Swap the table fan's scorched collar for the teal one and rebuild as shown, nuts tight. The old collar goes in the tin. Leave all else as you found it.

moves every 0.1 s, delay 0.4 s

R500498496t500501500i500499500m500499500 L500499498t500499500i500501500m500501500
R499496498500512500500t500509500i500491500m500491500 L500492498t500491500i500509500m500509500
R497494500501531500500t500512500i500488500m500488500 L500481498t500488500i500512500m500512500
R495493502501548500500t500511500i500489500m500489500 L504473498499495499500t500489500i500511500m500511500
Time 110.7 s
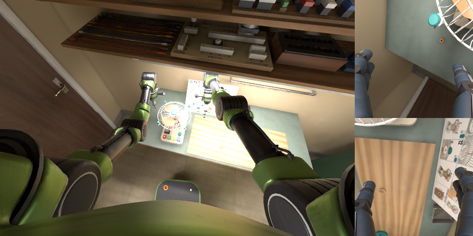C559 R552686386500600500509500600126t500425646i512574647m488574647e556600322 L462686409504588548492548413126t500575645i512426647m488426647e454627311 E505559

R494493503500556500500t500510499i500490499m500490499 L510472498498487497500t500489500i500511500m500511500
R493492504500552501500t500511500i500489500m500489500 L516478497496477495500t500489500i500511500m500511500
R493492505500543501500t500511500i500489500m500489500 L518486497495469493500t500489500i500511500m500511500
R493493505500535501500t500512500i500488500m500488500 L519493497494465491500t500489500i500511500m500511500
R493493506500531501500t500511500i500489500m500489500 L521497497493463490500t500489500i500511500m500511500
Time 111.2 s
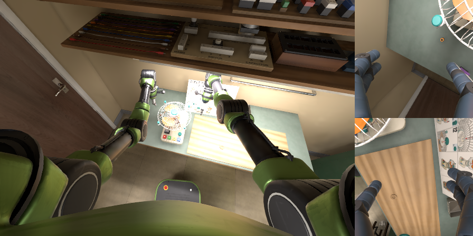C559 R551685387501600501544499590107t500437646i512561647m488561647e558603320 L463680409504588547495547412108t500563646i512438647m488438647e454627311 E505559

R493493506500529501500t500511500i500489500m500489500 L521498497493462490500t500489500i500511500m500511500
R493493506501529500500t500512500i500488500m500488500 L521498497493462490500t500489500i500511500m500511500
R493493506501529500500t500512500i500488500m500488500 L521499496493462490500t500489500i500512500m500512500
R492493506501529500500t500512500i500488500m500488500 L522499497493462490500t500488500i500512500m500512500
R492492507500528501500t500512500i500488500m500488500 L522499496493462491500t500488500i500512500m500512500
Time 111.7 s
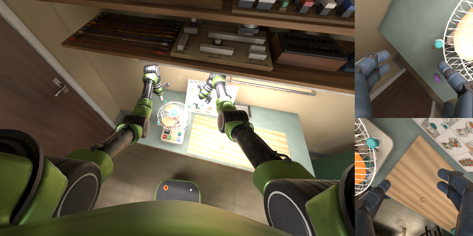C559 R548682391500600500587500548074t500454646i512545647m488545647e560613314 L471676408493592539541538417076t500547646i512454647m488454647e456623314 E505559

R492492507500526500500t500512500i500488500m500488500 L521499496493462491500t500487500i500513500m500513500
R493493507500524500500t500503500i500498500m500498500 L521499496494462491500i500509500m500509500
R493494507501523500500t500511497i500491498m500491498 L520499497494462490500t500489497i500508498m500508498
R493493507501523500500t500505500i500495500m500495500 L521499497494462490500t500496500i500504500m500504500
R493493506501523500500t500511497i500491498m500491498 L520499497494462490500t500491497i500507498m500507498
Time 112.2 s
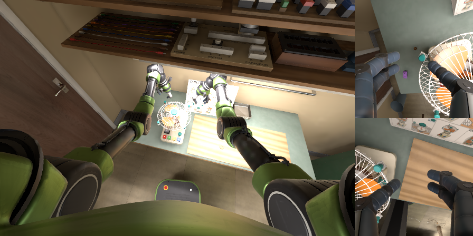C559 R545680395500600500600500508041t500471646i512528647m488528647e560619309 L480676407488597523584522451042t500530646i512471647m488471647e458620317 E505559

R493493506500526500500t500520492i500484495m500484495 L521499496494462490500t500483494i500514496m500514496
R493493507500529500500t500504499i500496499m500496499 L520499496493462491500t500496499i500503499m500503499
R494494506501525500500t500494503i500503502m500503502 L517498497495470492500t500506502i500497501m500497501
R496496503501516500500 L510499498497482495500i500493503m500493503
R499498500t500492503
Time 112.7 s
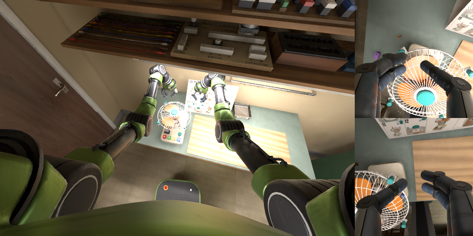C559 R542677398500600500596500473019t500483644i512518646m488518646e558622306 L489676406493599507600507503019t500517644i512482646m488482646e460621316 E505559

L500499498
Ri500501500m500501500
hold
hold
hold
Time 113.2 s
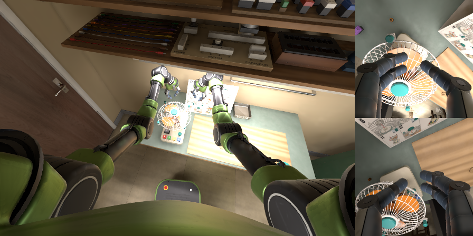C559 R540675400500600500585500448021t500481646i512518647m488518647e557624304 L494676405500600500594500535021t500520645i512481647m488481647e461623314 E505559

R500498497 L499498497
hold
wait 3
B500504498
B499516493
B499531486
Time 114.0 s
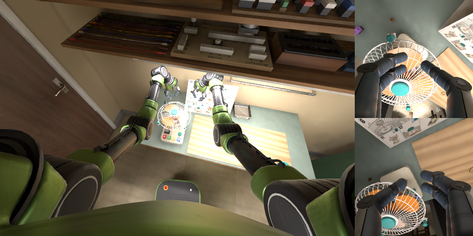C559 R540675400500600500585500448022t500480646i512519647m488519647e557625304 L494676405500600500594500535022t500520645i512481647m488481647e461624313 E505559

B499544480
R492498498 B499552477
B499556476
B499553477
B499544480
L506499499500500501500 B499531485
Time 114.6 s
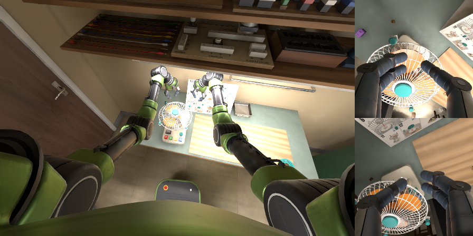C559 R538675400499600500585501448022t500480646i512519647m488519647e553625304 L492675405500600500594500535022t500520645i512481647m488481647e457624313 E505559

B499515493
hold
hold
hold
hold
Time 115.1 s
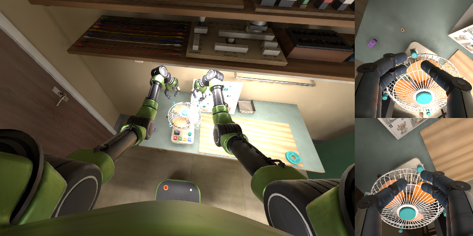C559 R542675400501600500585500448022t500480646i512519647m488519647e560625303 L496676405501600500594499535022t500520645i512481647m488481647e464624313 E505559

hold
hold
hold
hold
hold
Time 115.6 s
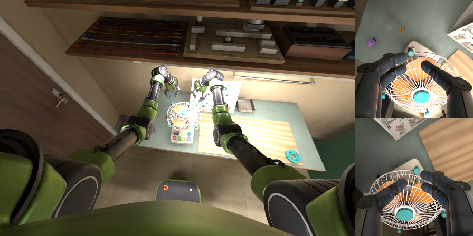C559 R540675400499600500585501448022t500480646i512519647m488519647e555625304 L494675405500600500594500535022t500520645i512481647m488481647e459624313 E505559

hold
hold
hold
E495500
E477498
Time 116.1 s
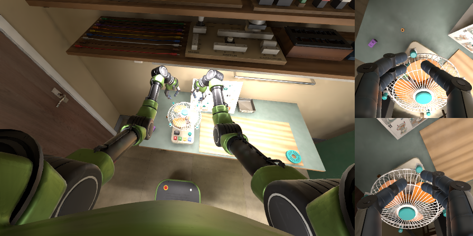C559 R540675400500600500585500448022t500480646i512519647m488519647e557625303 L494676405500600500594500535022t500520645i512481647m488481647e461624313 E505559

E455496
E444495
E454496
hold
hold
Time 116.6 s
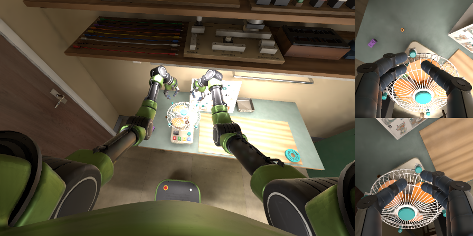C559 R537675401500600500586500450022t500480646i512519647m488519647e555625305 L491676404500600500593500537022t500520645i512481647m488481647e459624312 E503559

hold
hold
hold
hold
R502514496 L502513496500501500500
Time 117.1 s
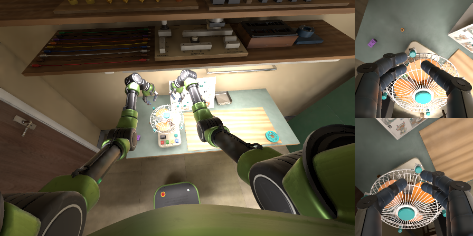C558 R502676404500600500595500468022t500480646i512519647m488519647e539625314 L456676398500600500583500555022t500520645i512481647m488481647e444624301 E492558

R504528493 L504528493500502500500
R505539491 L505538492500503500500
R504537493 L504537493
R502530496 L502530495
R501522497 L501522496
R500512498 L500512498
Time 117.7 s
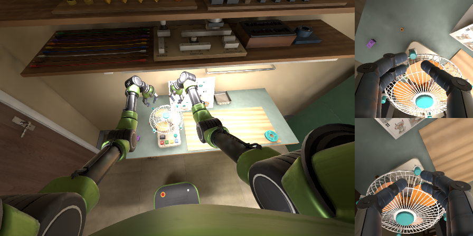C558 R502681403500600500595500469022t500480646i512519647m488519647e539626313 L456682397500600500584500554022t500520645i512481647m488481647e444625301 E492558

hold
hold
Rt500504500i500495500m500495500 Lt500497501i500505500m500505500
Rt500505500 Lt500496501
Ri500495500m500495500 Lt500496500i500505500m500505500
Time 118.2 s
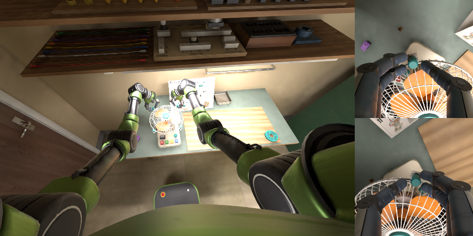C558 R502692402500600500595500469022t500480645i512519647m488519647e540627312 L456693396500600500585500553022t500520645i512481647m488481647e444625300 E492558

Rt500505500i500494500m500494500 Lt500494500i500506500m500506500
Rt500505500i500499500m500495500 Lt500494500i500505500m500505500
Rt500505500m500494500 Li500506500m500506500
Rt500500499m500493499 Lt500497499i500503499m500502499
Rt500500499m500493499 Lt500492496i500506497m500506497
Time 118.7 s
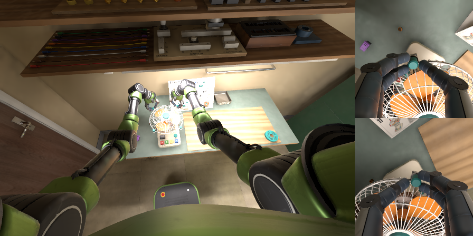C558 R502693402500600500595500469013t500485645i512515647m488514647e540627312 L456693396500600500585500553014t500517646i512486647m488486647e444625300 E492558

Rt500504499i500497499m500495498 Lt500487493i500510495m500509495
R500500498500500500500t500511497i500493498m500492497 Lt500486493i500511495m500511495
Rt500516494i500489496m500489495
Rt500516493i500489496m500487494 Lm500511496
R500499498500500500500
hold
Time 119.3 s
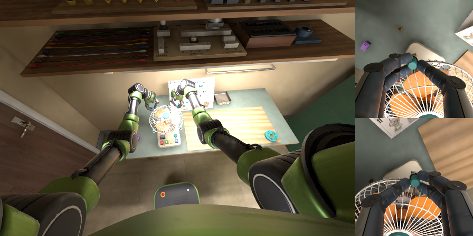C558 R502692402500600500595500469009t500486646i512514647m488512648e540627312 L456693396500600500585500553006t500512645i512489646m488489646e444625300 E492558

hold
R500493497 L500492498
R501487497 L499486497
R505479493 L495478492500499500500
R513476487t500512495i500491497m500489496 L489477483500498500500
R527484475500501500500t500509496i500493497m500491496 L478484470500493500500
R539494465t500510496i500492497 L467494457500489500500
R548504457500502500500t500512495i500491496m500489496 L460503448500486500500
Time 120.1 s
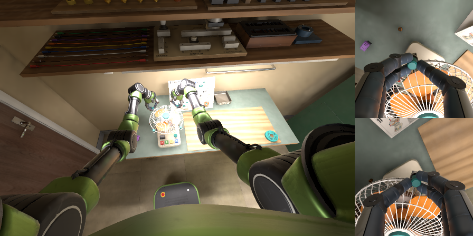C558 R502691401500600500595500469005t500489645i512512646m488511647e540627311 L456691396500600500585500553006t500512645i512490646m488489646e444626299 E492558

R551508455t500513494i500489495m500488495 L458507444500486500500
R552511454499502500500 L457509443499486500500
R551514454 L458511444499486500500
R544522454t500513494 L460517447499485500500
R535533455500501500500 L465526451499486500500
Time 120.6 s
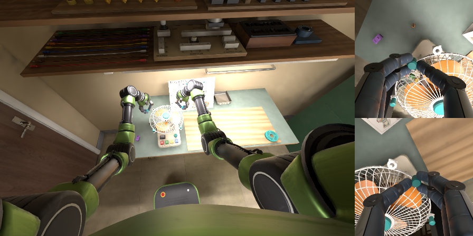C558 R514686391500600501595500468006t500489645i512512647m488511647e546637300 L446686383500600501578500562005t500512644i512490646m488489647e441636286 E492558

R520545458 L479541465500490501500
R508554462t500509497i500492497m500491497 L494555481500495501500
R500559466499500499500 L507565494
R497561468 L513568502
R496561469 L516568504
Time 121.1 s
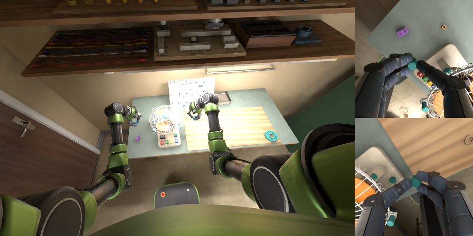C558 R534694372499600500594501466005t500489645i512512646m488511647e554647280 L428692361501600500563500577005t500512644i512490646m488489647e438647264 E492558

R496561468 L516567505
R496558469 L515564504
R497555472t500511495i500491497m500490496 L513560503
R498546480t500513494i500490496m500489495 L509549502
R499536489t500514494i500489496m500488495 L506539501
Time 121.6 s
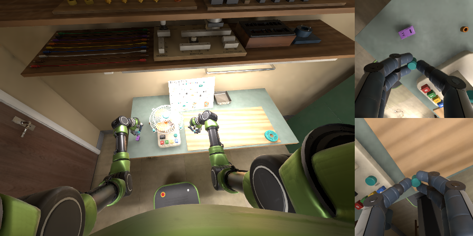C558 R535719358500600499594500466006t500489645i512512646m488511647e554650266 L430719357500600499560500580005t500512644i512490646m488489647e439648261 E492558

R499525496 L502526501t500488496i500510496m500512495
R500517498t500510496i500491497m500491496 L501518500t500491497i500508497m500509496
R500510498t500503499i500497499m500497499 L500509499t500497499i500503499m500503499
Rt500499500i500501500m500501500 Lt500500499i500499500m500499500
R500500499t500498500i500502500m500502500 Lt500502499i500498500m500498500
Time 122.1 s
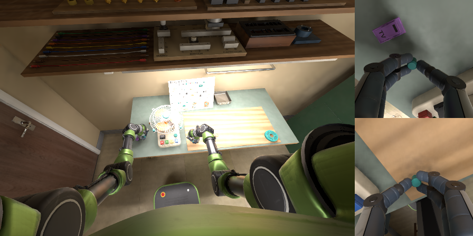C558 R534741348500600499594500466005t500489645i512512646m488511647e554651263 L435743359500600500560500580005t500512644i512490646m488489647e439644271 E492558

Rt500497500i500503500m500503500 Lt500503500i500497500m500497500
Rt500496500i500504500m500504500 Lt500504500i500496500m500496500
Rt500492500i500508500m500509500 Lt500507501i500492500m500491500
Ri500506500m500507499 Lm500493500
Ri500503500 Lt500503501m500496500
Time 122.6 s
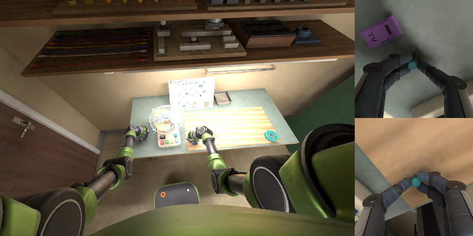C558 R534746347500600500594500466009t500487646i512514647m488512647e554651264 L435748359500600500560500580009t500514645i512488647m488488647e438642275 E492558

Rm500501500 Lt500501500i500498500
Ri500499500
hold
hold
hold
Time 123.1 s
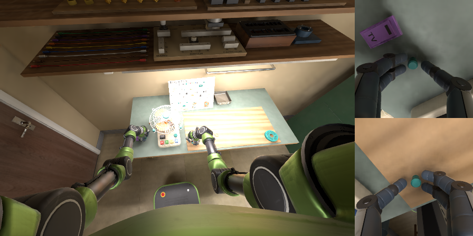C558 R534746347500600500594500466025t500479646i512521647m488520647e554651264 L435748359500600500560500580024t500521646i512480647m488480647e438642275 E492558

hold
R499500500 L501499500
hold
hold
R500499500
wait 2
R500491499t500501500 L500487498i500501500
R500481499i500499500m500498500 L499473497m500501500
R498470499501498500500m500499500 L497455493500504500500t500499500
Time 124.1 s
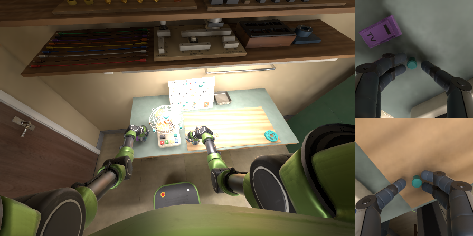C558 R533746348500600500594500466024t500479646i512520647m488520647e554650265 L435748359500600500560500580024t500521645i512480647m488480647e438642275 E492558

R496463499500494500500 L495443487500508500500
R493456500500488500500 L493436483500512500500
R490452501500483500500 L491434481500513500500
R488450501500480500500 L491434481499514500500
R487449502500479500500 L491433480499514500500
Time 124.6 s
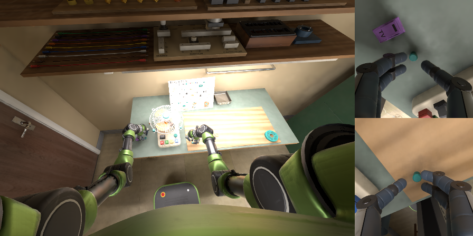C558 R533739347500600500594500467023t500479646i512519647m488519647e554651262 L434738358500600500562500579023t500520645i512481647m488481647e439645269 E492558

R487448502499479500500 L493433480499514500500
R487448502499480500500 L497435481499515500500
R487448502499480500500 L506444486499519500500
R487448502500480500500 L517456491499523500500
R487448502499481500500 L528470497499527500500
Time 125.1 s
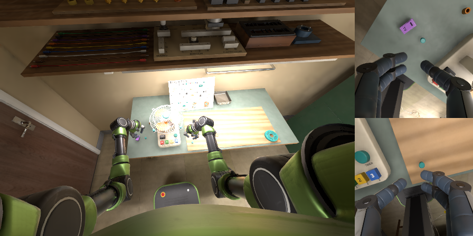C558 R529719349500600501600500492023t500480646i512519647m488519647e554651261 L431710351500600501576500565022t500520645i512481647m488481647e440649256 E492558

R487449502499483500500 L535480501499529499500
R487451502499484500500 L540486503499530499500
R485455503500485500500 L542489504499529499500
R478466506500487500500 L543489504500529500500
R472481508499490500500 L543490504500529500500
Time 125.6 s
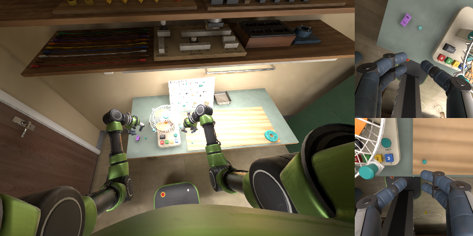C558 R523696350500600501598500522023t500480646i512519647m488519647e553650267 L436690346499600501592500539022t500520645i512481647m488481647e441649256 E492558

R470496510499491500500 L543490504500529500500
R473506509499491501500 L539491504499526499500
R482508506500493501500 L527494502500518499500
hold
L504498499500503500500
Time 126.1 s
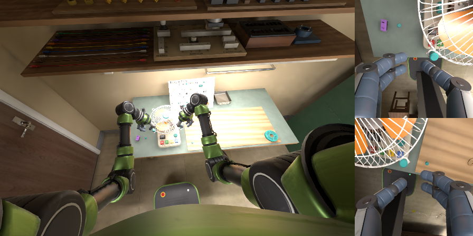C558 R514682352500600500591500540023t500480646i512519647m488519647e549648277 L454685348499600500600501496022t500520645i512481647m488481647e443647263 E492558

hold
hold
R500508499 L499508499
R500516499 L499517499
R500520499 L499521499
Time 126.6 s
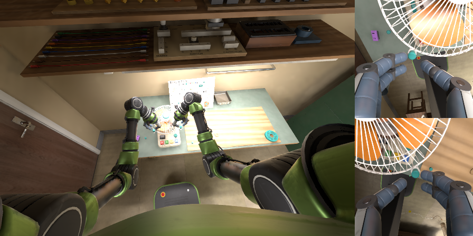C558 R508684354500600500588500547023t500480646i512519647m488519647e546646281 L463684349500600500597500476022t500520645i512481647m488481647e446646268 E492558

R500518499 L500519499
R500515498 L500515499
R500511498 L500512498
R500507498
hold
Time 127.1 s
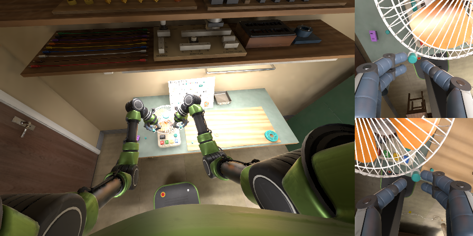C558 R508689354500600500588500547023t500480646i512519647m488519647e547646280 L462689349500600500597500476022t500520645i512481647m488481647e446646268 E492558

hold
Rt500504500i500496500m500495499 Lt500496500i500504500m500505500
Rt500505500i500495500m500494499 Li500505500
Rt500505500i500495500 Lt500496500i500505500m500506500
Rt500505500i500500499m500495500 Lt500496500i500505500m500506500
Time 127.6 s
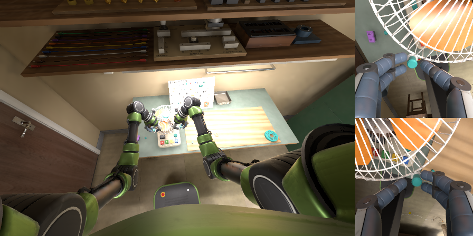C558 R508693354500600500588500547022t500480645i512519647m488519647e547647280 L462693349500600500597500476022t500520645i512481647m488481647e446646267 E492558

Rt500505500i500501499m500496500 Lt500496500i500505500m500506500
Rt500505500i500501500m500496500 L500500499t500496500i500501500m500506500
Rt500505500m500501500 Lt500498500m500503499
Rt500501499m500498499 Lt500496498i500505498m500504498
Rt500505498i500496499m500494498 Lt500492496i500509497m500506497
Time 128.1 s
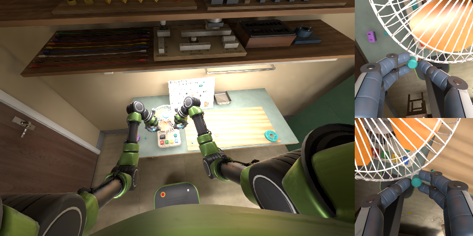C558 R508693354500600500588500547012t500486645i512516647m488513647e547647280 L462693349500600500597500476011t500515645i512486647m488487647e446646267 E492558

Rt500509495i500492497m500490496 Lt500491496i500510497m500507497
Rt500507497i500494498m500492497 Li500509497m500507497
Rt500507497
Rt500508497i500495498m500493498
Ri500494498
hold
Rm500492497
R500498499 L500498499
R500493499 L500494499
R501488499 L500489499
R506482499t500509496i500493498 L499483498t500491496i500509496
R514484498500501499500m500494498 L496480495500499500500m500505498
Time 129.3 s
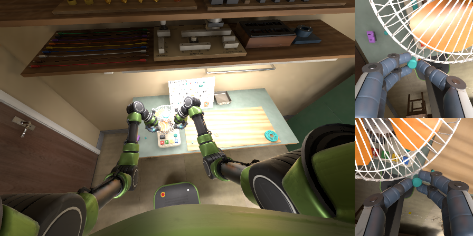C558 R508693354500600500588500547006t500490645i512516646m488511646e547647280 L462693349500600500597500476006t500512645i512487647m488491646e446646267 E492558

R528499497500503499500t500508497 L486486488500496500500t500492497
R540517497500505500500 L474494480500492500500
R549531497500507500500 L464507475500489500500
R552535497500507500500 L461517473500488500500
R552537496500507499500 L464530478500488500500
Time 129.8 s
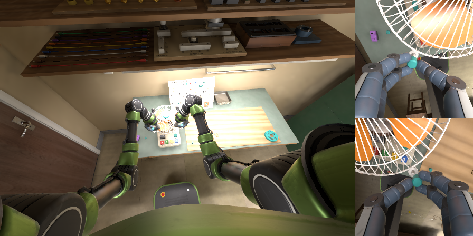C558 R511688354500600500589500547005t500491645i512516646m488510646e547647280 L462688348500600500597500477006t500512644i512487647m488491646e445646267 E492558

R552538496500507499500 L470540486500488500500
R552539496500507499500t500509496i500492497m500493497 L480548496500489500500
R553538497501507500500t500510495i500491496m500492496 L488552504500490500500t500491496
R553538497501507500500t500511494i500489496m500491496 L494554509500491501500t500490496i500511496m500506498
R553538497501507499500 L495554510500492501500t500488495i500512495m500507497
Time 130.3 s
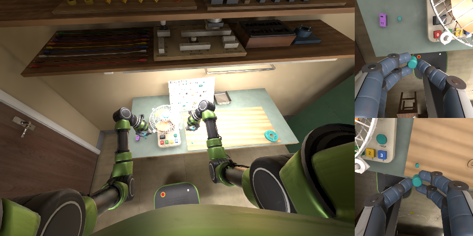C558 R531701353500600500593500538005t500491645i512516646m488510646e553649274 L447693339500600500600500492006t500512645i512487646m488491646e443649257 E492558

R552538497500507499500i500488496m500494498 L496554510501492501500m500508497
R552538497500507499500t500510496 L496554510501492500500
R552538496500507499500 L496554510501491500500
R551537496501506499500 L495552510501491500500
R547537497501506499500 L496546507501493500500
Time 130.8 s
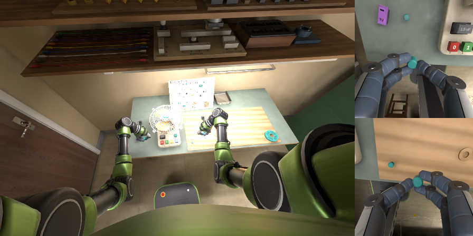C558 R554718352500600500596500528003t500492644i512516646m488507645e558649272 L442716342500600499600500507005t500512644i512487646m488491646e441649256 E492558

R540536498501505499500 L497539505501495500500
R527532498500504500500 L499530502
R515527498 L499523501
R506520498 L500516499
R502514499t500508497i500490497m500496499 L500511499t500493497i500508497m500504498
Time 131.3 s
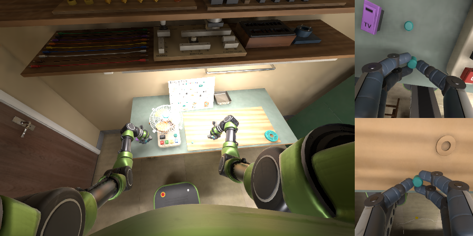C558 R576735351500600500598500518003t500492644i512516646m488507645e564647278 L440739346500600499598500518005t500512644i512487646m488492646e439646265 E492558

R500508499t500503499i500497499m500499499 L500506499t500498499i500503499m500501499
Rt500499500i500501500m500501500 Lt500501500i500499500m500499500
Rt500498500i500502500m500502500 Lt500502500i500498500m500498500
Rt500497500i500503500m500503500 Lt500503500i500497500m500497500
Rt500496500i500504500m500505500 Lt500504500i500496500m500496500
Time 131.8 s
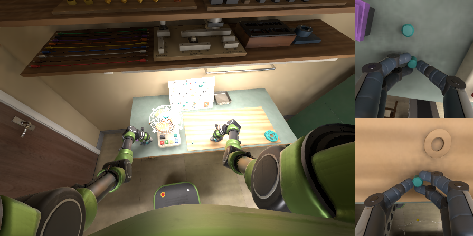C558 R581745351500600500599500516003t500492644i512517646m488508646e570644285 L440748346500600500598500520006t500512644i512487647m488491646e437644272 E492558

Rt500491501i500506500m500511501 Lt500507500i500494499m500490500
Ri500504500 Lt500505501i500496500
Rt500493501i500500499 Lm500494501
Ri500496499
Ri500496500 Lt500501500
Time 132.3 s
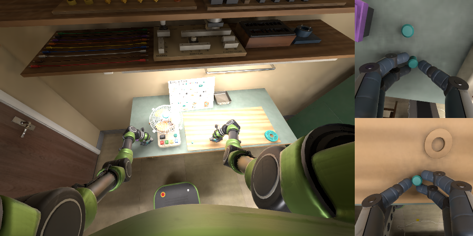C558 R581746351500600500599500516011t500488644i512521647m488511645e570643286 L440748347500600500598500520014t500516645i512483647m488488646e437643273 E492558

hold
hold
R498487499 L499490499
R495474501t500496500i500504500m500504500 L499479500t500504500i500496500m500496500
R484461506499500506500t500487500i500512500m500513500 L497466502501501496500t500512500i500488500m500487500
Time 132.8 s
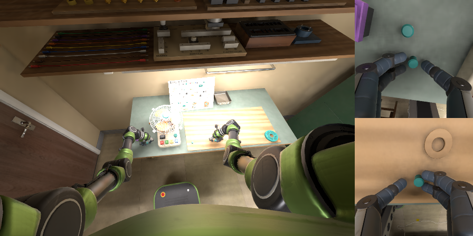C558 R581746351500600500599500516024t500480646i512521646m488520646e570643286 L440748347500600500598500520024t500521646i512480647m488480647e437643273 E492558

R472455512498500512500t500487500i500513500 L494457504502501491500t500512500i500488500
R461454518497501518500 L490451507503502484500
R456455522497501520500 L487448511503502479500t500504500
R454456523497501520500 L485446513504503476500
R453456523497501521500 L484445514504503475500
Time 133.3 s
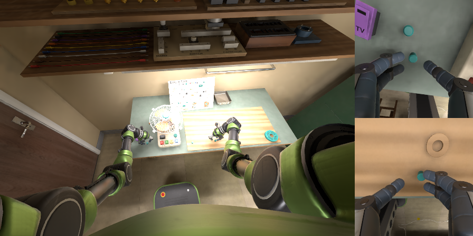C558 R578737352497600500599503516036t500473646i512526647m488526647e568645282 L440741347502600501598497519037t500528646i512474647m488474647e438645269 E492558

R453456522497501521500 L484444513504502475500
R453456521497501521500 L486444513504502474500
R454456521497501521500 L488445514504503474500
R453457521497501521500 L493446516504503475500
R453457522497501521500 L504451520503502480500
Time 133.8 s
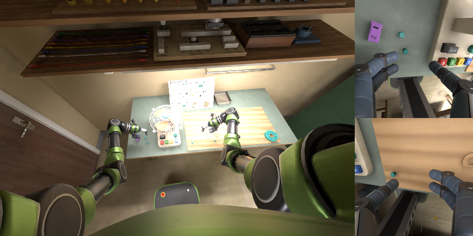C558 R559718361469595496594532514050t500466646i512533647m488533646e567643287 L435718352533594505593467515049t500534645i512467647m488467647e432644270 E492558

R452459522497501520500 L517458525502501486500
R451461521498501515500 L529467528
R450465520 L535474528
R454471516 L535482523
R463478513501500501500 L528486518
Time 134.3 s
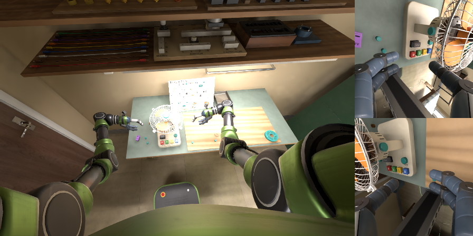C558 R538699371442581492580559510050t500466646i512533647m488533646e566639296 L434695360563577508576436510049t500534645i512467647m488467647e423637279 E492558

R477487507 L517492510
R489493503
L503499500
L501499499
hold
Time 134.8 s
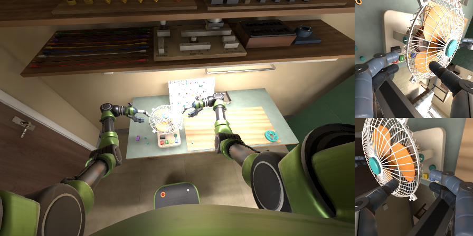C558 R519686379434575492574566509050t500466646i512533647m488533646e561637301 L447686370566574508574433509049t500534645i512467647m488467647e426635285 E492558

hold
hold
R500500498
hold
hold
hold
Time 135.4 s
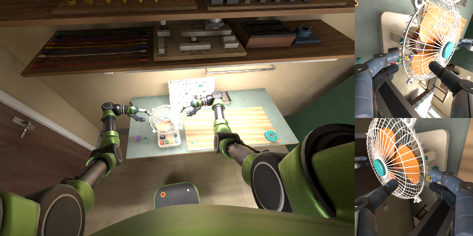C558 R517685380434575492574567509050t500466646i512533647m488533646e560636302 L448686371566574508574433509049t500534645i512467647m488467647e427634286 E492558

R493507497 L507507499
R486515497 L513515500
R480517496 L518517501
R480512497 L518512502
R483506497 L516505502
R487502497 L513501501
hold
R495499497 L505499498
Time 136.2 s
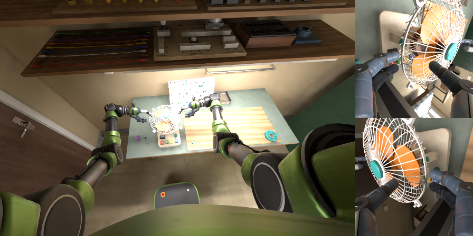C558 R513690379434574492574567509050t500466646i512533647m488533646e558636302 L451690372566574508574433509049t500534645i512467647m488467647e428634287 E492558

R496498497i500497500 L503498498
R496495498i500496500m500496500 L503495498500501499500
R497492498i500494500m500495500 L503492498i500504499m500504499
R497488498m500493500 L503488498m500505499
R497484497i500491499m500491500 L502485498i500506499m500507499
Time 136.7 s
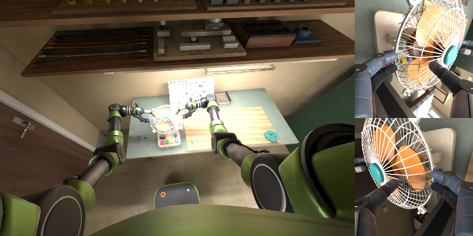C558 R509691379434575492574566509053t500466646i512536647m488536646e556636302 L455691373566575509574434509052t500534645i512465647m488464647e429634287 E492558

R497483497i500490499m500490500 L502483498m500507499
R497487497i500490499m500490499 L502487498i500507500m500508499
Ri500490499m500489499 Lm500508499
Ri500491499 Li500507500m500509499
Ri500491499m500490499
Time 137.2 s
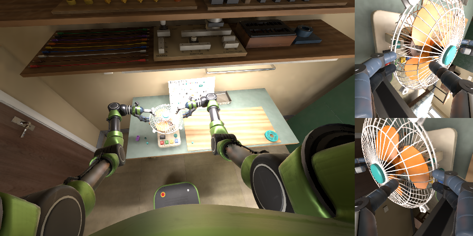C558 R509688379435575492575566509055t500466646i512538647m488538647e556637300 L456688372566575508574434509053t500534645i512464646m488463647e430635285 E492558

Ri500490499 Li500507500m500509499
R498497498t500504500i500496500m500495499 L502497499t500496500i500503500m500504500
R497488498t500505500i500499500m500498499 L502489499t500495500i500501500m500501500
R497479496t500505500i500500499m500499500 L503479497t500495500i500499500m500500499
R499472485t500505500i500499500m500499500 L504472485t500495500i500501500m500501500
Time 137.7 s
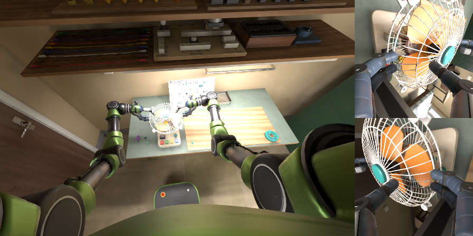C558 R509685379435575492575566509052t500466646i512535647m488535647e556638299 L455685372566575508574434509052t500534645i512466647m488465647e430636285 E492558

R503472471t500505500i500499500m500499500 L506472471500499499500t500495500i500501500m500501500
R506479456500499501500t500505499i500500501m500499499 L508480454t500495500i500501500m500501500
R507488445t500505500i500499500 L509488444t500495500m500501500
R508495440t500505500i500499500m500499500 L510495438t500495500i500501500m500501500
R508498438499499501500t500504500i500499500m500499500 L509498438t500495500i500501500m500501500
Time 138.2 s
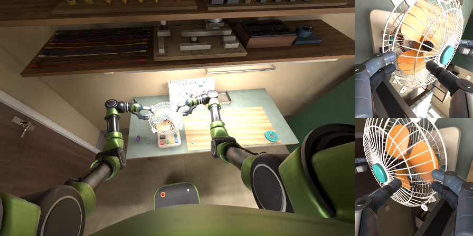C558 R509679376435575492575566509048t500472646i512537647m488537647e556639297 L456679370566575508574434509048t500528646i512463647m488462647e431637282 E492558

R508499439t500505500m500499500 L509500438t500495500m500501500
R508500439t500505500m500499500 L509500439500500499500t500495500m500501500
R508499439t500505500i500499500 L509500438t500495500i500501500
R508499440t500505500m500499500 L509500439t500495500i500501500m500501500
R507499445500499501500t500505500 L508499444t500495500
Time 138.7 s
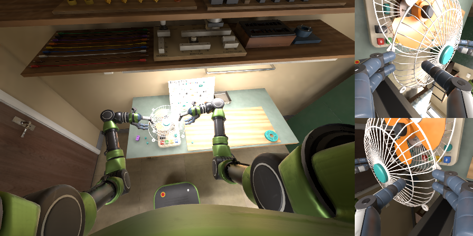C558 R512675354434575492574566510042t500479645i512538647m488538647e556648277 L459674348566575509574433510042t500520646i512462647m488461647e437648261 E492558

R506499455t500505500i500499500m500499500 L507499454t500495500
R504499471t500505500 L505499471t500495500i500501500m500501500
Rt500505500 L503500486t500495500
Rt500505500i500500499m500500499 Lt500495500i500501500m500501500
Rt500505500 Lt500499500
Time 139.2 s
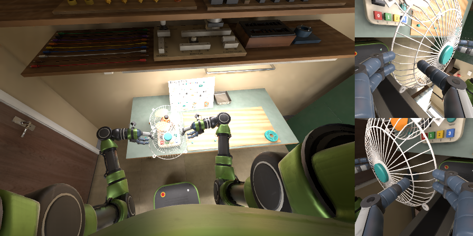C558 R515675330434575492574567510035t500486645i512538647m488539647e555652253 L462675323566574510574433510035t500513646i512462647m488461647e445651238 E492558

Rt500501499i500498499m500498499 Lt500497498i500504499m500504499
Rt500502498i500496500m500496500
Ri500495500m500495500
hold
B500499500
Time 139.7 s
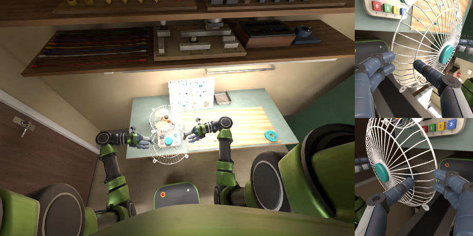C558 R515675325434574491574567510030t500493646i512539646m488540646e554651246 L463675318566574509574433510030t500508646i512461647m488461647e447651232 E492558

B502495499
B504488499
B506481498
B507475497
B509469496
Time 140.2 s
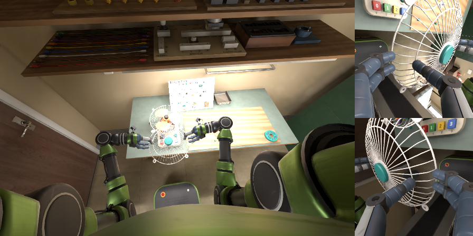C558 R516674325434574491574567510027t500494644i512538646m488539646e554651247 L463675318566574509573433510027t500506644i512462646m488461646e447651232 E492558

B510463496
B512457495
B514452494
B515447494
B516443494
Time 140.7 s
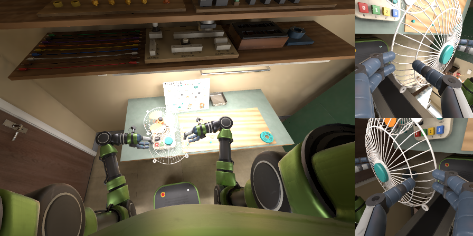C558 R516675326434574491574567510027t500494644i512538646m488538646e553651246 L464675318567574509573433510027t500506644i512462646m488461646e446651231 E492558

B517439493
B519436492
B519433492
B520430492
B520428492
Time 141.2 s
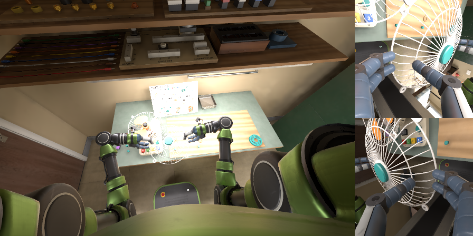C558 R516675325434575491574567510027t500494644i512538646m488538646e552651246 L463675318567574509573433510027t500506644i512462646m488461646e445651231 E492558

B521427492
B521427492
B521427492
B521427491
B520428491
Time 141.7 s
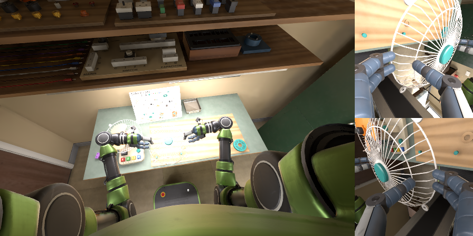C558 R516675325434574491574567510027t500494644i512538646m488538646e551651245 L463675318566574509573433510027t500506644i512462646m488461646e444651230 E492558

B520430492
B519433493
B518436493
B517440493
B516443493
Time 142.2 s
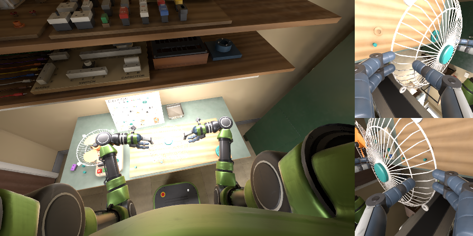C558 R516675325434574491574567510027t500494644i512538646m488538646e551651245 L463675318566574509574433510027t500506644i512462646m488461646e444651230 E492558

B515448494
B514452495
B513458495
B511463495
B509469496
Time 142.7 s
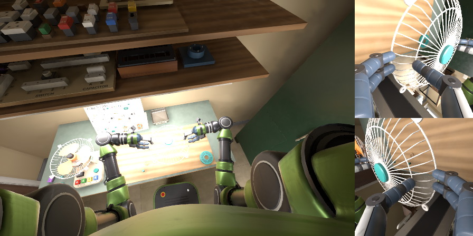C558 R515675325434574491574567510027t500494644i512538646m488538646e551651245 L463675318566574509574433510027t500506644i512462646m488461646e444651230 E492558

B507475498
B505482498
B503489499
B501495499
hold
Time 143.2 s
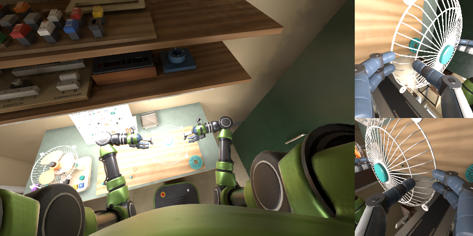C558 R515675325434574491574567510027t500494644i512538646m488538646e552651245 L463675318566574509574433510027t500506644i512462646m488461646e445651231 E492558

hold
hold
hold
hold
R501500499
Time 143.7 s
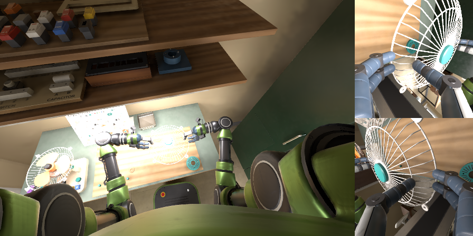C558 R515675325434574491574567510027t500494644i512538646m488538646e554651246 L463675318566574509574433510027t500506644i512462646m488461646e447651232 E492558

R501502499 L501502499
R500506498e500507500 L500506498e500507500
R499508498e500510500 L500509498e500510500
R499506499
hold
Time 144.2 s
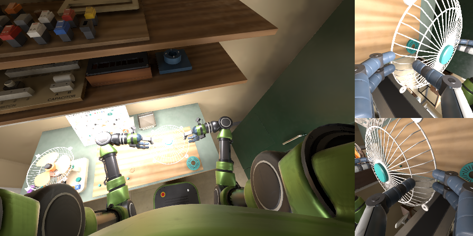C558 R515675325434574491574567510027t500494644i512538646m488538646e554651247 L463675318566574509574433510027t500506644i512462646m488461646e447651232 E492558

hold
R500500499
hold
hold
R500511498 L500511499
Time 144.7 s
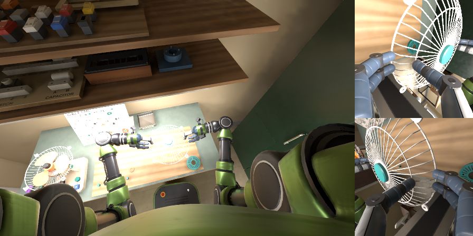C558 R516674325434574491574567510027t500494644i512538646m488538646e554651247 L463675318567574509573433510027t500506644i512462646m488461646e447651232 E492558

R500523498 L500523499
R499537498 L500537499
R499545499 L500545499
R499551499 L500551499
R500553498 L501553499
R500554498 L501554499
R499554498 L500554499
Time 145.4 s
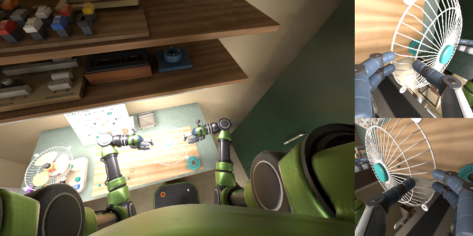C558 R516681325433574491573567510027t500494644i512538646m488538646e554651246 L463681318567574509573433510027t500506644i512462646m488461646e447651232 E492558

R499554499 L500554498
R499554498 L500554498
R499554499 L501554499
R499553498 L501553499
R499550499 L500550499
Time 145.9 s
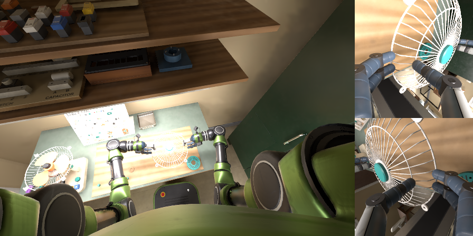C558 R516703325433574491573567510027t500494644i512538646m488538646e555651249 L463704318567574509573433510027t500506644i512462646m488461646e446652235 E492558

R499545499 L500545499
R500537499 L500537499
R500528499 L501528499
R500519498 L501520499
R500513498 L501513499t500501500
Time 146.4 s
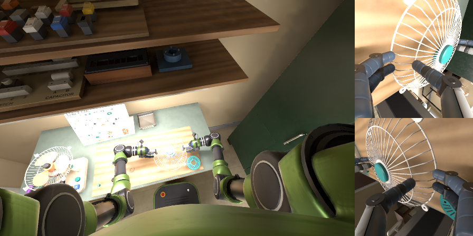C558 R515727325433574491573567510027t500494644i512538646m488538647e556651259 L463727317567574509573432510027t500506644i512462646m488461646e442651244 E492558

R500507499t500493501 L500507499t500507501i500504500m500504500
Rt500481502i500496500m500496500 Lt500519502i500505500m500505500
Rt500474502i500496500m500496500 Lt500526502
Rt500477501 L502501500t500523501m500504501
Rt500487500i500497501m500497501 Lt500513500i500503501
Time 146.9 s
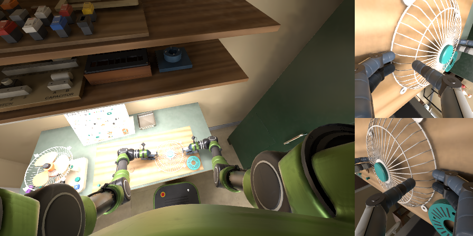C558 R515739324433574491573567510027t500494644i512538647m488538646e557650269 L463739317567574509573433510027t500506644i512462646m488462646e438649253 E492558

Ri500497501m500497501 Li500503501m500504501
Ri500496501m500496501 Li500504501
Ri500496500
Ri500496500m500496500 Li500504500m500505500
Rm500496500 Li500504500
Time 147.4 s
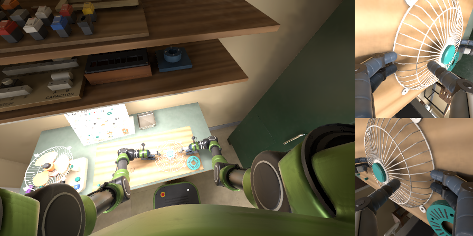C558 R516739325434575491574567510051t500467646i512535646m488535646e557650270 L462740317566574509574433510051t500533646i512465646m488465646e437649254 E492558

Ri500496500
Rm500496500 Li500505500m500505500
Ri500495500m500495500 Lm500506500
R498500499i500495499 L502500499
R503500499 L498500499
R509497500 L493499498m500506500
R514488501 L489492498i500505499
R515475502t500504500i500499500 L485483497i500502499
R508459502500501499500t500505500i500502501m500501500 L485470497i500498500m500499500
R496448502500502496500t500505500 L485459496500499501500t500496500i500504500m500505500
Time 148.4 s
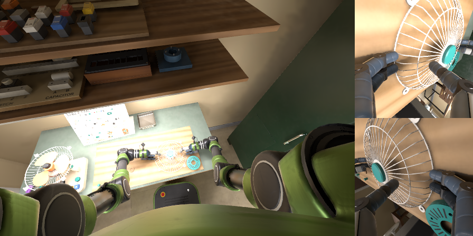C558 R516740325434575491574566510049t500466646i512533647m488533647e557650270 L462740317566575509574433510049t500534646i512467647m488467647e437649254 E492558

R476448504499506492500t500505500i500502500 L479453497498497504500t500495500m500504500
R458453506498509489500t500507498i500493498m500492498 L472453497496493508500t500495500
R445459507497511487500t500503500i500496500m500496500 L463456498494490511500t500495500
R441461508498512486500i500495500m500495500 L458460498493488513500t500494498i500504499m500505499
R440462508498512486500t500502500i500499500m500499500 L455462498493487514500t500497500i500501500m500501500
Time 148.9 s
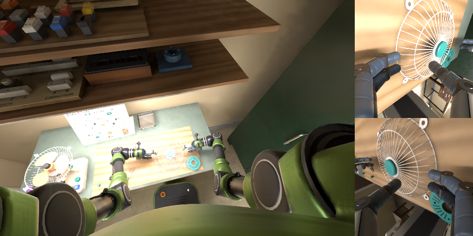C558 R519726326436576492576565509043t500471646i512532647m488531647e556651260 L456729316566575510574434510044t500532646i512471646m488472647e439650248 E492558

R440463508498512486500t500514496i500490498m500489498 L455463498493487515500t500499500
R439463509498512486500t500499500i500498500m500499500 L455463498493487515500m500498500
R439463509499513486500 L455463498493487515500
R438462509499513486500 L455463498493487515500
R438462508499512486500 L455463498493486515500
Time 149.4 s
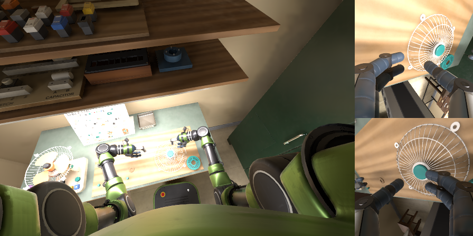C558 R497709330453588497588547494034t500476645i512527646m488526646e556651247 L439712316550586512581449528032t500525645i512476646m488477646e445652237 E492558

R439462508499512486500 L455464498492486515500
R439463508498512486500 L455464498492487515500
R440464508498512486500 L455464498492487515500
R441464508498512486500 L455464498493487515500
R446466507498511487500 L460467498494488513500
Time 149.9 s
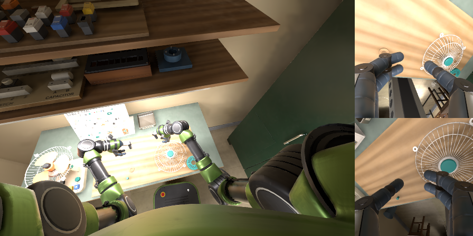C558 R472694334474596501594526477033t500474645i512525646m488524646e552651256 L419696316527596510583471548034t500526645i512475646m488475646e445652236 E492558

R453470505498510488500 L466471499495490512500
R470480503 L479481498496493508500
R486489501500503496500 L490490499
hold
hold
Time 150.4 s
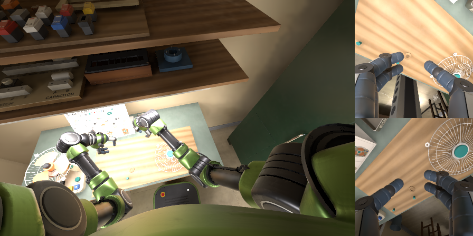C558 R447679338495600501591505460034t500474645i512525646m488525646e532646273 L399682315506600503575494566034t500526645i512475646m488475646e441651241 E492558

hold
hold
R500500499
R500500499
R500501500
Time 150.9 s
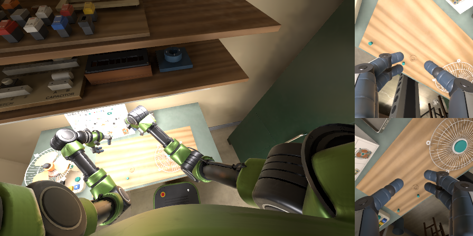C558 R442676339500600500590500456034t500474645i512525646m488525646e522641278 L395678315500600500572500569034t500526645i512475646m488475646e439651244 E492558

hold
hold
R502499499
hold
hold
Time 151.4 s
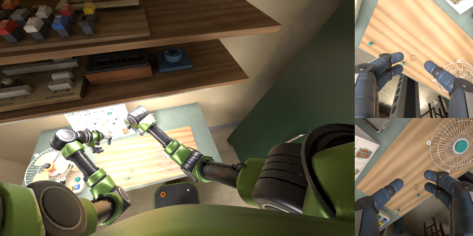C558 R441676339500600500590500456034t500474645i512525646m488525646e523641278 L395678315500600500572500569034t500526645i512475646m488475646e439651244 E492558

B500502500
B500506502
B499513504
B499521506
L498500498 B499529507
B499536509
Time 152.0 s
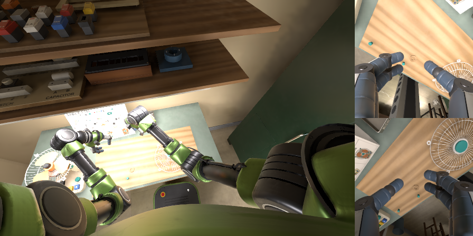C558 R441676339500600500590500456034t500474645i512525646m488525646e522641278 L395678315500600500572500569034t500526645i512475646m488475646e438651244 E492558

B498542511
B498547513
B498552514
B497556515
B497560516
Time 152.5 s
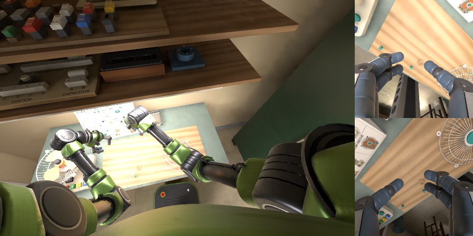C558 R441676339500600500590500456034t500474645i512525646m488525646e524641278 L394678315500600500572500569034t500526645i512475646m488475646e440651244 E492558

B497562517
B497564518
B496565518
B497565518
B497564517
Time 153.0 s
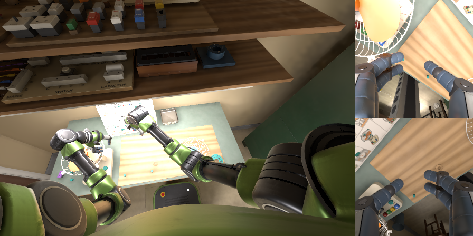C558 R441676339500600500590500456034t500474645i512525646m488525646e525641278 L395678315500600500572500569034t500526645i512475646m488475646e441651244 E492558

B497562517
B497559516
B498556515
B498552514
B498547513
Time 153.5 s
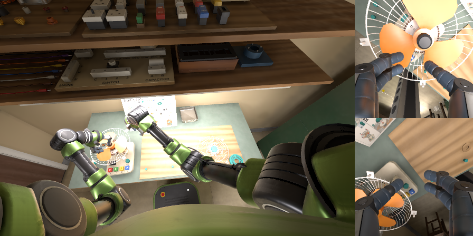C558 R442676339500600500590500456034t500474645i512525646m488525646e526641279 L395678315500600500572500569034t500526645i512475646m488475646e442651245 E492558

B498541511
B498535509
R503499499 B499528508
B499521506
B500513504
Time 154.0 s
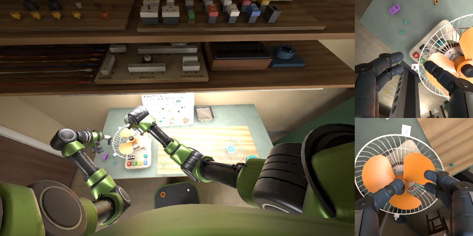C558 R442676339500600500590500456034t500474645i512525646m488525646e526641278 L396678315500600500572500569034t500526645i512475646m488475646e442651244 E492558

hold
hold
hold
hold
hold
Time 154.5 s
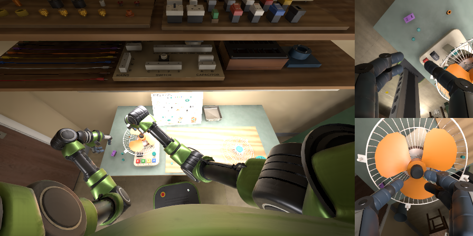C558 R442676340500600500590500456034t500474645i512525646m488525646e524641278 L396678315500600500572500569034t500526645i512475646m488475646e440651244 E492558

hold
R500512496500503500500t500499500i500501500m500501500
R502524494500505500500
R503533493500505500500
R502530495500504500500m500501500
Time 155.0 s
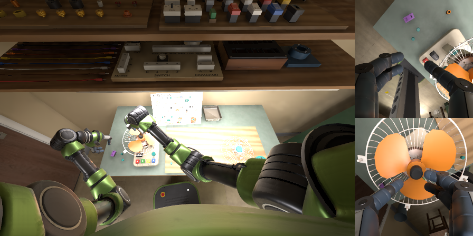C558 R441676339500600500590500456034t500474645i512525646m488525646e522641278 L395678315500600500572500569034t500526645i512475646m488475646e438651244 E492558

R502525497
R501518498
R501511499
hold
hold
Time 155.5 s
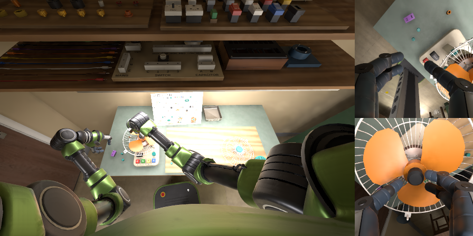C558 R441686338500600500587500451035t500473645i512526646m488526646e524643276 L395678315500600500572500569034t500526645i512475646m488475646e438651244 E492558

Rt500504500i500496500m500496500 L502499499
Rm500495500
Rt500504500
Rt500504500i500496500m500501500
Rt500504501i500496501m500501500
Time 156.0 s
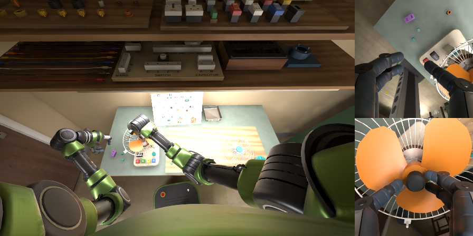C558 R442690337500600500587499451036t500473645i512526646m488526646e525643276 L395678315500600500572500569034t500526645i512475646m488475646e439651244 E492558

Rt500504500
Rt500505500i500501500
Rt500503499i500497499m500497499
Rt500507497i500493498m500493498
Rt500511495i500489497m500489497
Rt500512495
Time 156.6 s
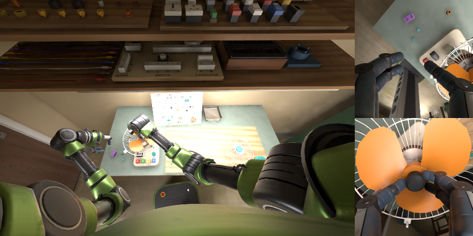C558 R442690338500600500587499451027t500480646i512522647m488525647e524643276 L395678315500600500572500569034t500526645i512475646m488475646e439651244 E492558

Ri500488496m500493498
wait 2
R502500499500477500500
R503500499500453500500
R503500499500435500500
R502500499500430501500
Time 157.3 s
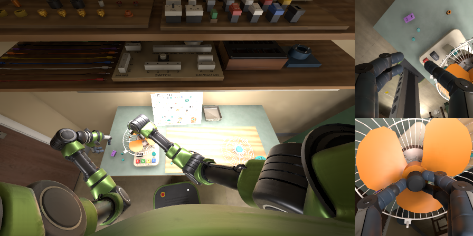C558 R442690337500600500587500451021t500482645i512521646m488519645e525643276 L395678315500600500572500569034t500526645i512475646m488475646e439651244 E492558

R502500500500429501500
R502500500499429501500
R502500500499429500500
R501500501499429500500
R501500501499431500500
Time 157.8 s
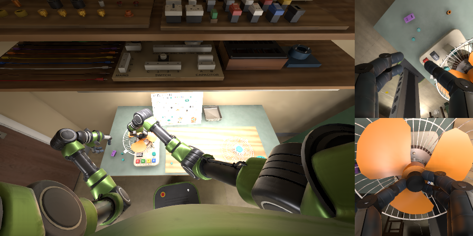C558 R442690337501600501598499521021t500482644i512521646m488519645e523641281 L395678315500600500572500569034t500526645i512475646m488475646e439651244 E492558

R501499500499441500500t500509497i500492498m500497499
R500499500499480500500t500503499i500498500m500499500
R499500501500522500500t500499500i500501500m500501500
R499500501500555500500i500501500m500501500
R500500500500567500500
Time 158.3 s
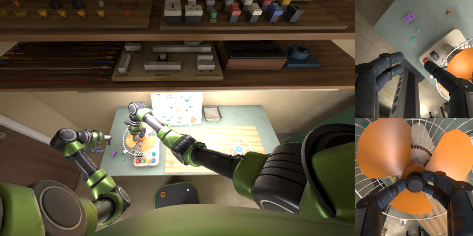C558 R442690337500600501532499595021t500481645i512520646m488518645e512630293 L395678315500600500572500569034t500526645i512475646m488475646e438651244 E492558

R501499499500571501500
R501499498500571501500
R501499498501571501500i500502501
R501499499501570501500t500499500i500498501m500499501
R501499499501568502500i500497501m500503501
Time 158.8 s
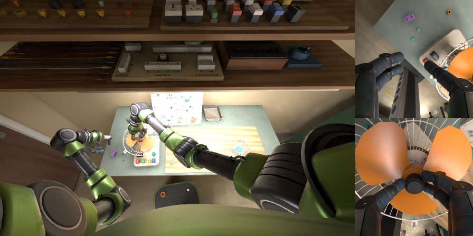C558 R442690337501600500569499572025t500478645i512520646m488521645e515632291 L395678315500600500572500569034t500526645i512475646m488475646e439651244 E492558

R500499500501558502500m500503501
R500499499501519502500i500501500m500501500
R500500498501476500500t500505499i500497499m500496499
R501500498501445500500t500510497i500493498m500492498
R501500499500433500500t500513496i500491497m500490497
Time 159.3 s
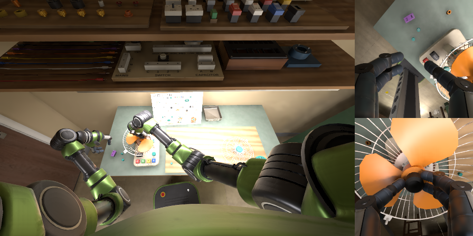C558 R442690338501600500597499477026t500477645i512519646m488521646e524642279 L395678315500600500572500569034t500526645i512475646m488475646e439651244 E492558

R501499499499430501500t500511496i500491497
R501499499499429500500t500511496i500490497m500493498
R501499499499429500500
R501499499500430500500t500510497
R501499499499432500500
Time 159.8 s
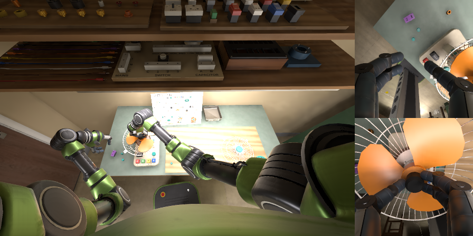C558 R442690337501600501598499521022t500480644i512519646m488518645e523641281 L395678315500600500572500569034t500526645i512475646m488475646e439651244 E492558

R501499499499442500500t500508498i500493498m500494499
R501499500499480500500t500503499i500498499m500498499
R500499500500523500500t500499500i500501500m500501500
R500499500500555500500
R501499499500568500500
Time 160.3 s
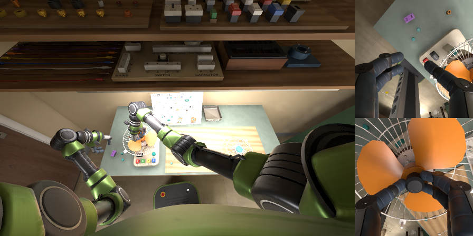C558 R442690337500600501532499595021t500480644i512518646m488518645e512630293 L395678315500600500572500569034t500526645i512475646m488475646e438651244 E492558

R502499499499571500500
R502499498500571501500
R501499499500570501500
R501500499501570501500t500500501m500500501
R501499499501568501500t500505499i500496499m500497500
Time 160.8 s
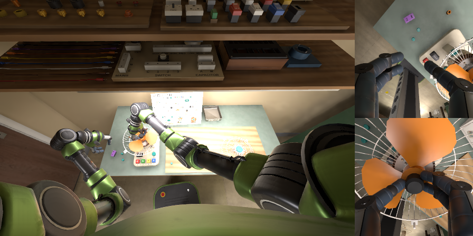C558 R442690337500600501569499572024t500478645i512519646m488521646e515633290 L395678315500600500572500569034t500526645i512475646m488475646e439651243 E492558

R500499499501562501500t500510497i500492498m500493498
R500499499501543501500t500511496i500491498m500492498
Rt500511496i500490497m500492497
Rm500492498
hold
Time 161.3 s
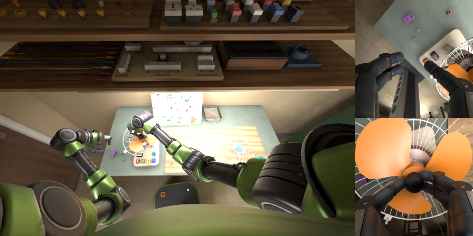C558 R442690337501600499597499477023t500479645i512519646m488520646e524642279 L395678315500600500572500569034t500526645i512475646m488475646e439651244 E492558

R501499499501500500500
R501499499501496500500
R501499499500477500500t500509497i500491497m500494498
R501499499500455500500
R501499499500438500500t500505499i500494499m500497499
R501499499500431500500
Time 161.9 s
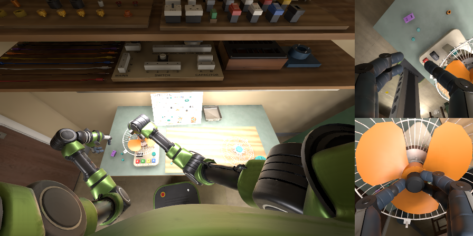C558 R442690337500600500587500451021t500480644i512518646m488518646e525643275 L395678315500600500572500569034t500526645i512475646m488475646e438651244 E492558

R501499499500430501500
R501499499500429501500t500506498i500493498m500496499
R501499499499429501500t500507498
R501499499499430500500t500508498i500492498m500495499
R501499499499432499500
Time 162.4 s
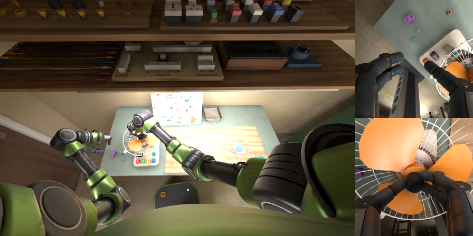C558 R442690337501600501599499511022t500480645i512518646m488518646e523641281 L395678315500600500572500569034t500526645i512475646m488475646e439651244 E492558

R501499499500442499500t500506498i500494498m500496499
R501499499500480500500t500502499i500498499m500499499
R500499500500523500500t500499500i500501500m500501500
R500500500500555500500t500498500i500502500m500502500
R501499500500568500500
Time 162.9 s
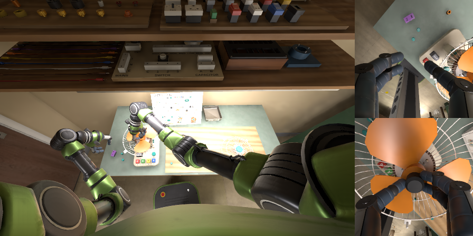C558 R442690337500600501541500591021t500480645i512518646m488518646e512630293 L395678315500600500572500569034t500526645i512475646m488475646e438651244 E492558

R502500499500571500500
R502499498500571501500
R501500498500570501500
R501499499500570501500t500503500i500496500m500497500
R501499500501568501500i500500501m500496500
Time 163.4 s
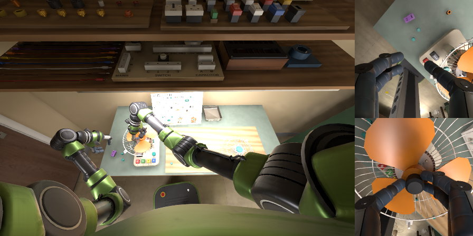C558 R442690337500600501561499579025t500478645i512520646m488521646e515633290 L395678315500600500572500569034t500526645i512475646m488475646e439651243 E492558

R501499500501558501500t500499500
R501500499502520501500i500501500m500499501
R501500499501477500500t500503499i500496498m500498499
R501500499501445500500t500507498i500493498m500495498
R501499500501432500500t500510497i500491497m500494497
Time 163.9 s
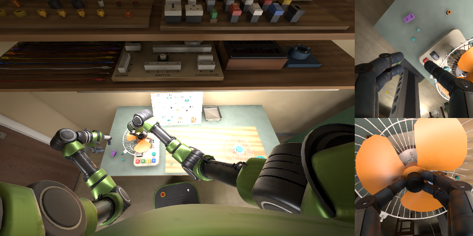C558 R442690337501600499599499487024t500479645i512520647m488520646e524642279 L395678315500600500572500569034t500526645i512475646m488475646e439651244 E492558

R501499500500430501500
R501499499500429501500
R501499500500429500500m500495499
R501499500500429500500
R500499500499432499500
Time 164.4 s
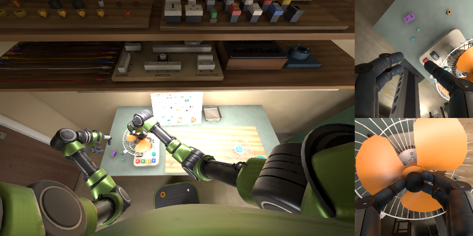C558 R442690337501600500599499511022t500480644i512519646m488518646e523641281 L395678315500600500572500569034t500526645i512475646m488475646e438651244 E492558

R500499499499442499500t500506499i500495499m500496499
R500499499499480499500t500502500i500498500m500499500
R500499500500523500500t500499500i500501500m500501500
R500499500500555500500i500501500
R501499499500568500500
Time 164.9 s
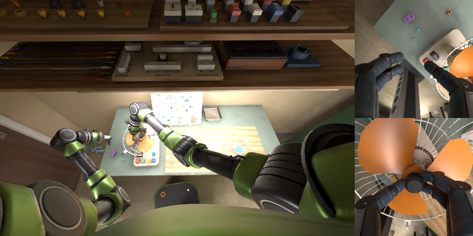C558 R442690337499600501541499591021t500480644i512518646m488518646e512630293 L395678315500600500572500569034t500526645i512475646m488475646e438651244 E492558

R502499498500570500500
R502499498500571501500
R501499499500570501500m500498499
R501500499500570501500t500499501i500499500m500499500
R501499499501568501500t500503499i500496499m500497499
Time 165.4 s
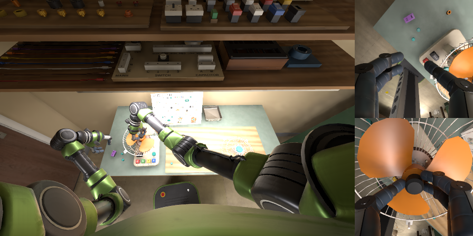C558 R442690337500600501561499579025t500478645i512519646m488521646e515633290 L395678315500600500572500569034t500526645i512475646m488475646e439651243 E492558

R501499499501562501500t500507498i500494498m500494499
R500499499502543501500t500509497i500493498m500493498
Ri500493498
hold
R501499499501502500500i500492498m500494498
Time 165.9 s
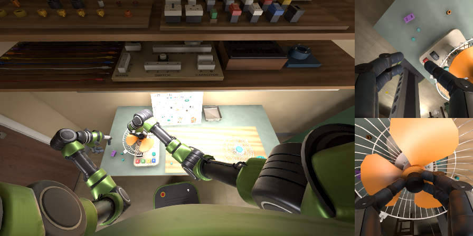C558 R442690337501600499599499487025t500478645i512520646m488520646e524642279 L395678315500600500572500569034t500526645i512475646m488475646e438651244 E492558

hold
hold
R501499499500476499500
R501499499500453499500
R501499499500435500500
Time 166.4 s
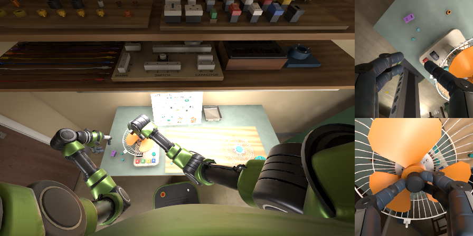C558 R442690337500600500587500451021t500480644i512519646m488519646e525643275 L395678315500600500572500569034t500526645i512475646m488475646e438651244 E492558

R501499499500431501500
R501499499500430501500
R501499499500429500500
R501499499500429500500
R501499499499430500500
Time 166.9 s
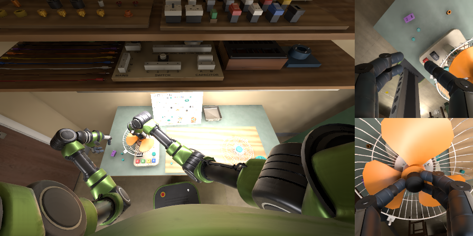C558 R442690337501600500600499490021t500480644i512518646m488518646e524642279 L395678315500600500572500569034t500526645i512475646m488475646e439651244 E492558

R501499499499432500500
R501499499499442499500t500505499i500495498m500496499
R500499499499480499500t500502500i500498500m500499500
R500499500500523499500t500499500i500501500m500501500
R500499500500555500500t500499500m500501500
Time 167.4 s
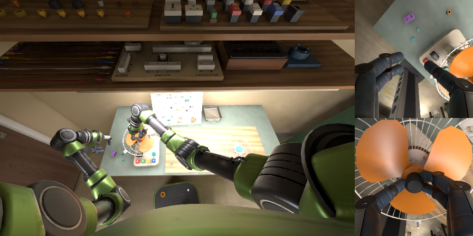C558 R442690337500600501558499581021t500480644i512518646m488518646e515633290 L395678315500600500572500569034t500526645i512475646m488475646e438651244 E492558

R501499499500568500500i500501500
R502499498500570500500i500501500
R502499498500571501500
R501499499500570501500
R501500499501570501500t500502501m500501500
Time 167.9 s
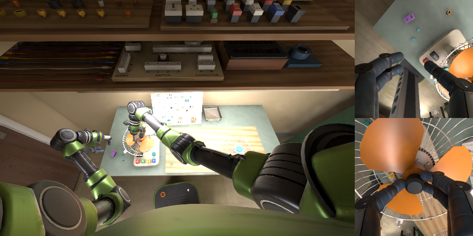C558 R442690337500600501544499590024t500478645i512519646m488521646e512630292 L395678315500600500572500569034t500526645i512475646m488475646e439651243 E492558

R501500499501568501500t500503501
R501499499501558501500t500501500i500498500m500498500
R501499499501520501500t500504498i500494499m500495499
R501499499501477500500t500507496i500492497m500493498
R501500500501445500500
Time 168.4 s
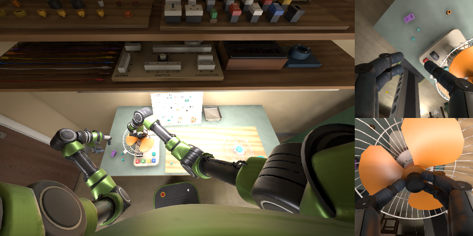C558 R442690337501600499600499507025t500478645i512520646m488521646e523641281 L395678315500600500572500569034t500526645i512475646m488475646e438651244 E492558

R501499500501433500500t500507498i500492498m500496499
R501499500500430501500
R501498500500429501500t500508498i500492498m500495499
R501499500500429500500
R501499500500430500500
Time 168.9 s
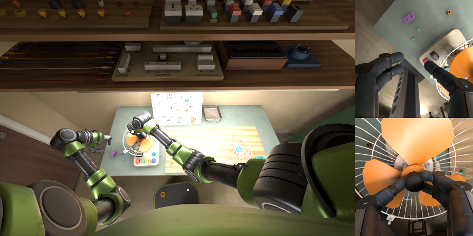C558 R442690337501600500600499491022t500480644i512519646m488518645e524642279 L395678315500600500572500569034t500526645i512475646m488475646e439651244 E492558

R501499500499432500500
R501498499499441500500t500506498i500494498m500496499
R500498499499480499500t500502500i500498500m500499500
R500499500500523499500t500499500i500501500m500501500
R500499500500555499500t500499500i500502500m500501500
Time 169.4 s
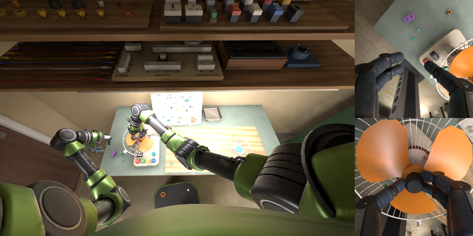C558 R442690337500600501559499581021t500480644i512519646m488518646e515633291 L395678315500600500572500569034t500526645i512475646m488475646e438651244 E492558

R501499499500567500500
R502499498500570501500
R502499498500570501500
R501499499500570501500
R501500499500570501500t500502501i500496500m500501500
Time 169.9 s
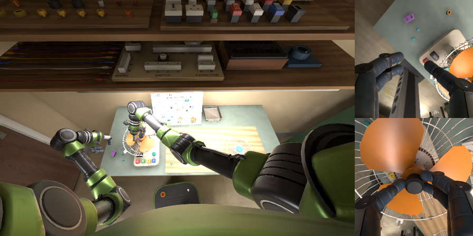C558 R442690337500600501544499590024t500478645i512519646m488520646e512630292 L395678315500600500572500569034t500526645i512475646m488475646e439651243 E492558

R501500499501568501500t500498501
R501499499501562501500t500499500i500499500m500499500
R500499500502543501500t500504499i500498499m500497500
R500499499t500508498i500495498m500494499
Rt500509497i500493497m500493498
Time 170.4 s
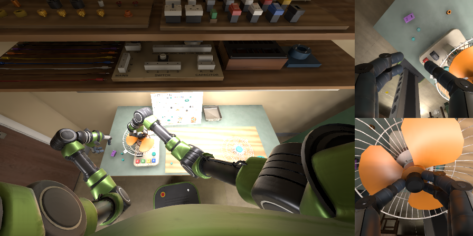C558 R442690337501600499600499507025t500478645i512520646m488521646e523641281 L395678315500600500572500569034t500526645i512475646m488475646e438651244 E492558

Rt500508497i500491497m500492497
Rm500492498
R501499499500496499500t500507498
R502499498500477499500
R502499498500454499500
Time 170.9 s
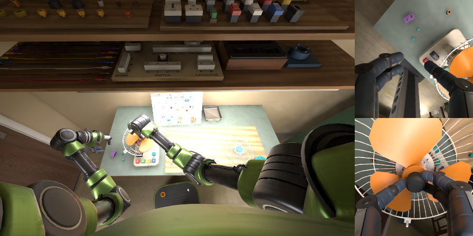C558 R442690338499600500587501451022t500481645i512520647m488520646e525643275 L395678315500600500572500569034t500526645i512475646m488475646e438651244 E492558

R501500498500437499500t500506498i500492498m500494498
R501499499500431500500t500505499i500494499m500496499
R501499499500430500500t500506498
R501499499499429501500t500507498i500492498m500494499
R501500499499429500500t500508497i500492497m500493498
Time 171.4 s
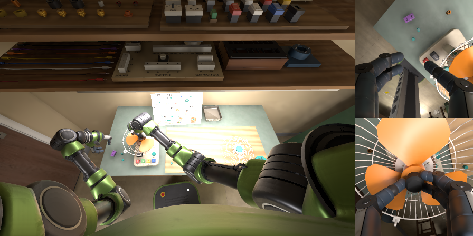C558 R442690337500600500598500480021t500480645i512519646m488518646e525643277 L395678315500600500572500569034t500526645i512475646m488475646e439651244 E492558

R501499499499430500500
R501499499500432500500
R501499499499442500500t500506498i500494498m500495498
R501499499500480499500t500502500i500498500m500498500
R501499500500523499500t500499500i500501500m500501500
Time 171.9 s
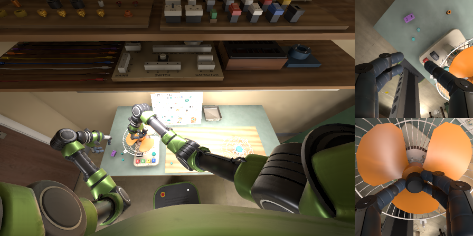C558 R442690337500600501566499575021t500480645i512519647m488518646e517635288 L395678315500600500572500569034t500526645i512475646m488475646e438651244 E492558

R500499500500555499500t500498500i500502500m500502500
R501499500500568500500
R502499499500570501500i500502500
R502500498500571501500
R501500498500570501500
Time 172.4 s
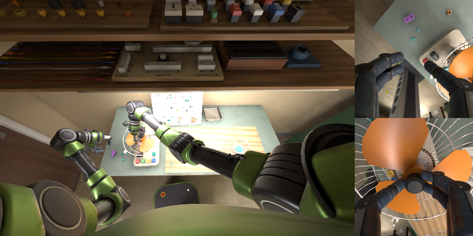C558 R442690337500600501535499594024t500479645i512519647m488520647e510628294 L395678315500600500572500569034t500526645i512475646m488475646e439651243 E492558

R501500499501570501500t500498501i500496500m500496500
R501499500501568501500i500495500
R500499500502558501500m500496500
R500499499501519501500t500501500i500499500m500499500
R500499499501476500500t500506498i500497498m500497498
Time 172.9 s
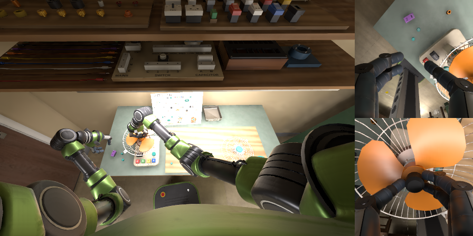C558 R442690337501600499598499517026t500478645i512521647m488521646e521639283 L395678315500600500572500569034t500526645i512475646m488475646e438651244 E492558

R501499499501445500500t500509497i500494497m500494498
R500499500501433500500t500509497i500493497m500494498
R500499500500430501500i500492498
R501498500500429500500i500492498m500494499
R501498500500428500500m500494498
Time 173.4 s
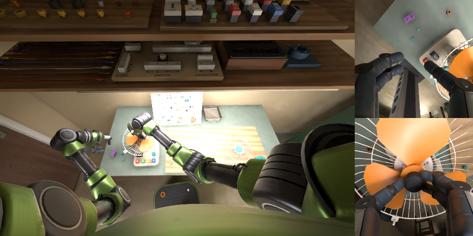C558 R442690337500600500598499481023t500478645i512519647m488518646e525643277 L395678315500600500572500569034t500526645i512475646m488475646e438651244 E492558

R500498500500429500500
R500498500499431500500
R500498499499441500500t500505499i500494499m500496499
R500498499499479500500t500502500i500498500m500498500
R500498499499522500500t500499500i500501500m500501500
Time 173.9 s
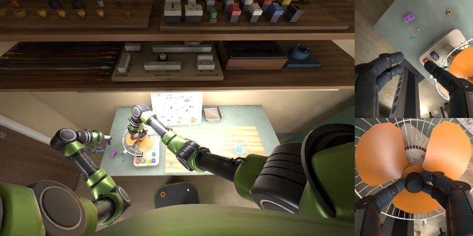C558 R442690337501600501567499574021t500479644i512518646m488517646e517635288 L395678315500600500572500569034t500526645i512475646m488475646e438651244 E492558

R500499499500555500500t500499500i500502500m500502500
R501499499500567500500
R502499498500570501500
R502499498500570501500
R501499498500570501500m500498500
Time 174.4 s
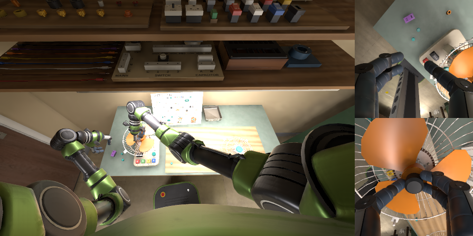C558 R442690337500600501535499594024t500478645i512518647m488519646e510628294 L395678315500600500572500569034t500526645i512475646m488475646e439651243 E492558

R501500499500570501500t500503501i500499500m500499500
R501500500501568501500m500501500
R500500500501562501500t500499501m500499500
R500499500502543501500t500502499i500496499m500497499
Rt500506497i500494498m500494498
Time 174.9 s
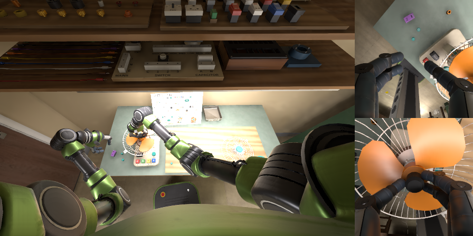C558 R442690337501600500598499517025t500478645i512520647m488520646e521639283 L395678315500600500572500569034t500526645i512475646m488475646e438651244 E492558

R501499499t500509496i500492497m500492497
Rt500507497i500492497m500492498
Rt500507498i500491497m500492498
R501499499500496499500
R501499499500477499500
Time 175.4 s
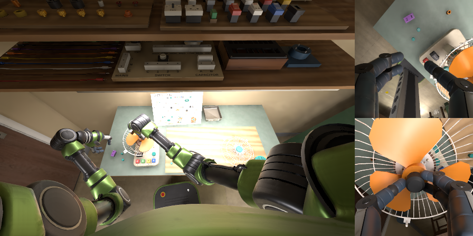C558 R442690338499600500587501451023t500480645i512520647m488520646e525643275 L395678315500600500572500569034t500526645i512475646m488475646e438651244 E492558

R502499499500455499500
R501499499500438500500
R501499499500431500500t500505499i500494499m500496499
R501499499500429501500m500495499
R501499499499429501500t500506498i500493498
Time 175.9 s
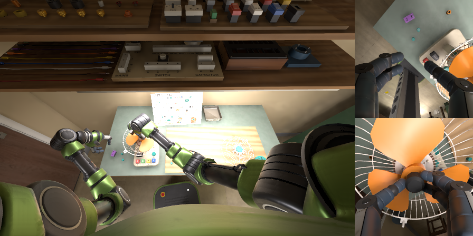C558 R442690337500600500593500463021t500480645i512519646m488518646e525643276 L395678315500600500572500569034t500526645i512475646m488475646e438651244 E492558

R501499499499429500500t500507497m500493498
R501499499499430500500t500508497i500492497
R501499499499432499500
R501499499499442499500t500506498i500494498m500495498
R501498499499480499500t500502500i500498500m500498500
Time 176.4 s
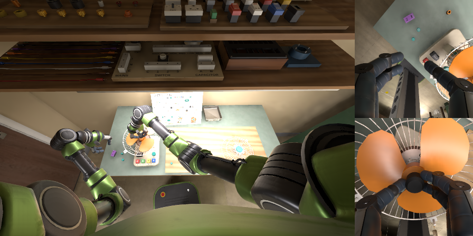C558 R442690337500600501580499559022t500480645i512519647m488519646e519637286 L395678315500600500572500569034t500526645i512475646m488475646e438651244 E492558

R501499500500523500500t500499500i500501500m500501500
R501499500500555500500t500498500i500502500m500502500
R501499499500568500500i500502500
R502499498500570500500
R502499498500571501500
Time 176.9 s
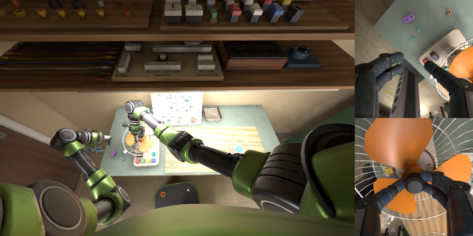C558 R442690337500600500520500598022t500479645i512518647m488519647e508626295 L395678315500600500572500569034t500526645i512475646m488475646e439651243 E492558

R501500499500570501500
R501500499501570501500t500502501m500496500
R501500499501568501500t500503501
R501499499501558501500m500495500
R501499499501520501500t500501500i500499500m500499500
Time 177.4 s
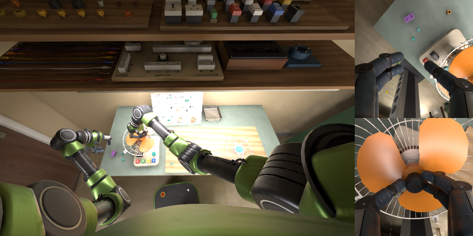C558 R442689337501600500593499537026t500478645i512520647m488521646e519637285 L395678315500600500572500569034t500526645i512475646m488475646e439651243 E492558

R501499499501477500500t500504498i500496499m500497499
R501499500501445500500t500507497i500493498m500495498
R501499500501433500500t500510496i500491497m500494497
R501499500500429500500t500509497i500493498m500494498
R501499500500429500500i500493498m500494498
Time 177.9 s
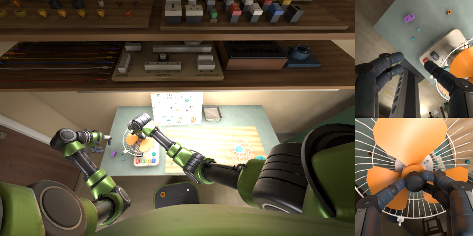C558 R442690337500600500594500466024t500479646i512521647m488519647e525643277 L395678315500600500572500569034t500526645i512475646m488475646e439651244 E492558

R501498500499429500500
R501498500499430500500
R501498500499431500500
R500498499499441500500t500507498i500495499m500495499
R500498500499480500500t500502500i500498500m500498500
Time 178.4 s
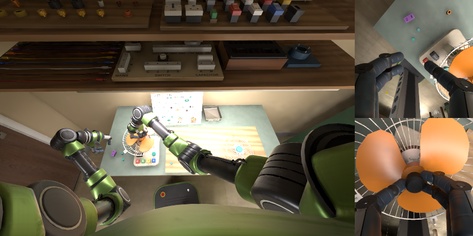C558 R442690337501600501581499559021t500480645i512519646m488518646e519637286 L395678315500600500572500569034t500526645i512475646m488475646e438651244 E492558

R500499500499523500500t500499500i500501500m500501500
R500499500500555500500t500498500i500502500m500502500
R501499499500567500500
R502499498500570500500
R501499498500570501500
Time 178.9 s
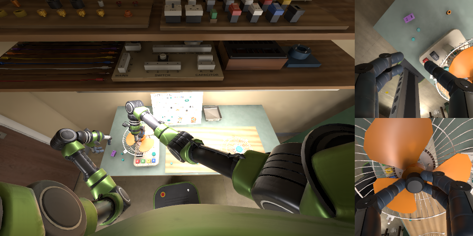C558 R442690337500600500521500598022t500479645i512519646m488518646e509626295 L395678315500600500572500569034t500526645i512475646m488475646e439651244 E492558

R501499498500570501500
R501499499501570501500t500503500i500496500
R501499499501568501500t500504500
R500499499501562501500t500499500i500495500
R500499499501542501500t500501499i500499499m500498499
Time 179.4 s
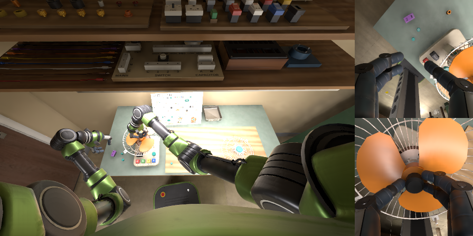C558 R442690337501600500593499537026t500478645i512521646m488521646e519637286 L395678315500600500572500569034t500526645i512475646m488475646e439651244 E492558

R501500499501522501500t500505498i500496498m500495499
Rt500509497i500494497m500493498
Ri500493498m500493498
Ri500493498m500493498
R501499499500496499500
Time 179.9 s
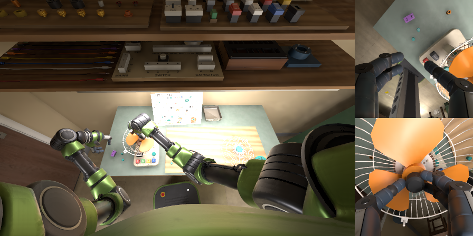C558 R442689338500600499589500454024t500479645i512519647m488520646e525643276 L395678315500600500572500569034t500526645i512475646m488475646e438651244 E492558

R501499498500477499500
R501499498500454499500
R501499498500437500500t500504499i500495499m500496499
R501499499500431501500
R501499499500430501500t500505499m500496499
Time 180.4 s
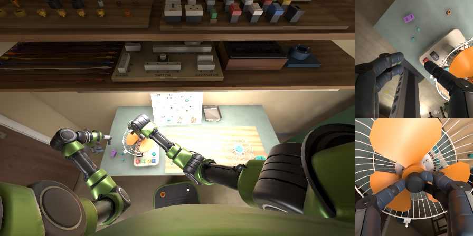C558 R442690338500600500588500453021t500480644i512519646m488519646e525643275 L395678315500600500572500569034t500526645i512475646m488475646e438651244 E492558

R501499499500430501500t500506498i500494498m500495498
R501499499499430500500t500508498i500493498m500494499
R501499499499430500500m500494498
R501499499499432500500t500507498
R501499499499442500500t500505498i500495498m500495498
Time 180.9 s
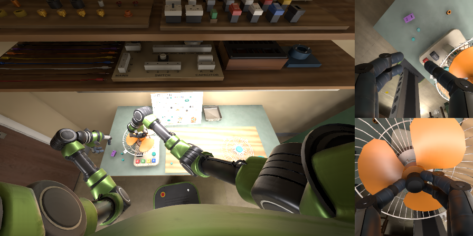C558 R442690337501600501591499541022t500480644i512519646m488519646e521639283 L395678315500600500572500569034t500526645i512475646m488475646e439651244 E492558

R501499500500480500500t500502500i500498500m500498500
R501499500500523499500t500499500i500501500m500501500
R501499500501555499500t500498500i500502500m500502500
R501499500500568500500
R502500499500571500500
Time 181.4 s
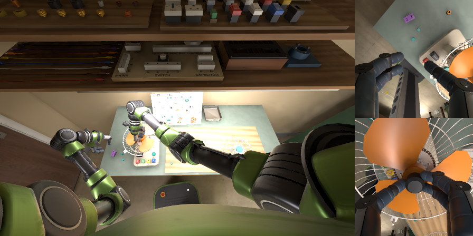C558 R442689337499600500518500598021t500480644i512518646m488519646e510627294 L395678315500600500572500569034t500526645i512475646m488475646e439651244 E492558

R501500499500571501500
R501499499501571501500
R501499499501570501500t500502501i500496501m500497501
R501499499501568501500t500503501i500496500m500496501
R500499500501558501500t500498501i500499500
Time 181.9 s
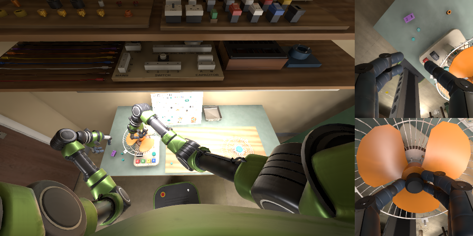C558 R442689337501600500583499556026t500478645i512520646m488521646e517635288 L395678315500600500572500569034t500526645i512475646m488475646e439651243 E492558

R500499500501520501500i500501499m500495500
R501499499501477501500t500503499i500497499m500498499
R501499499501445500500t500508498i500493498m500495498
R501499500501433500500t500511497i500490498m500493497
R500499500501430501500t500511496m500493497
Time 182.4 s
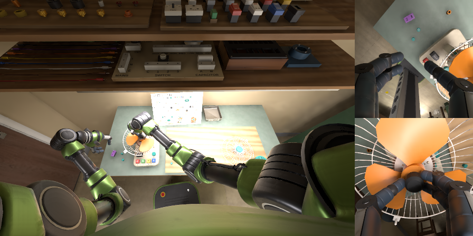C558 R442689337500600499593499464024t500478646i512519647m488519647e525642277 L395678315500600500572500569034t500526645i512475646m488475646e439651244 E492558

R500499500500429501500t500510497
R500499500500429501500i500491497
R501498500499430500500i500490497m500492498
R500498500499432500500
R500498500499441499500t500507498i500493498m500494498
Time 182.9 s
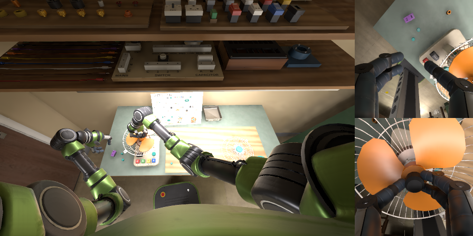C558 R442690337501600501591499541021t500480645i512519647m488517646e521639283 L395678315500600500572500569034t500526645i512475646m488475646e438651244 E492558

R500498499499479500500t500502499i500498499m500498499
R500499499500522500500t500499500i500501500m500501500
R500499499500555500500t500498500i500503500m500502500
R500499499500568500500t500498500m500502500
R501499499500570500500
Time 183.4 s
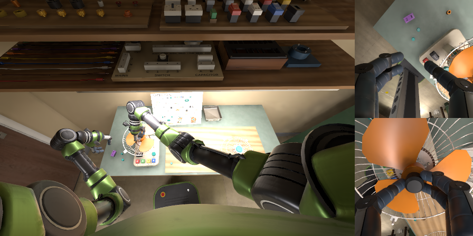C558 R442690337500600500518500598021t500480645i512518647m488517646e509627294 L395678315500600500572500569034t500526645i512475646m488475646e438651244 E492558

R501499499500571501500
R501499499500570501500t500501500i500501500
R501500499501570501500t500504500i500495500
R501500499501568501500
R501499499501562501500t500505500i500494500
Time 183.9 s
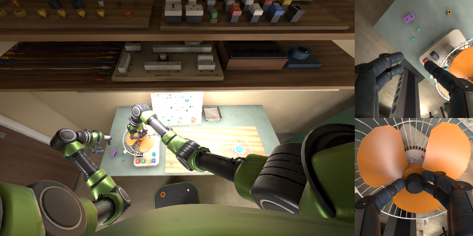C558 R442689337501600500583499556027t500477645i512521647m488521647e517635288 L395678315500600500572500569034t500526645i512475646m488475646e439651243 E492558

R501499499501543501500t500502499i500498499m500497499
R501499499t500505498i500496498m500495499
Rt500508497i500493497m500492498
R501499499501502500500i500492497m500493498
hold
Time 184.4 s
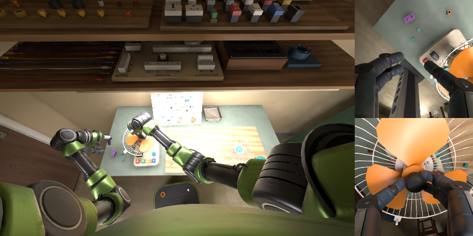C558 R442689337500600499592500462023t500480646i512519648m488521647e525643277 L395678315500600500572500569034t500526645i512475646m488475646e439651244 E492558

Rt500506498i500494498m500496499
R501499499501496500500
R501499499500477499500
R501499499500454499500m500495499
R501499499500438499500
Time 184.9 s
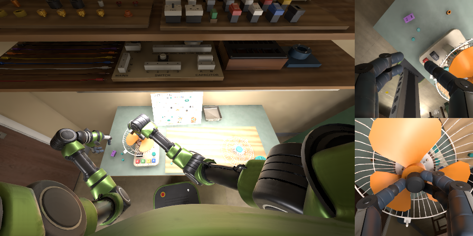C558 R442689337499600500587500451021t500480645i512519647m488519646e525643275 L395678315500600500572500569034t500526645i512475646m488475646e439651244 E492558

R501499499500431501500
R501499499500430501500
R501499499499429501500t500507498i500493498
R501499499499429500500t500508497i500492497m500494498
R501499499499430500500t500509497
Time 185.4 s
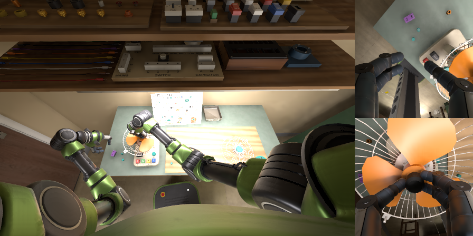C558 R442690337501600500600499501021t500480645i512519647m488518646e524642279 L395678315500600500572500569034t500526645i512475646m488475646e439651244 E492558

R501498500499432500500
R501498499499442500500t500506498i500494498m500495499
R501498500500480500500t500502500i500498500m500498500
R501499500500523500500t500499500i500501500m500501500
R500499500500555499500t500498500i500503500m500502500
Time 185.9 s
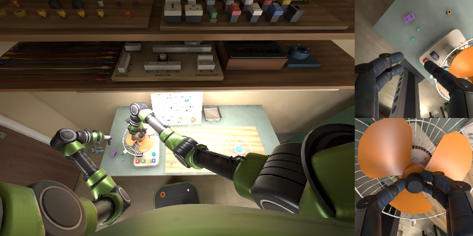C558 R442690337500600501550499587021t500481645i512519646m488518646e514632291 L395678315500600500572500569034t500526645i512475646m488475646e438651244 E492558

R501499499500568500500
R502499499500571500500
R502499498500571501500
R501499499500571501500
R501500499501570501500t500503500i500496500m500496500
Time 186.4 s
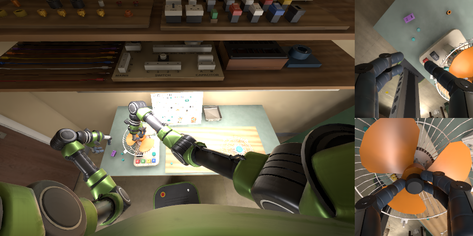C558 R442689337500600500553499585025t500478645i512520646m488521647e512630293 L395678315500600500572500569034t500526645i512475646m488475646e439651243 E492558

R501500499501567501500t500504500i500495500m500495500
R501499499501558501500t500499500
R501499499501519501500t500501500i500499500m500499500
R501499499501477500500t500505498i500497498m500497498
R501500499501445500500t500509497i500494498m500495498
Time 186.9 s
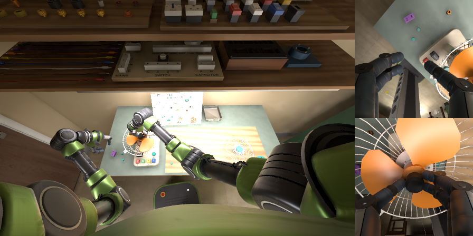C558 R442689337501600499600499496025t500479645i512520647m488520647e523641281 L395678315500600500572500569034t500526645i512475646m488475646e439651244 E492558

R501499500501433500500
R501499500500430500500i500494498
R501499500500429500500t500508497i500493497m500495498
R501499500500429500500
R501499500499429500500t500508498i500493498m500494498
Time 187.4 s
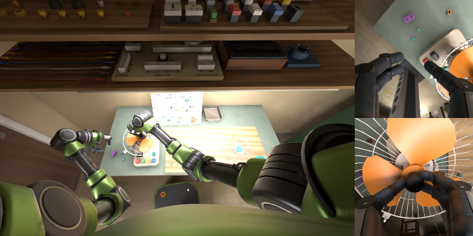C558 R442689337501600500600499500022t500480645i512519646m488518646e524642279 L395678315500600500572500569034t500526645i512475646m488475646e439651244 E492558

R501498500499431500500
R501498499499441500500t500506499i500495499m500496499
R500498500499480500500t500502499i500498499m500499499
R500499500500523500500t500499500i500501500m500501500
R500499500500555500500i500502500m500501500
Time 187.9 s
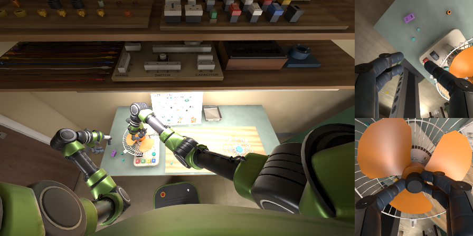C558 R442689337500600501550499586021t500480644i512519646m488518646e514633291 L395678315500600500572500569034t500526645i512475646m488475646e438651244 E492558

R501499499500567500500i500502500
R502499498500570500500
R502499498500570501500t500501499
R501499498500570501500
R501499499500570501500t500499500i500497500m500501500
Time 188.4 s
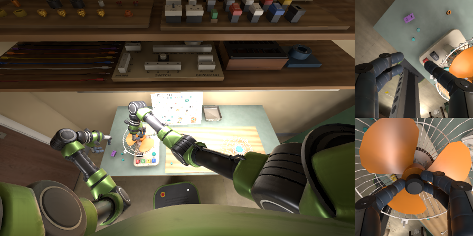C558 R442689337500600501553499585025t500478645i512520646m488521646e513630292 L395678315500600500572500569034t500526645i512475646m488475646e439651243 E492558

R501499499501568501500t500498501i500496501m500501500
R501499500501562501500t500498501i500501500
R500499499501542501500t500502500i500499500m500497500
R500500499501522501500t500507498i500497498m500494499
R501500499t500509497i500494498m500492498
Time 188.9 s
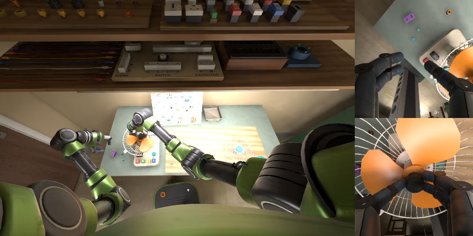C558 R442689337501600499600499496025t500478645i512520646m488521646e523641281 L395678315500600500572500569034t500526645i512475646m488475646e439651244 E492558

hold
Rt500507498i500492498m500492498
Rt500504499i500495499m500495499
R501499499
R501499499500487499500
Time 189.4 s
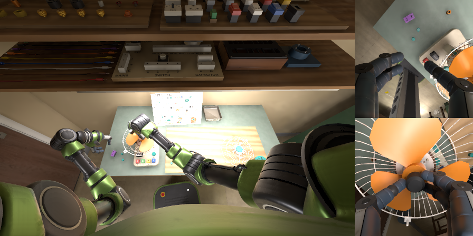C558 R442689338499600500587501451022t500480644i512520646m488519646e525643275 L395678315500600500572500569034t500526645i512475646m488475646e438651244 E492558

R501500499500465499500
R501500499500445499500
R501500499500434500500
R501499499500430501500t500506498i500494498m500495498
R501499499499429501500t500507498i500493498m500494498
R501499499499429501500
R501499500499429500500
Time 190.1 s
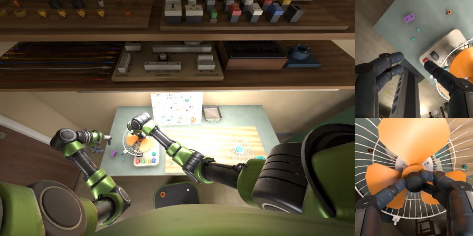C558 R442689337501600500598499481022t500480644i512520646m488519646e524642278 L395678315500600500572500569034t500526645i512475646m488475646e439651244 E492558

R501499500499430500500
R501499500499433500500
R501499499499459500500t500504499i500497499m500497499
R500499499499502500500t500501500i500501500m500499500
R501499499500541499500t500499500i500502500m500501500
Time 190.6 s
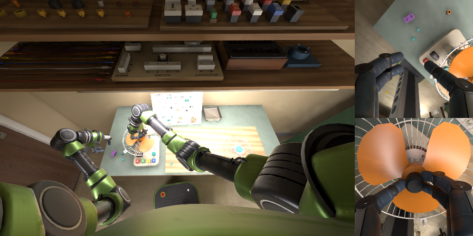C558 R442689337500600501567499574022t500480644i512519646m488518646e516634289 L395678315500600500572500569034t500526645i512475646m488475646e438651244 E492558

R501499500500563500500m500501500
R502499499500569500500
R502499498500570501500
R501499498500570501500
R501500499500570501500
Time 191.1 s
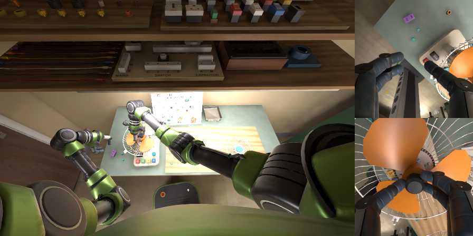C558 R442689337500600501535499594024t500479645i512519646m488520647e511629293 L395678315500600500572500569034t500526645i512475646m488475646e439651243 E492558

R501500499500569501500t500500501i500496501m500496501
R501500499501566501500t500498501i500501501
R500499499501541501500m500495500
R500499499501497501500t500502500i500498500m500498499
R501499499501458500500t500506498i500494498m500495497
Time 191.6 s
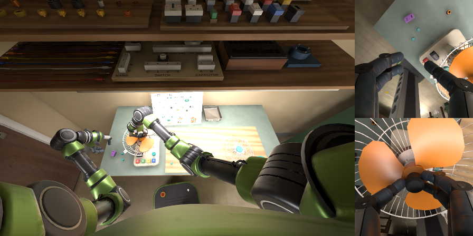C558 R442689337501600500598499517025t500478645i512520646m488521646e522640282 L395678315500600500572500569034t500526645i512475646m488475646e439651244 E492558

R501499500501437500500t500510497i500491497m500493497
R501499500501430500500t500509497i500491497m500493497
R500499500500429500500t500509497m500493498
R500498499500428500500
R500498499499428500500
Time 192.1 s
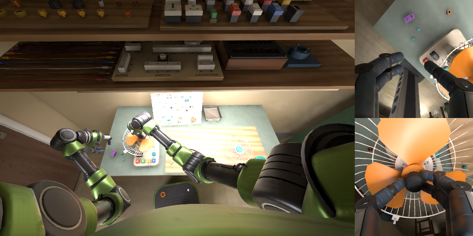C558 R442689337500600500598500481024t500478645i512520647m488518647e524642278 L395678315500600500572500569034t500526645i512475646m488475646e438651244 E492558

R500498499499430500500t500508498
R500498500498432500500
R501498499498458500500t500504499i500496499m500496499
R500498499499501500500t500501500i500501500m500501500
R500499499500541500500t500499500i500502500m500502500
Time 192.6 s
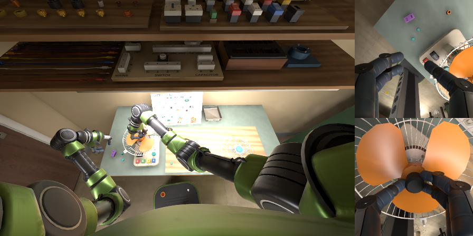C558 R442689337501600502567498574021t500480645i512518646m488517646e516634289 L395678315500600500572500569034t500526645i512475646m488475646e438651244 E492558

R500499499500563500500t500499500i500502500m500502500
R502499499499569501500i500502500
R502499498500570501500
R501499498500570501500t500500499
R501499498500570501500
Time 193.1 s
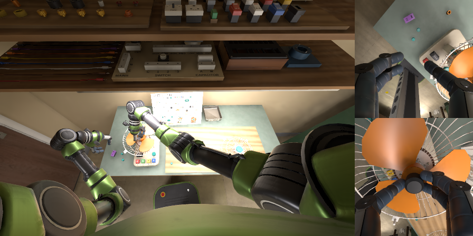C558 R442689337500600501536499593023t500478645i512519646m488519647e511629293 L395678315500600500572500569034t500526645i512475646m488475646e439651243 E492558

R501499499501569501500t500504500i500495500m500495500
R501499499501566501500t500503501m500499500
R500499499501553501500
R500499499501532501500t500500499i500499499m500498499
Rt500504498i500496498m500494498
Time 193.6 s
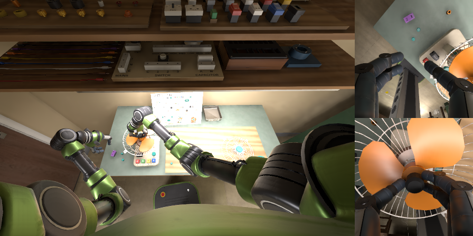C558 R442689337501600500599499517026t500478645i512521646m488520647e522640282 L395678315500600500572500569034t500526645i512475646m488475646e439651244 E492558

Rt500507497i500493497m500491497
Rt500508497m500491497
Ri500492498
R501499499501487499500t500507498
R501499498500465499500
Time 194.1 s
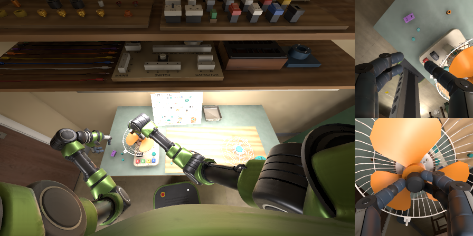C558 R442689338499600500587501451023t500479645i512519647m488520647e525643275 L395678315500600500572500569034t500526645i512475646m488475646e438651244 E492558

R501499498500444499500
R501499499500433500500m500492498
R501499499500430501500
R501499499500429501500
R501499499499429500500
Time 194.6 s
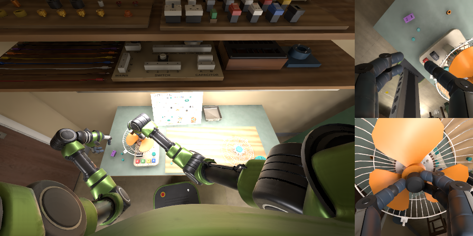C558 R442689338500600500593500463021t500480644i512518647m488518646e525643276 L395678315500600500572500569034t500526645i512475646m488475646e438651244 E492558

R501499499499429500500
R501499499499431499500
R501499499499434499500
R501499499499447499500
R501499499499468499500
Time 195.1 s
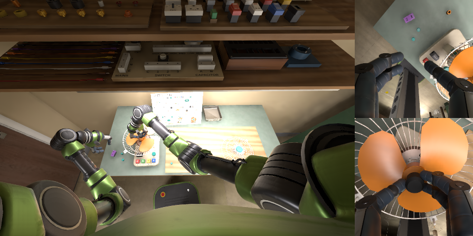C558 R442689337500600501580499559021t500480644i512518647m488518646e518636287 L395678315500600500572500569034t500526645i512475646m488475646e438651244 E492558

hold
R501498499
R501498499501499500500
R501498499
R501498499
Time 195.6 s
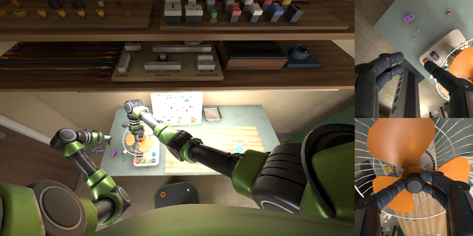C558 R442689337499600500507500600021t500480645i512518647m488518646e507624296 L395678315500600500572500569034t500526645i512475646m488475646e439651244 E492558

hold
hold
hold
R501491499501509500500
R502483500501517500500
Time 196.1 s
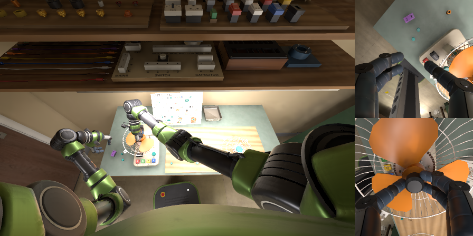C558 R442689337499600500503500600021t500480645i512518647m488518646e506624296 L395678315500600500572500569034t500526645i512475646m488475646e439651243 E492558

R509477504501526500500
R518477508500530499500
R527483513499531499500
R533489517499530500500
R538496520500528500500
R541498522500527500500
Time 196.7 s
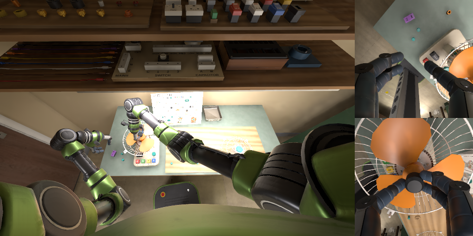C558 R442684337499600501519500598021t500480645i512518647m488518646e510627295 L395678315500600500572500569034t500526645i512475646m488475646e439651243 E492558

R543499523500527500500
R543499524500527500500
R543501523500527500500
R542503522500526500500
R538508520501526500500
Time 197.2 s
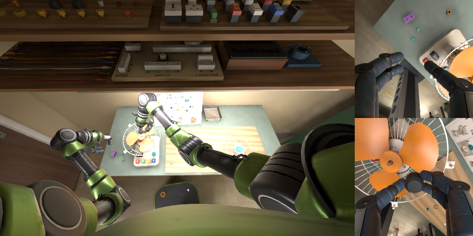C558 R456680345500600500559500581021t500480645i512518647m488518646e521635293 L395678315500600500572500569034t500526645i512475646m488475646e439651243 E492558

R533514518501526500500
R527522515500527500500
R522529512500527500500
R517537508500527499500
R513543506501526500500
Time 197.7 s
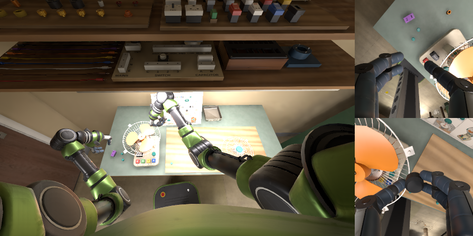C558 R473681355499600500586501552021t500480645i512518647m488518646e532640291 L395678315500600500572500569034t500526645i512475646m488475646e438651243 E492558

R511546504501526500500
R510547504501527500500
R509548504501529500500
R509548504501531500500
R509548504501532500500
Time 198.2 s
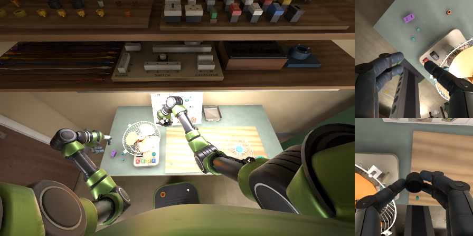C558 R482694360500600499599500514021t500480645i512518647m488518646e538643286 L395678315500600500572500569034t500526645i512475646m488475646e438651243 E492558

R509547504501532500500
R508546503501532500500
R508545503501532500500
R507543503501530500500
R506540503501525500500
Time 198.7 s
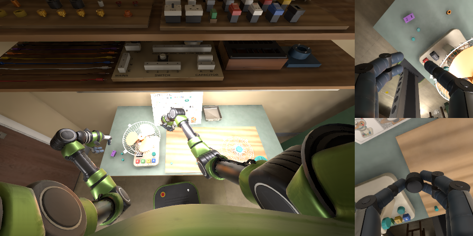C558 R486715363500600499596500471021t500480645i512518647m488518646e541645281 L395678315500600500572500569034t500526645i512475646m488475646e438651244 E492558

R504535502501516500500
R502530501501508500500
R502524499
R501517499t500506498i500495498m500495498
R501509499t500502499i500498499m500498499
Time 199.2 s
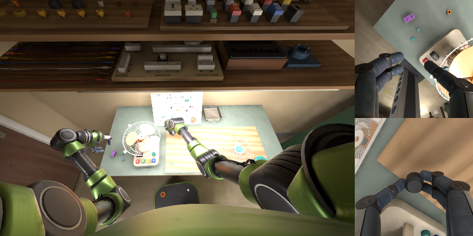C558 R489734365500600499573499431021t500480645i512518647m488518646e539645282 L395678315500600500572500569034t500526645i512475646m488475646e438651244 E492558

Rt500499500i500501500m500501500
Rt500498500i500502500m500502500
Rt500497500i500504500m500504500
R501500499t500496500i500505500m500505500
Rt500495500i500508500m500507500
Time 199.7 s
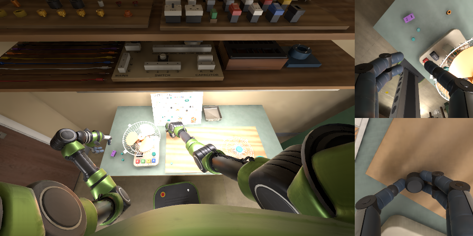C558 R490744365500600500568500426022t500480645i512518647m488518646e536642287 L395678315500600500572500569034t500526645i512475646m488475646e438651243 E492558

R501500499t500497500i500508500m500507500
Rt500498501i500507501m500507501
Ri500506501
R501498498
R501489498t500502500i500499500m500499500
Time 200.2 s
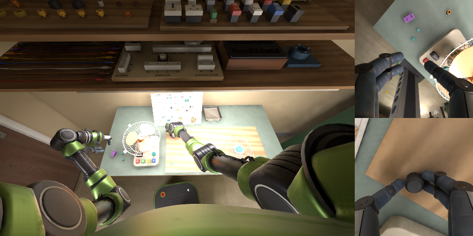C558 R490745365500600500568500427030t500475645i512522646m488522646e536642288 L395678315500600500572500569034t500526645i512475646m488475646e438651244 E492558

R501478499t500505499i500494499m500495499
R501467499t500499500i500497500m500498500
R501464499t500498500
R501473498
R501486499
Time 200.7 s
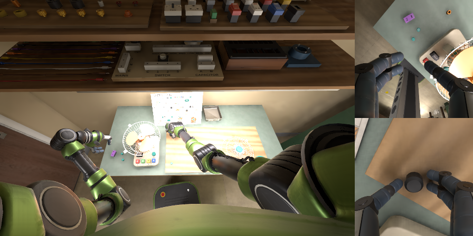C558 R490744365500600500568500427038t500473646i512529647m488528647e536642287 L395678315500600500572500569034t500526645i512475646m488475646e438651244 E492558

hold
hold
hold
hold
hold
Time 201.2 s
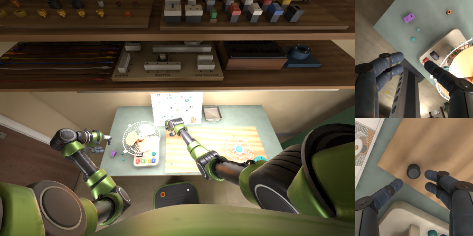C558 R490732365500600500568500427036t500473645i512526647m488526647e540646280 L395678315500600500572500569034t500526645i512475646m488475646e438651244 E492558

R501498499
R502498499
hold
hold
hold
hold
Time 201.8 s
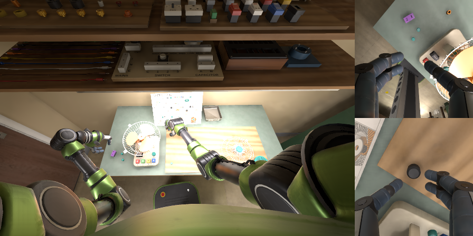C558 R490732365500600500568500427036t500473645i512526647m488526647e540646280 L395678315500600500572500569034t500526645i512475646m488475646e438651244 E492558

Rt500493503i500507502m500507502
Rt500482504i500522504m500522504
Rt500465503i500533502m500533502
Rt500459498i500540498m500540498
Ri500530496m500530496
Rt500483496
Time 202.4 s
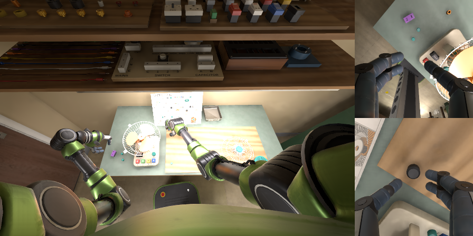C558 R490732365500600500568500427042t500470647i512529648m488529648e540646280 L395678315500600500572500569034t500526645i512475646m488475646e438651244 E492558

hold
hold
R499487498501494500500t500503500i500497500m500497500
R497474497501488500500t500511500i500489500m500489500
R494456496500479500500t500511500i500489500m500489500
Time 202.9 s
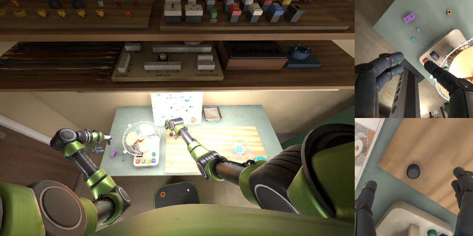C558 R490732365500600500568500427126t500426646i512573647m488573647e540646280 L395678315500600500572500569034t500526645i512475646m488475646e438651244 E492558

R493445494500473500500t500510499i500490499m500490499
R492437494500469500500t500510499i500490499m500490499
R492435493500467500500t500511500i500489500m500489500
R491434493499467500500t500512500i500488500m500488500
R489434492499466500500t500512500i500488499m500488499
R483441488499466500500t500511495i500488495m500488495
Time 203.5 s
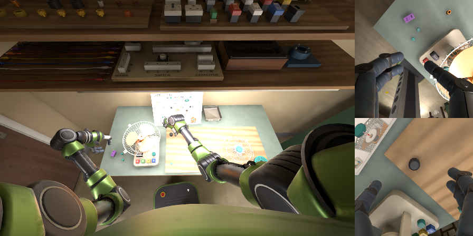C558 R488720364500600501581500442107t500437646i512562647m488562647e542647278 L395678315500600500572500569034t500526645i512475646m488475646e438651244 E492558

R475450483499465500500t500512491i500488490m500488490
R464467476499465500500t500512486i500489487m500489487
R454479471499465500500t500503500i500498500m500498500
R448491467499466500500t500501497i500499497m500499497
R445495465499467500500t500500499m500500499
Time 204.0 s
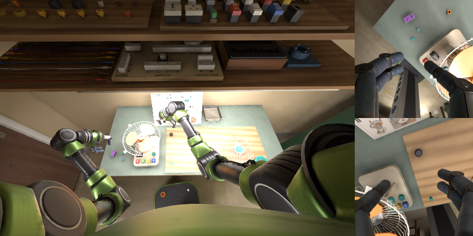C558 R484692361500600501599500487073t500454645i512544645m488544645e540645281 L395678315500600500572500569034t500526645i512475646m488475646e438651244 E492558

R444498463499467500500t500506496i500495496m500495496
R444499464500468500500t500502496i500499498m500499498
R450499467500471500500t500502499i500499499m500499499
R459499473500476500500t500500497i500500497m500500497
R475499482499485500500t500501499i500499499m500499499
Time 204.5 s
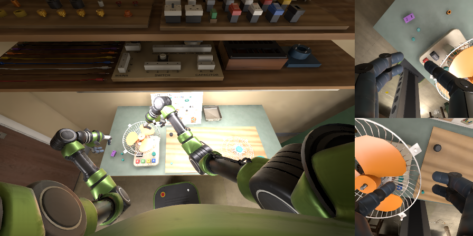C558 R464684349500600501593500537055t500463636i512535637m488535637e531641286 L395678315500600500572500569034t500526645i512475646m488475646e438651244 E492558

Rt500500498i500500498m500500498
R499499497500498501500t500502499i500499499m500499499
R502499499t500500499i500500499m500500499
hold
R501501499
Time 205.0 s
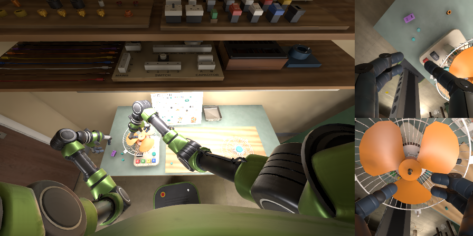C558 R444683337501600501571499571050t500466632i512533633m488533633e518635288 L395678315500600500572500569034t500526645i512475646m488475646e439651244 E492558

R501512499t500499500
R501523499
R502530499499500500500
R502529500
R502523500
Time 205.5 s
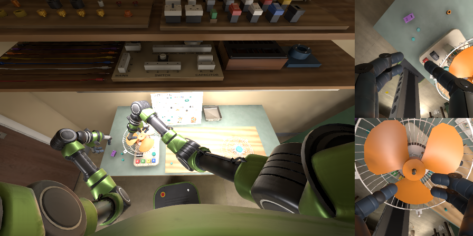C558 R443683336500600501569500572049t500467631i512533632m488533632e517635288 L395678315500600500572500569034t500526645i512475646m488475646e439651243 E492558

R502517499
R502510499
hold
hold
Rt500504498i500496498m500496498
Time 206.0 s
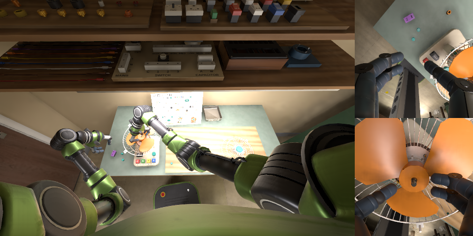C558 R443694336500600500569500572050t500466631i512533632m488533632e518635288 L395678315500600500572500569034t500526645i512475646m488475646e439651244 E492558

R501500499t500505498
Ri500496499m500496499
Ri500499500m500495500
Rt500499500m500495500
Rm500495500
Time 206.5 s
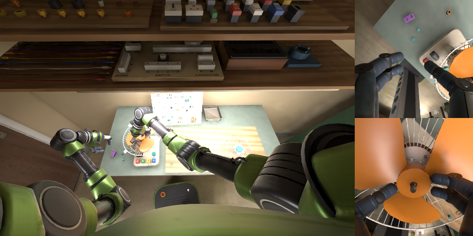C558 R444697336500600500569500572049t500466631i512532632m488532632e518635288 L395678315500600500572500569034t500526645i512475646m488475646e439651244 E492558

Rm500495500
Rm500495500
Rt500502499m500499499
Rt500505498i500496498m500498498
Rt500508497i500494498m500496498
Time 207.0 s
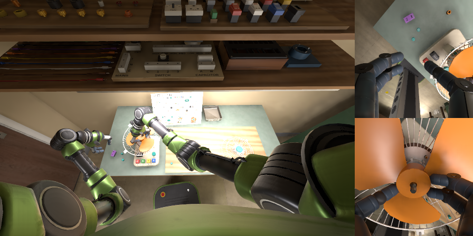C558 R444697336500600500569500572042t500469630i512530631m488525631e518635288 L395678315500600500572500569034t500526645i512475646m488475646e439651244 E492558

Rt500509497i500493498m500495498
Rm500494498
R501499499
Rt500504499i500495499m500495499
R501500499
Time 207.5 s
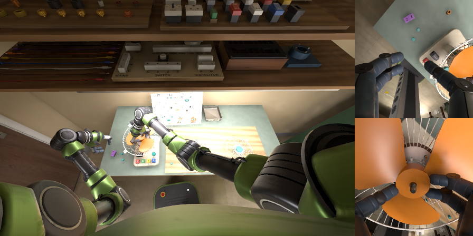C558 R444697336500600500569500572039t500470629i512529630m488524630e518635288 L395678315500600500572500569034t500526645i512475646m488475646e439651243 E492558

hold
hold
Rt500505498
hold
Rt500506498m500495498
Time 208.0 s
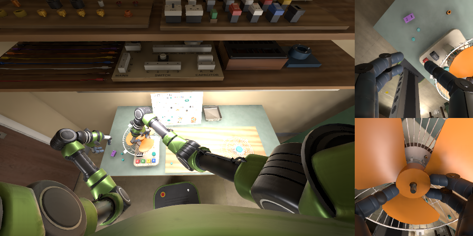C558 R443697336500600500569500572039t500470629i512529631m488523631e518635288 L395678315500600500572500569034t500526645i512475646m488475646e439651244 E492558

Ri500494498
Rt500507498i500493498m500494498
hold
R501499499
R501493499
R501483499
R501469499t500505499i500496499m500496498
R504459499500501500500
R519459503500504500500
R538465506500508500500t500505498
R556478510500512500500i500495498
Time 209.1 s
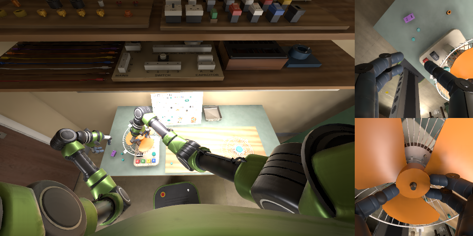C558 R444695336500600500569500572038t500471629i512529631m488523631e518635288 L395678315500600500572500569034t500526645i512475646m488475646e439651243 E492558

R564489511500514500500t500506497m500495498
R568497512500515500500t500507497i500494498m500494498
R568499512500515500500t500508497
R567500512500515499500
R567500511500514499500
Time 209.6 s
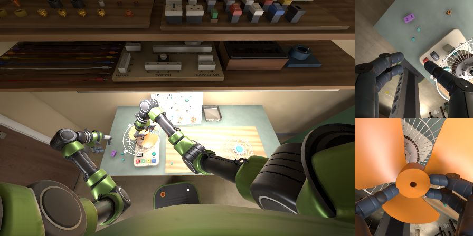C558 R456680338499600500576500565039t500470629i512529631m488523630e525639286 L395678315500600500572500569034t500526645i512475646m488475646e439651244 E492558

R567502511500514499500
R567504512500515499500
R566511512500515499500
R563519511500516499500
R559529510500515500500
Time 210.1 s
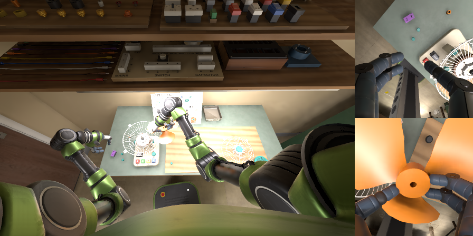C558 R485680344499600500588501547038t500471629i512529631m488523630e539646279 L395678315500600500572500569034t500526645i512475646m488475646e438651244 E492558

R555536509500515500500
R553541509500515500500
R551543509500515499500
R551544509500515499500
R551543509501514499500
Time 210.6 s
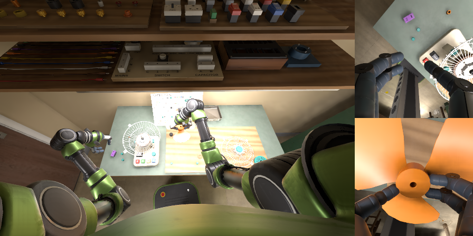C558 R512688349499600500597501525038t500471629i512529631m488523630e549649272 L395678315500600500572500569034t500526645i512475646m488475646e438651244 E492558

R551543508501514499500
R551543508501514499500
R551544508501515499500
R550543509501515499500
R550543509501515499500
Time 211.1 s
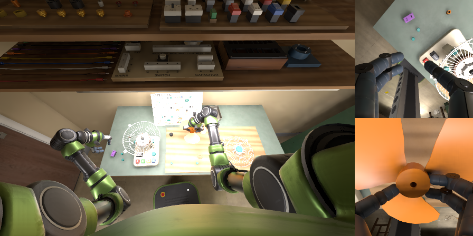C558 R534706353499600499600501503038t500471629i512529631m488523630e554650267 L395678315500600500572500569034t500526645i512475646m488475646e438651244 E492558

R550543509500515500500
R547542508500514500500
R541540508501513499500
R528535505501509499500
R516530502
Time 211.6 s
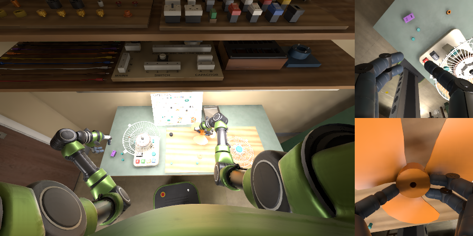C558 R555726357499600500598500482038t500471629i512529631m488523630e558650270 L395678315500600500572500569034t500526645i512475646m488475646e438651244 E492558

R507522500
R503516499t500505499i500495499m500495498
R500509499t500502500i500498500m500498500
Rt500499500i500501500m500501500
Rt500498499i500502500m500502500
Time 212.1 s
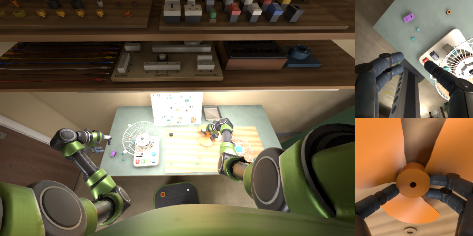C558 R569742359499600500595501467038t500471629i512529631m488523630e563647279 L395678315500600500572500569034t500526645i512475646m488475646e438651243 E492558

Rt500497501i500504502m500504500
Rt500496503i500504504m500504500
Ri500504504
Rt500499500i500505504m500502500
R500499498t500501499i500505504
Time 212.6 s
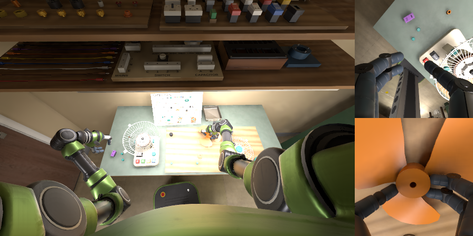C558 R569745360500600500595500467042t500469629i512530630m488524630e564646282 L395678315500600500572500569034t500526645i512475646m488475646e438651244 E492558

R500491499i500505504
R500480499i500505504
R500468499
R501464499i500498497m500505501
R500473498i500496496
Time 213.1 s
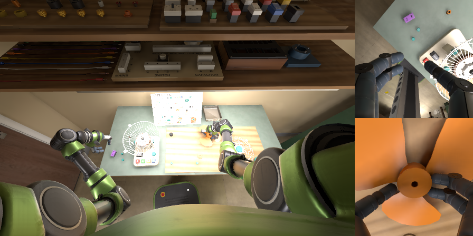C558 R569745360500600500595500467047t500466630i512533633m488528631e564646282 L395678315500600500572500569034t500526645i512475646m488475646e438651244 E492558

Rt500499500
hold
hold
hold
hold
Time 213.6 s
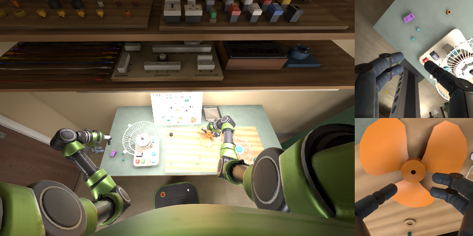C558 R569733359500600500595500467049t500467630i512534633m488532631e563648276 L395678315500600500572500569034t500526645i512475646m488475646e438651244 E492558

hold
Rt500498503i500501502m500502503
Rt500489510i500510509m500511510
Rt500474515i500525514m500525515
Rt500466513i500533513m500533513
Rt500471506i500529506m500529506
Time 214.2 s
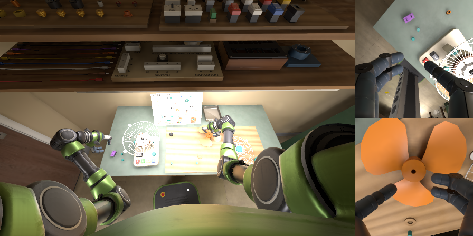C558 R569733359500600500595500468050t500466630i512533632m488533632e562648276 L395678315500600500572500569034t500526645i512475646m488475646e438651244 E492558

Ri500517501
Rt500493499i500508499m500507499
hold
hold
R490493497t500509500i500491500m500492500
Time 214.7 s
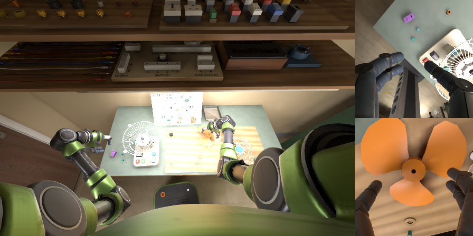C558 R569733359500600500595500468117t500432646i512566647m488567648e562648276 L395678315500600500572500569034t500526645i512475646m488475646e438651244 E492558

R478486495t500512500i500487500m500488500
R463477492500501500500t500512500i500488500m500489500
R453472490500502500500t500511500i500489500m500490500
R446468489t500511500i500488500m500489500
R443467488500502500500t500511500i500488500m500489500
R442467488500502501500t500511500i500488500m500489500
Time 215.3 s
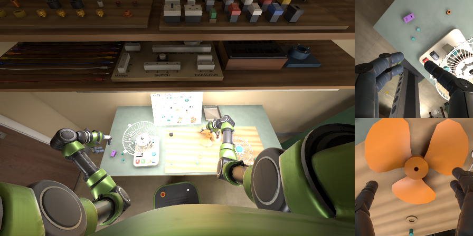C558 R566731359500600500595500467117t500432646i512566647m488566647e561648274 L395678315500600500572500569034t500526645i512475646m488475646e438651243 E492558

R443467488500502501500t500511500i500488500m500489500
R443466489500502501500t500511500i500490500m500489500
R443466489500502501500t500504500i500495500m500496500
R443466489500502501500t500504500i500496500m500496500
R443466488500502501500
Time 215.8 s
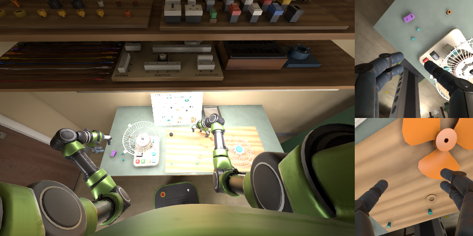C558 R544718355501600500594499465084t500449646i512549647m488551647e556651263 L395678315500600500572500569034t500526645i512475646m488475646e438651244 E492558

R443466489500502501500t500507499i500495499m500495499
R443466489500502501500t500502500i500499500m500499500
R443466489500502501500t500507499i500495499m500495499
R442467488500502500500t500498500i500502500m500500501
R440471488500502500500m500499500
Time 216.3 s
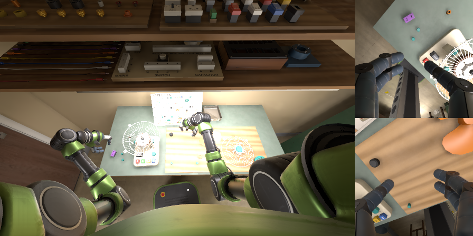C558 R519704351500600500593500462065t500458646i512540647m488541647e553651259 L395678315500600500572500569034t500526645i512475646m488475646e438651244 E492558

R439476488500503501500m500501500
R437484487
R436490487500502501500
R435495487500502500500
R434497487500502500500
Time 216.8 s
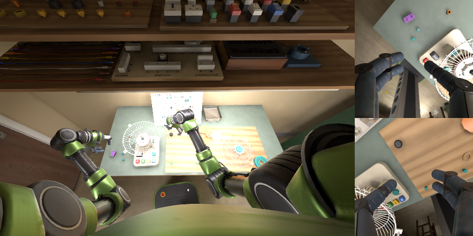C558 R494690346501600500591500459059t500462645i512538646m488538647e549650263 L395678315500600500572500569034t500526645i512475646m488475646e438651244 E492558

R434499486500502501500
R436499487500502501500
R443500488500502501500
R454499490
R471499493
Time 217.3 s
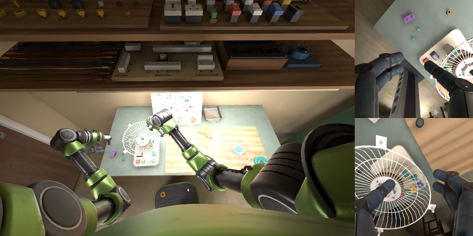C558 R466686342501600500590499456062t500460645i512539646m488539647e538648271 L395678315500600500572500569034t500526645i512475646m488475646e438651244 E492558

hold
hold
hold
hold
hold
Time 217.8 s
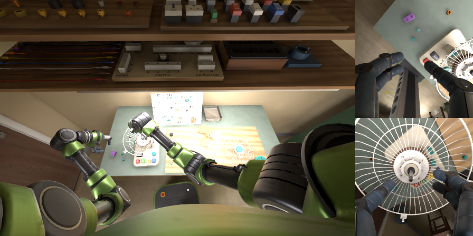C558 R443686337501600500589499454062t500460645i512539646m488539647e525643276 L395678315500600500572500569034t500526645i512475646m488475646e439651244 E492558

hold
R501514500500502500500
R501528501500504500500
R501537501
R501535500
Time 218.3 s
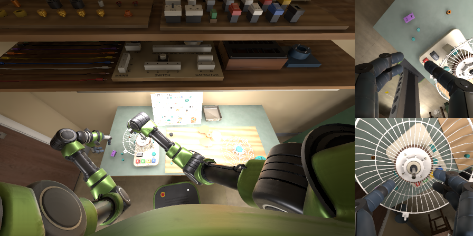C558 R442686337500600500589500454062t500460645i512539646m488539647e525643276 L395678315500600500572500569034t500526645i512475646m488475646e439651244 E492558

R501528499
R501521499
R501511499
hold
hold
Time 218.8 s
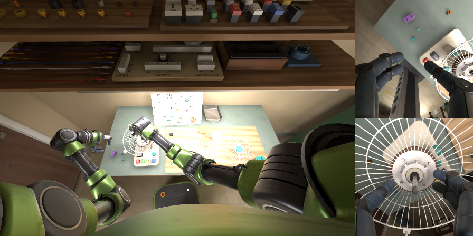C558 R442697338500600499587499451062t500460645i512539646m488539647e525643275 L395678315500600500572500569034t500526645i512475646m488475646e439651244 E492558

R502500499t500504500i500496500m500496500
Rt500505500i500495500m500495500
Rt500505500m500495500
R501499499t500505500i500495500m500495500
Rt500501500i500499500m500499500
Rt500506499i500496500m500495499
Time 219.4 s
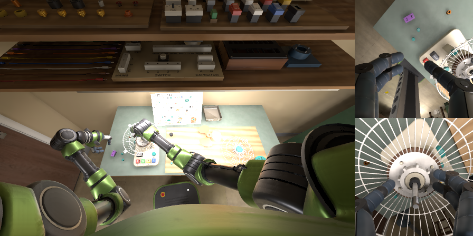C558 R442702338500600500587500451061t500460645i512539646m488538647e525643275 L395678315500600500572500569034t500526645i512475646m488475646e439651244 E492558

Rt500512497i500492499m500490498
Rt500515496i500489498m500487497
hold
Rt500512498i500487498m500486498
Rt500509499i500489499m500488499
Rt500507499i500492499m500494499
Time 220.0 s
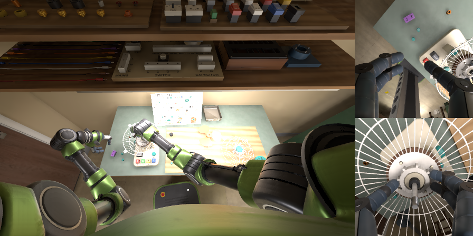C558 R442702337500600500587500451049t500467645i512533646m488534646e525643275 L395678315500600500572500569034t500526645i512475646m488475646e439651244 E492558

Rt500505500i500495499m500497500
Rt500503500i500496499m500499500
R502500501501497500500t500501500i500498499m500500501
R503500501501479500500t500501500i500498500
R503500502501459500500t500500501i500498500m500501500
R503500502500442500500i500498500
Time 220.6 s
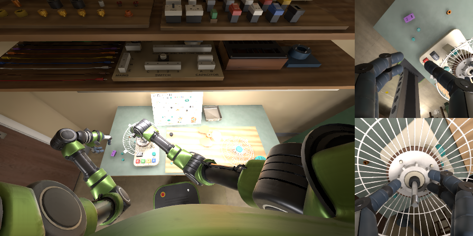C558 R442702337500600500587500451043t500470645i512531646m488529646e525643275 L395678315500600500572500569034t500526645i512475646m488475646e439651244 E492558

R502500502500434500500i500499500
R502501502500430500500t500501500m500501500
R502501502500429500500
R501500502500428500500
R500499502500429500500
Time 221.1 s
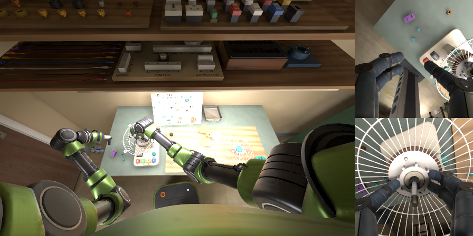C558 R442701338501600500599500486046t500468646i512532647m488530647e525642279 L395678315500600500572500569034t500526645i512475646m488475646e439651244 E492558

R500499502499429500500t500501500m500501500
R500499501499433500500t500501500i500501500
R499498501499467500500t500499500i500503500m500503500
R496498501500511501500t500498500i500503500m500504500
R498500500500548500500t500496500i500504500m500505500
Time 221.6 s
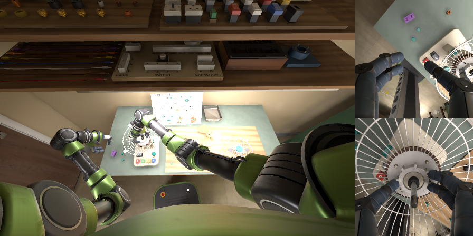C558 R442702338501600501563498578046t500467646i512531647m488529646e514633291 L395678315500600500572500569034t500526645i512475646m488475646e438651244 E492558

R501499498500565501500t500494499i500509500m500509500
R503499498500570501500t500495500i500512501
R503498498500570502500t500497499i500505500m500505500
R502499498500570501500t500499500i500501500
R501499499500570501500t500503500i500497500m500497501
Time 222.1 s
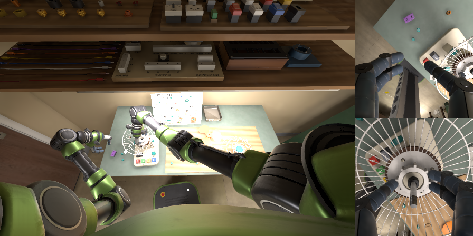C558 R442702338501600501538499592051t500464646i512531646m488533646e510627295 L395678315500600500572500569034t500526645i512475646m488475646e439651243 E492558

R500500499501569501500t500505500i500495500m500495501
R500499499501566501500t500501500i500495500
R500499499501535502500t500499500i500495500m500495500
R500498499501493501500i500495500m500496500
R502499499501456500500t500504500i500499500m500498500
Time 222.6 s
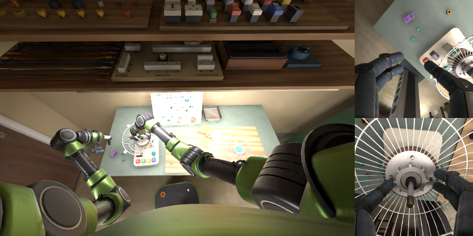C558 R442702338501600500599499514064t500459645i512540647m488539646e522640282 L395678315500600500572500569034t500526645i512475646m488475646e438651244 E492558

R501499499501438500500t500510499i500496499m500495499
R501500499500432501500t500503500i500498500m500499500
R501500499499430500500t500504500i500497500m500497500
R502500498499429500500t500504499i500496499m500496499
R502499498499429500500t500508499i500494500m500496500
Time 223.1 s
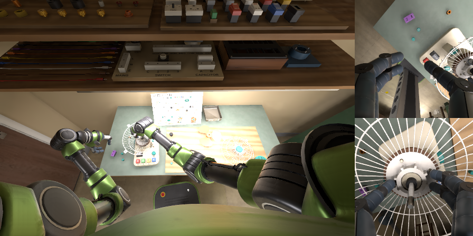C558 R442702338501600500598499481056t500460646i512534647m488533647e525642278 L395678315500600500572500569034t500526645i512475646m488475646e439651244 E492558

R501499498499430500500t500504500i500497500m500497500
R501499497499431499500t500499500i500501500m500499500
R502499497499456499500t500497501i500502500m500501500
R502499497499500500500t500495500i500503500m500502500
R502500498500540500500t500495500i500502500m500503500
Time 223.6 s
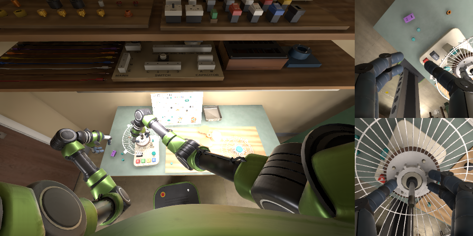C558 R442702338500600502567499574049t500464645i512531646m488530646e516633290 L395678315500600500572500569034t500526645i512475646m488475646e439651243 E492558

R502500498500563500500i500502500
R502498499500570501500t500499500
R501498499500571502500t500501500i500503500m500505500
R500498499500571502500
R500499499500571501500
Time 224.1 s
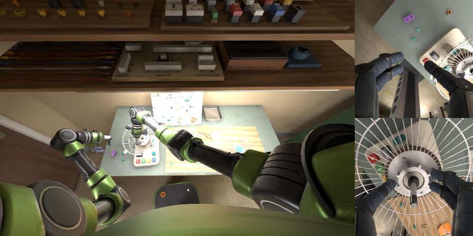C558 R443702338500600501532499595057t500460646i512536647m488533647e510626295 L395678315500600500572500569034t500526645i512475646m488475646e439651243 E492558

R500498499501570501500t500505500i500495500m500495500
R500498500502568501500t500501500i500495500m500495500
R500498500502556502500t500501500i500495500m500495500
R500498501502535502500t500501500i500499500m500499500
Rt500507499i500497499m500497499
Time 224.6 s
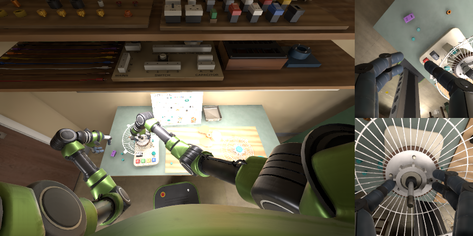C558 R442702338501600499598499520062t500460646i512539647m488538647e522640282 L395678315500600500572500569034t500526645i512475646m488475646e438651244 E492558

Rt500513498i500493499m500492499
R501500499500501500500t500518497i500489498m500488498
Rt500516497m500490498
Rt500519496i500490498m500488497
Rt500516497i500491499m500490498
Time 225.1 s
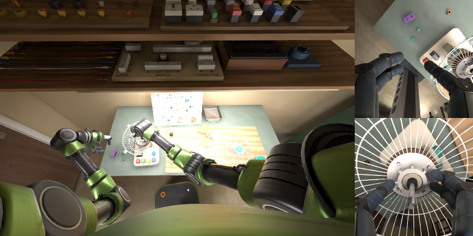C558 R442701338500600500587500451056t500461646i512534647m488533647e525643275 L395678315500600500572500569034t500526645i512475646m488475646e439651244 E492558

R504500498500490500500t500512498i500494499m500493499
R504500498500470499500t500511498i500495499m500494499
R504500498500451499500t500509499i500497500m500496500
R503500498500437499500t500509499i500498500m500497500
R503500498500431500500
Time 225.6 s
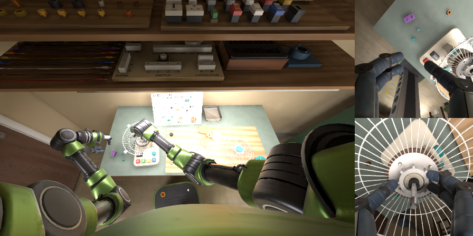C558 R442701338500600500587501450046t500465645i512528646m488529646e526643275 L395678315500600500572500569034t500526645i512475646m488475646e439651243 E492558

R503500498499429500500m500498500
R503500498499429500500i500499500
R503499499499429500500t500508499m500499500
R501499499499429500500t500504500i500498500m500499500
R501499499498429500500t500501500i500499500m500500499
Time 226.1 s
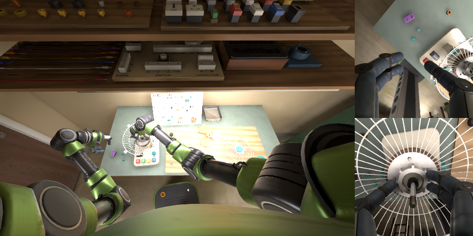C558 R442701338501600501599499514048t500463645i512528646m488528646e523640281 L395678315500600500572500569034t500526645i512475646m488475646e439651244 E492558

R501498498498443500500t500498500i500501500m500501500
R501498498498485500500t500496500i500502500m500503500
R501499497499528500500t500495500i500503500m500504500
R502499498500558500500t500494500i500507500m500508500
R502498498500568501500t500493500i500510500m500510500
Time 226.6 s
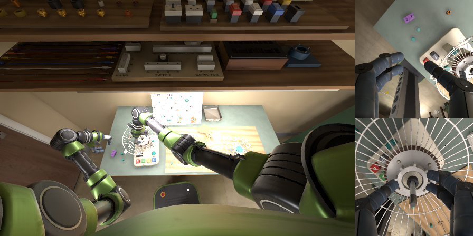C558 R442702338500600502538498592044t500466645i512529646m488527646e510628294 L395678315500600500572500569034t500526645i512475646m488475646e439651244 E492558

R502498498500570501500t500495500i500510500
R501499499500571502500t500498500i500506500
R500499499500571502500t500502500i500501500
R500499499501570502500t500506500i500495500m500495500
R500498499501568501500t500505500i500495500
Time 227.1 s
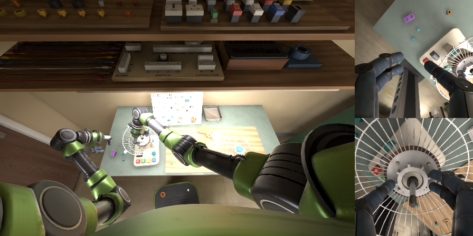C558 R443702338501600501563498578058t500459645i512535647m488534646e515632291 L395678315500600500572500569034t500526645i512475646m488475646e439651243 E492558

R499498499501557502500t500505500i500495500
R500498500501519502500t500500501i500495500m500496500
R500499500501478501500t500501500i500499500m500499500
R501499500501447500500t500505500i500497500m500497500
R501499500501434500500t500512498i500493499m500493499
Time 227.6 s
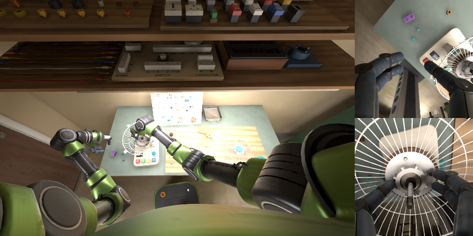C558 R443702338501600499599499485058t500461645i512537646m488535646e525642278 L395678315500600500572500569034t500526645i512475646m488475646e439651244 E492558

R501499499500430500500t500515497i500490498m500490498
R501500498499429500500t500511498i500493499m500493499
R501499498499430500500t500513498i500492499m500491499
R502499497499430500500t500510498i500493499m500492499
R502499497499430500500t500504500i500497500m500497500
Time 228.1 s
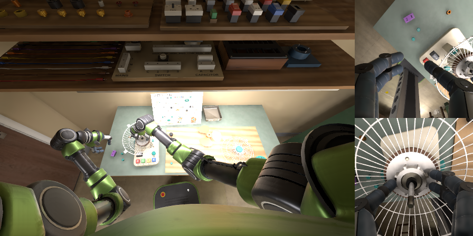C558 R442701338501600501600499508051t500464645i512532646m488531646e523641281 L395678315500600500572500569034t500526645i512475646m488475646e439651244 E492558

R503499497499436499500t500499500i500500499m500500499
R503499497499473499500t500497500i500501500m500501500
R503499497499517499500t500496500i500502500m500502500
R503500497499552500500t500495500i500503500m500503500
R503499498500567501500t500495500i500505500m500506500
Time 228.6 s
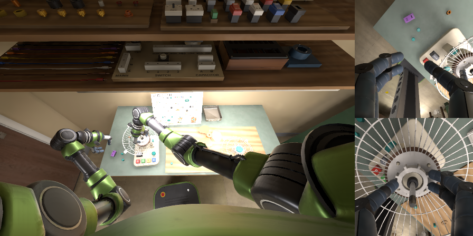C558 R442702338500600502543499590048t500466645i512531646m488531646e511629294 L395678315500600500572500569034t500526645i512475646m488475646e439651243 E492558

R502499499500571501500t500497500
R501499499500572501500
R499499500500571501500
R499499500501571501500t500503500i500497500m500496500
R500498500501569501500t500505500i500495500m500495500
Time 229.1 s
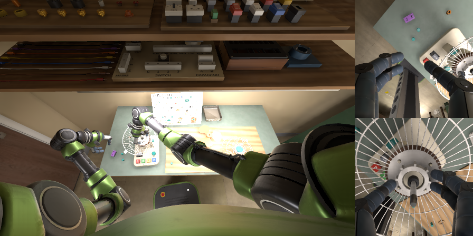C558 R443702337501600500557499582057t500461645i512536646m488535646e514631292 L395678315500600500572500569034t500526645i512475646m488475646e439651243 E492558

R501498499502566502500t500500501
R501498500502548502500i500495500m500495500
R500499500502527502500t500503500i500499500m500499500
R500498500t500509499i500497500m500496500
Rt500514498i500493499m500493499
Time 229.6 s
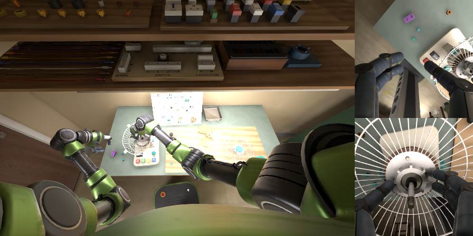C558 R442702338502600499600498491059t500460645i512537646m488536646e524642279 L395678315500600500572500569034t500526645i512475646m488475646e439651244 E492558

Rt500515497i500491498m500491498
R502500498500498499500t500515497i500490498m500491498
R504500498500483499500t500515497m500491498
R504500497500462499500t500513498m500492499
R504500498500444499500i500494499m500493499
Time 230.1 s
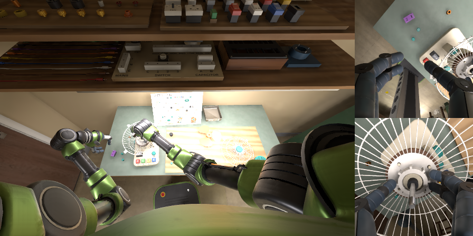C558 R442701338499600501587501450052t500463645i512532646m488531646e525643275 L395678315500600500572500569034t500526645i512475646m488475646e439651244 E492558

R503500498500434500500t500513498i500496500m500495499
R503500498499430500500t500512498i500497500
R503500497499429500500m500496499
R503500497499428500500t500511498
R504500497499428500500t500510499i500497500m500497500
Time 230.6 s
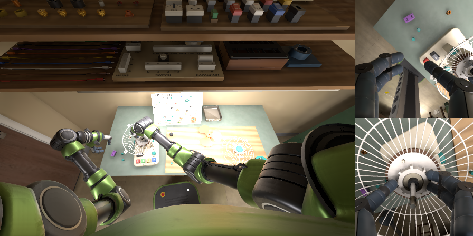C558 R442701338501600501598500482047t500464645i512528646m488528646e525642278 L395678315500600500572500569034t500526645i512475646m488475646e439651243 E492558

R504500498498429499500t500505500i500499500m500498500
R504500498498430499500t500499500i500499500m500499500
R503499498498459499500t500498500i500501500m500501500
R503499498499503500500t500497500i500502500m500503500
R502499498500544500500t500496500i500503500m500505500
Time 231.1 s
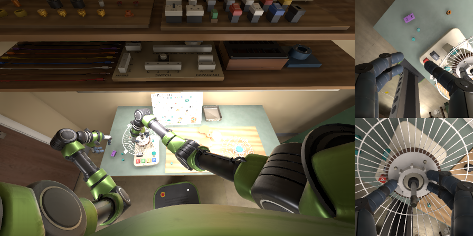C558 R442701338500600502566499575047t500464645i512528646m488529646e516633290 L395678315500600500572500569034t500526645i512475646m488475646e439651243 E492558

R502498498500564500500t500495500i500509500m500509500
R502498498499570501500t500496500i500511500
R501498498499570502500t500499500i500510500m500506500
R500499498500570502500t500502500i500503500
R500499499501570501500t500501500m500499500
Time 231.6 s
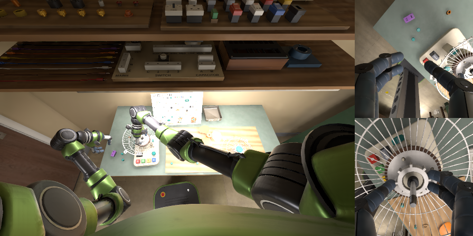C558 R443702338500600501535499594053t500461645i512530646m488531646e510627295 L395678315500600500572500569034t500526645i512475646m488475646e439651243 E492558

R499499499501570501500t500505500i500495500m500495500
R500498500501568501500t500501500i500495500
R499498499501543502500t500499500i500495500m500495500
R500498499501501502500t500498500i500495500
R501499499501463501500t500501500i500499500m500500501
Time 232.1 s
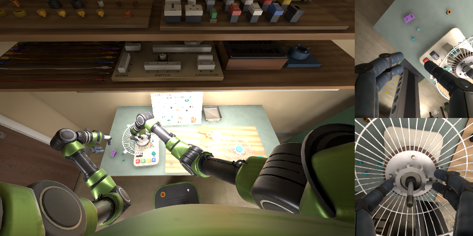C558 R442702338501600500598499518064t500458645i512540647m488538646e522640282 L395678315500600500572500569034t500526645i512475646m488475646e438651244 E492558

R501499500501441500500t500505500i500498500m500498500
R500499500500433500500t500502500i500498500m500499500
R500499499500430500500i500499500m500499500
R501499498499429500500t500505499i500496499m500497499
R501498498499429500500t500510499i500493499m500493499
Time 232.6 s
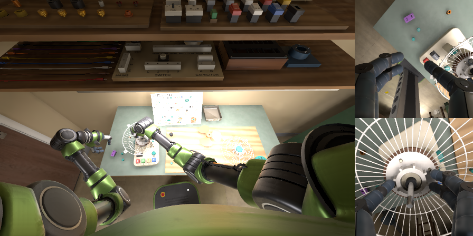C558 R442702338500600500598500478058t500459645i512534647m488533646e525643278 L395678315500600500572500569034t500526645i512475646m488475646e439651244 E492558

R501498499499430500500t500511499
R501498499499430500500t500503500i500499500m500499500
R501498499499448500500t500496501i500506501m500507501
R501498499499490500500t500493501i500509501m500511501
R501498499500533500500t500493500i500509500m500510500
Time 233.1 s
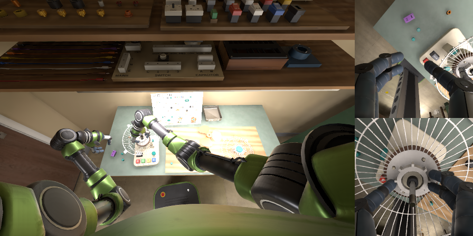C558 R442702338501600501570499571049t500464645i512531646m488530646e516634289 L395678315500600500572500569034t500526645i512475646m488475646e439651244 E492558

R502499499500560500500i500505500m500508500
R503499498500569500500t500498500m500503500
R502499498500571501500
R501499499500571501500m500499500
R500499499500570501500
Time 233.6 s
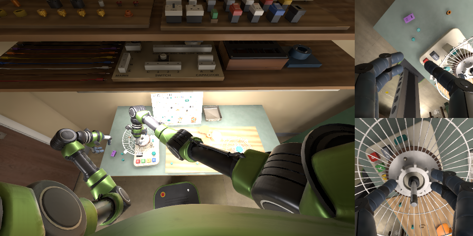C558 R442701338500600501529499596058t500462646i512537647m488537647e509626295 L395678315500600500572500569034t500526645i512475646m488475646e439651243 E492558

R500499499501569501500i500495500m500495500
R500499500501568501500m500495500
R500499499502560502500i500495500m500495500
R500498500502540502500i500495500m500495500
Rt500503500i500498500m500499500
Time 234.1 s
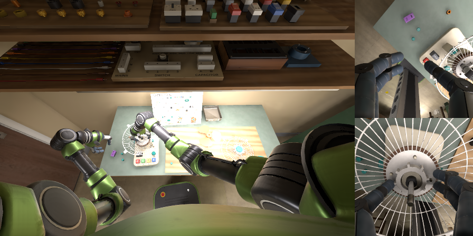C558 R442701338501600500597499524063t500459646i512539647m488540647e522639283 L395678315500600500572500569034t500526645i512475646m488475646e438651244 E492558

Rt500508499i500496499m500496499
Rt500514497i500492498m500492498
Rt500515497i500490498m500490498
Rt500515498i500491499m500491499
R503500497500494500500t500513498i500492499m500492499
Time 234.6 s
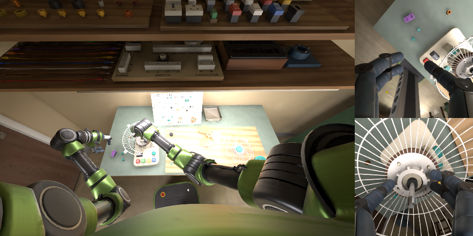C558 R442701338499600501587501451056t500460646i512533647m488534647e526643275 L395678315500600500572500569034t500526645i512475646m488475646e439651244 E492558

R502500496499475499500t500510499
R502500496499454499500t500506500i500496500m500495500
R502501496499439499500t500505500i500499500m500497500
R502501496499432500500t500505499i500501500m500498500
R502501496499429500500t500504500m500499500
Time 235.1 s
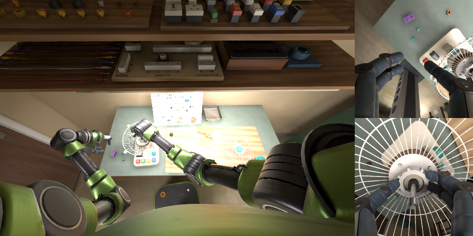C558 R442701338499600501587501451043t500468645i512527646m488529646e526643275 L395678315500600500572500569034t500526645i512475646m488475646e439651243 E492558

R502501495499428500500t500503500i500502500
R503501495499428500500m500499500
R504501495499429499500t500502500m500499500
R505501495499429499500t500501500i500499500m500499500
R505500495498437498500t500499500i500501500m500501500
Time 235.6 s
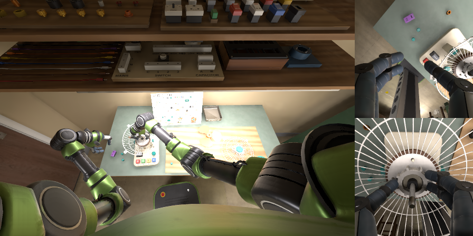C558 R442701338500600502596499530044t500466645i512526646m488528646e522639283 L395678315500600500572500569034t500526645i512475646m488475646e439651243 E492558

R506500496498476499500t500497500i500502500m500502500
R506500497498520499500t500496500i500503500m500503500
R505501497499554500500t500496500i500504500m500504500
R504500498499567501500t500494500i500511500m500508500
R503499498500570501500t500494500i500512500
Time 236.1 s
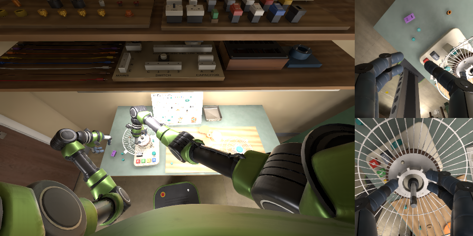C558 R442701338499600502524498597046t500466645i512527646m488529646e508625296 L395678315500600500572500569034t500526645i512475646m488475646e439651243 E492558

R501499498500571501500i500512500
R499499498500571501500t500499500i500504500m500503500
R499499498500570502500t500505500i500496501m500495500
R500499499501568502500t500511500i500492500m500495500
R500498499501562502500i500495500
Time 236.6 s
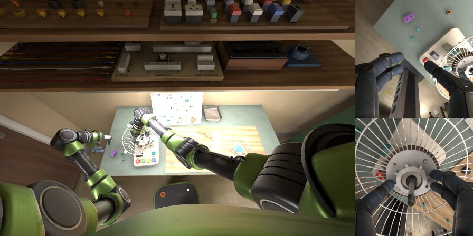C558 R442701338501600501575499566061t500458646i512537646m488536647e516634289 L395678315500600500572500569034t500526645i512475646m488475646e438651243 E492558

R500498499501527502500t500505500i500495500m500496500
R501499499501486501500t500501500i500499500m500499500
R502499500501451500500t500505499i500496500m500496500
R501499500501436500500t500510498i500493499m500493499
R501499499500431500500t500514497i500491499m500491498
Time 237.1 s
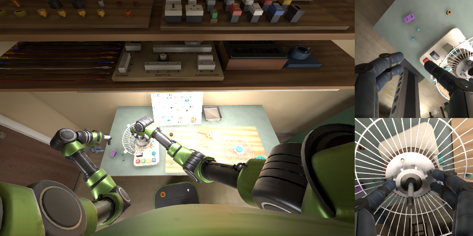C558 R442701338501600499596499471054t500463646i512536646m488534647e525643277 L395678315500600500572500569034t500526645i512475646m488475646e439651244 E492558

R501499498499430500500
R502498498499429500500t500514497i500493499m500491498
R502498498499429500500t500511498m500492499
R502498497499430500500t500505500i500497500m500496500
R502498497499432499500t500499500i500501500m500501500
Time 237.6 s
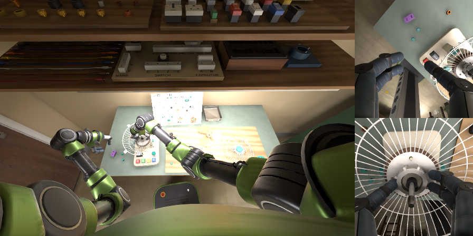C558 R442701338501600501597499525048t500465645i512531646m488530646e522640282 L395678315500600500572500569034t500526645i512475646m488475646e439651243 E492558

R503498496498464499500t500498500i500501500m500501500
R503499497499509499500t500496500i500502500m500502500
R503500497499547500500t500495500i500503500m500503500
R503499498500565500500t500494500i500505500m500506500
R502498499500570501500t500497500
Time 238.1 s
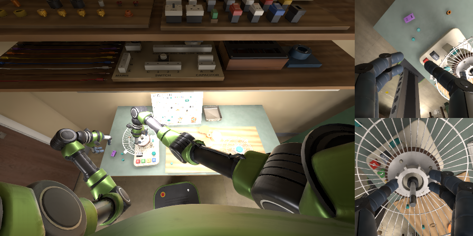C558 R442701338499600502528498596048t500466645i512532647m488532647e509626295 L395678315500600500572500569034t500526645i512475646m488475646e439651243 E492558

R501498499500571501500m500504500
R500499499500571502500
R499499499501571502500t500502500i500498500m500498500
R500499499501570501500t500505500i500495500m500495500
R500499500501568501500t500500501
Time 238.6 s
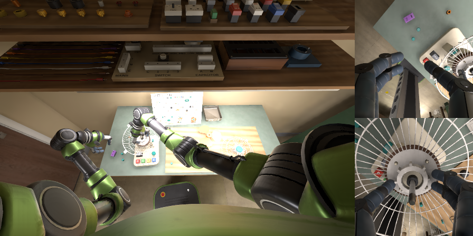C558 R442701338501600501570499571061t500460645i512538647m488537647e516633290 L395678315500600500572500569034t500526645i512475646m488475646e439651243 E492558

R500498500501553502500i500495500m500495500
R500499500502531502500t500502500i500499500m500499500
Rt500508499i500497499m500497499
Rt500513498i500493499m500493499
Rt500515497i500491498m500491498
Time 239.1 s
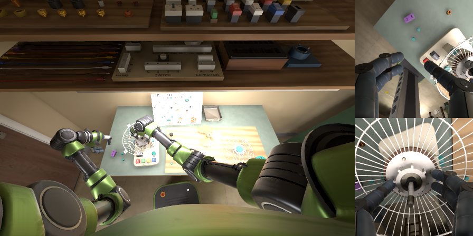C558 R443701338501600499597499476058t500461645i512535647m488535647e525642278 L395678315500600500572500569034t500526645i512475646m488475646e439651244 E492558

hold
R503499497500487499500t500515497i500492499m500491498
R504499497499466499500i500493499
R504499497499447499500t500513498i500494499m500493499
R504500497499435500500t500513498i500496499m500495499
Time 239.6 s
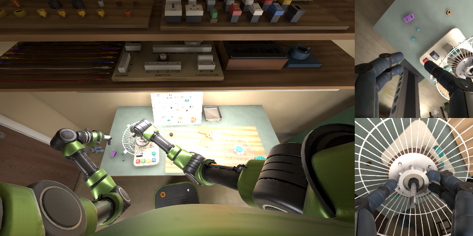C558 R442701338499600501587501450048t500464645i512529646m488530646e526643275 L395678315500600500572500569034t500526645i512475646m488475646e439651243 E492558

R503500497499431500500t500512498
R503499497499429500500i500497500m500496500
R503499497499428500500m500497500
R504499497499428500500
R504500497498429500500t500506499i500498499m500498499
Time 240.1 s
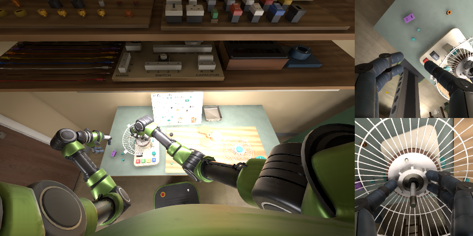C558 R442701338501600501600499497047t500464645i512527646m488528646e524641279 L395678315500600500572500569034t500526645i512475646m488475646e439651243 E492558

R504500498498430499500t500501500i500499500m500499500
R504499497498451499500t500498500i500501500m500501500
R504499498499494500500t500497500i500502500m500503500
R502498498499536500500t500495500i500503500m500505500
R502499498499561500500t500495500i500508500m500510500
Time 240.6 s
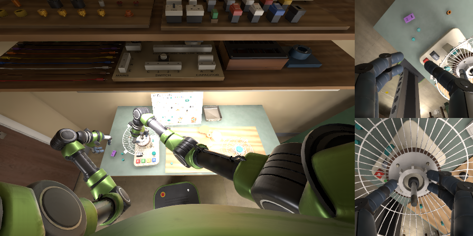C558 R442701338500600502553498585047t500464645i512529646m488529646e513631292 L395678315500600500572500569034t500526645i512475646m488475646e439651243 E492558

R501498498500568501500t500498500i500508500
R501499498500570501500i500508500
R500499498500570502500i500504500
R500499499500570502500i500501500
R500499499501569502500i500495500m500495500
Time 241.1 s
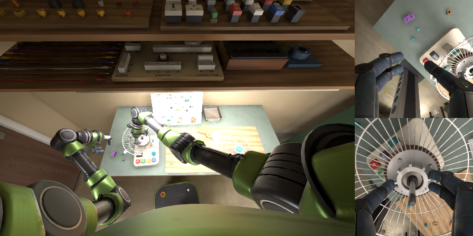C558 R443701338501600501550499587056t500460645i512533646m488533646e512630293 L395678315500600500572500569034t500526645i512475646m488475646e439651243 E492558

R501499499501568501500
R500498499501550501500
R500498499501510501500i500495500m500496500
R501499499501470500500t500504500i500498500m500499500
R501500499501444500500t500510500i500495500m500495500
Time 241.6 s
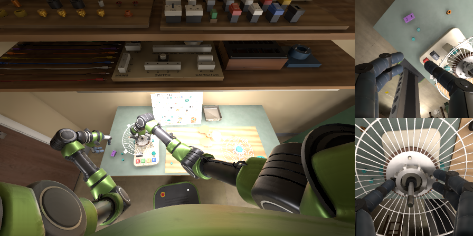C558 R442701338501600500600499501062t500459645i512539646m488538646e524641280 L395678315500600500572500569034t500526645i512475646m488475646e439651244 E492558

R501499500500434500500t500514499i500492499m500492499
R500499499499430501500t500514498i500490499m500490499
R501498499499429500500t500514497i500490498m500490498
R501498498499429500500i500490498
R501498498499430500500t500508499i500493499m500494499
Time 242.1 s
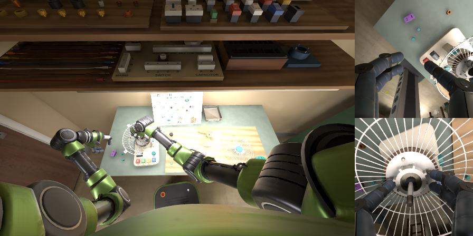C558 R442701338501600501600499492054t500462645i512533646m488532646e524642279 L395678315500600500572500569034t500526645i512475646m488475646e439651244 E492558

R502498497499430500500t500502500i500498500m500498500
R502498497499441500500t500498500i500501500m500501500
R502498497499481500500t500497500i500502500m500502500
R502499497499525500500t500495500i500502500m500503500
R503500498500557500500t500495500i500504500m500504500
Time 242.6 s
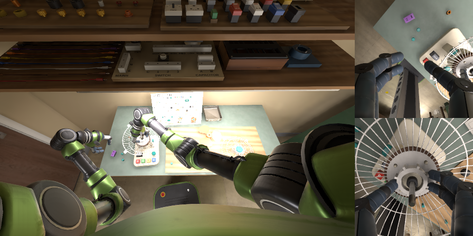C558 R442701338500600502557499582047t500466645i512531646m488530646e514631291 L395678315500600500572500569034t500526645i512475646m488475646e439651243 E492558

R502499498500569500500i500505500m500507500
R502498499500571501500m500505500
R500499499500571501500
R500499500500571502500
R500499499501570501500t500505501i500495500m500495500
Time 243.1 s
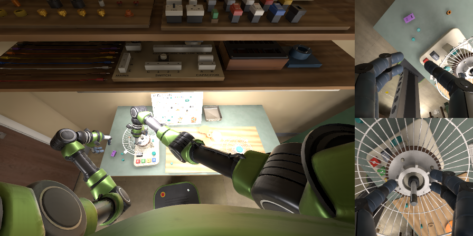C558 R443701337500600501543499590055t500462645i512535647m488534647e512629294 L395678315500600500572500569034t500526645i512475646m488475646e439651243 E492558

R500499500501569501500t500500501
R500498499502563501500
R500498500502544502500t500501500i500499500m500499500
R500498499502523502500t500506499i500497499m500497499
Rt500511498i500494499m500494499
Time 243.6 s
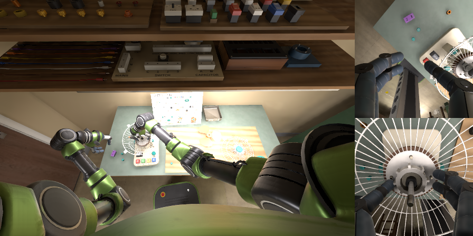C558 R443701338501600499600499507062t500459645i512538647m488538647e523641281 L395678315500600500572500569034t500526645i512475646m488475646e439651244 E492558

Rt500516497i500490498m500491498
Ri500492499m500492499
R503500499500496499500t500515498i500492499m500490499
R504500499500479499500
R505500499500458499500t500512498i500493499m500494499
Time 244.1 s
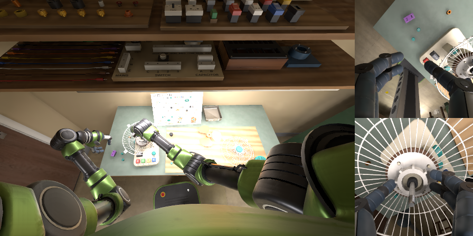C558 R442701338499600500587501450053t500462645i512532646m488532646e526643275 L395678315500600500572500569034t500526645i512475646m488475646e439651244 E492558

R504499501500441500500t500509499m500496500
R503500501500433500500t500507499i500497500m500499500
R503500501500430500500t500506499i500498500m500501500
R502500500500429500500t500505499i500499500m500501500
R502500500499428500500t500504500i500499500m500501500
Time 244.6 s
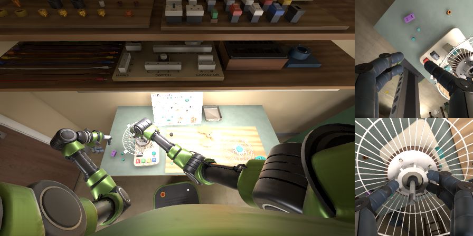C558 R442701338500600500595500468043t500467645i512528646m488526646e526643277 L395678315500600500572500569034t500526645i512475646m488475646e439651244 E492558

R502500500499428500500t500503500i500499500
R502499499498429500500t500501500i500499500
R502499498499433500500t500499500i500500499
R501498498498467500500t500498500i500502500m500502500
R501499498499512500500t500497500i500503500m500503500
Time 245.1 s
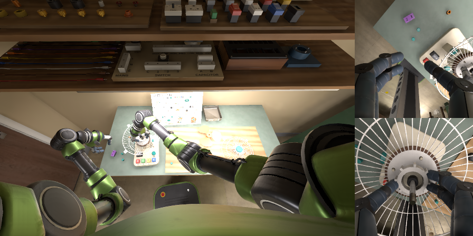C558 R442701338501600502578498563044t500467645i512529646m488528646e517635288 L395678315500600500572500569034t500526645i512475646m488475646e439651244 E492558

R501499498499549500500t500495500i500504500m500504500
R502499498500566500500t500493500i500508500m500510500
R501498498500570501500t500493500m500508500
R501498498500570501500t500495500
R500499498500570502500t500499500
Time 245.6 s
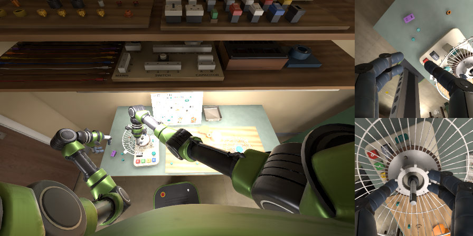C558 R443701338500600501522499598048t500465645i512531646m488529646e508625296 L395678315500600500572500569034t500526645i512475646m488475646e439651243 E492558

R500499499500570501500t500503500i500498500m500498500
R501499499501569501500t500511500i500495500m500495500
R501499499501566501500t500506500
R501499499502535501500t500505500i500495500m500495500
R501499499501493501500i500500501m500500501
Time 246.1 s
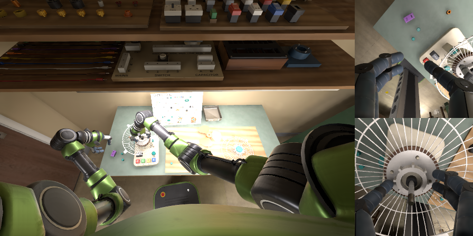C558 R442701338501600500594499534064t500457645i512538646m488538646e521639284 L395678315500600500572500569034t500526645i512475646m488475646e438651244 E492558

R501499500501456500500t500506499i500498500m500498500
R501500500500438500500t500510498i500494499m500495499
R501499499500431500500t500514497i500491498m500491498
R501499498499430500500
R502499498499429500500t500514498i500491499m500492499
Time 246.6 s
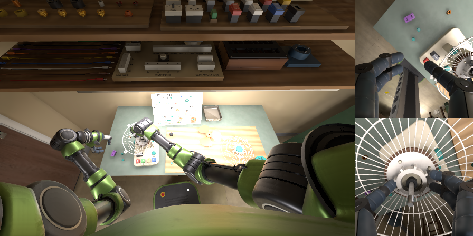C558 R442701338500600500594500466053t500463646i512533646m488533646e525643277 L395678315500600500572500569034t500526645i512475646m488475646e439651244 E492558

R502499498499429500500
R503499497499430500500t500506499i500495499m500496499
R503499497499430499500t500499500i500499500m500499500
R503499497498456499500t500498500i500501500m500501500
R503499497499500499500t500496500i500502500m500502500
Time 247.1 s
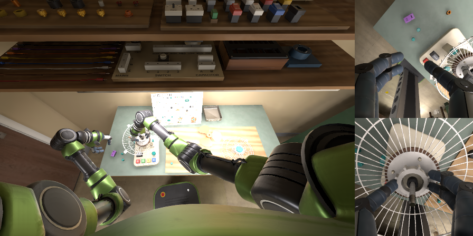C558 R442701338501600502581499558047t500467645i512531646m488531646e518636287 L395678315500600500572500569034t500526645i512475646m488475646e439651243 E492558

R503499497499541500500t500495500i500503500m500503500
R503499497500563500500t500495500i500505500m500505500
R502498498500569501500m500505500
R501499499500571501500
R500499500500571501500
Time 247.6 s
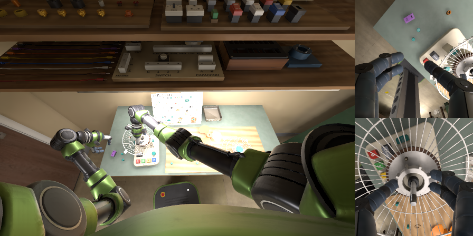C558 R442701338500600501518499598051t500465645i512534646m488533646e507624297 L395678315500600500572500569034t500526645i512475646m488475646e439651243 E492558

R500499500500571501500
R500499499501569501500t500505500i500495500m500495500
R501499499502567501500t500500501
R501499499502556502500
R500498499502535502500t500501500i500499500m500500501
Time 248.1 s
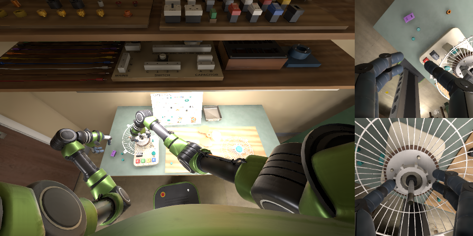C558 R442701338501600500592499540061t500460645i512538646m488538646e520638285 L395678315500600500572500569034t500526645i512475646m488475646e438651244 E492558

R500499500501516501500t500506499i500498500m500498500
Rt500511498i500495499m500495499
Rt500515497i500491498m500490498
R502499499
R503499499500490500500t500514498i500492499m500490499
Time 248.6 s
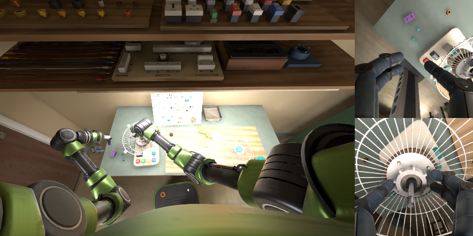C558 R442701338500600500589500454057t500460646i512534647m488534646e526643275 L395678315500600500572500569034t500526645i512475646m488475646e439651244 E492558

R504499499500470500500i500491499m500489499
R504499500500451500500i500490499
R503499500500437500500t500511498i500492499m500492499
R502500500500431500500t500510499i500496500m500495499
R502500499500429500500t500507499i500498499m500497499
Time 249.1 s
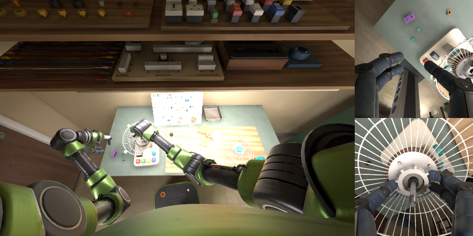C558 R442701338500600500588500452046t500467644i512530646m488531646e526643275 L395678315500600500572500569034t500526645i512475646m488475646e439651244 E492558

R502500499500429500500t500505500i500500499m500499500
R502500499499429500500t500503500i500501500m500500499
R502499499499429500500t500502500i500500501m500501500
R501499499499429500500t500501500i500499501m500499500
R501498498499443500500t500499500i500499500m500501500
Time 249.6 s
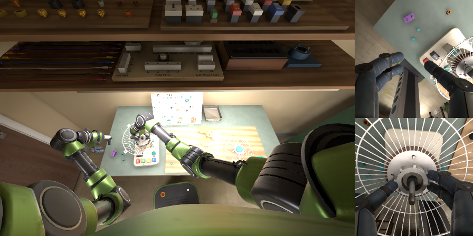C558 R442701338501600501594499534045t500467645i512528646m488529646e521639284 L395678315500600500572500569034t500526645i512475646m488475646e439651244 E492558

R501498498498485500500t500497500i500501500m500502501
R501498498499528500500t500496500i500503499m500504500
R502499498499557500500t500494500i500507500m500507500
R502498498500567501500t500493500i500509500m500508500
R502498498500570501500t500494500i500507500m500506500
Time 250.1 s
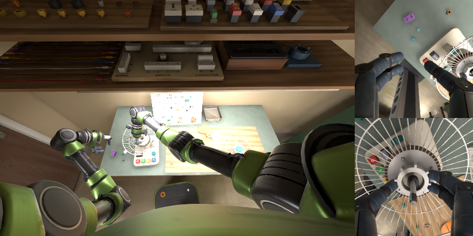C558 R442701338500600502521498598046t500466645i512530647m488530646e508625296 L395678315500600500572500569034t500526645i512475646m488475646e439651243 E492558

R501499498500571501500t500497500
R500499499500570501500t500501500
R500500499500569501500t500506500i500495500m500495500
R501499499501568501500t500505500
R500499499501557502500t500505500
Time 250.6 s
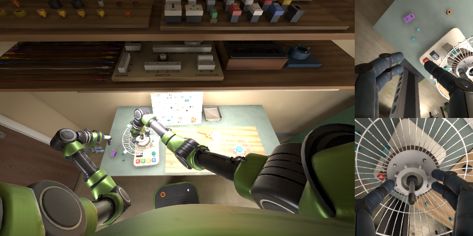C558 R442701338501600501578499563062t500458645i512538647m488538646e517635288 L395678315500600500572500569034t500526645i512475646m488475646e439651244 E492558

R500499499502519501500t500505500i500495500m500496500
R501499499501478500500t500502500i500499500m500499500
R502500499501447499500t500506499i500496499m500496499
R501499500500434500500t500510498i500494499m500493499
R501500499499430501500t500513498i500492499m500491499
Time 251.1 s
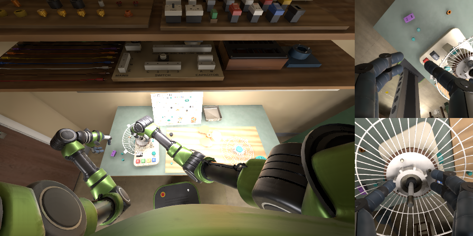C558 R442701338500600499595499468056t500462645i512535646m488534646e525643277 L395678315500600500572500569034t500526645i512475646m488475646e439651244 E492558

R501499499499429501500i500493499
R502499498499429500500t500513498i500490499m500491499
R502499498499430500500
R502499498499430499500t500511498i500491498
R502499497499433499500t500509499i500492499m500493499
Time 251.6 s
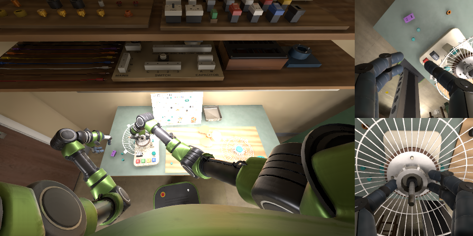C558 R442701338501600501596499529048t500466645i512531646m488530646e522639283 L395678315500600500572500569034t500526645i512475646m488475646e439651243 E492558

R503499496499452499500t500507499i500494499m500494499
R503499496499474500500t500506499m500495499
Rt500504500i500494499
Ri500494499
Ri500492499m500493499
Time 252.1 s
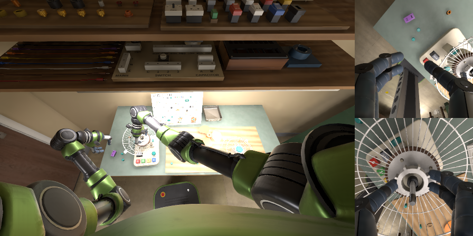C558 R442701338500600501524499597047t500467645i512531646m488531646e508625296 L395678315500600500572500569034t500526645i512475646m488475646e439651243 E492558

Rt500506499i500492499
hold
R502500499
R501499499
hold
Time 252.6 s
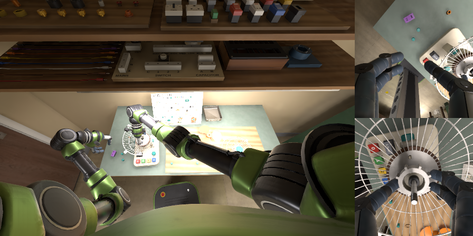C558 R442701337499600500501500600048t500468645i512534647m488532647e504620298 L395678315500600500572500569034t500526645i512475646m488475646e439651243 E492558

hold
hold
hold
R501499499
hold
hold
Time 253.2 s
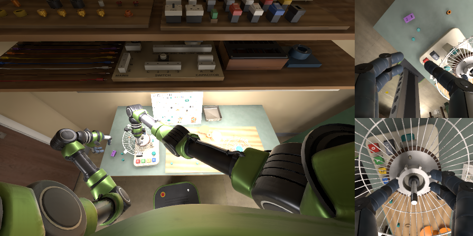C558 R442701338500600500501500600048t500468645i512534647m488533647e504619299 L395678315500600500572500569034t500526645i512475646m488475646e439651243 E492558

R501497499
R501496500
hold
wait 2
R501499499
hold
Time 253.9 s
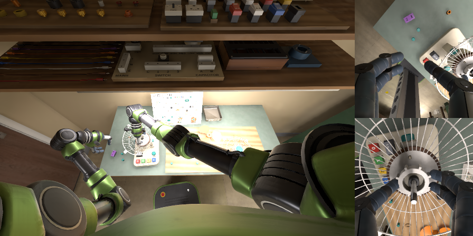C558 R442700338500600500501500600048t500468645i512533647m488532647e503619299 L395678315500600500572500569034t500526645i512475646m488475646e439651243 E492558

R501498499500501500500
R501492499500505500500
R502482499500511500500
R502469499500515500500
R504457498500518500500
R518457497500523500500
R537464494500529500500
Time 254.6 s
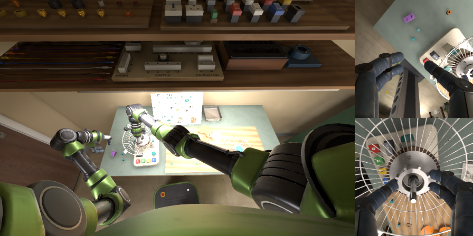C558 R442699338500600500503500600048t500467645i512532647m488532647e504620299 L395678315500600500572500569034t500526645i512475646m488475646e439651243 E492558

R556478491500532500500
R566489489500531500500
R571497488500528500500
R571500489499526500500
R571503489499523500500
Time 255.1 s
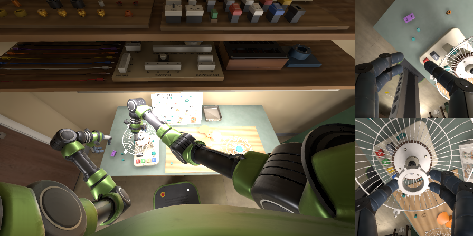C558 R447684338500600501532499595048t500467645i512532647m488532647e514631293 L395678315500600500572500569034t500526645i512475646m488475646e439651243 E492558

R570506490499521500500
R568514489500519499500
R565522490500518499500
R562530490500517499500
R560535490500517499500
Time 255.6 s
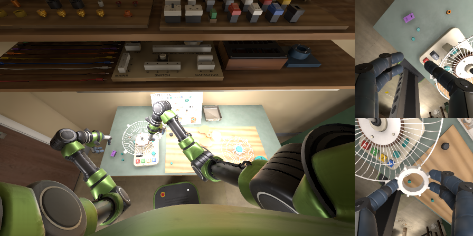C558 R475682333500600500568500574048t500467645i512532647m488532647e536646278 L395678315500600500572500569034t500526645i512475646m488475646e438651244 E492558

R558539491500517499500
R557540491500517499500
R556540491501517500500
R557540491501517500500
R557540490501517499500
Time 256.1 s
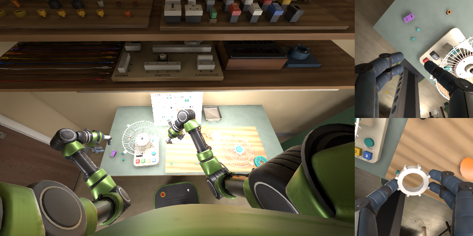C558 R502691329500600500585500553048t500467645i512532647m488532647e551651260 L395678315500600500572500569034t500526645i512475646m488475646e438651244 E492558

R557541491500517499500
R557540491500517499500
R557540491500517499500
R557540491501518499500
R556540491501518499500
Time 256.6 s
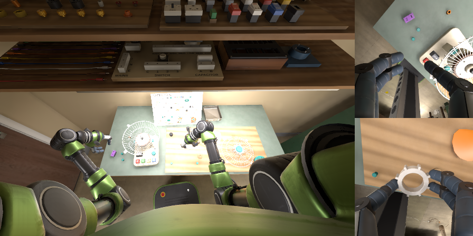C558 R526709326499600500596501529048t500467645i512532647m488532647e556651245 L395678315500600500572500569034t500526645i512475646m488475646e438651244 E492558

R553541491500517499500
R548540492500515499500
R536536495
R523531497500503499500
R511524499500499499500
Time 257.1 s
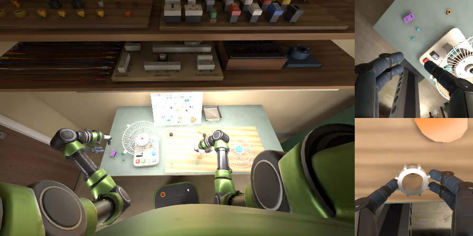C558 R551726322499600500600501503048t500467645i512532647m488532647e553651240 L395678315500600500572500569034t500526645i512475646m488475646e438651244 E492558

R504518499t500505499i500494499m500495499
R501510499t500502500i500498500m500498500
R500505499t500499500i500501500m500501500
Rt500498500i500502500m500502500
Rt500497500i500504500m500504500
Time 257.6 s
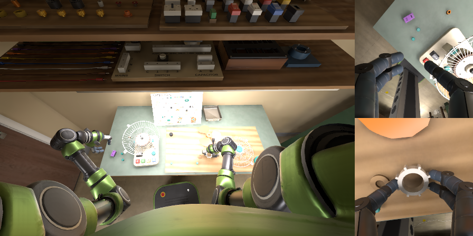C558 R565742320500600499600500491048t500467645i512532647m488532647e552651245 L395678315500600500572500569034t500526645i512475646m488475646e438651244 E492558

Rt500496500i500505500m500505500
Rt500495500i500506500m500506500
Ri500506500m500504500
Ri500505500
Ri500504500
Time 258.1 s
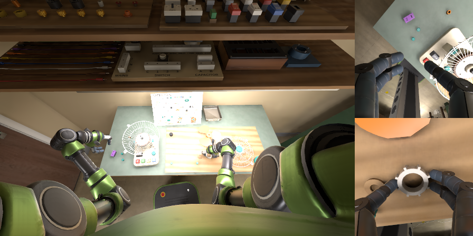C558 R565744320500600500600500492052t500465645i512534647m488534647e553651246 L395678315500600500572500569034t500526645i512475646m488475646e438651244 E492558

Ri500502500
Ri500499500
Ri500498500
hold
hold
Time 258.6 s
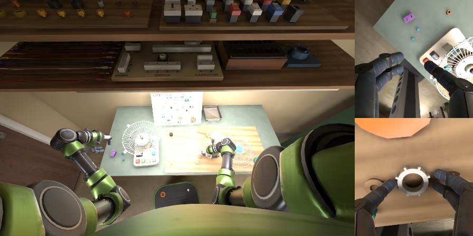C558 R565744320500600499600500492062t500460645i512540647m488539647e553651246 L395678315500600500572500569034t500526645i512475646m488475646e438651244 E492558

hold
hold
R500500500
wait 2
R499487500i500499500 L502500500500501500500t500495500i500504500m500504500
R496475501501499500500t500504500i500496500m500496500 L504501501500502500500
R483463505501497500500t500512500i500488500m500488500 L506502502i500504500m500504500
R468459509500494500500t500512500i500488500 L507503502500503500500
R454459514500492500500t500512500i500488500m500488500 L508503502500503500500t500489497i500508498m500508498
R447461516500490501500t500511500i500488500m500488500 L509503502500504500500t500497499i500502499m500502499
R444464518500490501500t500503499i500497499m500497499 L510504503500504500500t500490497i500507498m500508498
R443464518500490501500t500502500i500497500m500497500 L511504503500504500500t500505501i500498501m500498501
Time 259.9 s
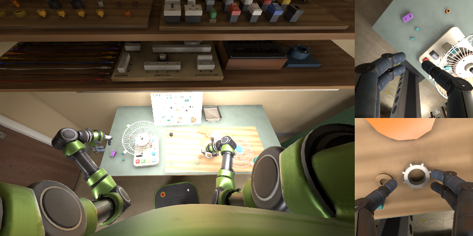C558 R562736321501600500600499493050t500466645i512534647m488533647e552651244 L396679316500600500574500568025t500521645i512479646m488479646e438651244 E492558

R443464518500490501500t500501500i500499500m500498500 L512505504500504500500t500505502
R443464518500491501500t500505499i500496499m500495499 L513505504501505500500
R443465518500491501500t500500501i500499500m500499500 L514506504501505500500i500498501m500498501
R442465518500490501500t500503499i500497499m500497499 L515506505501506500500
R442465518500490501500t500501501i500498501m500499501 L515506505500506500500
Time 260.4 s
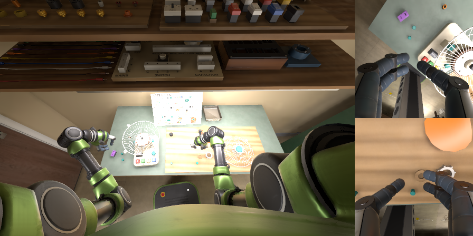C558 R539720328501600500600499508030t500476645i512524646m488523647e555651244 L400681317500600500577500563015t500515644i512484645m488484645e439651244 E492558

R442464519500490501500t500503499i500499500m500498500 L514506505500506500500
R443464518500490501500t500505498i500497499m500496499 L514506505500506500500
R443464518499490501500t500500501i500499500m500501500 L514506505500505500500
R443465518500490501500t500499501m500501500 L513505505500505500500
R442467518500490501500 L512504504500504500500
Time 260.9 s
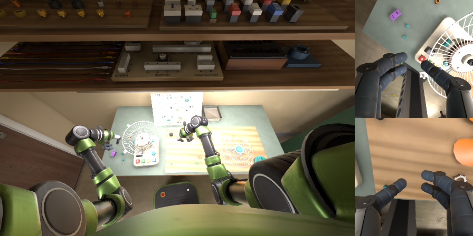C558 R514705337501600500598499522023t500480645i512520646m488519646e554651255 L406683320500600500582500557022t500520646i512481647m488481647e441651243 E492558

R440474518500491501500 L510503503500504499500
R439482519500491501500 L510503502501504499500
R444491517500492501500 L509503502
R454496514500492500500 L508503502500503500500
R471499508
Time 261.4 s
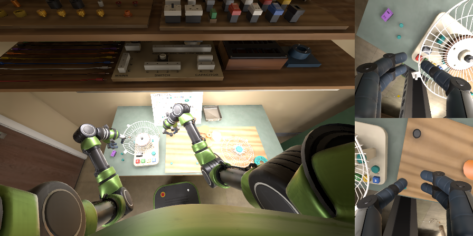C558 R490690345501600500593499536021t500480646i512519646m488519646e545648273 L411686322500600500586501550022t500520646i512481647m488481647e441651243 E492558

L503500500
hold
L502499499
hold
hold
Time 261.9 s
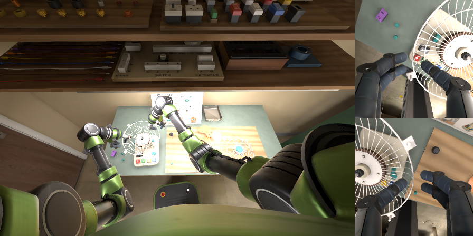C558 R469687351501600500589499546022t500480646i512519646m488519646e532641287 L415687323500600500588500547022t500520646i512481647m488481647e442651242 E492558

hold
hold
hold
L502499499
hold
hold
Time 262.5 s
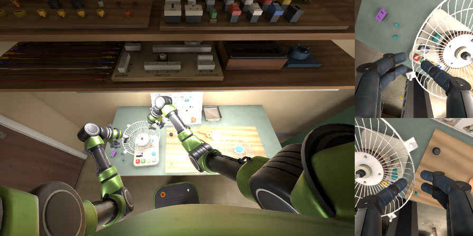C558 R469687351501600500589499546022t500480646i512519646m488519646e531641288 L415687323500600500588500547022t500520646i512481647m488481647e442651243 E492558

hold
R497507503500497501500 L500508499501499500500
R494515505500495501500 L500517498501498500500
R495521505 L500522498
R497521503 L500521498500498500500
R500518500 L500516498500498501500
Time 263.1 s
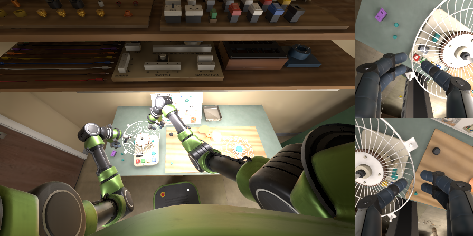C558 R469687351501600500589499546022t500480646i512519646m488519646e531641287 L415687323500600500588500547022t500520646i512481647m488481647e442651242 E492558

R501514499 L501513498
R502508499 L501507498
L501503499500499500500
hold
Rt500504500i500496500m500497500 Lt500495500i500504500m500504500
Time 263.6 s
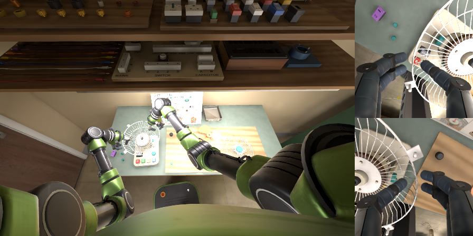C558 R467695353500600500587500550022t500480646i512519646m488519646e530639289 L414695323500600500587500549022t500520646i512481647m488481647e443651240 E492558

Rt500505500i500495500m500496500 Li500505500m500505500
Rt500505500m500496500 Lt500494500i500505500m500505500
Rt500505500i500495500m500496500 Lt500494500i500505500m500505500
Rt500505500i500495500m500496500 Lt500495500i500505500m500505500
Rt500505500i500495500m500496500 Lt500494500i500505500m500505500
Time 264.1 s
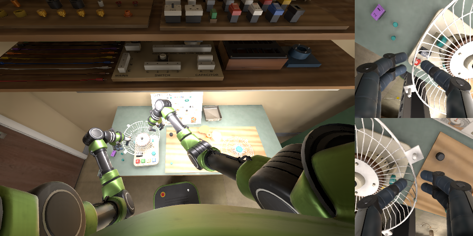C558 R467697353500600500587500550021t500481646i512519647m488519646e530640290 L414697323500600500586500550021t500520646i512481647m488481647e443651240 E492558

Rt500505500i500495500m500496500 Lt500499500i500505500m500505500
Rt500505500i500495500m500496500 Li500505500m500505500
Rt500500499i500495500m500496500 Li500505500m500505500
Rt500499499i500495500m500496500 Lt500496498i500502499m500502499
Ri500500499m500495500 Lt500488495i500506497m500506497
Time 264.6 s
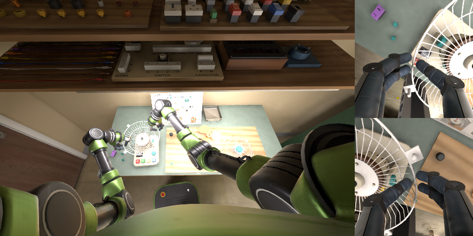C558 R467697353500600500587500550006t500489646i512511647m488513646e530640290 L414697323500600500586500550006t500512646i512489647m488489647e443651240 E492558

Rt500501500i500498499m500500499 Lt500480490i500512493m500512493
Rt500510496i500493496m500495497 Lt500477487i500516491m500515491
R500499498t500518491i500486494m500489494 Lt500479488m500515492
Rt500523487i500482491m500484492 Li500516492
Rt500521488
R501499499t500520489
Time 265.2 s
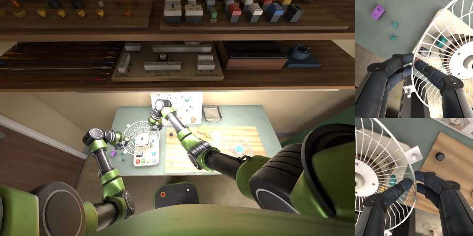C558 R467697353500600500587500550001t500489645i512507647m488508647e530640289 L414697323500600500586500550000t500509645i512494646m488494646e443651240 E492558

hold
hold
hold
hold
R501498499
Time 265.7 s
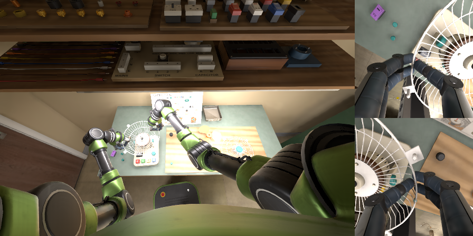C558 R467697353500600500587500550000t500492644i512506646m488507646e530640289 L414697323500600500586500550000t500508644i512494646m488494645e443651240 E492558

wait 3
R501493499 L500493498
R501486499 L500485498
R501474499 L500474498
R502465499 L501464499
R506454500 L505454499
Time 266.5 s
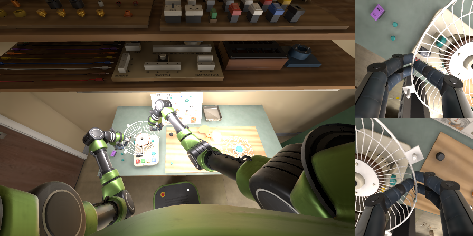C558 R467697353500600500587500550000t500492644i512506646m488507646e530640289 L414697323500600500586500550000t500508644i512494646m488494645e443651240 E492558

R514450501 L513450500
R532461504 L531461503
R550478506 L549477506
R563494508 L562493508
R567502509 L567501507
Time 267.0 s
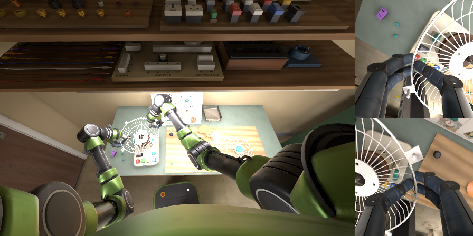C558 R468684353500600500587500550000t500492644i512506646m488507645e530639290 L415684323500600500586500550000t500508644i512494646m488494645e443651241 E492558

R567509507 L566508506
R564515505 L564515503
R562523502 L561523501
R559529500 L559530499
R556535499 L556536497
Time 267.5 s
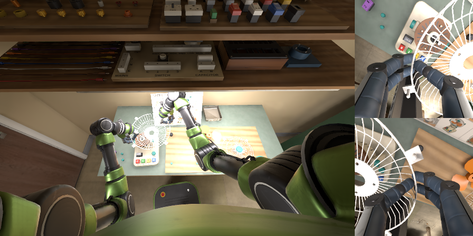C558 R489677356499600500587501550000t500492644i512506646m488507645e538642288 L436677326500600500586500550000t500508644i512494646m488494645e444651240 E492558

R553540497 L553540495
R548545495 L547545493
R542549494 L542550492
R538552493 L537554491t500480490i500517491
R535554492 L535556491
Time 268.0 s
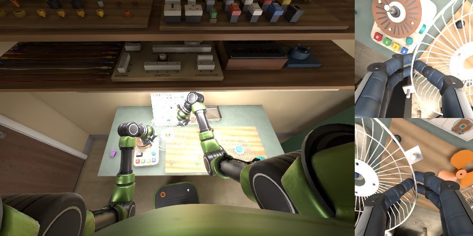C558 R515689357499600500587501550000t500492644i512506646m488507645e548646283 L462689327500600500586501550000t500508644i512494646m488494645e446651234 E492558

R534555491 L534556490
R533555491 L533556490
R531553492t500519490m500484492 L530554490
R526550493 L526551492
R518541495 L518543494
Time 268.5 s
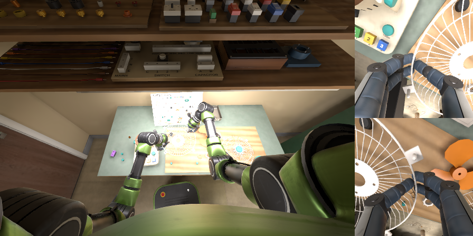C558 R532711354499600499587501550000t500492644i512506646m488507645e553648278 L479711324500600500586501550000t500508644i512494646m488494645e444651231 E492558

R510532497 L510535495
R504522499 L504525497
R501515499t500515493i500487494m500488495 L501517498t500485493i500513494m500511495
R500508499t500505498i500495498m500496498 Lt500495498i500505498m500504498
Rt500499500i500501500m500501500 Lt500501500i500499500m500499500
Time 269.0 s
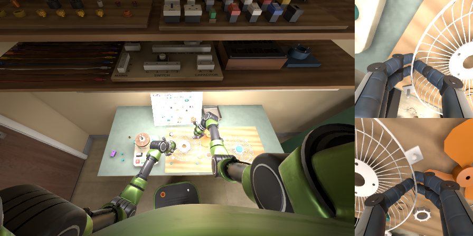C558 R543733351499600499587501550000t500492644i512506646m488506645e555647279 L490732321499600500586501550000t500508644i512494646m488494645e445651235 E492558

Rt500498500i500502500m500502500 Lt500502500i500498500m500498500
Rt500497500i500503500m500503500 L499500498t500503500i500497500m500497500
Rt500496500i500504500m500504500 Lt500504500i500496500m500496500
Rt500489500i500512500m500510500 Lt500511500i500489500m500489500
Rt500491500
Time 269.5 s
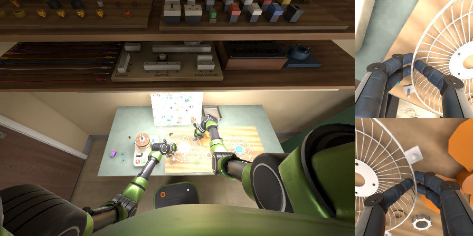C558 R544738351500600500587500550000t500490645i512507647m488508646e556646282 L491738321500600500586500550000t500510645i512492646m488493646e446651237 E492558

Rt500494501m500508501 Lt500506500
Rt500498501 Lm500496501
Lt500500501m500498501
Rt500499500m500501500
Lm500499500
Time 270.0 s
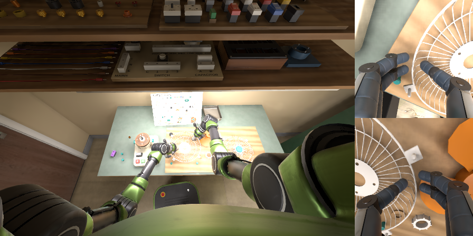C558 R544738352500600500587500550020t500480645i512517646m488517646e556646282 L491738321500600500586500550020t500520645i512483646m488483646e446651237 E492558

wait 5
R499500499
hold
hold
hold
R499487499t500497500i500503500m500503500 L500490499
R497475499t500496500i500505500m500505500 L499480498
R486462497t500488500i500513500m500513500 L493470493
R472458494500502500500t500481500i500520500m500519500 L484467485
R457457492500504500500t500475500i500525500m500525500 L473470476500499500500
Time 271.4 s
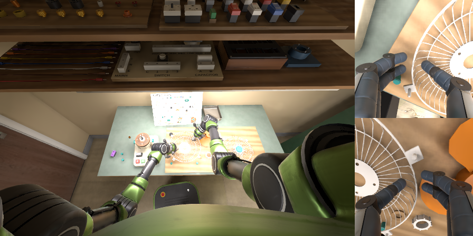C558 R544738351500600500587500550024t500479645i512520646m488520647e556646282 L491738321500600500586500550024t500521646i512481646m488480646e446651237 E492558

R447461491500505500500t500472500i500528500m500528500 L465475470
R443464491500505500500t500472500i500528500m500528500 L461479466500499500500
R442465492500505500500t500480499i500521499m500521499 L460481465500499500500
R443466491500505501500t500488499i500512499m500512499 L459482466
R443466491500505501500 L458482468500499501500
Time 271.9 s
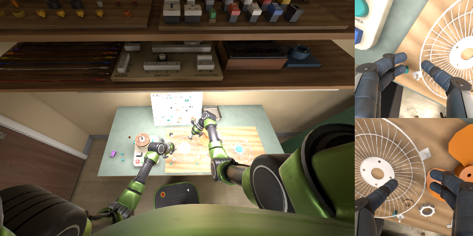C558 R536724350500600500588500548060t500461646i512538647m488538647e554649275 L486727317500600500586500550024t500521646i512481646m488480646e443651229 E492558

R443466491500505501500 L456481474500499501500
R443466491500505501500 L454479480
R443466491500505501500 L452477492499499501500
R443466491500505501500 L452476502
R443466492500505501500 L452476512500498501500
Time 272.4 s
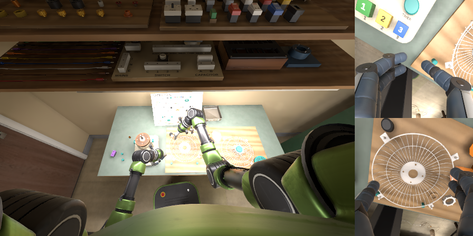C558 R512709347501600500591499541117t500432645i512566647m488566647e550649271 L469719303501600501586499552024t500521646i512481646m488480646e442648210 E492558

R443467491500505501500 L452476516
R442470491500505501500 L452475518
R440475490500505500500 L453475518499499501500
R437482490500505500500 L453475518
R435488489500505501500 L454475518
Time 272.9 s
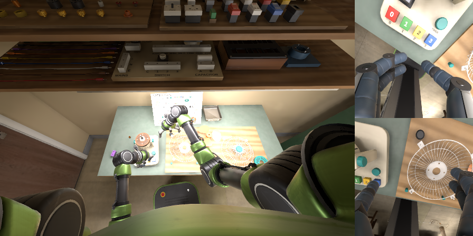C558 R487695344500600500594500534118t500432645i512567646m488567647e543648274 L449709300500600501585499553024t500521646i512481646m488480646e452647207 E492558

R435495489500505501500 L454475518500499500500
R438501490500506501500 L456476517
R452512492500505501500 L461479515500499501500
R468520494501504501500 L468483512
R485518497 L481489507
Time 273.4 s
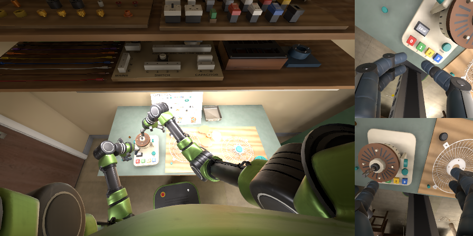C558 R460685341501600500596499527118t500432645i512567646m488567647e531644280 L429699308500600500584500554024t500521646i512481646m488480646e453650222 E492558

L492494503
R501502499
hold
hold
hold
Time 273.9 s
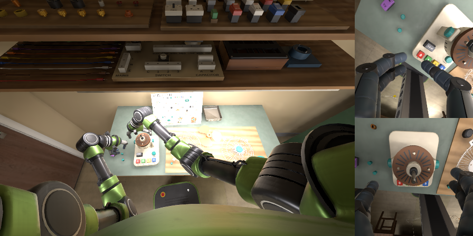C558 R441690338501600500598499521118t500432645i512567646m488567647e522639282 L413691315500600501583500555024t500521646i512481646m488480646e447651235 E492558

hold
hold
R502499499
hold
hold
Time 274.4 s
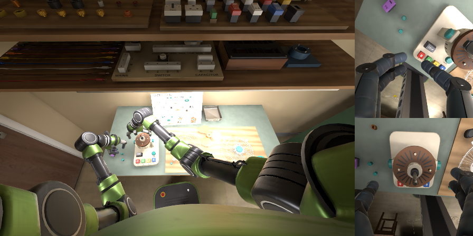C558 R441691338500600501598500520118t500432645i512567646m488567647e521640282 L412691315500600500583500555024t500521646i512481646m488480646e446651235 E492558

hold
L501499499
hold
R501507499t500501500i500499500m500499500
R502521499
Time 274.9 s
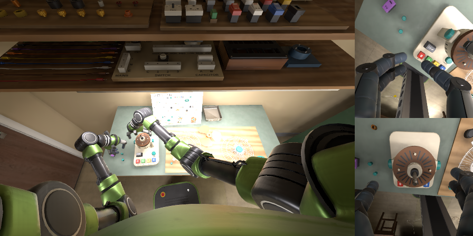C558 R441691338500600501598500520118t500432645i512567646m488567647e522640282 L412691315500600500583500555024t500521646i512481646m488480646e446651235 E492558

R502533499
R502538499
R502534500500500500500
R502527500
R502517499
R501508499
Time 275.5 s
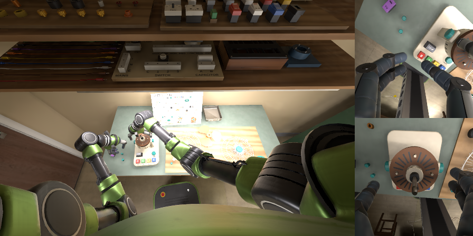C558 R441698338500600500598500521116t500433645i512566647m488566647e522640282 L412691315500600500583500555024t500521646i512481646m488480646e446651235 E492558

hold
hold
Rt500506500i500495500m500495500
hold
Rt500506500i500495500m500495500
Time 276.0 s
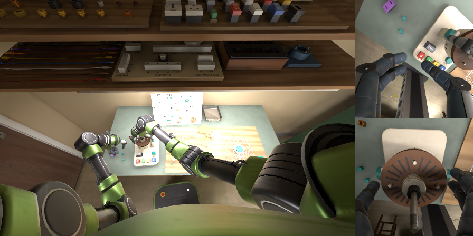C558 R441708338500600500598500520116t500433645i512566647m488566647e521639283 L412691315500600500583500555024t500521646i512481646m488480646e446651235 E492558

Rt500505500i500495500m500495500
Rt500505500i500495500m500495500
Rt500506500i500495500m500495500
Rt500501500i500495500m500495500
Rt500503501i500497501m500498501
Rt500509501i500494501m500494501
Rt500515501i500491501m500491501
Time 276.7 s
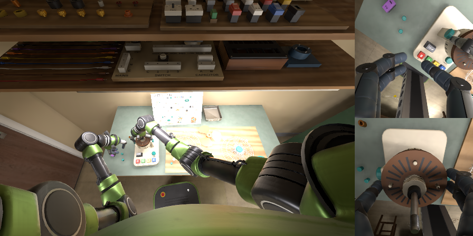C558 R441707338500600500598500520099t500441645i512558646m488558647e521639283 L412691315500600500583500555024t500521646i512481646m488480646e446651235 E492558

Rt500515501i500490501m500490501
Ri500489501m500489501
Ri500488501
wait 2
R501493499 L501498499500499500500
R501486499
R501476499 L500497498
R501466499 L500497497
R502453499 L500497497500499500500
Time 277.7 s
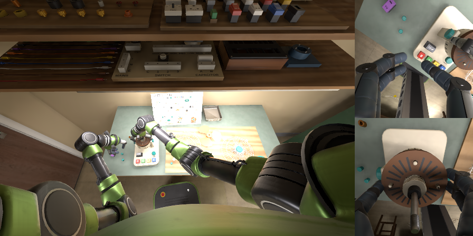C558 R441707338500600500598500520096t500444645i512557647m488557647e521639283 L412691315500600500583500555024t500521646i512481646m488480646e446651235 E492558

R505445500500501500500 L500497497
R522450505500505500500 L500497498
R540463510499510500500 L500496498500499500500
R557479514499514500500 L500496498
R565489516499516500500 L500496497500499500500
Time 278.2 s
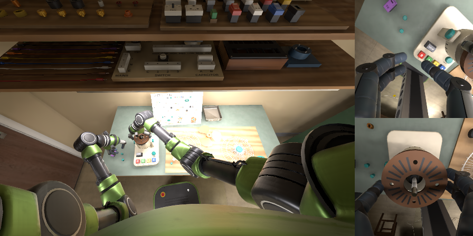C558 R441694338500600500598500521096t500444645i512557647m488557647e522640282 L412690314500600500582500557024t500521646i512481646m488480646e446651235 E492558

R568495516500517499500 L500496496500499500500
R568497516500517499500 L499496496500498500500
R566497516500517499500 L498495496
R566497516500516499500 L498495496500498500500
R566498516500516499500 L498495496
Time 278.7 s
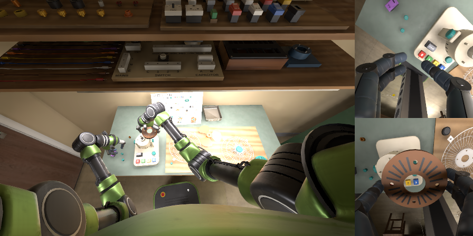C558 R460682343499600500600501504096t500444645i512557647m488557647e531644279 L411689314500600500582500558024t500521646i512481646m488480646e446651235 E492558

R567498517500517499500 L498495496500498500500
R567498517500517500500 L498494496500498500500
R567497517500517500500 L498493495500498501500
R567497516500516499500 L498493495500498501500
R566497516500516499500 L497493494500497500500
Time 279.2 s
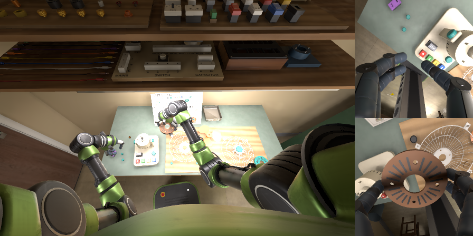C558 R489681350500600500598500479096t500444645i512557647m488557647e543648273 L410687313500600500580500560024t500521646i512481646m488480646e447651235 E492558

R566497516500517499500 L497493494500497500500
R566497516500517499500 L496492494500497500500
R566497516500517499500 L496492494500497500500
R566497516500517499500 L496491494500497500500
R566498517501517499500 L496492494500497500500
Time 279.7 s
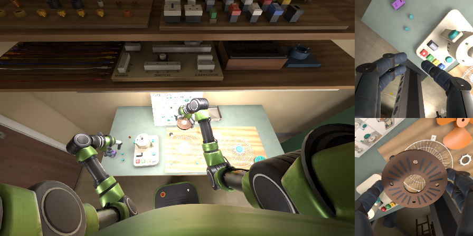C558 R517680358499600499590500456096t500444645i512557647m488557647e551650269 L409684311500600500578500563024t500521646i512481646m488480646e447651235 E492558

R567497517501516499500 L496492494500497500500
R567497517501516499500 L497493494
R565497516500516499500 L497493494500498500500
R560498515500516499500 L497494495500498500500
R553497513500514499500 L497494495500498500500
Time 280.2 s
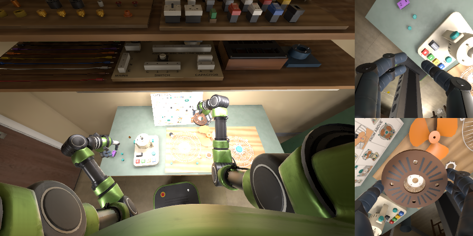C558 R546679365499600500575500434096t500444645i512557647m488557647e555649271 L407681309500600500575500566024t500521646i512481646m488480646e447651234 E492558

R535498508
R518498503 L499497498500499500500
hold
hold
hold
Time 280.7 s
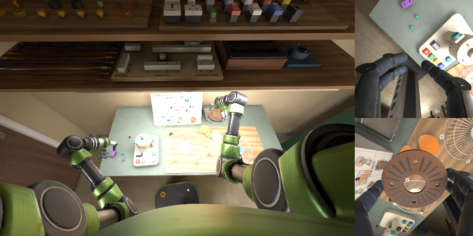C558 R571678371500600500559500419096t500444645i512557647m488557647e561648277 L405678307500600500573500568024t500521646i512481646m488480646e447651234 E492558

hold
hold
R499499499
hold
hold
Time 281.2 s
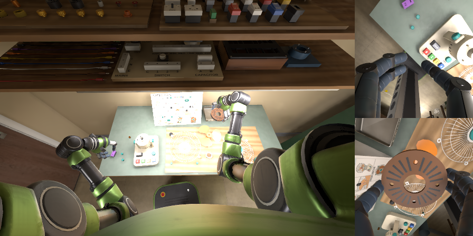C558 R574678372500600500558500418096t500444645i512557647m488557647e562647278 L405678307500600500573500569024t500521646i512481646m488480646e447651234 E492558

hold
B500499500
B500491503
B499477507
R502500499 L503499499 B499464511
B499460512
B499467510
R502500500500501501500 B499482506
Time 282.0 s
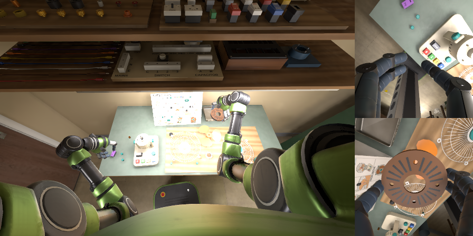C558 R574678372501600500558500418096t500444645i512557647m488557647e563647278 L405678307500600500573499569024t500521646i512481646m488480646e448651235 E492558

R494498499
hold
hold
hold
hold
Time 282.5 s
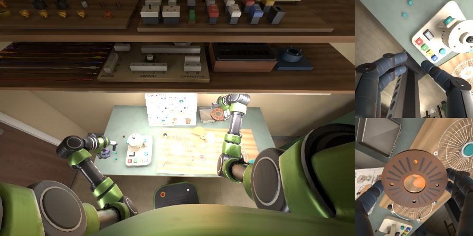C558 R572679372499600500557500418096t500444645i512557647m488557647e557647277 L403677306499600500573501569024t500521646i512481646m488480646e442651234 E491558

hold
hold
hold
hold
hold
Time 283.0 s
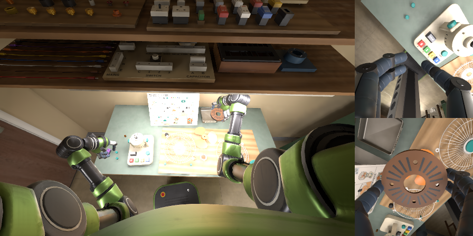C558 R575678372500600500557500418096t500444645i512557647m488557647e564647278 L406678307501600500573499569024t500521646i512481646m488480646e449651234 E492558

hold
hold
R502501499 L502500499
R501504499e500504501 L501503499e499504501
R500510499e500510501 L500510499e499510501
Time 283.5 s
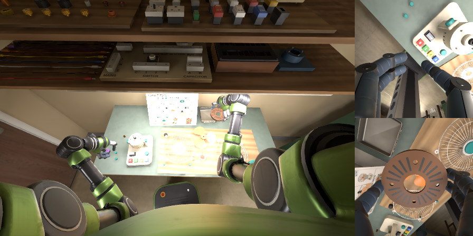C558 R574678372500600500557500418096t500444645i512557647m488557647e562647278 L405678307500600500573500569024t500521646i512481646m488480646e447651234 E492558

R499516499e500518501 L499517499e499518501
R499523499e500523501 L499524499e500523500
R500528499e500526500 L500529499e501526499
R500531499e500527499 L501531499e501526499
R501529499e500526500 L501529499e501526499
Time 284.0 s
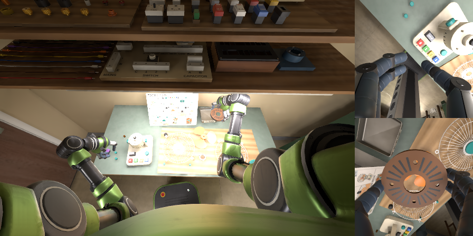C558 R573679372500600500557500418096t500444645i512557647m488557647e562647278 L405678307500600500573500569024t500521646i512481646m488480646e447651234 E492558

R500527499e500526500 L500527499e500526500
R500525499e500526500 L500526499e500526500
R500524499e500526501 L499525499e499526501
R500524499e500526501 L500525499e499526501
R500525499e500526501 L500525499e499526501
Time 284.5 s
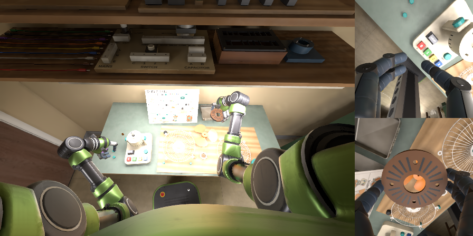C558 R574680372500600500557500418096t500444645i512557647m488557647e562647277 L405680307500600500573500569024t500521646i512481646m488480646e447651234 E492558

R500526499e500526500 L500526499e500526500
R500524499e500526501 L500524499e499526501
R500525499e500526501 L500525499e500526500
R500524499e500526501 L500525499e499526501
R500525499e500526501 L500525499e500526500
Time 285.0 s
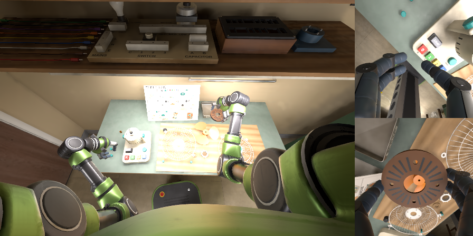C558 R574680372500600500557500418096t500444645i512557647m488557647e562647277 L405680307500600500573500569024t500521646i512481646m488480646e447651234 E492558

R500525499e500526501 L500525499e500526500
R500525499e500526501 L500525499e500526500
R500524499e500526501 L500524499e499526501
R500520499e500526502 L500521499e498526502
R500514499e501521502 L500514499e498521502
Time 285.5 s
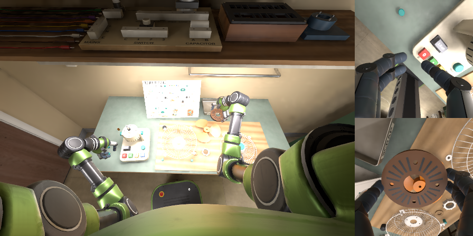C558 R574680372500600500557500418096t500444645i512557647m488557647e562647277 L405680307500600500573500569024t500521646i512481646m488480646e447651234 E492558

L500508499
hold
hold
hold
L500500499
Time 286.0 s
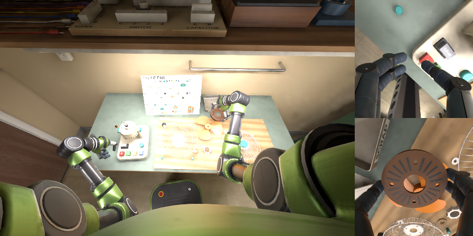C558 R574679372500600500557500418096t500444645i512557647m488557647e562647278 L405678307500600500573500569024t500521646i512481646m488480646e447651234 E492558

hold
R500500501
R501503512
R501506526
R502510542
R502512553
R503513559
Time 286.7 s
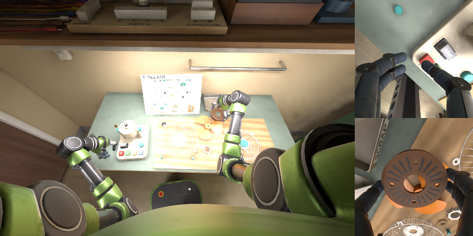C558 R574678372500600500557500418096t500444645i512557647m488557647e562647278 L405678307500600500573500569024t500521646i512481646m488480646e447651234 E492558

R503513561
R502511562
R502511560
R502518548
R501528533
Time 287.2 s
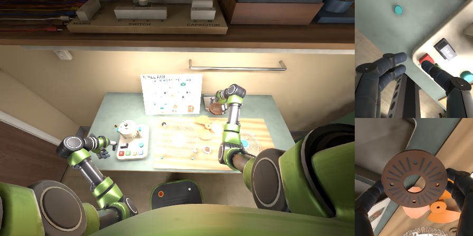C558 R575683390500600499557499418096t500444645i512557647m488557647e565641293 L405678307500600500573500569024t500521646i512481646m488480646e447651234 E492558

R500532516
R500528506
R500521501
R500515499t500510501i500491501m500492501
R500508499t500503500i500497500m500497500
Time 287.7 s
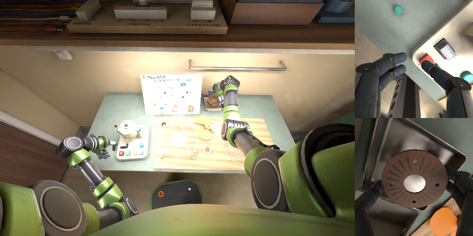C558 R576690412500600499557499418096t500444645i512557647m488557647e568626314 L405678306500600500573500569024t500521646i512481646m488480646e447651234 E492558

Rt500499500i500501500m500501500
Rt500498500i500502500m500502500
Rt500497500i500503500m500503500
Rt500496500i500504500m500505500
Rt500495500i500505500m500506500
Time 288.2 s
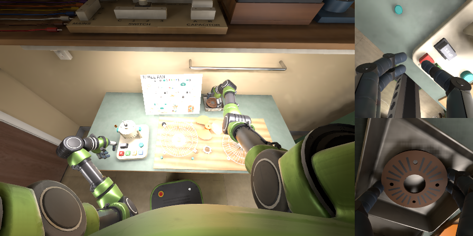C558 R576700415500600500557500418097t500443645i512557647m488557647e569622318 L405678306500600500573500569024t500521646i512481646m488480646e447651234 E492558

Ri500505500m500506500
Ri500504500
Ri500503500
Rm500499500
hold
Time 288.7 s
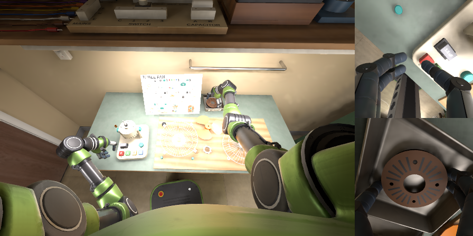C558 R576700415500600500557500418106t500438645i512562647m488562647e569622318 L405678307500600500573500569024t500521646i512481646m488480646e447651234 E492558

Rt500502500i500499500
Rt500506501i500495501m500496501
Rt500511502i500491502m500492502
hold
R500498499t500502501i500495501m500495501
R500491499t500501500i500498500m500498500
R500479498t500498499i500501499m500501499
R500463494t500501500i500501500m500501500
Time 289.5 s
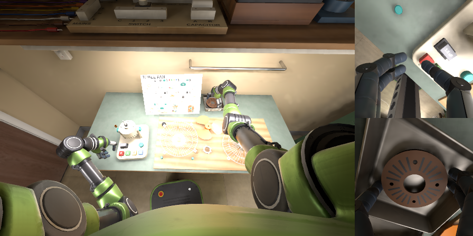C558 R576700415500600500557500418103t500442646i512562647m488562647e569622318 L405678307500600500573500569024t500521646i512481646m488480646e447651234 E492558

R499453485500502500500t500501500i500501500
R499458467500505500500t500499501i500502501m500502501
R501470449500509500500t500491500i500504500m500504500
R510484438500511500500
R520491435499512500500t500492499i500502499m500503499
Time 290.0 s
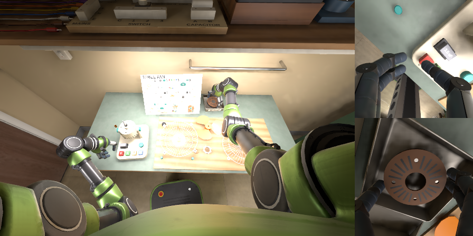C558 R576692413500600500557500418101t500443646i512561647m488561647e568624316 L405678306500600500573500569024t500521646i512481646m488480646e447651234 E492558

R531496438499511500500
R537499441499511501500i500501499
R542501443499511500500
R543501443499511500500
R542501443499511500500
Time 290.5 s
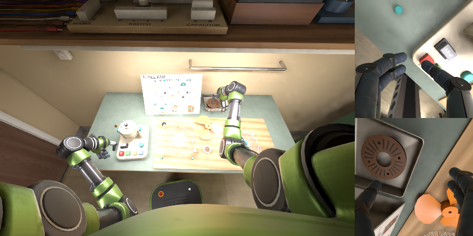C558 R580682392500600501545501411113t500435646i512565647m488565647e566639296 L405678307500600500573500569024t500521646i512481646m488480646e447651234 E492558

R542500443499511500500
R542500443499511500500
R542500443499511500500
R542500444499511499500
R541500444499511499500
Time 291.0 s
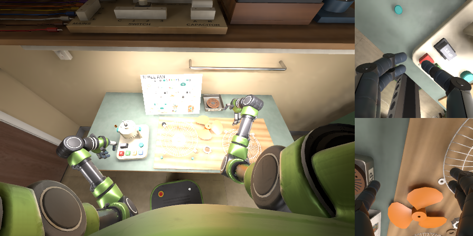C558 R597682368499600501530501405115t500433646i512566647m488566647e566647277 L405678307500600500573500569024t500521646i512481646m488480646e447651234 E492558

R541500444500511499500
R542500443500511500500
R542501443499511500500
R542501444499511500500
R541500444499511499500
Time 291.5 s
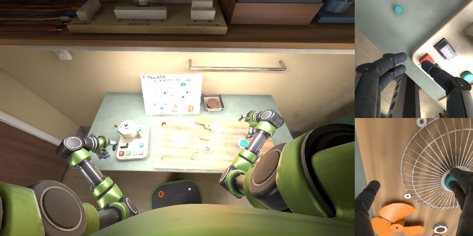C558 R615682344500600500514500401115t500433646i512566647m488566647e565650264 L405678307500600500573500569024t500521646i512481646m488480646e447651235 E492558

R542500444499511499500
R542500444499511500500
R541500445499511500500
R537500450499510500500
R531499458499508499500
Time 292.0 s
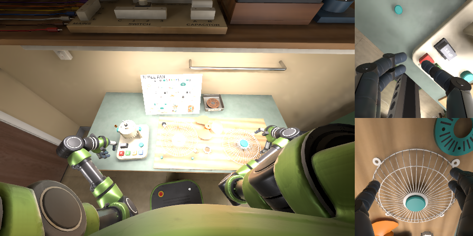C558 R633682320499600501498501400115t500433646i512566647m488566647e563651257 L405678307500600500573500569024t500521646i512481646m488480646e447651235 E492558

R520500473
hold
R502499496
hold
hold
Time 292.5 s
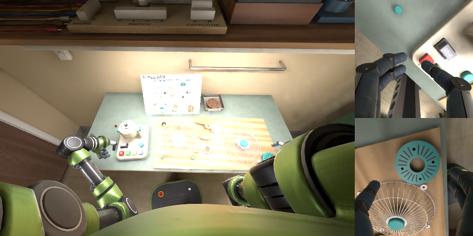C558 R648682299499600500483500401115t500433646i512566647m488566647e567651256 L405678307500600500573500569024t500521646i512481646m488480646e447652235 E492558

hold
R499514500501502500500
R499527501501503500500
R498537501500504500500
R498536501500504500500
R498530500
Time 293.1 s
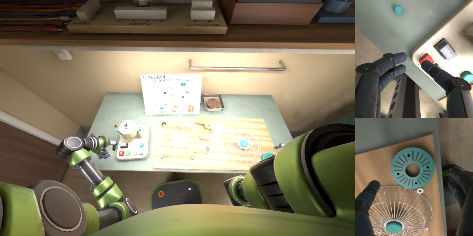C558 R650682297500600500482499402115t500433646i512566647m488566647e568651255 L405678307500600500573500569024t500521646i512481646m488480646e447651235 E492558

R498522500501502499500
R499512499
R499505499500501500500
hold
Rt500503500i500496500m500497500
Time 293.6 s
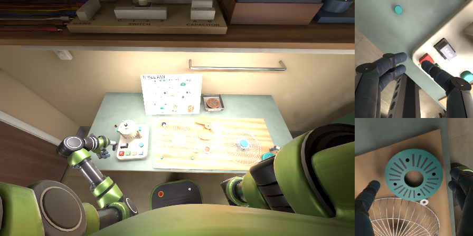C558 R649696297499600500478500403115t500433646i512566647m488566647e564651255 L405678307500600500573500569024t500521646i512481646m488480646e447651235 E492558

Rt500504500i500495500m500496500
Ri500495500m500496500
Rt500504500i500495500m500496500
Rt500504500i500495500m500496500
Rt500504500i500495500m500496500
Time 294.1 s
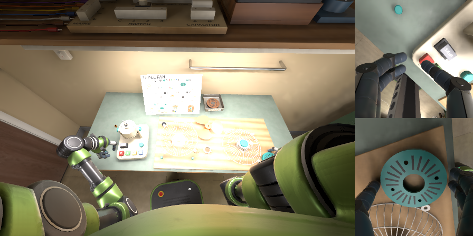C558 R649699298499600500476500403115t500434646i512565647m488565647e563651254 L405678307500600500573500569024t500521646i512481646m488480646e447651235 E492558

Rt500504500i500495500m500501500
Rt500504500i500495500
Rt500502500i500497500m500497500
Rt500507501i500493501m500493501
Rt500512501i500489501m500489501
hold
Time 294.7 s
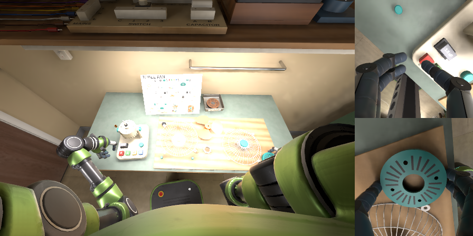C558 R649699298499600500476500403101t500441646i512557646m488561647e563651254 L405678307500600500573500569024t500521646i512481646m488480646e447652235 E492558

Rt500513501i500487501m500488501
Rt500511501i500486501m500488501
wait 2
R500498501 L500498499
R500494501e499495500 L500494499e500495500
R500488501e499489500 L500488499e500489500
R500481499t500511501i500485501m500493501e499481500 L500481500e500481500
R500474499e499476500 L500475499e499476501
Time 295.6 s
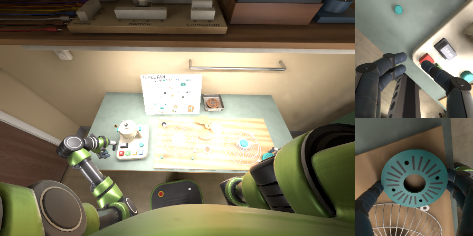C558 R649699297499600500477500403098t500443646i512557646m488559647e563651254 L405678307500600500573500569024t500521646i512481646m488480646e447652235 E492558

R500468498e500474500 L499469499e499474502
R500467499e500474500 L499468499e499474502
R500470499e500474500 L499470499e499474501
R500473499e499474500 L500473499e500474500
R500474499e499474500 L500473499e500474500
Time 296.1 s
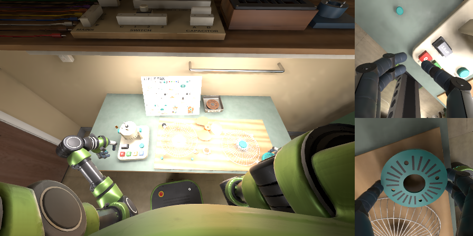C558 R649698297499600500476500403096t500443646i512557646m488556647e563651254 L405677307500600500573500569024t500521646i512481646m488480646e446651235 E492558

R500474499e499474500 L500475499e500474500
R499474499e499474500 L500474499e500474500
R499473499e499474500 L500474499e500474500
R499474499e499474500 L500475499e500474500
R500474499e499474500 L499475499e500474500
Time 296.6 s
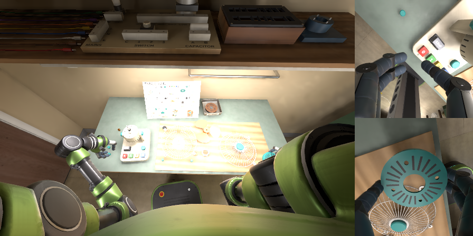C558 R649697297499600500476500403096t500443646i512557646m488556647e563651254 L405676307500600500573500569024t500521646i512481646m488480646e446651235 E492558

R500474499e500474500 L499474499e500474500
R500474499e499474500 L499474499e500474500
R500474499e499474500 L500474499e500474500
R500474499e499474500 L500474499e500474500
R500473499e499474500 L500474499e500474500
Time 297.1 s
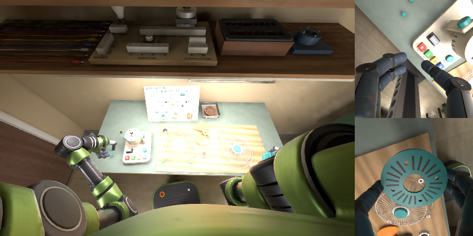C558 R649697297499600500476500403096t500443646i512557646m488556647e563651254 L405676307500600500573500569024t500521646i512481646m488480646e446651235 E492558

R500475499e499474500 L500475499e501474499
R500479499e499474500 L500480499e502474498
R499486499e499481500 L500487499e502481498
hold
hold
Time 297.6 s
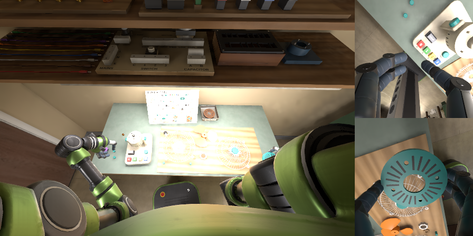C558 R649697297499600500476500403096t500443646i512557646m488556647e563651254 L405676307500600500573500569024t500521646i512481646m488480646e446651235 E492558

hold
R486497504500496499500
R471496509500491499500
R453494515500485500500
R443493518500482500500
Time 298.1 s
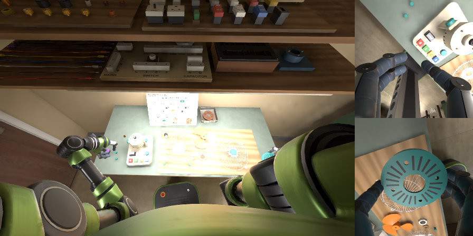C558 R649699298499600500476500403096t500443646i512557646m488556647e563651254 L405678307500600500573500569024t500521646i512481646m488480646e447651235 E492558

R437492520501480500500
R435492520501479500500
R435492520501479501500
R436493520500479501500
R436493520500478501500
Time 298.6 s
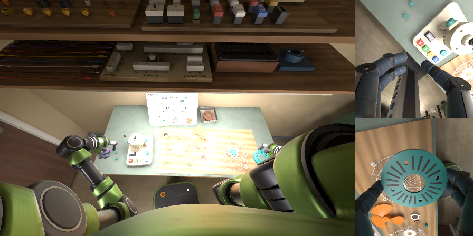C558 R633697303500600500493500400096t500443646i512557646m488556647e555652252 L405678307500600500573500569024t500521646i512481646m488480646e447651235 E492558

R436493520500476501500
R436492520500474501500
R436492521501473501500
R436493521501473501500
R436493521501474501500
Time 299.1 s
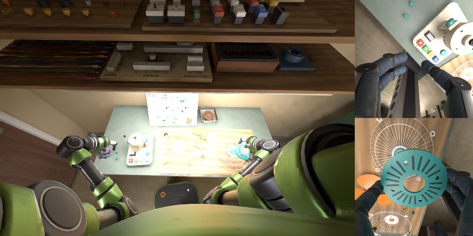C558 R606694312501600500525499403096t500443646i512557646m488556647e544650243 L405678307500600500573500569024t500521646i512481646m488480646e447651235 E492558

R436493521500474501500
R435493521500474501500 L500499499
R435493521500477501500
R436492521501481502500
R436492521501484502500
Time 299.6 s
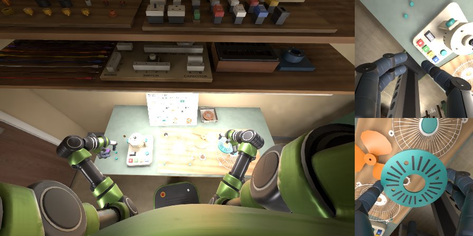C558 R578691322501600500560499420096t500443646i512557646m488556647e544649235 L405678307500600500573500569024t500521646i512481646m488480646e447652235 E492558

R436492521500485502500
R435493522500485501500
R435493522500485501500
R435493522501485501500
R435492522501485501500
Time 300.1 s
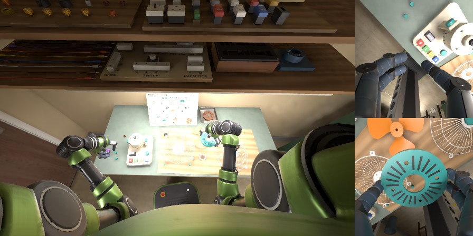C558 R551688331501600500582499442096t500443646i512557646m488556647e552650236 L405678307500600500573500569024t500521646i512481646m488480646e447651235 E492558

R435492521500484501500
R436492521500482501500
R441492519500482501500
R449493517500484501500
R466495511500489501500
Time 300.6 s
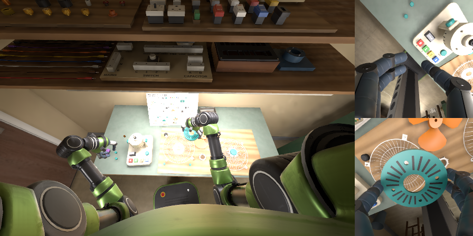C558 R523685341501600500593499462096t500443646i512557646m488556647e555651250 L405678307500600500573500569024t500521646i512481646m488480646e447651235 E492558

hold
R496498501 L501499498
hold
hold
hold
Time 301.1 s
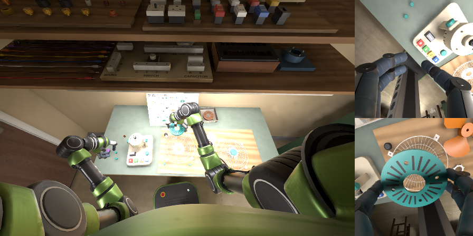C558 R502683348501600500599499484096t500443646i512557646m488556647e549650267 L405678307500600500573500569024t500521646i512481646m488480646e447651234 E492558

hold
hold
R502500499
R502500499
hold
hold
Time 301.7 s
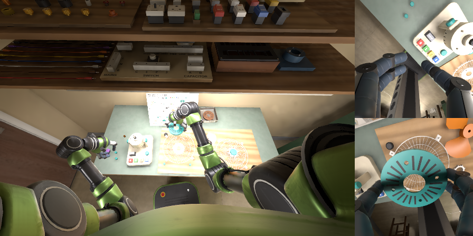C558 R501683348500600500599500484096t500443646i512557646m488556647e549650268 L405678307500600500573500569024t500521646i512481646m488480646e447651234 E492558

B500501500
B502509504
B504521509
B506532513
B506533513
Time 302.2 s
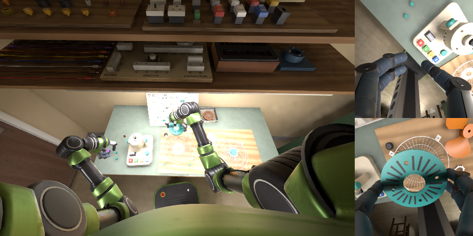C558 R501683348500600500599500484096t500443646i512557646m488556647e549650268 L405678307500600500573500569024t500521646i512481646m488480646e447651234 E492558

B505524509
hold
hold
hold
hold
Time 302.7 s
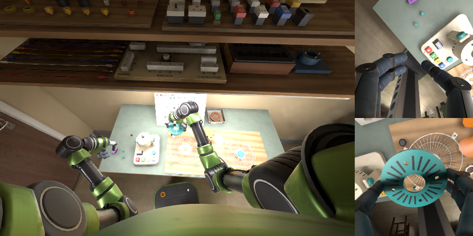C558 R501683348501600500599499484096t500443646i512557646m488556647e551650268 L405678307500600500573500569024t500521646i512481646m488480646e449651235 E492558

hold
hold
hold
hold
hold
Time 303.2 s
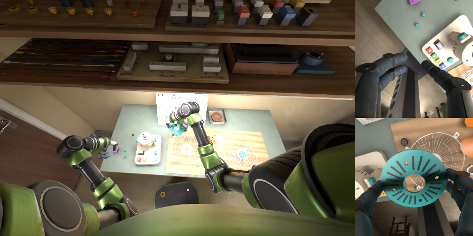C558 R500683348500600500599500484096t500443646i512557646m488556647e546650268 L404677307499600500573500569024t500521646i512481646m488480646e445651234 E492558

hold
hold
hold
R484499497t500512501m500494500
R467499495
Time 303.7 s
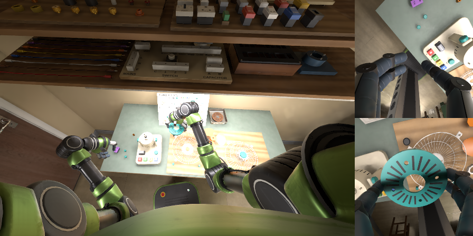C558 R502683348501600500599499484096t500443646i512557646m488556647e550650268 L406678307500600500573499569024t500521646i512481646m488480646e448651234 E492558

R448499492500501500500
R439500490
R433499489500501500500
R431499489499501500500
R431499489
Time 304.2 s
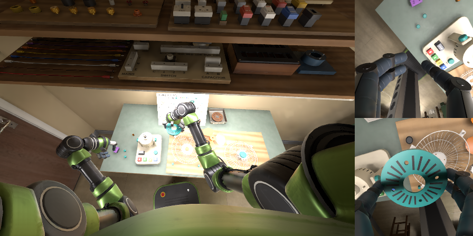C558 R495683348501600500599499484096t500443646i512557646m488556647e548650268 L405678307500600500573500569024t500521646i512481646m488480646e447651234 E492558

R431500489499501500500
R434505489
R439511490500501500500
R459525492500501501500
R480536495
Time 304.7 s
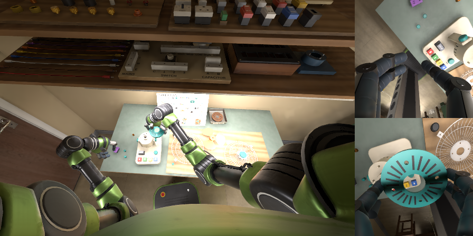C558 R466683344502600499598498483096t500443646i512557646m488556647e537647275 L405678307500600500573500569024t500521646i512481646m488480646e447651234 E492558

R496538498
R502530500
R503517500
hold
R501502499
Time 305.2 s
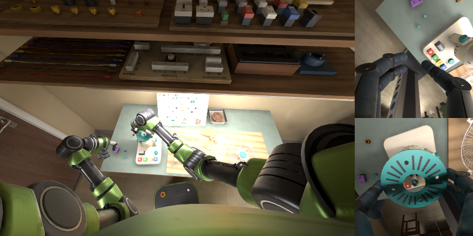C558 R447692341502600498598497482096t500443646i512557646m488556647e526642279 L406678307500600500573500569024t500521646i512481646m488480646e448651234 E492558

hold
hold
R502499499
hold
hold
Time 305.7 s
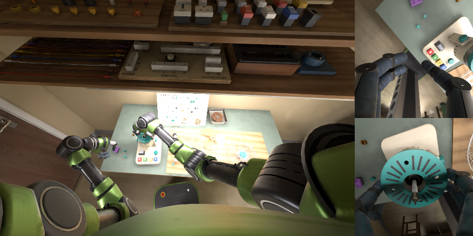C558 R446699341501600498598498481096t500443646i512557646m488556647e526642279 L405678307500600500573500569024t500521646i512481646m488480646e447651234 E492558

R502498499
hold
hold
hold
hold
R501500498501500500500
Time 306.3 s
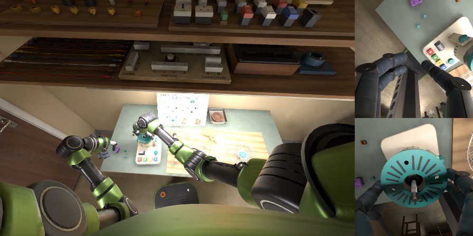C558 R447699341501600498598498482096t500443646i512557646m488556647e526642279 L405678307500600500573500569024t500521646i512481646m488480646e447651234 E492558

R500502497502500500500
R500504497
R500505498
R501505499
R501505499
R501505499
R501506499
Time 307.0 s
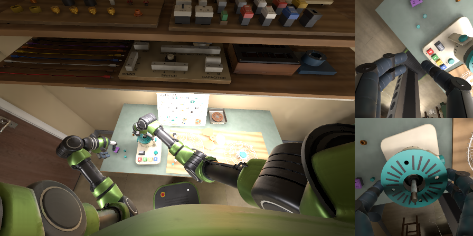C558 R447700340502600500598498481096t500443646i512557646m488556647e526643278 L405678307500600500573500569024t500521646i512481646m488480646e447651234 E492558

R501506499
R501506499
R501505499
R501505499
R501505499
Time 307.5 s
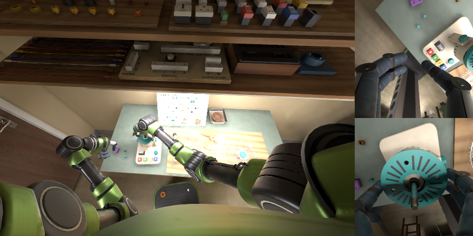C558 R446702340502600500598498481096t500443646i512557646m488556647e526643278 L405678307500600500573500569024t500521646i512481646m488480646e447651234 E492558

R501506499
R502506499
R502506499
R501506499
R501505499
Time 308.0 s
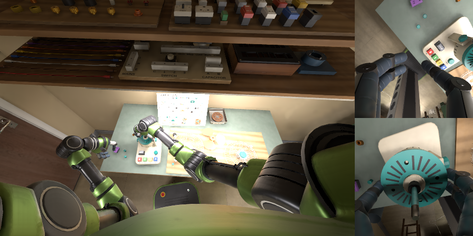C558 R446705340502600500598498481096t500443646i512557646m488556647e526643278 L405678307500600500573500569024t500521646i512481646m488480646e447651234 E492558

R501504499
hold
hold
hold
R502489499t500509501i500489501m500495501 L509504498500507500500t500499499
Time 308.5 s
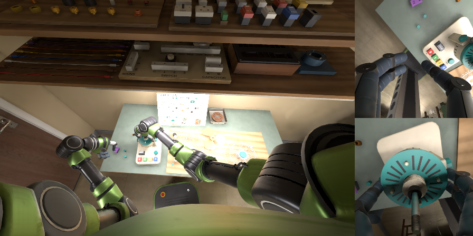C558 R446708340501600500598498481096t500443646i512557646m488556646e526643279 L405678307500600500573500569024t500521646i512481646m488480646e447651234 E492558

R502474499t500503500i500496500m500498500 L519510496500513500500m500501500
R502455499t500499500i500501500m500501500 L532517493500519500500t500499500
R506443499t500502500i500498500m500498500 L541521491500521500500
R521445500500497500500t500508501i500493501m500494501 L547525489500522500500
R539455501500494500500t500513501i500489501m500490501 L550527489500522500500
R556476503500491500500t500515501i500488501m500489501 L551528489500522500500
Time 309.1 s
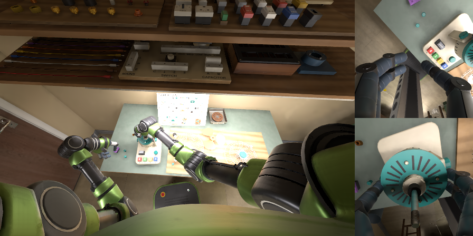C558 R447705340502600500598498481097t500443646i512557646m488557647e527643278 L408679306500600500577500564023t500520645i512481646m488480646e448651233 E492558

R565493504500489500500i500488501 L551528489501520500500
R568510504499488499500m500489501 L551528489
R567520504499488499500 L551529489501503499500
R565527503499489499500 L551529489500496499500
R564530503500489500500 L551529488500493499500
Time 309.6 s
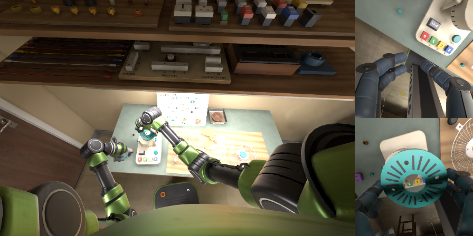C558 R457685341501600501599499487096t500443645i512557646m488556647e532645276 L426690303500600500593500536022t500520646i512481646m488481646e454650223 E492558

R563531503500489500500 L551528489500492499500
R562532504500489500500 L551528491501492499500
R562533504500489500500 L550527499501492499500
R562533504500489500500 L549527508501493499500
R562532503500489500500 L547524520501495499500
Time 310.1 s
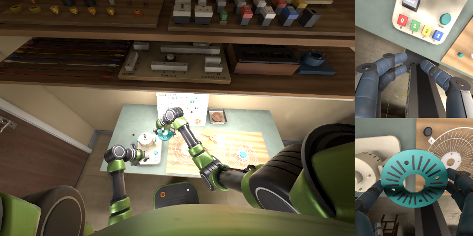C558 R485693343501600500600499504096t500444645i512557646m488556647e545649269 L448703298500600500595500530022t500520646i512481646m488481646e452647209 E492558

R562532503500489499500 L545522528
R562532504500489499500 L544520534500498499500
R562532504500489499500 L543520536500498499500
R561531504500489500500 L542519537
R560530503500489500500 L540518536501498500500
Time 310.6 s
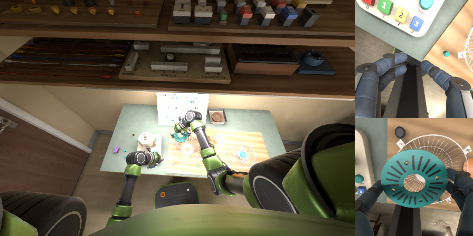C558 R511707345500600500598500521096t500444645i512557646m488556647e551651265 L469715299500600500592501539022t500520646i512481646m488481646e442647207 E492558

R554528502500490499500 L536516531501498500500
R545523502500492499500 L529513525501497499500
R529514501500495499500 L518508515
hold
hold
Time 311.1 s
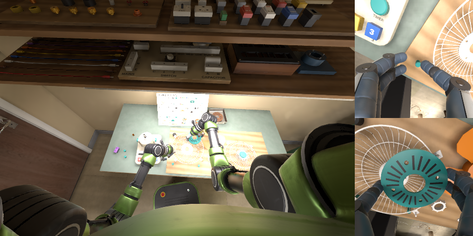C558 R538721346499600500593501536096t500444645i512557646m488556647e555650267 L487724313500600500591501541022t500520646i512481646m488481646e442651227 E492558

hold
R499499499
hold
hold
R499500500
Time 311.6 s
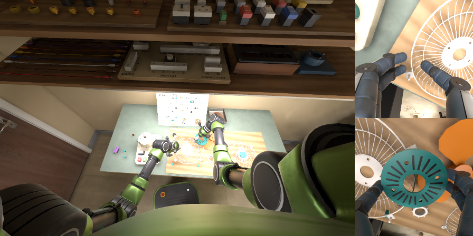C558 R550727346500600500590500543096t500444645i512557646m488556647e557649271 L495728320500600500590500544022t500520646i512481646m488481646e445651235 E492558

R498500500 L499500500
hold
hold
L499499499
hold
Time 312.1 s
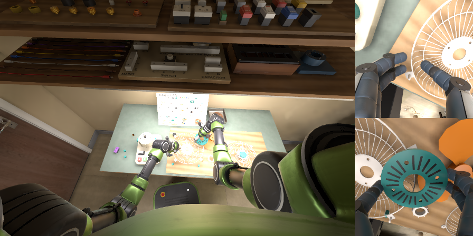C558 R550727347500600500590500543096t500444645i512557646m488556647e557649271 L495728320500600500590500544022t500520646i512481646m488481646e445651235 E492558

hold
R500509498t500517501i500485501m500487501 L500509498
R499517497t500526499i500478500m500480500 L500517497
R499523497t500527499i500477500m500479500 L500523497
R499521498t500527499i500476500m500478500 L499522497500500501500
R500518498501499500500 L499518497
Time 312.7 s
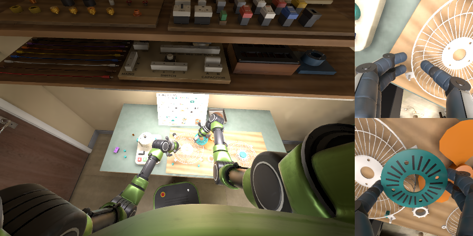C558 R550728347500600500590500543096t500444645i512557646m488556647e557649272 L494728320500600500590499544022t500520646i512481646m488481646e445651235 E492558

R500513498 L499514497
R500509497 L500508498
hold
hold
Li500503500m500504500
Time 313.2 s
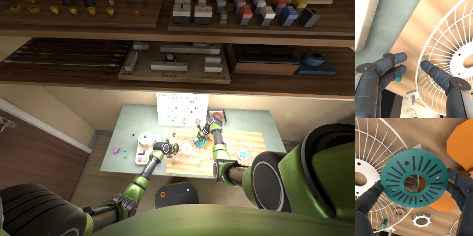C558 R549736347500600500590500544095t500445645i512557646m488556646e557649274 L494736320500600500590500544022t500520646i512481646m488481646e446652237 E492558

Li500504500
Lm500505500
Li500504500m500505500
Li500504500m500505500
Li500504500m500505500
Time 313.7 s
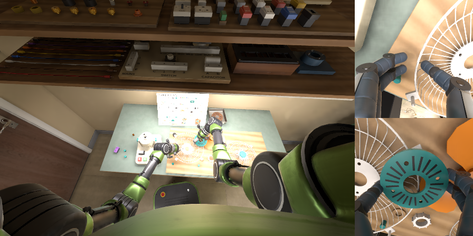C558 R550736347500600501590499544095t500444645i512556646m488556646e557649275 L495737320500600501590500544021t500520646i512482646m488482646e446652239 E492558

Li500504500m500505500
Li500504500m500505500
Li500504500m500505500
Li500504500m500505500
Li500504500
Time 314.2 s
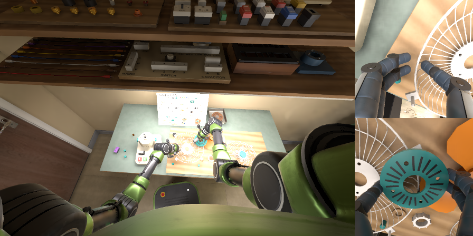C558 R550736347500600501590499544095t500444645i512556646m488556646e557649275 L495737320500600501590500544015t500520646i512487646m488489647e446652239 E492558

Li500504500
Lt500497499i500501499m500501499
Lt500494498i500502498m500503498
hold
hold
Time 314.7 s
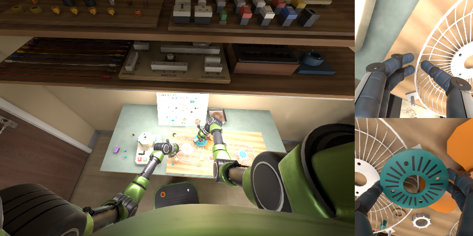C558 R550736347500600501590499544095t500444645i512556646m488556646e557649275 L495737320500600501590500544009t500520646i512493646m488495647e446652239 E492558

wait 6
R500500500500500500500 L500500500500500500500
hold
hold
Lm500501500
hold
hold
R500499499 L500500499m500502499
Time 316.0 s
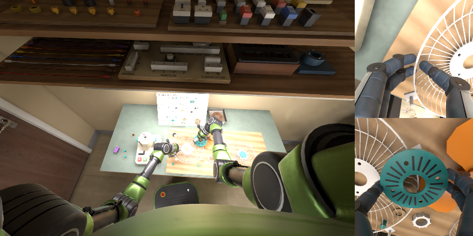C558 R549735347500600501590500544095t500444645i512556646m488555646e557649274 L495737320500600501590499544004t500517645i512495644m488498645e446651238 E492558

hold
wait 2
R500499499
Lm500503499
Lt500497499i500501500
Li500502500m500505498
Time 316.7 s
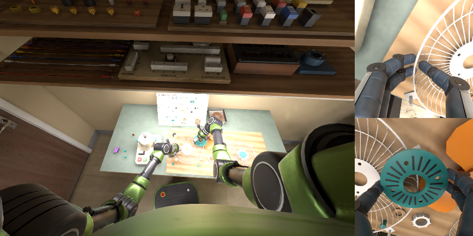C558 R549735347500600501590500544095t500444645i512556646m488555646e557649273 L495737320500600500590500544003t500516644i512495644m488498645e446651238 E492558

Lt500496499i500503499
Lt500498500i500501500m500503499
Lt500501500i500499500m500499500
Lt500502500i500498500m500498500
Lt500504500i500496500m500497500
Lt500505500i500495500m500496500
Lt500506501i500490501m500490501
Lt500503501i500490501m500487501
Lt500500501i500491502m500488501
hold
Li500497501
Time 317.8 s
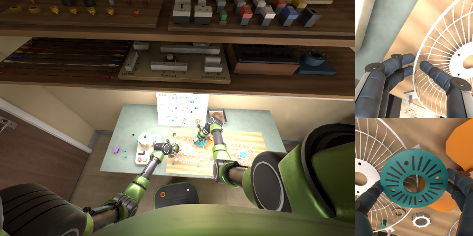C558 R549735347500600501590500544095t500444645i512556646m488556646e557649273 L495737320500600500590500544009t500519644i512492645m488495646e446651238 E492558

R500498498 L499495499
R500495497499500500500 L498487498i500499500
R500488497 L497478499
R500481499499501500500 L498473500
R500480500 L499476501499500500500
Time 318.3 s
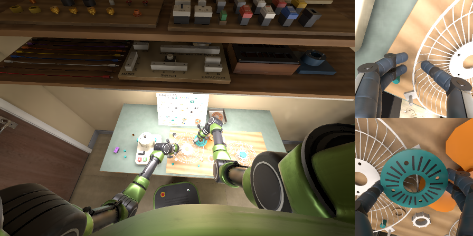C558 R549735347500600501590500544095t500444645i512556646m488556646e557649273 L495737320500600500590500544021t500520645i512482647m488482647e446651238 E492558

R500486500 L499485501
hold
L500498500
hold
hold
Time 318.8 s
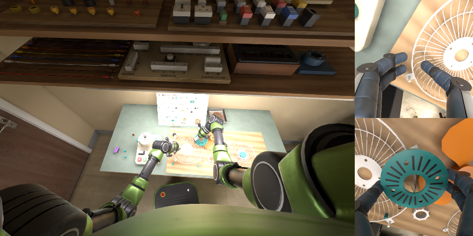C558 R550729347500600500590500543095t500444645i512556646m488556646e557649272 L494729320500600500590500544022t500520645i512481647m488481647e445651235 E492558

hold
hold
R499499499 L500499498
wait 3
R500507498 L500509498
R500516497 L499518498
R500521497 L499523498
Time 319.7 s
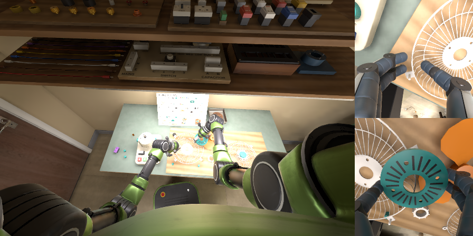C558 R549729347500600500590500543095t500444645i512556646m488556646e557649272 L494728320500600500590500544022t500520645i512481647m488481647e445651235 E492558

R499520498 L499522498
R499516498 L500518498
R499513498 L500514497
hold
L499504498
hold
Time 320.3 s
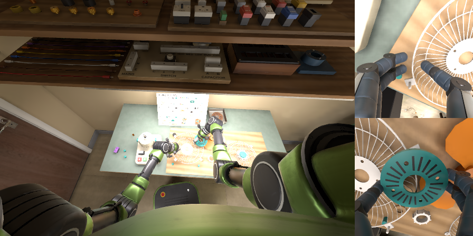C558 R549735346500600500590500543095t500444645i512556646m488556646e557649273 L494734320500600499590500544022t500520645i512481647m488481647e446651237 E492558

R500509498499500500500 Lt500501501i500504500m500505500
Lt500501500i500505500
Li500505500m500506500
R500508497 Li500505500m500506500
Li500505500m500506500
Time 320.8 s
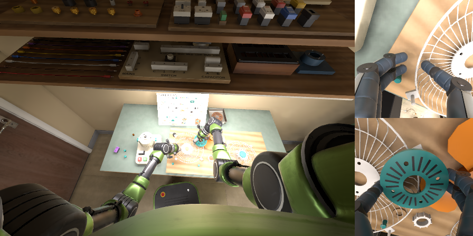C558 R549736347500600501590500544095t500444645i512556646m488556646e557649275 L495738320500600500590500544022t500521645i512481647m488481647e447652239 E492558

Lt500501501i500505500m500506500
L500501500i500505500m500506500
Li500505500m500506500
Li500505500
Lt500494498i500503498m500504498
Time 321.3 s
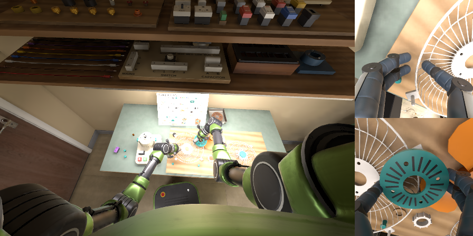C558 R549736347500600500590500544095t500444645i512556646m488556646e557649275 L495738320500600500590500544016t500522645i512488647m488489647e446652239 E492558

Li500502498
Lt500492498i500503498m500503498
hold
hold
hold
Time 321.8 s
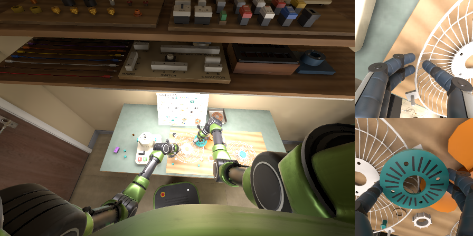C558 R549736347500600500590500544095t500444645i512556646m488556646e557649275 L495738320500600500590500544010t500522646i512494647m488496647e446652239 E492558

hold
hold
hold
R500500500500500500500 L500500500500500500500
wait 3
Lm500502499
R500499499 Li500501500
L500500499
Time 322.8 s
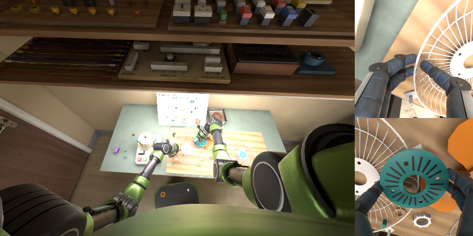C558 R549736347500600500590500543095t500444645i512556646m488556646e557649274 L495738320501600500590499544004t500519645i512497645m488498645e446652238 E492558

hold
Lm500503499
R500499499 Li500502499
hold
Lt500496499i500503499m500504498
Lt500495499i500504499m500505498
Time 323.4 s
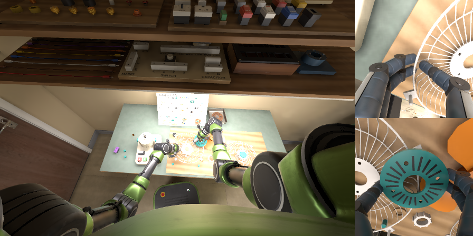C558 R549736346500600500590500543095t500444645i512556646m488556646e557649273 L495738320501600500590500544003t500517645i512497645m488498645e446651238 E492558

hold
Lt500498499i500502499m500502499
Lt500501500i500499500m500499500
Lt500503500i500498500m500498500
Lt500504501i500496500m500497500
Lt500505500i500495500m500496500
Lt500506500i500488500m500488500
Lt500504501i500488501m500487501
Lt500500501m500488501
Lt500497501i500494501
hold
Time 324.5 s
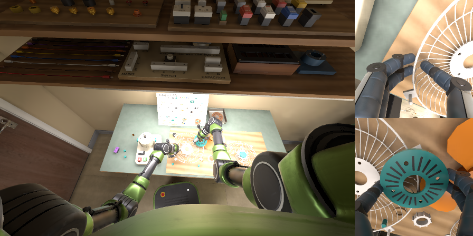C558 R549736346500600500590500543095t500444645i512556646m488556646e557649273 L495738320500600500590500544010t500520645i512493646m488494646e446651238 E492558

R500498498 L499493499
R500495497 L498485498
R500488498 L498477499
R501481500499500500500 L498472500500500501500
R501482501 L499477501
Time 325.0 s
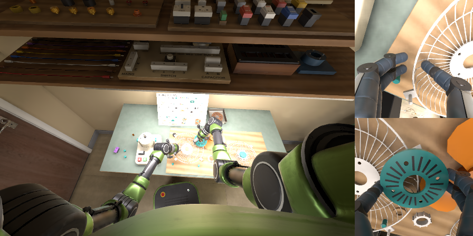C558 R549736346500600500590500543095t500444645i512556646m488556646e557649273 L495738320500600500590500544022t500520646i512482646m488481647e446651238 E492558

hold
hold
R499498499
hold
L499499499
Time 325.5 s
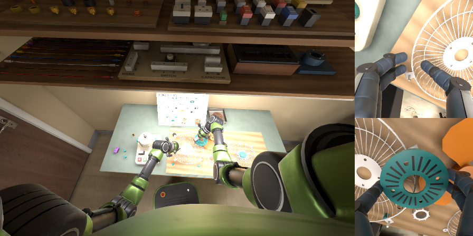C558 R550730346500600499590500544095t500444645i512556646m488556646e557649272 L494728320500600500590500544022t500520646i512481647m488481647e445651236 E492558

hold
R500505499 L499505499
R499513498 L500514498
R499518498 L500521498
R499519498501500500500 L499522498
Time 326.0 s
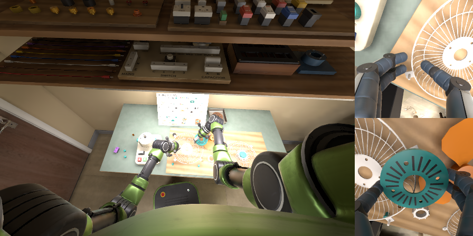C558 R549730346500600499590500544095t500444645i512556646m488556646e557649272 L494728320500600500590500544022t500520646i512481647m488481647e445651235 E492558

R499516499 L499519498
R499513498 L499515497
R499509498 L500509498
hold
L499503500
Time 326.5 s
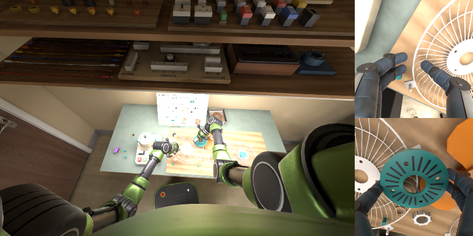C558 R549736346500600499590500543095t500444645i512556646m488556646e557649273 L494735320500600500590501544022t500520646i512481647m488481647e446651237 E492558

Li500502500m500502500
Li500505500m500506500
hold
Li500505500m500506500
Li500505500m500506500
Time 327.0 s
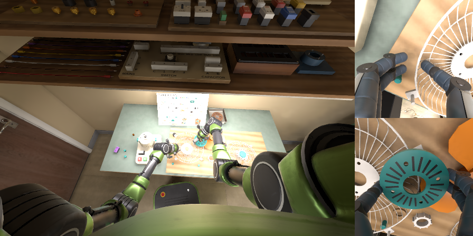C558 R549736347500600501590500544095t500444645i512556646m488556646e557649275 L494737321500600500590500544022t500520646i512481647m488481647e446652239 E492558

Li500505500m500506500
Li500505500m500506500
Li500505500m500506500
Li500505500
Lt500499499i500501499m500502499
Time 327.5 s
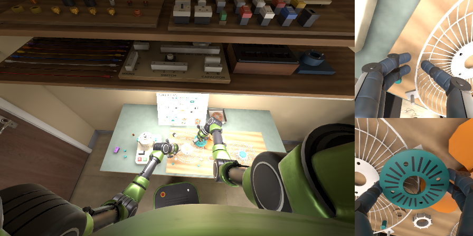C558 R549736347500600501590500544095t500444645i512556646m488556646e557649275 L494737320500600500590500544015t500520646i512488647m488489647e446652239 E492558

Lt500494498i500503498m500504498
Lm500503498
hold
hold
hold
hold
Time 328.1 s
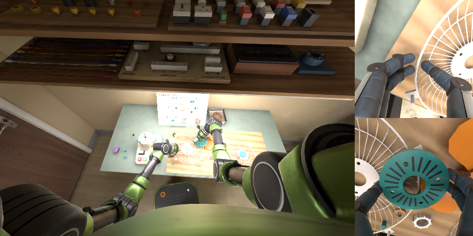C558 R549736347500600501590500544095t500444645i512556646m488556646e557649275 L494737320500600500590500544009t500520645i512494646m488496646e446652239 E492558

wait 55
R500504498
R500500498
R500497498 Lt500497499i500497500m500496500
R500492499 Lt500499500i500490501m500489501
R500487499 Lt500501501i500487502m500484502
R500481499 Lt500502501i500488501
R500477498 L500497499i500493501
R500473499 L500495499m500496500
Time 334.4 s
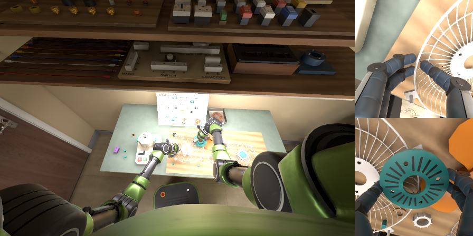C558 R549736346500600500590500544095t500444645i512556646m488555646e557649274 L494738320500600500590500544005t500519645i512495645m488497645e446651238 E492558

R500471499 L500489499
R499471500 L500484499
R499474499 L500477499
R499477499 L500473499
R500482499 L500472499
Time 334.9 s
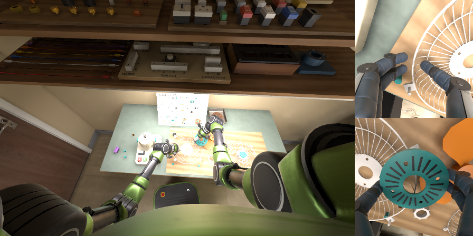C558 R549728346500600500590500543095t500444645i512556646m488556646e557650271 L494737320500600500590500544021t500520645i512482646m488482647e446651237 E492558

R500487499 L500476499
L500484499
hold
hold
hold
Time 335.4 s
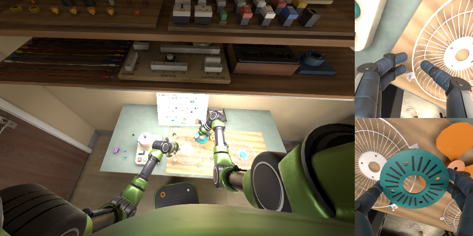C558 R549717346500600500590500544095t500444645i512556646m488556646e556650268 L494728320500600500590500544021t500520645i512481647m488481647e445651235 E492558

R493486500500502500500t500525500i500479501m500480501 L492493495t500502500i500499500m500499500
R486472500500504500500t500522500i500481501m500483501 L483486489
R476456500500507500500t500520501i500483501m500484501 L472477483500499499500t500501500
R469449499500509500500t500518501i500484501m500485501 L465472480500498499500i500499500
R458453497500510500500t500517501i500485501m500486501 L461469478500497500500
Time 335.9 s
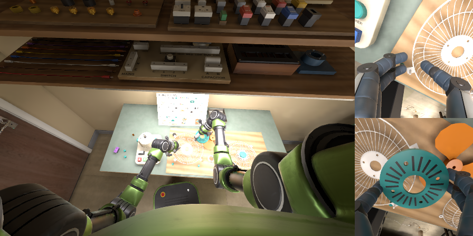C558 R549716346500600500590500543095t500444645i512556646m488556646e556650268 L494724319500600500590500544022t500520645i512481647m488481647e445651234 E492558

R449462495499510500500t500516501i500486501m500487501 L460467477
R440474493499510500500t500515501 L459467478500498501500
R436481492499510500500m500488501 L458467479500498501500
R434486490500510500500i500487501 L456471483500497501500
R434487490500510500500t500515501 L453474489
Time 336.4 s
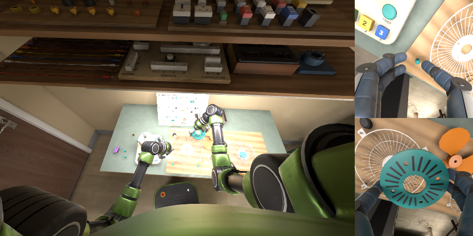C558 R537698346500600500594500533095t500444645i512557646m488556646e555650266 L481713313501600500589499546024t500521645i512480647m488480647e442651223 E492558

R434487490500510501500 L449481497500498500500
R434487491500510501500t500514501 L447485504499498500500
R434487491500511501500 L445489509499497501500
R434487491500510501500m500489501 L445489511
R434487490500510501500 L445490512500497501500
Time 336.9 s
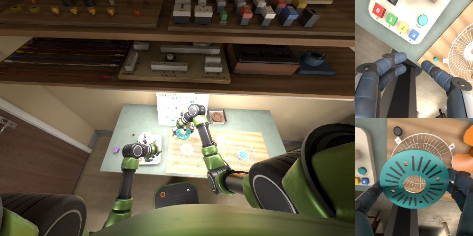C558 R510690343502600499598498518096t500444645i512557646m488556646e551650266 L463701306500600501587499549024t500521645i512480647m488480647e444648211 E492558

R434488491500510501500 L445490511
R433491494500510500500 L445490511500497501500
R433495497500510500500 L446490510
R436498500500510500500 L449490510499498501500
R441500501500509501500 L455491508499498501500
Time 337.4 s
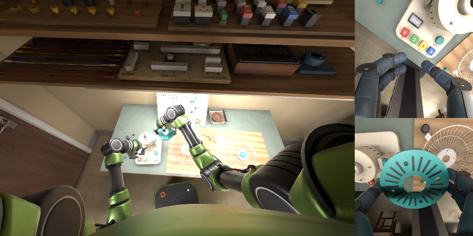C558 R481685340501600498600499503096t500444645i512557646m488556646e544649270 L439696310501600500585499552024t500521645i512480647m488480647e451650218 E492558

R451500502500507501500 L464492507
R464501501501505501500 L474494504
R480505500501503501500 L485496502
R492511499 L494498500
R500519499500501501500
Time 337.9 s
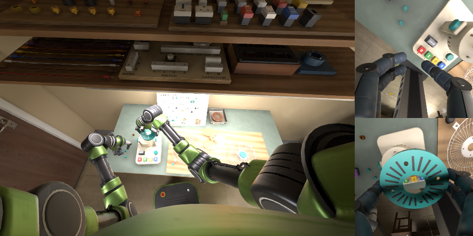C558 R454684339502600497599498489096t500444645i512557646m488556646e531644277 L418692314501600500584500555024t500521645i512480647m488480647e449651232 E492558

R502525499 L501499500500499500500
R502530500
R501530500
R501526499
R501519499
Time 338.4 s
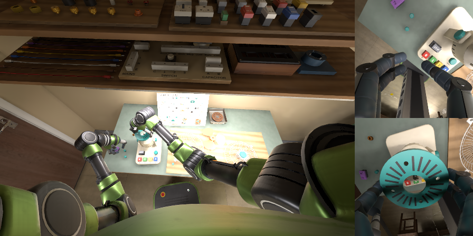C558 R446688340501600497599499485096t500444645i512557646m488556646e525642280 L412691315500600500584500555024t500521645i512480647m488480647e446651236 E492558

R502511499
L502499498
hold
hold
hold
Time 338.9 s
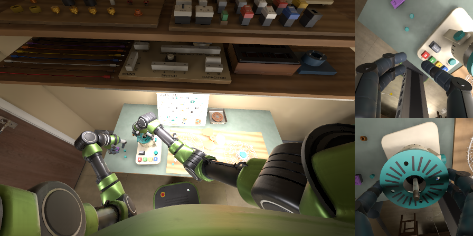C558 R446699340501600497599499485096t500444645i512557646m488556646e526642279 L412691315500600500583500556024t500521645i512480647m488480647e446651236 E492558

hold
hold
L502499500
R502499499
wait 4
R501500500
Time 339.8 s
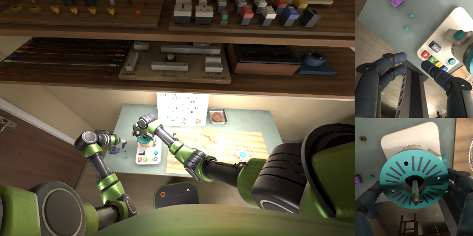C558 R446700340501600497599499485096t500444645i512557646m488556646e526642279 L412691315500600500583500556024t500521645i512480647m488480647e446651236 E492558

R502502500
R502504500
R502505499
R501506499
R501506499
R501506499
R501506499
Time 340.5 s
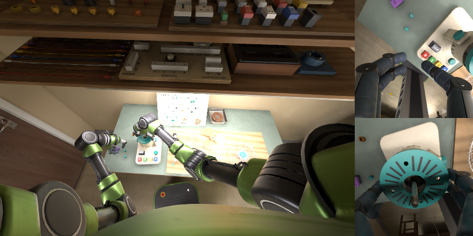C558 R446701340501600497599499485096t500444645i512557646m488556646e526642279 L412691316500600500583500556024t500521645i512480647m488480647e446651236 E492558

R501506499
R501506499
R501506499
R501506499
R501506499
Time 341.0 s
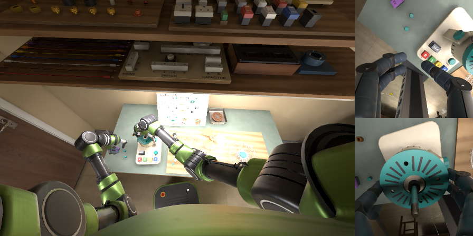C558 R446704340501600497599499485096t500444645i512557646m488556646e526642279 L412691316500600500583500556024t500521645i512480647m488480647e446651236 E492558

R502508499
R502510499
R501499499
hold
hold
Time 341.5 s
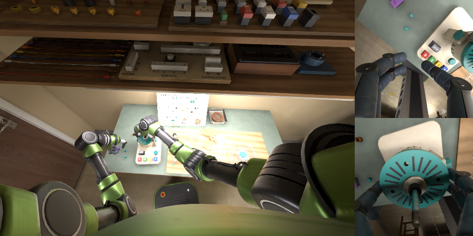C558 R446706341500600497599499484096t500444645i512557646m488556646e525642280 L412691316500600500583500556024t500521645i512480647m488480647e446652236 E492558

hold
hold
hold
R502492499
R502486499
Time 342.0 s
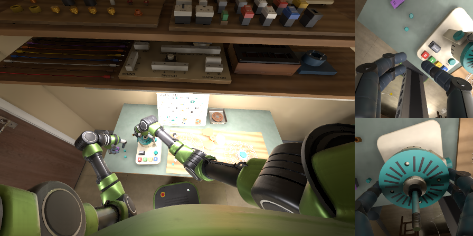C558 R446706340501600497599499484096t500444645i512557646m488556647e526642279 L412691315500600499583500556024t500521645i512480647m488480647e446651236 E492558

R502481499
R501481499
R501486499
hold
hold
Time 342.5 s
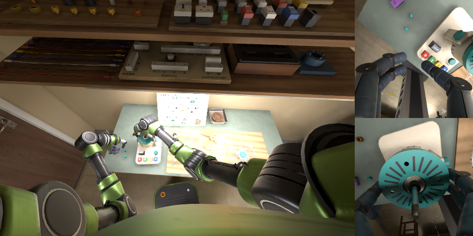C558 R446703340501600497599499485096t500444645i512557646m488556647e526642279 L412691315500600500583500556024t500521645i512480647m488480647e446651236 E492558

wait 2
R501500499500499499500
R502501499499499499500
R502502499499499499500
R502504499
R501505499
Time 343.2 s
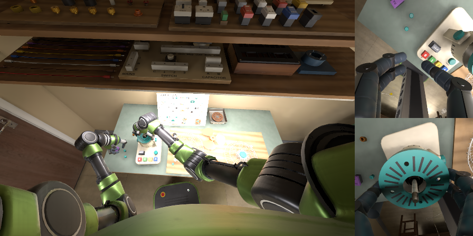C558 R446699340501600497599499485096t500444645i512557646m488556647e526642279 L412691315500600500583500556024t500521645i512480647m488480647e446651236 E492558

R501506499
R501506499
R501506499
R501506499
R501506500
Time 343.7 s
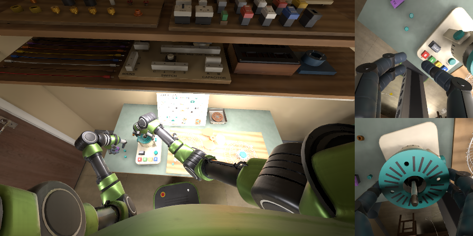C558 R447701340502600496599497486096t500444645i512557646m488556647e525642280 L412691316500600500583500556024t500521645i512480647m488480647e446651236 E492558

R501505500
R501505500
R501506499
R502507499
R501506499
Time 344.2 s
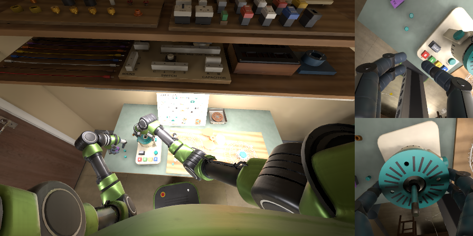C558 R446704340502600496599497486096t500444645i512557646m488556647e525642280 L412691316500600500583500556024t500521645i512480647m488480647e446651236 E492558

R501505499
R502507499
R502509500
R501499500500500500500
hold
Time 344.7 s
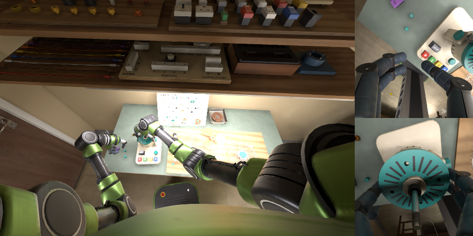C558 R446706340502600496599497486096t500444645i512557646m488556646e525642280 L412691316500600500583500556024t500521645i512480647m488480647e446651236 E492558

hold
hold
R502498499
hold
R502499499500499500500t500511501i500490501m500492501
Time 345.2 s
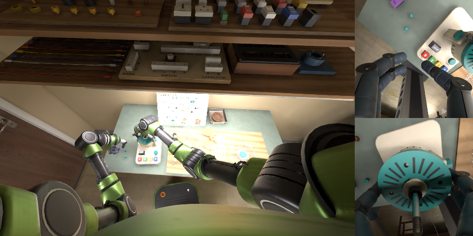C558 R446707340502600496599497485094t500444645i512556646m488555647e525641280 L412691316500600499583500556024t500521645i512480647m488480647e446651236 E492558

Rt500505501i500496501m500497501
Rt500499500i500501500m500501500
Rt500498500i500502500m500502500
Rt500497500i500503500m500503500
Rt500496500i500504500m500504500
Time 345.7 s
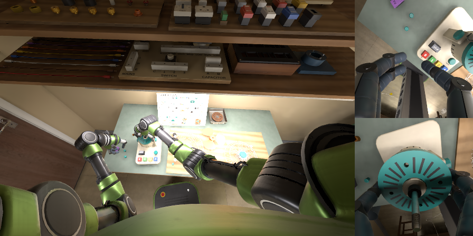C558 R446707340502600496599497485094t500444645i512556646m488555647e525642280 L412691316500600500583500556024t500521645i512480647m488480647e446651236 E492558

Rt500492500i500507500m500508500
Rt500494500i500505500m500506500
hold
hold
hold
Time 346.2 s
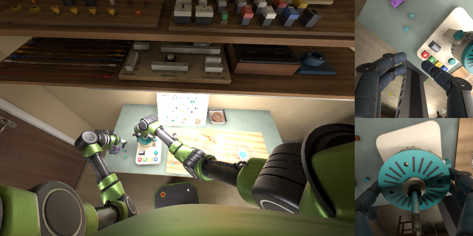C558 R446707340502600496599497486101t500441645i512559646m488558647e525642280 L412691316500600500583500556024t500521645i512480647m488480647e446651236 E492558

hold
R501487499 L509502496t500499500i500501500m500501500
R501473499 L518506492500501500500
R503454500 L529511488
R508445499t500505500i500495500m500497499 L537513485500502500500
R524448501500497500500t500513500i500487500m500489499 L543516483
R542461502500494500500t500513500m500489500 L546518481500502500500
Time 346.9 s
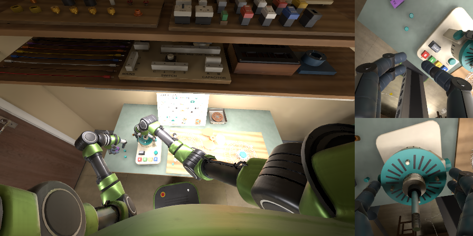C558 R447706340502600496599497486113t500435645i512564646m488564647e525642280 L413691315500600500583500556024t500521645i512480647m488480647e446651236 E492558

R558480503500491500500t500513500i500487500m500488500 L548519481501502500500
R565496504500490500500t500513500i500487500m500487500 L548519481501502500500
R567511504500489500500t500513500i500487500m500488500 L548518481501502500500
R566521504500489500500t500512500i500488500m500488500 L548518480500502500500
R564528504500489500500t500512500i500488500m500488500 L548519480500502500500
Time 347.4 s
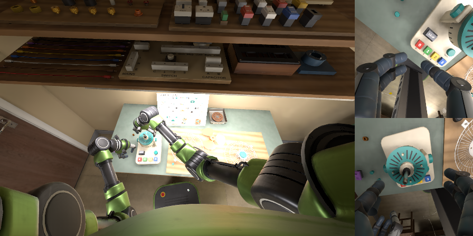C558 R453686341502600497599498489094t500444645i512554646m488556646e529643279 L428697309500600499584500554022t500520645i512481647m488481647e452651224 E492558

R562531504500489500500t500512500i500488500m500488500 L548519481500502499500
R562532504500490500500t500512500i500488500m500488500 L548519484501502499500
R562532504500490500500t500512500i500488500m500488500 L548520488501502499500
R562532504501490500500t500511500i500489500m500488500 L547520498501503499500
R561532504501489500500t500505500i500495500m500490500 L546520509
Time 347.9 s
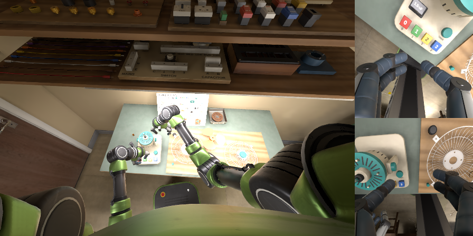C558 R480690343501600498600499504059t500462645i512537646m488539646e542648272 L448705301499600499586501551022t500520645i512481647m488481647e452647209 E492558

R561532503501489500500t500504500i500495500m500495500 L543520521500502499500
R561531504501490500500t500501500i500499500m500499500 L542519528500502499500
R561532504500490500500t500506498i500496499m500498499 L539518532500502500500
R562532503500490499500t500502500i500499500m500498500 L539518533501502500500
R561532503500489499500t500506498i500496499m500495499 L538518532501502500500
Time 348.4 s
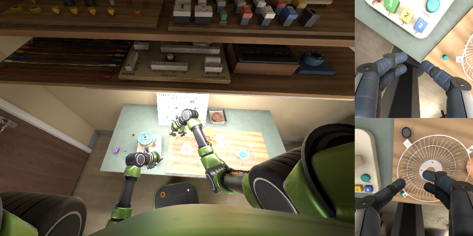C558 R507704345501600498598500520027t500478645i512522646m488522647e550650267 L468714299500600500588501548022t500520645i512481647m488481647e442646206 E492558

R560530503501490500500t500500501i500499500m500499500 L536517531501502499500
R554527503501491500500t500498501i500500501 L532514527500502499500
R545522503501492500500m500502501 L526512522
R528514501 L516507514
R513506500 L507503506
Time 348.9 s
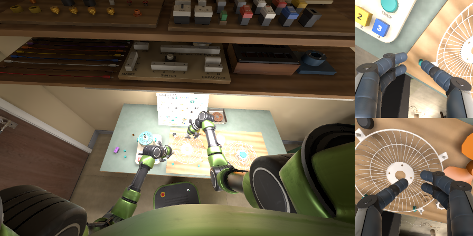C558 R533718346500600499594500535019t500482645i512519646m488519646e554650268 L485723311499600500589501546022t500520645i512481647m488481647e441651223 E492558

Rt500499500
hold
hold
hold
hold
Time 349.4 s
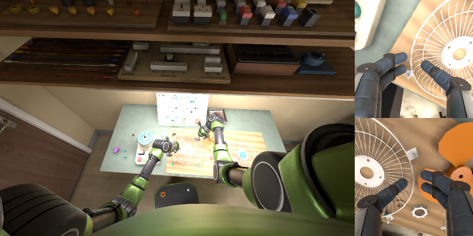C558 R550727347499600500590501544021t500481646i512519647m488519647e557649272 L495728320500600499590501544022t500520645i512481647m488481647e445651235 E492558

R500500500 L499500500
R499500500
hold
L499500499
hold
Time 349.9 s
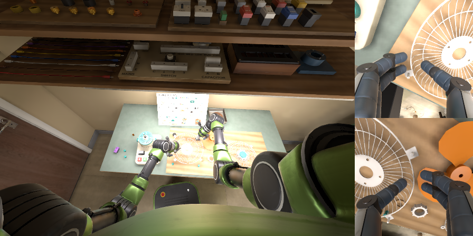C558 R550727347500600500590500544022t500480646i512519647m488519647e557649272 L495727320500600500590500544022t500520645i512481647m488481647e445651236 E492558

hold
R499508497 L498508498501501500500
R498517495 L497517496
R497523494 L497523496
R498522496 L498522497
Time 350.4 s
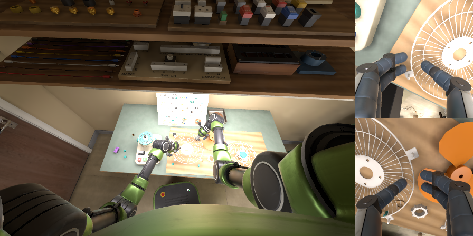C558 R550727348500600500590500544022t500480646i512519647m488519647e557649272 L495728320500600500590500544022t500520645i512481647m488481647e445651236 E492558

R499518498 L500518499
R500513499 L500514499
R500508499 L500508499
R500503499
hold
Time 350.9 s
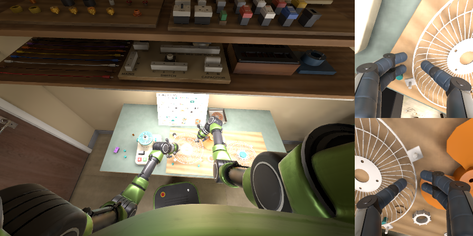C558 R549735346500600500590500544022t500480646i512519647m488519647e557649273 L494735319500600500590500543022t500520645i512481647m488481647e446652236 E492558

Rt500504500i500495500m500495500 Lt500496500i500504500m500504500
Rt500505500i500494500 Lt500495500i500505500m500505500
Rt500505500i500494500m500494500 Li500505500m500505500
Rt500505500i500494500m500494500 Lt500495500i500505500m500505500
Rt500505500i500494500m500494500 Lt500495500i500505500m500505500
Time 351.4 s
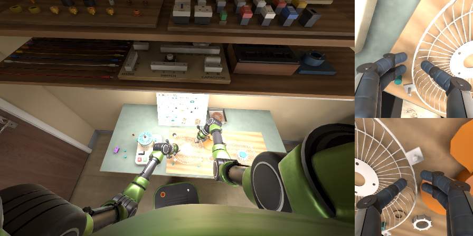C558 R549738346500600500590500544022t500480646i512519647m488519647e557648275 L494738319500600500590500543022t500520645i512481647m488481647e446651237 E492558

Rt500505500i500494500m500494500 Lt500495500i500505500m500505500
Rt500505500i500493500m500494500 Lt500495500i500505500m500506500
Rt500505500m500494500 Lt500499500i500505500m500506500
Rt500501499i500498499m500499499 Lt500501500i500505500m500506500
Rt500509496i500493496m500493497 Lt500497499i500502499m500502499
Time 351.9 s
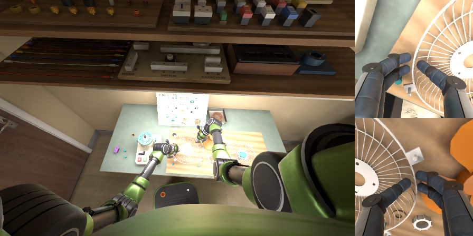C558 R549738346500600500590500544006t500487646i512510647m488511647e557648275 L494738319500600500590500543008t500513645i512488647m488488647e446651237 E492558

Rt500517490i500486492m500487493 Lt500488495i500507496m500507496
Rt500522487i500482490m500482491 Lt500479490i500513493m500512493
Rt500521488 Lt500477487i500516491m500515491
Lt500479488i500515492m500515492
Li500516492m500516492
hold
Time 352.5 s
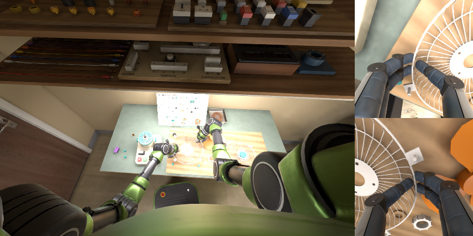C558 R549738346500600500590500544000t500491645i512506647m488507647e557648275 L494738319500600500590500543000t500510645i512493646m488494647e446651237 E492558

Lt500480489
hold
R500497500 L499498499
R500489500 L499490499
R499478501 L497479500
R493465505 L492465504
R485455511 L485455510
R478448517 L477449516
R473446521 L472447520
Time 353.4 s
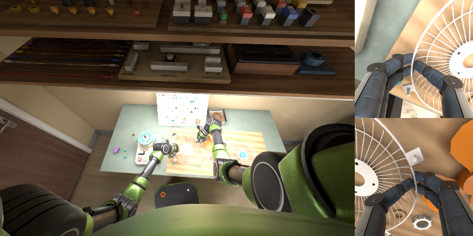C558 R549737346500600500590500544000t500492644i512506646m488506646e557649274 L494737319500600500590500543000t500508644i512494646m488494646e446651237 E492558

R471445523 L470446522
R470445524 L470446523
R470445524 L470447522
R468446523 L469448521
R464448520 L464450519
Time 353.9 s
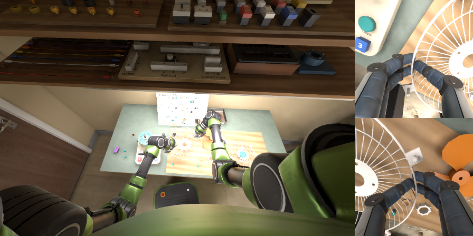C558 R543719351500600500590500544000t500492644i512506646m488506646e555649274 L488719325500600501590499543000t500508644i512494646m488494646e445651235 E492558

R459451517 L459452516
R453456512 L453457511499499501500
R448460508 L448461507
R444465503 L444466502
R442469499 L442471498
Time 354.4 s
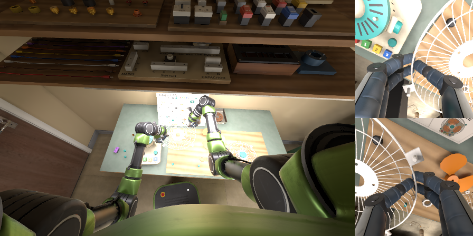C558 R529697361500600500590500544000t500492644i512505646m488506646e552646283 L475697334501600501590499543000t500508644i512494646m488494646e446651241 E492558

R440477492500499500500 L440479491
R439485485 L439485485
R439491480 L439492479
R440496477 L440496476
R444504477 L444505476
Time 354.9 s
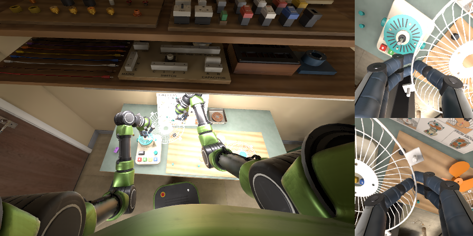C558 R508680365500600500590500544000t500492644i512505646m488506646e545642290 L453680338500600500590500544000t500508644i512494646m488494646e444651248 E492558

R450514479 L450514479
R467526486 L467527485
R484534493 L483534493
R497533498 L496532497500500501500
R502526499 L501525499
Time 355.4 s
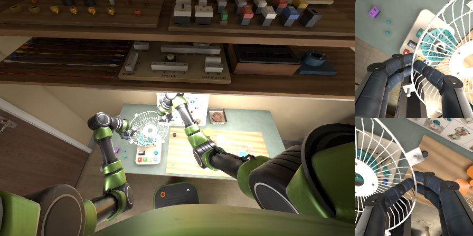C558 R482677358501600500589500545000t500492644i512505646m488506646e535641290 L427677330501600500590499544000t500508644i512494646m488494646e441651247 E492558

R503515499 L502514499
hold
R501501499501500500500
R501500499
hold
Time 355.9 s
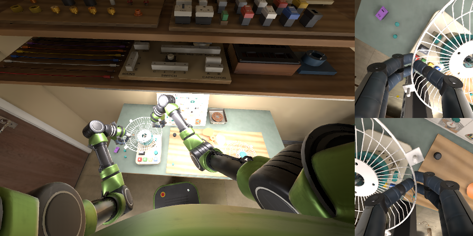C558 R473689354500600499589500545000t500492644i512505646m488506646e533641288 L419689327500600500590500544000t500508644i512494646m488494646e442651244 E492558

Rt500519490m500483491
R503501499 L502500499
R503502499 L502501499
R503504499 L502503499
R503505499 L502505499
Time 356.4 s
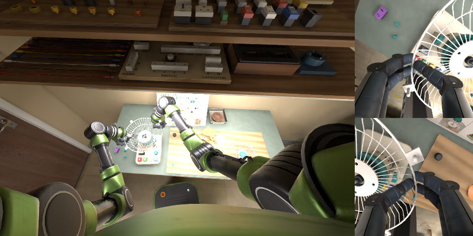C558 R473691354500600500589500545000t500492644i512505646m488506646e533641288 L419691327500600500590500544000t500508644i512494646m488494646e442651244 E492558

R502506499 L502506500
R502506499 L501506500
R502506499 L501505500
R502506499 L501505499
R501507499 L501506499
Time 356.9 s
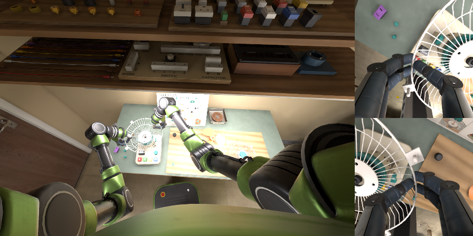C558 R473693354500600500589500545000t500492644i512505646m488506646e533641288 L419693327500600500590500544000t500508644i512494646m488494646e442651243 E492558

R501507500 L501506499
R501506500 L501506500
R502505500 L501505500
R502503499
R502502499
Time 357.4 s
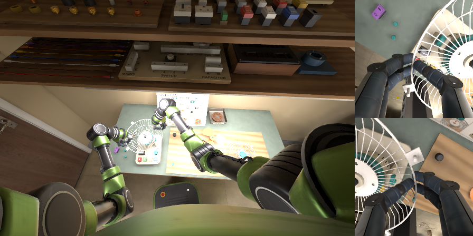C558 R473696354500600500589500545000t500492644i512505646m488506646e533641287 L419696327500600500590500544000t500508644i512494646m488494646e442651243 E492558

hold
hold
R501499499
hold
hold
L501499499
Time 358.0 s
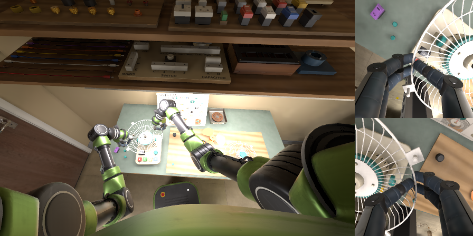C558 R473697354500600500589500545000t500492644i512505646m488506646e533641288 L419697327500600500590500544000t500508644i512494646m488494646e442651243 E492558

Rt500517491i500484492m500484491 Lt500483491i500515492m500515492
Rt500508497i500493497m500493497 Lt500492497i500507497m500507497
Rt500499500i500501500m500501500 Lt500501500i500499500m500499500
Rt500498500i500502500m500502500 Lt500502500i500498500m500498500
Rt500497500i500503500m500503500 Lt500503500i500497500m500497500
Rt500497500i500504500m500504500 Lt500503500i500496500m500496500
Rt500490500i500511500m500511500 Lt500510500i500490500m500489500
Rt500489500i500511500 Lt500510500
Rt500493501 Lt500507500i500492500
Lt500503501
Rt500498500i500504500m500504500
R501491499t500497500i500504500m500504500 L501497499
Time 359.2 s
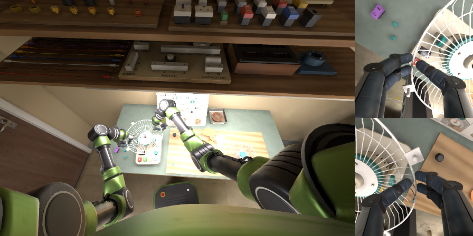C558 R474697354500600500589500545008t500486645i512511647m488511646e534641287 L419697327500600500590500544008t500513645i512489646m488489646e442651242 E492558

R502479499t500499500i500502500m500502500 L501495500
R513471495500502500500t500491500i500509500m500509500 L500492500
R528472488500504500500t500484500i500517500m500517500 L500489499
R545487481500507500500t500482500i500518500m500519500 L501487499
R555505476500508500500t500487500 L501485498
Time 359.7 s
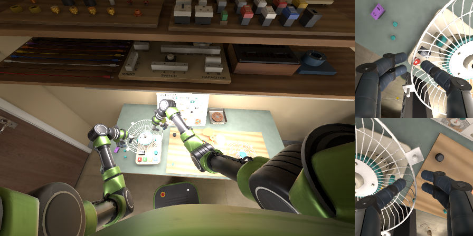C558 R474697354500600500589500545026t500478645i512521646m488520646e534641287 L419697327500600500590500544023t500521646i512481646m488481646e442651243 E492558

R560520474500510500500i500507500 L500483498
R560528474500510500500 L497481497
R559530475500510499500 L493482496500499500500
R558531475500509499500 L489483494500496500500
R558531475500509499500 L486485492500494500500
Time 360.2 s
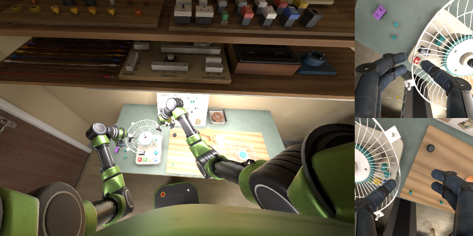C558 R486689349500600500592500539061t500461645i512538647m488538647e541646279 L419693327500600500590500544023t500521646i512481646m488481646e442651243 E492558

R559531475500509500500 L484487491500493500500
R559531475500509500500 L483489490500492500500
R559531475500510500500 L482490490500493500500
R558531475500510499500 L481491489500493500500
R558531475500510499500 L481491490500493500500
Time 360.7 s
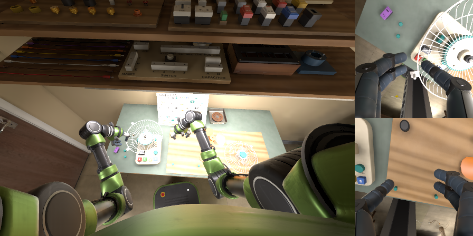C558 R511702339500600500597500526066t500458645i512541647m488541646e552651260 L415686326500600500588500547023t500521646i512481646m488481646e441651244 E492558

R558531475500509499500 L482492490499493500500
R558531475500509499500 L483492491499494500500
R558532475500509499500 L485493492500494501500
R558531475500509499500 L487493493500495501500
R554529477500509499500 L489494493500496501500
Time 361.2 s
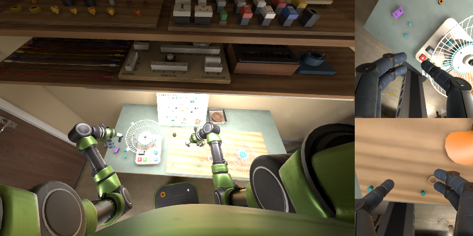C558 R536715328499600500599501511066t500458645i512541647m488541646e555651244 L407681322500600501583499556023t500521646i512481646m488481646e440651244 E492558

R547525480500508499500 L490494494500496500500
R532517486 L493496495
R517509492
hold
R502500499
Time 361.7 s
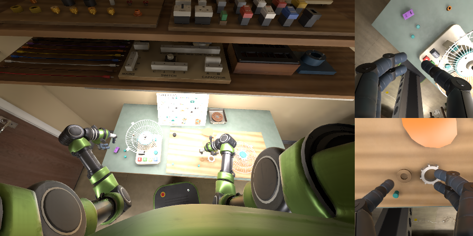C558 R560728318499600500600501498066t500458645i512541647m488541646e550651239 L401679319500600500577500563023t500521646i512481646m488481646e439651244 E492558

hold
hold
hold
hold
R501499500 L501499499
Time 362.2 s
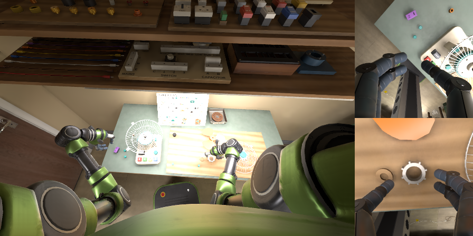C558 R569733314500600500600500493066t500458645i512541647m488541646e549651240 L399678318500600500576500565023t500521646i512481646m488481646e438651244 E492558

hold
hold
R501500499
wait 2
R500510498500508500500m500499500
R499519496500515500500
R498525495500515500500
R499524497
R499520498
R500515499
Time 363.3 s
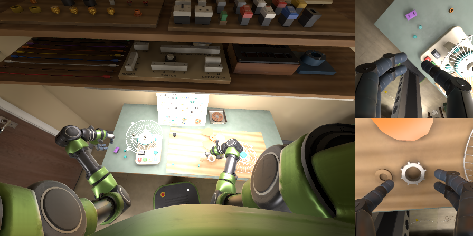C558 R569734314500600500600500492066t500458645i512541647m488541646e549651240 L399678318500600500576500565023t500521646i512481646m488481646e438651244 E492558

hold
hold
hold
R500500499t500504500i500496500m500496500
Rt500505500i500495500m500495500
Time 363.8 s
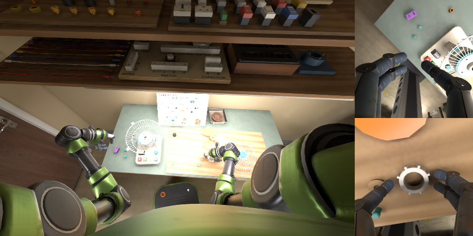C558 R568743313500600500598500479065t500458645i512541647m488540646e549651240 L399678318500600500576500565023t500521646i512481646m488481646e438651245 E492558

Rt500505500m500495500
Rt500505500i500495500m500495500
Rt500505500i500495500m500495500
Rt500505500i500495500m500495500
Rt500505500i500495500m500495500
Rt500499500i500499500m500501500
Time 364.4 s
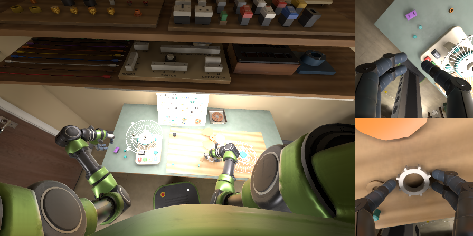C558 R568744313500600500598500479058t500462645i512537647m488536646e549651241 L399678318500600500576500565023t500521646i512481646m488481646e438651245 E492558

Rt500504499i500497499m500497499
Rt500509498i500494499m500494499
Rt500513497i500492498m500491498
Rt500511498
Rt500511498i500491499m500491499
Ri500491498
hold
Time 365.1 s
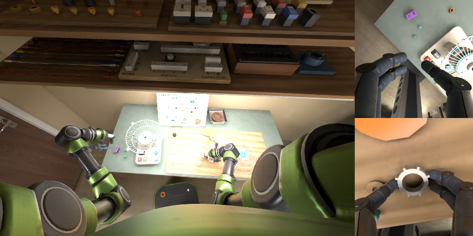C558 R568744313500600500598500479049t500467645i512532647m488532646e549651241 L399678318500600500576500565023t500521646i512481646m488481646e438651244 E492558

hold
R501492499
R499484500500499500500
R491474501500496500500
R480467503500492500500
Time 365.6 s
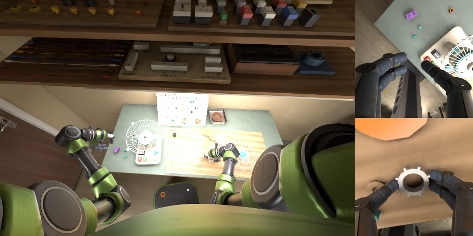C558 R568744313500600500598500479047t500468645i512532646m488532647e549651241 L399678318500600500576500565023t500521646i512481646m488481646e438651244 E492558

R467464506500486500500
R456463509500481500500
R449463511500479500500
R446463511500480501500
R445464511500481501500
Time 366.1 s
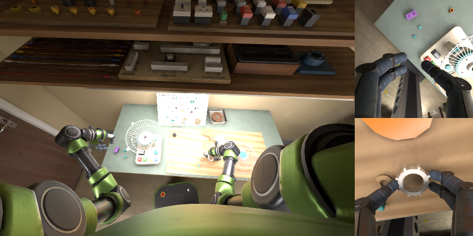C558 R566737314500600500598500483047t500468645i512532646m488532647e548650238 L399678318500600500576500565023t500521646i512481646m488481646e438651244 E492558

R445464511500482501500
R445464511500482501500
R445463512500482501500
R445463512500482501500
R445463512500482501500
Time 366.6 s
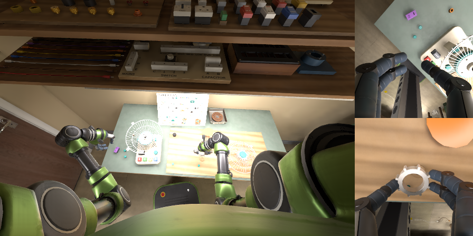C558 R545721319501600500599499511047t500468645i512532646m488532647e553650236 L399678318500600500576500565023t500521646i512481646m488481646e438651245 E492558

R445463512500483501500
R445464511500483501500
R445464511499482501500
R445464511499482501500
R445465512500482501500
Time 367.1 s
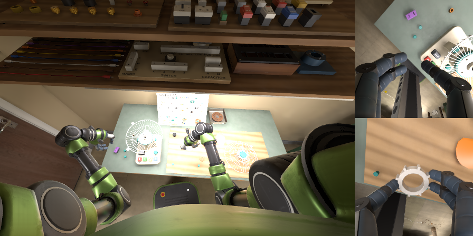C558 R521706324501600501593498537047t500468645i512532646m488532647e556651246 L399678318500600500576500565023t500521646i512481646m488481646e438651244 E492558

R444467512500482501500
R441474512500482501500
R439481512500483501500
R437490513500482501500
R437495513500480500500
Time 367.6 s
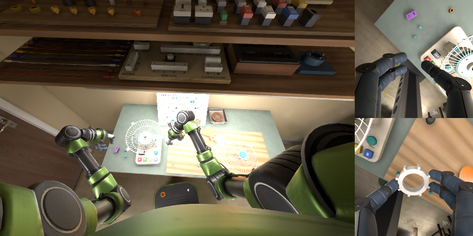C558 R498690329501600501580499560047t500468645i512532646m488532647e549651263 L399678318500600500576500565023t500521646i512481646m488481646e439651244 E492558

R437498513500478500500
R438500512500477501500
R442505512500476501500
R449513510500475501500
R467524506500474501500
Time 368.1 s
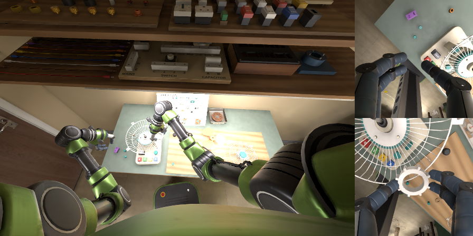C558 R471683335501600501561499579047t500468645i512532646m488532647e533644281 L399678318500600500576500565023t500521646i512481646m488481646e439651244 E492558

R485534502500476501500
R498534499500478501500
R502527499501482501500
R502514499501488501500
R502506499
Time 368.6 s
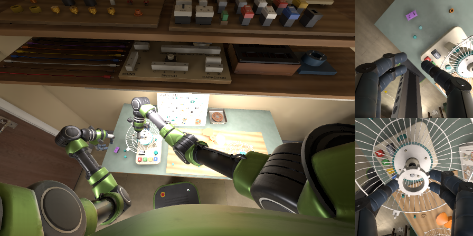C558 R447687340500600500529499596047t500468645i512532646m488532647e513629295 L399678317500600500576500565023t500521646i512481646m488481646e439651244 E492558

R501501499500498500500
hold
hold
hold
Rt500510498i500491499m500490498
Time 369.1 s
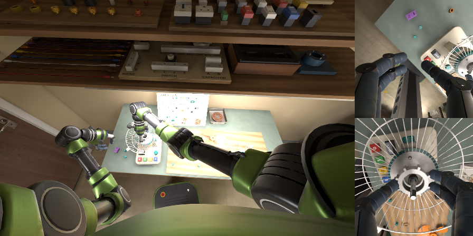C558 R446698341499600501505499600047t500468645i512532646m488532647e508624298 L399678317500600500576500565023t500521646i512481646m488481646e439651244 E492558

hold
hold
R502499498
hold
hold
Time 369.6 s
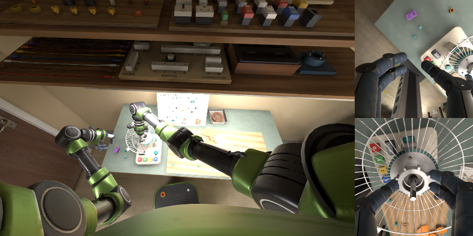C558 R446698341500600500504500600047t500468645i512532646m488532647e508623298 L399678317500600500576500565023t500521646i512481646m488481646e439651244 E492558

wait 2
R502500500
R503501500
R503503500
R502504499
R502504499
R501504499
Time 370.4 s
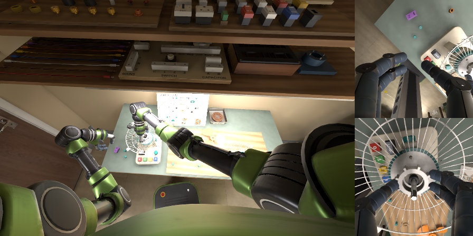C558 R447698340500600500504500600047t500468645i512532647m488532647e508624298 L399678317500600500576500565023t500521646i512481646m488481646e439651244 E492558

hold
hold
R501499499500500500500
hold
hold
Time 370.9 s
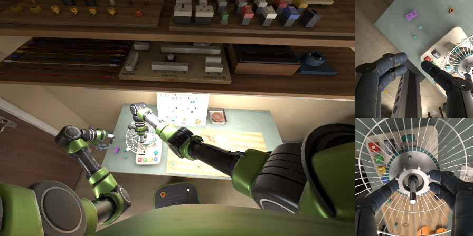C558 R447700341500600500505500600047t500468645i512532647m488532647e508623298 L399678317500600500576500565023t500521646i512481646m488481646e439651244 E492558

R502500499500523500500t500508499i500493499m500493499
R502500499500546500500t500503500i500498500m500498500
R503500499500565500500t500501500i500499500m500499500
R503499498500570501500i500499500
R502500498500571501500i500499500m500499500
R502500498500571501500t500501500
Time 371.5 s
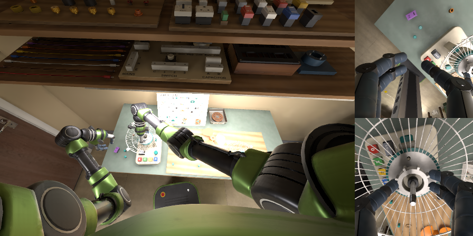C558 R447700341500600501517499599048t500467645i512532647m488532646e508624298 L399678317500600500576500565023t500521646i512481646m488481646e439651244 E492558

R502500498500571501500t500505499i500496499m500496499
R501500498500571501500
R501499498501569501500t500502500i500499500m500499500
R501499499501562501500t500499500i500502500m500502500
R500499499502526501500t500498500i500504500m500504500
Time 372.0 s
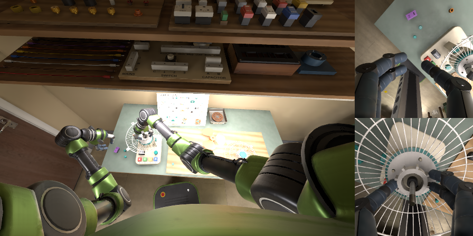C558 R447700341501600500593499537050t500465645i512532647m488532647e522638286 L399678318500600500576500565023t500521646i512481646m488481646e439651244 E492558

R499499500501484501500t500497500i500505500m500505500
R500499500501449500500t500496500i500506500m500505500
R500499500500435501500t500496500i500506500m500505500
R500499499500430501500i500504500
R500499499499430501500
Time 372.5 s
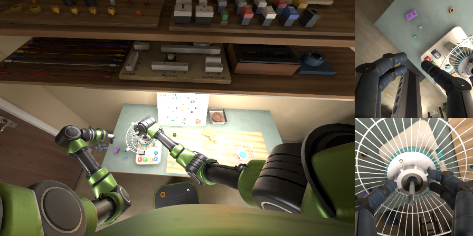C558 R447700340501600500592499461052t500464645i512533647m488533646e528644276 L399678318500600500576500565023t500521646i512481646m488481646e439651244 E492558

R500498499499429501500
R500498499499430500500t500503500i500497500m500497500
R501498499499430500500t500505500i500495500m500495500
R501498498499434500500
R501498498499468500500t500505500i500495500m500495500
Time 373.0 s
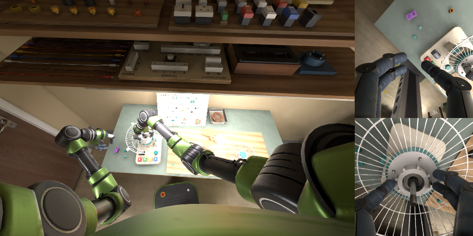C558 R447701340501600501585499552062t500460645i512539647m488538646e523639285 L399678317500600500576500565023t500521646i512481646m488481646e439651244 E492558

R501498498499513500500t500502500i500498500m500499500
R502499499500550499500t500506499i500495499m500496499
R503499498500566500500t500509498i500492499m500492499
R502499498500570500500t500512497i500490498m500490498
R502499498500571501500
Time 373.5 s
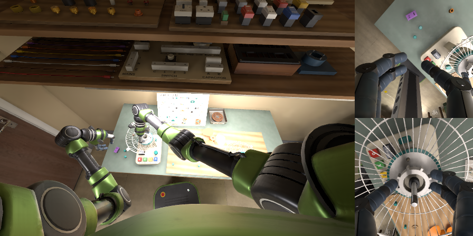C558 R447700340499600500519500598052t500465645i512534647m488534646e510626297 L399678317500600500576500565023t500521646i512481646m488481646e439651244 E492558

R501499498500571501500t500512498i500490499m500490499
R501499498500571501500t500509498i500493499m500492499
R501498499501570501500t500504500i500497500m500497500
R501498499501567501500t500499500i500501500m500501500
R500498499501536502500t500498500i500502500m500502500
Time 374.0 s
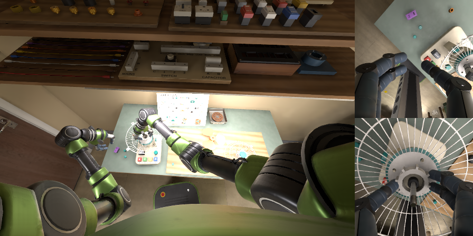C558 R447701340501600500591499542047t500468645i512532646m488532646e521637287 L399678317500600500576500565023t500521646i512481646m488481646e439651244 E492558

R500499499501493502500t500498500i500504500m500504500
R501499500501455501500t500497500i500505500m500505500
R501500500501437500500t500495500i500505500m500505500
R500499500500431501500t500495500i500504500
R500499499500430501500t500496500i500503500
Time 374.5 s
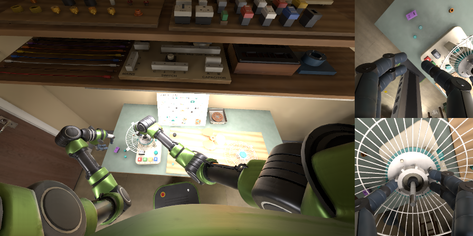C558 R447700340500600499592499460051t500465645i512533647m488533646e527644276 L399678318500600500576500565023t500521646i512481646m488481646e439651244 E492558

R500498499499429501500
R500498499499429500500t500500501i500499500m500499500
R501498499499430500500t500505500i500495500m500495500
R501498499499431500500
R501498498499446500500t500505500i500495500m500495500
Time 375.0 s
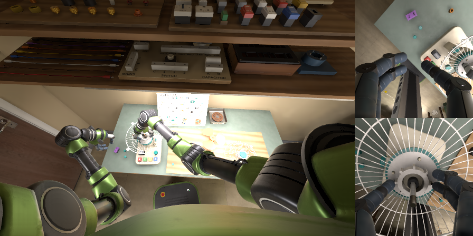C558 R447701340501600501587499549062t500459645i512538647m488538646e523639284 L399678317500600500576500565023t500521646i512481646m488481646e439651244 E492558

R501497498499468500500t500505500i500496500m500496500
R502498498500487499500t500503500i500498500m500498500
Rt500506499i500494499m500495499
Rt500510498i500491499m500491499
Rt500511497i500489498m500490498
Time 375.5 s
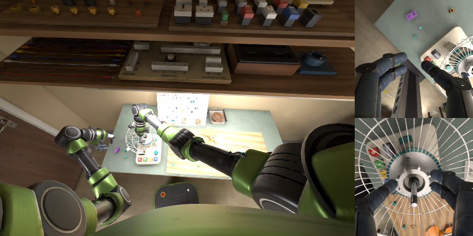C558 R447701340499600500511500599053t500464645i512535647m488534647e510625297 L399678317500600500576500565023t500521646i512481646m488481646e439651244 E492558

R501499499500515500500t500511498i500487498m500487498
R501499499501537500500t500510498m500488498
R501499499501558500500t500508499i500489498m500489498
R501499499500567501500t500507499i500491499m500491499
R501499499500570501500t500506499i500493499m500493499
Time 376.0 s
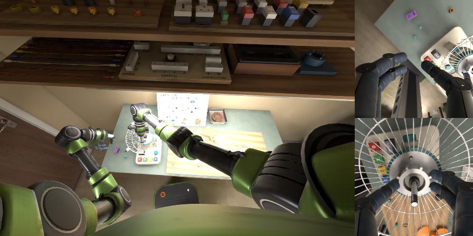C558 R447701340500600500505500600047t500469645i512534647m488533647e507623298 L399678317500600500576500565023t500521646i512481646m488481646e439651244 E492558

R501500499500570501500t500505499m500494499
R501500499501571501500t500504499i500495499m500495499
R501499499501571501500m500496499
R501499499501569501500t500502500i500498500m500498500
R501499499501567501500t500501500i500501500m500501500
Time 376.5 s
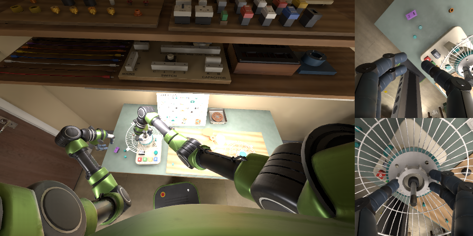C558 R447701340501600500578499562047t500468645i512533647m488532647e518634290 L399678317500600500576500565023t500521646i512481646m488481646e439651244 E492558

R500499499501542501500t500499500i500502500m500502500
R500499500502501500500t500498500i500503500m500503500
R501500500501461500500t500496500i500504500m500504500
R501500500501439500500t500494500i500505500m500505500
R501500499500431500500t500494500
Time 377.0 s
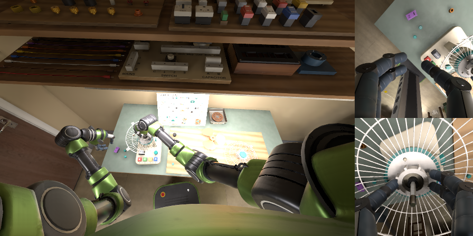C558 R447701340500600499594499466049t500466645i512533647m488533647e527643277 L399678318500600500576500565023t500521646i512481646m488481646e439651244 E492558

R501498499500430501500t500495500
R501498499500429501500t500498501i500501500
R501498499499430501500t500500501
R501498499499430500500t500505500i500495500m500495500
R501498499499431499500
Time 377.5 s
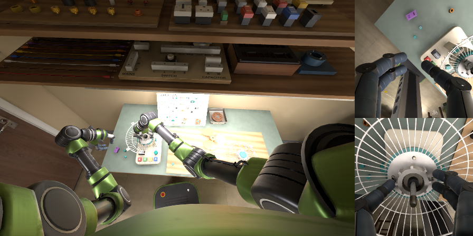C558 R447701340501600500597499526061t500460645i512539647m488538647e525641281 L399678318500600500576500565023t500521646i512481646m488481646e439651244 E492558

R501498499499452499500t500505500i500495500m500495500
R501498499499495499500t500505500i500495500m500496500
R502499499500537500500t500501500i500498500m500498500
R503499498500561500500t500504499i500496499m500496499
R503499498500569500500t500508498i500493498m500492498
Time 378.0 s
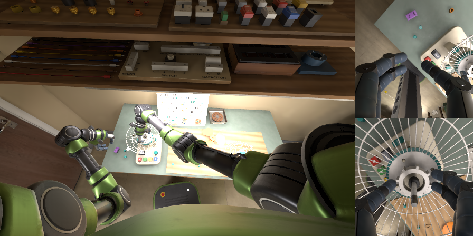C558 R447701340499600501527499596056t500462645i512536647m488535647e513629295 L399678317500600500576500565023t500521646i512481646m488481646e439651244 E492558

R501499498500570501500t500513497i500491498m500490498
R500499500500571501500
R500499500501570501500t500511498i500492499m500493499
R500499501501570501500t500506500i500496500m500498500
R501499501501568501500t500499500i500499500m500501500
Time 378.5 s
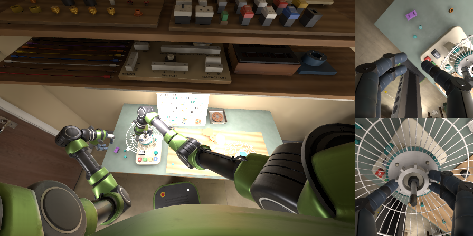C558 R447701340501600500576499565047t500467645i512530646m488531646e518634290 L399678317500600500576500565023t500521646i512481646m488481646e439651244 E492558

R501498501501550501500t500498500i500502500m500503500
R502499501501509501500t500497500i500503500m500504500
R502499501501468500500t500496500i500504500m500505500
R502500501501442500500t500494500i500507500m500508500
R501499500500432500500t500493500m500509500
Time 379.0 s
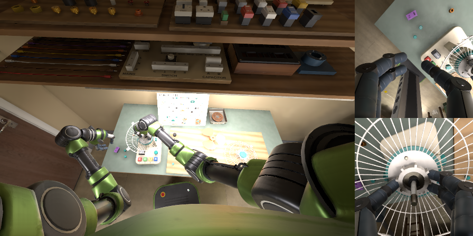C558 R447701340501600499595499469045t500467645i512530646m488529646e527643278 L399678318500600500576500565023t500521646i512481646m488481646e439651245 E492558

R501499499500429500500t500496500i500505500
R500498498499428500500m500503500
R501498498499428501500m500501501 L501499498
R500498498498428501500t500505501i500495501m500495501
R501498498499429500500
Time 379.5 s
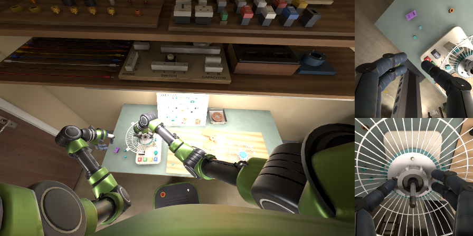C558 R447701340501600501598499520060t500460645i512537646m488538646e525641281 L399678318500600500576500565023t500521646i512481646m488481646e439651244 E492558

R501498498499437500500t500505500i500495500
R502498497498458499500t500499500i500496500m500495500
R502498497498479499500t500504499i500497499m500497499
Rt500508499i500494499m500494499
R502498497500499500500t500514497i500490498m500491498
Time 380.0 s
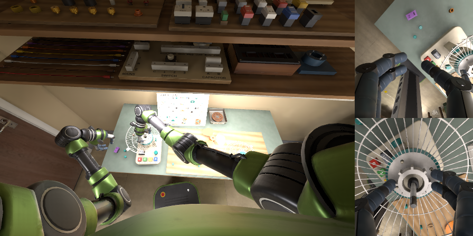C558 R447701341500600502531499595056t500462646i512535647m488536647e514630294 L399678317500600500576500565023t500521646i512481646m488481646e439651244 E492558

R501498498t500512497i500489498m500490498
Rt500511498i500487498m500489498
R501499498500507500500t500509499m500490499
R501499499500528500500t500508499i500488498
R501499499500550500500t500507499i500490499m500491499
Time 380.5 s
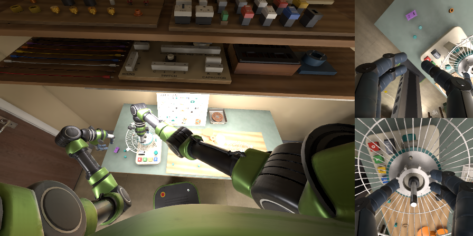C558 R447701340500600500504500600048t500469645i512534647m488533646e507623298 L399678317500600500576500565023t500521646i512481646m488481646e439651243 E492558

R501499498500565500500t500506499i500491499m500493499
R501499498500569501500t500505499i500493499m500495499
R500499498500570501500t500504499i500494499m500496499
R500499499501570501500i500495499m500497499
R500499499501571501500
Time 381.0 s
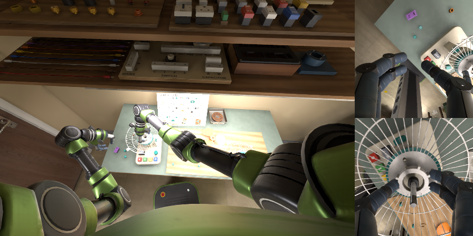C558 R447701340501600500539499592047t500468645i512533647m488532647e511627296 L399678317500600500576500565023t500521646i512481646m488481646e439651244 E492558

R500499499501570501500t500502500i500497500m500498500
R501499499501568501500t500501500i500499500m500499500
R500498500501556501500t500499500i500501500m500501500
R501499500501518501500t500498500i500502500m500502500
R501499499500476501500t500496500i500504500m500504500
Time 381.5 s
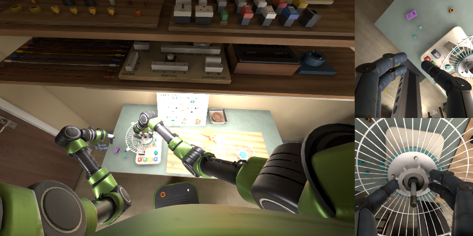C558 R447701340501600500599499512048t500467645i512533647m488532647e524640283 L399678317500600500576500565023t500521646i512481646m488481646e439651244 E492558

R501500499500445500500t500494500i500506500m500505500
R501499499500433500500
R500499499500430501500i500503499
R500498498499430501500
R500498498499430501500
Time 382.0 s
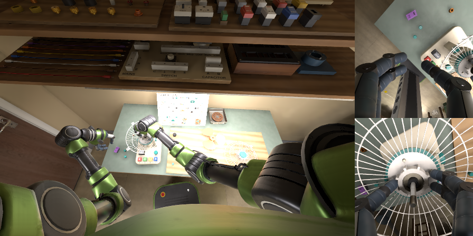C558 R447701341501600500597499477054t500464645i512535647m488535647e527644277 L399678318500600500576500565023t500521646i512481646m488481646e439651244 E492558

R501498498499430500500t500504500i500496500m500496500
R502499499499430500500t500505500i500495500m500495500
R502498498499438499500m500495500
R501498498499477499500t500505500i500495500m500495500
R501498498499521499500t500502500i500498500m500498500
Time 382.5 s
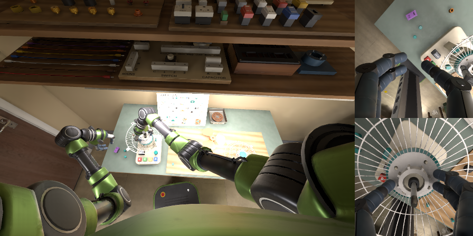C558 R447701340500600501570499572062t500460645i512539646m488539647e520636288 L399678317500600500576500565023t500521646i512481646m488481646e439651244 E492558

R502499499499555500500t500506499i500495499m500495499
R503499498499567500500t500510498i500492499m500491498
R502499498500571501500t500512498i500490499m500489498
R501499498500571501500t500512498
R501499498500571501500t500513497m500490498
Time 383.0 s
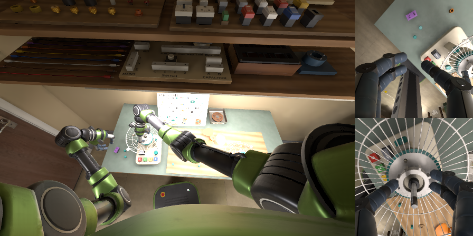C558 R447701340500600501536499593051t500466645i512534646m488534647e512627296 L400678317500600500576500565023t500521646i512481646m488481646e440651244 E492558

R501499498500571501500t500509498i500494499m500493499
R501499498501570501500t500503500i500498500m500498500
R501498498501563501500t500499500i500501500m500501500
R500498498501527502500t500498500i500502500m500502500
R500499498501484501500t500497500i500504500m500504500
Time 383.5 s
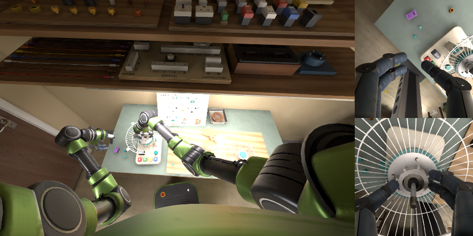C558 R447701341501600500598499518047t500468645i512532647m488532646e524640283 L399678317500600500576500565023t500521646i512481646m488481646e439651244 E492558

R501499499501450501500t500496500i500505500m500505500
R501499500500435500500t500494500i500505500
R500499500500431501500t500495500m500503500
R500499500500430501500t500496500
R500499499500430501500t500499500
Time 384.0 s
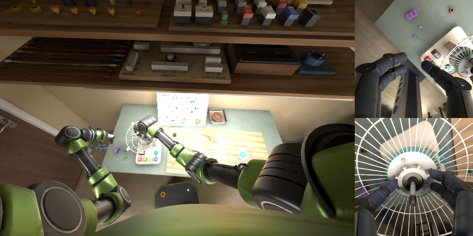C558 R447701340501600500597499475053t500465645i512534647m488535647e527644277 L399678318500600500576500565023t500521646i512481646m488481646e439651244 E492558

R501498499499430500500t500502500i500497500m500497500
R501498499499430500500t500505500i500495500m500495500
R501498499499432500500
R501498498499449500500t500505500i500495500m500495500
R501498498499472499500t500505500
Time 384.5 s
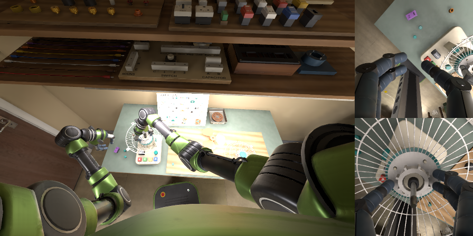C558 R447701340500600501572499569063t500459645i512538647m488538647e520637288 L399678317500600500576500565023t500521646i512481646m488481646e439651244 E492558

Rt500502500i500498500m500498500
Rt500505499i500494499m500495499
Rt500509498i500491498m500491498
R501499498500501500500t500511498i500489498m500490498
R501499499501519500500t500512498i500487498m500488498
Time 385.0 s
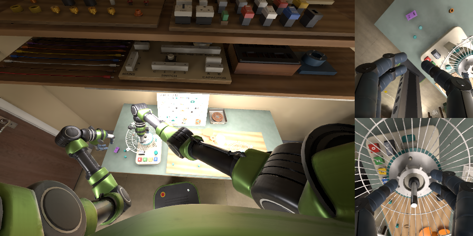C558 R447701340500600500505500600051t500465645i512534647m488534647e508623298 L399678317500600500576500565023t500521646i512481646m488481646e439651244 E492558

R501499499501541500500t500510498m500488498
R502499499501560500500t500509498
R502499498500568501500t500507499i500491499m500491499
R501499498500570501500t500506499i500492499m500492499
R501499498500571501500t500505499i500493499m500493499
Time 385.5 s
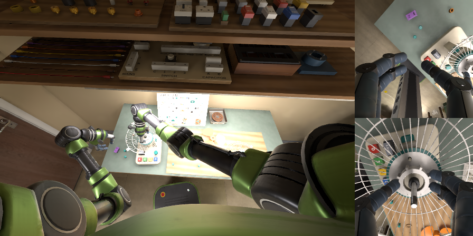C558 R447701340500600500515500599047t500469645i512533647m488532646e508623298 L399678317500600500576500565023t500521646i512481646m488481646e439651243 E492558

R501499499500571501500t500505500i500494499m500494499
R501499499501571501500t500504500i500495499m500495499
R501499499501569501500t500502500i500498500m500498500
R500499499502566501500t500500499i500501500m500501500
R500499499502535501500t500499500i500502500m500502500
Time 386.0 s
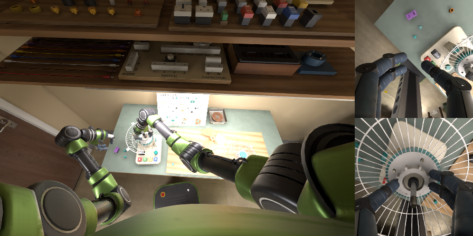C558 R447701340501600500591499541048t500468645i512532647m488532647e521637287 L399678317500600500576500565023t500521646i512481646m488481646e439651244 E492558

R500499499501492500500t500498500i500504500m500504500
R501499500501454500500t500496500i500504500m500504500
R501499500500436500500t500494500i500505500m500505500
R501500500500431501500t500494500
R501499500500430501500t500495501
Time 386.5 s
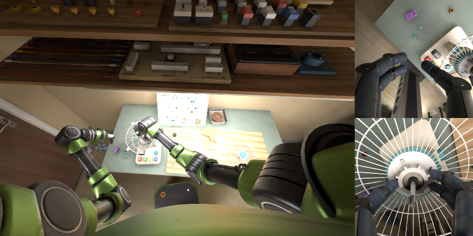C558 R447701340500600500591500460051t500466645i512534647m488534647e528644276 L399678318500600500576500565023t500521646i512481646m488481646e439651244 E492558

R501498499500429501500t500498501
R501498499500429500500t500501501i500499500m500499500
R501498499499430500500t500505500i500495500m500495500
R501498499499431499500
R501498498499460499500t500505500i500495500m500495500
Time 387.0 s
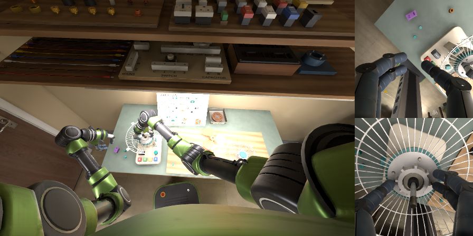C558 R447701340500600501587499549063t500458645i512539647m488538647e523639285 L399678317500600500576500565023t500521646i512481646m488481646e439651244 E492558

R501498498500504499500t500505500i500496500m500496500
R502500499500544499500t500501500i500499500m500499500
R503500499500564500500t500504499i500496499m500496499
R502499498500570501500t500508498i500493499m500492499
R501499498500571501500t500513497i500491498m500489498
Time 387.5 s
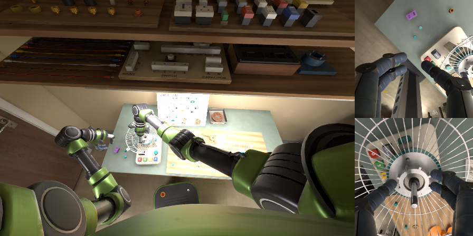C558 R447701340500600500518500598054t500463646i512535647m488535647e510626297 L399678317500600500576500565023t500521646i512481646m488481646e439651244 E492558

R500499499500571501500m500491498
R500499501501571501500t500511498i500491499m500492499
R501499501501569501500t500504500i500496500m500498500
R501498501501567501500t500499500i500501500m500502500
R501498501501542501500t500497500i500502500m500504500
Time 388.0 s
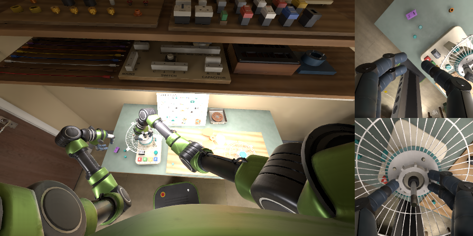C558 R447701340501600500589499545044t500468645i512530646m488529646e521637287 L399678317500600500576500565023t500521646i512481646m488481646e439651244 E492558

R501499501501500501500t500497500i500504500m500505500
R502499501501461500500t500496500i500505500m500506500
R502499500501439500500t500493500i500507500m500509500
R502499500500431500500t500493500i500506500m500510500
R501499499500429501500t500497500m500506500
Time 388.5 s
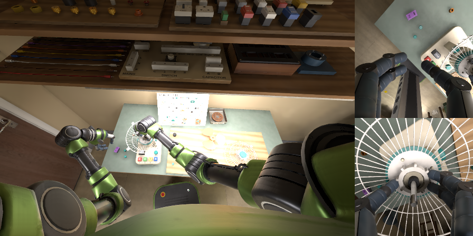C558 R447701340500600499591500459047t500466645i512531647m488530646e528644277 L399678318500600500576500565023t500521646i512481646m488481646e439651244 E492558

R500499498499428501500m500502500
R500498498499428501500
R500498498499428500500t500505500i500495500m500495500
R501498498499429500500
R501498497498440499500t500505500m500495500
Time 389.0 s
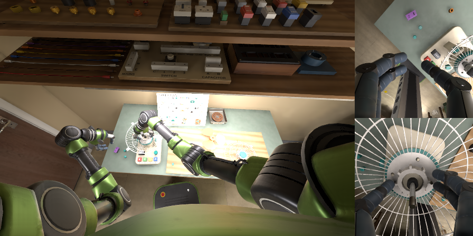C558 R447701340501600501590499544063t500459645i512538647m488540646e523640284 L399678317500600500576500565023t500521646i512481646m488481646e439651244 E492558

R502497497498463499500t500499500i500496500m500495500
Rt500501500i500499500m500499500
R502498498499496500500t500505500i500496500m500496500
Rt500508499i500494499m500495500
Rt500509499i500493499
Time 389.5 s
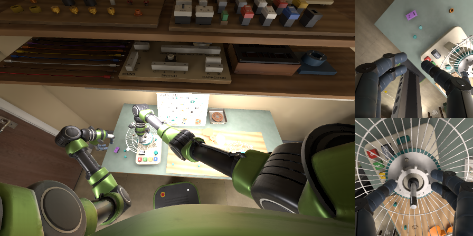C558 R447701340500600501512499599054t500464645i512535647m488535646e510626297 L399678317500600500576500565023t500521646i512481646m488481646e439651244 E492558

R501499498t500508498i500491498m500492499
R501499498500510500500t500508498i500489498m500491498
R501499499501532500500t500509498
R501499499501553500500t500510498i500488498m500490498
R501499498500566500500t500509499i500489499m500491499
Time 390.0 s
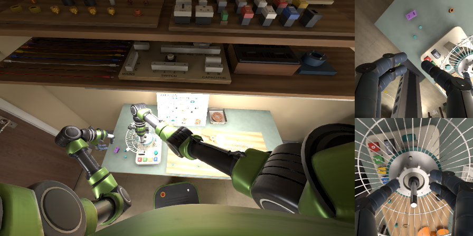C558 R447701340500600500505500600049t500468645i512534647m488533647e507623299 L399678317500600500576500565023t500521646i512481646m488481646e439651244 E492558

R501499499500570501500i500491499m500492499
R501499499500571501500t500508499m500493499
R501499499500570501500t500507499i500492499m500494499
R501499499500570501500t500506499i500494499m500495499
R501499499501569501500t500503499i500497499m500497499
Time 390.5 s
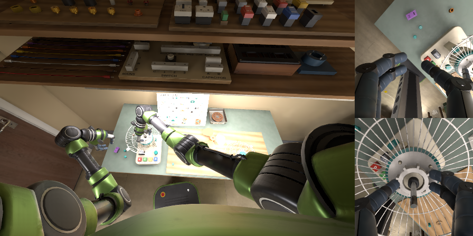C558 R447701340501600500560499580047t500468645i512532647m488532646e515631293 L399678317500600500576500565023t500521646i512481646m488481646e439651244 E492558

R501499499501568501500t500501500i500499500m500499500
R500499499501550501500t500499500i500502500m500501500
R500499499501509501500t500498500i500503500m500503500
R500499499501468500500t500497500i500504500m500504500
R501500499500442500500t500494500i500506500m500506500
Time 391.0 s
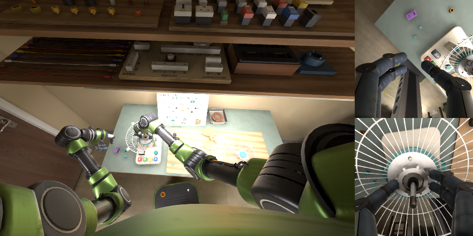C558 R447701341501600499599499488048t500467645i512532647m488532646e526642280 L399678317500600500576500565023t500521646i512481646m488481646e439651244 E492558

R501499499500432500500m500504500
R501499499499430501500i500503500m500503500
R500498499499429501500
R501498499499430500500
R500498498499430500500t500505500i500495499m500495500
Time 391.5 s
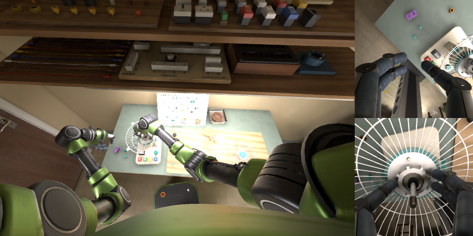C558 R447701340501600500600499501058t500462645i512537647m488537647e526643279 L399678318500600500576500565023t500521646i512481646m488481646e439651244 E492558

R501498498499430500500
R501498498499444500500i500495500
R502498498499486500500t500501500i500499500m500499500
R502499498499529499500t500504500i500497500m500497500
R503500499499559499500t500509499i500493499m500493499
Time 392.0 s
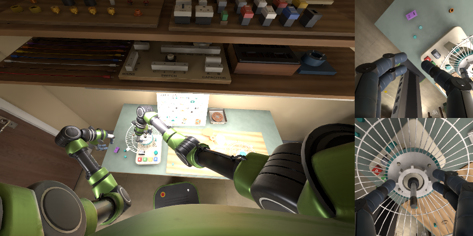C558 R447701340500600501550499587058t500462645i512537647m488537647e516633292 L399678317500600500576500565023t500521646i512481646m488481646e439651244 E492558

R502499498500568500500t500514497i500490498m500489498
R501499498500571501500
R500499499500571501500t500512497i500491498m500490498
R500498500501571501500t500510498i500494499m500493499
R501498501501570501500t500506499i500496500m500498500
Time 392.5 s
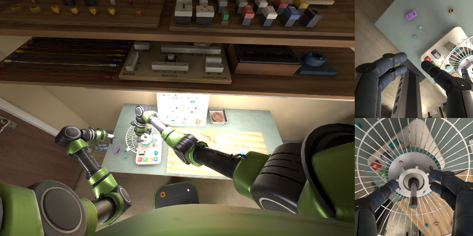C558 R447701340501600500557499582048t500467645i512532646m488533647e515631294 L400678317500600500576500565023t500521646i512481646m488481646e439651244 E492558

R501498501501568501500t500501500i500499500m500501500
R501498501501556501500t500499500i500501500m500503500
R502498501502518501500t500497500i500503500m500504500
R502499501502476501500t500497500i500504500m500505500
R502499501501445500500t500495500i500506500m500508500
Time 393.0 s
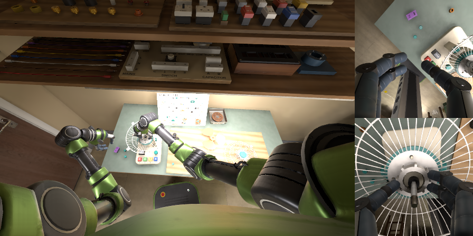C558 R447701340501600499600499492043t500469645i512530646m488528646e526642280 L399678318500600500576500565023t500521646i512481646m488481646e439651244 E492558

R501499501500433500500t500494500i500506500m500508500
R500499500500429500500t500494501i500505501m500506501
R500499498500429501500t500495501
R500498498499429501500t500498501
R501498498499430500500t500504500i500496500m500496500
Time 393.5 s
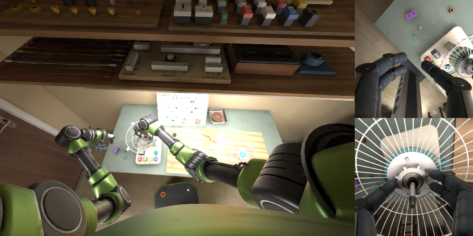C558 R447701341501600500600499496054t500463645i512535646m488535646e527643278 L399678318500600500576500565023t500521646i512481646m488481646e439651244 E492558

R501498499499430500500i500495500m500495500
R502498498499435500500t500505500i500495500m500495500
R501498498498454499500t500505500i500495500m500495500
R502498498499476499500t500505500i500499500m500496500
Rt500503499i500497499
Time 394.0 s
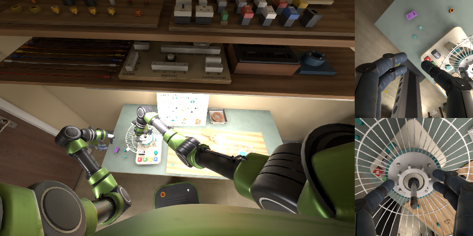C558 R447701340500600501553499585061t500460646i512537647m488538647e517633291 L399678317500600500576500565023t500521646i512481646m488481646e439651244 E492558

Rt500506499i500495499m500495499
Ri500493499m500494499
R501499498500504500500t500508499i500491499m500492499
R501499499500523500500t500508499i500490499m500491499
R501499499500545500500t500509498i500490498m500490498
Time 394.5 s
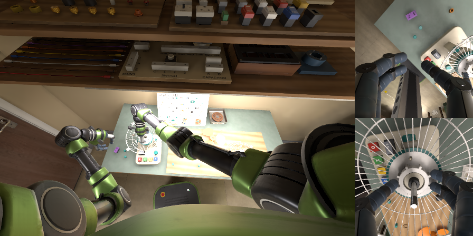C558 R447701340500600500505500600051t500466645i512534647m488534647e508623298 L399678317500600500576500565023t500521646i512481646m488481646e439651244 E492558

R501499498500562500500t500509498i500490498m500490498
R501499498500569501500t500507499i500492499m500492499
R501499498500571501500t500506499i500494499m500494499
R501499499500571501500t500505499
R501499499500571501500t500504499i500495499m500495499
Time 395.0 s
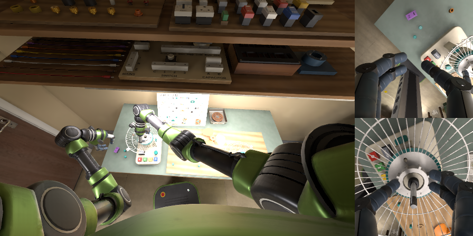C558 R447701340500600500535500594047t500468645i512532646m488532647e511627296 L399678317500600500576500565023t500521646i512481646m488481646e439651244 E492558

R501499499501570501500t500503499i500496499m500496499
R500499499501569501500t500501500i500499500m500499500
R500499499501563501500t500499500i500501500m500501500
R500499500501527501500t500498500i500503500m500503500
R500499499501484500500t500497500i500504500m500504500
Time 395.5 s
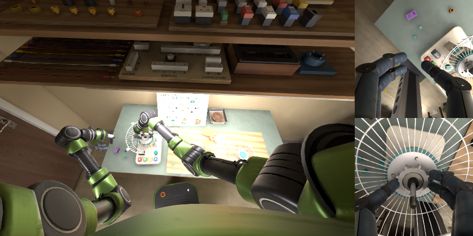C558 R447701340501600499599499517048t500467645i512532647m488532647e524640284 L399678317500600500576500565023t500521646i512481646m488481646e439651244 E492558

R501499500501449500500t500496500i500505500m500505500
R501499500501435500500t500495500m500505500
R501500499500430501500t500495500i500503500
R501499499500429501500m500502500
R501498499499429501500t500499500
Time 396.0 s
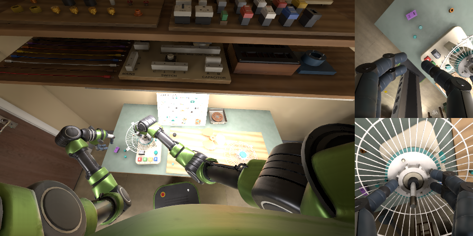C558 R447701341501600499597499474054t500464645i512535647m488535647e527644277 L399678318500600500576500565023t500521646i512481646m488481646e439651244 E492558

R501498499499430500500t500502500i500497500m500497500
R501498499499430500500t500505500i500495500m500495500
R501498499499434500500
R501498499499468500500t500505500i500495500m500495500
R501498498499513499500t500505500i500499500m500496500
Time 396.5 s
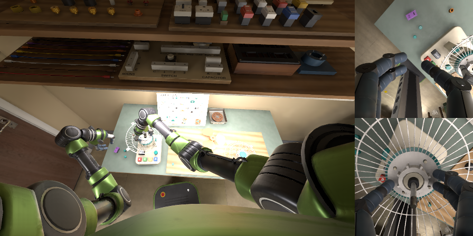C558 R447701340500600501572499569063t500459645i512539647m488539647e520637288 L399678317500600500576500565023t500521646i512481646m488481646e439651244 E492558

R502500498500550499500t500503500i500497500
R503500498500566500500t500506499i500495499m500495499
R503500498500571500500t500505499m500494499
R501499499500572501500t500508499i500493499m500492499
R500499499500572501500t500509498i500494499m500492499
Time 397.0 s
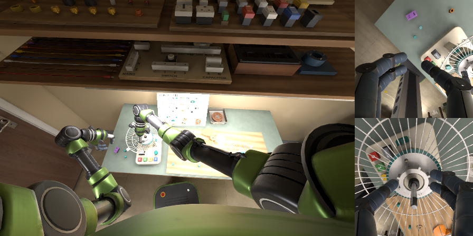C558 R447701340500600500532500595051t500466645i512534647m488534647e511626296 L400678317500600500576500565023t500521646i512481646m488481646e440651243 E492558

R500499500501571501500i500495499m500494499
R500499501501569501500t500503500i500499500m500499500
R501499501501566501500t500498500i500501500m500503500
R501499501502535501500t500497500i500503500m500504500
R502499501501492501500t500496500i500504500m500505500
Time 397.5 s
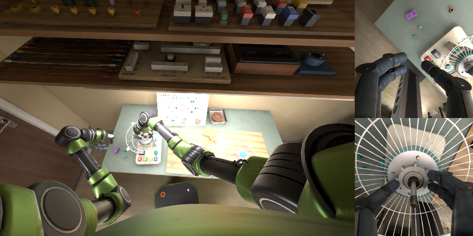C558 R447701340501600499598499521045t500468645i512530646m488529646e523640284 L399678318500600500576500565023t500521646i512481646m488481646e439651244 E492558

R502499501501454500500t500495500i500505500m500506500
R502499500500436500500t500494500i500507500m500507500
R500499499500430501500
R500499499500429501500m500503500
R500498498499429501500t500499501
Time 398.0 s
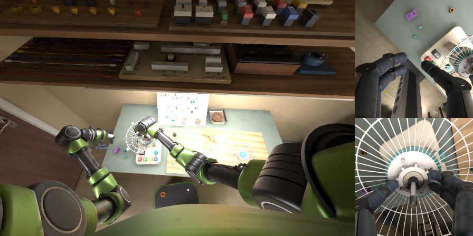C558 R447701341501600500595499470051t500465645i512533646m488533646e527644277 L399678318500600500576500565023t500521646i512481646m488481646e439651245 E492558

R500498498499429500500t500501501i500499501m500499501
R501498498499430500500t500505501i500495501m500495501
R501498499499430500500t500505500m500495500
R502498498498445500500t500505500i500495500m500495500
R501497497498467499500t500501500i500499500m500499500
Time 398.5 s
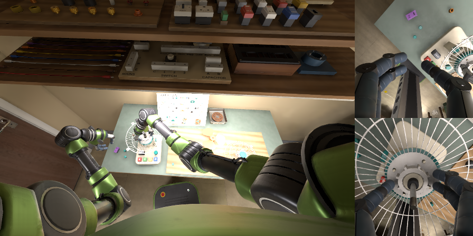C558 R447702340500600501575499566062t500459645i512538646m488539646e521637287 L399678317500600500576500565023t500521646i512481646m488481646e439651244 E492558

R502499497t500504499i500496499m500497499
Rt500507499i500494499m500495499
Rt500508499i500493499m500494499
Rt500508499i500492499m500494499
R502499499501515500500t500508499i500491499m500493499
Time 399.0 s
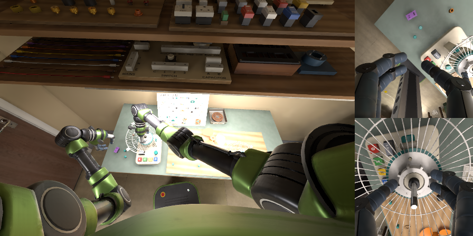C558 R447701340500600500505500600053t500464646i512535647m488534647e508623298 L399678317500600500576500565023t500521646i512481646m488481646e439651244 E492558

R502499499501537500500t500509498i500490499m500492499
R502500499501557500500t500510498i500489498m500491498
R502499498500567501500t500510498m500490498
R503499498500571501500t500507499i500493499m500492499
R502499498500482500500t500506499i500494499m500493499
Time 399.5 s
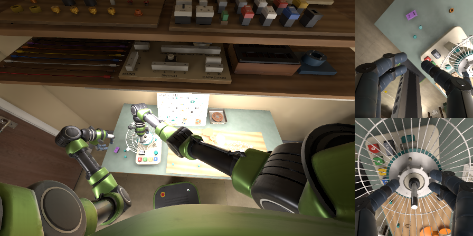C558 R447701340500600500512500599047t500468645i512533647m488532646e508623299 L400678317500600500576500565023t500521646i512481646m488481646e439651244 E492558

Rt500507499i500495500m500495500
Rt500508499i500494499m500499500
hold
Rm500497500
R499500500500502501500t500505500i500497500m500500501
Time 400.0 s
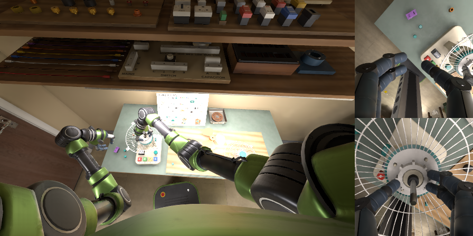C558 R446701341501600502567497574043t500468645i512529646m488526646e518636290 L399677318500600500576500565023t500521646i512481646m488481646e438651245 E492558

R497501500499509502500t500504500i500498500m500501501
R497501501499516502500t500503499
R497502501499521501500t500502500i500498500m500501500
R497501501500522501500i500498500
R497501501500522501500t500501500
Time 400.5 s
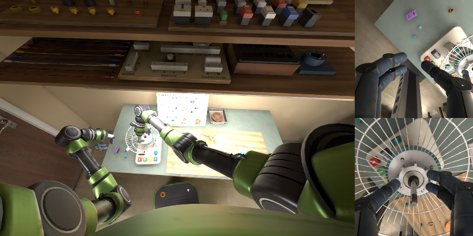C558 R447701340501600501542499591042t500469645i512529646m488527646e513629295 L399678318500600500576500565023t500521646i512481646m488481646e438651244 E492558

R497501501500522501500
R497501502500523501500i500498500
R498501502501521501500t500501500i500498500
R500502501501517500500i500499500
R501502499501512500500
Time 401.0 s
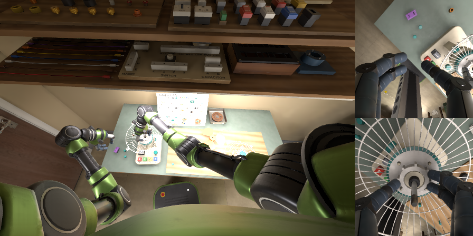C558 R446701340500600499566501575044t500469645i512530647m488529646e516633293 L399678318500600500576500565023t500521646i512481646m488481646e438651245 E492558

R501501499500509500500
R502501498500508501500
R502501498500507501500
R502501498500510500500
R501500498500514500500
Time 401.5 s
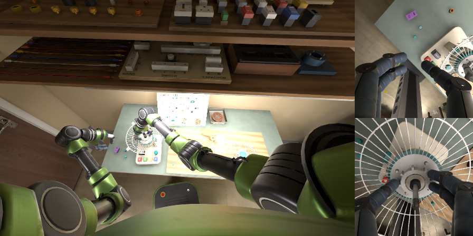C558 R446701341500600500583500556047t500467646i512530647m488532646e520636289 L399678317500600500576500565023t500521646i512481646m488481646e439651244 E492558

R501500499500518500500
R501499498500521500500i500499500m500497500
R501500497500522500500i500499500
R501499496500522500500
R501499498500499500500
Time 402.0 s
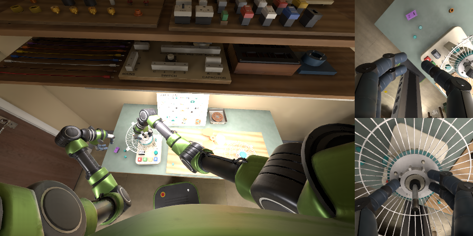C558 R446701341500600500590500543046t500468646i512530647m488532647e522638287 L399678317500600500576500565023t500521646i512481646m488481646e439651244 E492558

hold
hold
hold
R501499499500500500500
Rt500499500i500502500m500499500
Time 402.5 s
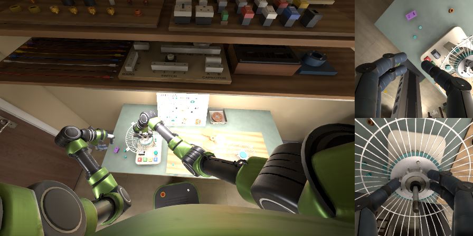C558 R446701341500600500597500526047t500468646i512530647m488533647e524640283 L399678317500600500576500565023t500521646i512481646m488481646e439651243 E492558

hold
R501499499m500498499
hold
Rt500499500i500502500
Rt500492500i500510499m500505499
Ri500512499m500507499
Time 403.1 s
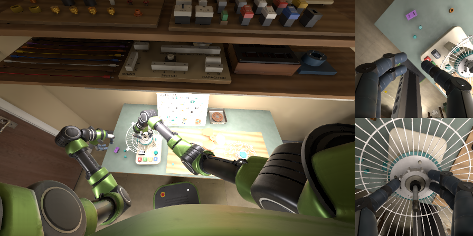C558 R446701341500600500595500530047t500468646i512531647m488533647e523639285 L399678317500600500576500565023t500521646i512481646m488481646e439651244 E492558

Rm500507499
Ri500503500m500506500
Ri500498501m500501501
hold
R501493499
R502484499i500499500
R502473498
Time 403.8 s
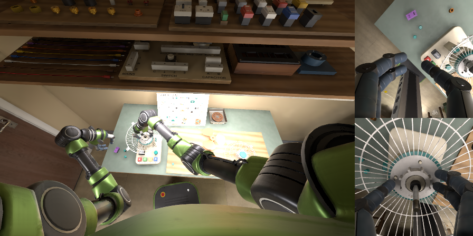C558 R446701342500600500595500530064t500460646i512542646m488540646e523639285 L399678317500600500576500565023t500521646i512481646m488481646e439651244 E492558

R503465497500499500500
R503462496
R503465496
R502475496500499500500
hold
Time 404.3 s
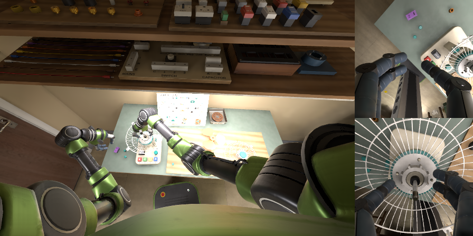C558 R446696341500600500595500530062t500460646i512539647m488539647e523639284 L399678317500600500576500565023t500521646i512481646m488481646e439651244 E492558

hold
R502499499
hold
hold
Rt500498501i500502501m500502501
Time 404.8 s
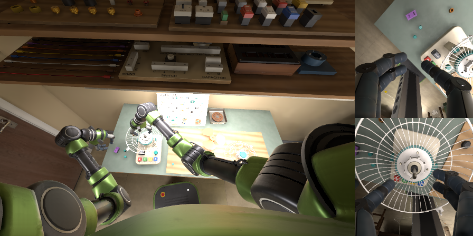C558 R446684340500600500595500532062t500460646i512539647m488539647e523640284 L399678317500600500576500565023t500521646i512481646m488481646e439651244 E492558

Rt500488502i500511502m500511502
Rt500478502i500524502m500523502
Rt500472500i500526500m500526500
Ri500525498m500525498
Rt500484497
Rt500492498m500508498
hold
Rt500499500
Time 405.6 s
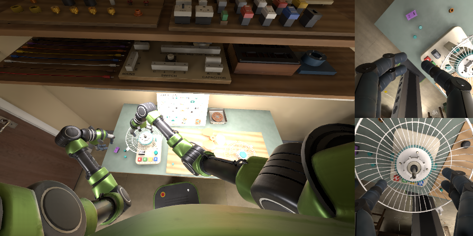C558 R447684340500600500595500532101t500441648i512559649m488559649e523640284 L399678317500600500576500565023t500521646i512481646m488481646e439651244 E492558

R508499500500501500500t500510500i500491500m500491500
R520499501500503500500t500512500i500488500m500488500
R537499503500505500500t500511500m500489500
R551499505500507500500t500511499i500491499m500490499
R562499506500509500500t500511500i500490500m500489500
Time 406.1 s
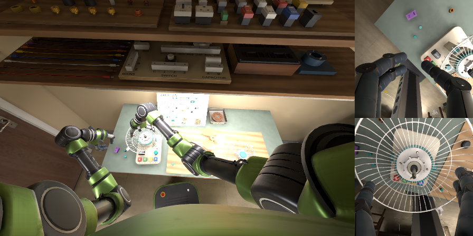C558 R447684340500600500595500532126t500425645i512574647m488573647e523640284 L399678317500600500576500565023t500521646i512481646m488481646e439651244 E492558

R566500506500510500500t500511500i500489500m500489500
R568502506500510499500t500512500i500489500m500488500
R567505506500510499500t500512496i500489499m500488497
R566511506500510499500t500512493i500489495m500488493
R564517506500510500500t500513486i500488490m500488487
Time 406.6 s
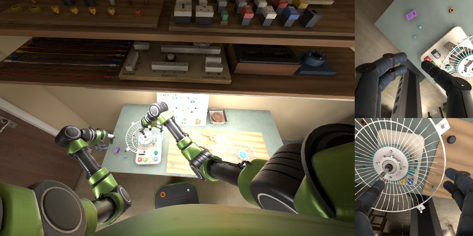C558 R465684342499600500597501523094t500444646i512556647m488555647e533644280 L399678317500600500576500565023t500521646i512481646m488481646e439651244 E492558

R563523506500510499500t500505493i500489486m500495493
R562527505500510499500t500504493i500496493m500496493
R561529505500510499500t500502496i500497494m500498496
R561530505500510499500t500504498i500500502m500497499
R560530505500510499500t500501499i500500499m500500499
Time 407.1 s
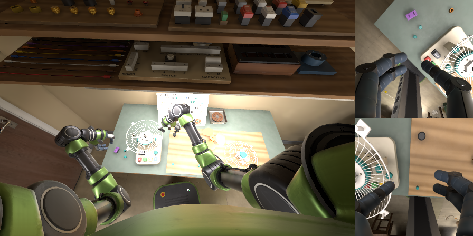C558 R493688345499600500600501508057t500463636i512538641m488536638e546649270 L399678317500600500576500565023t500521646i512481646m488481646e439651244 E492558

R560530505501510499500t500504499i500497499m500497499
R560530505501510500500t500499500i500500499m500501500
R560530506501510500500t500503499i500498500m500498500
R560530505500510499500t500498500i500500499m500501499
R560530505500510499500t500499499i500500498
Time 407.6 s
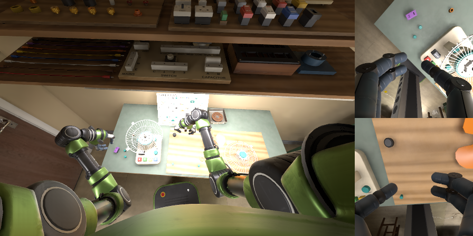C558 R519701348500600499600500493050t500466632i512534635m488533634e553651263 L399678318500600500576500565023t500521646i512481646m488481646e439651244 E492558

R560529506500509499500
R560529506500509499500
R560529505500510499500
R560529505500510499500
R556527505501509499500
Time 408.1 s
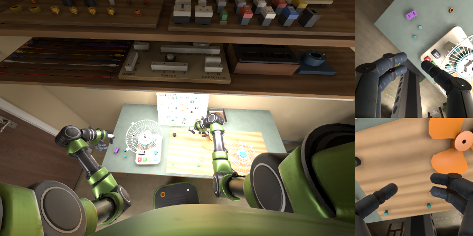C558 R544714350499600500598501478049t500466631i512532632m488533632e555651260 L399678318500600500576500565023t500521646i512481646m488481646e439651244 E492558

R549524504501508499500
R534517503
R519508501500503499500
hold
hold
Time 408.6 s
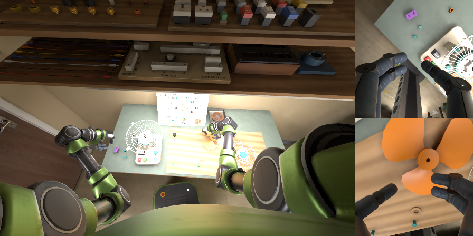C558 R569727353499600500594501465050t500466631i512533632m488533632e560650266 L399678318500600500576500565023t500521646i512481646m488481646e438651244 E492558

hold
hold
hold
hold
R499500500
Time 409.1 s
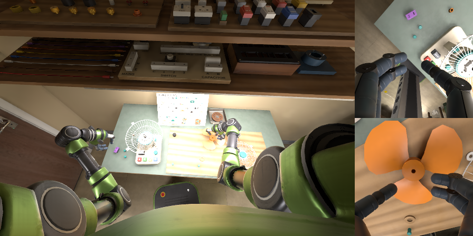C558 R576730353500600500592500461050t500466631i512533632m488533632e562649269 L399678317500600500576500565023t500521646i512481646m488481646e438651244 E492558

hold
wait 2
R500501499
R500512499500501500500
R500523498
R499530498500502500500
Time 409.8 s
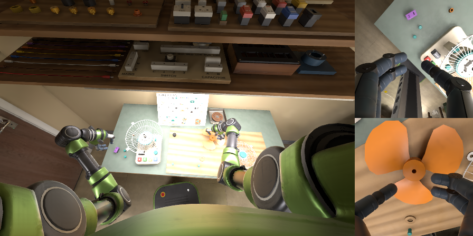C558 R576730353500600500592500461050t500466631i512533632m488533632e562649269 L399678317500600500576500565023t500521646i512481646m488481646e438651244 E492558

R499529498
R499524498
R500518499501501500500
hold
hold
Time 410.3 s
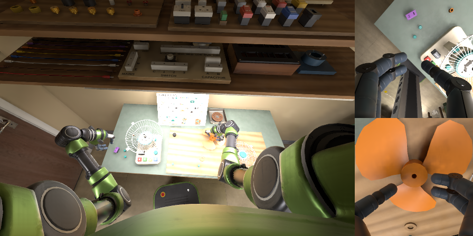C558 R576738353500600499592500460050t500466631i512533632m488533632e563649271 L399678318500600500576500565023t500521646i512481646m488481646e438651244 E492558

R500500499
Rt500504499i500496499m500496499
R500500499t500505499i500495499m500495499
hold
Ri500499499m500497499
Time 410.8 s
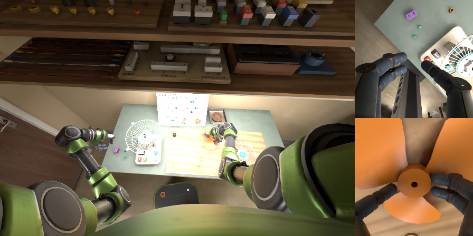C558 R576744353500600500591500459050t500466631i512533632m488533632e564648274 L399678317500600500576500565023t500521646i512481646m488481646e438651244 E492558

Rt500500499m500494499
hold
Rm500495500
Rm500495500
Rt500503499i500498499m500499499
Rt500507498i500496499m500497498
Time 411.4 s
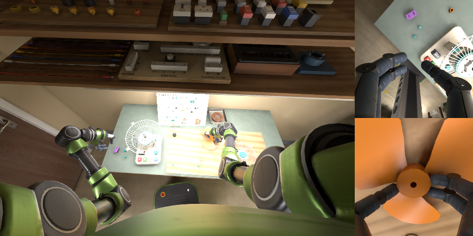C558 R576744353500600500591500459042t500470630i512531631m488528631e564648274 L399678317500600500576500565023t500521646i512481646m488481646e438651244 E492558

R500500499t500510496i500494498m500496497
Rm500495498
Rt500508497i500493498m500494498
R500501499t500507498
hold
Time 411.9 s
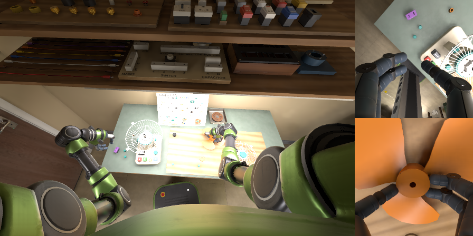C558 R576744353500600500591500459040t500470629i512530630m488524631e564648274 L399678317500600500576500565023t500521646i512481646m488481646e438651244 E492558

hold
hold
hold
R500493499
R499483499
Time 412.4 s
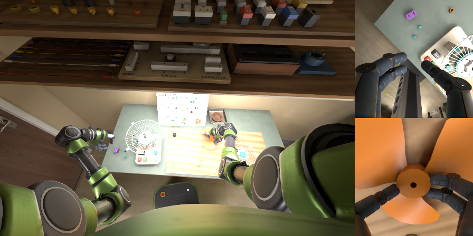C558 R576745353500600500591500459038t500471628i512529630m488524630e564648274 L399678318500600500576500565023t500521646i512481646m488481646e438651244 E492558

R494470499500499500500t500506498i500495499m500495498
R486461497500498500500t500505499i500496499m500496499
R471457496500495500500i500495499
R458456494500492500500t500506498m500495498
R450457493500490500500t500507498i500494499
R447458493500490501500t500508497i500494498m500494498
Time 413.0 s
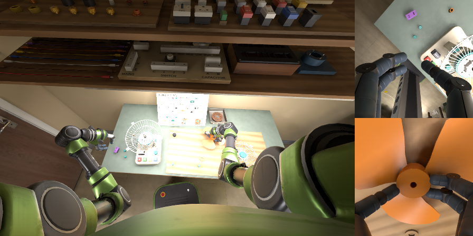C558 R575740353500600500591500459039t500471629i512529630m488524630e563649272 L399678317500600500576500565023t500521646i512481646m488481646e438651244 E492558

R446459493500490501500i500493498
R445459493500490501500
R445459493500490501500
R446459493499490501500
R446459493499490501500
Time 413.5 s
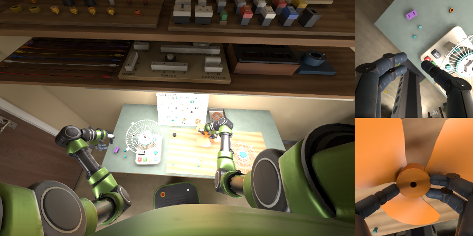C558 R558722351501600500595499469039t500471629i512529630m488524630e557651262 L399678318500600500576500565023t500521646i512481646m488481646e439651244 E492558

R446459493500490501500
R445459493500490501500
R445460493500490501500
R444463492500490500500
R441469492500490500500
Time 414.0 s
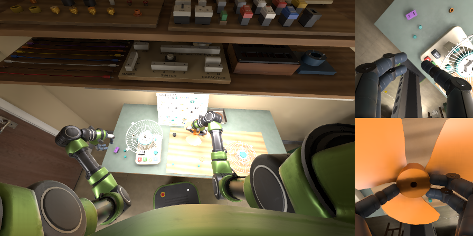C558 R535704349501600500599499484038t500471629i512529630m488524631e555651259 L399678318500600500576500565023t500521646i512481646m488481646e439651244 E492558

R438478492500490501500
R435487492499490501500
R434494492499490501500
R433498491500490501500
R433499491500490501500
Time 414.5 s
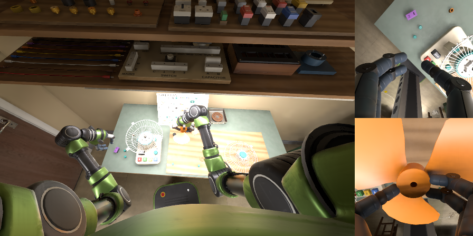C558 R511688346501600501600499499038t500471629i512529630m488524631e551651264 L399678318500600500576500565023t500521646i512481646m488481646e439651244 E492558

R433499491500490501500
R433499491500490501500
R434499491500490501500
R440499492500491501500
R448499493500492501500
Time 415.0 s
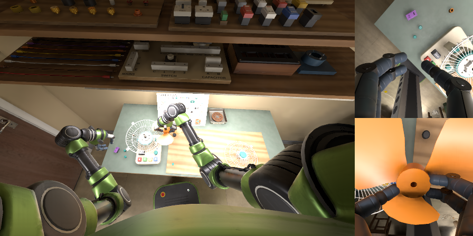C558 R482685343501600500599499514038t500471629i512529630m488524631e542648272 L399678317500600500576500565023t500521646i512481646m488481646e439651244 E492558

R461499494500494501500
R472499496500495501500
R485499497
hold
hold
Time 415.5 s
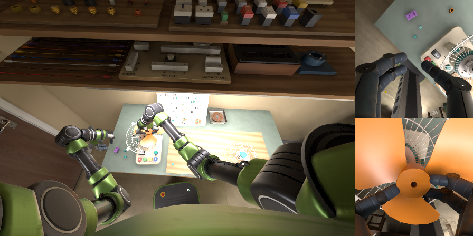C558 R455685340501600500596499527038t500471629i512529630m488524631e529642281 L399678317500600500576500565023t500521646i512481646m488481646e439651244 E492558

hold
hold
hold
hold
R502498500
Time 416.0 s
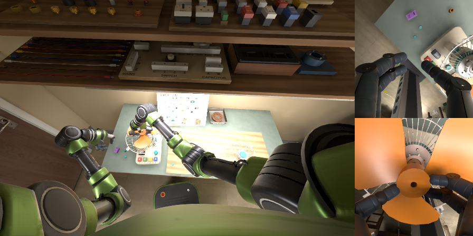C558 R447685339500600500595500532038t500471629i512529630m488524631e524640283 L399678317500600500576500565023t500521646i512481646m488481646e439651244 E492558

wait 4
R501500498
R502502498
R502504498
R502505499
R501506499
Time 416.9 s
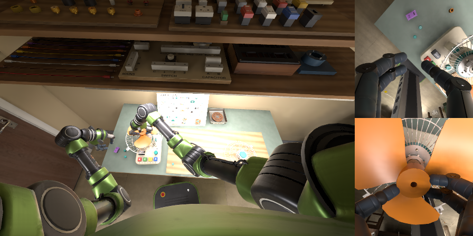C558 R447685339500600500595500532038t500471629i512529630m488524631e524640283 L399678317500600500576500565023t500521646i512481646m488481646e439651244 E492558

R501506499
R501506499
R501506499501500501500t500507498i500493497m500493497
R501506499
R501506499
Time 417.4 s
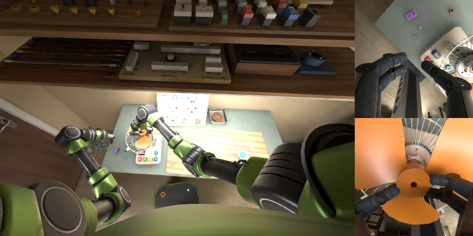C558 R447687339500600500595500532038t500471629i512529630m488524631e524640283 L399678317500600500576500565023t500521646i512481646m488481646e439651244 E492558

R502505499
R501506499
R501506499
R501506499
R501505499500500500500
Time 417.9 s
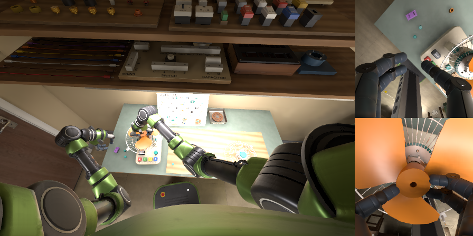C558 R447690339500600500595500532038t500471629i512529630m488524630e525641282 L399678317500600500576500565023t500521646i512481646m488481646e439651244 E492558

R502506499
R501506499
R501506499
R501506499
R501506499
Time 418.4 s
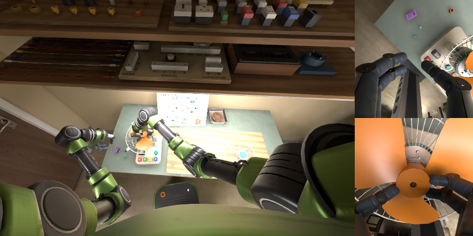C558 R447693339500600500595500532038t500471629i512529630m488524630e525641282 L399678317500600500576500565023t500521646i512481646m488481646e439651244 E492558

R501506499
R501505499
R501503499
R501499499
hold
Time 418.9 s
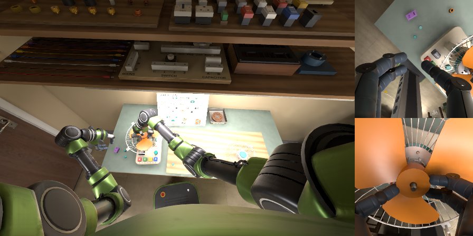C558 R447696339500600500595500532038t500471629i512529630m488524630e525641282 L399678317500600500576500565023t500521646i512481646m488481646e439651244 E492558

hold
hold
hold
hold
Rt500506498i500495499m500495498
Rt500502499i500498499m500498499
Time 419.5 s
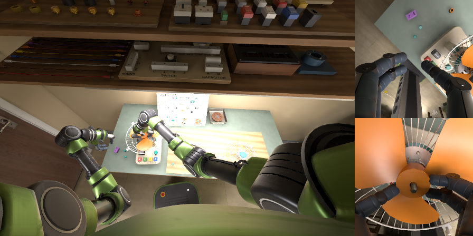C558 R447697339500600500595500532038t500471629i512529630m488524630e525641282 L399678317500600500576500565023t500521646i512481646m488481646e439651244 E492558

Rt500499500i500501500m500501500
Rt500498500i500502500m500502500
Rt500497501i500503502m500503500
Rt500496502i500503504m500504500
Ri500503504
Rt500499500i500501501m500506501
R502499499
R502490499i500501500
R502480499500499500500
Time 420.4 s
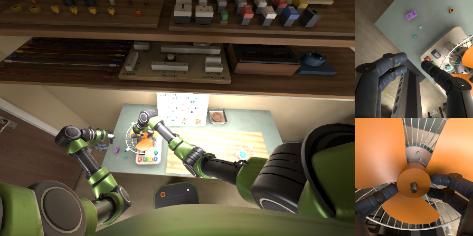C558 R447697339500600500595500532046t500467630i512533632m488527630e525641282 L399678317500600500576500565023t500521646i512481646m488481646e439651244 E492558

R501476500500488500500i500500499
R500480501500474500500t500499501m500501501
R500486502500463500500
R500489502500457500500
R500491502500456500500
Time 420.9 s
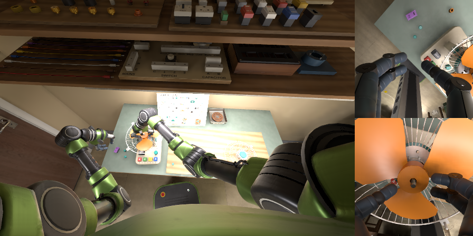C558 R447693339500600500595500532049t500467630i512533633m488532631e525641282 L399678317500600500576500565023t500521646i512481646m488481646e439651244 E492558

R500491501499455500500
R500491501499456499500
R500491501499457499500
R500493500500469500500
R501496499500483500500
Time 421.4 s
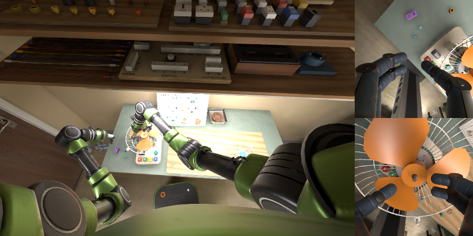C558 R447688340500600501563500578050t500466631i512533632m488533632e519635289 L399678317500600500576500565023t500521646i512481646m488481646e439651244 E492558

hold
hold
hold
R501499500i500500501
Rt500496504i500504504m500504504
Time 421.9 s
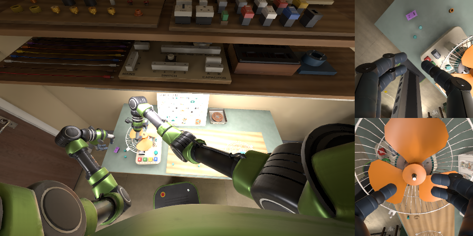C558 R447685340500600500520500598050t500466631i512533632m488533632e512628295 L399678317500600500576500565023t500521646i512481646m488481646e439651244 E492558

Rt500483512i500516512m500516512
Rt500469515i500531515m500531515
Rt500465510i500535510m500535510
Rt500476504i500524504
Rt500487500i500512500m500512500
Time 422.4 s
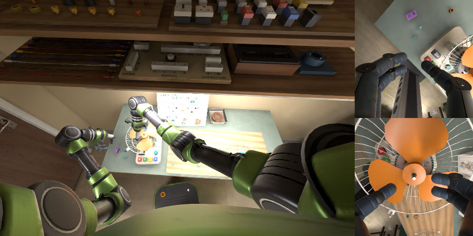C558 R447685340500600500520500598055t500463633i512535634m488535634e511627296 L399678317500600500576500565023t500521646i512481646m488481646e439651244 E492558

Ri500504500
Rm500501500
R502499499500501500500t500503500i500496500m500497500
R511499503500509500500t500512500i500488500m500488500
R522499509500518500500
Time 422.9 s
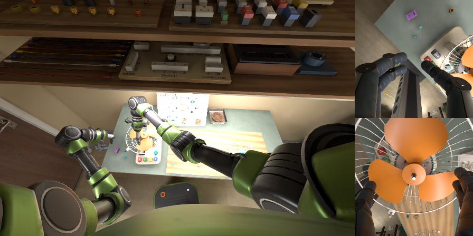C558 R447685340500600500520500598126t500426646i512573647m488574647e511627296 L399678317500600500576500565023t500521646i512481646m488481646e439651244 E492558

R537499516500524500500t500510499i500489499m500489499
R548499521500526500500t500510499i500489499m500490499
R555499524500526500500t500511500i500488500m500489500
R558500526500527500500t500511500i500488500m500488500
R556504525500528500500t500512500i500487500m500488500
R554511524501531500500t500511500i500488500m500488500
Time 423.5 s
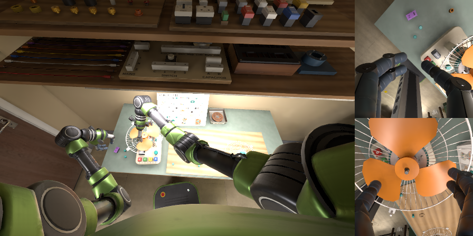C558 R453685343500600500536500593108t500436646i512561647m488562647e517631295 L400678317500600500576500565023t500521646i512481646m488481646e439651244 E492558

R547522520501532500500t500511500i500488500m500488500
R539534517501533500500t500512500i500488500m500488500
R530546513500533500500t500512500i500488500m500488500
R525554510500533500500t500512500i500490500m500489500
R524567508500534498500t500501500i500495500m500495500
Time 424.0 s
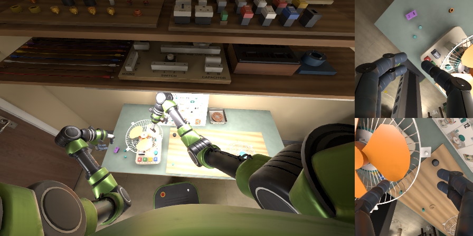C558 R475686354500600500570500571075t500453646i512544646m488545647e531639292 L399678317500600500576500565023t500521646i512481646m488481646e439651244 E492558

R500502503500500500500t500501501i500496500m500495500
R495499506500497498500t500501502i500499500m500499500
Rt500509502i500503500m500502500
R494498504t500512502i500508500m500507500
Rt500512501i500508500m500508500
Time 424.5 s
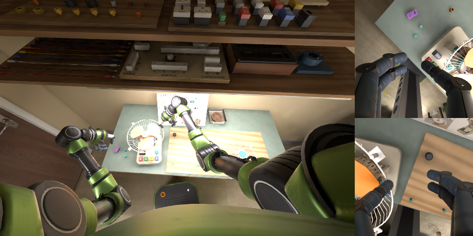C557 R487696362493600499594507534054t500458643i512529646m488530647e540643292 L399678319500600501576499565023t500521646i512481646m488481646e438651248 E492558

Rt500512500
R501500496t500513500
R501500497t500514500
Rt500514499
R501501499t500514499
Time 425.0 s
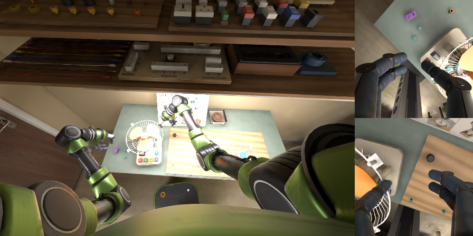C558 R486695360492600497592509537063t500453645i512533646m488533647e540642288 L399678317500600500576500565023t500521646i512481646m488481646e439651243 E492558

R502500499t500515499
R501500499t500516499
R501500499t500516498
R501500499t500516498
R501500499t500516498
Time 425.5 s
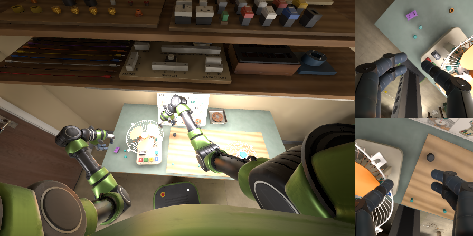C558 R485695360493600498593507536062t500457646i512536646m488536647e540643288 L399678318500600500576500565023t500521646i512481646m488481646e439651244 E492558

R502499500t500507499i500496500m500496500
R503494500t500501500i500495500m500495500
R503488500t500499500m500495500
R500478498i500495500m500495500
R494472495501497500500i500495500m500495500
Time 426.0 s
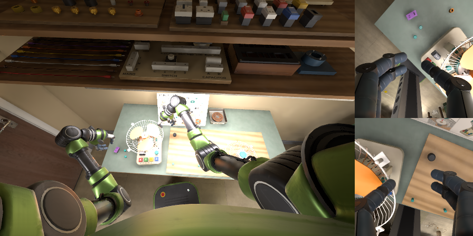C558 R484694360494600498593507536058t500461646i512536646m488536647e540643288 L399678318500600500576500565023t500521646i512481646m488481646e439651244 E492558

R482476488501487500500t500503500i500498500m500498500
R470486482501476499500t500508499i500496499m500496499
R461495477501469498500t500507500i500499500m500498500
R456499475501466498500t500505500i500499500
R456500474501465498500t500505500
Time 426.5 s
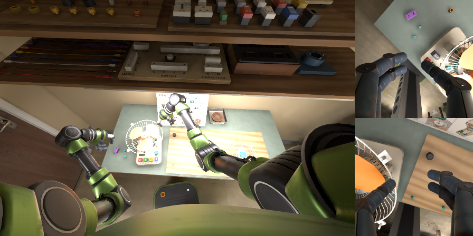C558 R483688359494600499593506537052t500461646i512530647m488530647e538642288 L399678317500600500576500565023t500521646i512481646m488481646e439651244 E492558

R455500474501465498500t500502500i500499500m500498500
R456500473502465498500t500507499i500495499m500495499
R456500473502466498500t500502500i500499500m500499500
R460500476501469499500i500501500m500501500
R467500480501474499500
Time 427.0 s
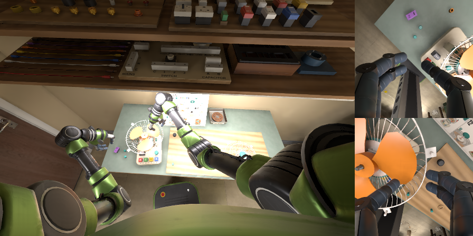C558 R468685351497600499570503572042t500468646i512527646m488527647e529638292 L399678317500600500576500565023t500521646i512481646m488481646e439651244 E492558

R480500487500483500500
R491499493500492500500
Rm500501500
hold
hold
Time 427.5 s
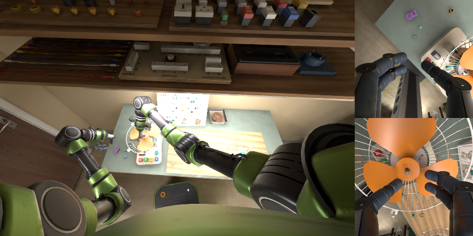C558 R450686341501600500528500596037t500472645i512526646m488526646e514630295 L399678317500600500576500565023t500521646i512481646m488481646e439651244 E492558

R513499505500510500500
R525499511500520500500
R543499520500527500500
R554499525501527501500
R562499529501527500500
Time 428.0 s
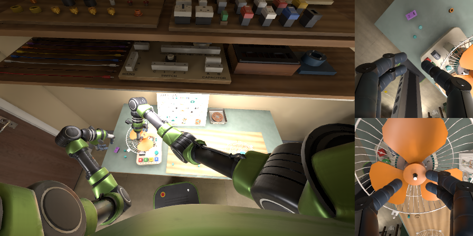C558 R447686339501600500521500598038t500472645i512527646m488527646e512628295 L399678317500600500576500565023t500521646i512481646m488481646e439651244 E492558

R564499530500527500500
R563499530500529500500
R562501530500531500500 L500499499
R558510527501534500500
R550521523501535500500
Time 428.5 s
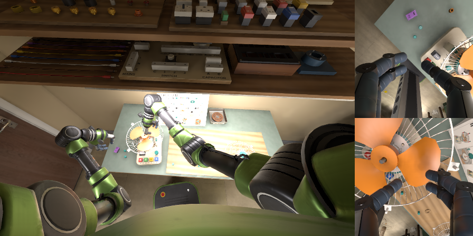C558 R464686348500600501553499585038t500472645i512527646m488527646e525636293 L399678317500600500576500565023t500521646i512481646m488481646e439651244 E492558

R536539516500535500500
R523553510500535500500
R513564505501534500500
R508569503501534500500
R506570501501533500500
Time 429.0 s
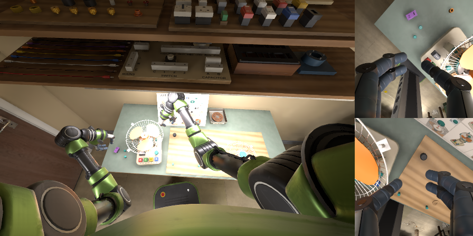C558 R489688360500600500586500551038t500472645i512527646m488527646e539641290 L399678317500600500576500565023t500521646i512481646m488481646e439651244 E492558

R506569502501532500500
R506562501502529500500
R505552501502524500500
R503533499502516500500
hold
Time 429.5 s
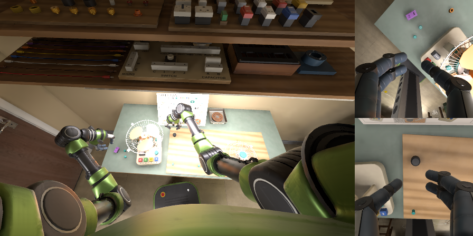C558 R496714364500600499600500503038t500472645i512527646m488527646e543645284 L399678317500600500576500565023t500521646i512481646m488481646e439651244 E492558

hold
hold
hold
hold
hold
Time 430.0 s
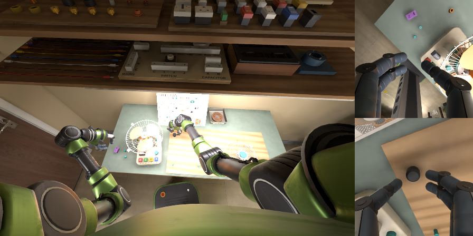C558 R498734364500600500596500471038t500472645i512527646m488527646e543645284 L399678317500600500576500565023t500521646i512481646m488481646e439651244 E492558

R500500500
R499500500
hold
R500499499
hold
hold
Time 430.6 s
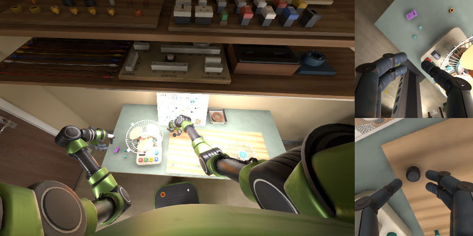C558 R497734364500600501596500471038t500472645i512527646m488527646e543645284 L399678317500600500576500565023t500521646i512481646m488481646e439651244 E492558

hold
R500508498i500499500
R499517497
R499523497
R499521498500499500500
R500517499
R501512499
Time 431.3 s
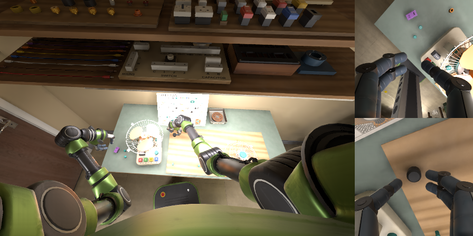C558 R497736364500600500596500471038t500472645i512527646m488527646e542644285 L399678317500600500576500565023t500521646i512481646m488481646e439651244 E492558

R501507499
hold
hold
Rt500504500i500497500m500496500
Ri500496500m500495500
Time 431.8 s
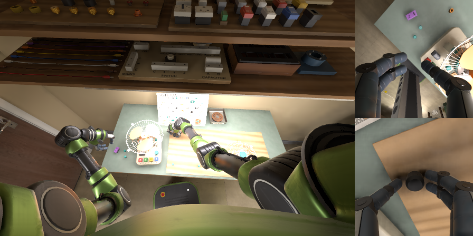C558 R497744363500600500596500471038t500472645i512526646m488527646e540642290 L399678317500600500576500565023t500521646i512481646m488481646e439651244 E492558

Rt500505500
Rt500505500i500496500m500495500
Rt500505500i500496500m500495500
Rt500505500
Rt500505500i500496500m500495500
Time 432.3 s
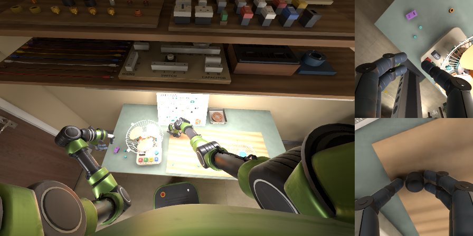C558 R497744364500600500596500471032t500475645i512524646m488524646e540641291 L399678317500600500576500565023t500521646i512481646m488481646e439651244 E492558

Rt500499500i500496500m500498500
Rt500502499i500499500
Rt500505498i500498499m500497499
Rt500510497i500496498m500494498
Rt500511497i500494498m500493498
hold
Rt500509497
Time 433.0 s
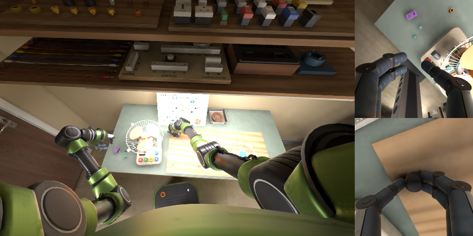C558 R497744364500600500596500471023t500478646i512519647m488519647e540641291 L399678317500600500576500565023t500521646i512481646m488481646e439651244 E492558

Ri500493498
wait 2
R500492499
R500482499
R500468499500496500500
R500457499500491500500
R499445499500482500500
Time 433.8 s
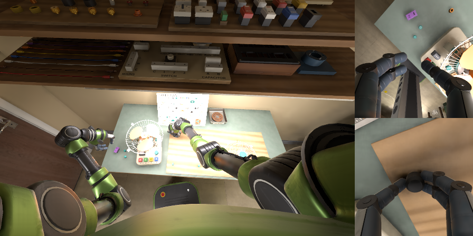C558 R497744364500600500596500471021t500481645i512519646m488518646e540641291 L399678317500600500576500565023t500521646i512481646m488481646e439651244 E492558

R499437498500474500500
R498431498500469500500
R498430498499468500500
R497429498499467500500
R496430497499467500500
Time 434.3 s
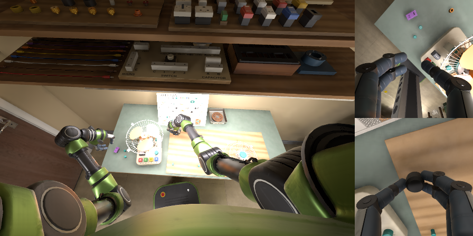C558 R496731363500600500598500480021t500481645i512519646m488519647e543645284 L399678317500600500576500565023t500521646i512481646m488481646e439651244 E492558

R490435494499467500500
R482443491499467500500
R467460483499466500500
R454476477499466500500
R443490471499467499500t500508498m500492497
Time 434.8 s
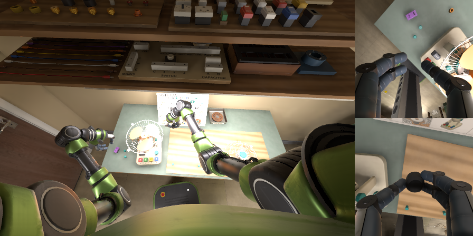C558 R495702363500600501596500526021t500481645i512519646m488519647e542644285 L399678317500600500576500565023t500521646i512481646m488481646e439651244 E492558

R439496469499468499500
R437498468500470500500
R439498468500472501500
R444498470500476501500
R451498473499479501500
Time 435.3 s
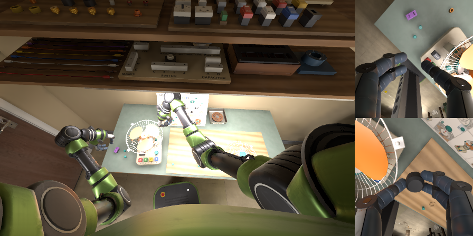C558 R480686356500600500572500569021t500481645i512519646m488519647e534640291 L399678317500600500576500565023t500521646i512481646m488481646e439651244 E492558

R462499479499480500500
R473499485500481500500
R485499491500486501500
hold
hold
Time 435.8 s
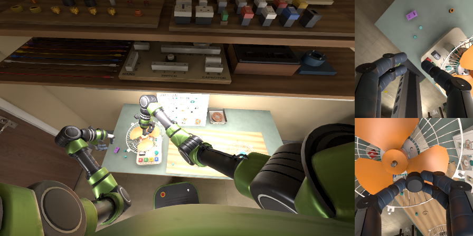C558 R455685343500600500539500592021t500480645i512519646m488518646e519633294 L399678317500600500576500565023t500521646i512481646m488481646e439651244 E492558

hold
R502499500500500500500
hold
hold
R501501499
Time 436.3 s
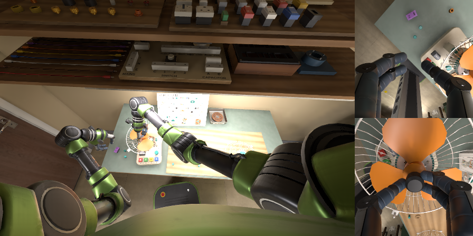C558 R447685339500600500522500598021t500480645i512519646m488518646e513629295 L399678317500600500576500565023t500521646i512481646m488481646e439651244 E492558

R501503499
R502504499
R502505499
R502505499
R501505499
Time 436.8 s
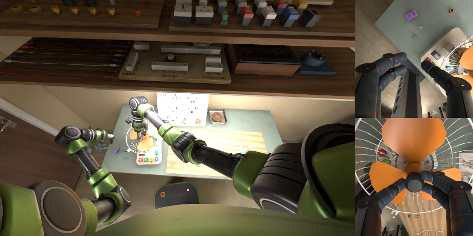C558 R447685340500600500522500598021t500480645i512519646m488518646e512629295 L399678317500600500576500565023t500521646i512481646m488481646e439651244 E492558

R501506499
R501505500
hold
hold
hold
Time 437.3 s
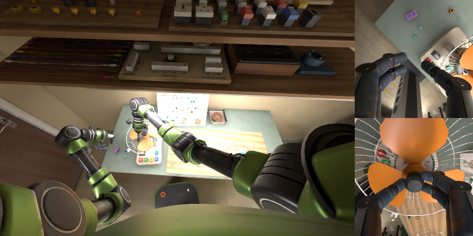C558 R448688340500600500522500598021t500480645i512519646m488518646e512629295 L399678317500600500576500565023t500521646i512481646m488481646e439651244 E492558

R502500500501523500500
R502500500501546500500
R502500500500565500500
R502500500500570500500
R502500500500571501500
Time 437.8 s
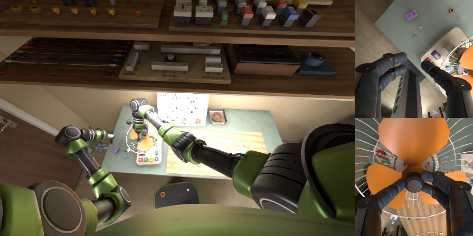C558 R447689340500600500522500598021t500480645i512518646m488518646e512628296 L399678318500600500576500565023t500521646i512481646m488481646e439651244 E492558

R502500500500571501500
R502500500501571501500t500510497i500496499m500495499
R502500500501569501500
R502500500501560501500
R502500500501545501500t500507498i500497499m500496499
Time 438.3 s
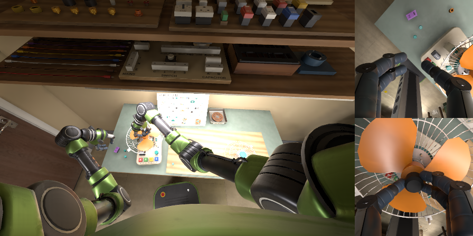C558 R447689340501600500587499550021t500479646i512518646m488517646e522638287 L399678318500600500576500565023t500521646i512481646m488481646e439651244 E492558

R502500499501507500500t500502499i500499499m500498499
R502500499501470500500t500499500i500501500m500501500
R502500499500442500500t500498500i500502500m500502500
R502500499500432500500t500498500i500502500m500503500
R501499499500429501500
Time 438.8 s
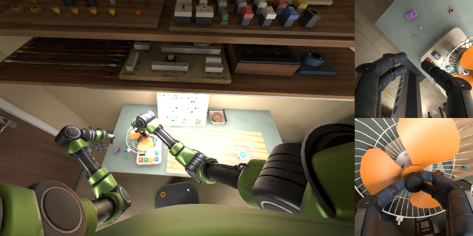C558 R447689340500600499592500460021t500480646i512518646m488518646e528644277 L399678318500600500576500565023t500521646i512481646m488481646e439651244 E492558

R501498498499429501500
R501498498499429501500
R501498498499431500500i500498501m500496501
R501498498499440500500i500497501
R501498498498456500500m500495500
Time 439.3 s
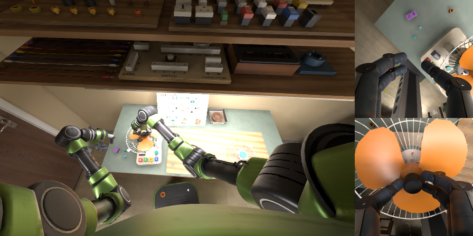C558 R448689340501600501596498527027t500475646i512520646m488520646e524640283 L399678317500600500576500565023t500521646i512481646m488481646e439651244 E492558

R501499499499493500500i500495500m500494500
R501499499499531500500t500501500i500499500m500498500
R501499499500558500500t500504499i500497499m500496499
R501499498500568500500t500508497i500496498m500494497
R501499498500570501500t500511496i500493497m500491496
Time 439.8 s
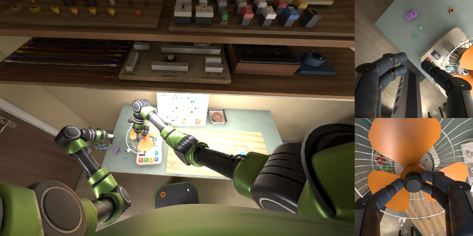C558 R448689340500600501535499594025t500476646i512519647m488517647e514631293 L399678317500600500576500565023t500521646i512481646m488481646e439651244 E492558

R501499499501571501500t500510497
R501499499501571501500
R501498499501569501500i500494498
R500498500501560501500
R500498500501544501500t500507498i500496499m500494498
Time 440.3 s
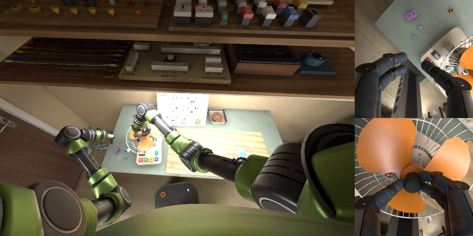C558 R447689340501600500587499550022t500477645i512517646m488516647e522638286 L399678317500600500576500565023t500521646i512481646m488481646e439651244 E492558

R500498500501506501500t500502499i500498499m500498499
R501498500501469500500t500499500i500501500m500501500
R501499500501442500500t500497500i500502500m500502500
R501499499500432500500t500498500
R501499499499429501500
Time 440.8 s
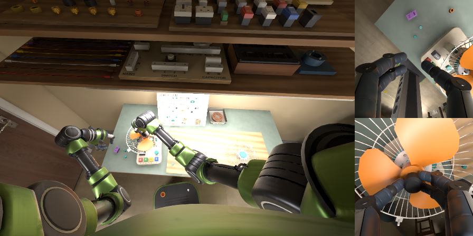C558 R447689340501600499591499459022t500478645i512516646m488516647e528644276 L399678318500600500576500565023t500521646i512481646m488481646e439651244 E492558

R501499498499428501500
R501499498499428501500i500502500m500502500
R501498498498430500500t500499500i500496500m500495499
R501498498498439500500
R501498498498452500500m500495500
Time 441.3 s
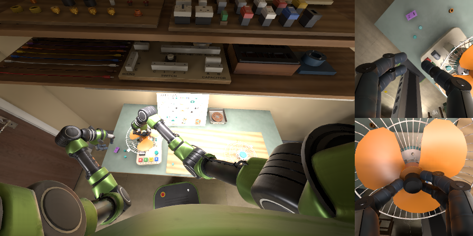C558 R447689340502600501596498527027t500475645i512518646m488518647e524640283 L399678317500600500576500565023t500521646i512481646m488481646e439651244 E492558

R501499497499470500500i500499500m500499500
Rt500504499i500497499m500498499
Rt500508498i500494498m500495498
Rt500509497i500493497m500493497
Rt500507498
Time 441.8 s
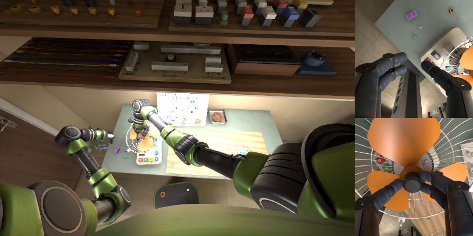C558 R448689340500600501534499594025t500474645i512517647m488515647e514630294 L399678317500600500576500565023t500521646i512481646m488481646e439651244 E492558

R501498498500504500500t500507498i500491497m500492497
R500498499500523500500
R500499499500545500500
R500499498500563501500
R500498498500569501500
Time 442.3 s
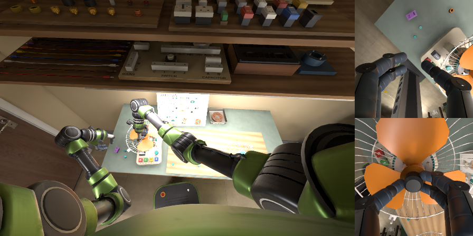C558 R448689340500600500522499598021t500478644i512517646m488515646e512629295 L399678317500600500576500565023t500521646i512481646m488481646e439651244 E492558

R500499499500570501500
R500499499500570501500
R500499500501570501500
R500498500501569501500
R500498500501560501500
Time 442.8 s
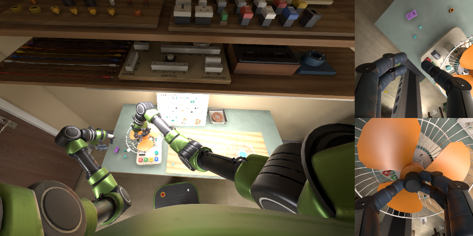C558 R447689340501600500581499558021t500477644i512516646m488515646e520636289 L399678317500600500576500565023t500521646i512481646m488481646e439651244 E492558

R500498501501544501500t500505499i500495498m500494498
R501499501501506501500t500502500i500498500m500498500
R501499500501469500500t500499500i500501500m500501500
R501499500500442500500t500498500i500501500
R501499500500432500500
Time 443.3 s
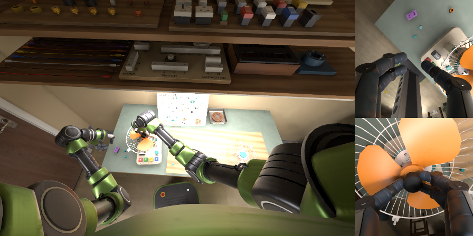C558 R447689340501600499594499465021t500478644i512516646m488515646e527643277 L399678318500600500576500565023t500521646i512481646m488481646e439651245 E492558

R501499499499428501500
R501499498499428501500
R501499498498428501500
R501499497498430500500t500498501i500496500
R501498497498438500500i500495500
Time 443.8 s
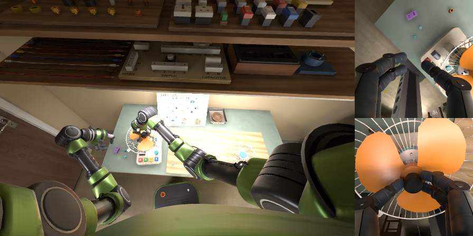C558 R447689340501600501599498516025t500475644i512518647m488517647e526642280 L399678318500600500576500565023t500521646i512481646m488481646e439651244 E492558

R501498497498454500500i500495500
R501498497499492500500t500501500i500498499m500498500
R501499497499530500500t500505499i500496498m500496499
R502500497500558500500t500509498i500493497m500493498
R502499497499568501500t500509497i500493497m500492497
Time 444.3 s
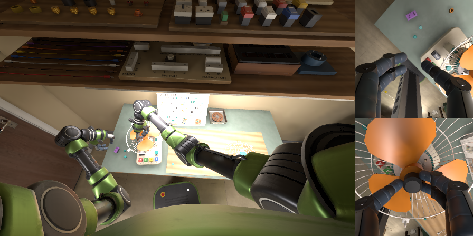C558 R448689340500600501541499591026t500473645i512516647m488517647e516632292 L399678317500600500576500565023t500521646i512481646m488481646e439651244 E492558

R502499497500570501500i500492497m500491497
R501499498500570501500t500508498
R501499498500571501500
R500498498501569502500i500493498
R500498499501561502500
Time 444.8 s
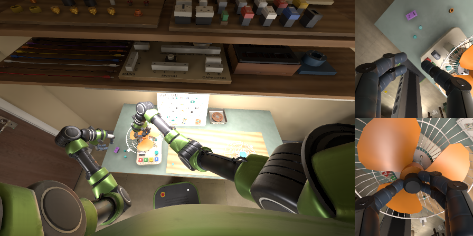C558 R448689340501600501581499558022t500477645i512515646m488516646e520636288 L399678317500600500576500565023t500521646i512481646m488481646e439651244 E492558

R500498499501544502500t500506498i500495498m500494498
R500498499501507501500t500502499i500498499m500498499
R500499499501469500500t500499500i500501500m500501500
R500499499500443500500t500498500i500502500m500502500
R500499500500432500500
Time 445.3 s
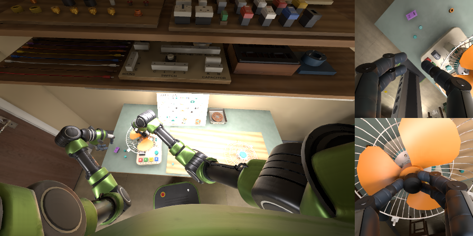C558 R448689340501600499594499465021t500476645i512514646m488516646e527643277 L399678317500600500576500565023t500521646i512481646m488481646e439651244 E492558

R500499499499430501500
R500499499499429501500i500499499
R501498498499429501500t500502500
R501498498499431500500t500503501i500499500
R501498498499439500500t500503501i500501500
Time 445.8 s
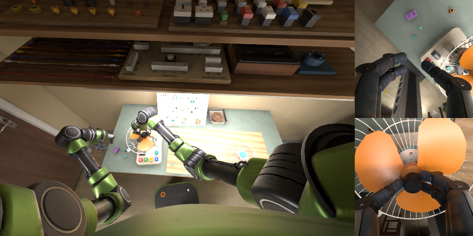C558 R447689340502600501598498517026t500474645i512517647m488518647e526642280 L399678318500600500576500565023t500521646i512481646m488481646e439651244 E492558

R501498498498451500500t500500501
R502499498498470500500t500502499i500497499m500497499
Rt500505497i500494498m500494498
R502499498t500508497i500492498m500492498
Rm500493498
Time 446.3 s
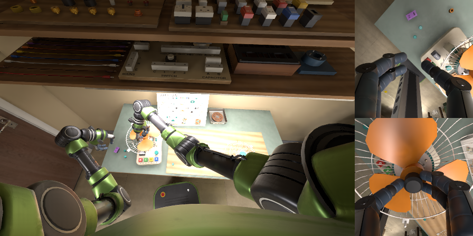C558 R447689340500600501540499592025t500476646i512518647m488518647e516632292 L399678317500600500576500565023t500521646i512481646m488481646e439651244 E492558

Ri500492498m500493498
R501499498500504500500
R501499499501523500500
R501499499501545500500
R501499499500563500500
R501499498500569501500
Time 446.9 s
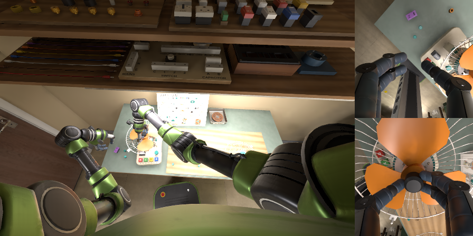C558 R448689340500600500522500598021t500478644i512517646m488516646e512628295 L399678317500600500576500565023t500521646i512481646m488481646e439651244 E492558

R501499499500570501500
R501499499500570501500
R501499499500570501500
R501499499501569501500
R501499500501560501500
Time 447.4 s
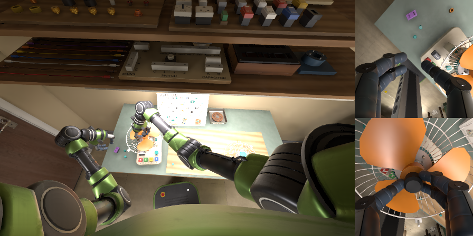C558 R447689340501600500575499566021t500478644i512516646m488516646e520636289 L399678317500600500576500565023t500521646i512481646m488481646e439651244 E492558

R500498500501544501500t500505499i500495499m500496499
R501499500501506501500t500502500i500498500m500498500
R501499500501469500500t500499500i500501500m500501500
R501499500500442500500t500498500i500501500m500501500
R501499499500432500500
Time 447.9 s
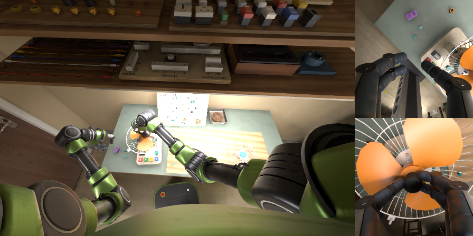C558 R448689340501600499596499471021t500478644i512516646m488516646e527643277 L399678318500600500576500565023t500521646i512481646m488481646e439651244 E492558

R501499498499429501500
R500499498499428501500
R501498498499428500500
R501498498499430500500t500499501i500495500m500496500
R501498497498439500500m500495500
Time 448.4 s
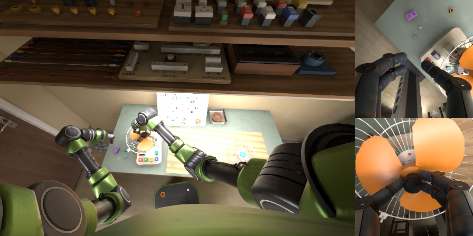C558 R448689340501600501600499506025t500475645i512517647m488518647e526642280 L399678318500600500576500565023t500521646i512481646m488481646e439651244 E492558

R501498497498455500500i500497500m500495500
R501499498498493500500t500502499i500497498m500499499
R500499498499530500500t500506498i500494497m500496498
R500499498500558500500t500510497i500491496m500494497
R501498497500568501500m500493497
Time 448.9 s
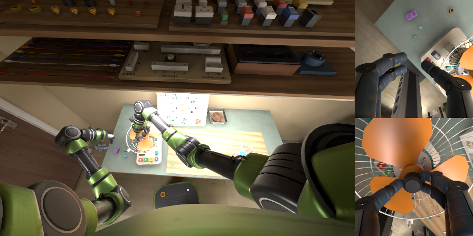C558 R448689340500600502547498588025t500474646i512517647m488516647e516632292 L399678317500600500576500565023t500521646i512481646m488481646e439651244 E492558

R501498497500570501500m500492497
R501498498500570501500
R500498499501570501500
R500498499501569501500
R500498499502560501500
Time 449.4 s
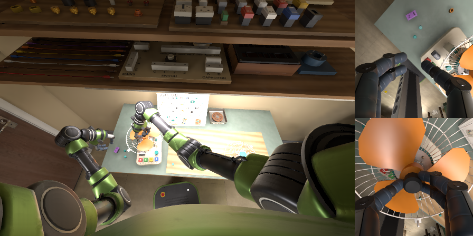C558 R448689340501600501575499566022t500477645i512515646m488515647e520636288 L399678317500600500576500565023t500521646i512481646m488481646e439651244 E492558

R500498500501544502500t500506498i500494498m500494498
R500498500501506501500t500502499i500498499m500498499
R500498500500469500500t500499500i500501500m500501500
R500498500500442500500t500498500i500502500m500502500
R501499500500432500500
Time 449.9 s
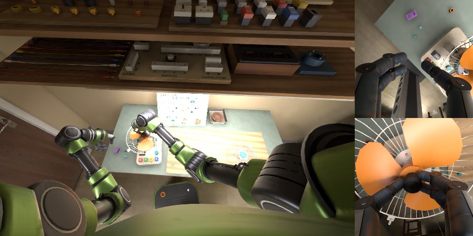C558 R448689340501600499596499472021t500477645i512515646m488515646e527643277 L399678317500600500576500565023t500521646i512481646m488481646e439651244 E492558

R501499499500429501500
R501499498499428501500
R501499498499428501500t500501500
R501499498498430500500t500503501i500496500m500496500
R501499498498439500500i500495500m500495500
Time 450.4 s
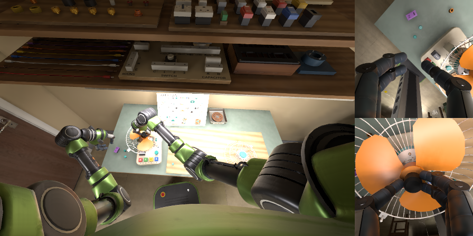C558 R447689340501600500600499506026t500475645i512518647m488518647e526642280 L399678318500600500576500565023t500521646i512481646m488481646e439651244 E492558

R501498497498452500500t500499501i500498500
R501498497499470500500t500502499i500498499m500499499
R501498497499485500500t500506498i500495498m500497498
Rt500509497i500492497m500493497
hold
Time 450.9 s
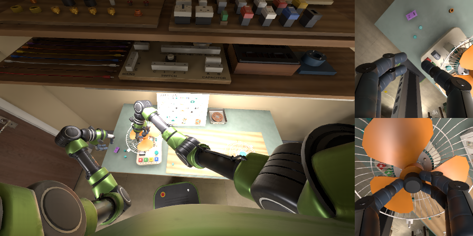C558 R448689340500600501547499588024t500476646i512517647m488516647e516632292 L399678317500600500576500565023t500521646i512481646m488481646e439651244 E492558

Rt500508497i500490496m500491497
R501498498500504500500t500507498
R501499499500523500500
R501499499500545500500i500490497
R501499498500562500500
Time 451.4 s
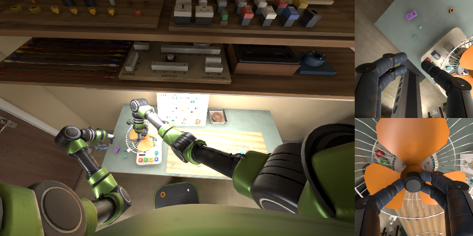C558 R448689340500600500522500598021t500478645i512517647m488516646e512629295 L399678317500600500576500565023t500521646i512481646m488481646e439651244 E492558

R501498498500569501500t500507498i500493498m500494498
R500499499500570501500t500505499i500494498m500495498
R500499499501570501500t500506499i500493498m500494498
R500499499501570501500t500505499i500494498m500495498
R500499500501569501500t500506498m500494498
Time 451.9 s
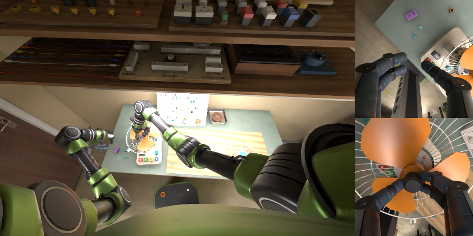C558 R448689340501600500567499574021t500478645i512516647m488515646e517634291 L399678317500600500576500565023t500521646i512481646m488481646e439651244 E492558

R500499500501560501500t500507498i500493498m500493498
R500498500501544501500t500506498i500494498m500495498
R501498500501506501500t500502499i500498499m500498499
R501499500500469500500t500499500i500501500m500500499
R501499500500442500500t500497500i500502500m500502500
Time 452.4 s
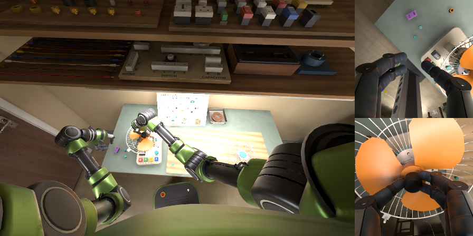C558 R447689340501600499598499480021t500477645i512516647m488515646e527643279 L399678318500600500576500565023t500521646i512481646m488481646e439651244 E492558

R501499500500432500500t500497500i500502500m500502500
R501499499500429501500
R501499498499428501500
R501499498498428501500t500501500i500501500m500501500
R501498497498429500500t500503501i500494500m500496500
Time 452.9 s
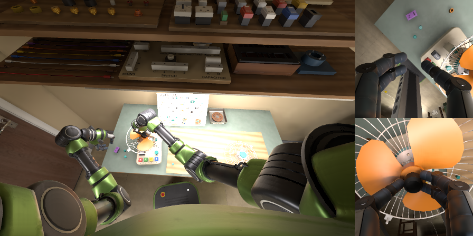C558 R447689340501600500600499496025t500475645i512518647m488517647e527643278 L399678318500600500576500565023t500521646i512481646m488481646e439651244 E492558

R501498497498438500500t500504501m500495500
R501498497498454500500t500499500i500494499
R501498498499493500500t500502499i500497498m500499499
R501499498499531500500t500505498i500495497m500497498
R501499498500558500500t500509497i500492497m500494497
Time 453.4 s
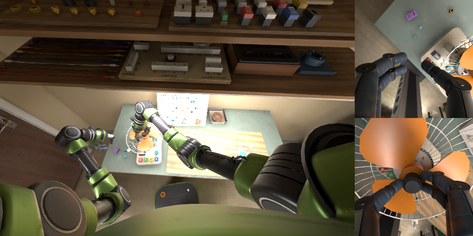C558 R448690340500600502554498584025t500475645i512518647m488517647e518634290 L399678317500600500576500565023t500521646i512481646m488481646e439651244 E492558

R501499497500568501500t500510497m500492497
R501498498500570501500
R501498498500570501500t500508498
R501498499500570501500
R500498499501568501500
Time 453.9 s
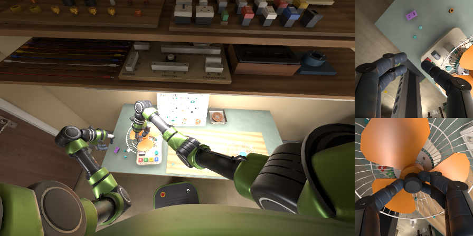C558 R448690340501600501568499574022t500477645i512515646m488516646e518634291 L399678317500600500576500565023t500521646i512481646m488481646e439651244 E492558

R500498499501560502500
R500498499502544502500t500506498i500495498m500494498
R500498500501507501500t500502499i500498499m500498499
R501499500501469500500t500499500i500501500m500501500
R501498500500442500500t500498500i500502500m500502500
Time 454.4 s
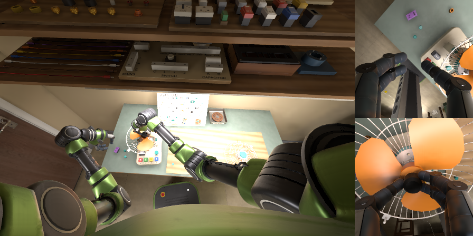C558 R448690340502600499598498480021t500477645i512515647m488516646e527643279 L399678317500600500576500565023t500521646i512481646m488481646e439651244 E492558

R501499499500432500500t500498500
R500499499499429501500
R501499498499428501500
R501499498499428501500t500501500i500501500m500501500
R501499498499430500500t500503501i500495500
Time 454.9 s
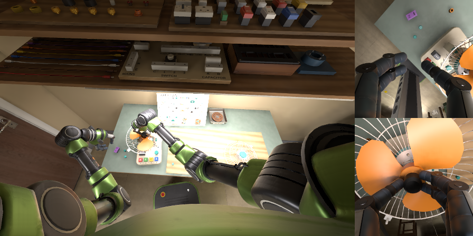C558 R448689340501600500600499496025t500475645i512517647m488517647e527643278 L399678318500600500576500565023t500521646i512481646m488481646e439651244 E492558

R501498498499439500500
R501498497498451500500t500499501i500494500
R502498497498470500500t500502499i500497498m500497499
Rt500506497i500495497m500494498
R502499498t500509497i500492496m500492498
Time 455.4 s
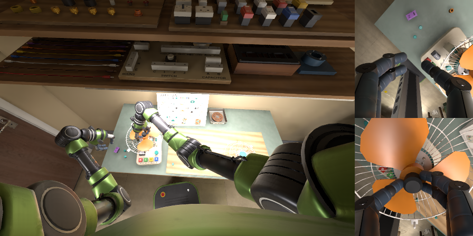C558 R447690340500600502554499584025t500475645i512517647m488518646e518634290 L399678317500600500576500565023t500521646i512481646m488481646e439651244 E492558

hold
Ri500490497
R501499498500504500500
R501499499501523500500
R501499499501546500500
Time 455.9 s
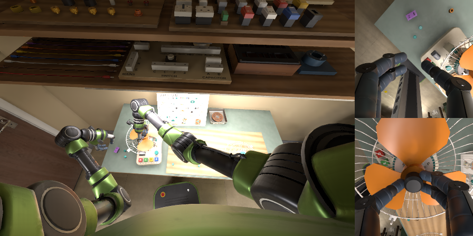C558 R448689340500600500522500598022t500478644i512517647m488516646e512629295 L399678317500600500576500565023t500521646i512481646m488481646e439651243 E492558

R501499499500563500500
R501499498500569501500t500506498i500493497
R501499499500570501500t500504499i500494498m500496499
R501499499500570501500t500505499
R501499499500570501500t500507498i500493497m500495498
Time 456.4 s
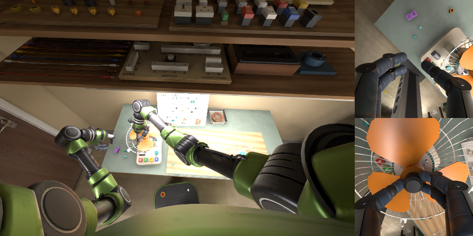C558 R448690340501600501551499586021t500478645i512516647m488516646e515631293 L399678317500600500576500565023t500521646i512481646m488481646e439651244 E492558

R501499499501569501500t500508498i500492497m500494498
R501499500501560501500
R500498500501544501500t500506498i500494498m500495498
R501499500501506501500t500502500i500498500m500498500
R501499500501469500500t500499500i500501500m500501500
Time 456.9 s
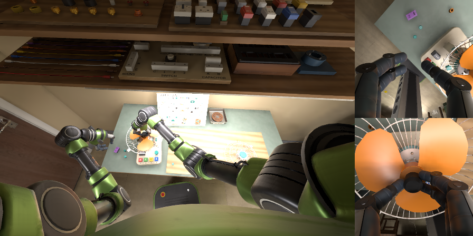C558 R448690340501600499600499500021t500477645i512516647m488516646e525641281 L399678317500600500576500565023t500521646i512481646m488481646e439651244 E492558

R501499500500442500500t500497500i500502500m500502500
R501499499500432500500
R500499499499429500500
R500499498499428501500
R501498498499428501500
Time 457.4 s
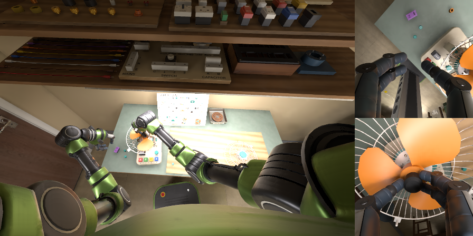C558 R448690340501600500597499476024t500476645i512517647m488517646e528644277 L399678318500600500576500565023t500521646i512481646m488481646e439651244 E492558

R501498497498430501500t500503501i500495500m500497501
R501498497498439500500i500494500m500496501
R501498497498455500500t500499500m500496500
R501499498499493500500t500501500i500497499m500499500
R501499498499530500500t500505498i500495497m500497498
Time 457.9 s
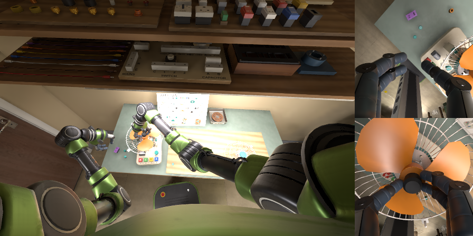C558 R448690340501600502570498571027t500474645i512518647m488518646e521637288 L399678317500600500576500565023t500521646i512481646m488481646e439651244 E492558

R501499498500558500500t500509497i500492496m500494497
R501499497500568500500t500510497i500492497m500492497
R501499498500570501500
R501498498500571501500
R501498499501571501500
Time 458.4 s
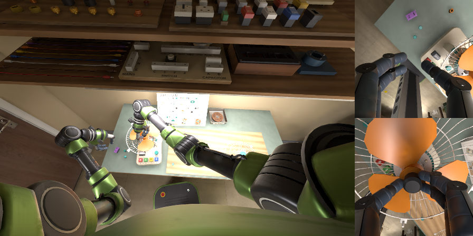C558 R448690340501600501551499586023t500476645i512515647m488516647e515631293 L399678317500600500576500565023t500521646i512481646m488481646e439651243 E492558

R500498499501569501500
R500498499501560502500
R500498500501544502500t500507498i500494498m500495498
R500498500501507501500t500502499i500498499m500498499
R501498500501469500500t500499500i500501500m500501500
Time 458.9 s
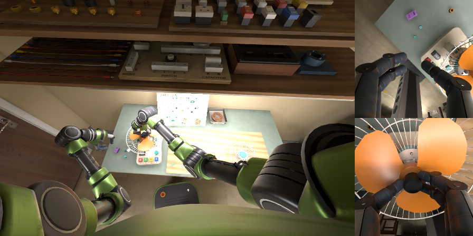C558 R448690340502600499600498500021t500477645i512515647m488515646e525641281 L399678317500600500576500565023t500521646i512481646m488481646e439651244 E492558

R501499500501442500500t500497500i500502500m500502500
R501499499500432501500
R500499499499429501500
R500499498499429501500
R501498498499429501500t500502500i500501500m500501500
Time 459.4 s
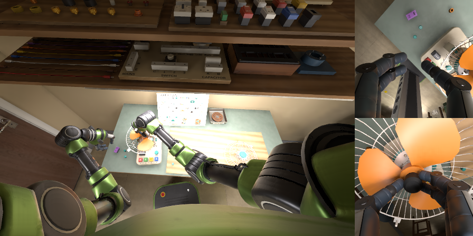C558 R448690340501600500597499477024t500476645i512516647m488517647e527644277 L399678318500600500576500565023t500521646i512481646m488481646e439651244 E492558

R501498498499430500500t500503501i500495500m500496500
R501498498498439500500t500504501i500494500m500495500
R501498498498451500500t500499501
R501499497498470500500t500502499i500497498m500499499
R501499497t500506498i500495497m500497498
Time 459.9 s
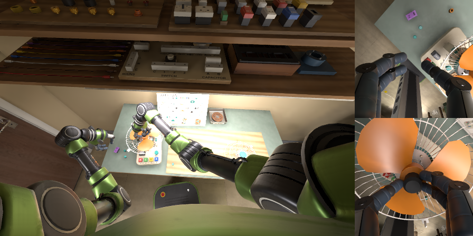C558 R448690340500600502570499571026t500475645i512518647m488518647e520637288 L399678317500600500576500565023t500521646i512481646m488481646e439651244 E492558

Rt500510497i500492496m500494497
Rt500509497i500490496m500493497
hold
R501499498500504500500m500493498
R501499498501523500500i500489497
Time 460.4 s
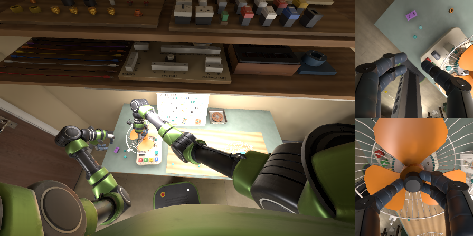C558 R448690340500600500522500598022t500477645i512517647m488516646e512629295 L399678317500600500576500565023t500521646i512481646m488481646e439651243 E492558

R501499499501545500500t500507498
R501499499500563500500
R501499498500569501500
R500499499500570501500
R500499499501570501500
R500499499501570501500
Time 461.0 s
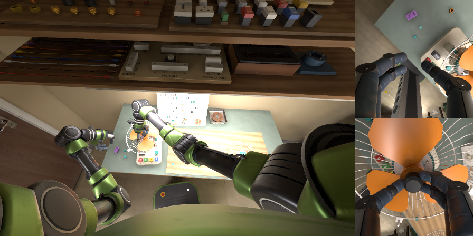C558 R448690340501600501542499591021t500478645i512516647m488515646e515631293 L399678317500600500576500565023t500521646i512481646m488481646e439651244 E492558

R500499500501569501500
R500499500501560502500
R500499500501544502500t500506498i500494497m500495498
R501499500501506501500t500502499i500498499m500498499
R501499500500469500500t500499500i500501500m500501500
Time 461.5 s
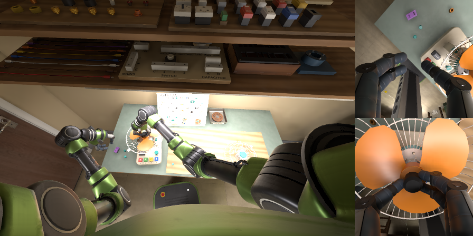C558 R447690340502600500599498510021t500477645i512516647m488515646e525642281 L399678317500600500576500565023t500521646i512481646m488481646e439651244 E492558

R501499500500442499500t500497500i500502500m500502500
R501499500500432500500i500502500m500503500
R501499499499428501500t500498500
R501499498499428501500
R501499498498428501500t500501500
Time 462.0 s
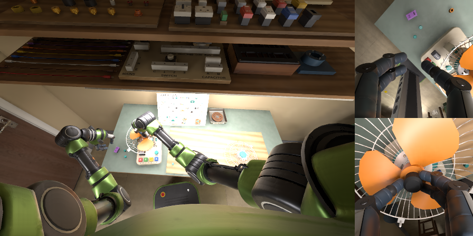C558 R447690340501600500595500468023t500477645i512517647m488516646e528644277 L399678318500600500576500565023t500521646i512481646m488481646e439651245 E492558

R501499497498430500500t500503500i500495499m500496500
R501498498498438500500t500504500i500494499m500495500
R501498497498454500500t500499500
R501498498499492500500t500500501i500499500m500499500
R501499498499530500500t500504499i500497499m500498499
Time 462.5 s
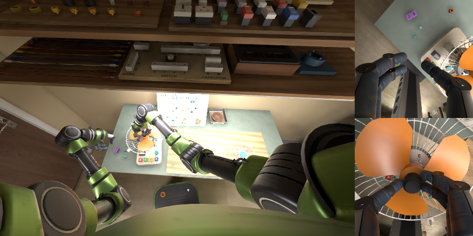C558 R448690340501600502577498563027t500474645i512519647m488519646e521637288 L399678317500600500576500565023t500521646i512481646m488481646e439651244 E492558

R501499498500558500500t500508498i500494498m500495498
R501499497500568501500t500510497i500493497m500493497
R501499498500570501500
R501499498500570501500i500492497m500491497
R501499499500570501500m500492497
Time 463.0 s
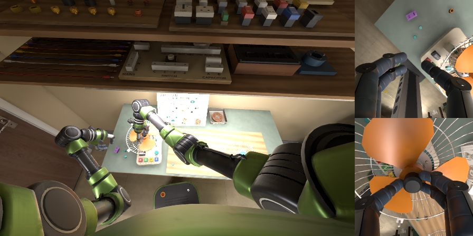C558 R448690340501600501543499590024t500475646i512516647m488516647e515631292 L399678317500600500576500565023t500521646i512481646m488481646e439651243 E492558

R501499499501569501500
R500499499501560501500
R500498499502544501500t500507498i500495498m500494498
R500498500501507501500t500502499i500498499m500498499
R501499500501469500500t500499500i500501500m500501500
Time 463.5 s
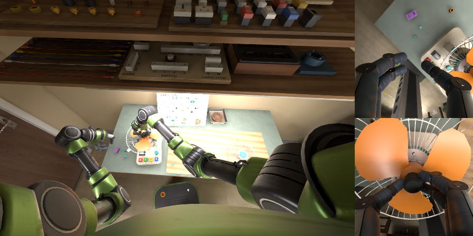C558 R448690340502600499599499510022t500477645i512515646m488516646e525641281 L399678317500600500576500565023t500521646i512481646m488481646e439651244 E492558

R501499500500442500500t500498500i500502500m500502500
R501499499500432500500t500498500m500502500
R500499499499429501500
R500499498499428501500
R501498498499428501500t500501500
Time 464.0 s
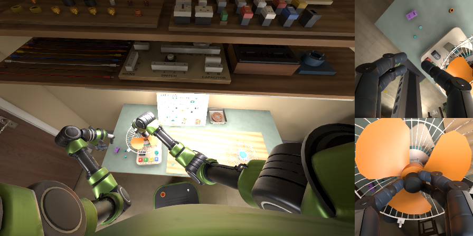C558 R447690340501600500595499468023t500476645i512516646m488517647e527644277 L399678318500600500576500565023t500521646i512481646m488481646e439651244 E492558

R501498498499430500500t500503500i500496500m500496500
R501498498498439500500t500504500
R501498498498451500500t500499500i500495500m500495500
R501499497498470500500t500501500i500498499m500499500
R501499497t500505498i500496498m500497498
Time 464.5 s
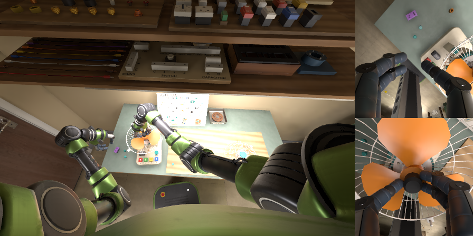C558 R447690340501600501577499564026t500474645i512518646m488518646e520637288 L399678317500600500576500565023t500521646i512481646m488481646e439651244 E492558

Rt500509497i500493497m500494497
Rt500509497i500492497
Ri500491497m500493498
R501499498500503500500
R501499499500523500500
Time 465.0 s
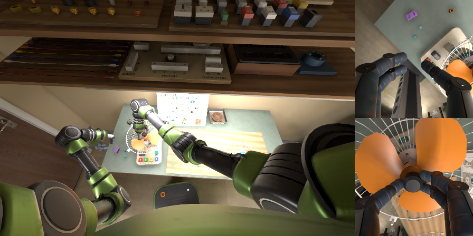C558 R448690340500600500523500597023t500476645i512517647m488516647e512629295 L399678317500600500576500565023t500521646i512481646m488481646e439651244 E492558

R501499499500545500500
R501499499500563500500
R501499498500569501500
R501499499500570501500
R500499499501570501500t500504499i500495498m500496498
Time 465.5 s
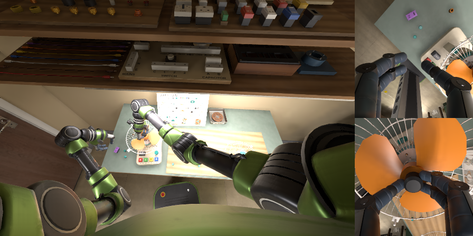C558 R448690340501600500535499594021t500478644i512517646m488516646e513629294 L399678317500600500576500565023t500521646i512481646m488481646e439651244 E492558

R500499500501570501500
R500499500501569501500
R501499500501560501500
R500498500501544501500t500504499i500496499m500496499
R501499500501506501500t500501500i500499500m500498500
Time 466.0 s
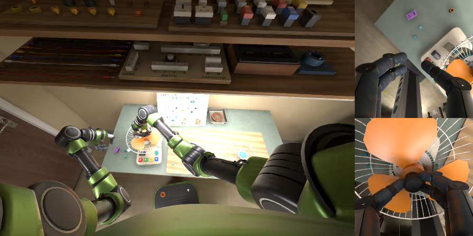C558 R447690340501600500598499520021t500477644i512516646m488515646e524640284 L399678317500600500576500565023t500521646i512481646m488481646e439651244 E492558

R501499500500469500500t500499500i500501500m500501500
R501499499500442500500t500498500i500501500
R501499499500431500500
R501499498499428501500
R501499498499428501500
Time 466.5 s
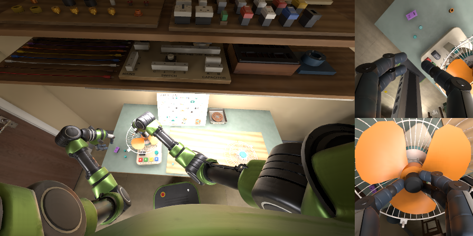C558 R447690340500600500592500461023t500477645i512517647m488517647e528644276 L399678318500600500576500565023t500521646i512481646m488481646e439651244 E492558

R501499498498428501500
R501499497498430500500t500498501i500496500m500497500
R501498497498439500500i500495500m500496500
R500498497498455500500
R500499498498492501500t500501500i500498499m500500499
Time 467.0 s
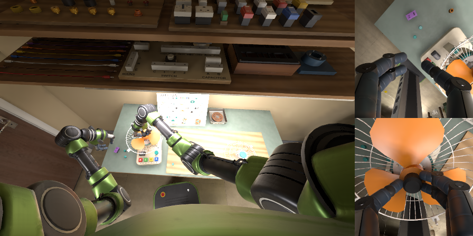C558 R448690340501600502583498555026t500475645i512517646m488517646e523639285 L399678317500600500576500565023t500521646i512481646m488481646e439651244 E492558

R500499497499530501500t500506499i500496498m500498499
R501500497500557500500t500509497i500494497m500495498
R501499497500567500500t500509497i500494497m500494498
R501499497500570501500t500508498i500493498m500492498
R501499498500571502500
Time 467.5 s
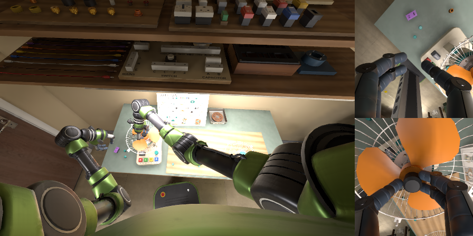C558 R448690340500600501537499593025t500473645i512516647m488516646e514630294 L399678317500600500576500565023t500521646i512481646m488481646e439651244 E492558

R501499498500571502500
R500499498500569502500
R500499499501560501500
R499499499501544501500t500506498i500495498m500494498
R500499499501506501500t500502499i500498499m500498499
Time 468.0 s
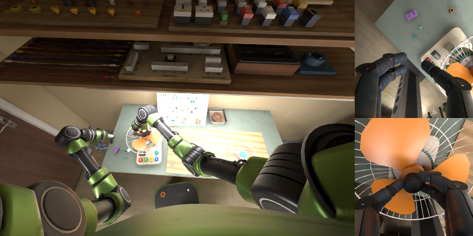C558 R448690340501600500598499520022t500476645i512514646m488515646e524640283 L399678317500600500576500565023t500521646i512481646m488481646e439651244 E492558

R500499499501469500500t500499500i500501500m500501500
R500499499500442500500t500497500i500502500m500502500
R500499500500432500500
R500499499499429501500
R500499499499428501500t500501500
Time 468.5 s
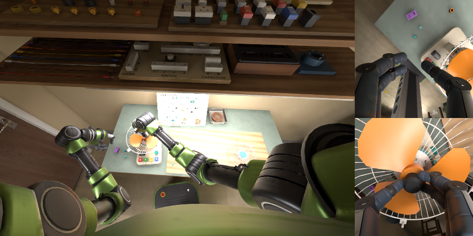C558 R447690340500600500592499461022t500476645i512515646m488516646e528644276 L399678318500600500576500565023t500521646i512481646m488481646e439651244 E492558

R501499498499428501500t500503500
R501499498499430501500t500503501
R501499498498439500500t500503501
R501499498498451500500t500499500
R501499498498470500500t500503499i500496499m500497499
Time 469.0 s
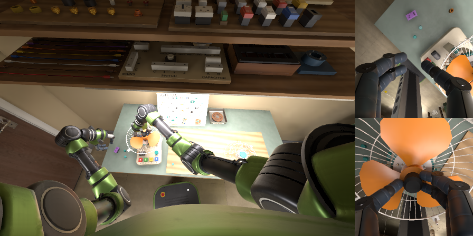C558 R447690340501600501583498555026t500474645i512517647m488517646e522639285 L399678317500600500576500565023t500521646i512481646m488481646e439651244 E492558

R501499498499485500500t500507497i500493498m500494498
R502499498t500509497i500492497m500493497
Rt500507498m500494498
Rt500507498i500491497m500493498
hold
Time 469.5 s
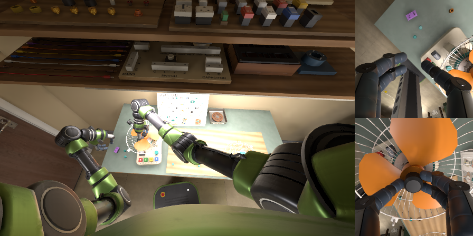C558 R448690340500600500524500597024t500476645i512518646m488517646e513629295 L399678317500600500576500565023t500521646i512481646m488481646e439651244 E492558

R501499498500504500500
R501499498500523500500
R501499499500546500500
R501499499500563500500
R501499499500569501500
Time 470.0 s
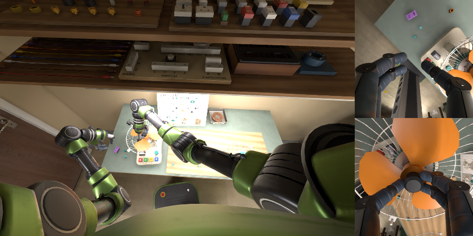C558 R448690340500600500522500598021t500478644i512517646m488516646e512628295 L399678317500600500576500565023t500521646i512481646m488481646e439651244 E492558

R501499499500570501500
R501499499501570501500
R501499499501570501500
R501499499501569501500i500494498
R501499500501560501500
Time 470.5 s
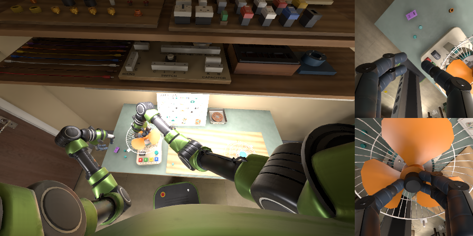C558 R447690340501600500581499558021t500478644i512516646m488516646e520636289 L399678317500600500576500565023t500521646i512481646m488481646e439651244 E492558

R500499500501544501500t500506499i500495499m500496499
R501499500501506501500t500502500i500498500m500498500
R501499500500469500500t500499500i500501500m500501500
R501499500500442500500t500498500
R501500500500432500500
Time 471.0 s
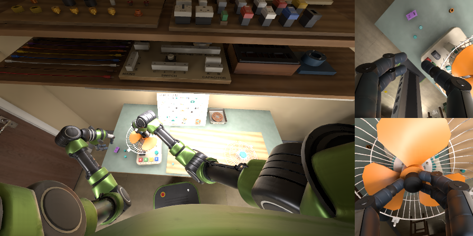C558 R448690340501600500594499465021t500477644i512516646m488516646e528644277 L399678318500600500576500565023t500521646i512481646m488481646e439651244 E492558

R500499499499429501500
R500499498499428501500
R501499498499428501500i500501500
R501499497499429500500t500499500i500497500m500501500
R501499497498438500500i500496501
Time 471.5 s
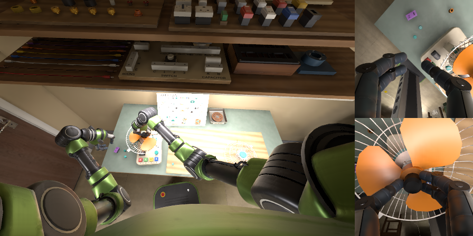C558 R448690340501600501599499516025t500475645i512517646m488517646e526642280 L399678318500600500576500565023t500521646i512481646m488481646e439651244 E492558

R501498497498454500500m500502501
R501499497498492500500t500502500i500499500m500499500
R501500497499530500500t500506499i500497498m500496499
R501500498499557500500t500509498i500494497m500493498
R501500497499568501500
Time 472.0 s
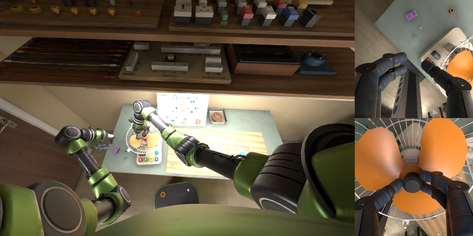C558 R448690340500600502541498591026t500474645i512516647m488517646e516632292 L399678317500600500576500565023t500521646i512481646m488481646e439651244 E492558

R501499498500570501500t500509498i500494498m500493498
R501499498500571502500i500493498
R501499498500571501500
R501499499501569502500
R500499499501560501500
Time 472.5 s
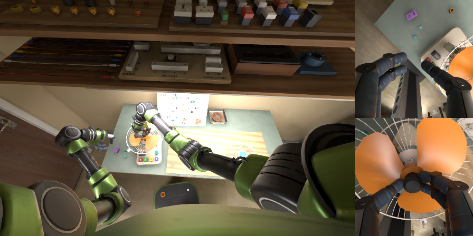C558 R448690340501600500581499559022t500476645i512515646m488516646e520636289 L399678317500600500576500565023t500521646i512481646m488481646e439651244 E492558

R500499499501544501500t500506498i500495498m500495498
R500499499501507501500t500502499i500498499m500498499
R501500499500469500500t500499500i500501500m500501500
R501500500500442500500t500498500i500502500m500502500
R501499500500432500500t500498500
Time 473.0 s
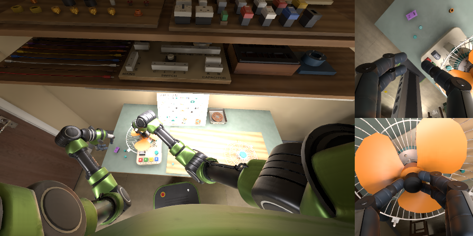C558 R448690340501600500594499465022t500477645i512515646m488516646e528644277 L399678318500600500576500565023t500521646i512481646m488481646e439651244 E492558

R500499499499430501500m500501500
R500499498499429501500
R501499498499429501500t500501500
R501499498499430501500t500503501i500501501m500497501
R501499498498439500500t500504501
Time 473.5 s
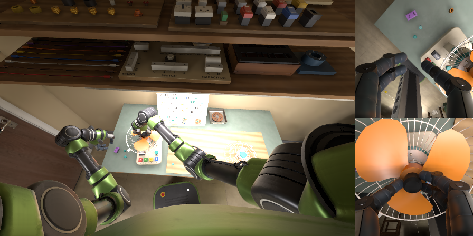C558 R448690340502600501599498517026t500474645i512517646m488518646e526642280 L399678318500600500576500565023t500521646i512481646m488481646e439651244 E492558

R501499498498451500500t500501501m500497501
R501499498498470500500t500502499i500498499m500500499
R500500498499485500500t500505498i500494498m500498499
Rt500509497i500491497m500495498
Rm500493498
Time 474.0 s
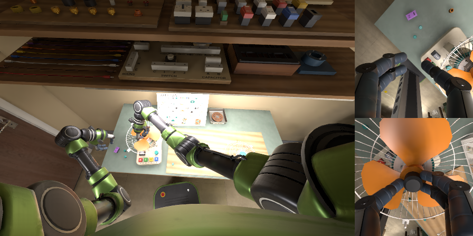C558 R448690340500600501540499592024t500476646i512519647m488516647e516632292 L399678317500600500576500565023t500521646i512481646m488481646e439651244 E492558

R501499498i500491498m500492498
R501499498500503500500t500508498
R501500499500523500500
R501500499500545500500
R501500499500563500500
R501500499500569501500
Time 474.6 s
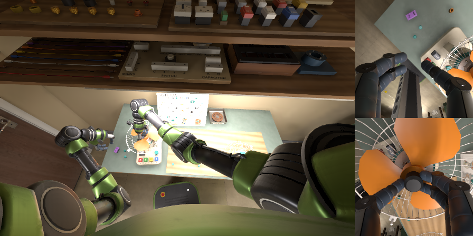C558 R447690340500600500522500598021t500478645i512518646m488516646e512628295 L399678317500600500576500565023t500521646i512481646m488481646e439651244 E492558

R501500499500571501500
R501500499500569501500
R501499500500483500500
Rt500509497i500496498m500491496
R501500498
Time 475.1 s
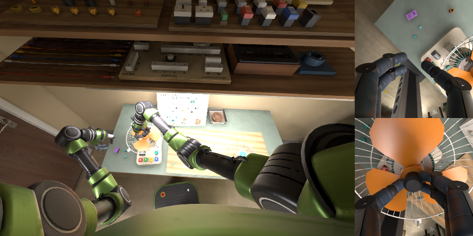C558 R447690340501600500574499567021t500478645i512516646m488516647e520636289 L399678317500600500576500565023t500521646i512481646m488481646e439651244 E492558

hold
hold
R502499499500502500500
hold
hold
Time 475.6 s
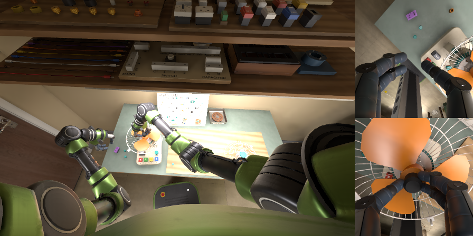C558 R448690340501600500580499559021t500477645i512515646m488516646e521637288 L399678318500600500576500565023t500521646i512481646m488481646e439651244 E492558

hold
Rt500506498i500496499m500495498
Rt500502500i500499500m500498500
Rt500499500i500501500m500501500
Rt500498500i500502500m500502500
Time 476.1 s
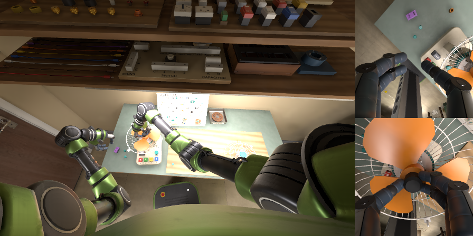C558 R448690340501600500580499561021t500477645i512516646m488515646e521637288 L399678317500600500576500565023t500521646i512481646m488481646e439651244 E492558

Ri500502500
hold
R501499499500493500500
R501500498500472500500
R501500497500452501500
R501500497500444501500
R501499497499450501500t500504500i500501500m500496500
R501499498499467500500
Rt500504500m500499500
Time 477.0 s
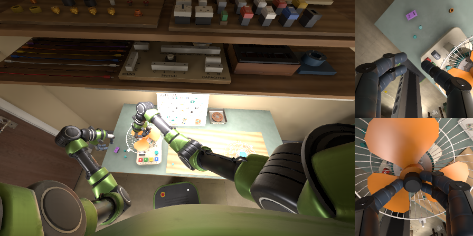C558 R448690340501600500568499573026t500475645i512518646m488518646e519636289 L399678317500600500576500565023t500521646i512481646m488481646e439651244 E492558

Rt500499500
Rt500503499i500496499m500498499
Rt500507498i500493498m500494498
Rt500509497i500492498m500492498
hold
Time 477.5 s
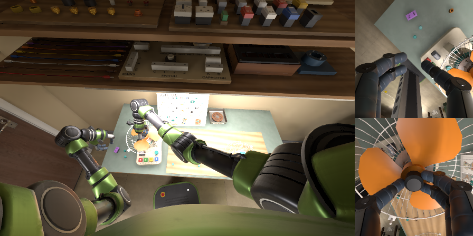C558 R448690339500600500519500598023t500478645i512520646m488516646e512628295 L399678317500600500576500565023t500521646i512481646m488481646e439651244 E492558

Ri500492498
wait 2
R501500498500506500500t500509497m500492497
R501500498500512500500t500510497i500491497m500491497
R501500499500518500500
R501500499500520501500
R501499499500522501500
R501499498500521501500
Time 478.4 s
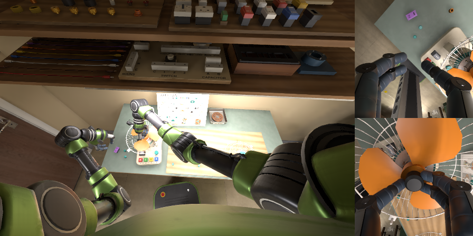C558 R448690339500600500523500597021t500479645i512519646m488516646e512628295 L399678317500600500576500565023t500521646i512481646m488481646e439651244 E492558

R501500498500518500500i500493498
R501499499500499500500m500490496
hold
hold
hold
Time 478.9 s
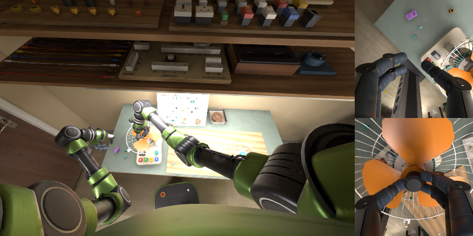C558 R448690340500600500550500587021t500479645i512518646m488516646e516632292 L399678317500600500576500565023t500521646i512481646m488481646e439651244 E492558

hold
Rt500509497i500493498m500491497
Rt500504499i500497499m500496499
Rt500499500i500501500m500501500
Rt500498500i500502500m500502500
Rt500497500i500503500m500503500
Ri500503500
Rt500498500m500502500
Rt500501500i500502500m500502500
Rt500500501i500502500m500504500 Lt500502500i500498501m500497501
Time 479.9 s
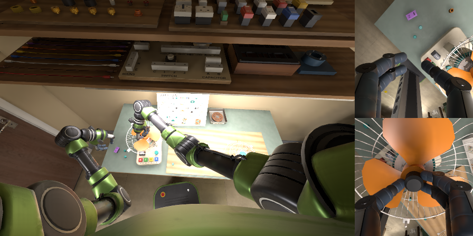C558 R448690340500600500547500588024t500477645i512520646m488518647e516632292 L399678317500600500576500565023t500521646i512481646m488481646e439651244 E492558

R503491499t500491500i500510500m500513500 L506499499501501498500t500510500i500490501m500489501
R506480498i500510500 L513498499502504496500t500513500i500487501m500486501
R520475496498506504500t500491500 L523498498504506492500m500488500
R538478493494513509500 L531498498505509490500
R556486490491519513500i500502500 L538498497506510487500
R566490489489521515500 L543497498507512485500
R570493488488522515500 L546497498507513484500
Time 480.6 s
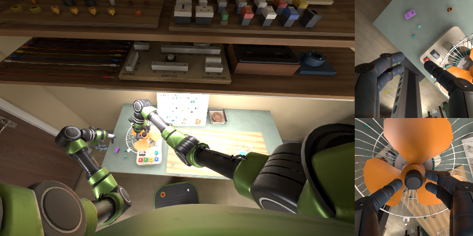C558 R448687340500600500547500588042t500470645i512529646m488529647e516632292 L401678317502600501577498564037t500528646i512474647m488474647e439651243 E492558

R570494488488523515500 L546498498507513484500
R569495487488523515500 L545498498507513484500
R568495487489523516500 L545498498507513483500
R568495487489522516500 L546498498508513483500
R568494487489522515500 L546498498508513483500
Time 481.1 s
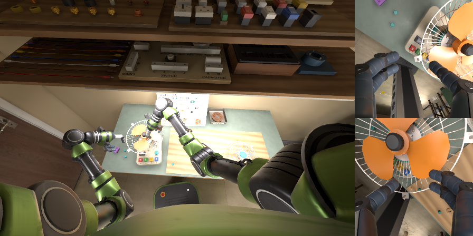C558 R468680336481598491565519574050t500466645i512533646m488533647e536644282 L416677317521597508583478551050t500534646i512468647m488467647e442651240 E492558

R569494487488522515500 L546498498508513483500
R568495487488523515500 L545498499507513483500
R564496488489522514500 L541499499507512485500
R557496489491519513500 L535499499506511487500
R541497491493513509500 L524499499504507491500
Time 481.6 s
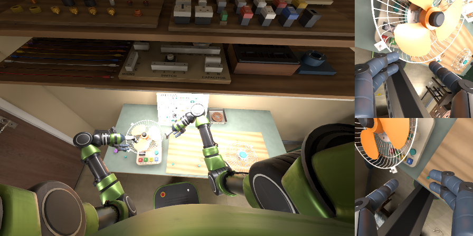C558 R497678331455588486577546544050t500466645i512533646m488533647e553651263 L436676317546588511583453530050t500534646i512468647m488467647e446651236 E492558

R522499494496507505500 L513499499
R508500497 L505500499501501498500
hold
hold
hold
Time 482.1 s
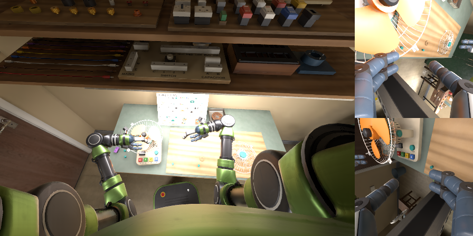C558 R522675326435575491574566513050t500466645i512533646m488533647e554651249 L453675317565576509575435512050t500534646i512468647m488467647e446651235 E492558

hold
L500499499 B500499500
B500495498
L500499499 B500487495
B500477491
B499468488
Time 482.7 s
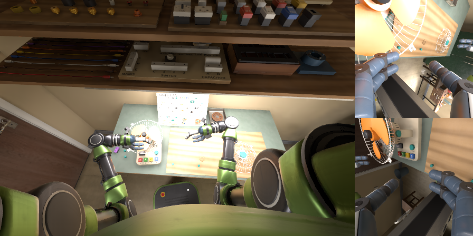C558 R524675326433574491573567510050t500466645i512533646m488533647e554651249 L455675317566574509574433510050t500534646i512468647m488467647e447651234 E492558

B499460485
B498453482
L502499499500500500500 B498446479
B498441477
B498437476
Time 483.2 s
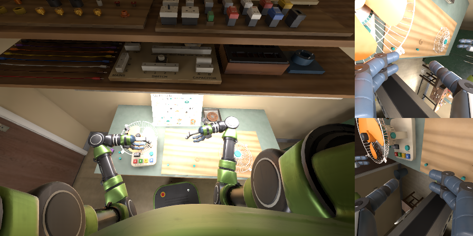C558 R525675326434574491574567510050t500466645i512533646m488533647e554651249 L456675317566574509574433510050t500534646i512468647m488467647e446651234 E492558

B498434474
B498431473
B498429473
B497429473
B497431473
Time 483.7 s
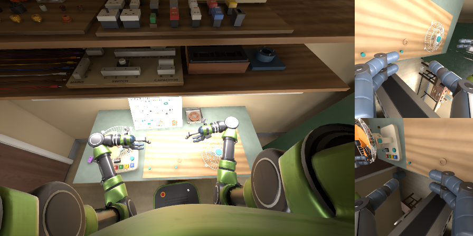C558 R524675326434574491573567510050t500466645i512533646m488533647e551651249 L455675317566574509573433511050t500534646i512468647m488467647e444651233 E492558

B498434474
B498438476
B498442478
B498448480
B499454482
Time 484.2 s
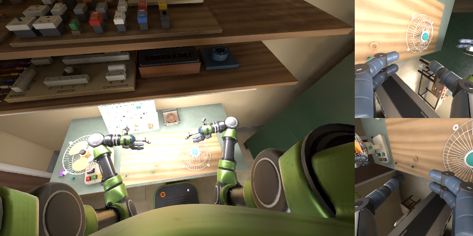C558 R523676325433574491573567510050t500466645i512533646m488533647e550651248 L454675316566574509574433511050t500534646i512468647m488467647e442651233 E492558

B499462485
B499470488
B500478492
B500487495
hold
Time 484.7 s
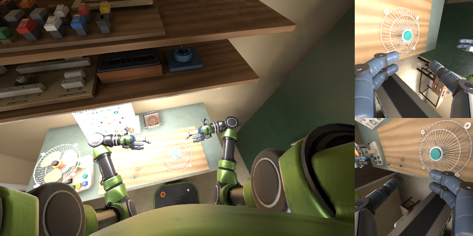C558 R523676326433574491573567510050t500466645i512533646m488533647e551651248 L454675316566575509574433511050t500534646i512468647m488467647e443651233 E492558

hold
hold
hold
hold
hold
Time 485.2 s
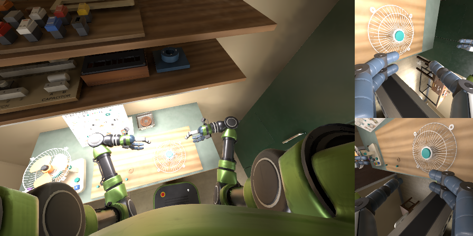C558 R523676326433574491573567510050t500466645i512533646m488533647e553651248 L454675316566574509574433511050t500534646i512468647m488467647e445651234 E492558

R502517499 L502517499
R500535499 L500535499
R499552498 L499552498
R499559499 L498558498
R499562499 L499562498
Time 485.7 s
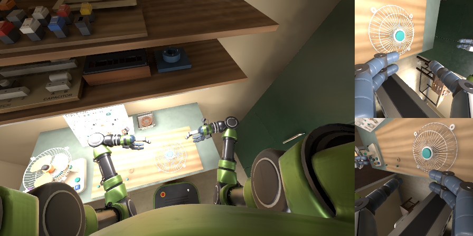C558 R524676326433574491573567510050t500466645i512533646m488533647e554651249 L454675317566574509574433510050t500534646i512468647m488467647e446651234 E492558

R500563499 L499563499
R500563498 L500563499
R501563499 L500563499
R500562498 L500562498
R500558499 L499559498
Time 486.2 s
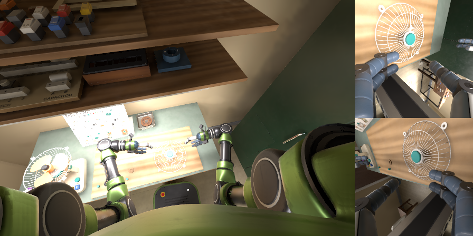C558 R524698326433574491573568510050t500466645i512533646m488533647e555652250 L454698316567574509573433510050t500534646i512468647m488467647e446652235 E492558

R500550498 L499550498
R500539499 L499539498
R500524499 L500524498
hold
hold
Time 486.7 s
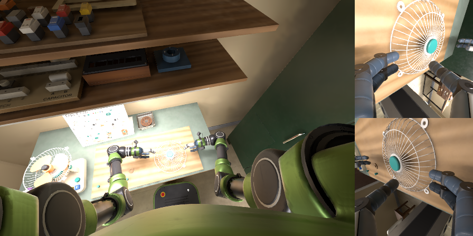C558 R523725326433574491573568510050t500466645i512533646m488533647e557651259 L454725316567574509573432510050t500534646i512468647m488467647e441651244 E492558

hold
hold
R494509498 L506509499
R488517497 L512518500
R483520496 L517520500
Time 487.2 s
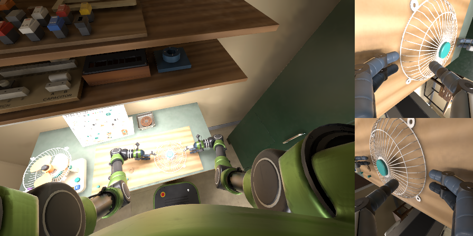C558 R523734325433574491573567510050t500466645i512533646m488533647e558650266 L454733316566574509573433510050t500534646i512468647m488467647e438650250 E492558

R482514497 L517515501
R484508496 L516508500
R487503497 L513503500
R492500497 L508500500
R496499498500500500500
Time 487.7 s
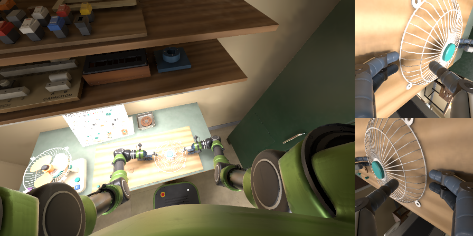C558 R519739325433574491573567510050t500466645i512533646m488533647e558650270 L458738316566574509574433510050t500534646i512468647m488467647e437650253 E492558

R498498498 L503498499i500500499
R498496498i500500501 L502495499m500501500
R498492498i500499501 L502491499m500502500
R499488498 L501488499i500502500
R500485498i500497500m500497500 L501485498i500503500m500504500
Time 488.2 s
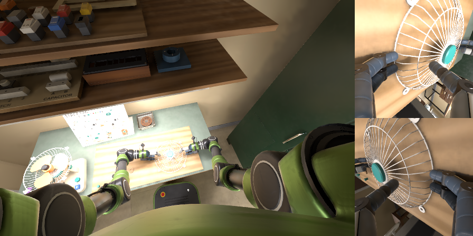C558 R515740325434575491574567511051t500466645i512534646m488534646e557650270 L462740317566575510574434510051t500534646i512466647m488466647e438650253 E492558

R500484498i500496500m500496500 L501484498i500504500
R500488498 L501488498m500505500
R499493499i500495499m500495500 L501493500i500504500
R499497499 Li500504500
Ri500495499m500494499 Li500505500m500505499
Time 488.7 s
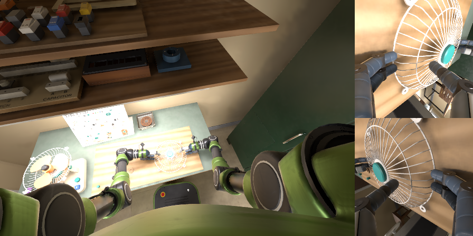C558 R515736324434575491574567510053t500466645i512536647m488536647e557650266 L462736316566575509574434510052t500534646i512465647m488465647e439650249 E492558

Ri500495499 Li500505499m500506499
Ri500494499m500494499
Li500505499m500506499
Rm500494499 Li500505499m500506499
Ri500494499
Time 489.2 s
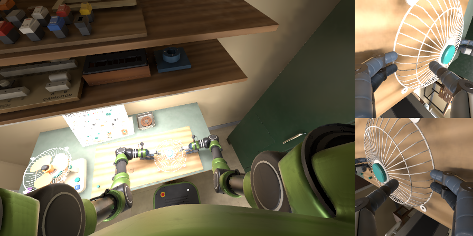C558 R515734324434575491574567510052t500466645i512535647m488535647e557651263 L462733316566575509574434511052t500534646i512465647m488465647e440651247 E492558

R499496498t500505500i500498500m500498500 L502496498t500495500i500501500m500502500
R499486498i500499500m500499500 L502486498i500500501m500501500
R499474499t500505500i500500501m500500501 L502474500t500495500m500500501
R499460503t500505500i500499500m500499500 L501460504t500494500m500501500
R498452510t500505500i500499500m500499500 L500452510t500494500i500501500m500501500
R497449521t500505500i500499499m500499499 L498449521t500494499i500501499
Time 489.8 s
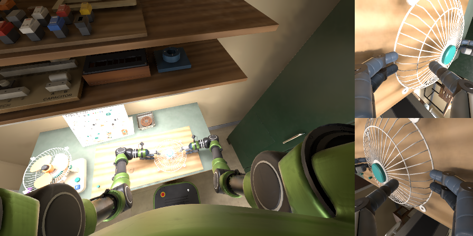C558 R515733324434575491574567510050t500467645i512534646m488534647e556651263 L462733316566575509574434511050t500533646i512466646m488466646e440651247 E492558

R495451530t500505500 L497451530t500494500
R494454538t500505500 L495454538t500495500m500501500
R494457541t500505500i500499500m500499500 L495456541t500495500i500501500
R495458542t500505500i500499500m500499500 L495458542t500495500i500501500
R495458541t500505500i500500501m500499500 L495458542t500495500i500501500
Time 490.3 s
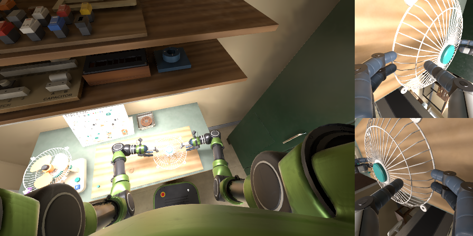C558 R515718328434575491574567510044t500475645i512536647m488536647e555651257 L462718320566575509574434511044t500525646i512464647m488463647e443651241 E492558

R494458541t500505500i500499500m500499500 L495458542t500495500
R494458541t500505500i500499500m500499500 L495458542t500495500i500501500
R494458542t500505500i500499500m500499500 L495458542t500495500
R494459542t500505500 L495459542t500495500i500501500m500501499
R494459542t500505500 L495459542t500495500
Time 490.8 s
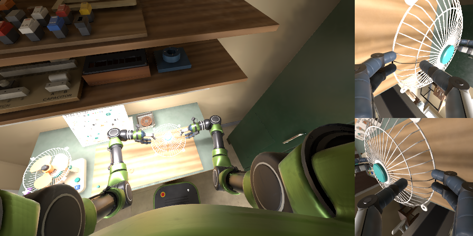C558 R513699345434574490574567510038t500482645i512537647m488537647e556650267 L460699337566575509574433511037t500517645i512463647m488463647e440650251 E492558

R495461540t500505500i500499500m500499500 L495461540t500495500
R496464535t500505500i500499500 L495464535t500499500i500501500m500501500
R497472526500501500500t500501500 L496472526t500498499i500504500m500504500
R498483514t500503498i500496499m500496499 L498483515t500498498i500504499
R499492505
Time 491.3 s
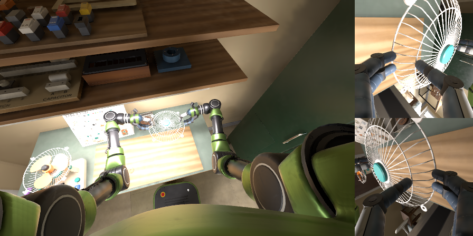C558 R510682363434574490574567510031t500489645i512537647m488537647e556646284 L457681355566574509574433511030t500510646i512463647m488463647e435646267 E492558

hold
hold
hold
L501499499500501500500 B500501500
B499505501
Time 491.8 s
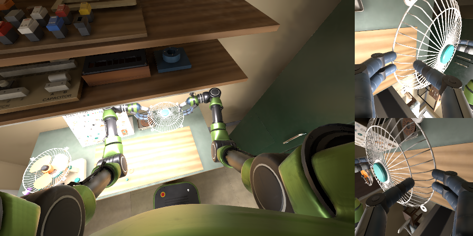C558 R509671373434574491574567510028t500493645i512537647m488537647e556641293 L456671366566574509574433511027t500507644i512464647m488463647e432641276 E492558

B497511502
B494518504
B492525505
B490532506
L497499497 B488538507
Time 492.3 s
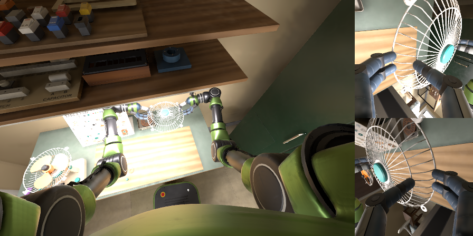C558 R509671374434574491574567510027t500493644i512537647m488538646e556641293 L456671366566574509574433510027t500507644i512463646m488463647e432641277 E492558

B486543509
B485548510
B483554511
B482558512
B480562513
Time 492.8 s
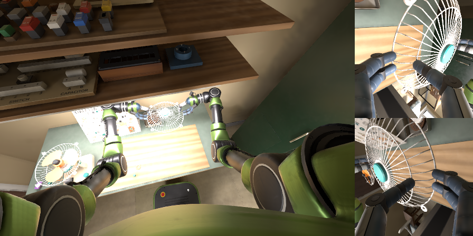C558 R509671373434574491574567510027t500493644i512537647m488538646e556641293 L455671366566575509574433510027t500507644i512463646m488463647e431641276 E492558

B479565513
B478568514
B478570514
B478572515
B477573514
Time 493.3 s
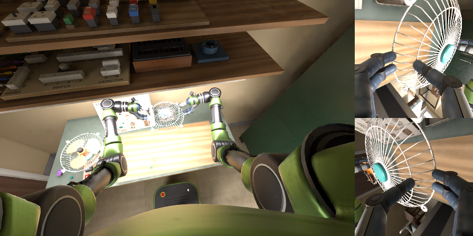C558 R509671373434574491574567510027t500493644i512537647m488538646e556641293 L456671366566574509574433510027t500507644i512463646m488463647e432641276 E492558

B477573515
B477572515
B477571515
B478569514
B479566513
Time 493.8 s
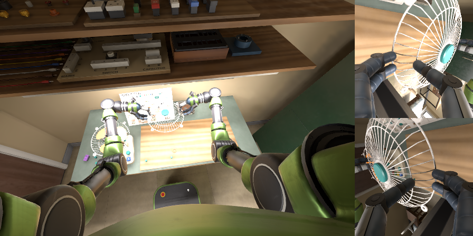C558 R509671374434574491574567510027t500493644i512537647m488538646e556641293 L456671366566574509574433510027t500507644i512463646m488463647e432641277 E492558

B480563513
B481560512
B483556511
B484551510
B485545509
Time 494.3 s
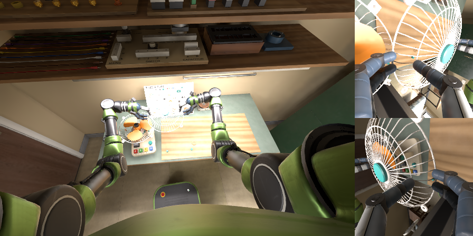C558 R509671374434574491574567510027t500493644i512537647m488538646e557641294 L456671366566574509574433510027t500507644i512463646m488463647e433641277 E492558

B487540508
B490534507
B492528506
B493521504
B495514503
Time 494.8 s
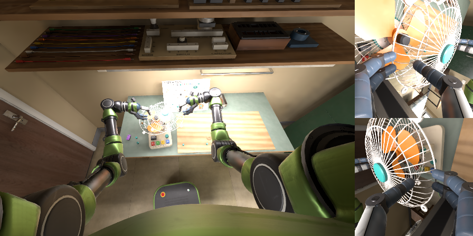C558 R510671374434574491574567510027t500493644i512537647m488538646e558641294 L456671366566574509574433510027t500507644i512463646m488463647e433641277 E492558

B498507502
hold
hold
hold
hold
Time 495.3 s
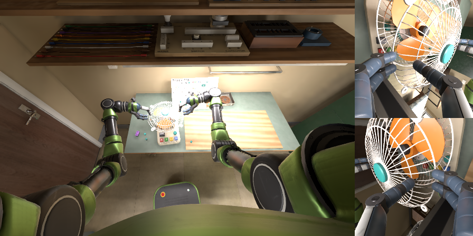C558 R510671374434574491574567510027t500493644i512537647m488538646e558641294 L457671366566574509574433510027t500507644i512463646m488463647e434641277 E492558

hold
R499499499 L499499499
R500501508 L500501508
R501503519 L501503519
R501505528 L502505528
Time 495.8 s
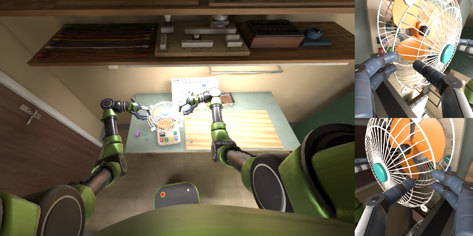C558 R509671374434574491574567510027t500493644i512537647m488538646e556641293 L456671366566574509574433510027t500507644i512463646m488463647e432641277 E492558

R501505529 L501505529
R500503520 L501503520
hold
hold
hold
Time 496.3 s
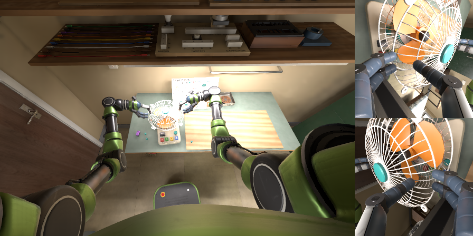C558 R509672379434574491573567510027t500493644i512537647m488538646e557638300 L456672372567574509574433510026t500507644i512464646m488464647e431638283 E492558

hold
R500505498t500501500m500496500 L500505499
R499511499t500494501 L499511500t500506501
R498516499500501500500t500482502i500496500 L499516500500501500500t500518502i500503500
R498516498t500475501m500496500 L499516499t500526502
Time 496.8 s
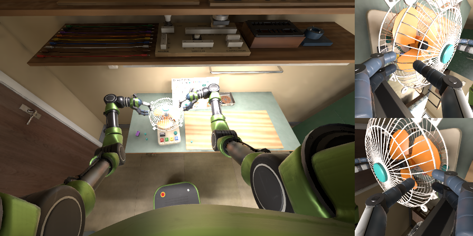C558 R510673384434574491574567510027t500493644i512537647m488538646e557635304 L456673376566574509574433510026t500507644i512464646m488464647e431635287 E492558

R498514497t500478500m500496500 L499514498t500522501m500503500
R499512496i500496500 L499511498500501500500i500504501m500504500
R499507497t500494500i500496500m500495500 L500507498i500504500m500505500
Ri500495500 Li500505500
Rm500495500 Lm500505499
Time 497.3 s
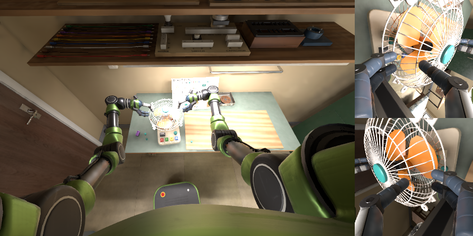C558 R509678384434574491574567509040t500479646i512536647m488536647e557635304 L456678376566574508574433509040t500521646i512464646m488464647e430634288 E492558

Ri500495500 Li500505499m500505499
Rm500494499 Lm500506499
Ri500495499 Li500505499
Ri500495499 Li500505500
R499500498i500495499m500494499 Lm500506500
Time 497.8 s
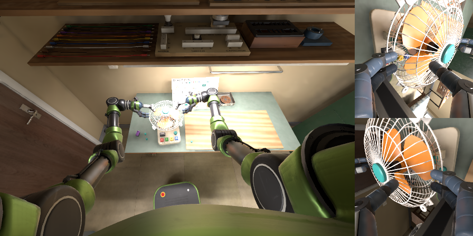C558 R509681384434574491574567509052t500466646i512535647m488535647e557634304 L455681376566575507574433509052t500534646i512465647m488465647e429633289 E492558

R499501498 L501501499
R499502498 L501503499
R499503498i500495500 L502504499i500505499
R498505498 L502505499
R498505498 L502505499
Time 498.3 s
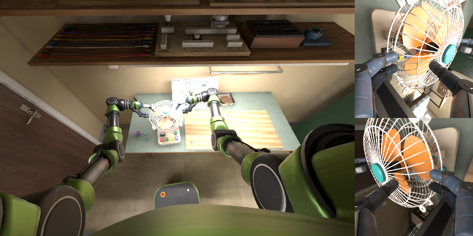C558 R509681384434575492574567509051t500466646i512534647m488534647e557634304 L455681376566575507574434509051t500534646i512466647m488466647e429633289 E492558

R498505498 L502505499m500505499
R499505498i500495499 L502505499
R498506498m500494500 L502505498
R498507497m500495500 L502506498
R500499499500500500500 L500499499500500500500
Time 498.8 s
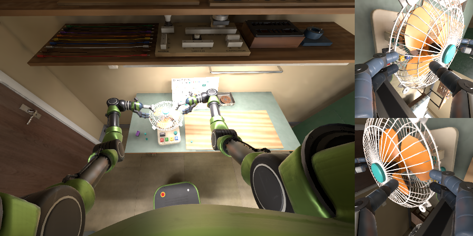C558 R509683383434575491574567509051t500466646i512533647m488533646e557634305 L455683377566575507574433509050t500534646i512467647m488467647e429632290 E492558

Ri500498500m500497500 L501497498
Ri500498500m500497500 L501495498m500503500
Li500502501
Rm500498500 Li500501501m500502500
R499498498i500499500
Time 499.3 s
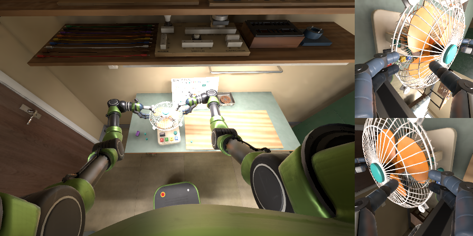C558 R509686384434575492574566509049t500466646i512532646m488532646e557634306 L455685377566575507574434509049t500534646i512468646m488468646e429631291 E492558

R499498498 Li500501500
R499494498m500498500 L502494498
R499488498 L502488498m500502499
R499487498i500499500 L502488498i500501499
L501491498i500501499
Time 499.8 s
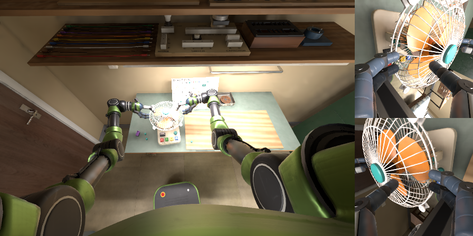C558 R510685384434575492574566509049t500466646i512532646m488532647e557634305 L455685377566575507574434509049t500534646i512468647m488468647e429632290 E492558

Rm500498499
hold
Li500501500
Lm500502500
Rm500498500
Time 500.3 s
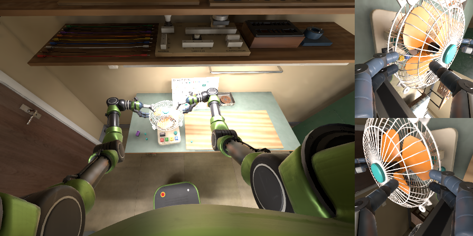C558 R510681384434575492574566509050t500466646i512533647m488533647e557634305 L455681377566575507574434509050t500534646i512467646m488467646e429633289 E492558

R500499498 L501500498
R499501497 L501501499500501499500
R499503497 L501503499m500503500
R499505498 L500504499
R499505499 L500505499
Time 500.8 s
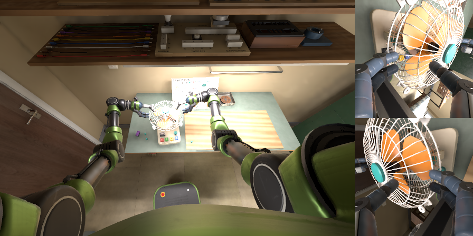C558 R510681384434575492574566509050t500466646i512533647m488533646e557634304 L455681376566575507574434509050t500534646i512467646m488467646e429633289 E492558

R499505499 L501505499i500502500
R499505498 L501505499
R500505498 L501506498
R500506498 L501506498
R499507498 L501507498m500503500
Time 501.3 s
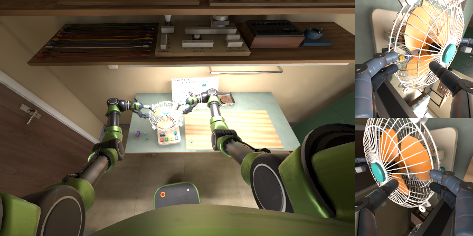C558 R509683383434575492574566509051t500466646i512533647m488533647e557634305 L455683377567574507574433508051t500534646i512466646m488466647e429631291 E492558

R499506498 L501505498i500502500
R499506498 L501505498
R499504498m500497500 L501503498
hold
hold
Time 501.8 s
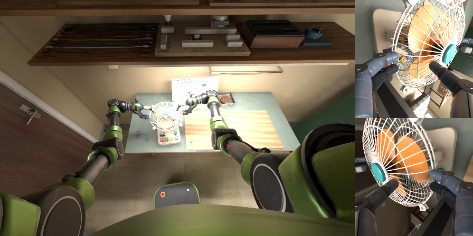C558 R510686383434575492574566509051t500466646i512533647m488533647e557634305 L455686377567574507574433508050t500534646i512467647m488467647e429631292 E492558

R504500499i500498500 L493500497
R510500500t500504500i500495500m500494500 L484500496t500495500i500505500m500502500
R518500501t500512500i500488500m500488500 L469499495t500487500i500512500m500500499
R525499501t500512500i500488500m500489500 L460498494500499501500i500512500m500499500
R533500500t500504499i500497499m500497499 L460506492498493503500t500492498i500506499m500509499
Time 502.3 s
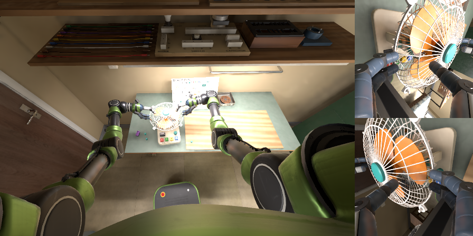C558 R510687384434575492574566509050t500466646i512533646m488533647e557633306 L455687377566574507574433508050t500534646i512467647m488467647e428630292 E492558

R538503498500501499500t500513496i500489497m500489497 L468515492495487506500t500496499i500502500m500503500
R534512490500504494500t500504499i500498499m500497499 L480525492491480509500t500498500i500502500m500511500
R525522481499508487500t500515495i500489497m500489497 L489529493489475511500t500491497i500507498m500504499
R514532473498510483500t500497502i500501502m500502502 L496533494488472511500t500479491i500517494m500514496
R507537469498511481500t500504499i500496500m500496500 L498534494488471512500t500501500i500501500m500504500
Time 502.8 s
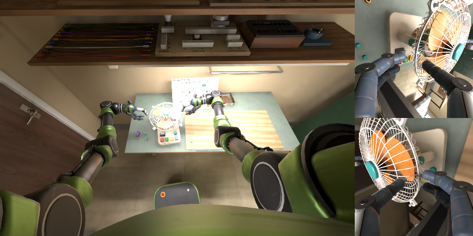C558 R519688384434575492574566509029t500476645i512522646m488522646e560632307 L442689375565575509575434512030t500522645i512479646m488472646e423628293 E492558

R504540467498511481500t500493503i500504502m500505502 L499536495488471512500t500497499i500503499m500506499
R503541467498511481500 L499537496488471512500t500513505i500492503m500498502
R503541468499511482500 L499538496488471512500
R503541468499511482500 L499537497488471512500i500495502
R503541468499511482500 L499537496488471513500
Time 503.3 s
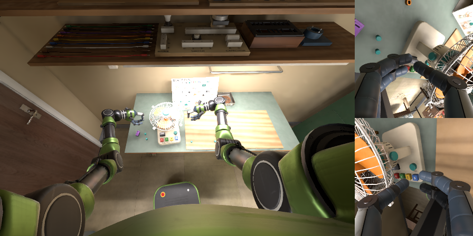C558 R528700376449586497586551498015t500484644i512516646m488516646e561640295 L437703373547587516572452550009t500511642i512487644m488483645e427639279 E492558

R503541468498511481500 L499537496488471513500m500499501
R503541468498511482500 L499537496488471513500
R502540469499510482500 L499538496488472513500
R502535473499509485500 L499537497488472513500
R502528478499507487500 L500535498490474512500
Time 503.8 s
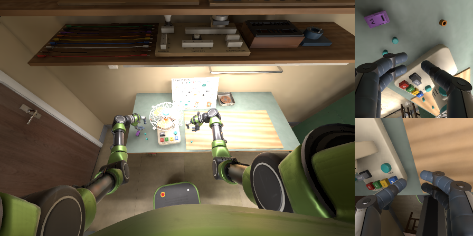C558 R530718363474597501595525482022t500480645i512519646m488519646e557648276 L435719372524596514549476584022t500521645i512481646m488481646e435644270 E492558

R502517486500505492500 L500523499493482508500
L501511500497491504500
hold
L500500498500499501500
L500499498
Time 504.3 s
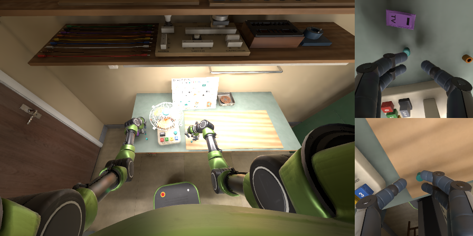C558 R531734351498600500595502469023t500480645i512519646m488519646e554651264 L434736371503600502514498599023t500521645i512481646m488480647e440643274 E492558

hold
hold
R500507495 L500506494m500501499
R500514491499500500500 L499512490t500499500
R500519491 L499517489
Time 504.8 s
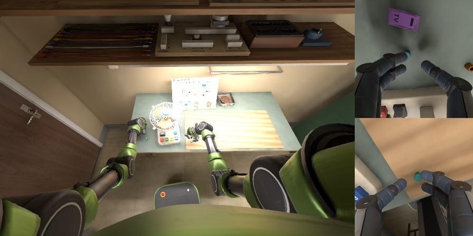C558 R531735350500600500594501467023t500480645i512519646m488519646e554651262 L434737371501600500508500600023t500521645i512481646m488480647e441642276 E492558

R500518494 L499517492
R500515498 L500515496
R500512498 L500512498
hold
L500502499
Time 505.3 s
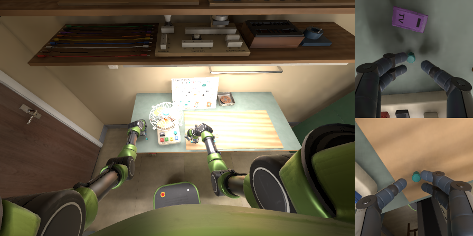C558 R531739348500600499594500467023t500480645i512519646m488519646e554651262 L434742368501600500509500600022t500520645i512481646m488482646e441642276 E492558

hold
R500499499t500503500i500497500m500496500 Lt500497500i500504500m500503500
Rt500504500i500496500 Lt500496500
Rt500504500m500496500 Li500504500
Rt500504500i500496500m500495500 Lt500496500i500505500m500503500
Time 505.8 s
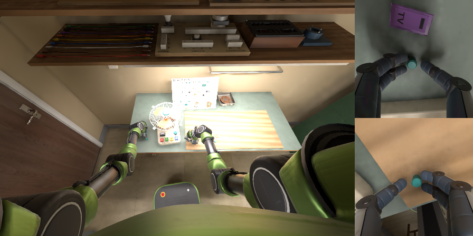C558 R531743348500600499594500467023t500480645i512519646m488519646e554651264 L434746368501600500509500600021t500520645i512481646m488482646e440641279 E492558

Rt500504500i500496500 Lt500496500m500503500
Rt500504500i500496500m500495500 Lt500496500i500505500m500503500
Rt500504500i500496500m500495500 Lt500496500i500505500m500503500
Rt500499500i500498500m500498500 Lt500501500i500501500m500504501
Rt500504499i500498499m500498499 Lt500499499i500502499m500500501
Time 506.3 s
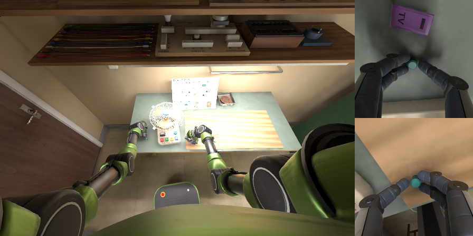C558 R531743348500600499594500467013t500484645i512515646m488514646e554651264 L434746368501600500509500600013t500515645i512486646m488485646e440641279 E492558

Rt500508497i500495498m500495498 Lt500494498i500504498m500503499
Rt500512495i500493497m500493497 Lt500489496i500507497m500505497
Rt500510495 Lt500489496i500508497m500507497
Rt500510496i500492497m500491497 Lt500490496i500509497m500507497
Rt500509497i500491497
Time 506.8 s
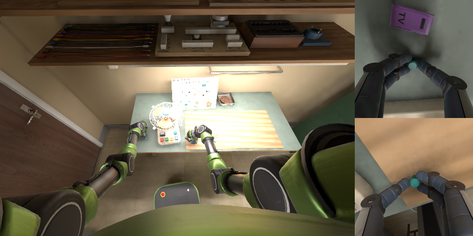C558 R531743348500600499594500467009t500486646i512512646m488512647e554651264 L434746368501600500509500600010t500514645i512488647m488487647e440641279 E492558

Rt500508497m500491496 Lm500508497
hold
hold
R501490499 L501490500
R501480501 L500480499500501500500
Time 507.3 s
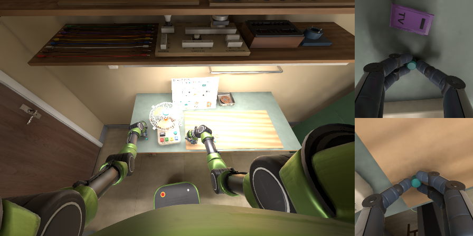C558 R531743348500600499594500467006t500488645i512512646m488511647e554651264 L434746368501600500509500600006t500512645i512489647m488487646e440641279 E492558

R502465506 L497465498500504500500
R503455511 L494454497500508500500
R504446518 L491444496500512500500
R505442522 L489439496500515500500
R505440525 L488437496500517500500
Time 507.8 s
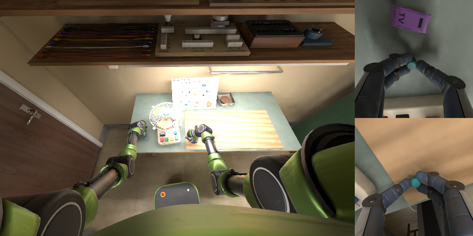C558 R532740348500600500595500467006t500488645i512511646m488511646e554651263 L434742368501600500509500600006t500512645i512489647m488487646e441642277 E492558

R505440525 L488436496500517500500
R505440525 L488436496500517500500
R505439525 L488436495499517500500
R506439525 L488436495499517500500
R505440525 L489436497499518500500
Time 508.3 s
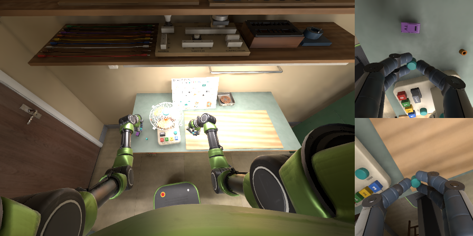C558 R533716357499600500594500467006t500488645i512511646m488511646e554651264 L430718367500600501528499596006t500512645i512489647m488488646e440646266 E492558

R501443529 L495439504500519500500
R493449533 L505445514500520500500
R480465539500499500500 L519464528499519500500
R467482542500498500500 L532484539499518500500
R458497544500497500500 L541499545499516500500
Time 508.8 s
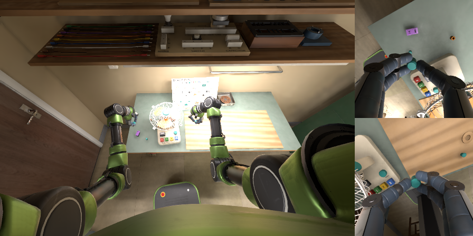C558 R536690368500600500594500467006t500488645i512511646m488511646e554648275 L425691365500600501551499586006t500512645i512489647m488488646e438646266 E492558

R455504545 L544505546500515500500
R453506544501497500500 L544506546500514499500
R454507543 L543506545501513499500
R457506538501498500500 L539505541501512499500
R463506533501498500500 L535505535501511500500
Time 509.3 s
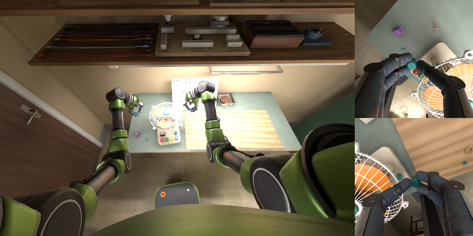C558 R525680385500600499595500469006t500488645i512511646m488511646e551641294 L436680379500600500572501569006t500512645i512489647m488488646e437639281 E492558

R471504526 L527503527501508500500
R479503519 L520502519501506500500
R488501510 L511500510
hold
hold
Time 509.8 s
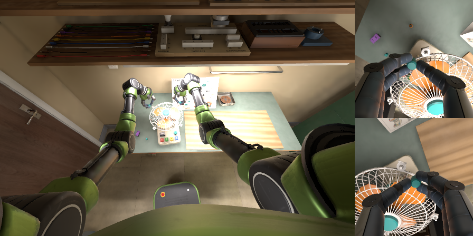C558 R506683403500600499596499473006t500488645i512511646m488511646e542627312 L453683397500600499584500554006t500512645i512489647m488488646e442626299 E492558

hold
Lt500492497i500509496m500508496
L500500499
R500502499 L500502499
R500503498 L499504499t500495498i500506498m500505498
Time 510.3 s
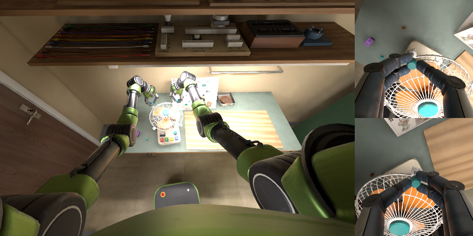C558 R502684407500600500596500473006t500488645i512511646m488511646e539621318 L457683401500600500586500551006t500512645i512489647m488488646e444620305 E492558

R500505498 L499505498
R500505498 L499505498
R500505498 L500505498t500494498
R500505498 L500505499
R500505498 L500504499
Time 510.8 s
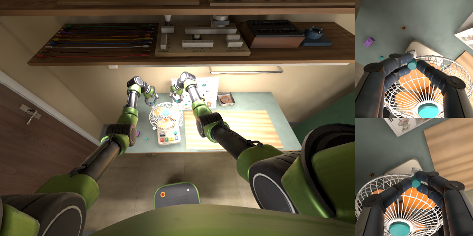C558 R502685407500600500596500473006t500488645i512511646m488511646e539621318 L456685401500600500586500551007t500512645i512489646m488488646e444620305 E492558

R500505499 L500504498
R500505499 L500505498
R501505498 L500505498
R501505498i500491496m500493498 L500505498
R501506498 L500505498
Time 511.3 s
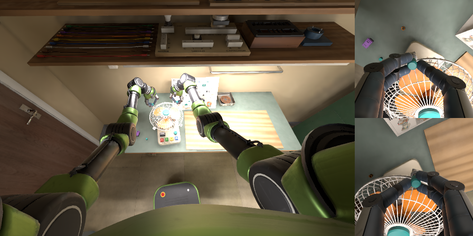C558 R502687407500600500596500473006t500488645i512511646m488511646e539621318 L456687401500600500586500551007t500513645i512489647m488488646e444619306 E492558

R500504499 L500504498
hold
hold
Lt500493497i500507497
Lt500494498i500506498
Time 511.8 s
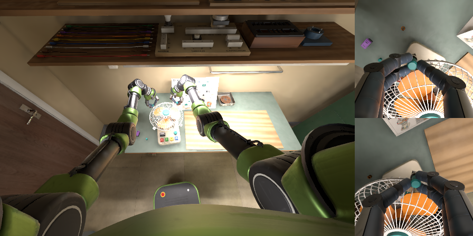C558 R502690407500600500596500473006t500488645i512511646m488511646e539620318 L456690401500600500586500551007t500513645i512489647m488488646e444619306 E492558

Lm500504499
Rt500504499i500496499m500496499 Lt500497499i500503499m500502499
Rt500499500i500499500m500499500 Lt500501500i500500501m500501500
Rt500498500i500501500m500502500 Lt500502500i500498500m500499500
Rt500497500i500503500m500503500 Lt500503500i500497500m500497500
Rt500497500i500504500m500504500 Lt500503500i500496499m500496500
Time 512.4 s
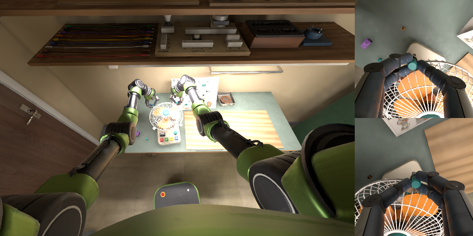C558 R502690407500600500596500473006t500488645i512511646m488511646e539620319 L456690401500600500586500551007t500513645i512489647m488488646e443619306 E492558

Rt500496500i500504500m500504500 Lt500503500i500496500m500496500
Rm500504500 Lt500503500i500495500
Rm500502500
Rt500497500 Lm500499501
Lt500501500i500499500
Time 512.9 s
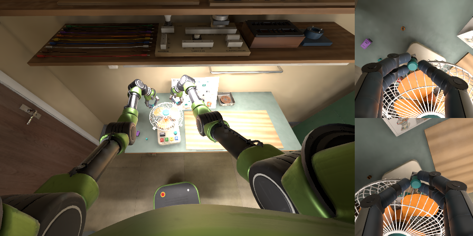C558 R502690407500600500596500473012t500485645i512515646m488514647e539620319 L456690401500600500586500551014t500516645i512486646m488485646e444619306 E492558

R500495498 L500496498
R500490497t500497501 L500490498
R501486497 L499486497
R505485497t500500501m500501500 L496485495
R510488496i500501500 L492489493
R514493495t500501500 L488494491
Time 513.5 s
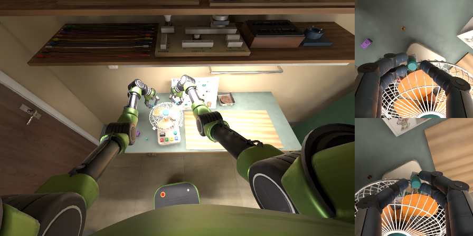C558 R502690407500600500596500473017t500482644i512517647m488517647e539620318 L456690401500600500586500551020t500519645i512482647m488482647e443619306 E492558

R514501495m500501500 L488501491
R510508496i500501500 L492508493
R505513497t500499500 L496512496
R502515498500500500500 L499514497
R502516498 L499515498
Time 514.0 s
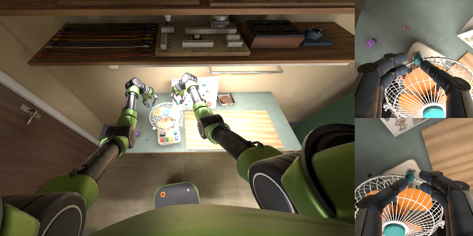C558 R505685406500600500596500473019t500481645i512517647m488517647e540623316 L453686399500600500586500551020t500519645i512482647m488482647e443622304 E492558

L499515498t500500501
Rt500499502
Lt500501502
Rt500498503 Lt500502503
Lt500503503
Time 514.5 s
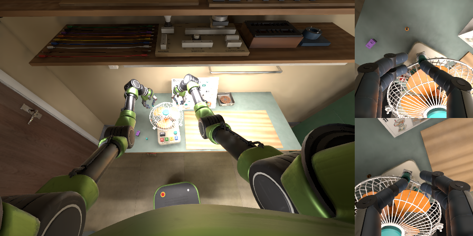C558 R506687408498600502596502473019t500481644i512518647m488518647e541623319 L452687401501600502586498551019t500518644i512482647m488482647e441622306 E492558

Rt500497503
Lt500504503
Rt500496503 Lt500505503
Rt500495503 Lt500506503
hold
Rt500494504 Lt500507504
Rt500493504 Lt500508504
hold
Rt500492503 Lt500509503
R502511498t500492503 L499512498
R502505498t500491503 L499506498t500509503
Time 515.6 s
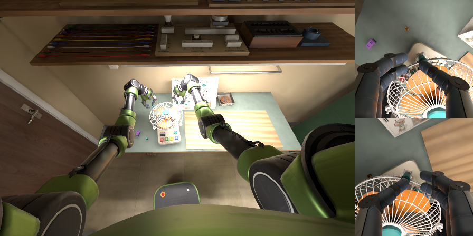C558 R506687408498600502596503473017t500484645i512518647m488518647e541623319 L452687401502600502586497551017t500517645i512482647m488482647e441622306 E492558

R506498496t500489503i500501500m500502500 L497498496t500511503i500499500m500498500
R514491491 L494489493t500511503
R526493482t500491501 L486486484499496501500
R539502472t500496500i500501500 L474489472500491501500t500503500i500499500
R548515464500498499500t500504498 L464496461500486501500t500495498
R550525461500494500500t500507498 L459503456500484500500t500493498
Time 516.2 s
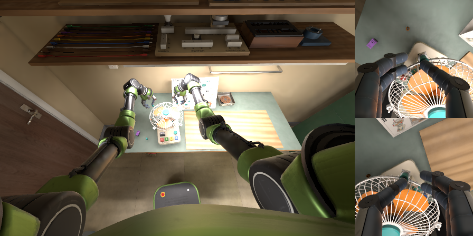C558 R508686406499600500596501473023t500479647i512518647m488519647e542624317 L451686399501600501586499551022t500520647i512482647m488482647e441622304 E492558

R549531462500489500500 L457508456500484500500t500494498
R546535464500486500500 L457512459499484500500
R545537465500484499500 L460517461499485500500
R544537465500484499500 L466524462499486500500
R544537463499483500500 L479535464500489501500
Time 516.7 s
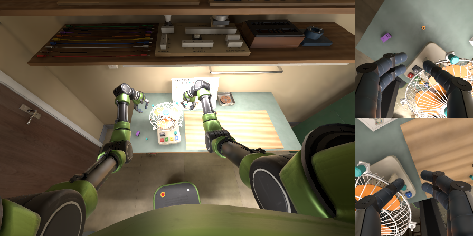C558 R525690394500600501597501477026t500477646i512519647m488520647e549635304 L438684386500600501577499564025t500523647i512481647m488480647e438633290 E492558

R544536462499483500500 L496544470
R544536461500483500500 L509551477
R544536462500484499500 L517554483
R544536463500484499500 L520556485500500500500
R544536464499484499500 L520556486
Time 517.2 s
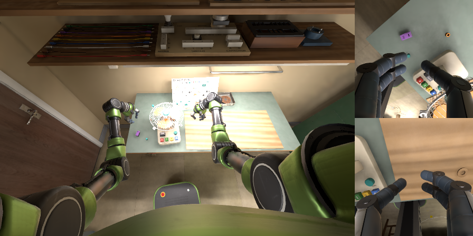C558 R545706378500600501600500500024t500479646i512519647m488520647e557642292 L424694370500600500562499578023t500521646i512481647m488480647e435643273 E492558

R544537463499483500500 L520556486
R544536463500483500500 L519554486
R541533465500485500500 L518550486
R536529469500487499500 L515543487
R526521477500490499500 L511531490
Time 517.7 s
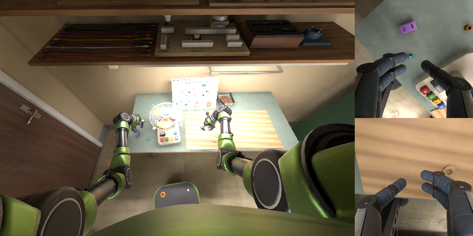C558 R563722363500600501597500525024t500479646i512519647m488520647e562645285 L431717363500600500562500579023t500521646i512481647m488480647e438646266 E492558

R514512487 L506517495
hold
R500500498
hold
hold
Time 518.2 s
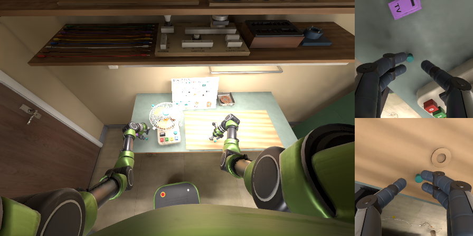C558 R578735350499600501590500544024t500479646i512519647m488520647e566645282 L437736358500600500562500579023t500521646i512481647m488480647e440646266 E492558

hold
R502507497t500501500m500499500 L500506494m500501500
R505514495 L501513491
R505518495 L501519491
R503517497 L501518495
R501514498 L500515498
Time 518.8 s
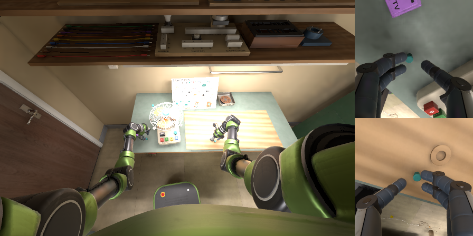C558 R579735349500600501590500545024t500479646i512519647m488520647e567645282 L438737358500600500562500579023t500521646i512481647m488480647e440646266 E492558

R500511499 L500511499
R500506499 L500507498
L500503498
hold
Rt500505500i500496500m500496500 Lt500495500i500505500m500505500
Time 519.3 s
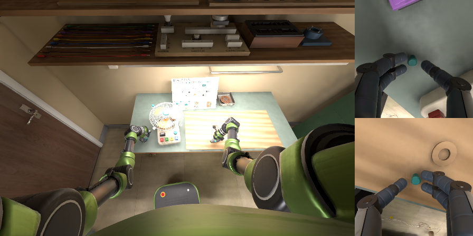C558 R580742348500600500590500544022t500480646i512519647m488519647e568644285 L438744356500600500562500579023t500521646i512481647m488481647e440646267 E492558

Rt500506500i500495500m500495500
Rt500506500i500495500m500495500 Lt500495500i500505500m500505500
Rt500506500i500495500m500495500 Lt500494500i500506500m500506500
Rt500506500i500495500m500495500 Lt500495500i500506500m500505500
Rt500506500i500495500m500495500 Lt500495500i500506500m500506500
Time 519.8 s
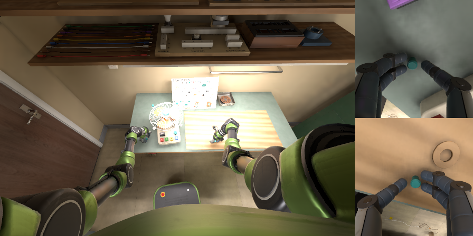C558 R581744348500600501590500545021t500481646i512519647m488518647e569644286 L438746356500600500562500579022t500520646i512481647m488482647e440645268 E492558

Rt500503498i500498499m500498499 Lt500498499i500502499m500502499
Rt500507497i500495498m500495498 Lt500493497i500505498m500505498
Rt500510494i500492496m500492496 Lt500489495i500507496m500507496
Rt500511494i500491496m500491496 Lt500488494i500509496m500508496
Rt500511495 Lt500489495i500509496m500509496
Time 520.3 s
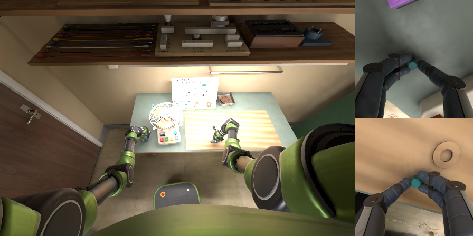C558 R581744348500600500590500544008t500488647i512513647m488513647e569644286 L438746356500600500562500579009t500514646i512488648m488488647e440645268 E492558

Rt500509497i500491497
hold
Rt500508497
hold
hold
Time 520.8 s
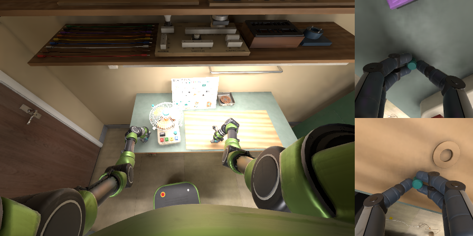C558 R581744348500600500590500544003t500491644i512512646m488511646e569644286 L438746356500600500562500579006t500512645i512488647m488489646e440645268 E492558

R499490499 L499489499
R497480499 L499477499
R488469501 L496460497500503500500
R477462503 L493448495500506500500
R466458505 L490439493500510500500
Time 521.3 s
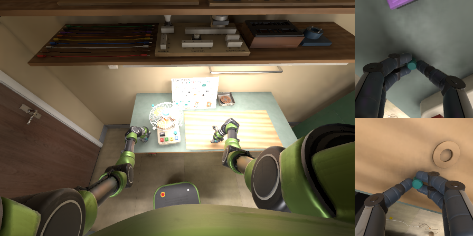C558 R581744348500600500590500544003t500491645i512512646m488511646e569644286 L438746356500600500562500579006t500512645i512488647m488489646e440645268 E492558

R459455506 L488434492499511500500
R455455507 L487432492499512500500
R453454507 L487431492499512500500
R453455507499502500500 L487431493499512500500
R454455507500504500500 L489431492499512500500
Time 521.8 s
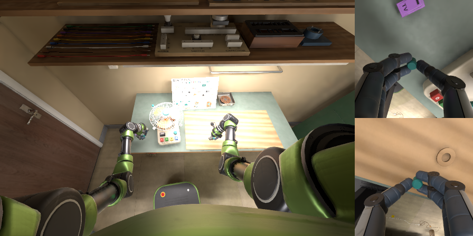C558 R573730349500600501590500544003t500491645i512512646m488511646e564647279 L436727355500600501568499574006t500512645i512488647m488489646e441648260 E492558

R455455506500505501500 L494432493499514500500
R454455506500506501500 L500437494500516499500
R454455507500506501500 L511453497500521499500
R454455507500506501500 L521472500499525500500
R455455507500506501500 L532488503499529500500
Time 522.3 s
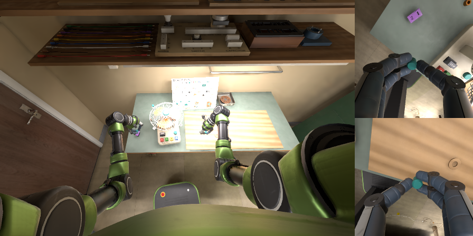C558 R553710353501600500591499542003t500491645i512512646m488511646e558648274 L431697351500600500579500561006t500512645i512488647m488489646e440649257 E492558

R454455507500505501500 L538497505499530500500
R452459507500501500500i500490496 L543501504500530500500
R450465507500496500500 L544502504500530500500
R452481505499490500500 L544502504500529499500
R456497504500486501500 L542502505500528499500
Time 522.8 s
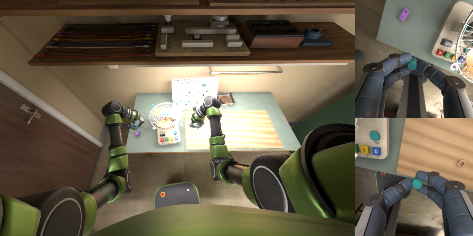C558 R534691356500600500594499534003t500491645i512512646m488511646e554648276 L438682351500600500595500531006t500512645i512488647m488489646e439647263 E492558

R465508503500486501500 L536502504500524499500
R475510502500488501500 L529501503500520500500
R486506501 L518500500500513500500
hold
hold
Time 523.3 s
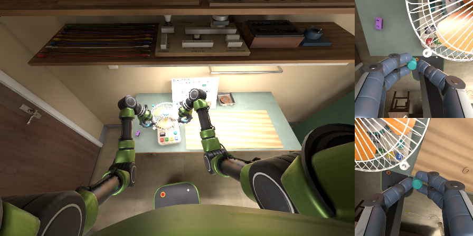C558 R513681359501600500590499543003t500491645i512511646m488511646e548645284 L457683353500600500599500488006t500512645i512488647m488489646e443645270 E492558

hold
hold
hold
Lt500491497i500510496
R500501499 L501501499
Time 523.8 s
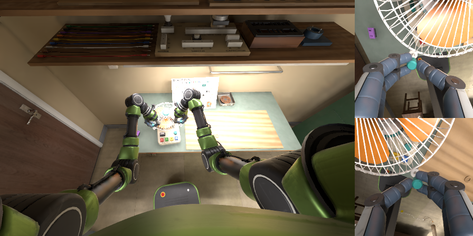C558 R508684360500600500586500551003t500491645i512511646m488511646e545644286 L462683354500600500596500473006t500512645i512488647m488489646e446644273 E492558

R500503498 L501503499
R500505498 L501505498
R500506498t500507498m500493498 L500506498
R500505499 L500506498
R500505499 L500505499
R500505499t500509497 L500505499
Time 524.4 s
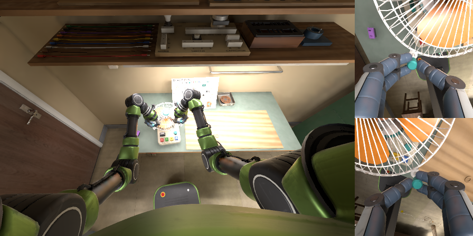C558 R508684360500600500586500551003t500491645i512511646m488511646e545644286 L463684354500600500596500473006t500512645i512489646m488489646e446644273 E492558

R501505499 L500505499
R501505499 L500506499
R500505499 L500505499
R500505498 L500505499
R500505498 L500505499
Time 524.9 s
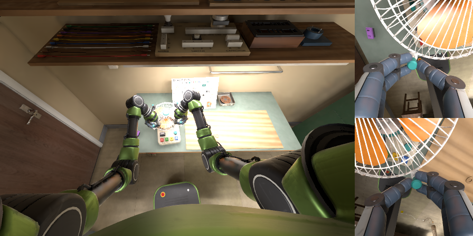C558 R508687360500600500586500551003t500490645i512510646m488510646e546644286 L463687354500600500596500473006t500512645i512489646m488489646e446644272 E492558

R500505498 L500505499
hold
hold
hold
Li500508497
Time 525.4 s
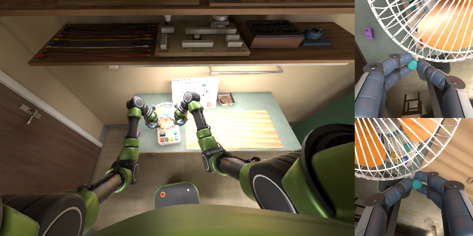C558 R508689360500600500586500551002t500491646i512510646m488510646e546644285 L463689354500600500596500473006t500512645i512489646m488489646e446644272 E492558

Rt500504498i500496498m500497499 Lt500495499i500504499m500504499
Rt500499500i500501500m500501500 Lt500501500i500499500m500499500
Rt500498500i500502500m500502500 Lt500502500i500498500m500498500
Rt500497500i500503500m500503500 Lt500503500i500497500m500497500
Rt500497500i500503500m500504500 Lt500504500i500496500m500496500
Rt500491500i500507500m500507500 Lt500505500i500495500m500494500
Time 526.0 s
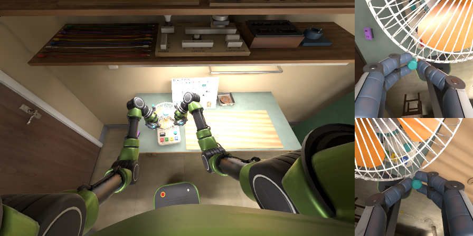C558 R508690360500600500586500550003t500490646i512511646m488510646e546645285 L462690354500600500596500473007t500513646i512488647m488489647e446644272 E492558

Rt500493499 Lt500505500
Ri500503500m500504500 Lt500504500m500497500
Rt500496500 Lt500504500i500499500
hold
R500496500t500498501 L500496499
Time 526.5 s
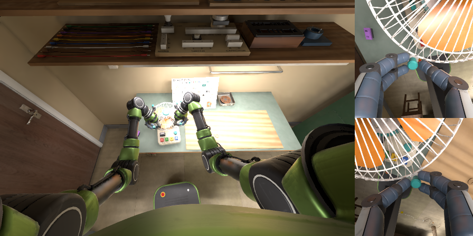C558 R508690359500600500586500551014t500485646i512516646m488516646e546644285 L462690354500600500596500473017t500517646i512483647m488484647e446644272 E492558

R500491500t500498501 L500491499
R502487501 L498486500t500499500
R505486502t500500501 L495486501t500498500
R509490504t500501500 L490489502
R513494506 L486495503
R512502506 L487502502
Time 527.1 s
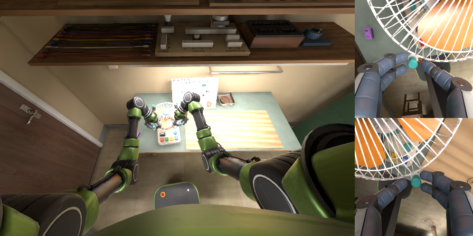C558 R508689360500600500586500551021t500480645i512518646m488518646e546644286 L462689354500600500596500473022t500521645i512482647m488482647e446644272 E492558

R509509504 L491509501
R504513501 L496513500
R502515499 L498514499
R502515499t500503500 L499515499
Rt500504500 L498514500t500499501
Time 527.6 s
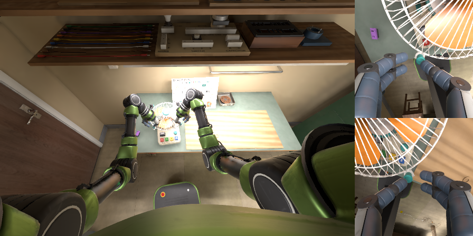C558 R512686362500600500586500550021t500480646i512518646m488518646e547644287 L458686355500600500596500473020t500519645i512482647m488482647e444643274 E492558

L498514500
Lt500500502
Rt500504501
Lt500500503
R503508501500501497500t500504501 L497509500499498503500
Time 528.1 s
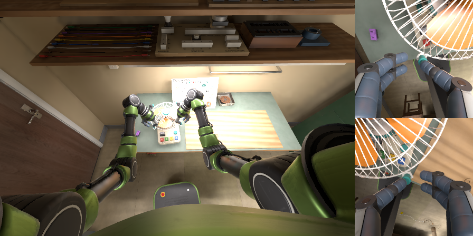C558 R512688364498600500586502551022t500479645i512518646m488518646e546644291 L458687357502600501596498473020t500519644i512482647m488482647e444643277 E492558

R503501501500503497500t500502501i500503501m500502501 L497502500499496503500t500502503i500498500m500498500
R506491501500506497500t500492501i500511501m500511501 L495492500499494503500t500512503i500489500m500489500
R509481501500508498500t500481500i500519500m500519500 L492482499499492502500t500523501i500481500m500481500
R514474501501510498500t500478499i500517500m500518500 L487475497500490501500t500526500i500482500m500482500
R519475499501512499500t500486499 L482475493501488501500t500513498
R525481499501514499500t500496499 L477481491501486501500t500502498
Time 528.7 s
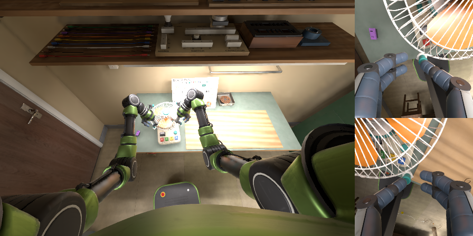C558 R512687364498600500587502550022t500479646i512518646m488518646e547644290 L458687357502600500597498474021t500520646i512482647m488482647e444643277 E492558

R529486501500515500500m500502500 L472486492500485501500t500496499
R531488504500516500500 L470488495500484500500
R531489505500518500500i500501500 L468489496500482500500
R531490505500519500500 L469490496500481500500
R529490504500519500500 L470490495500481500500
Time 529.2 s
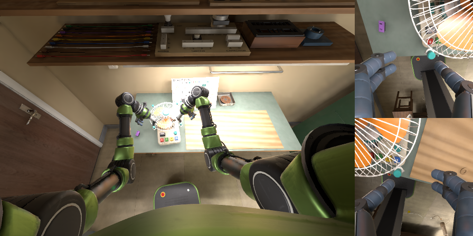C558 R519679363500600500593500536061t500459646i512537647m488537647e549644286 L452679354500600500599500489063t500542646i512463647m488463647e442644272 E492558

R523492502500514500500 L478492495500485500500
R513494500500508500500 L487495496
R505498499
hold
hold
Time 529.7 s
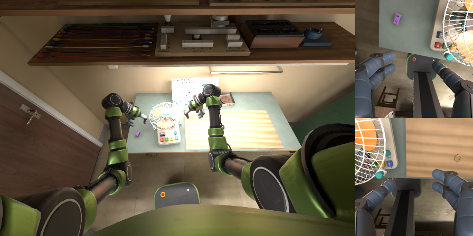C558 R532674365500600500599500510060t500460645i512538647m488538647e553645284 L438674352501600500599499516060t500539646i512462647m488462647e438645269 E492558

hold
hold
hold
hold
hold
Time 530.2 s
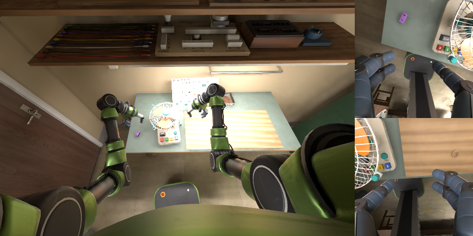C558 R535673366500600500600500503060t500460645i512538647m488538647e554645284 L435673352501600500597499523060t500539646i512462647m488462647e437645268 E492558

hold
hold
L500499499
hold
hold
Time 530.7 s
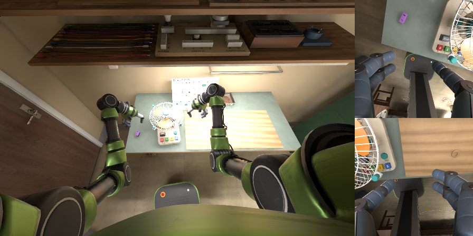C558 R535673366500600500600500503060t500460645i512538647m488538647e554645284 L435673352501600500597499523060t500539646i512462647m488462647e437645268 E492558

hold
hold
hold
hold
hold
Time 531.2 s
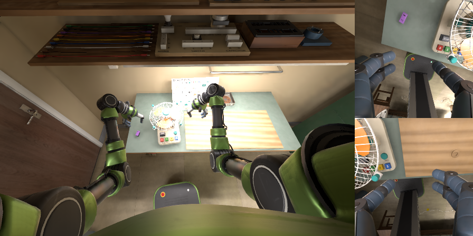C558 R535673366500600500600500503060t500460645i512538647m488538647e554645284 L435673352501600500597499523060t500539646i512462647m488462647e437645268 E492558

done
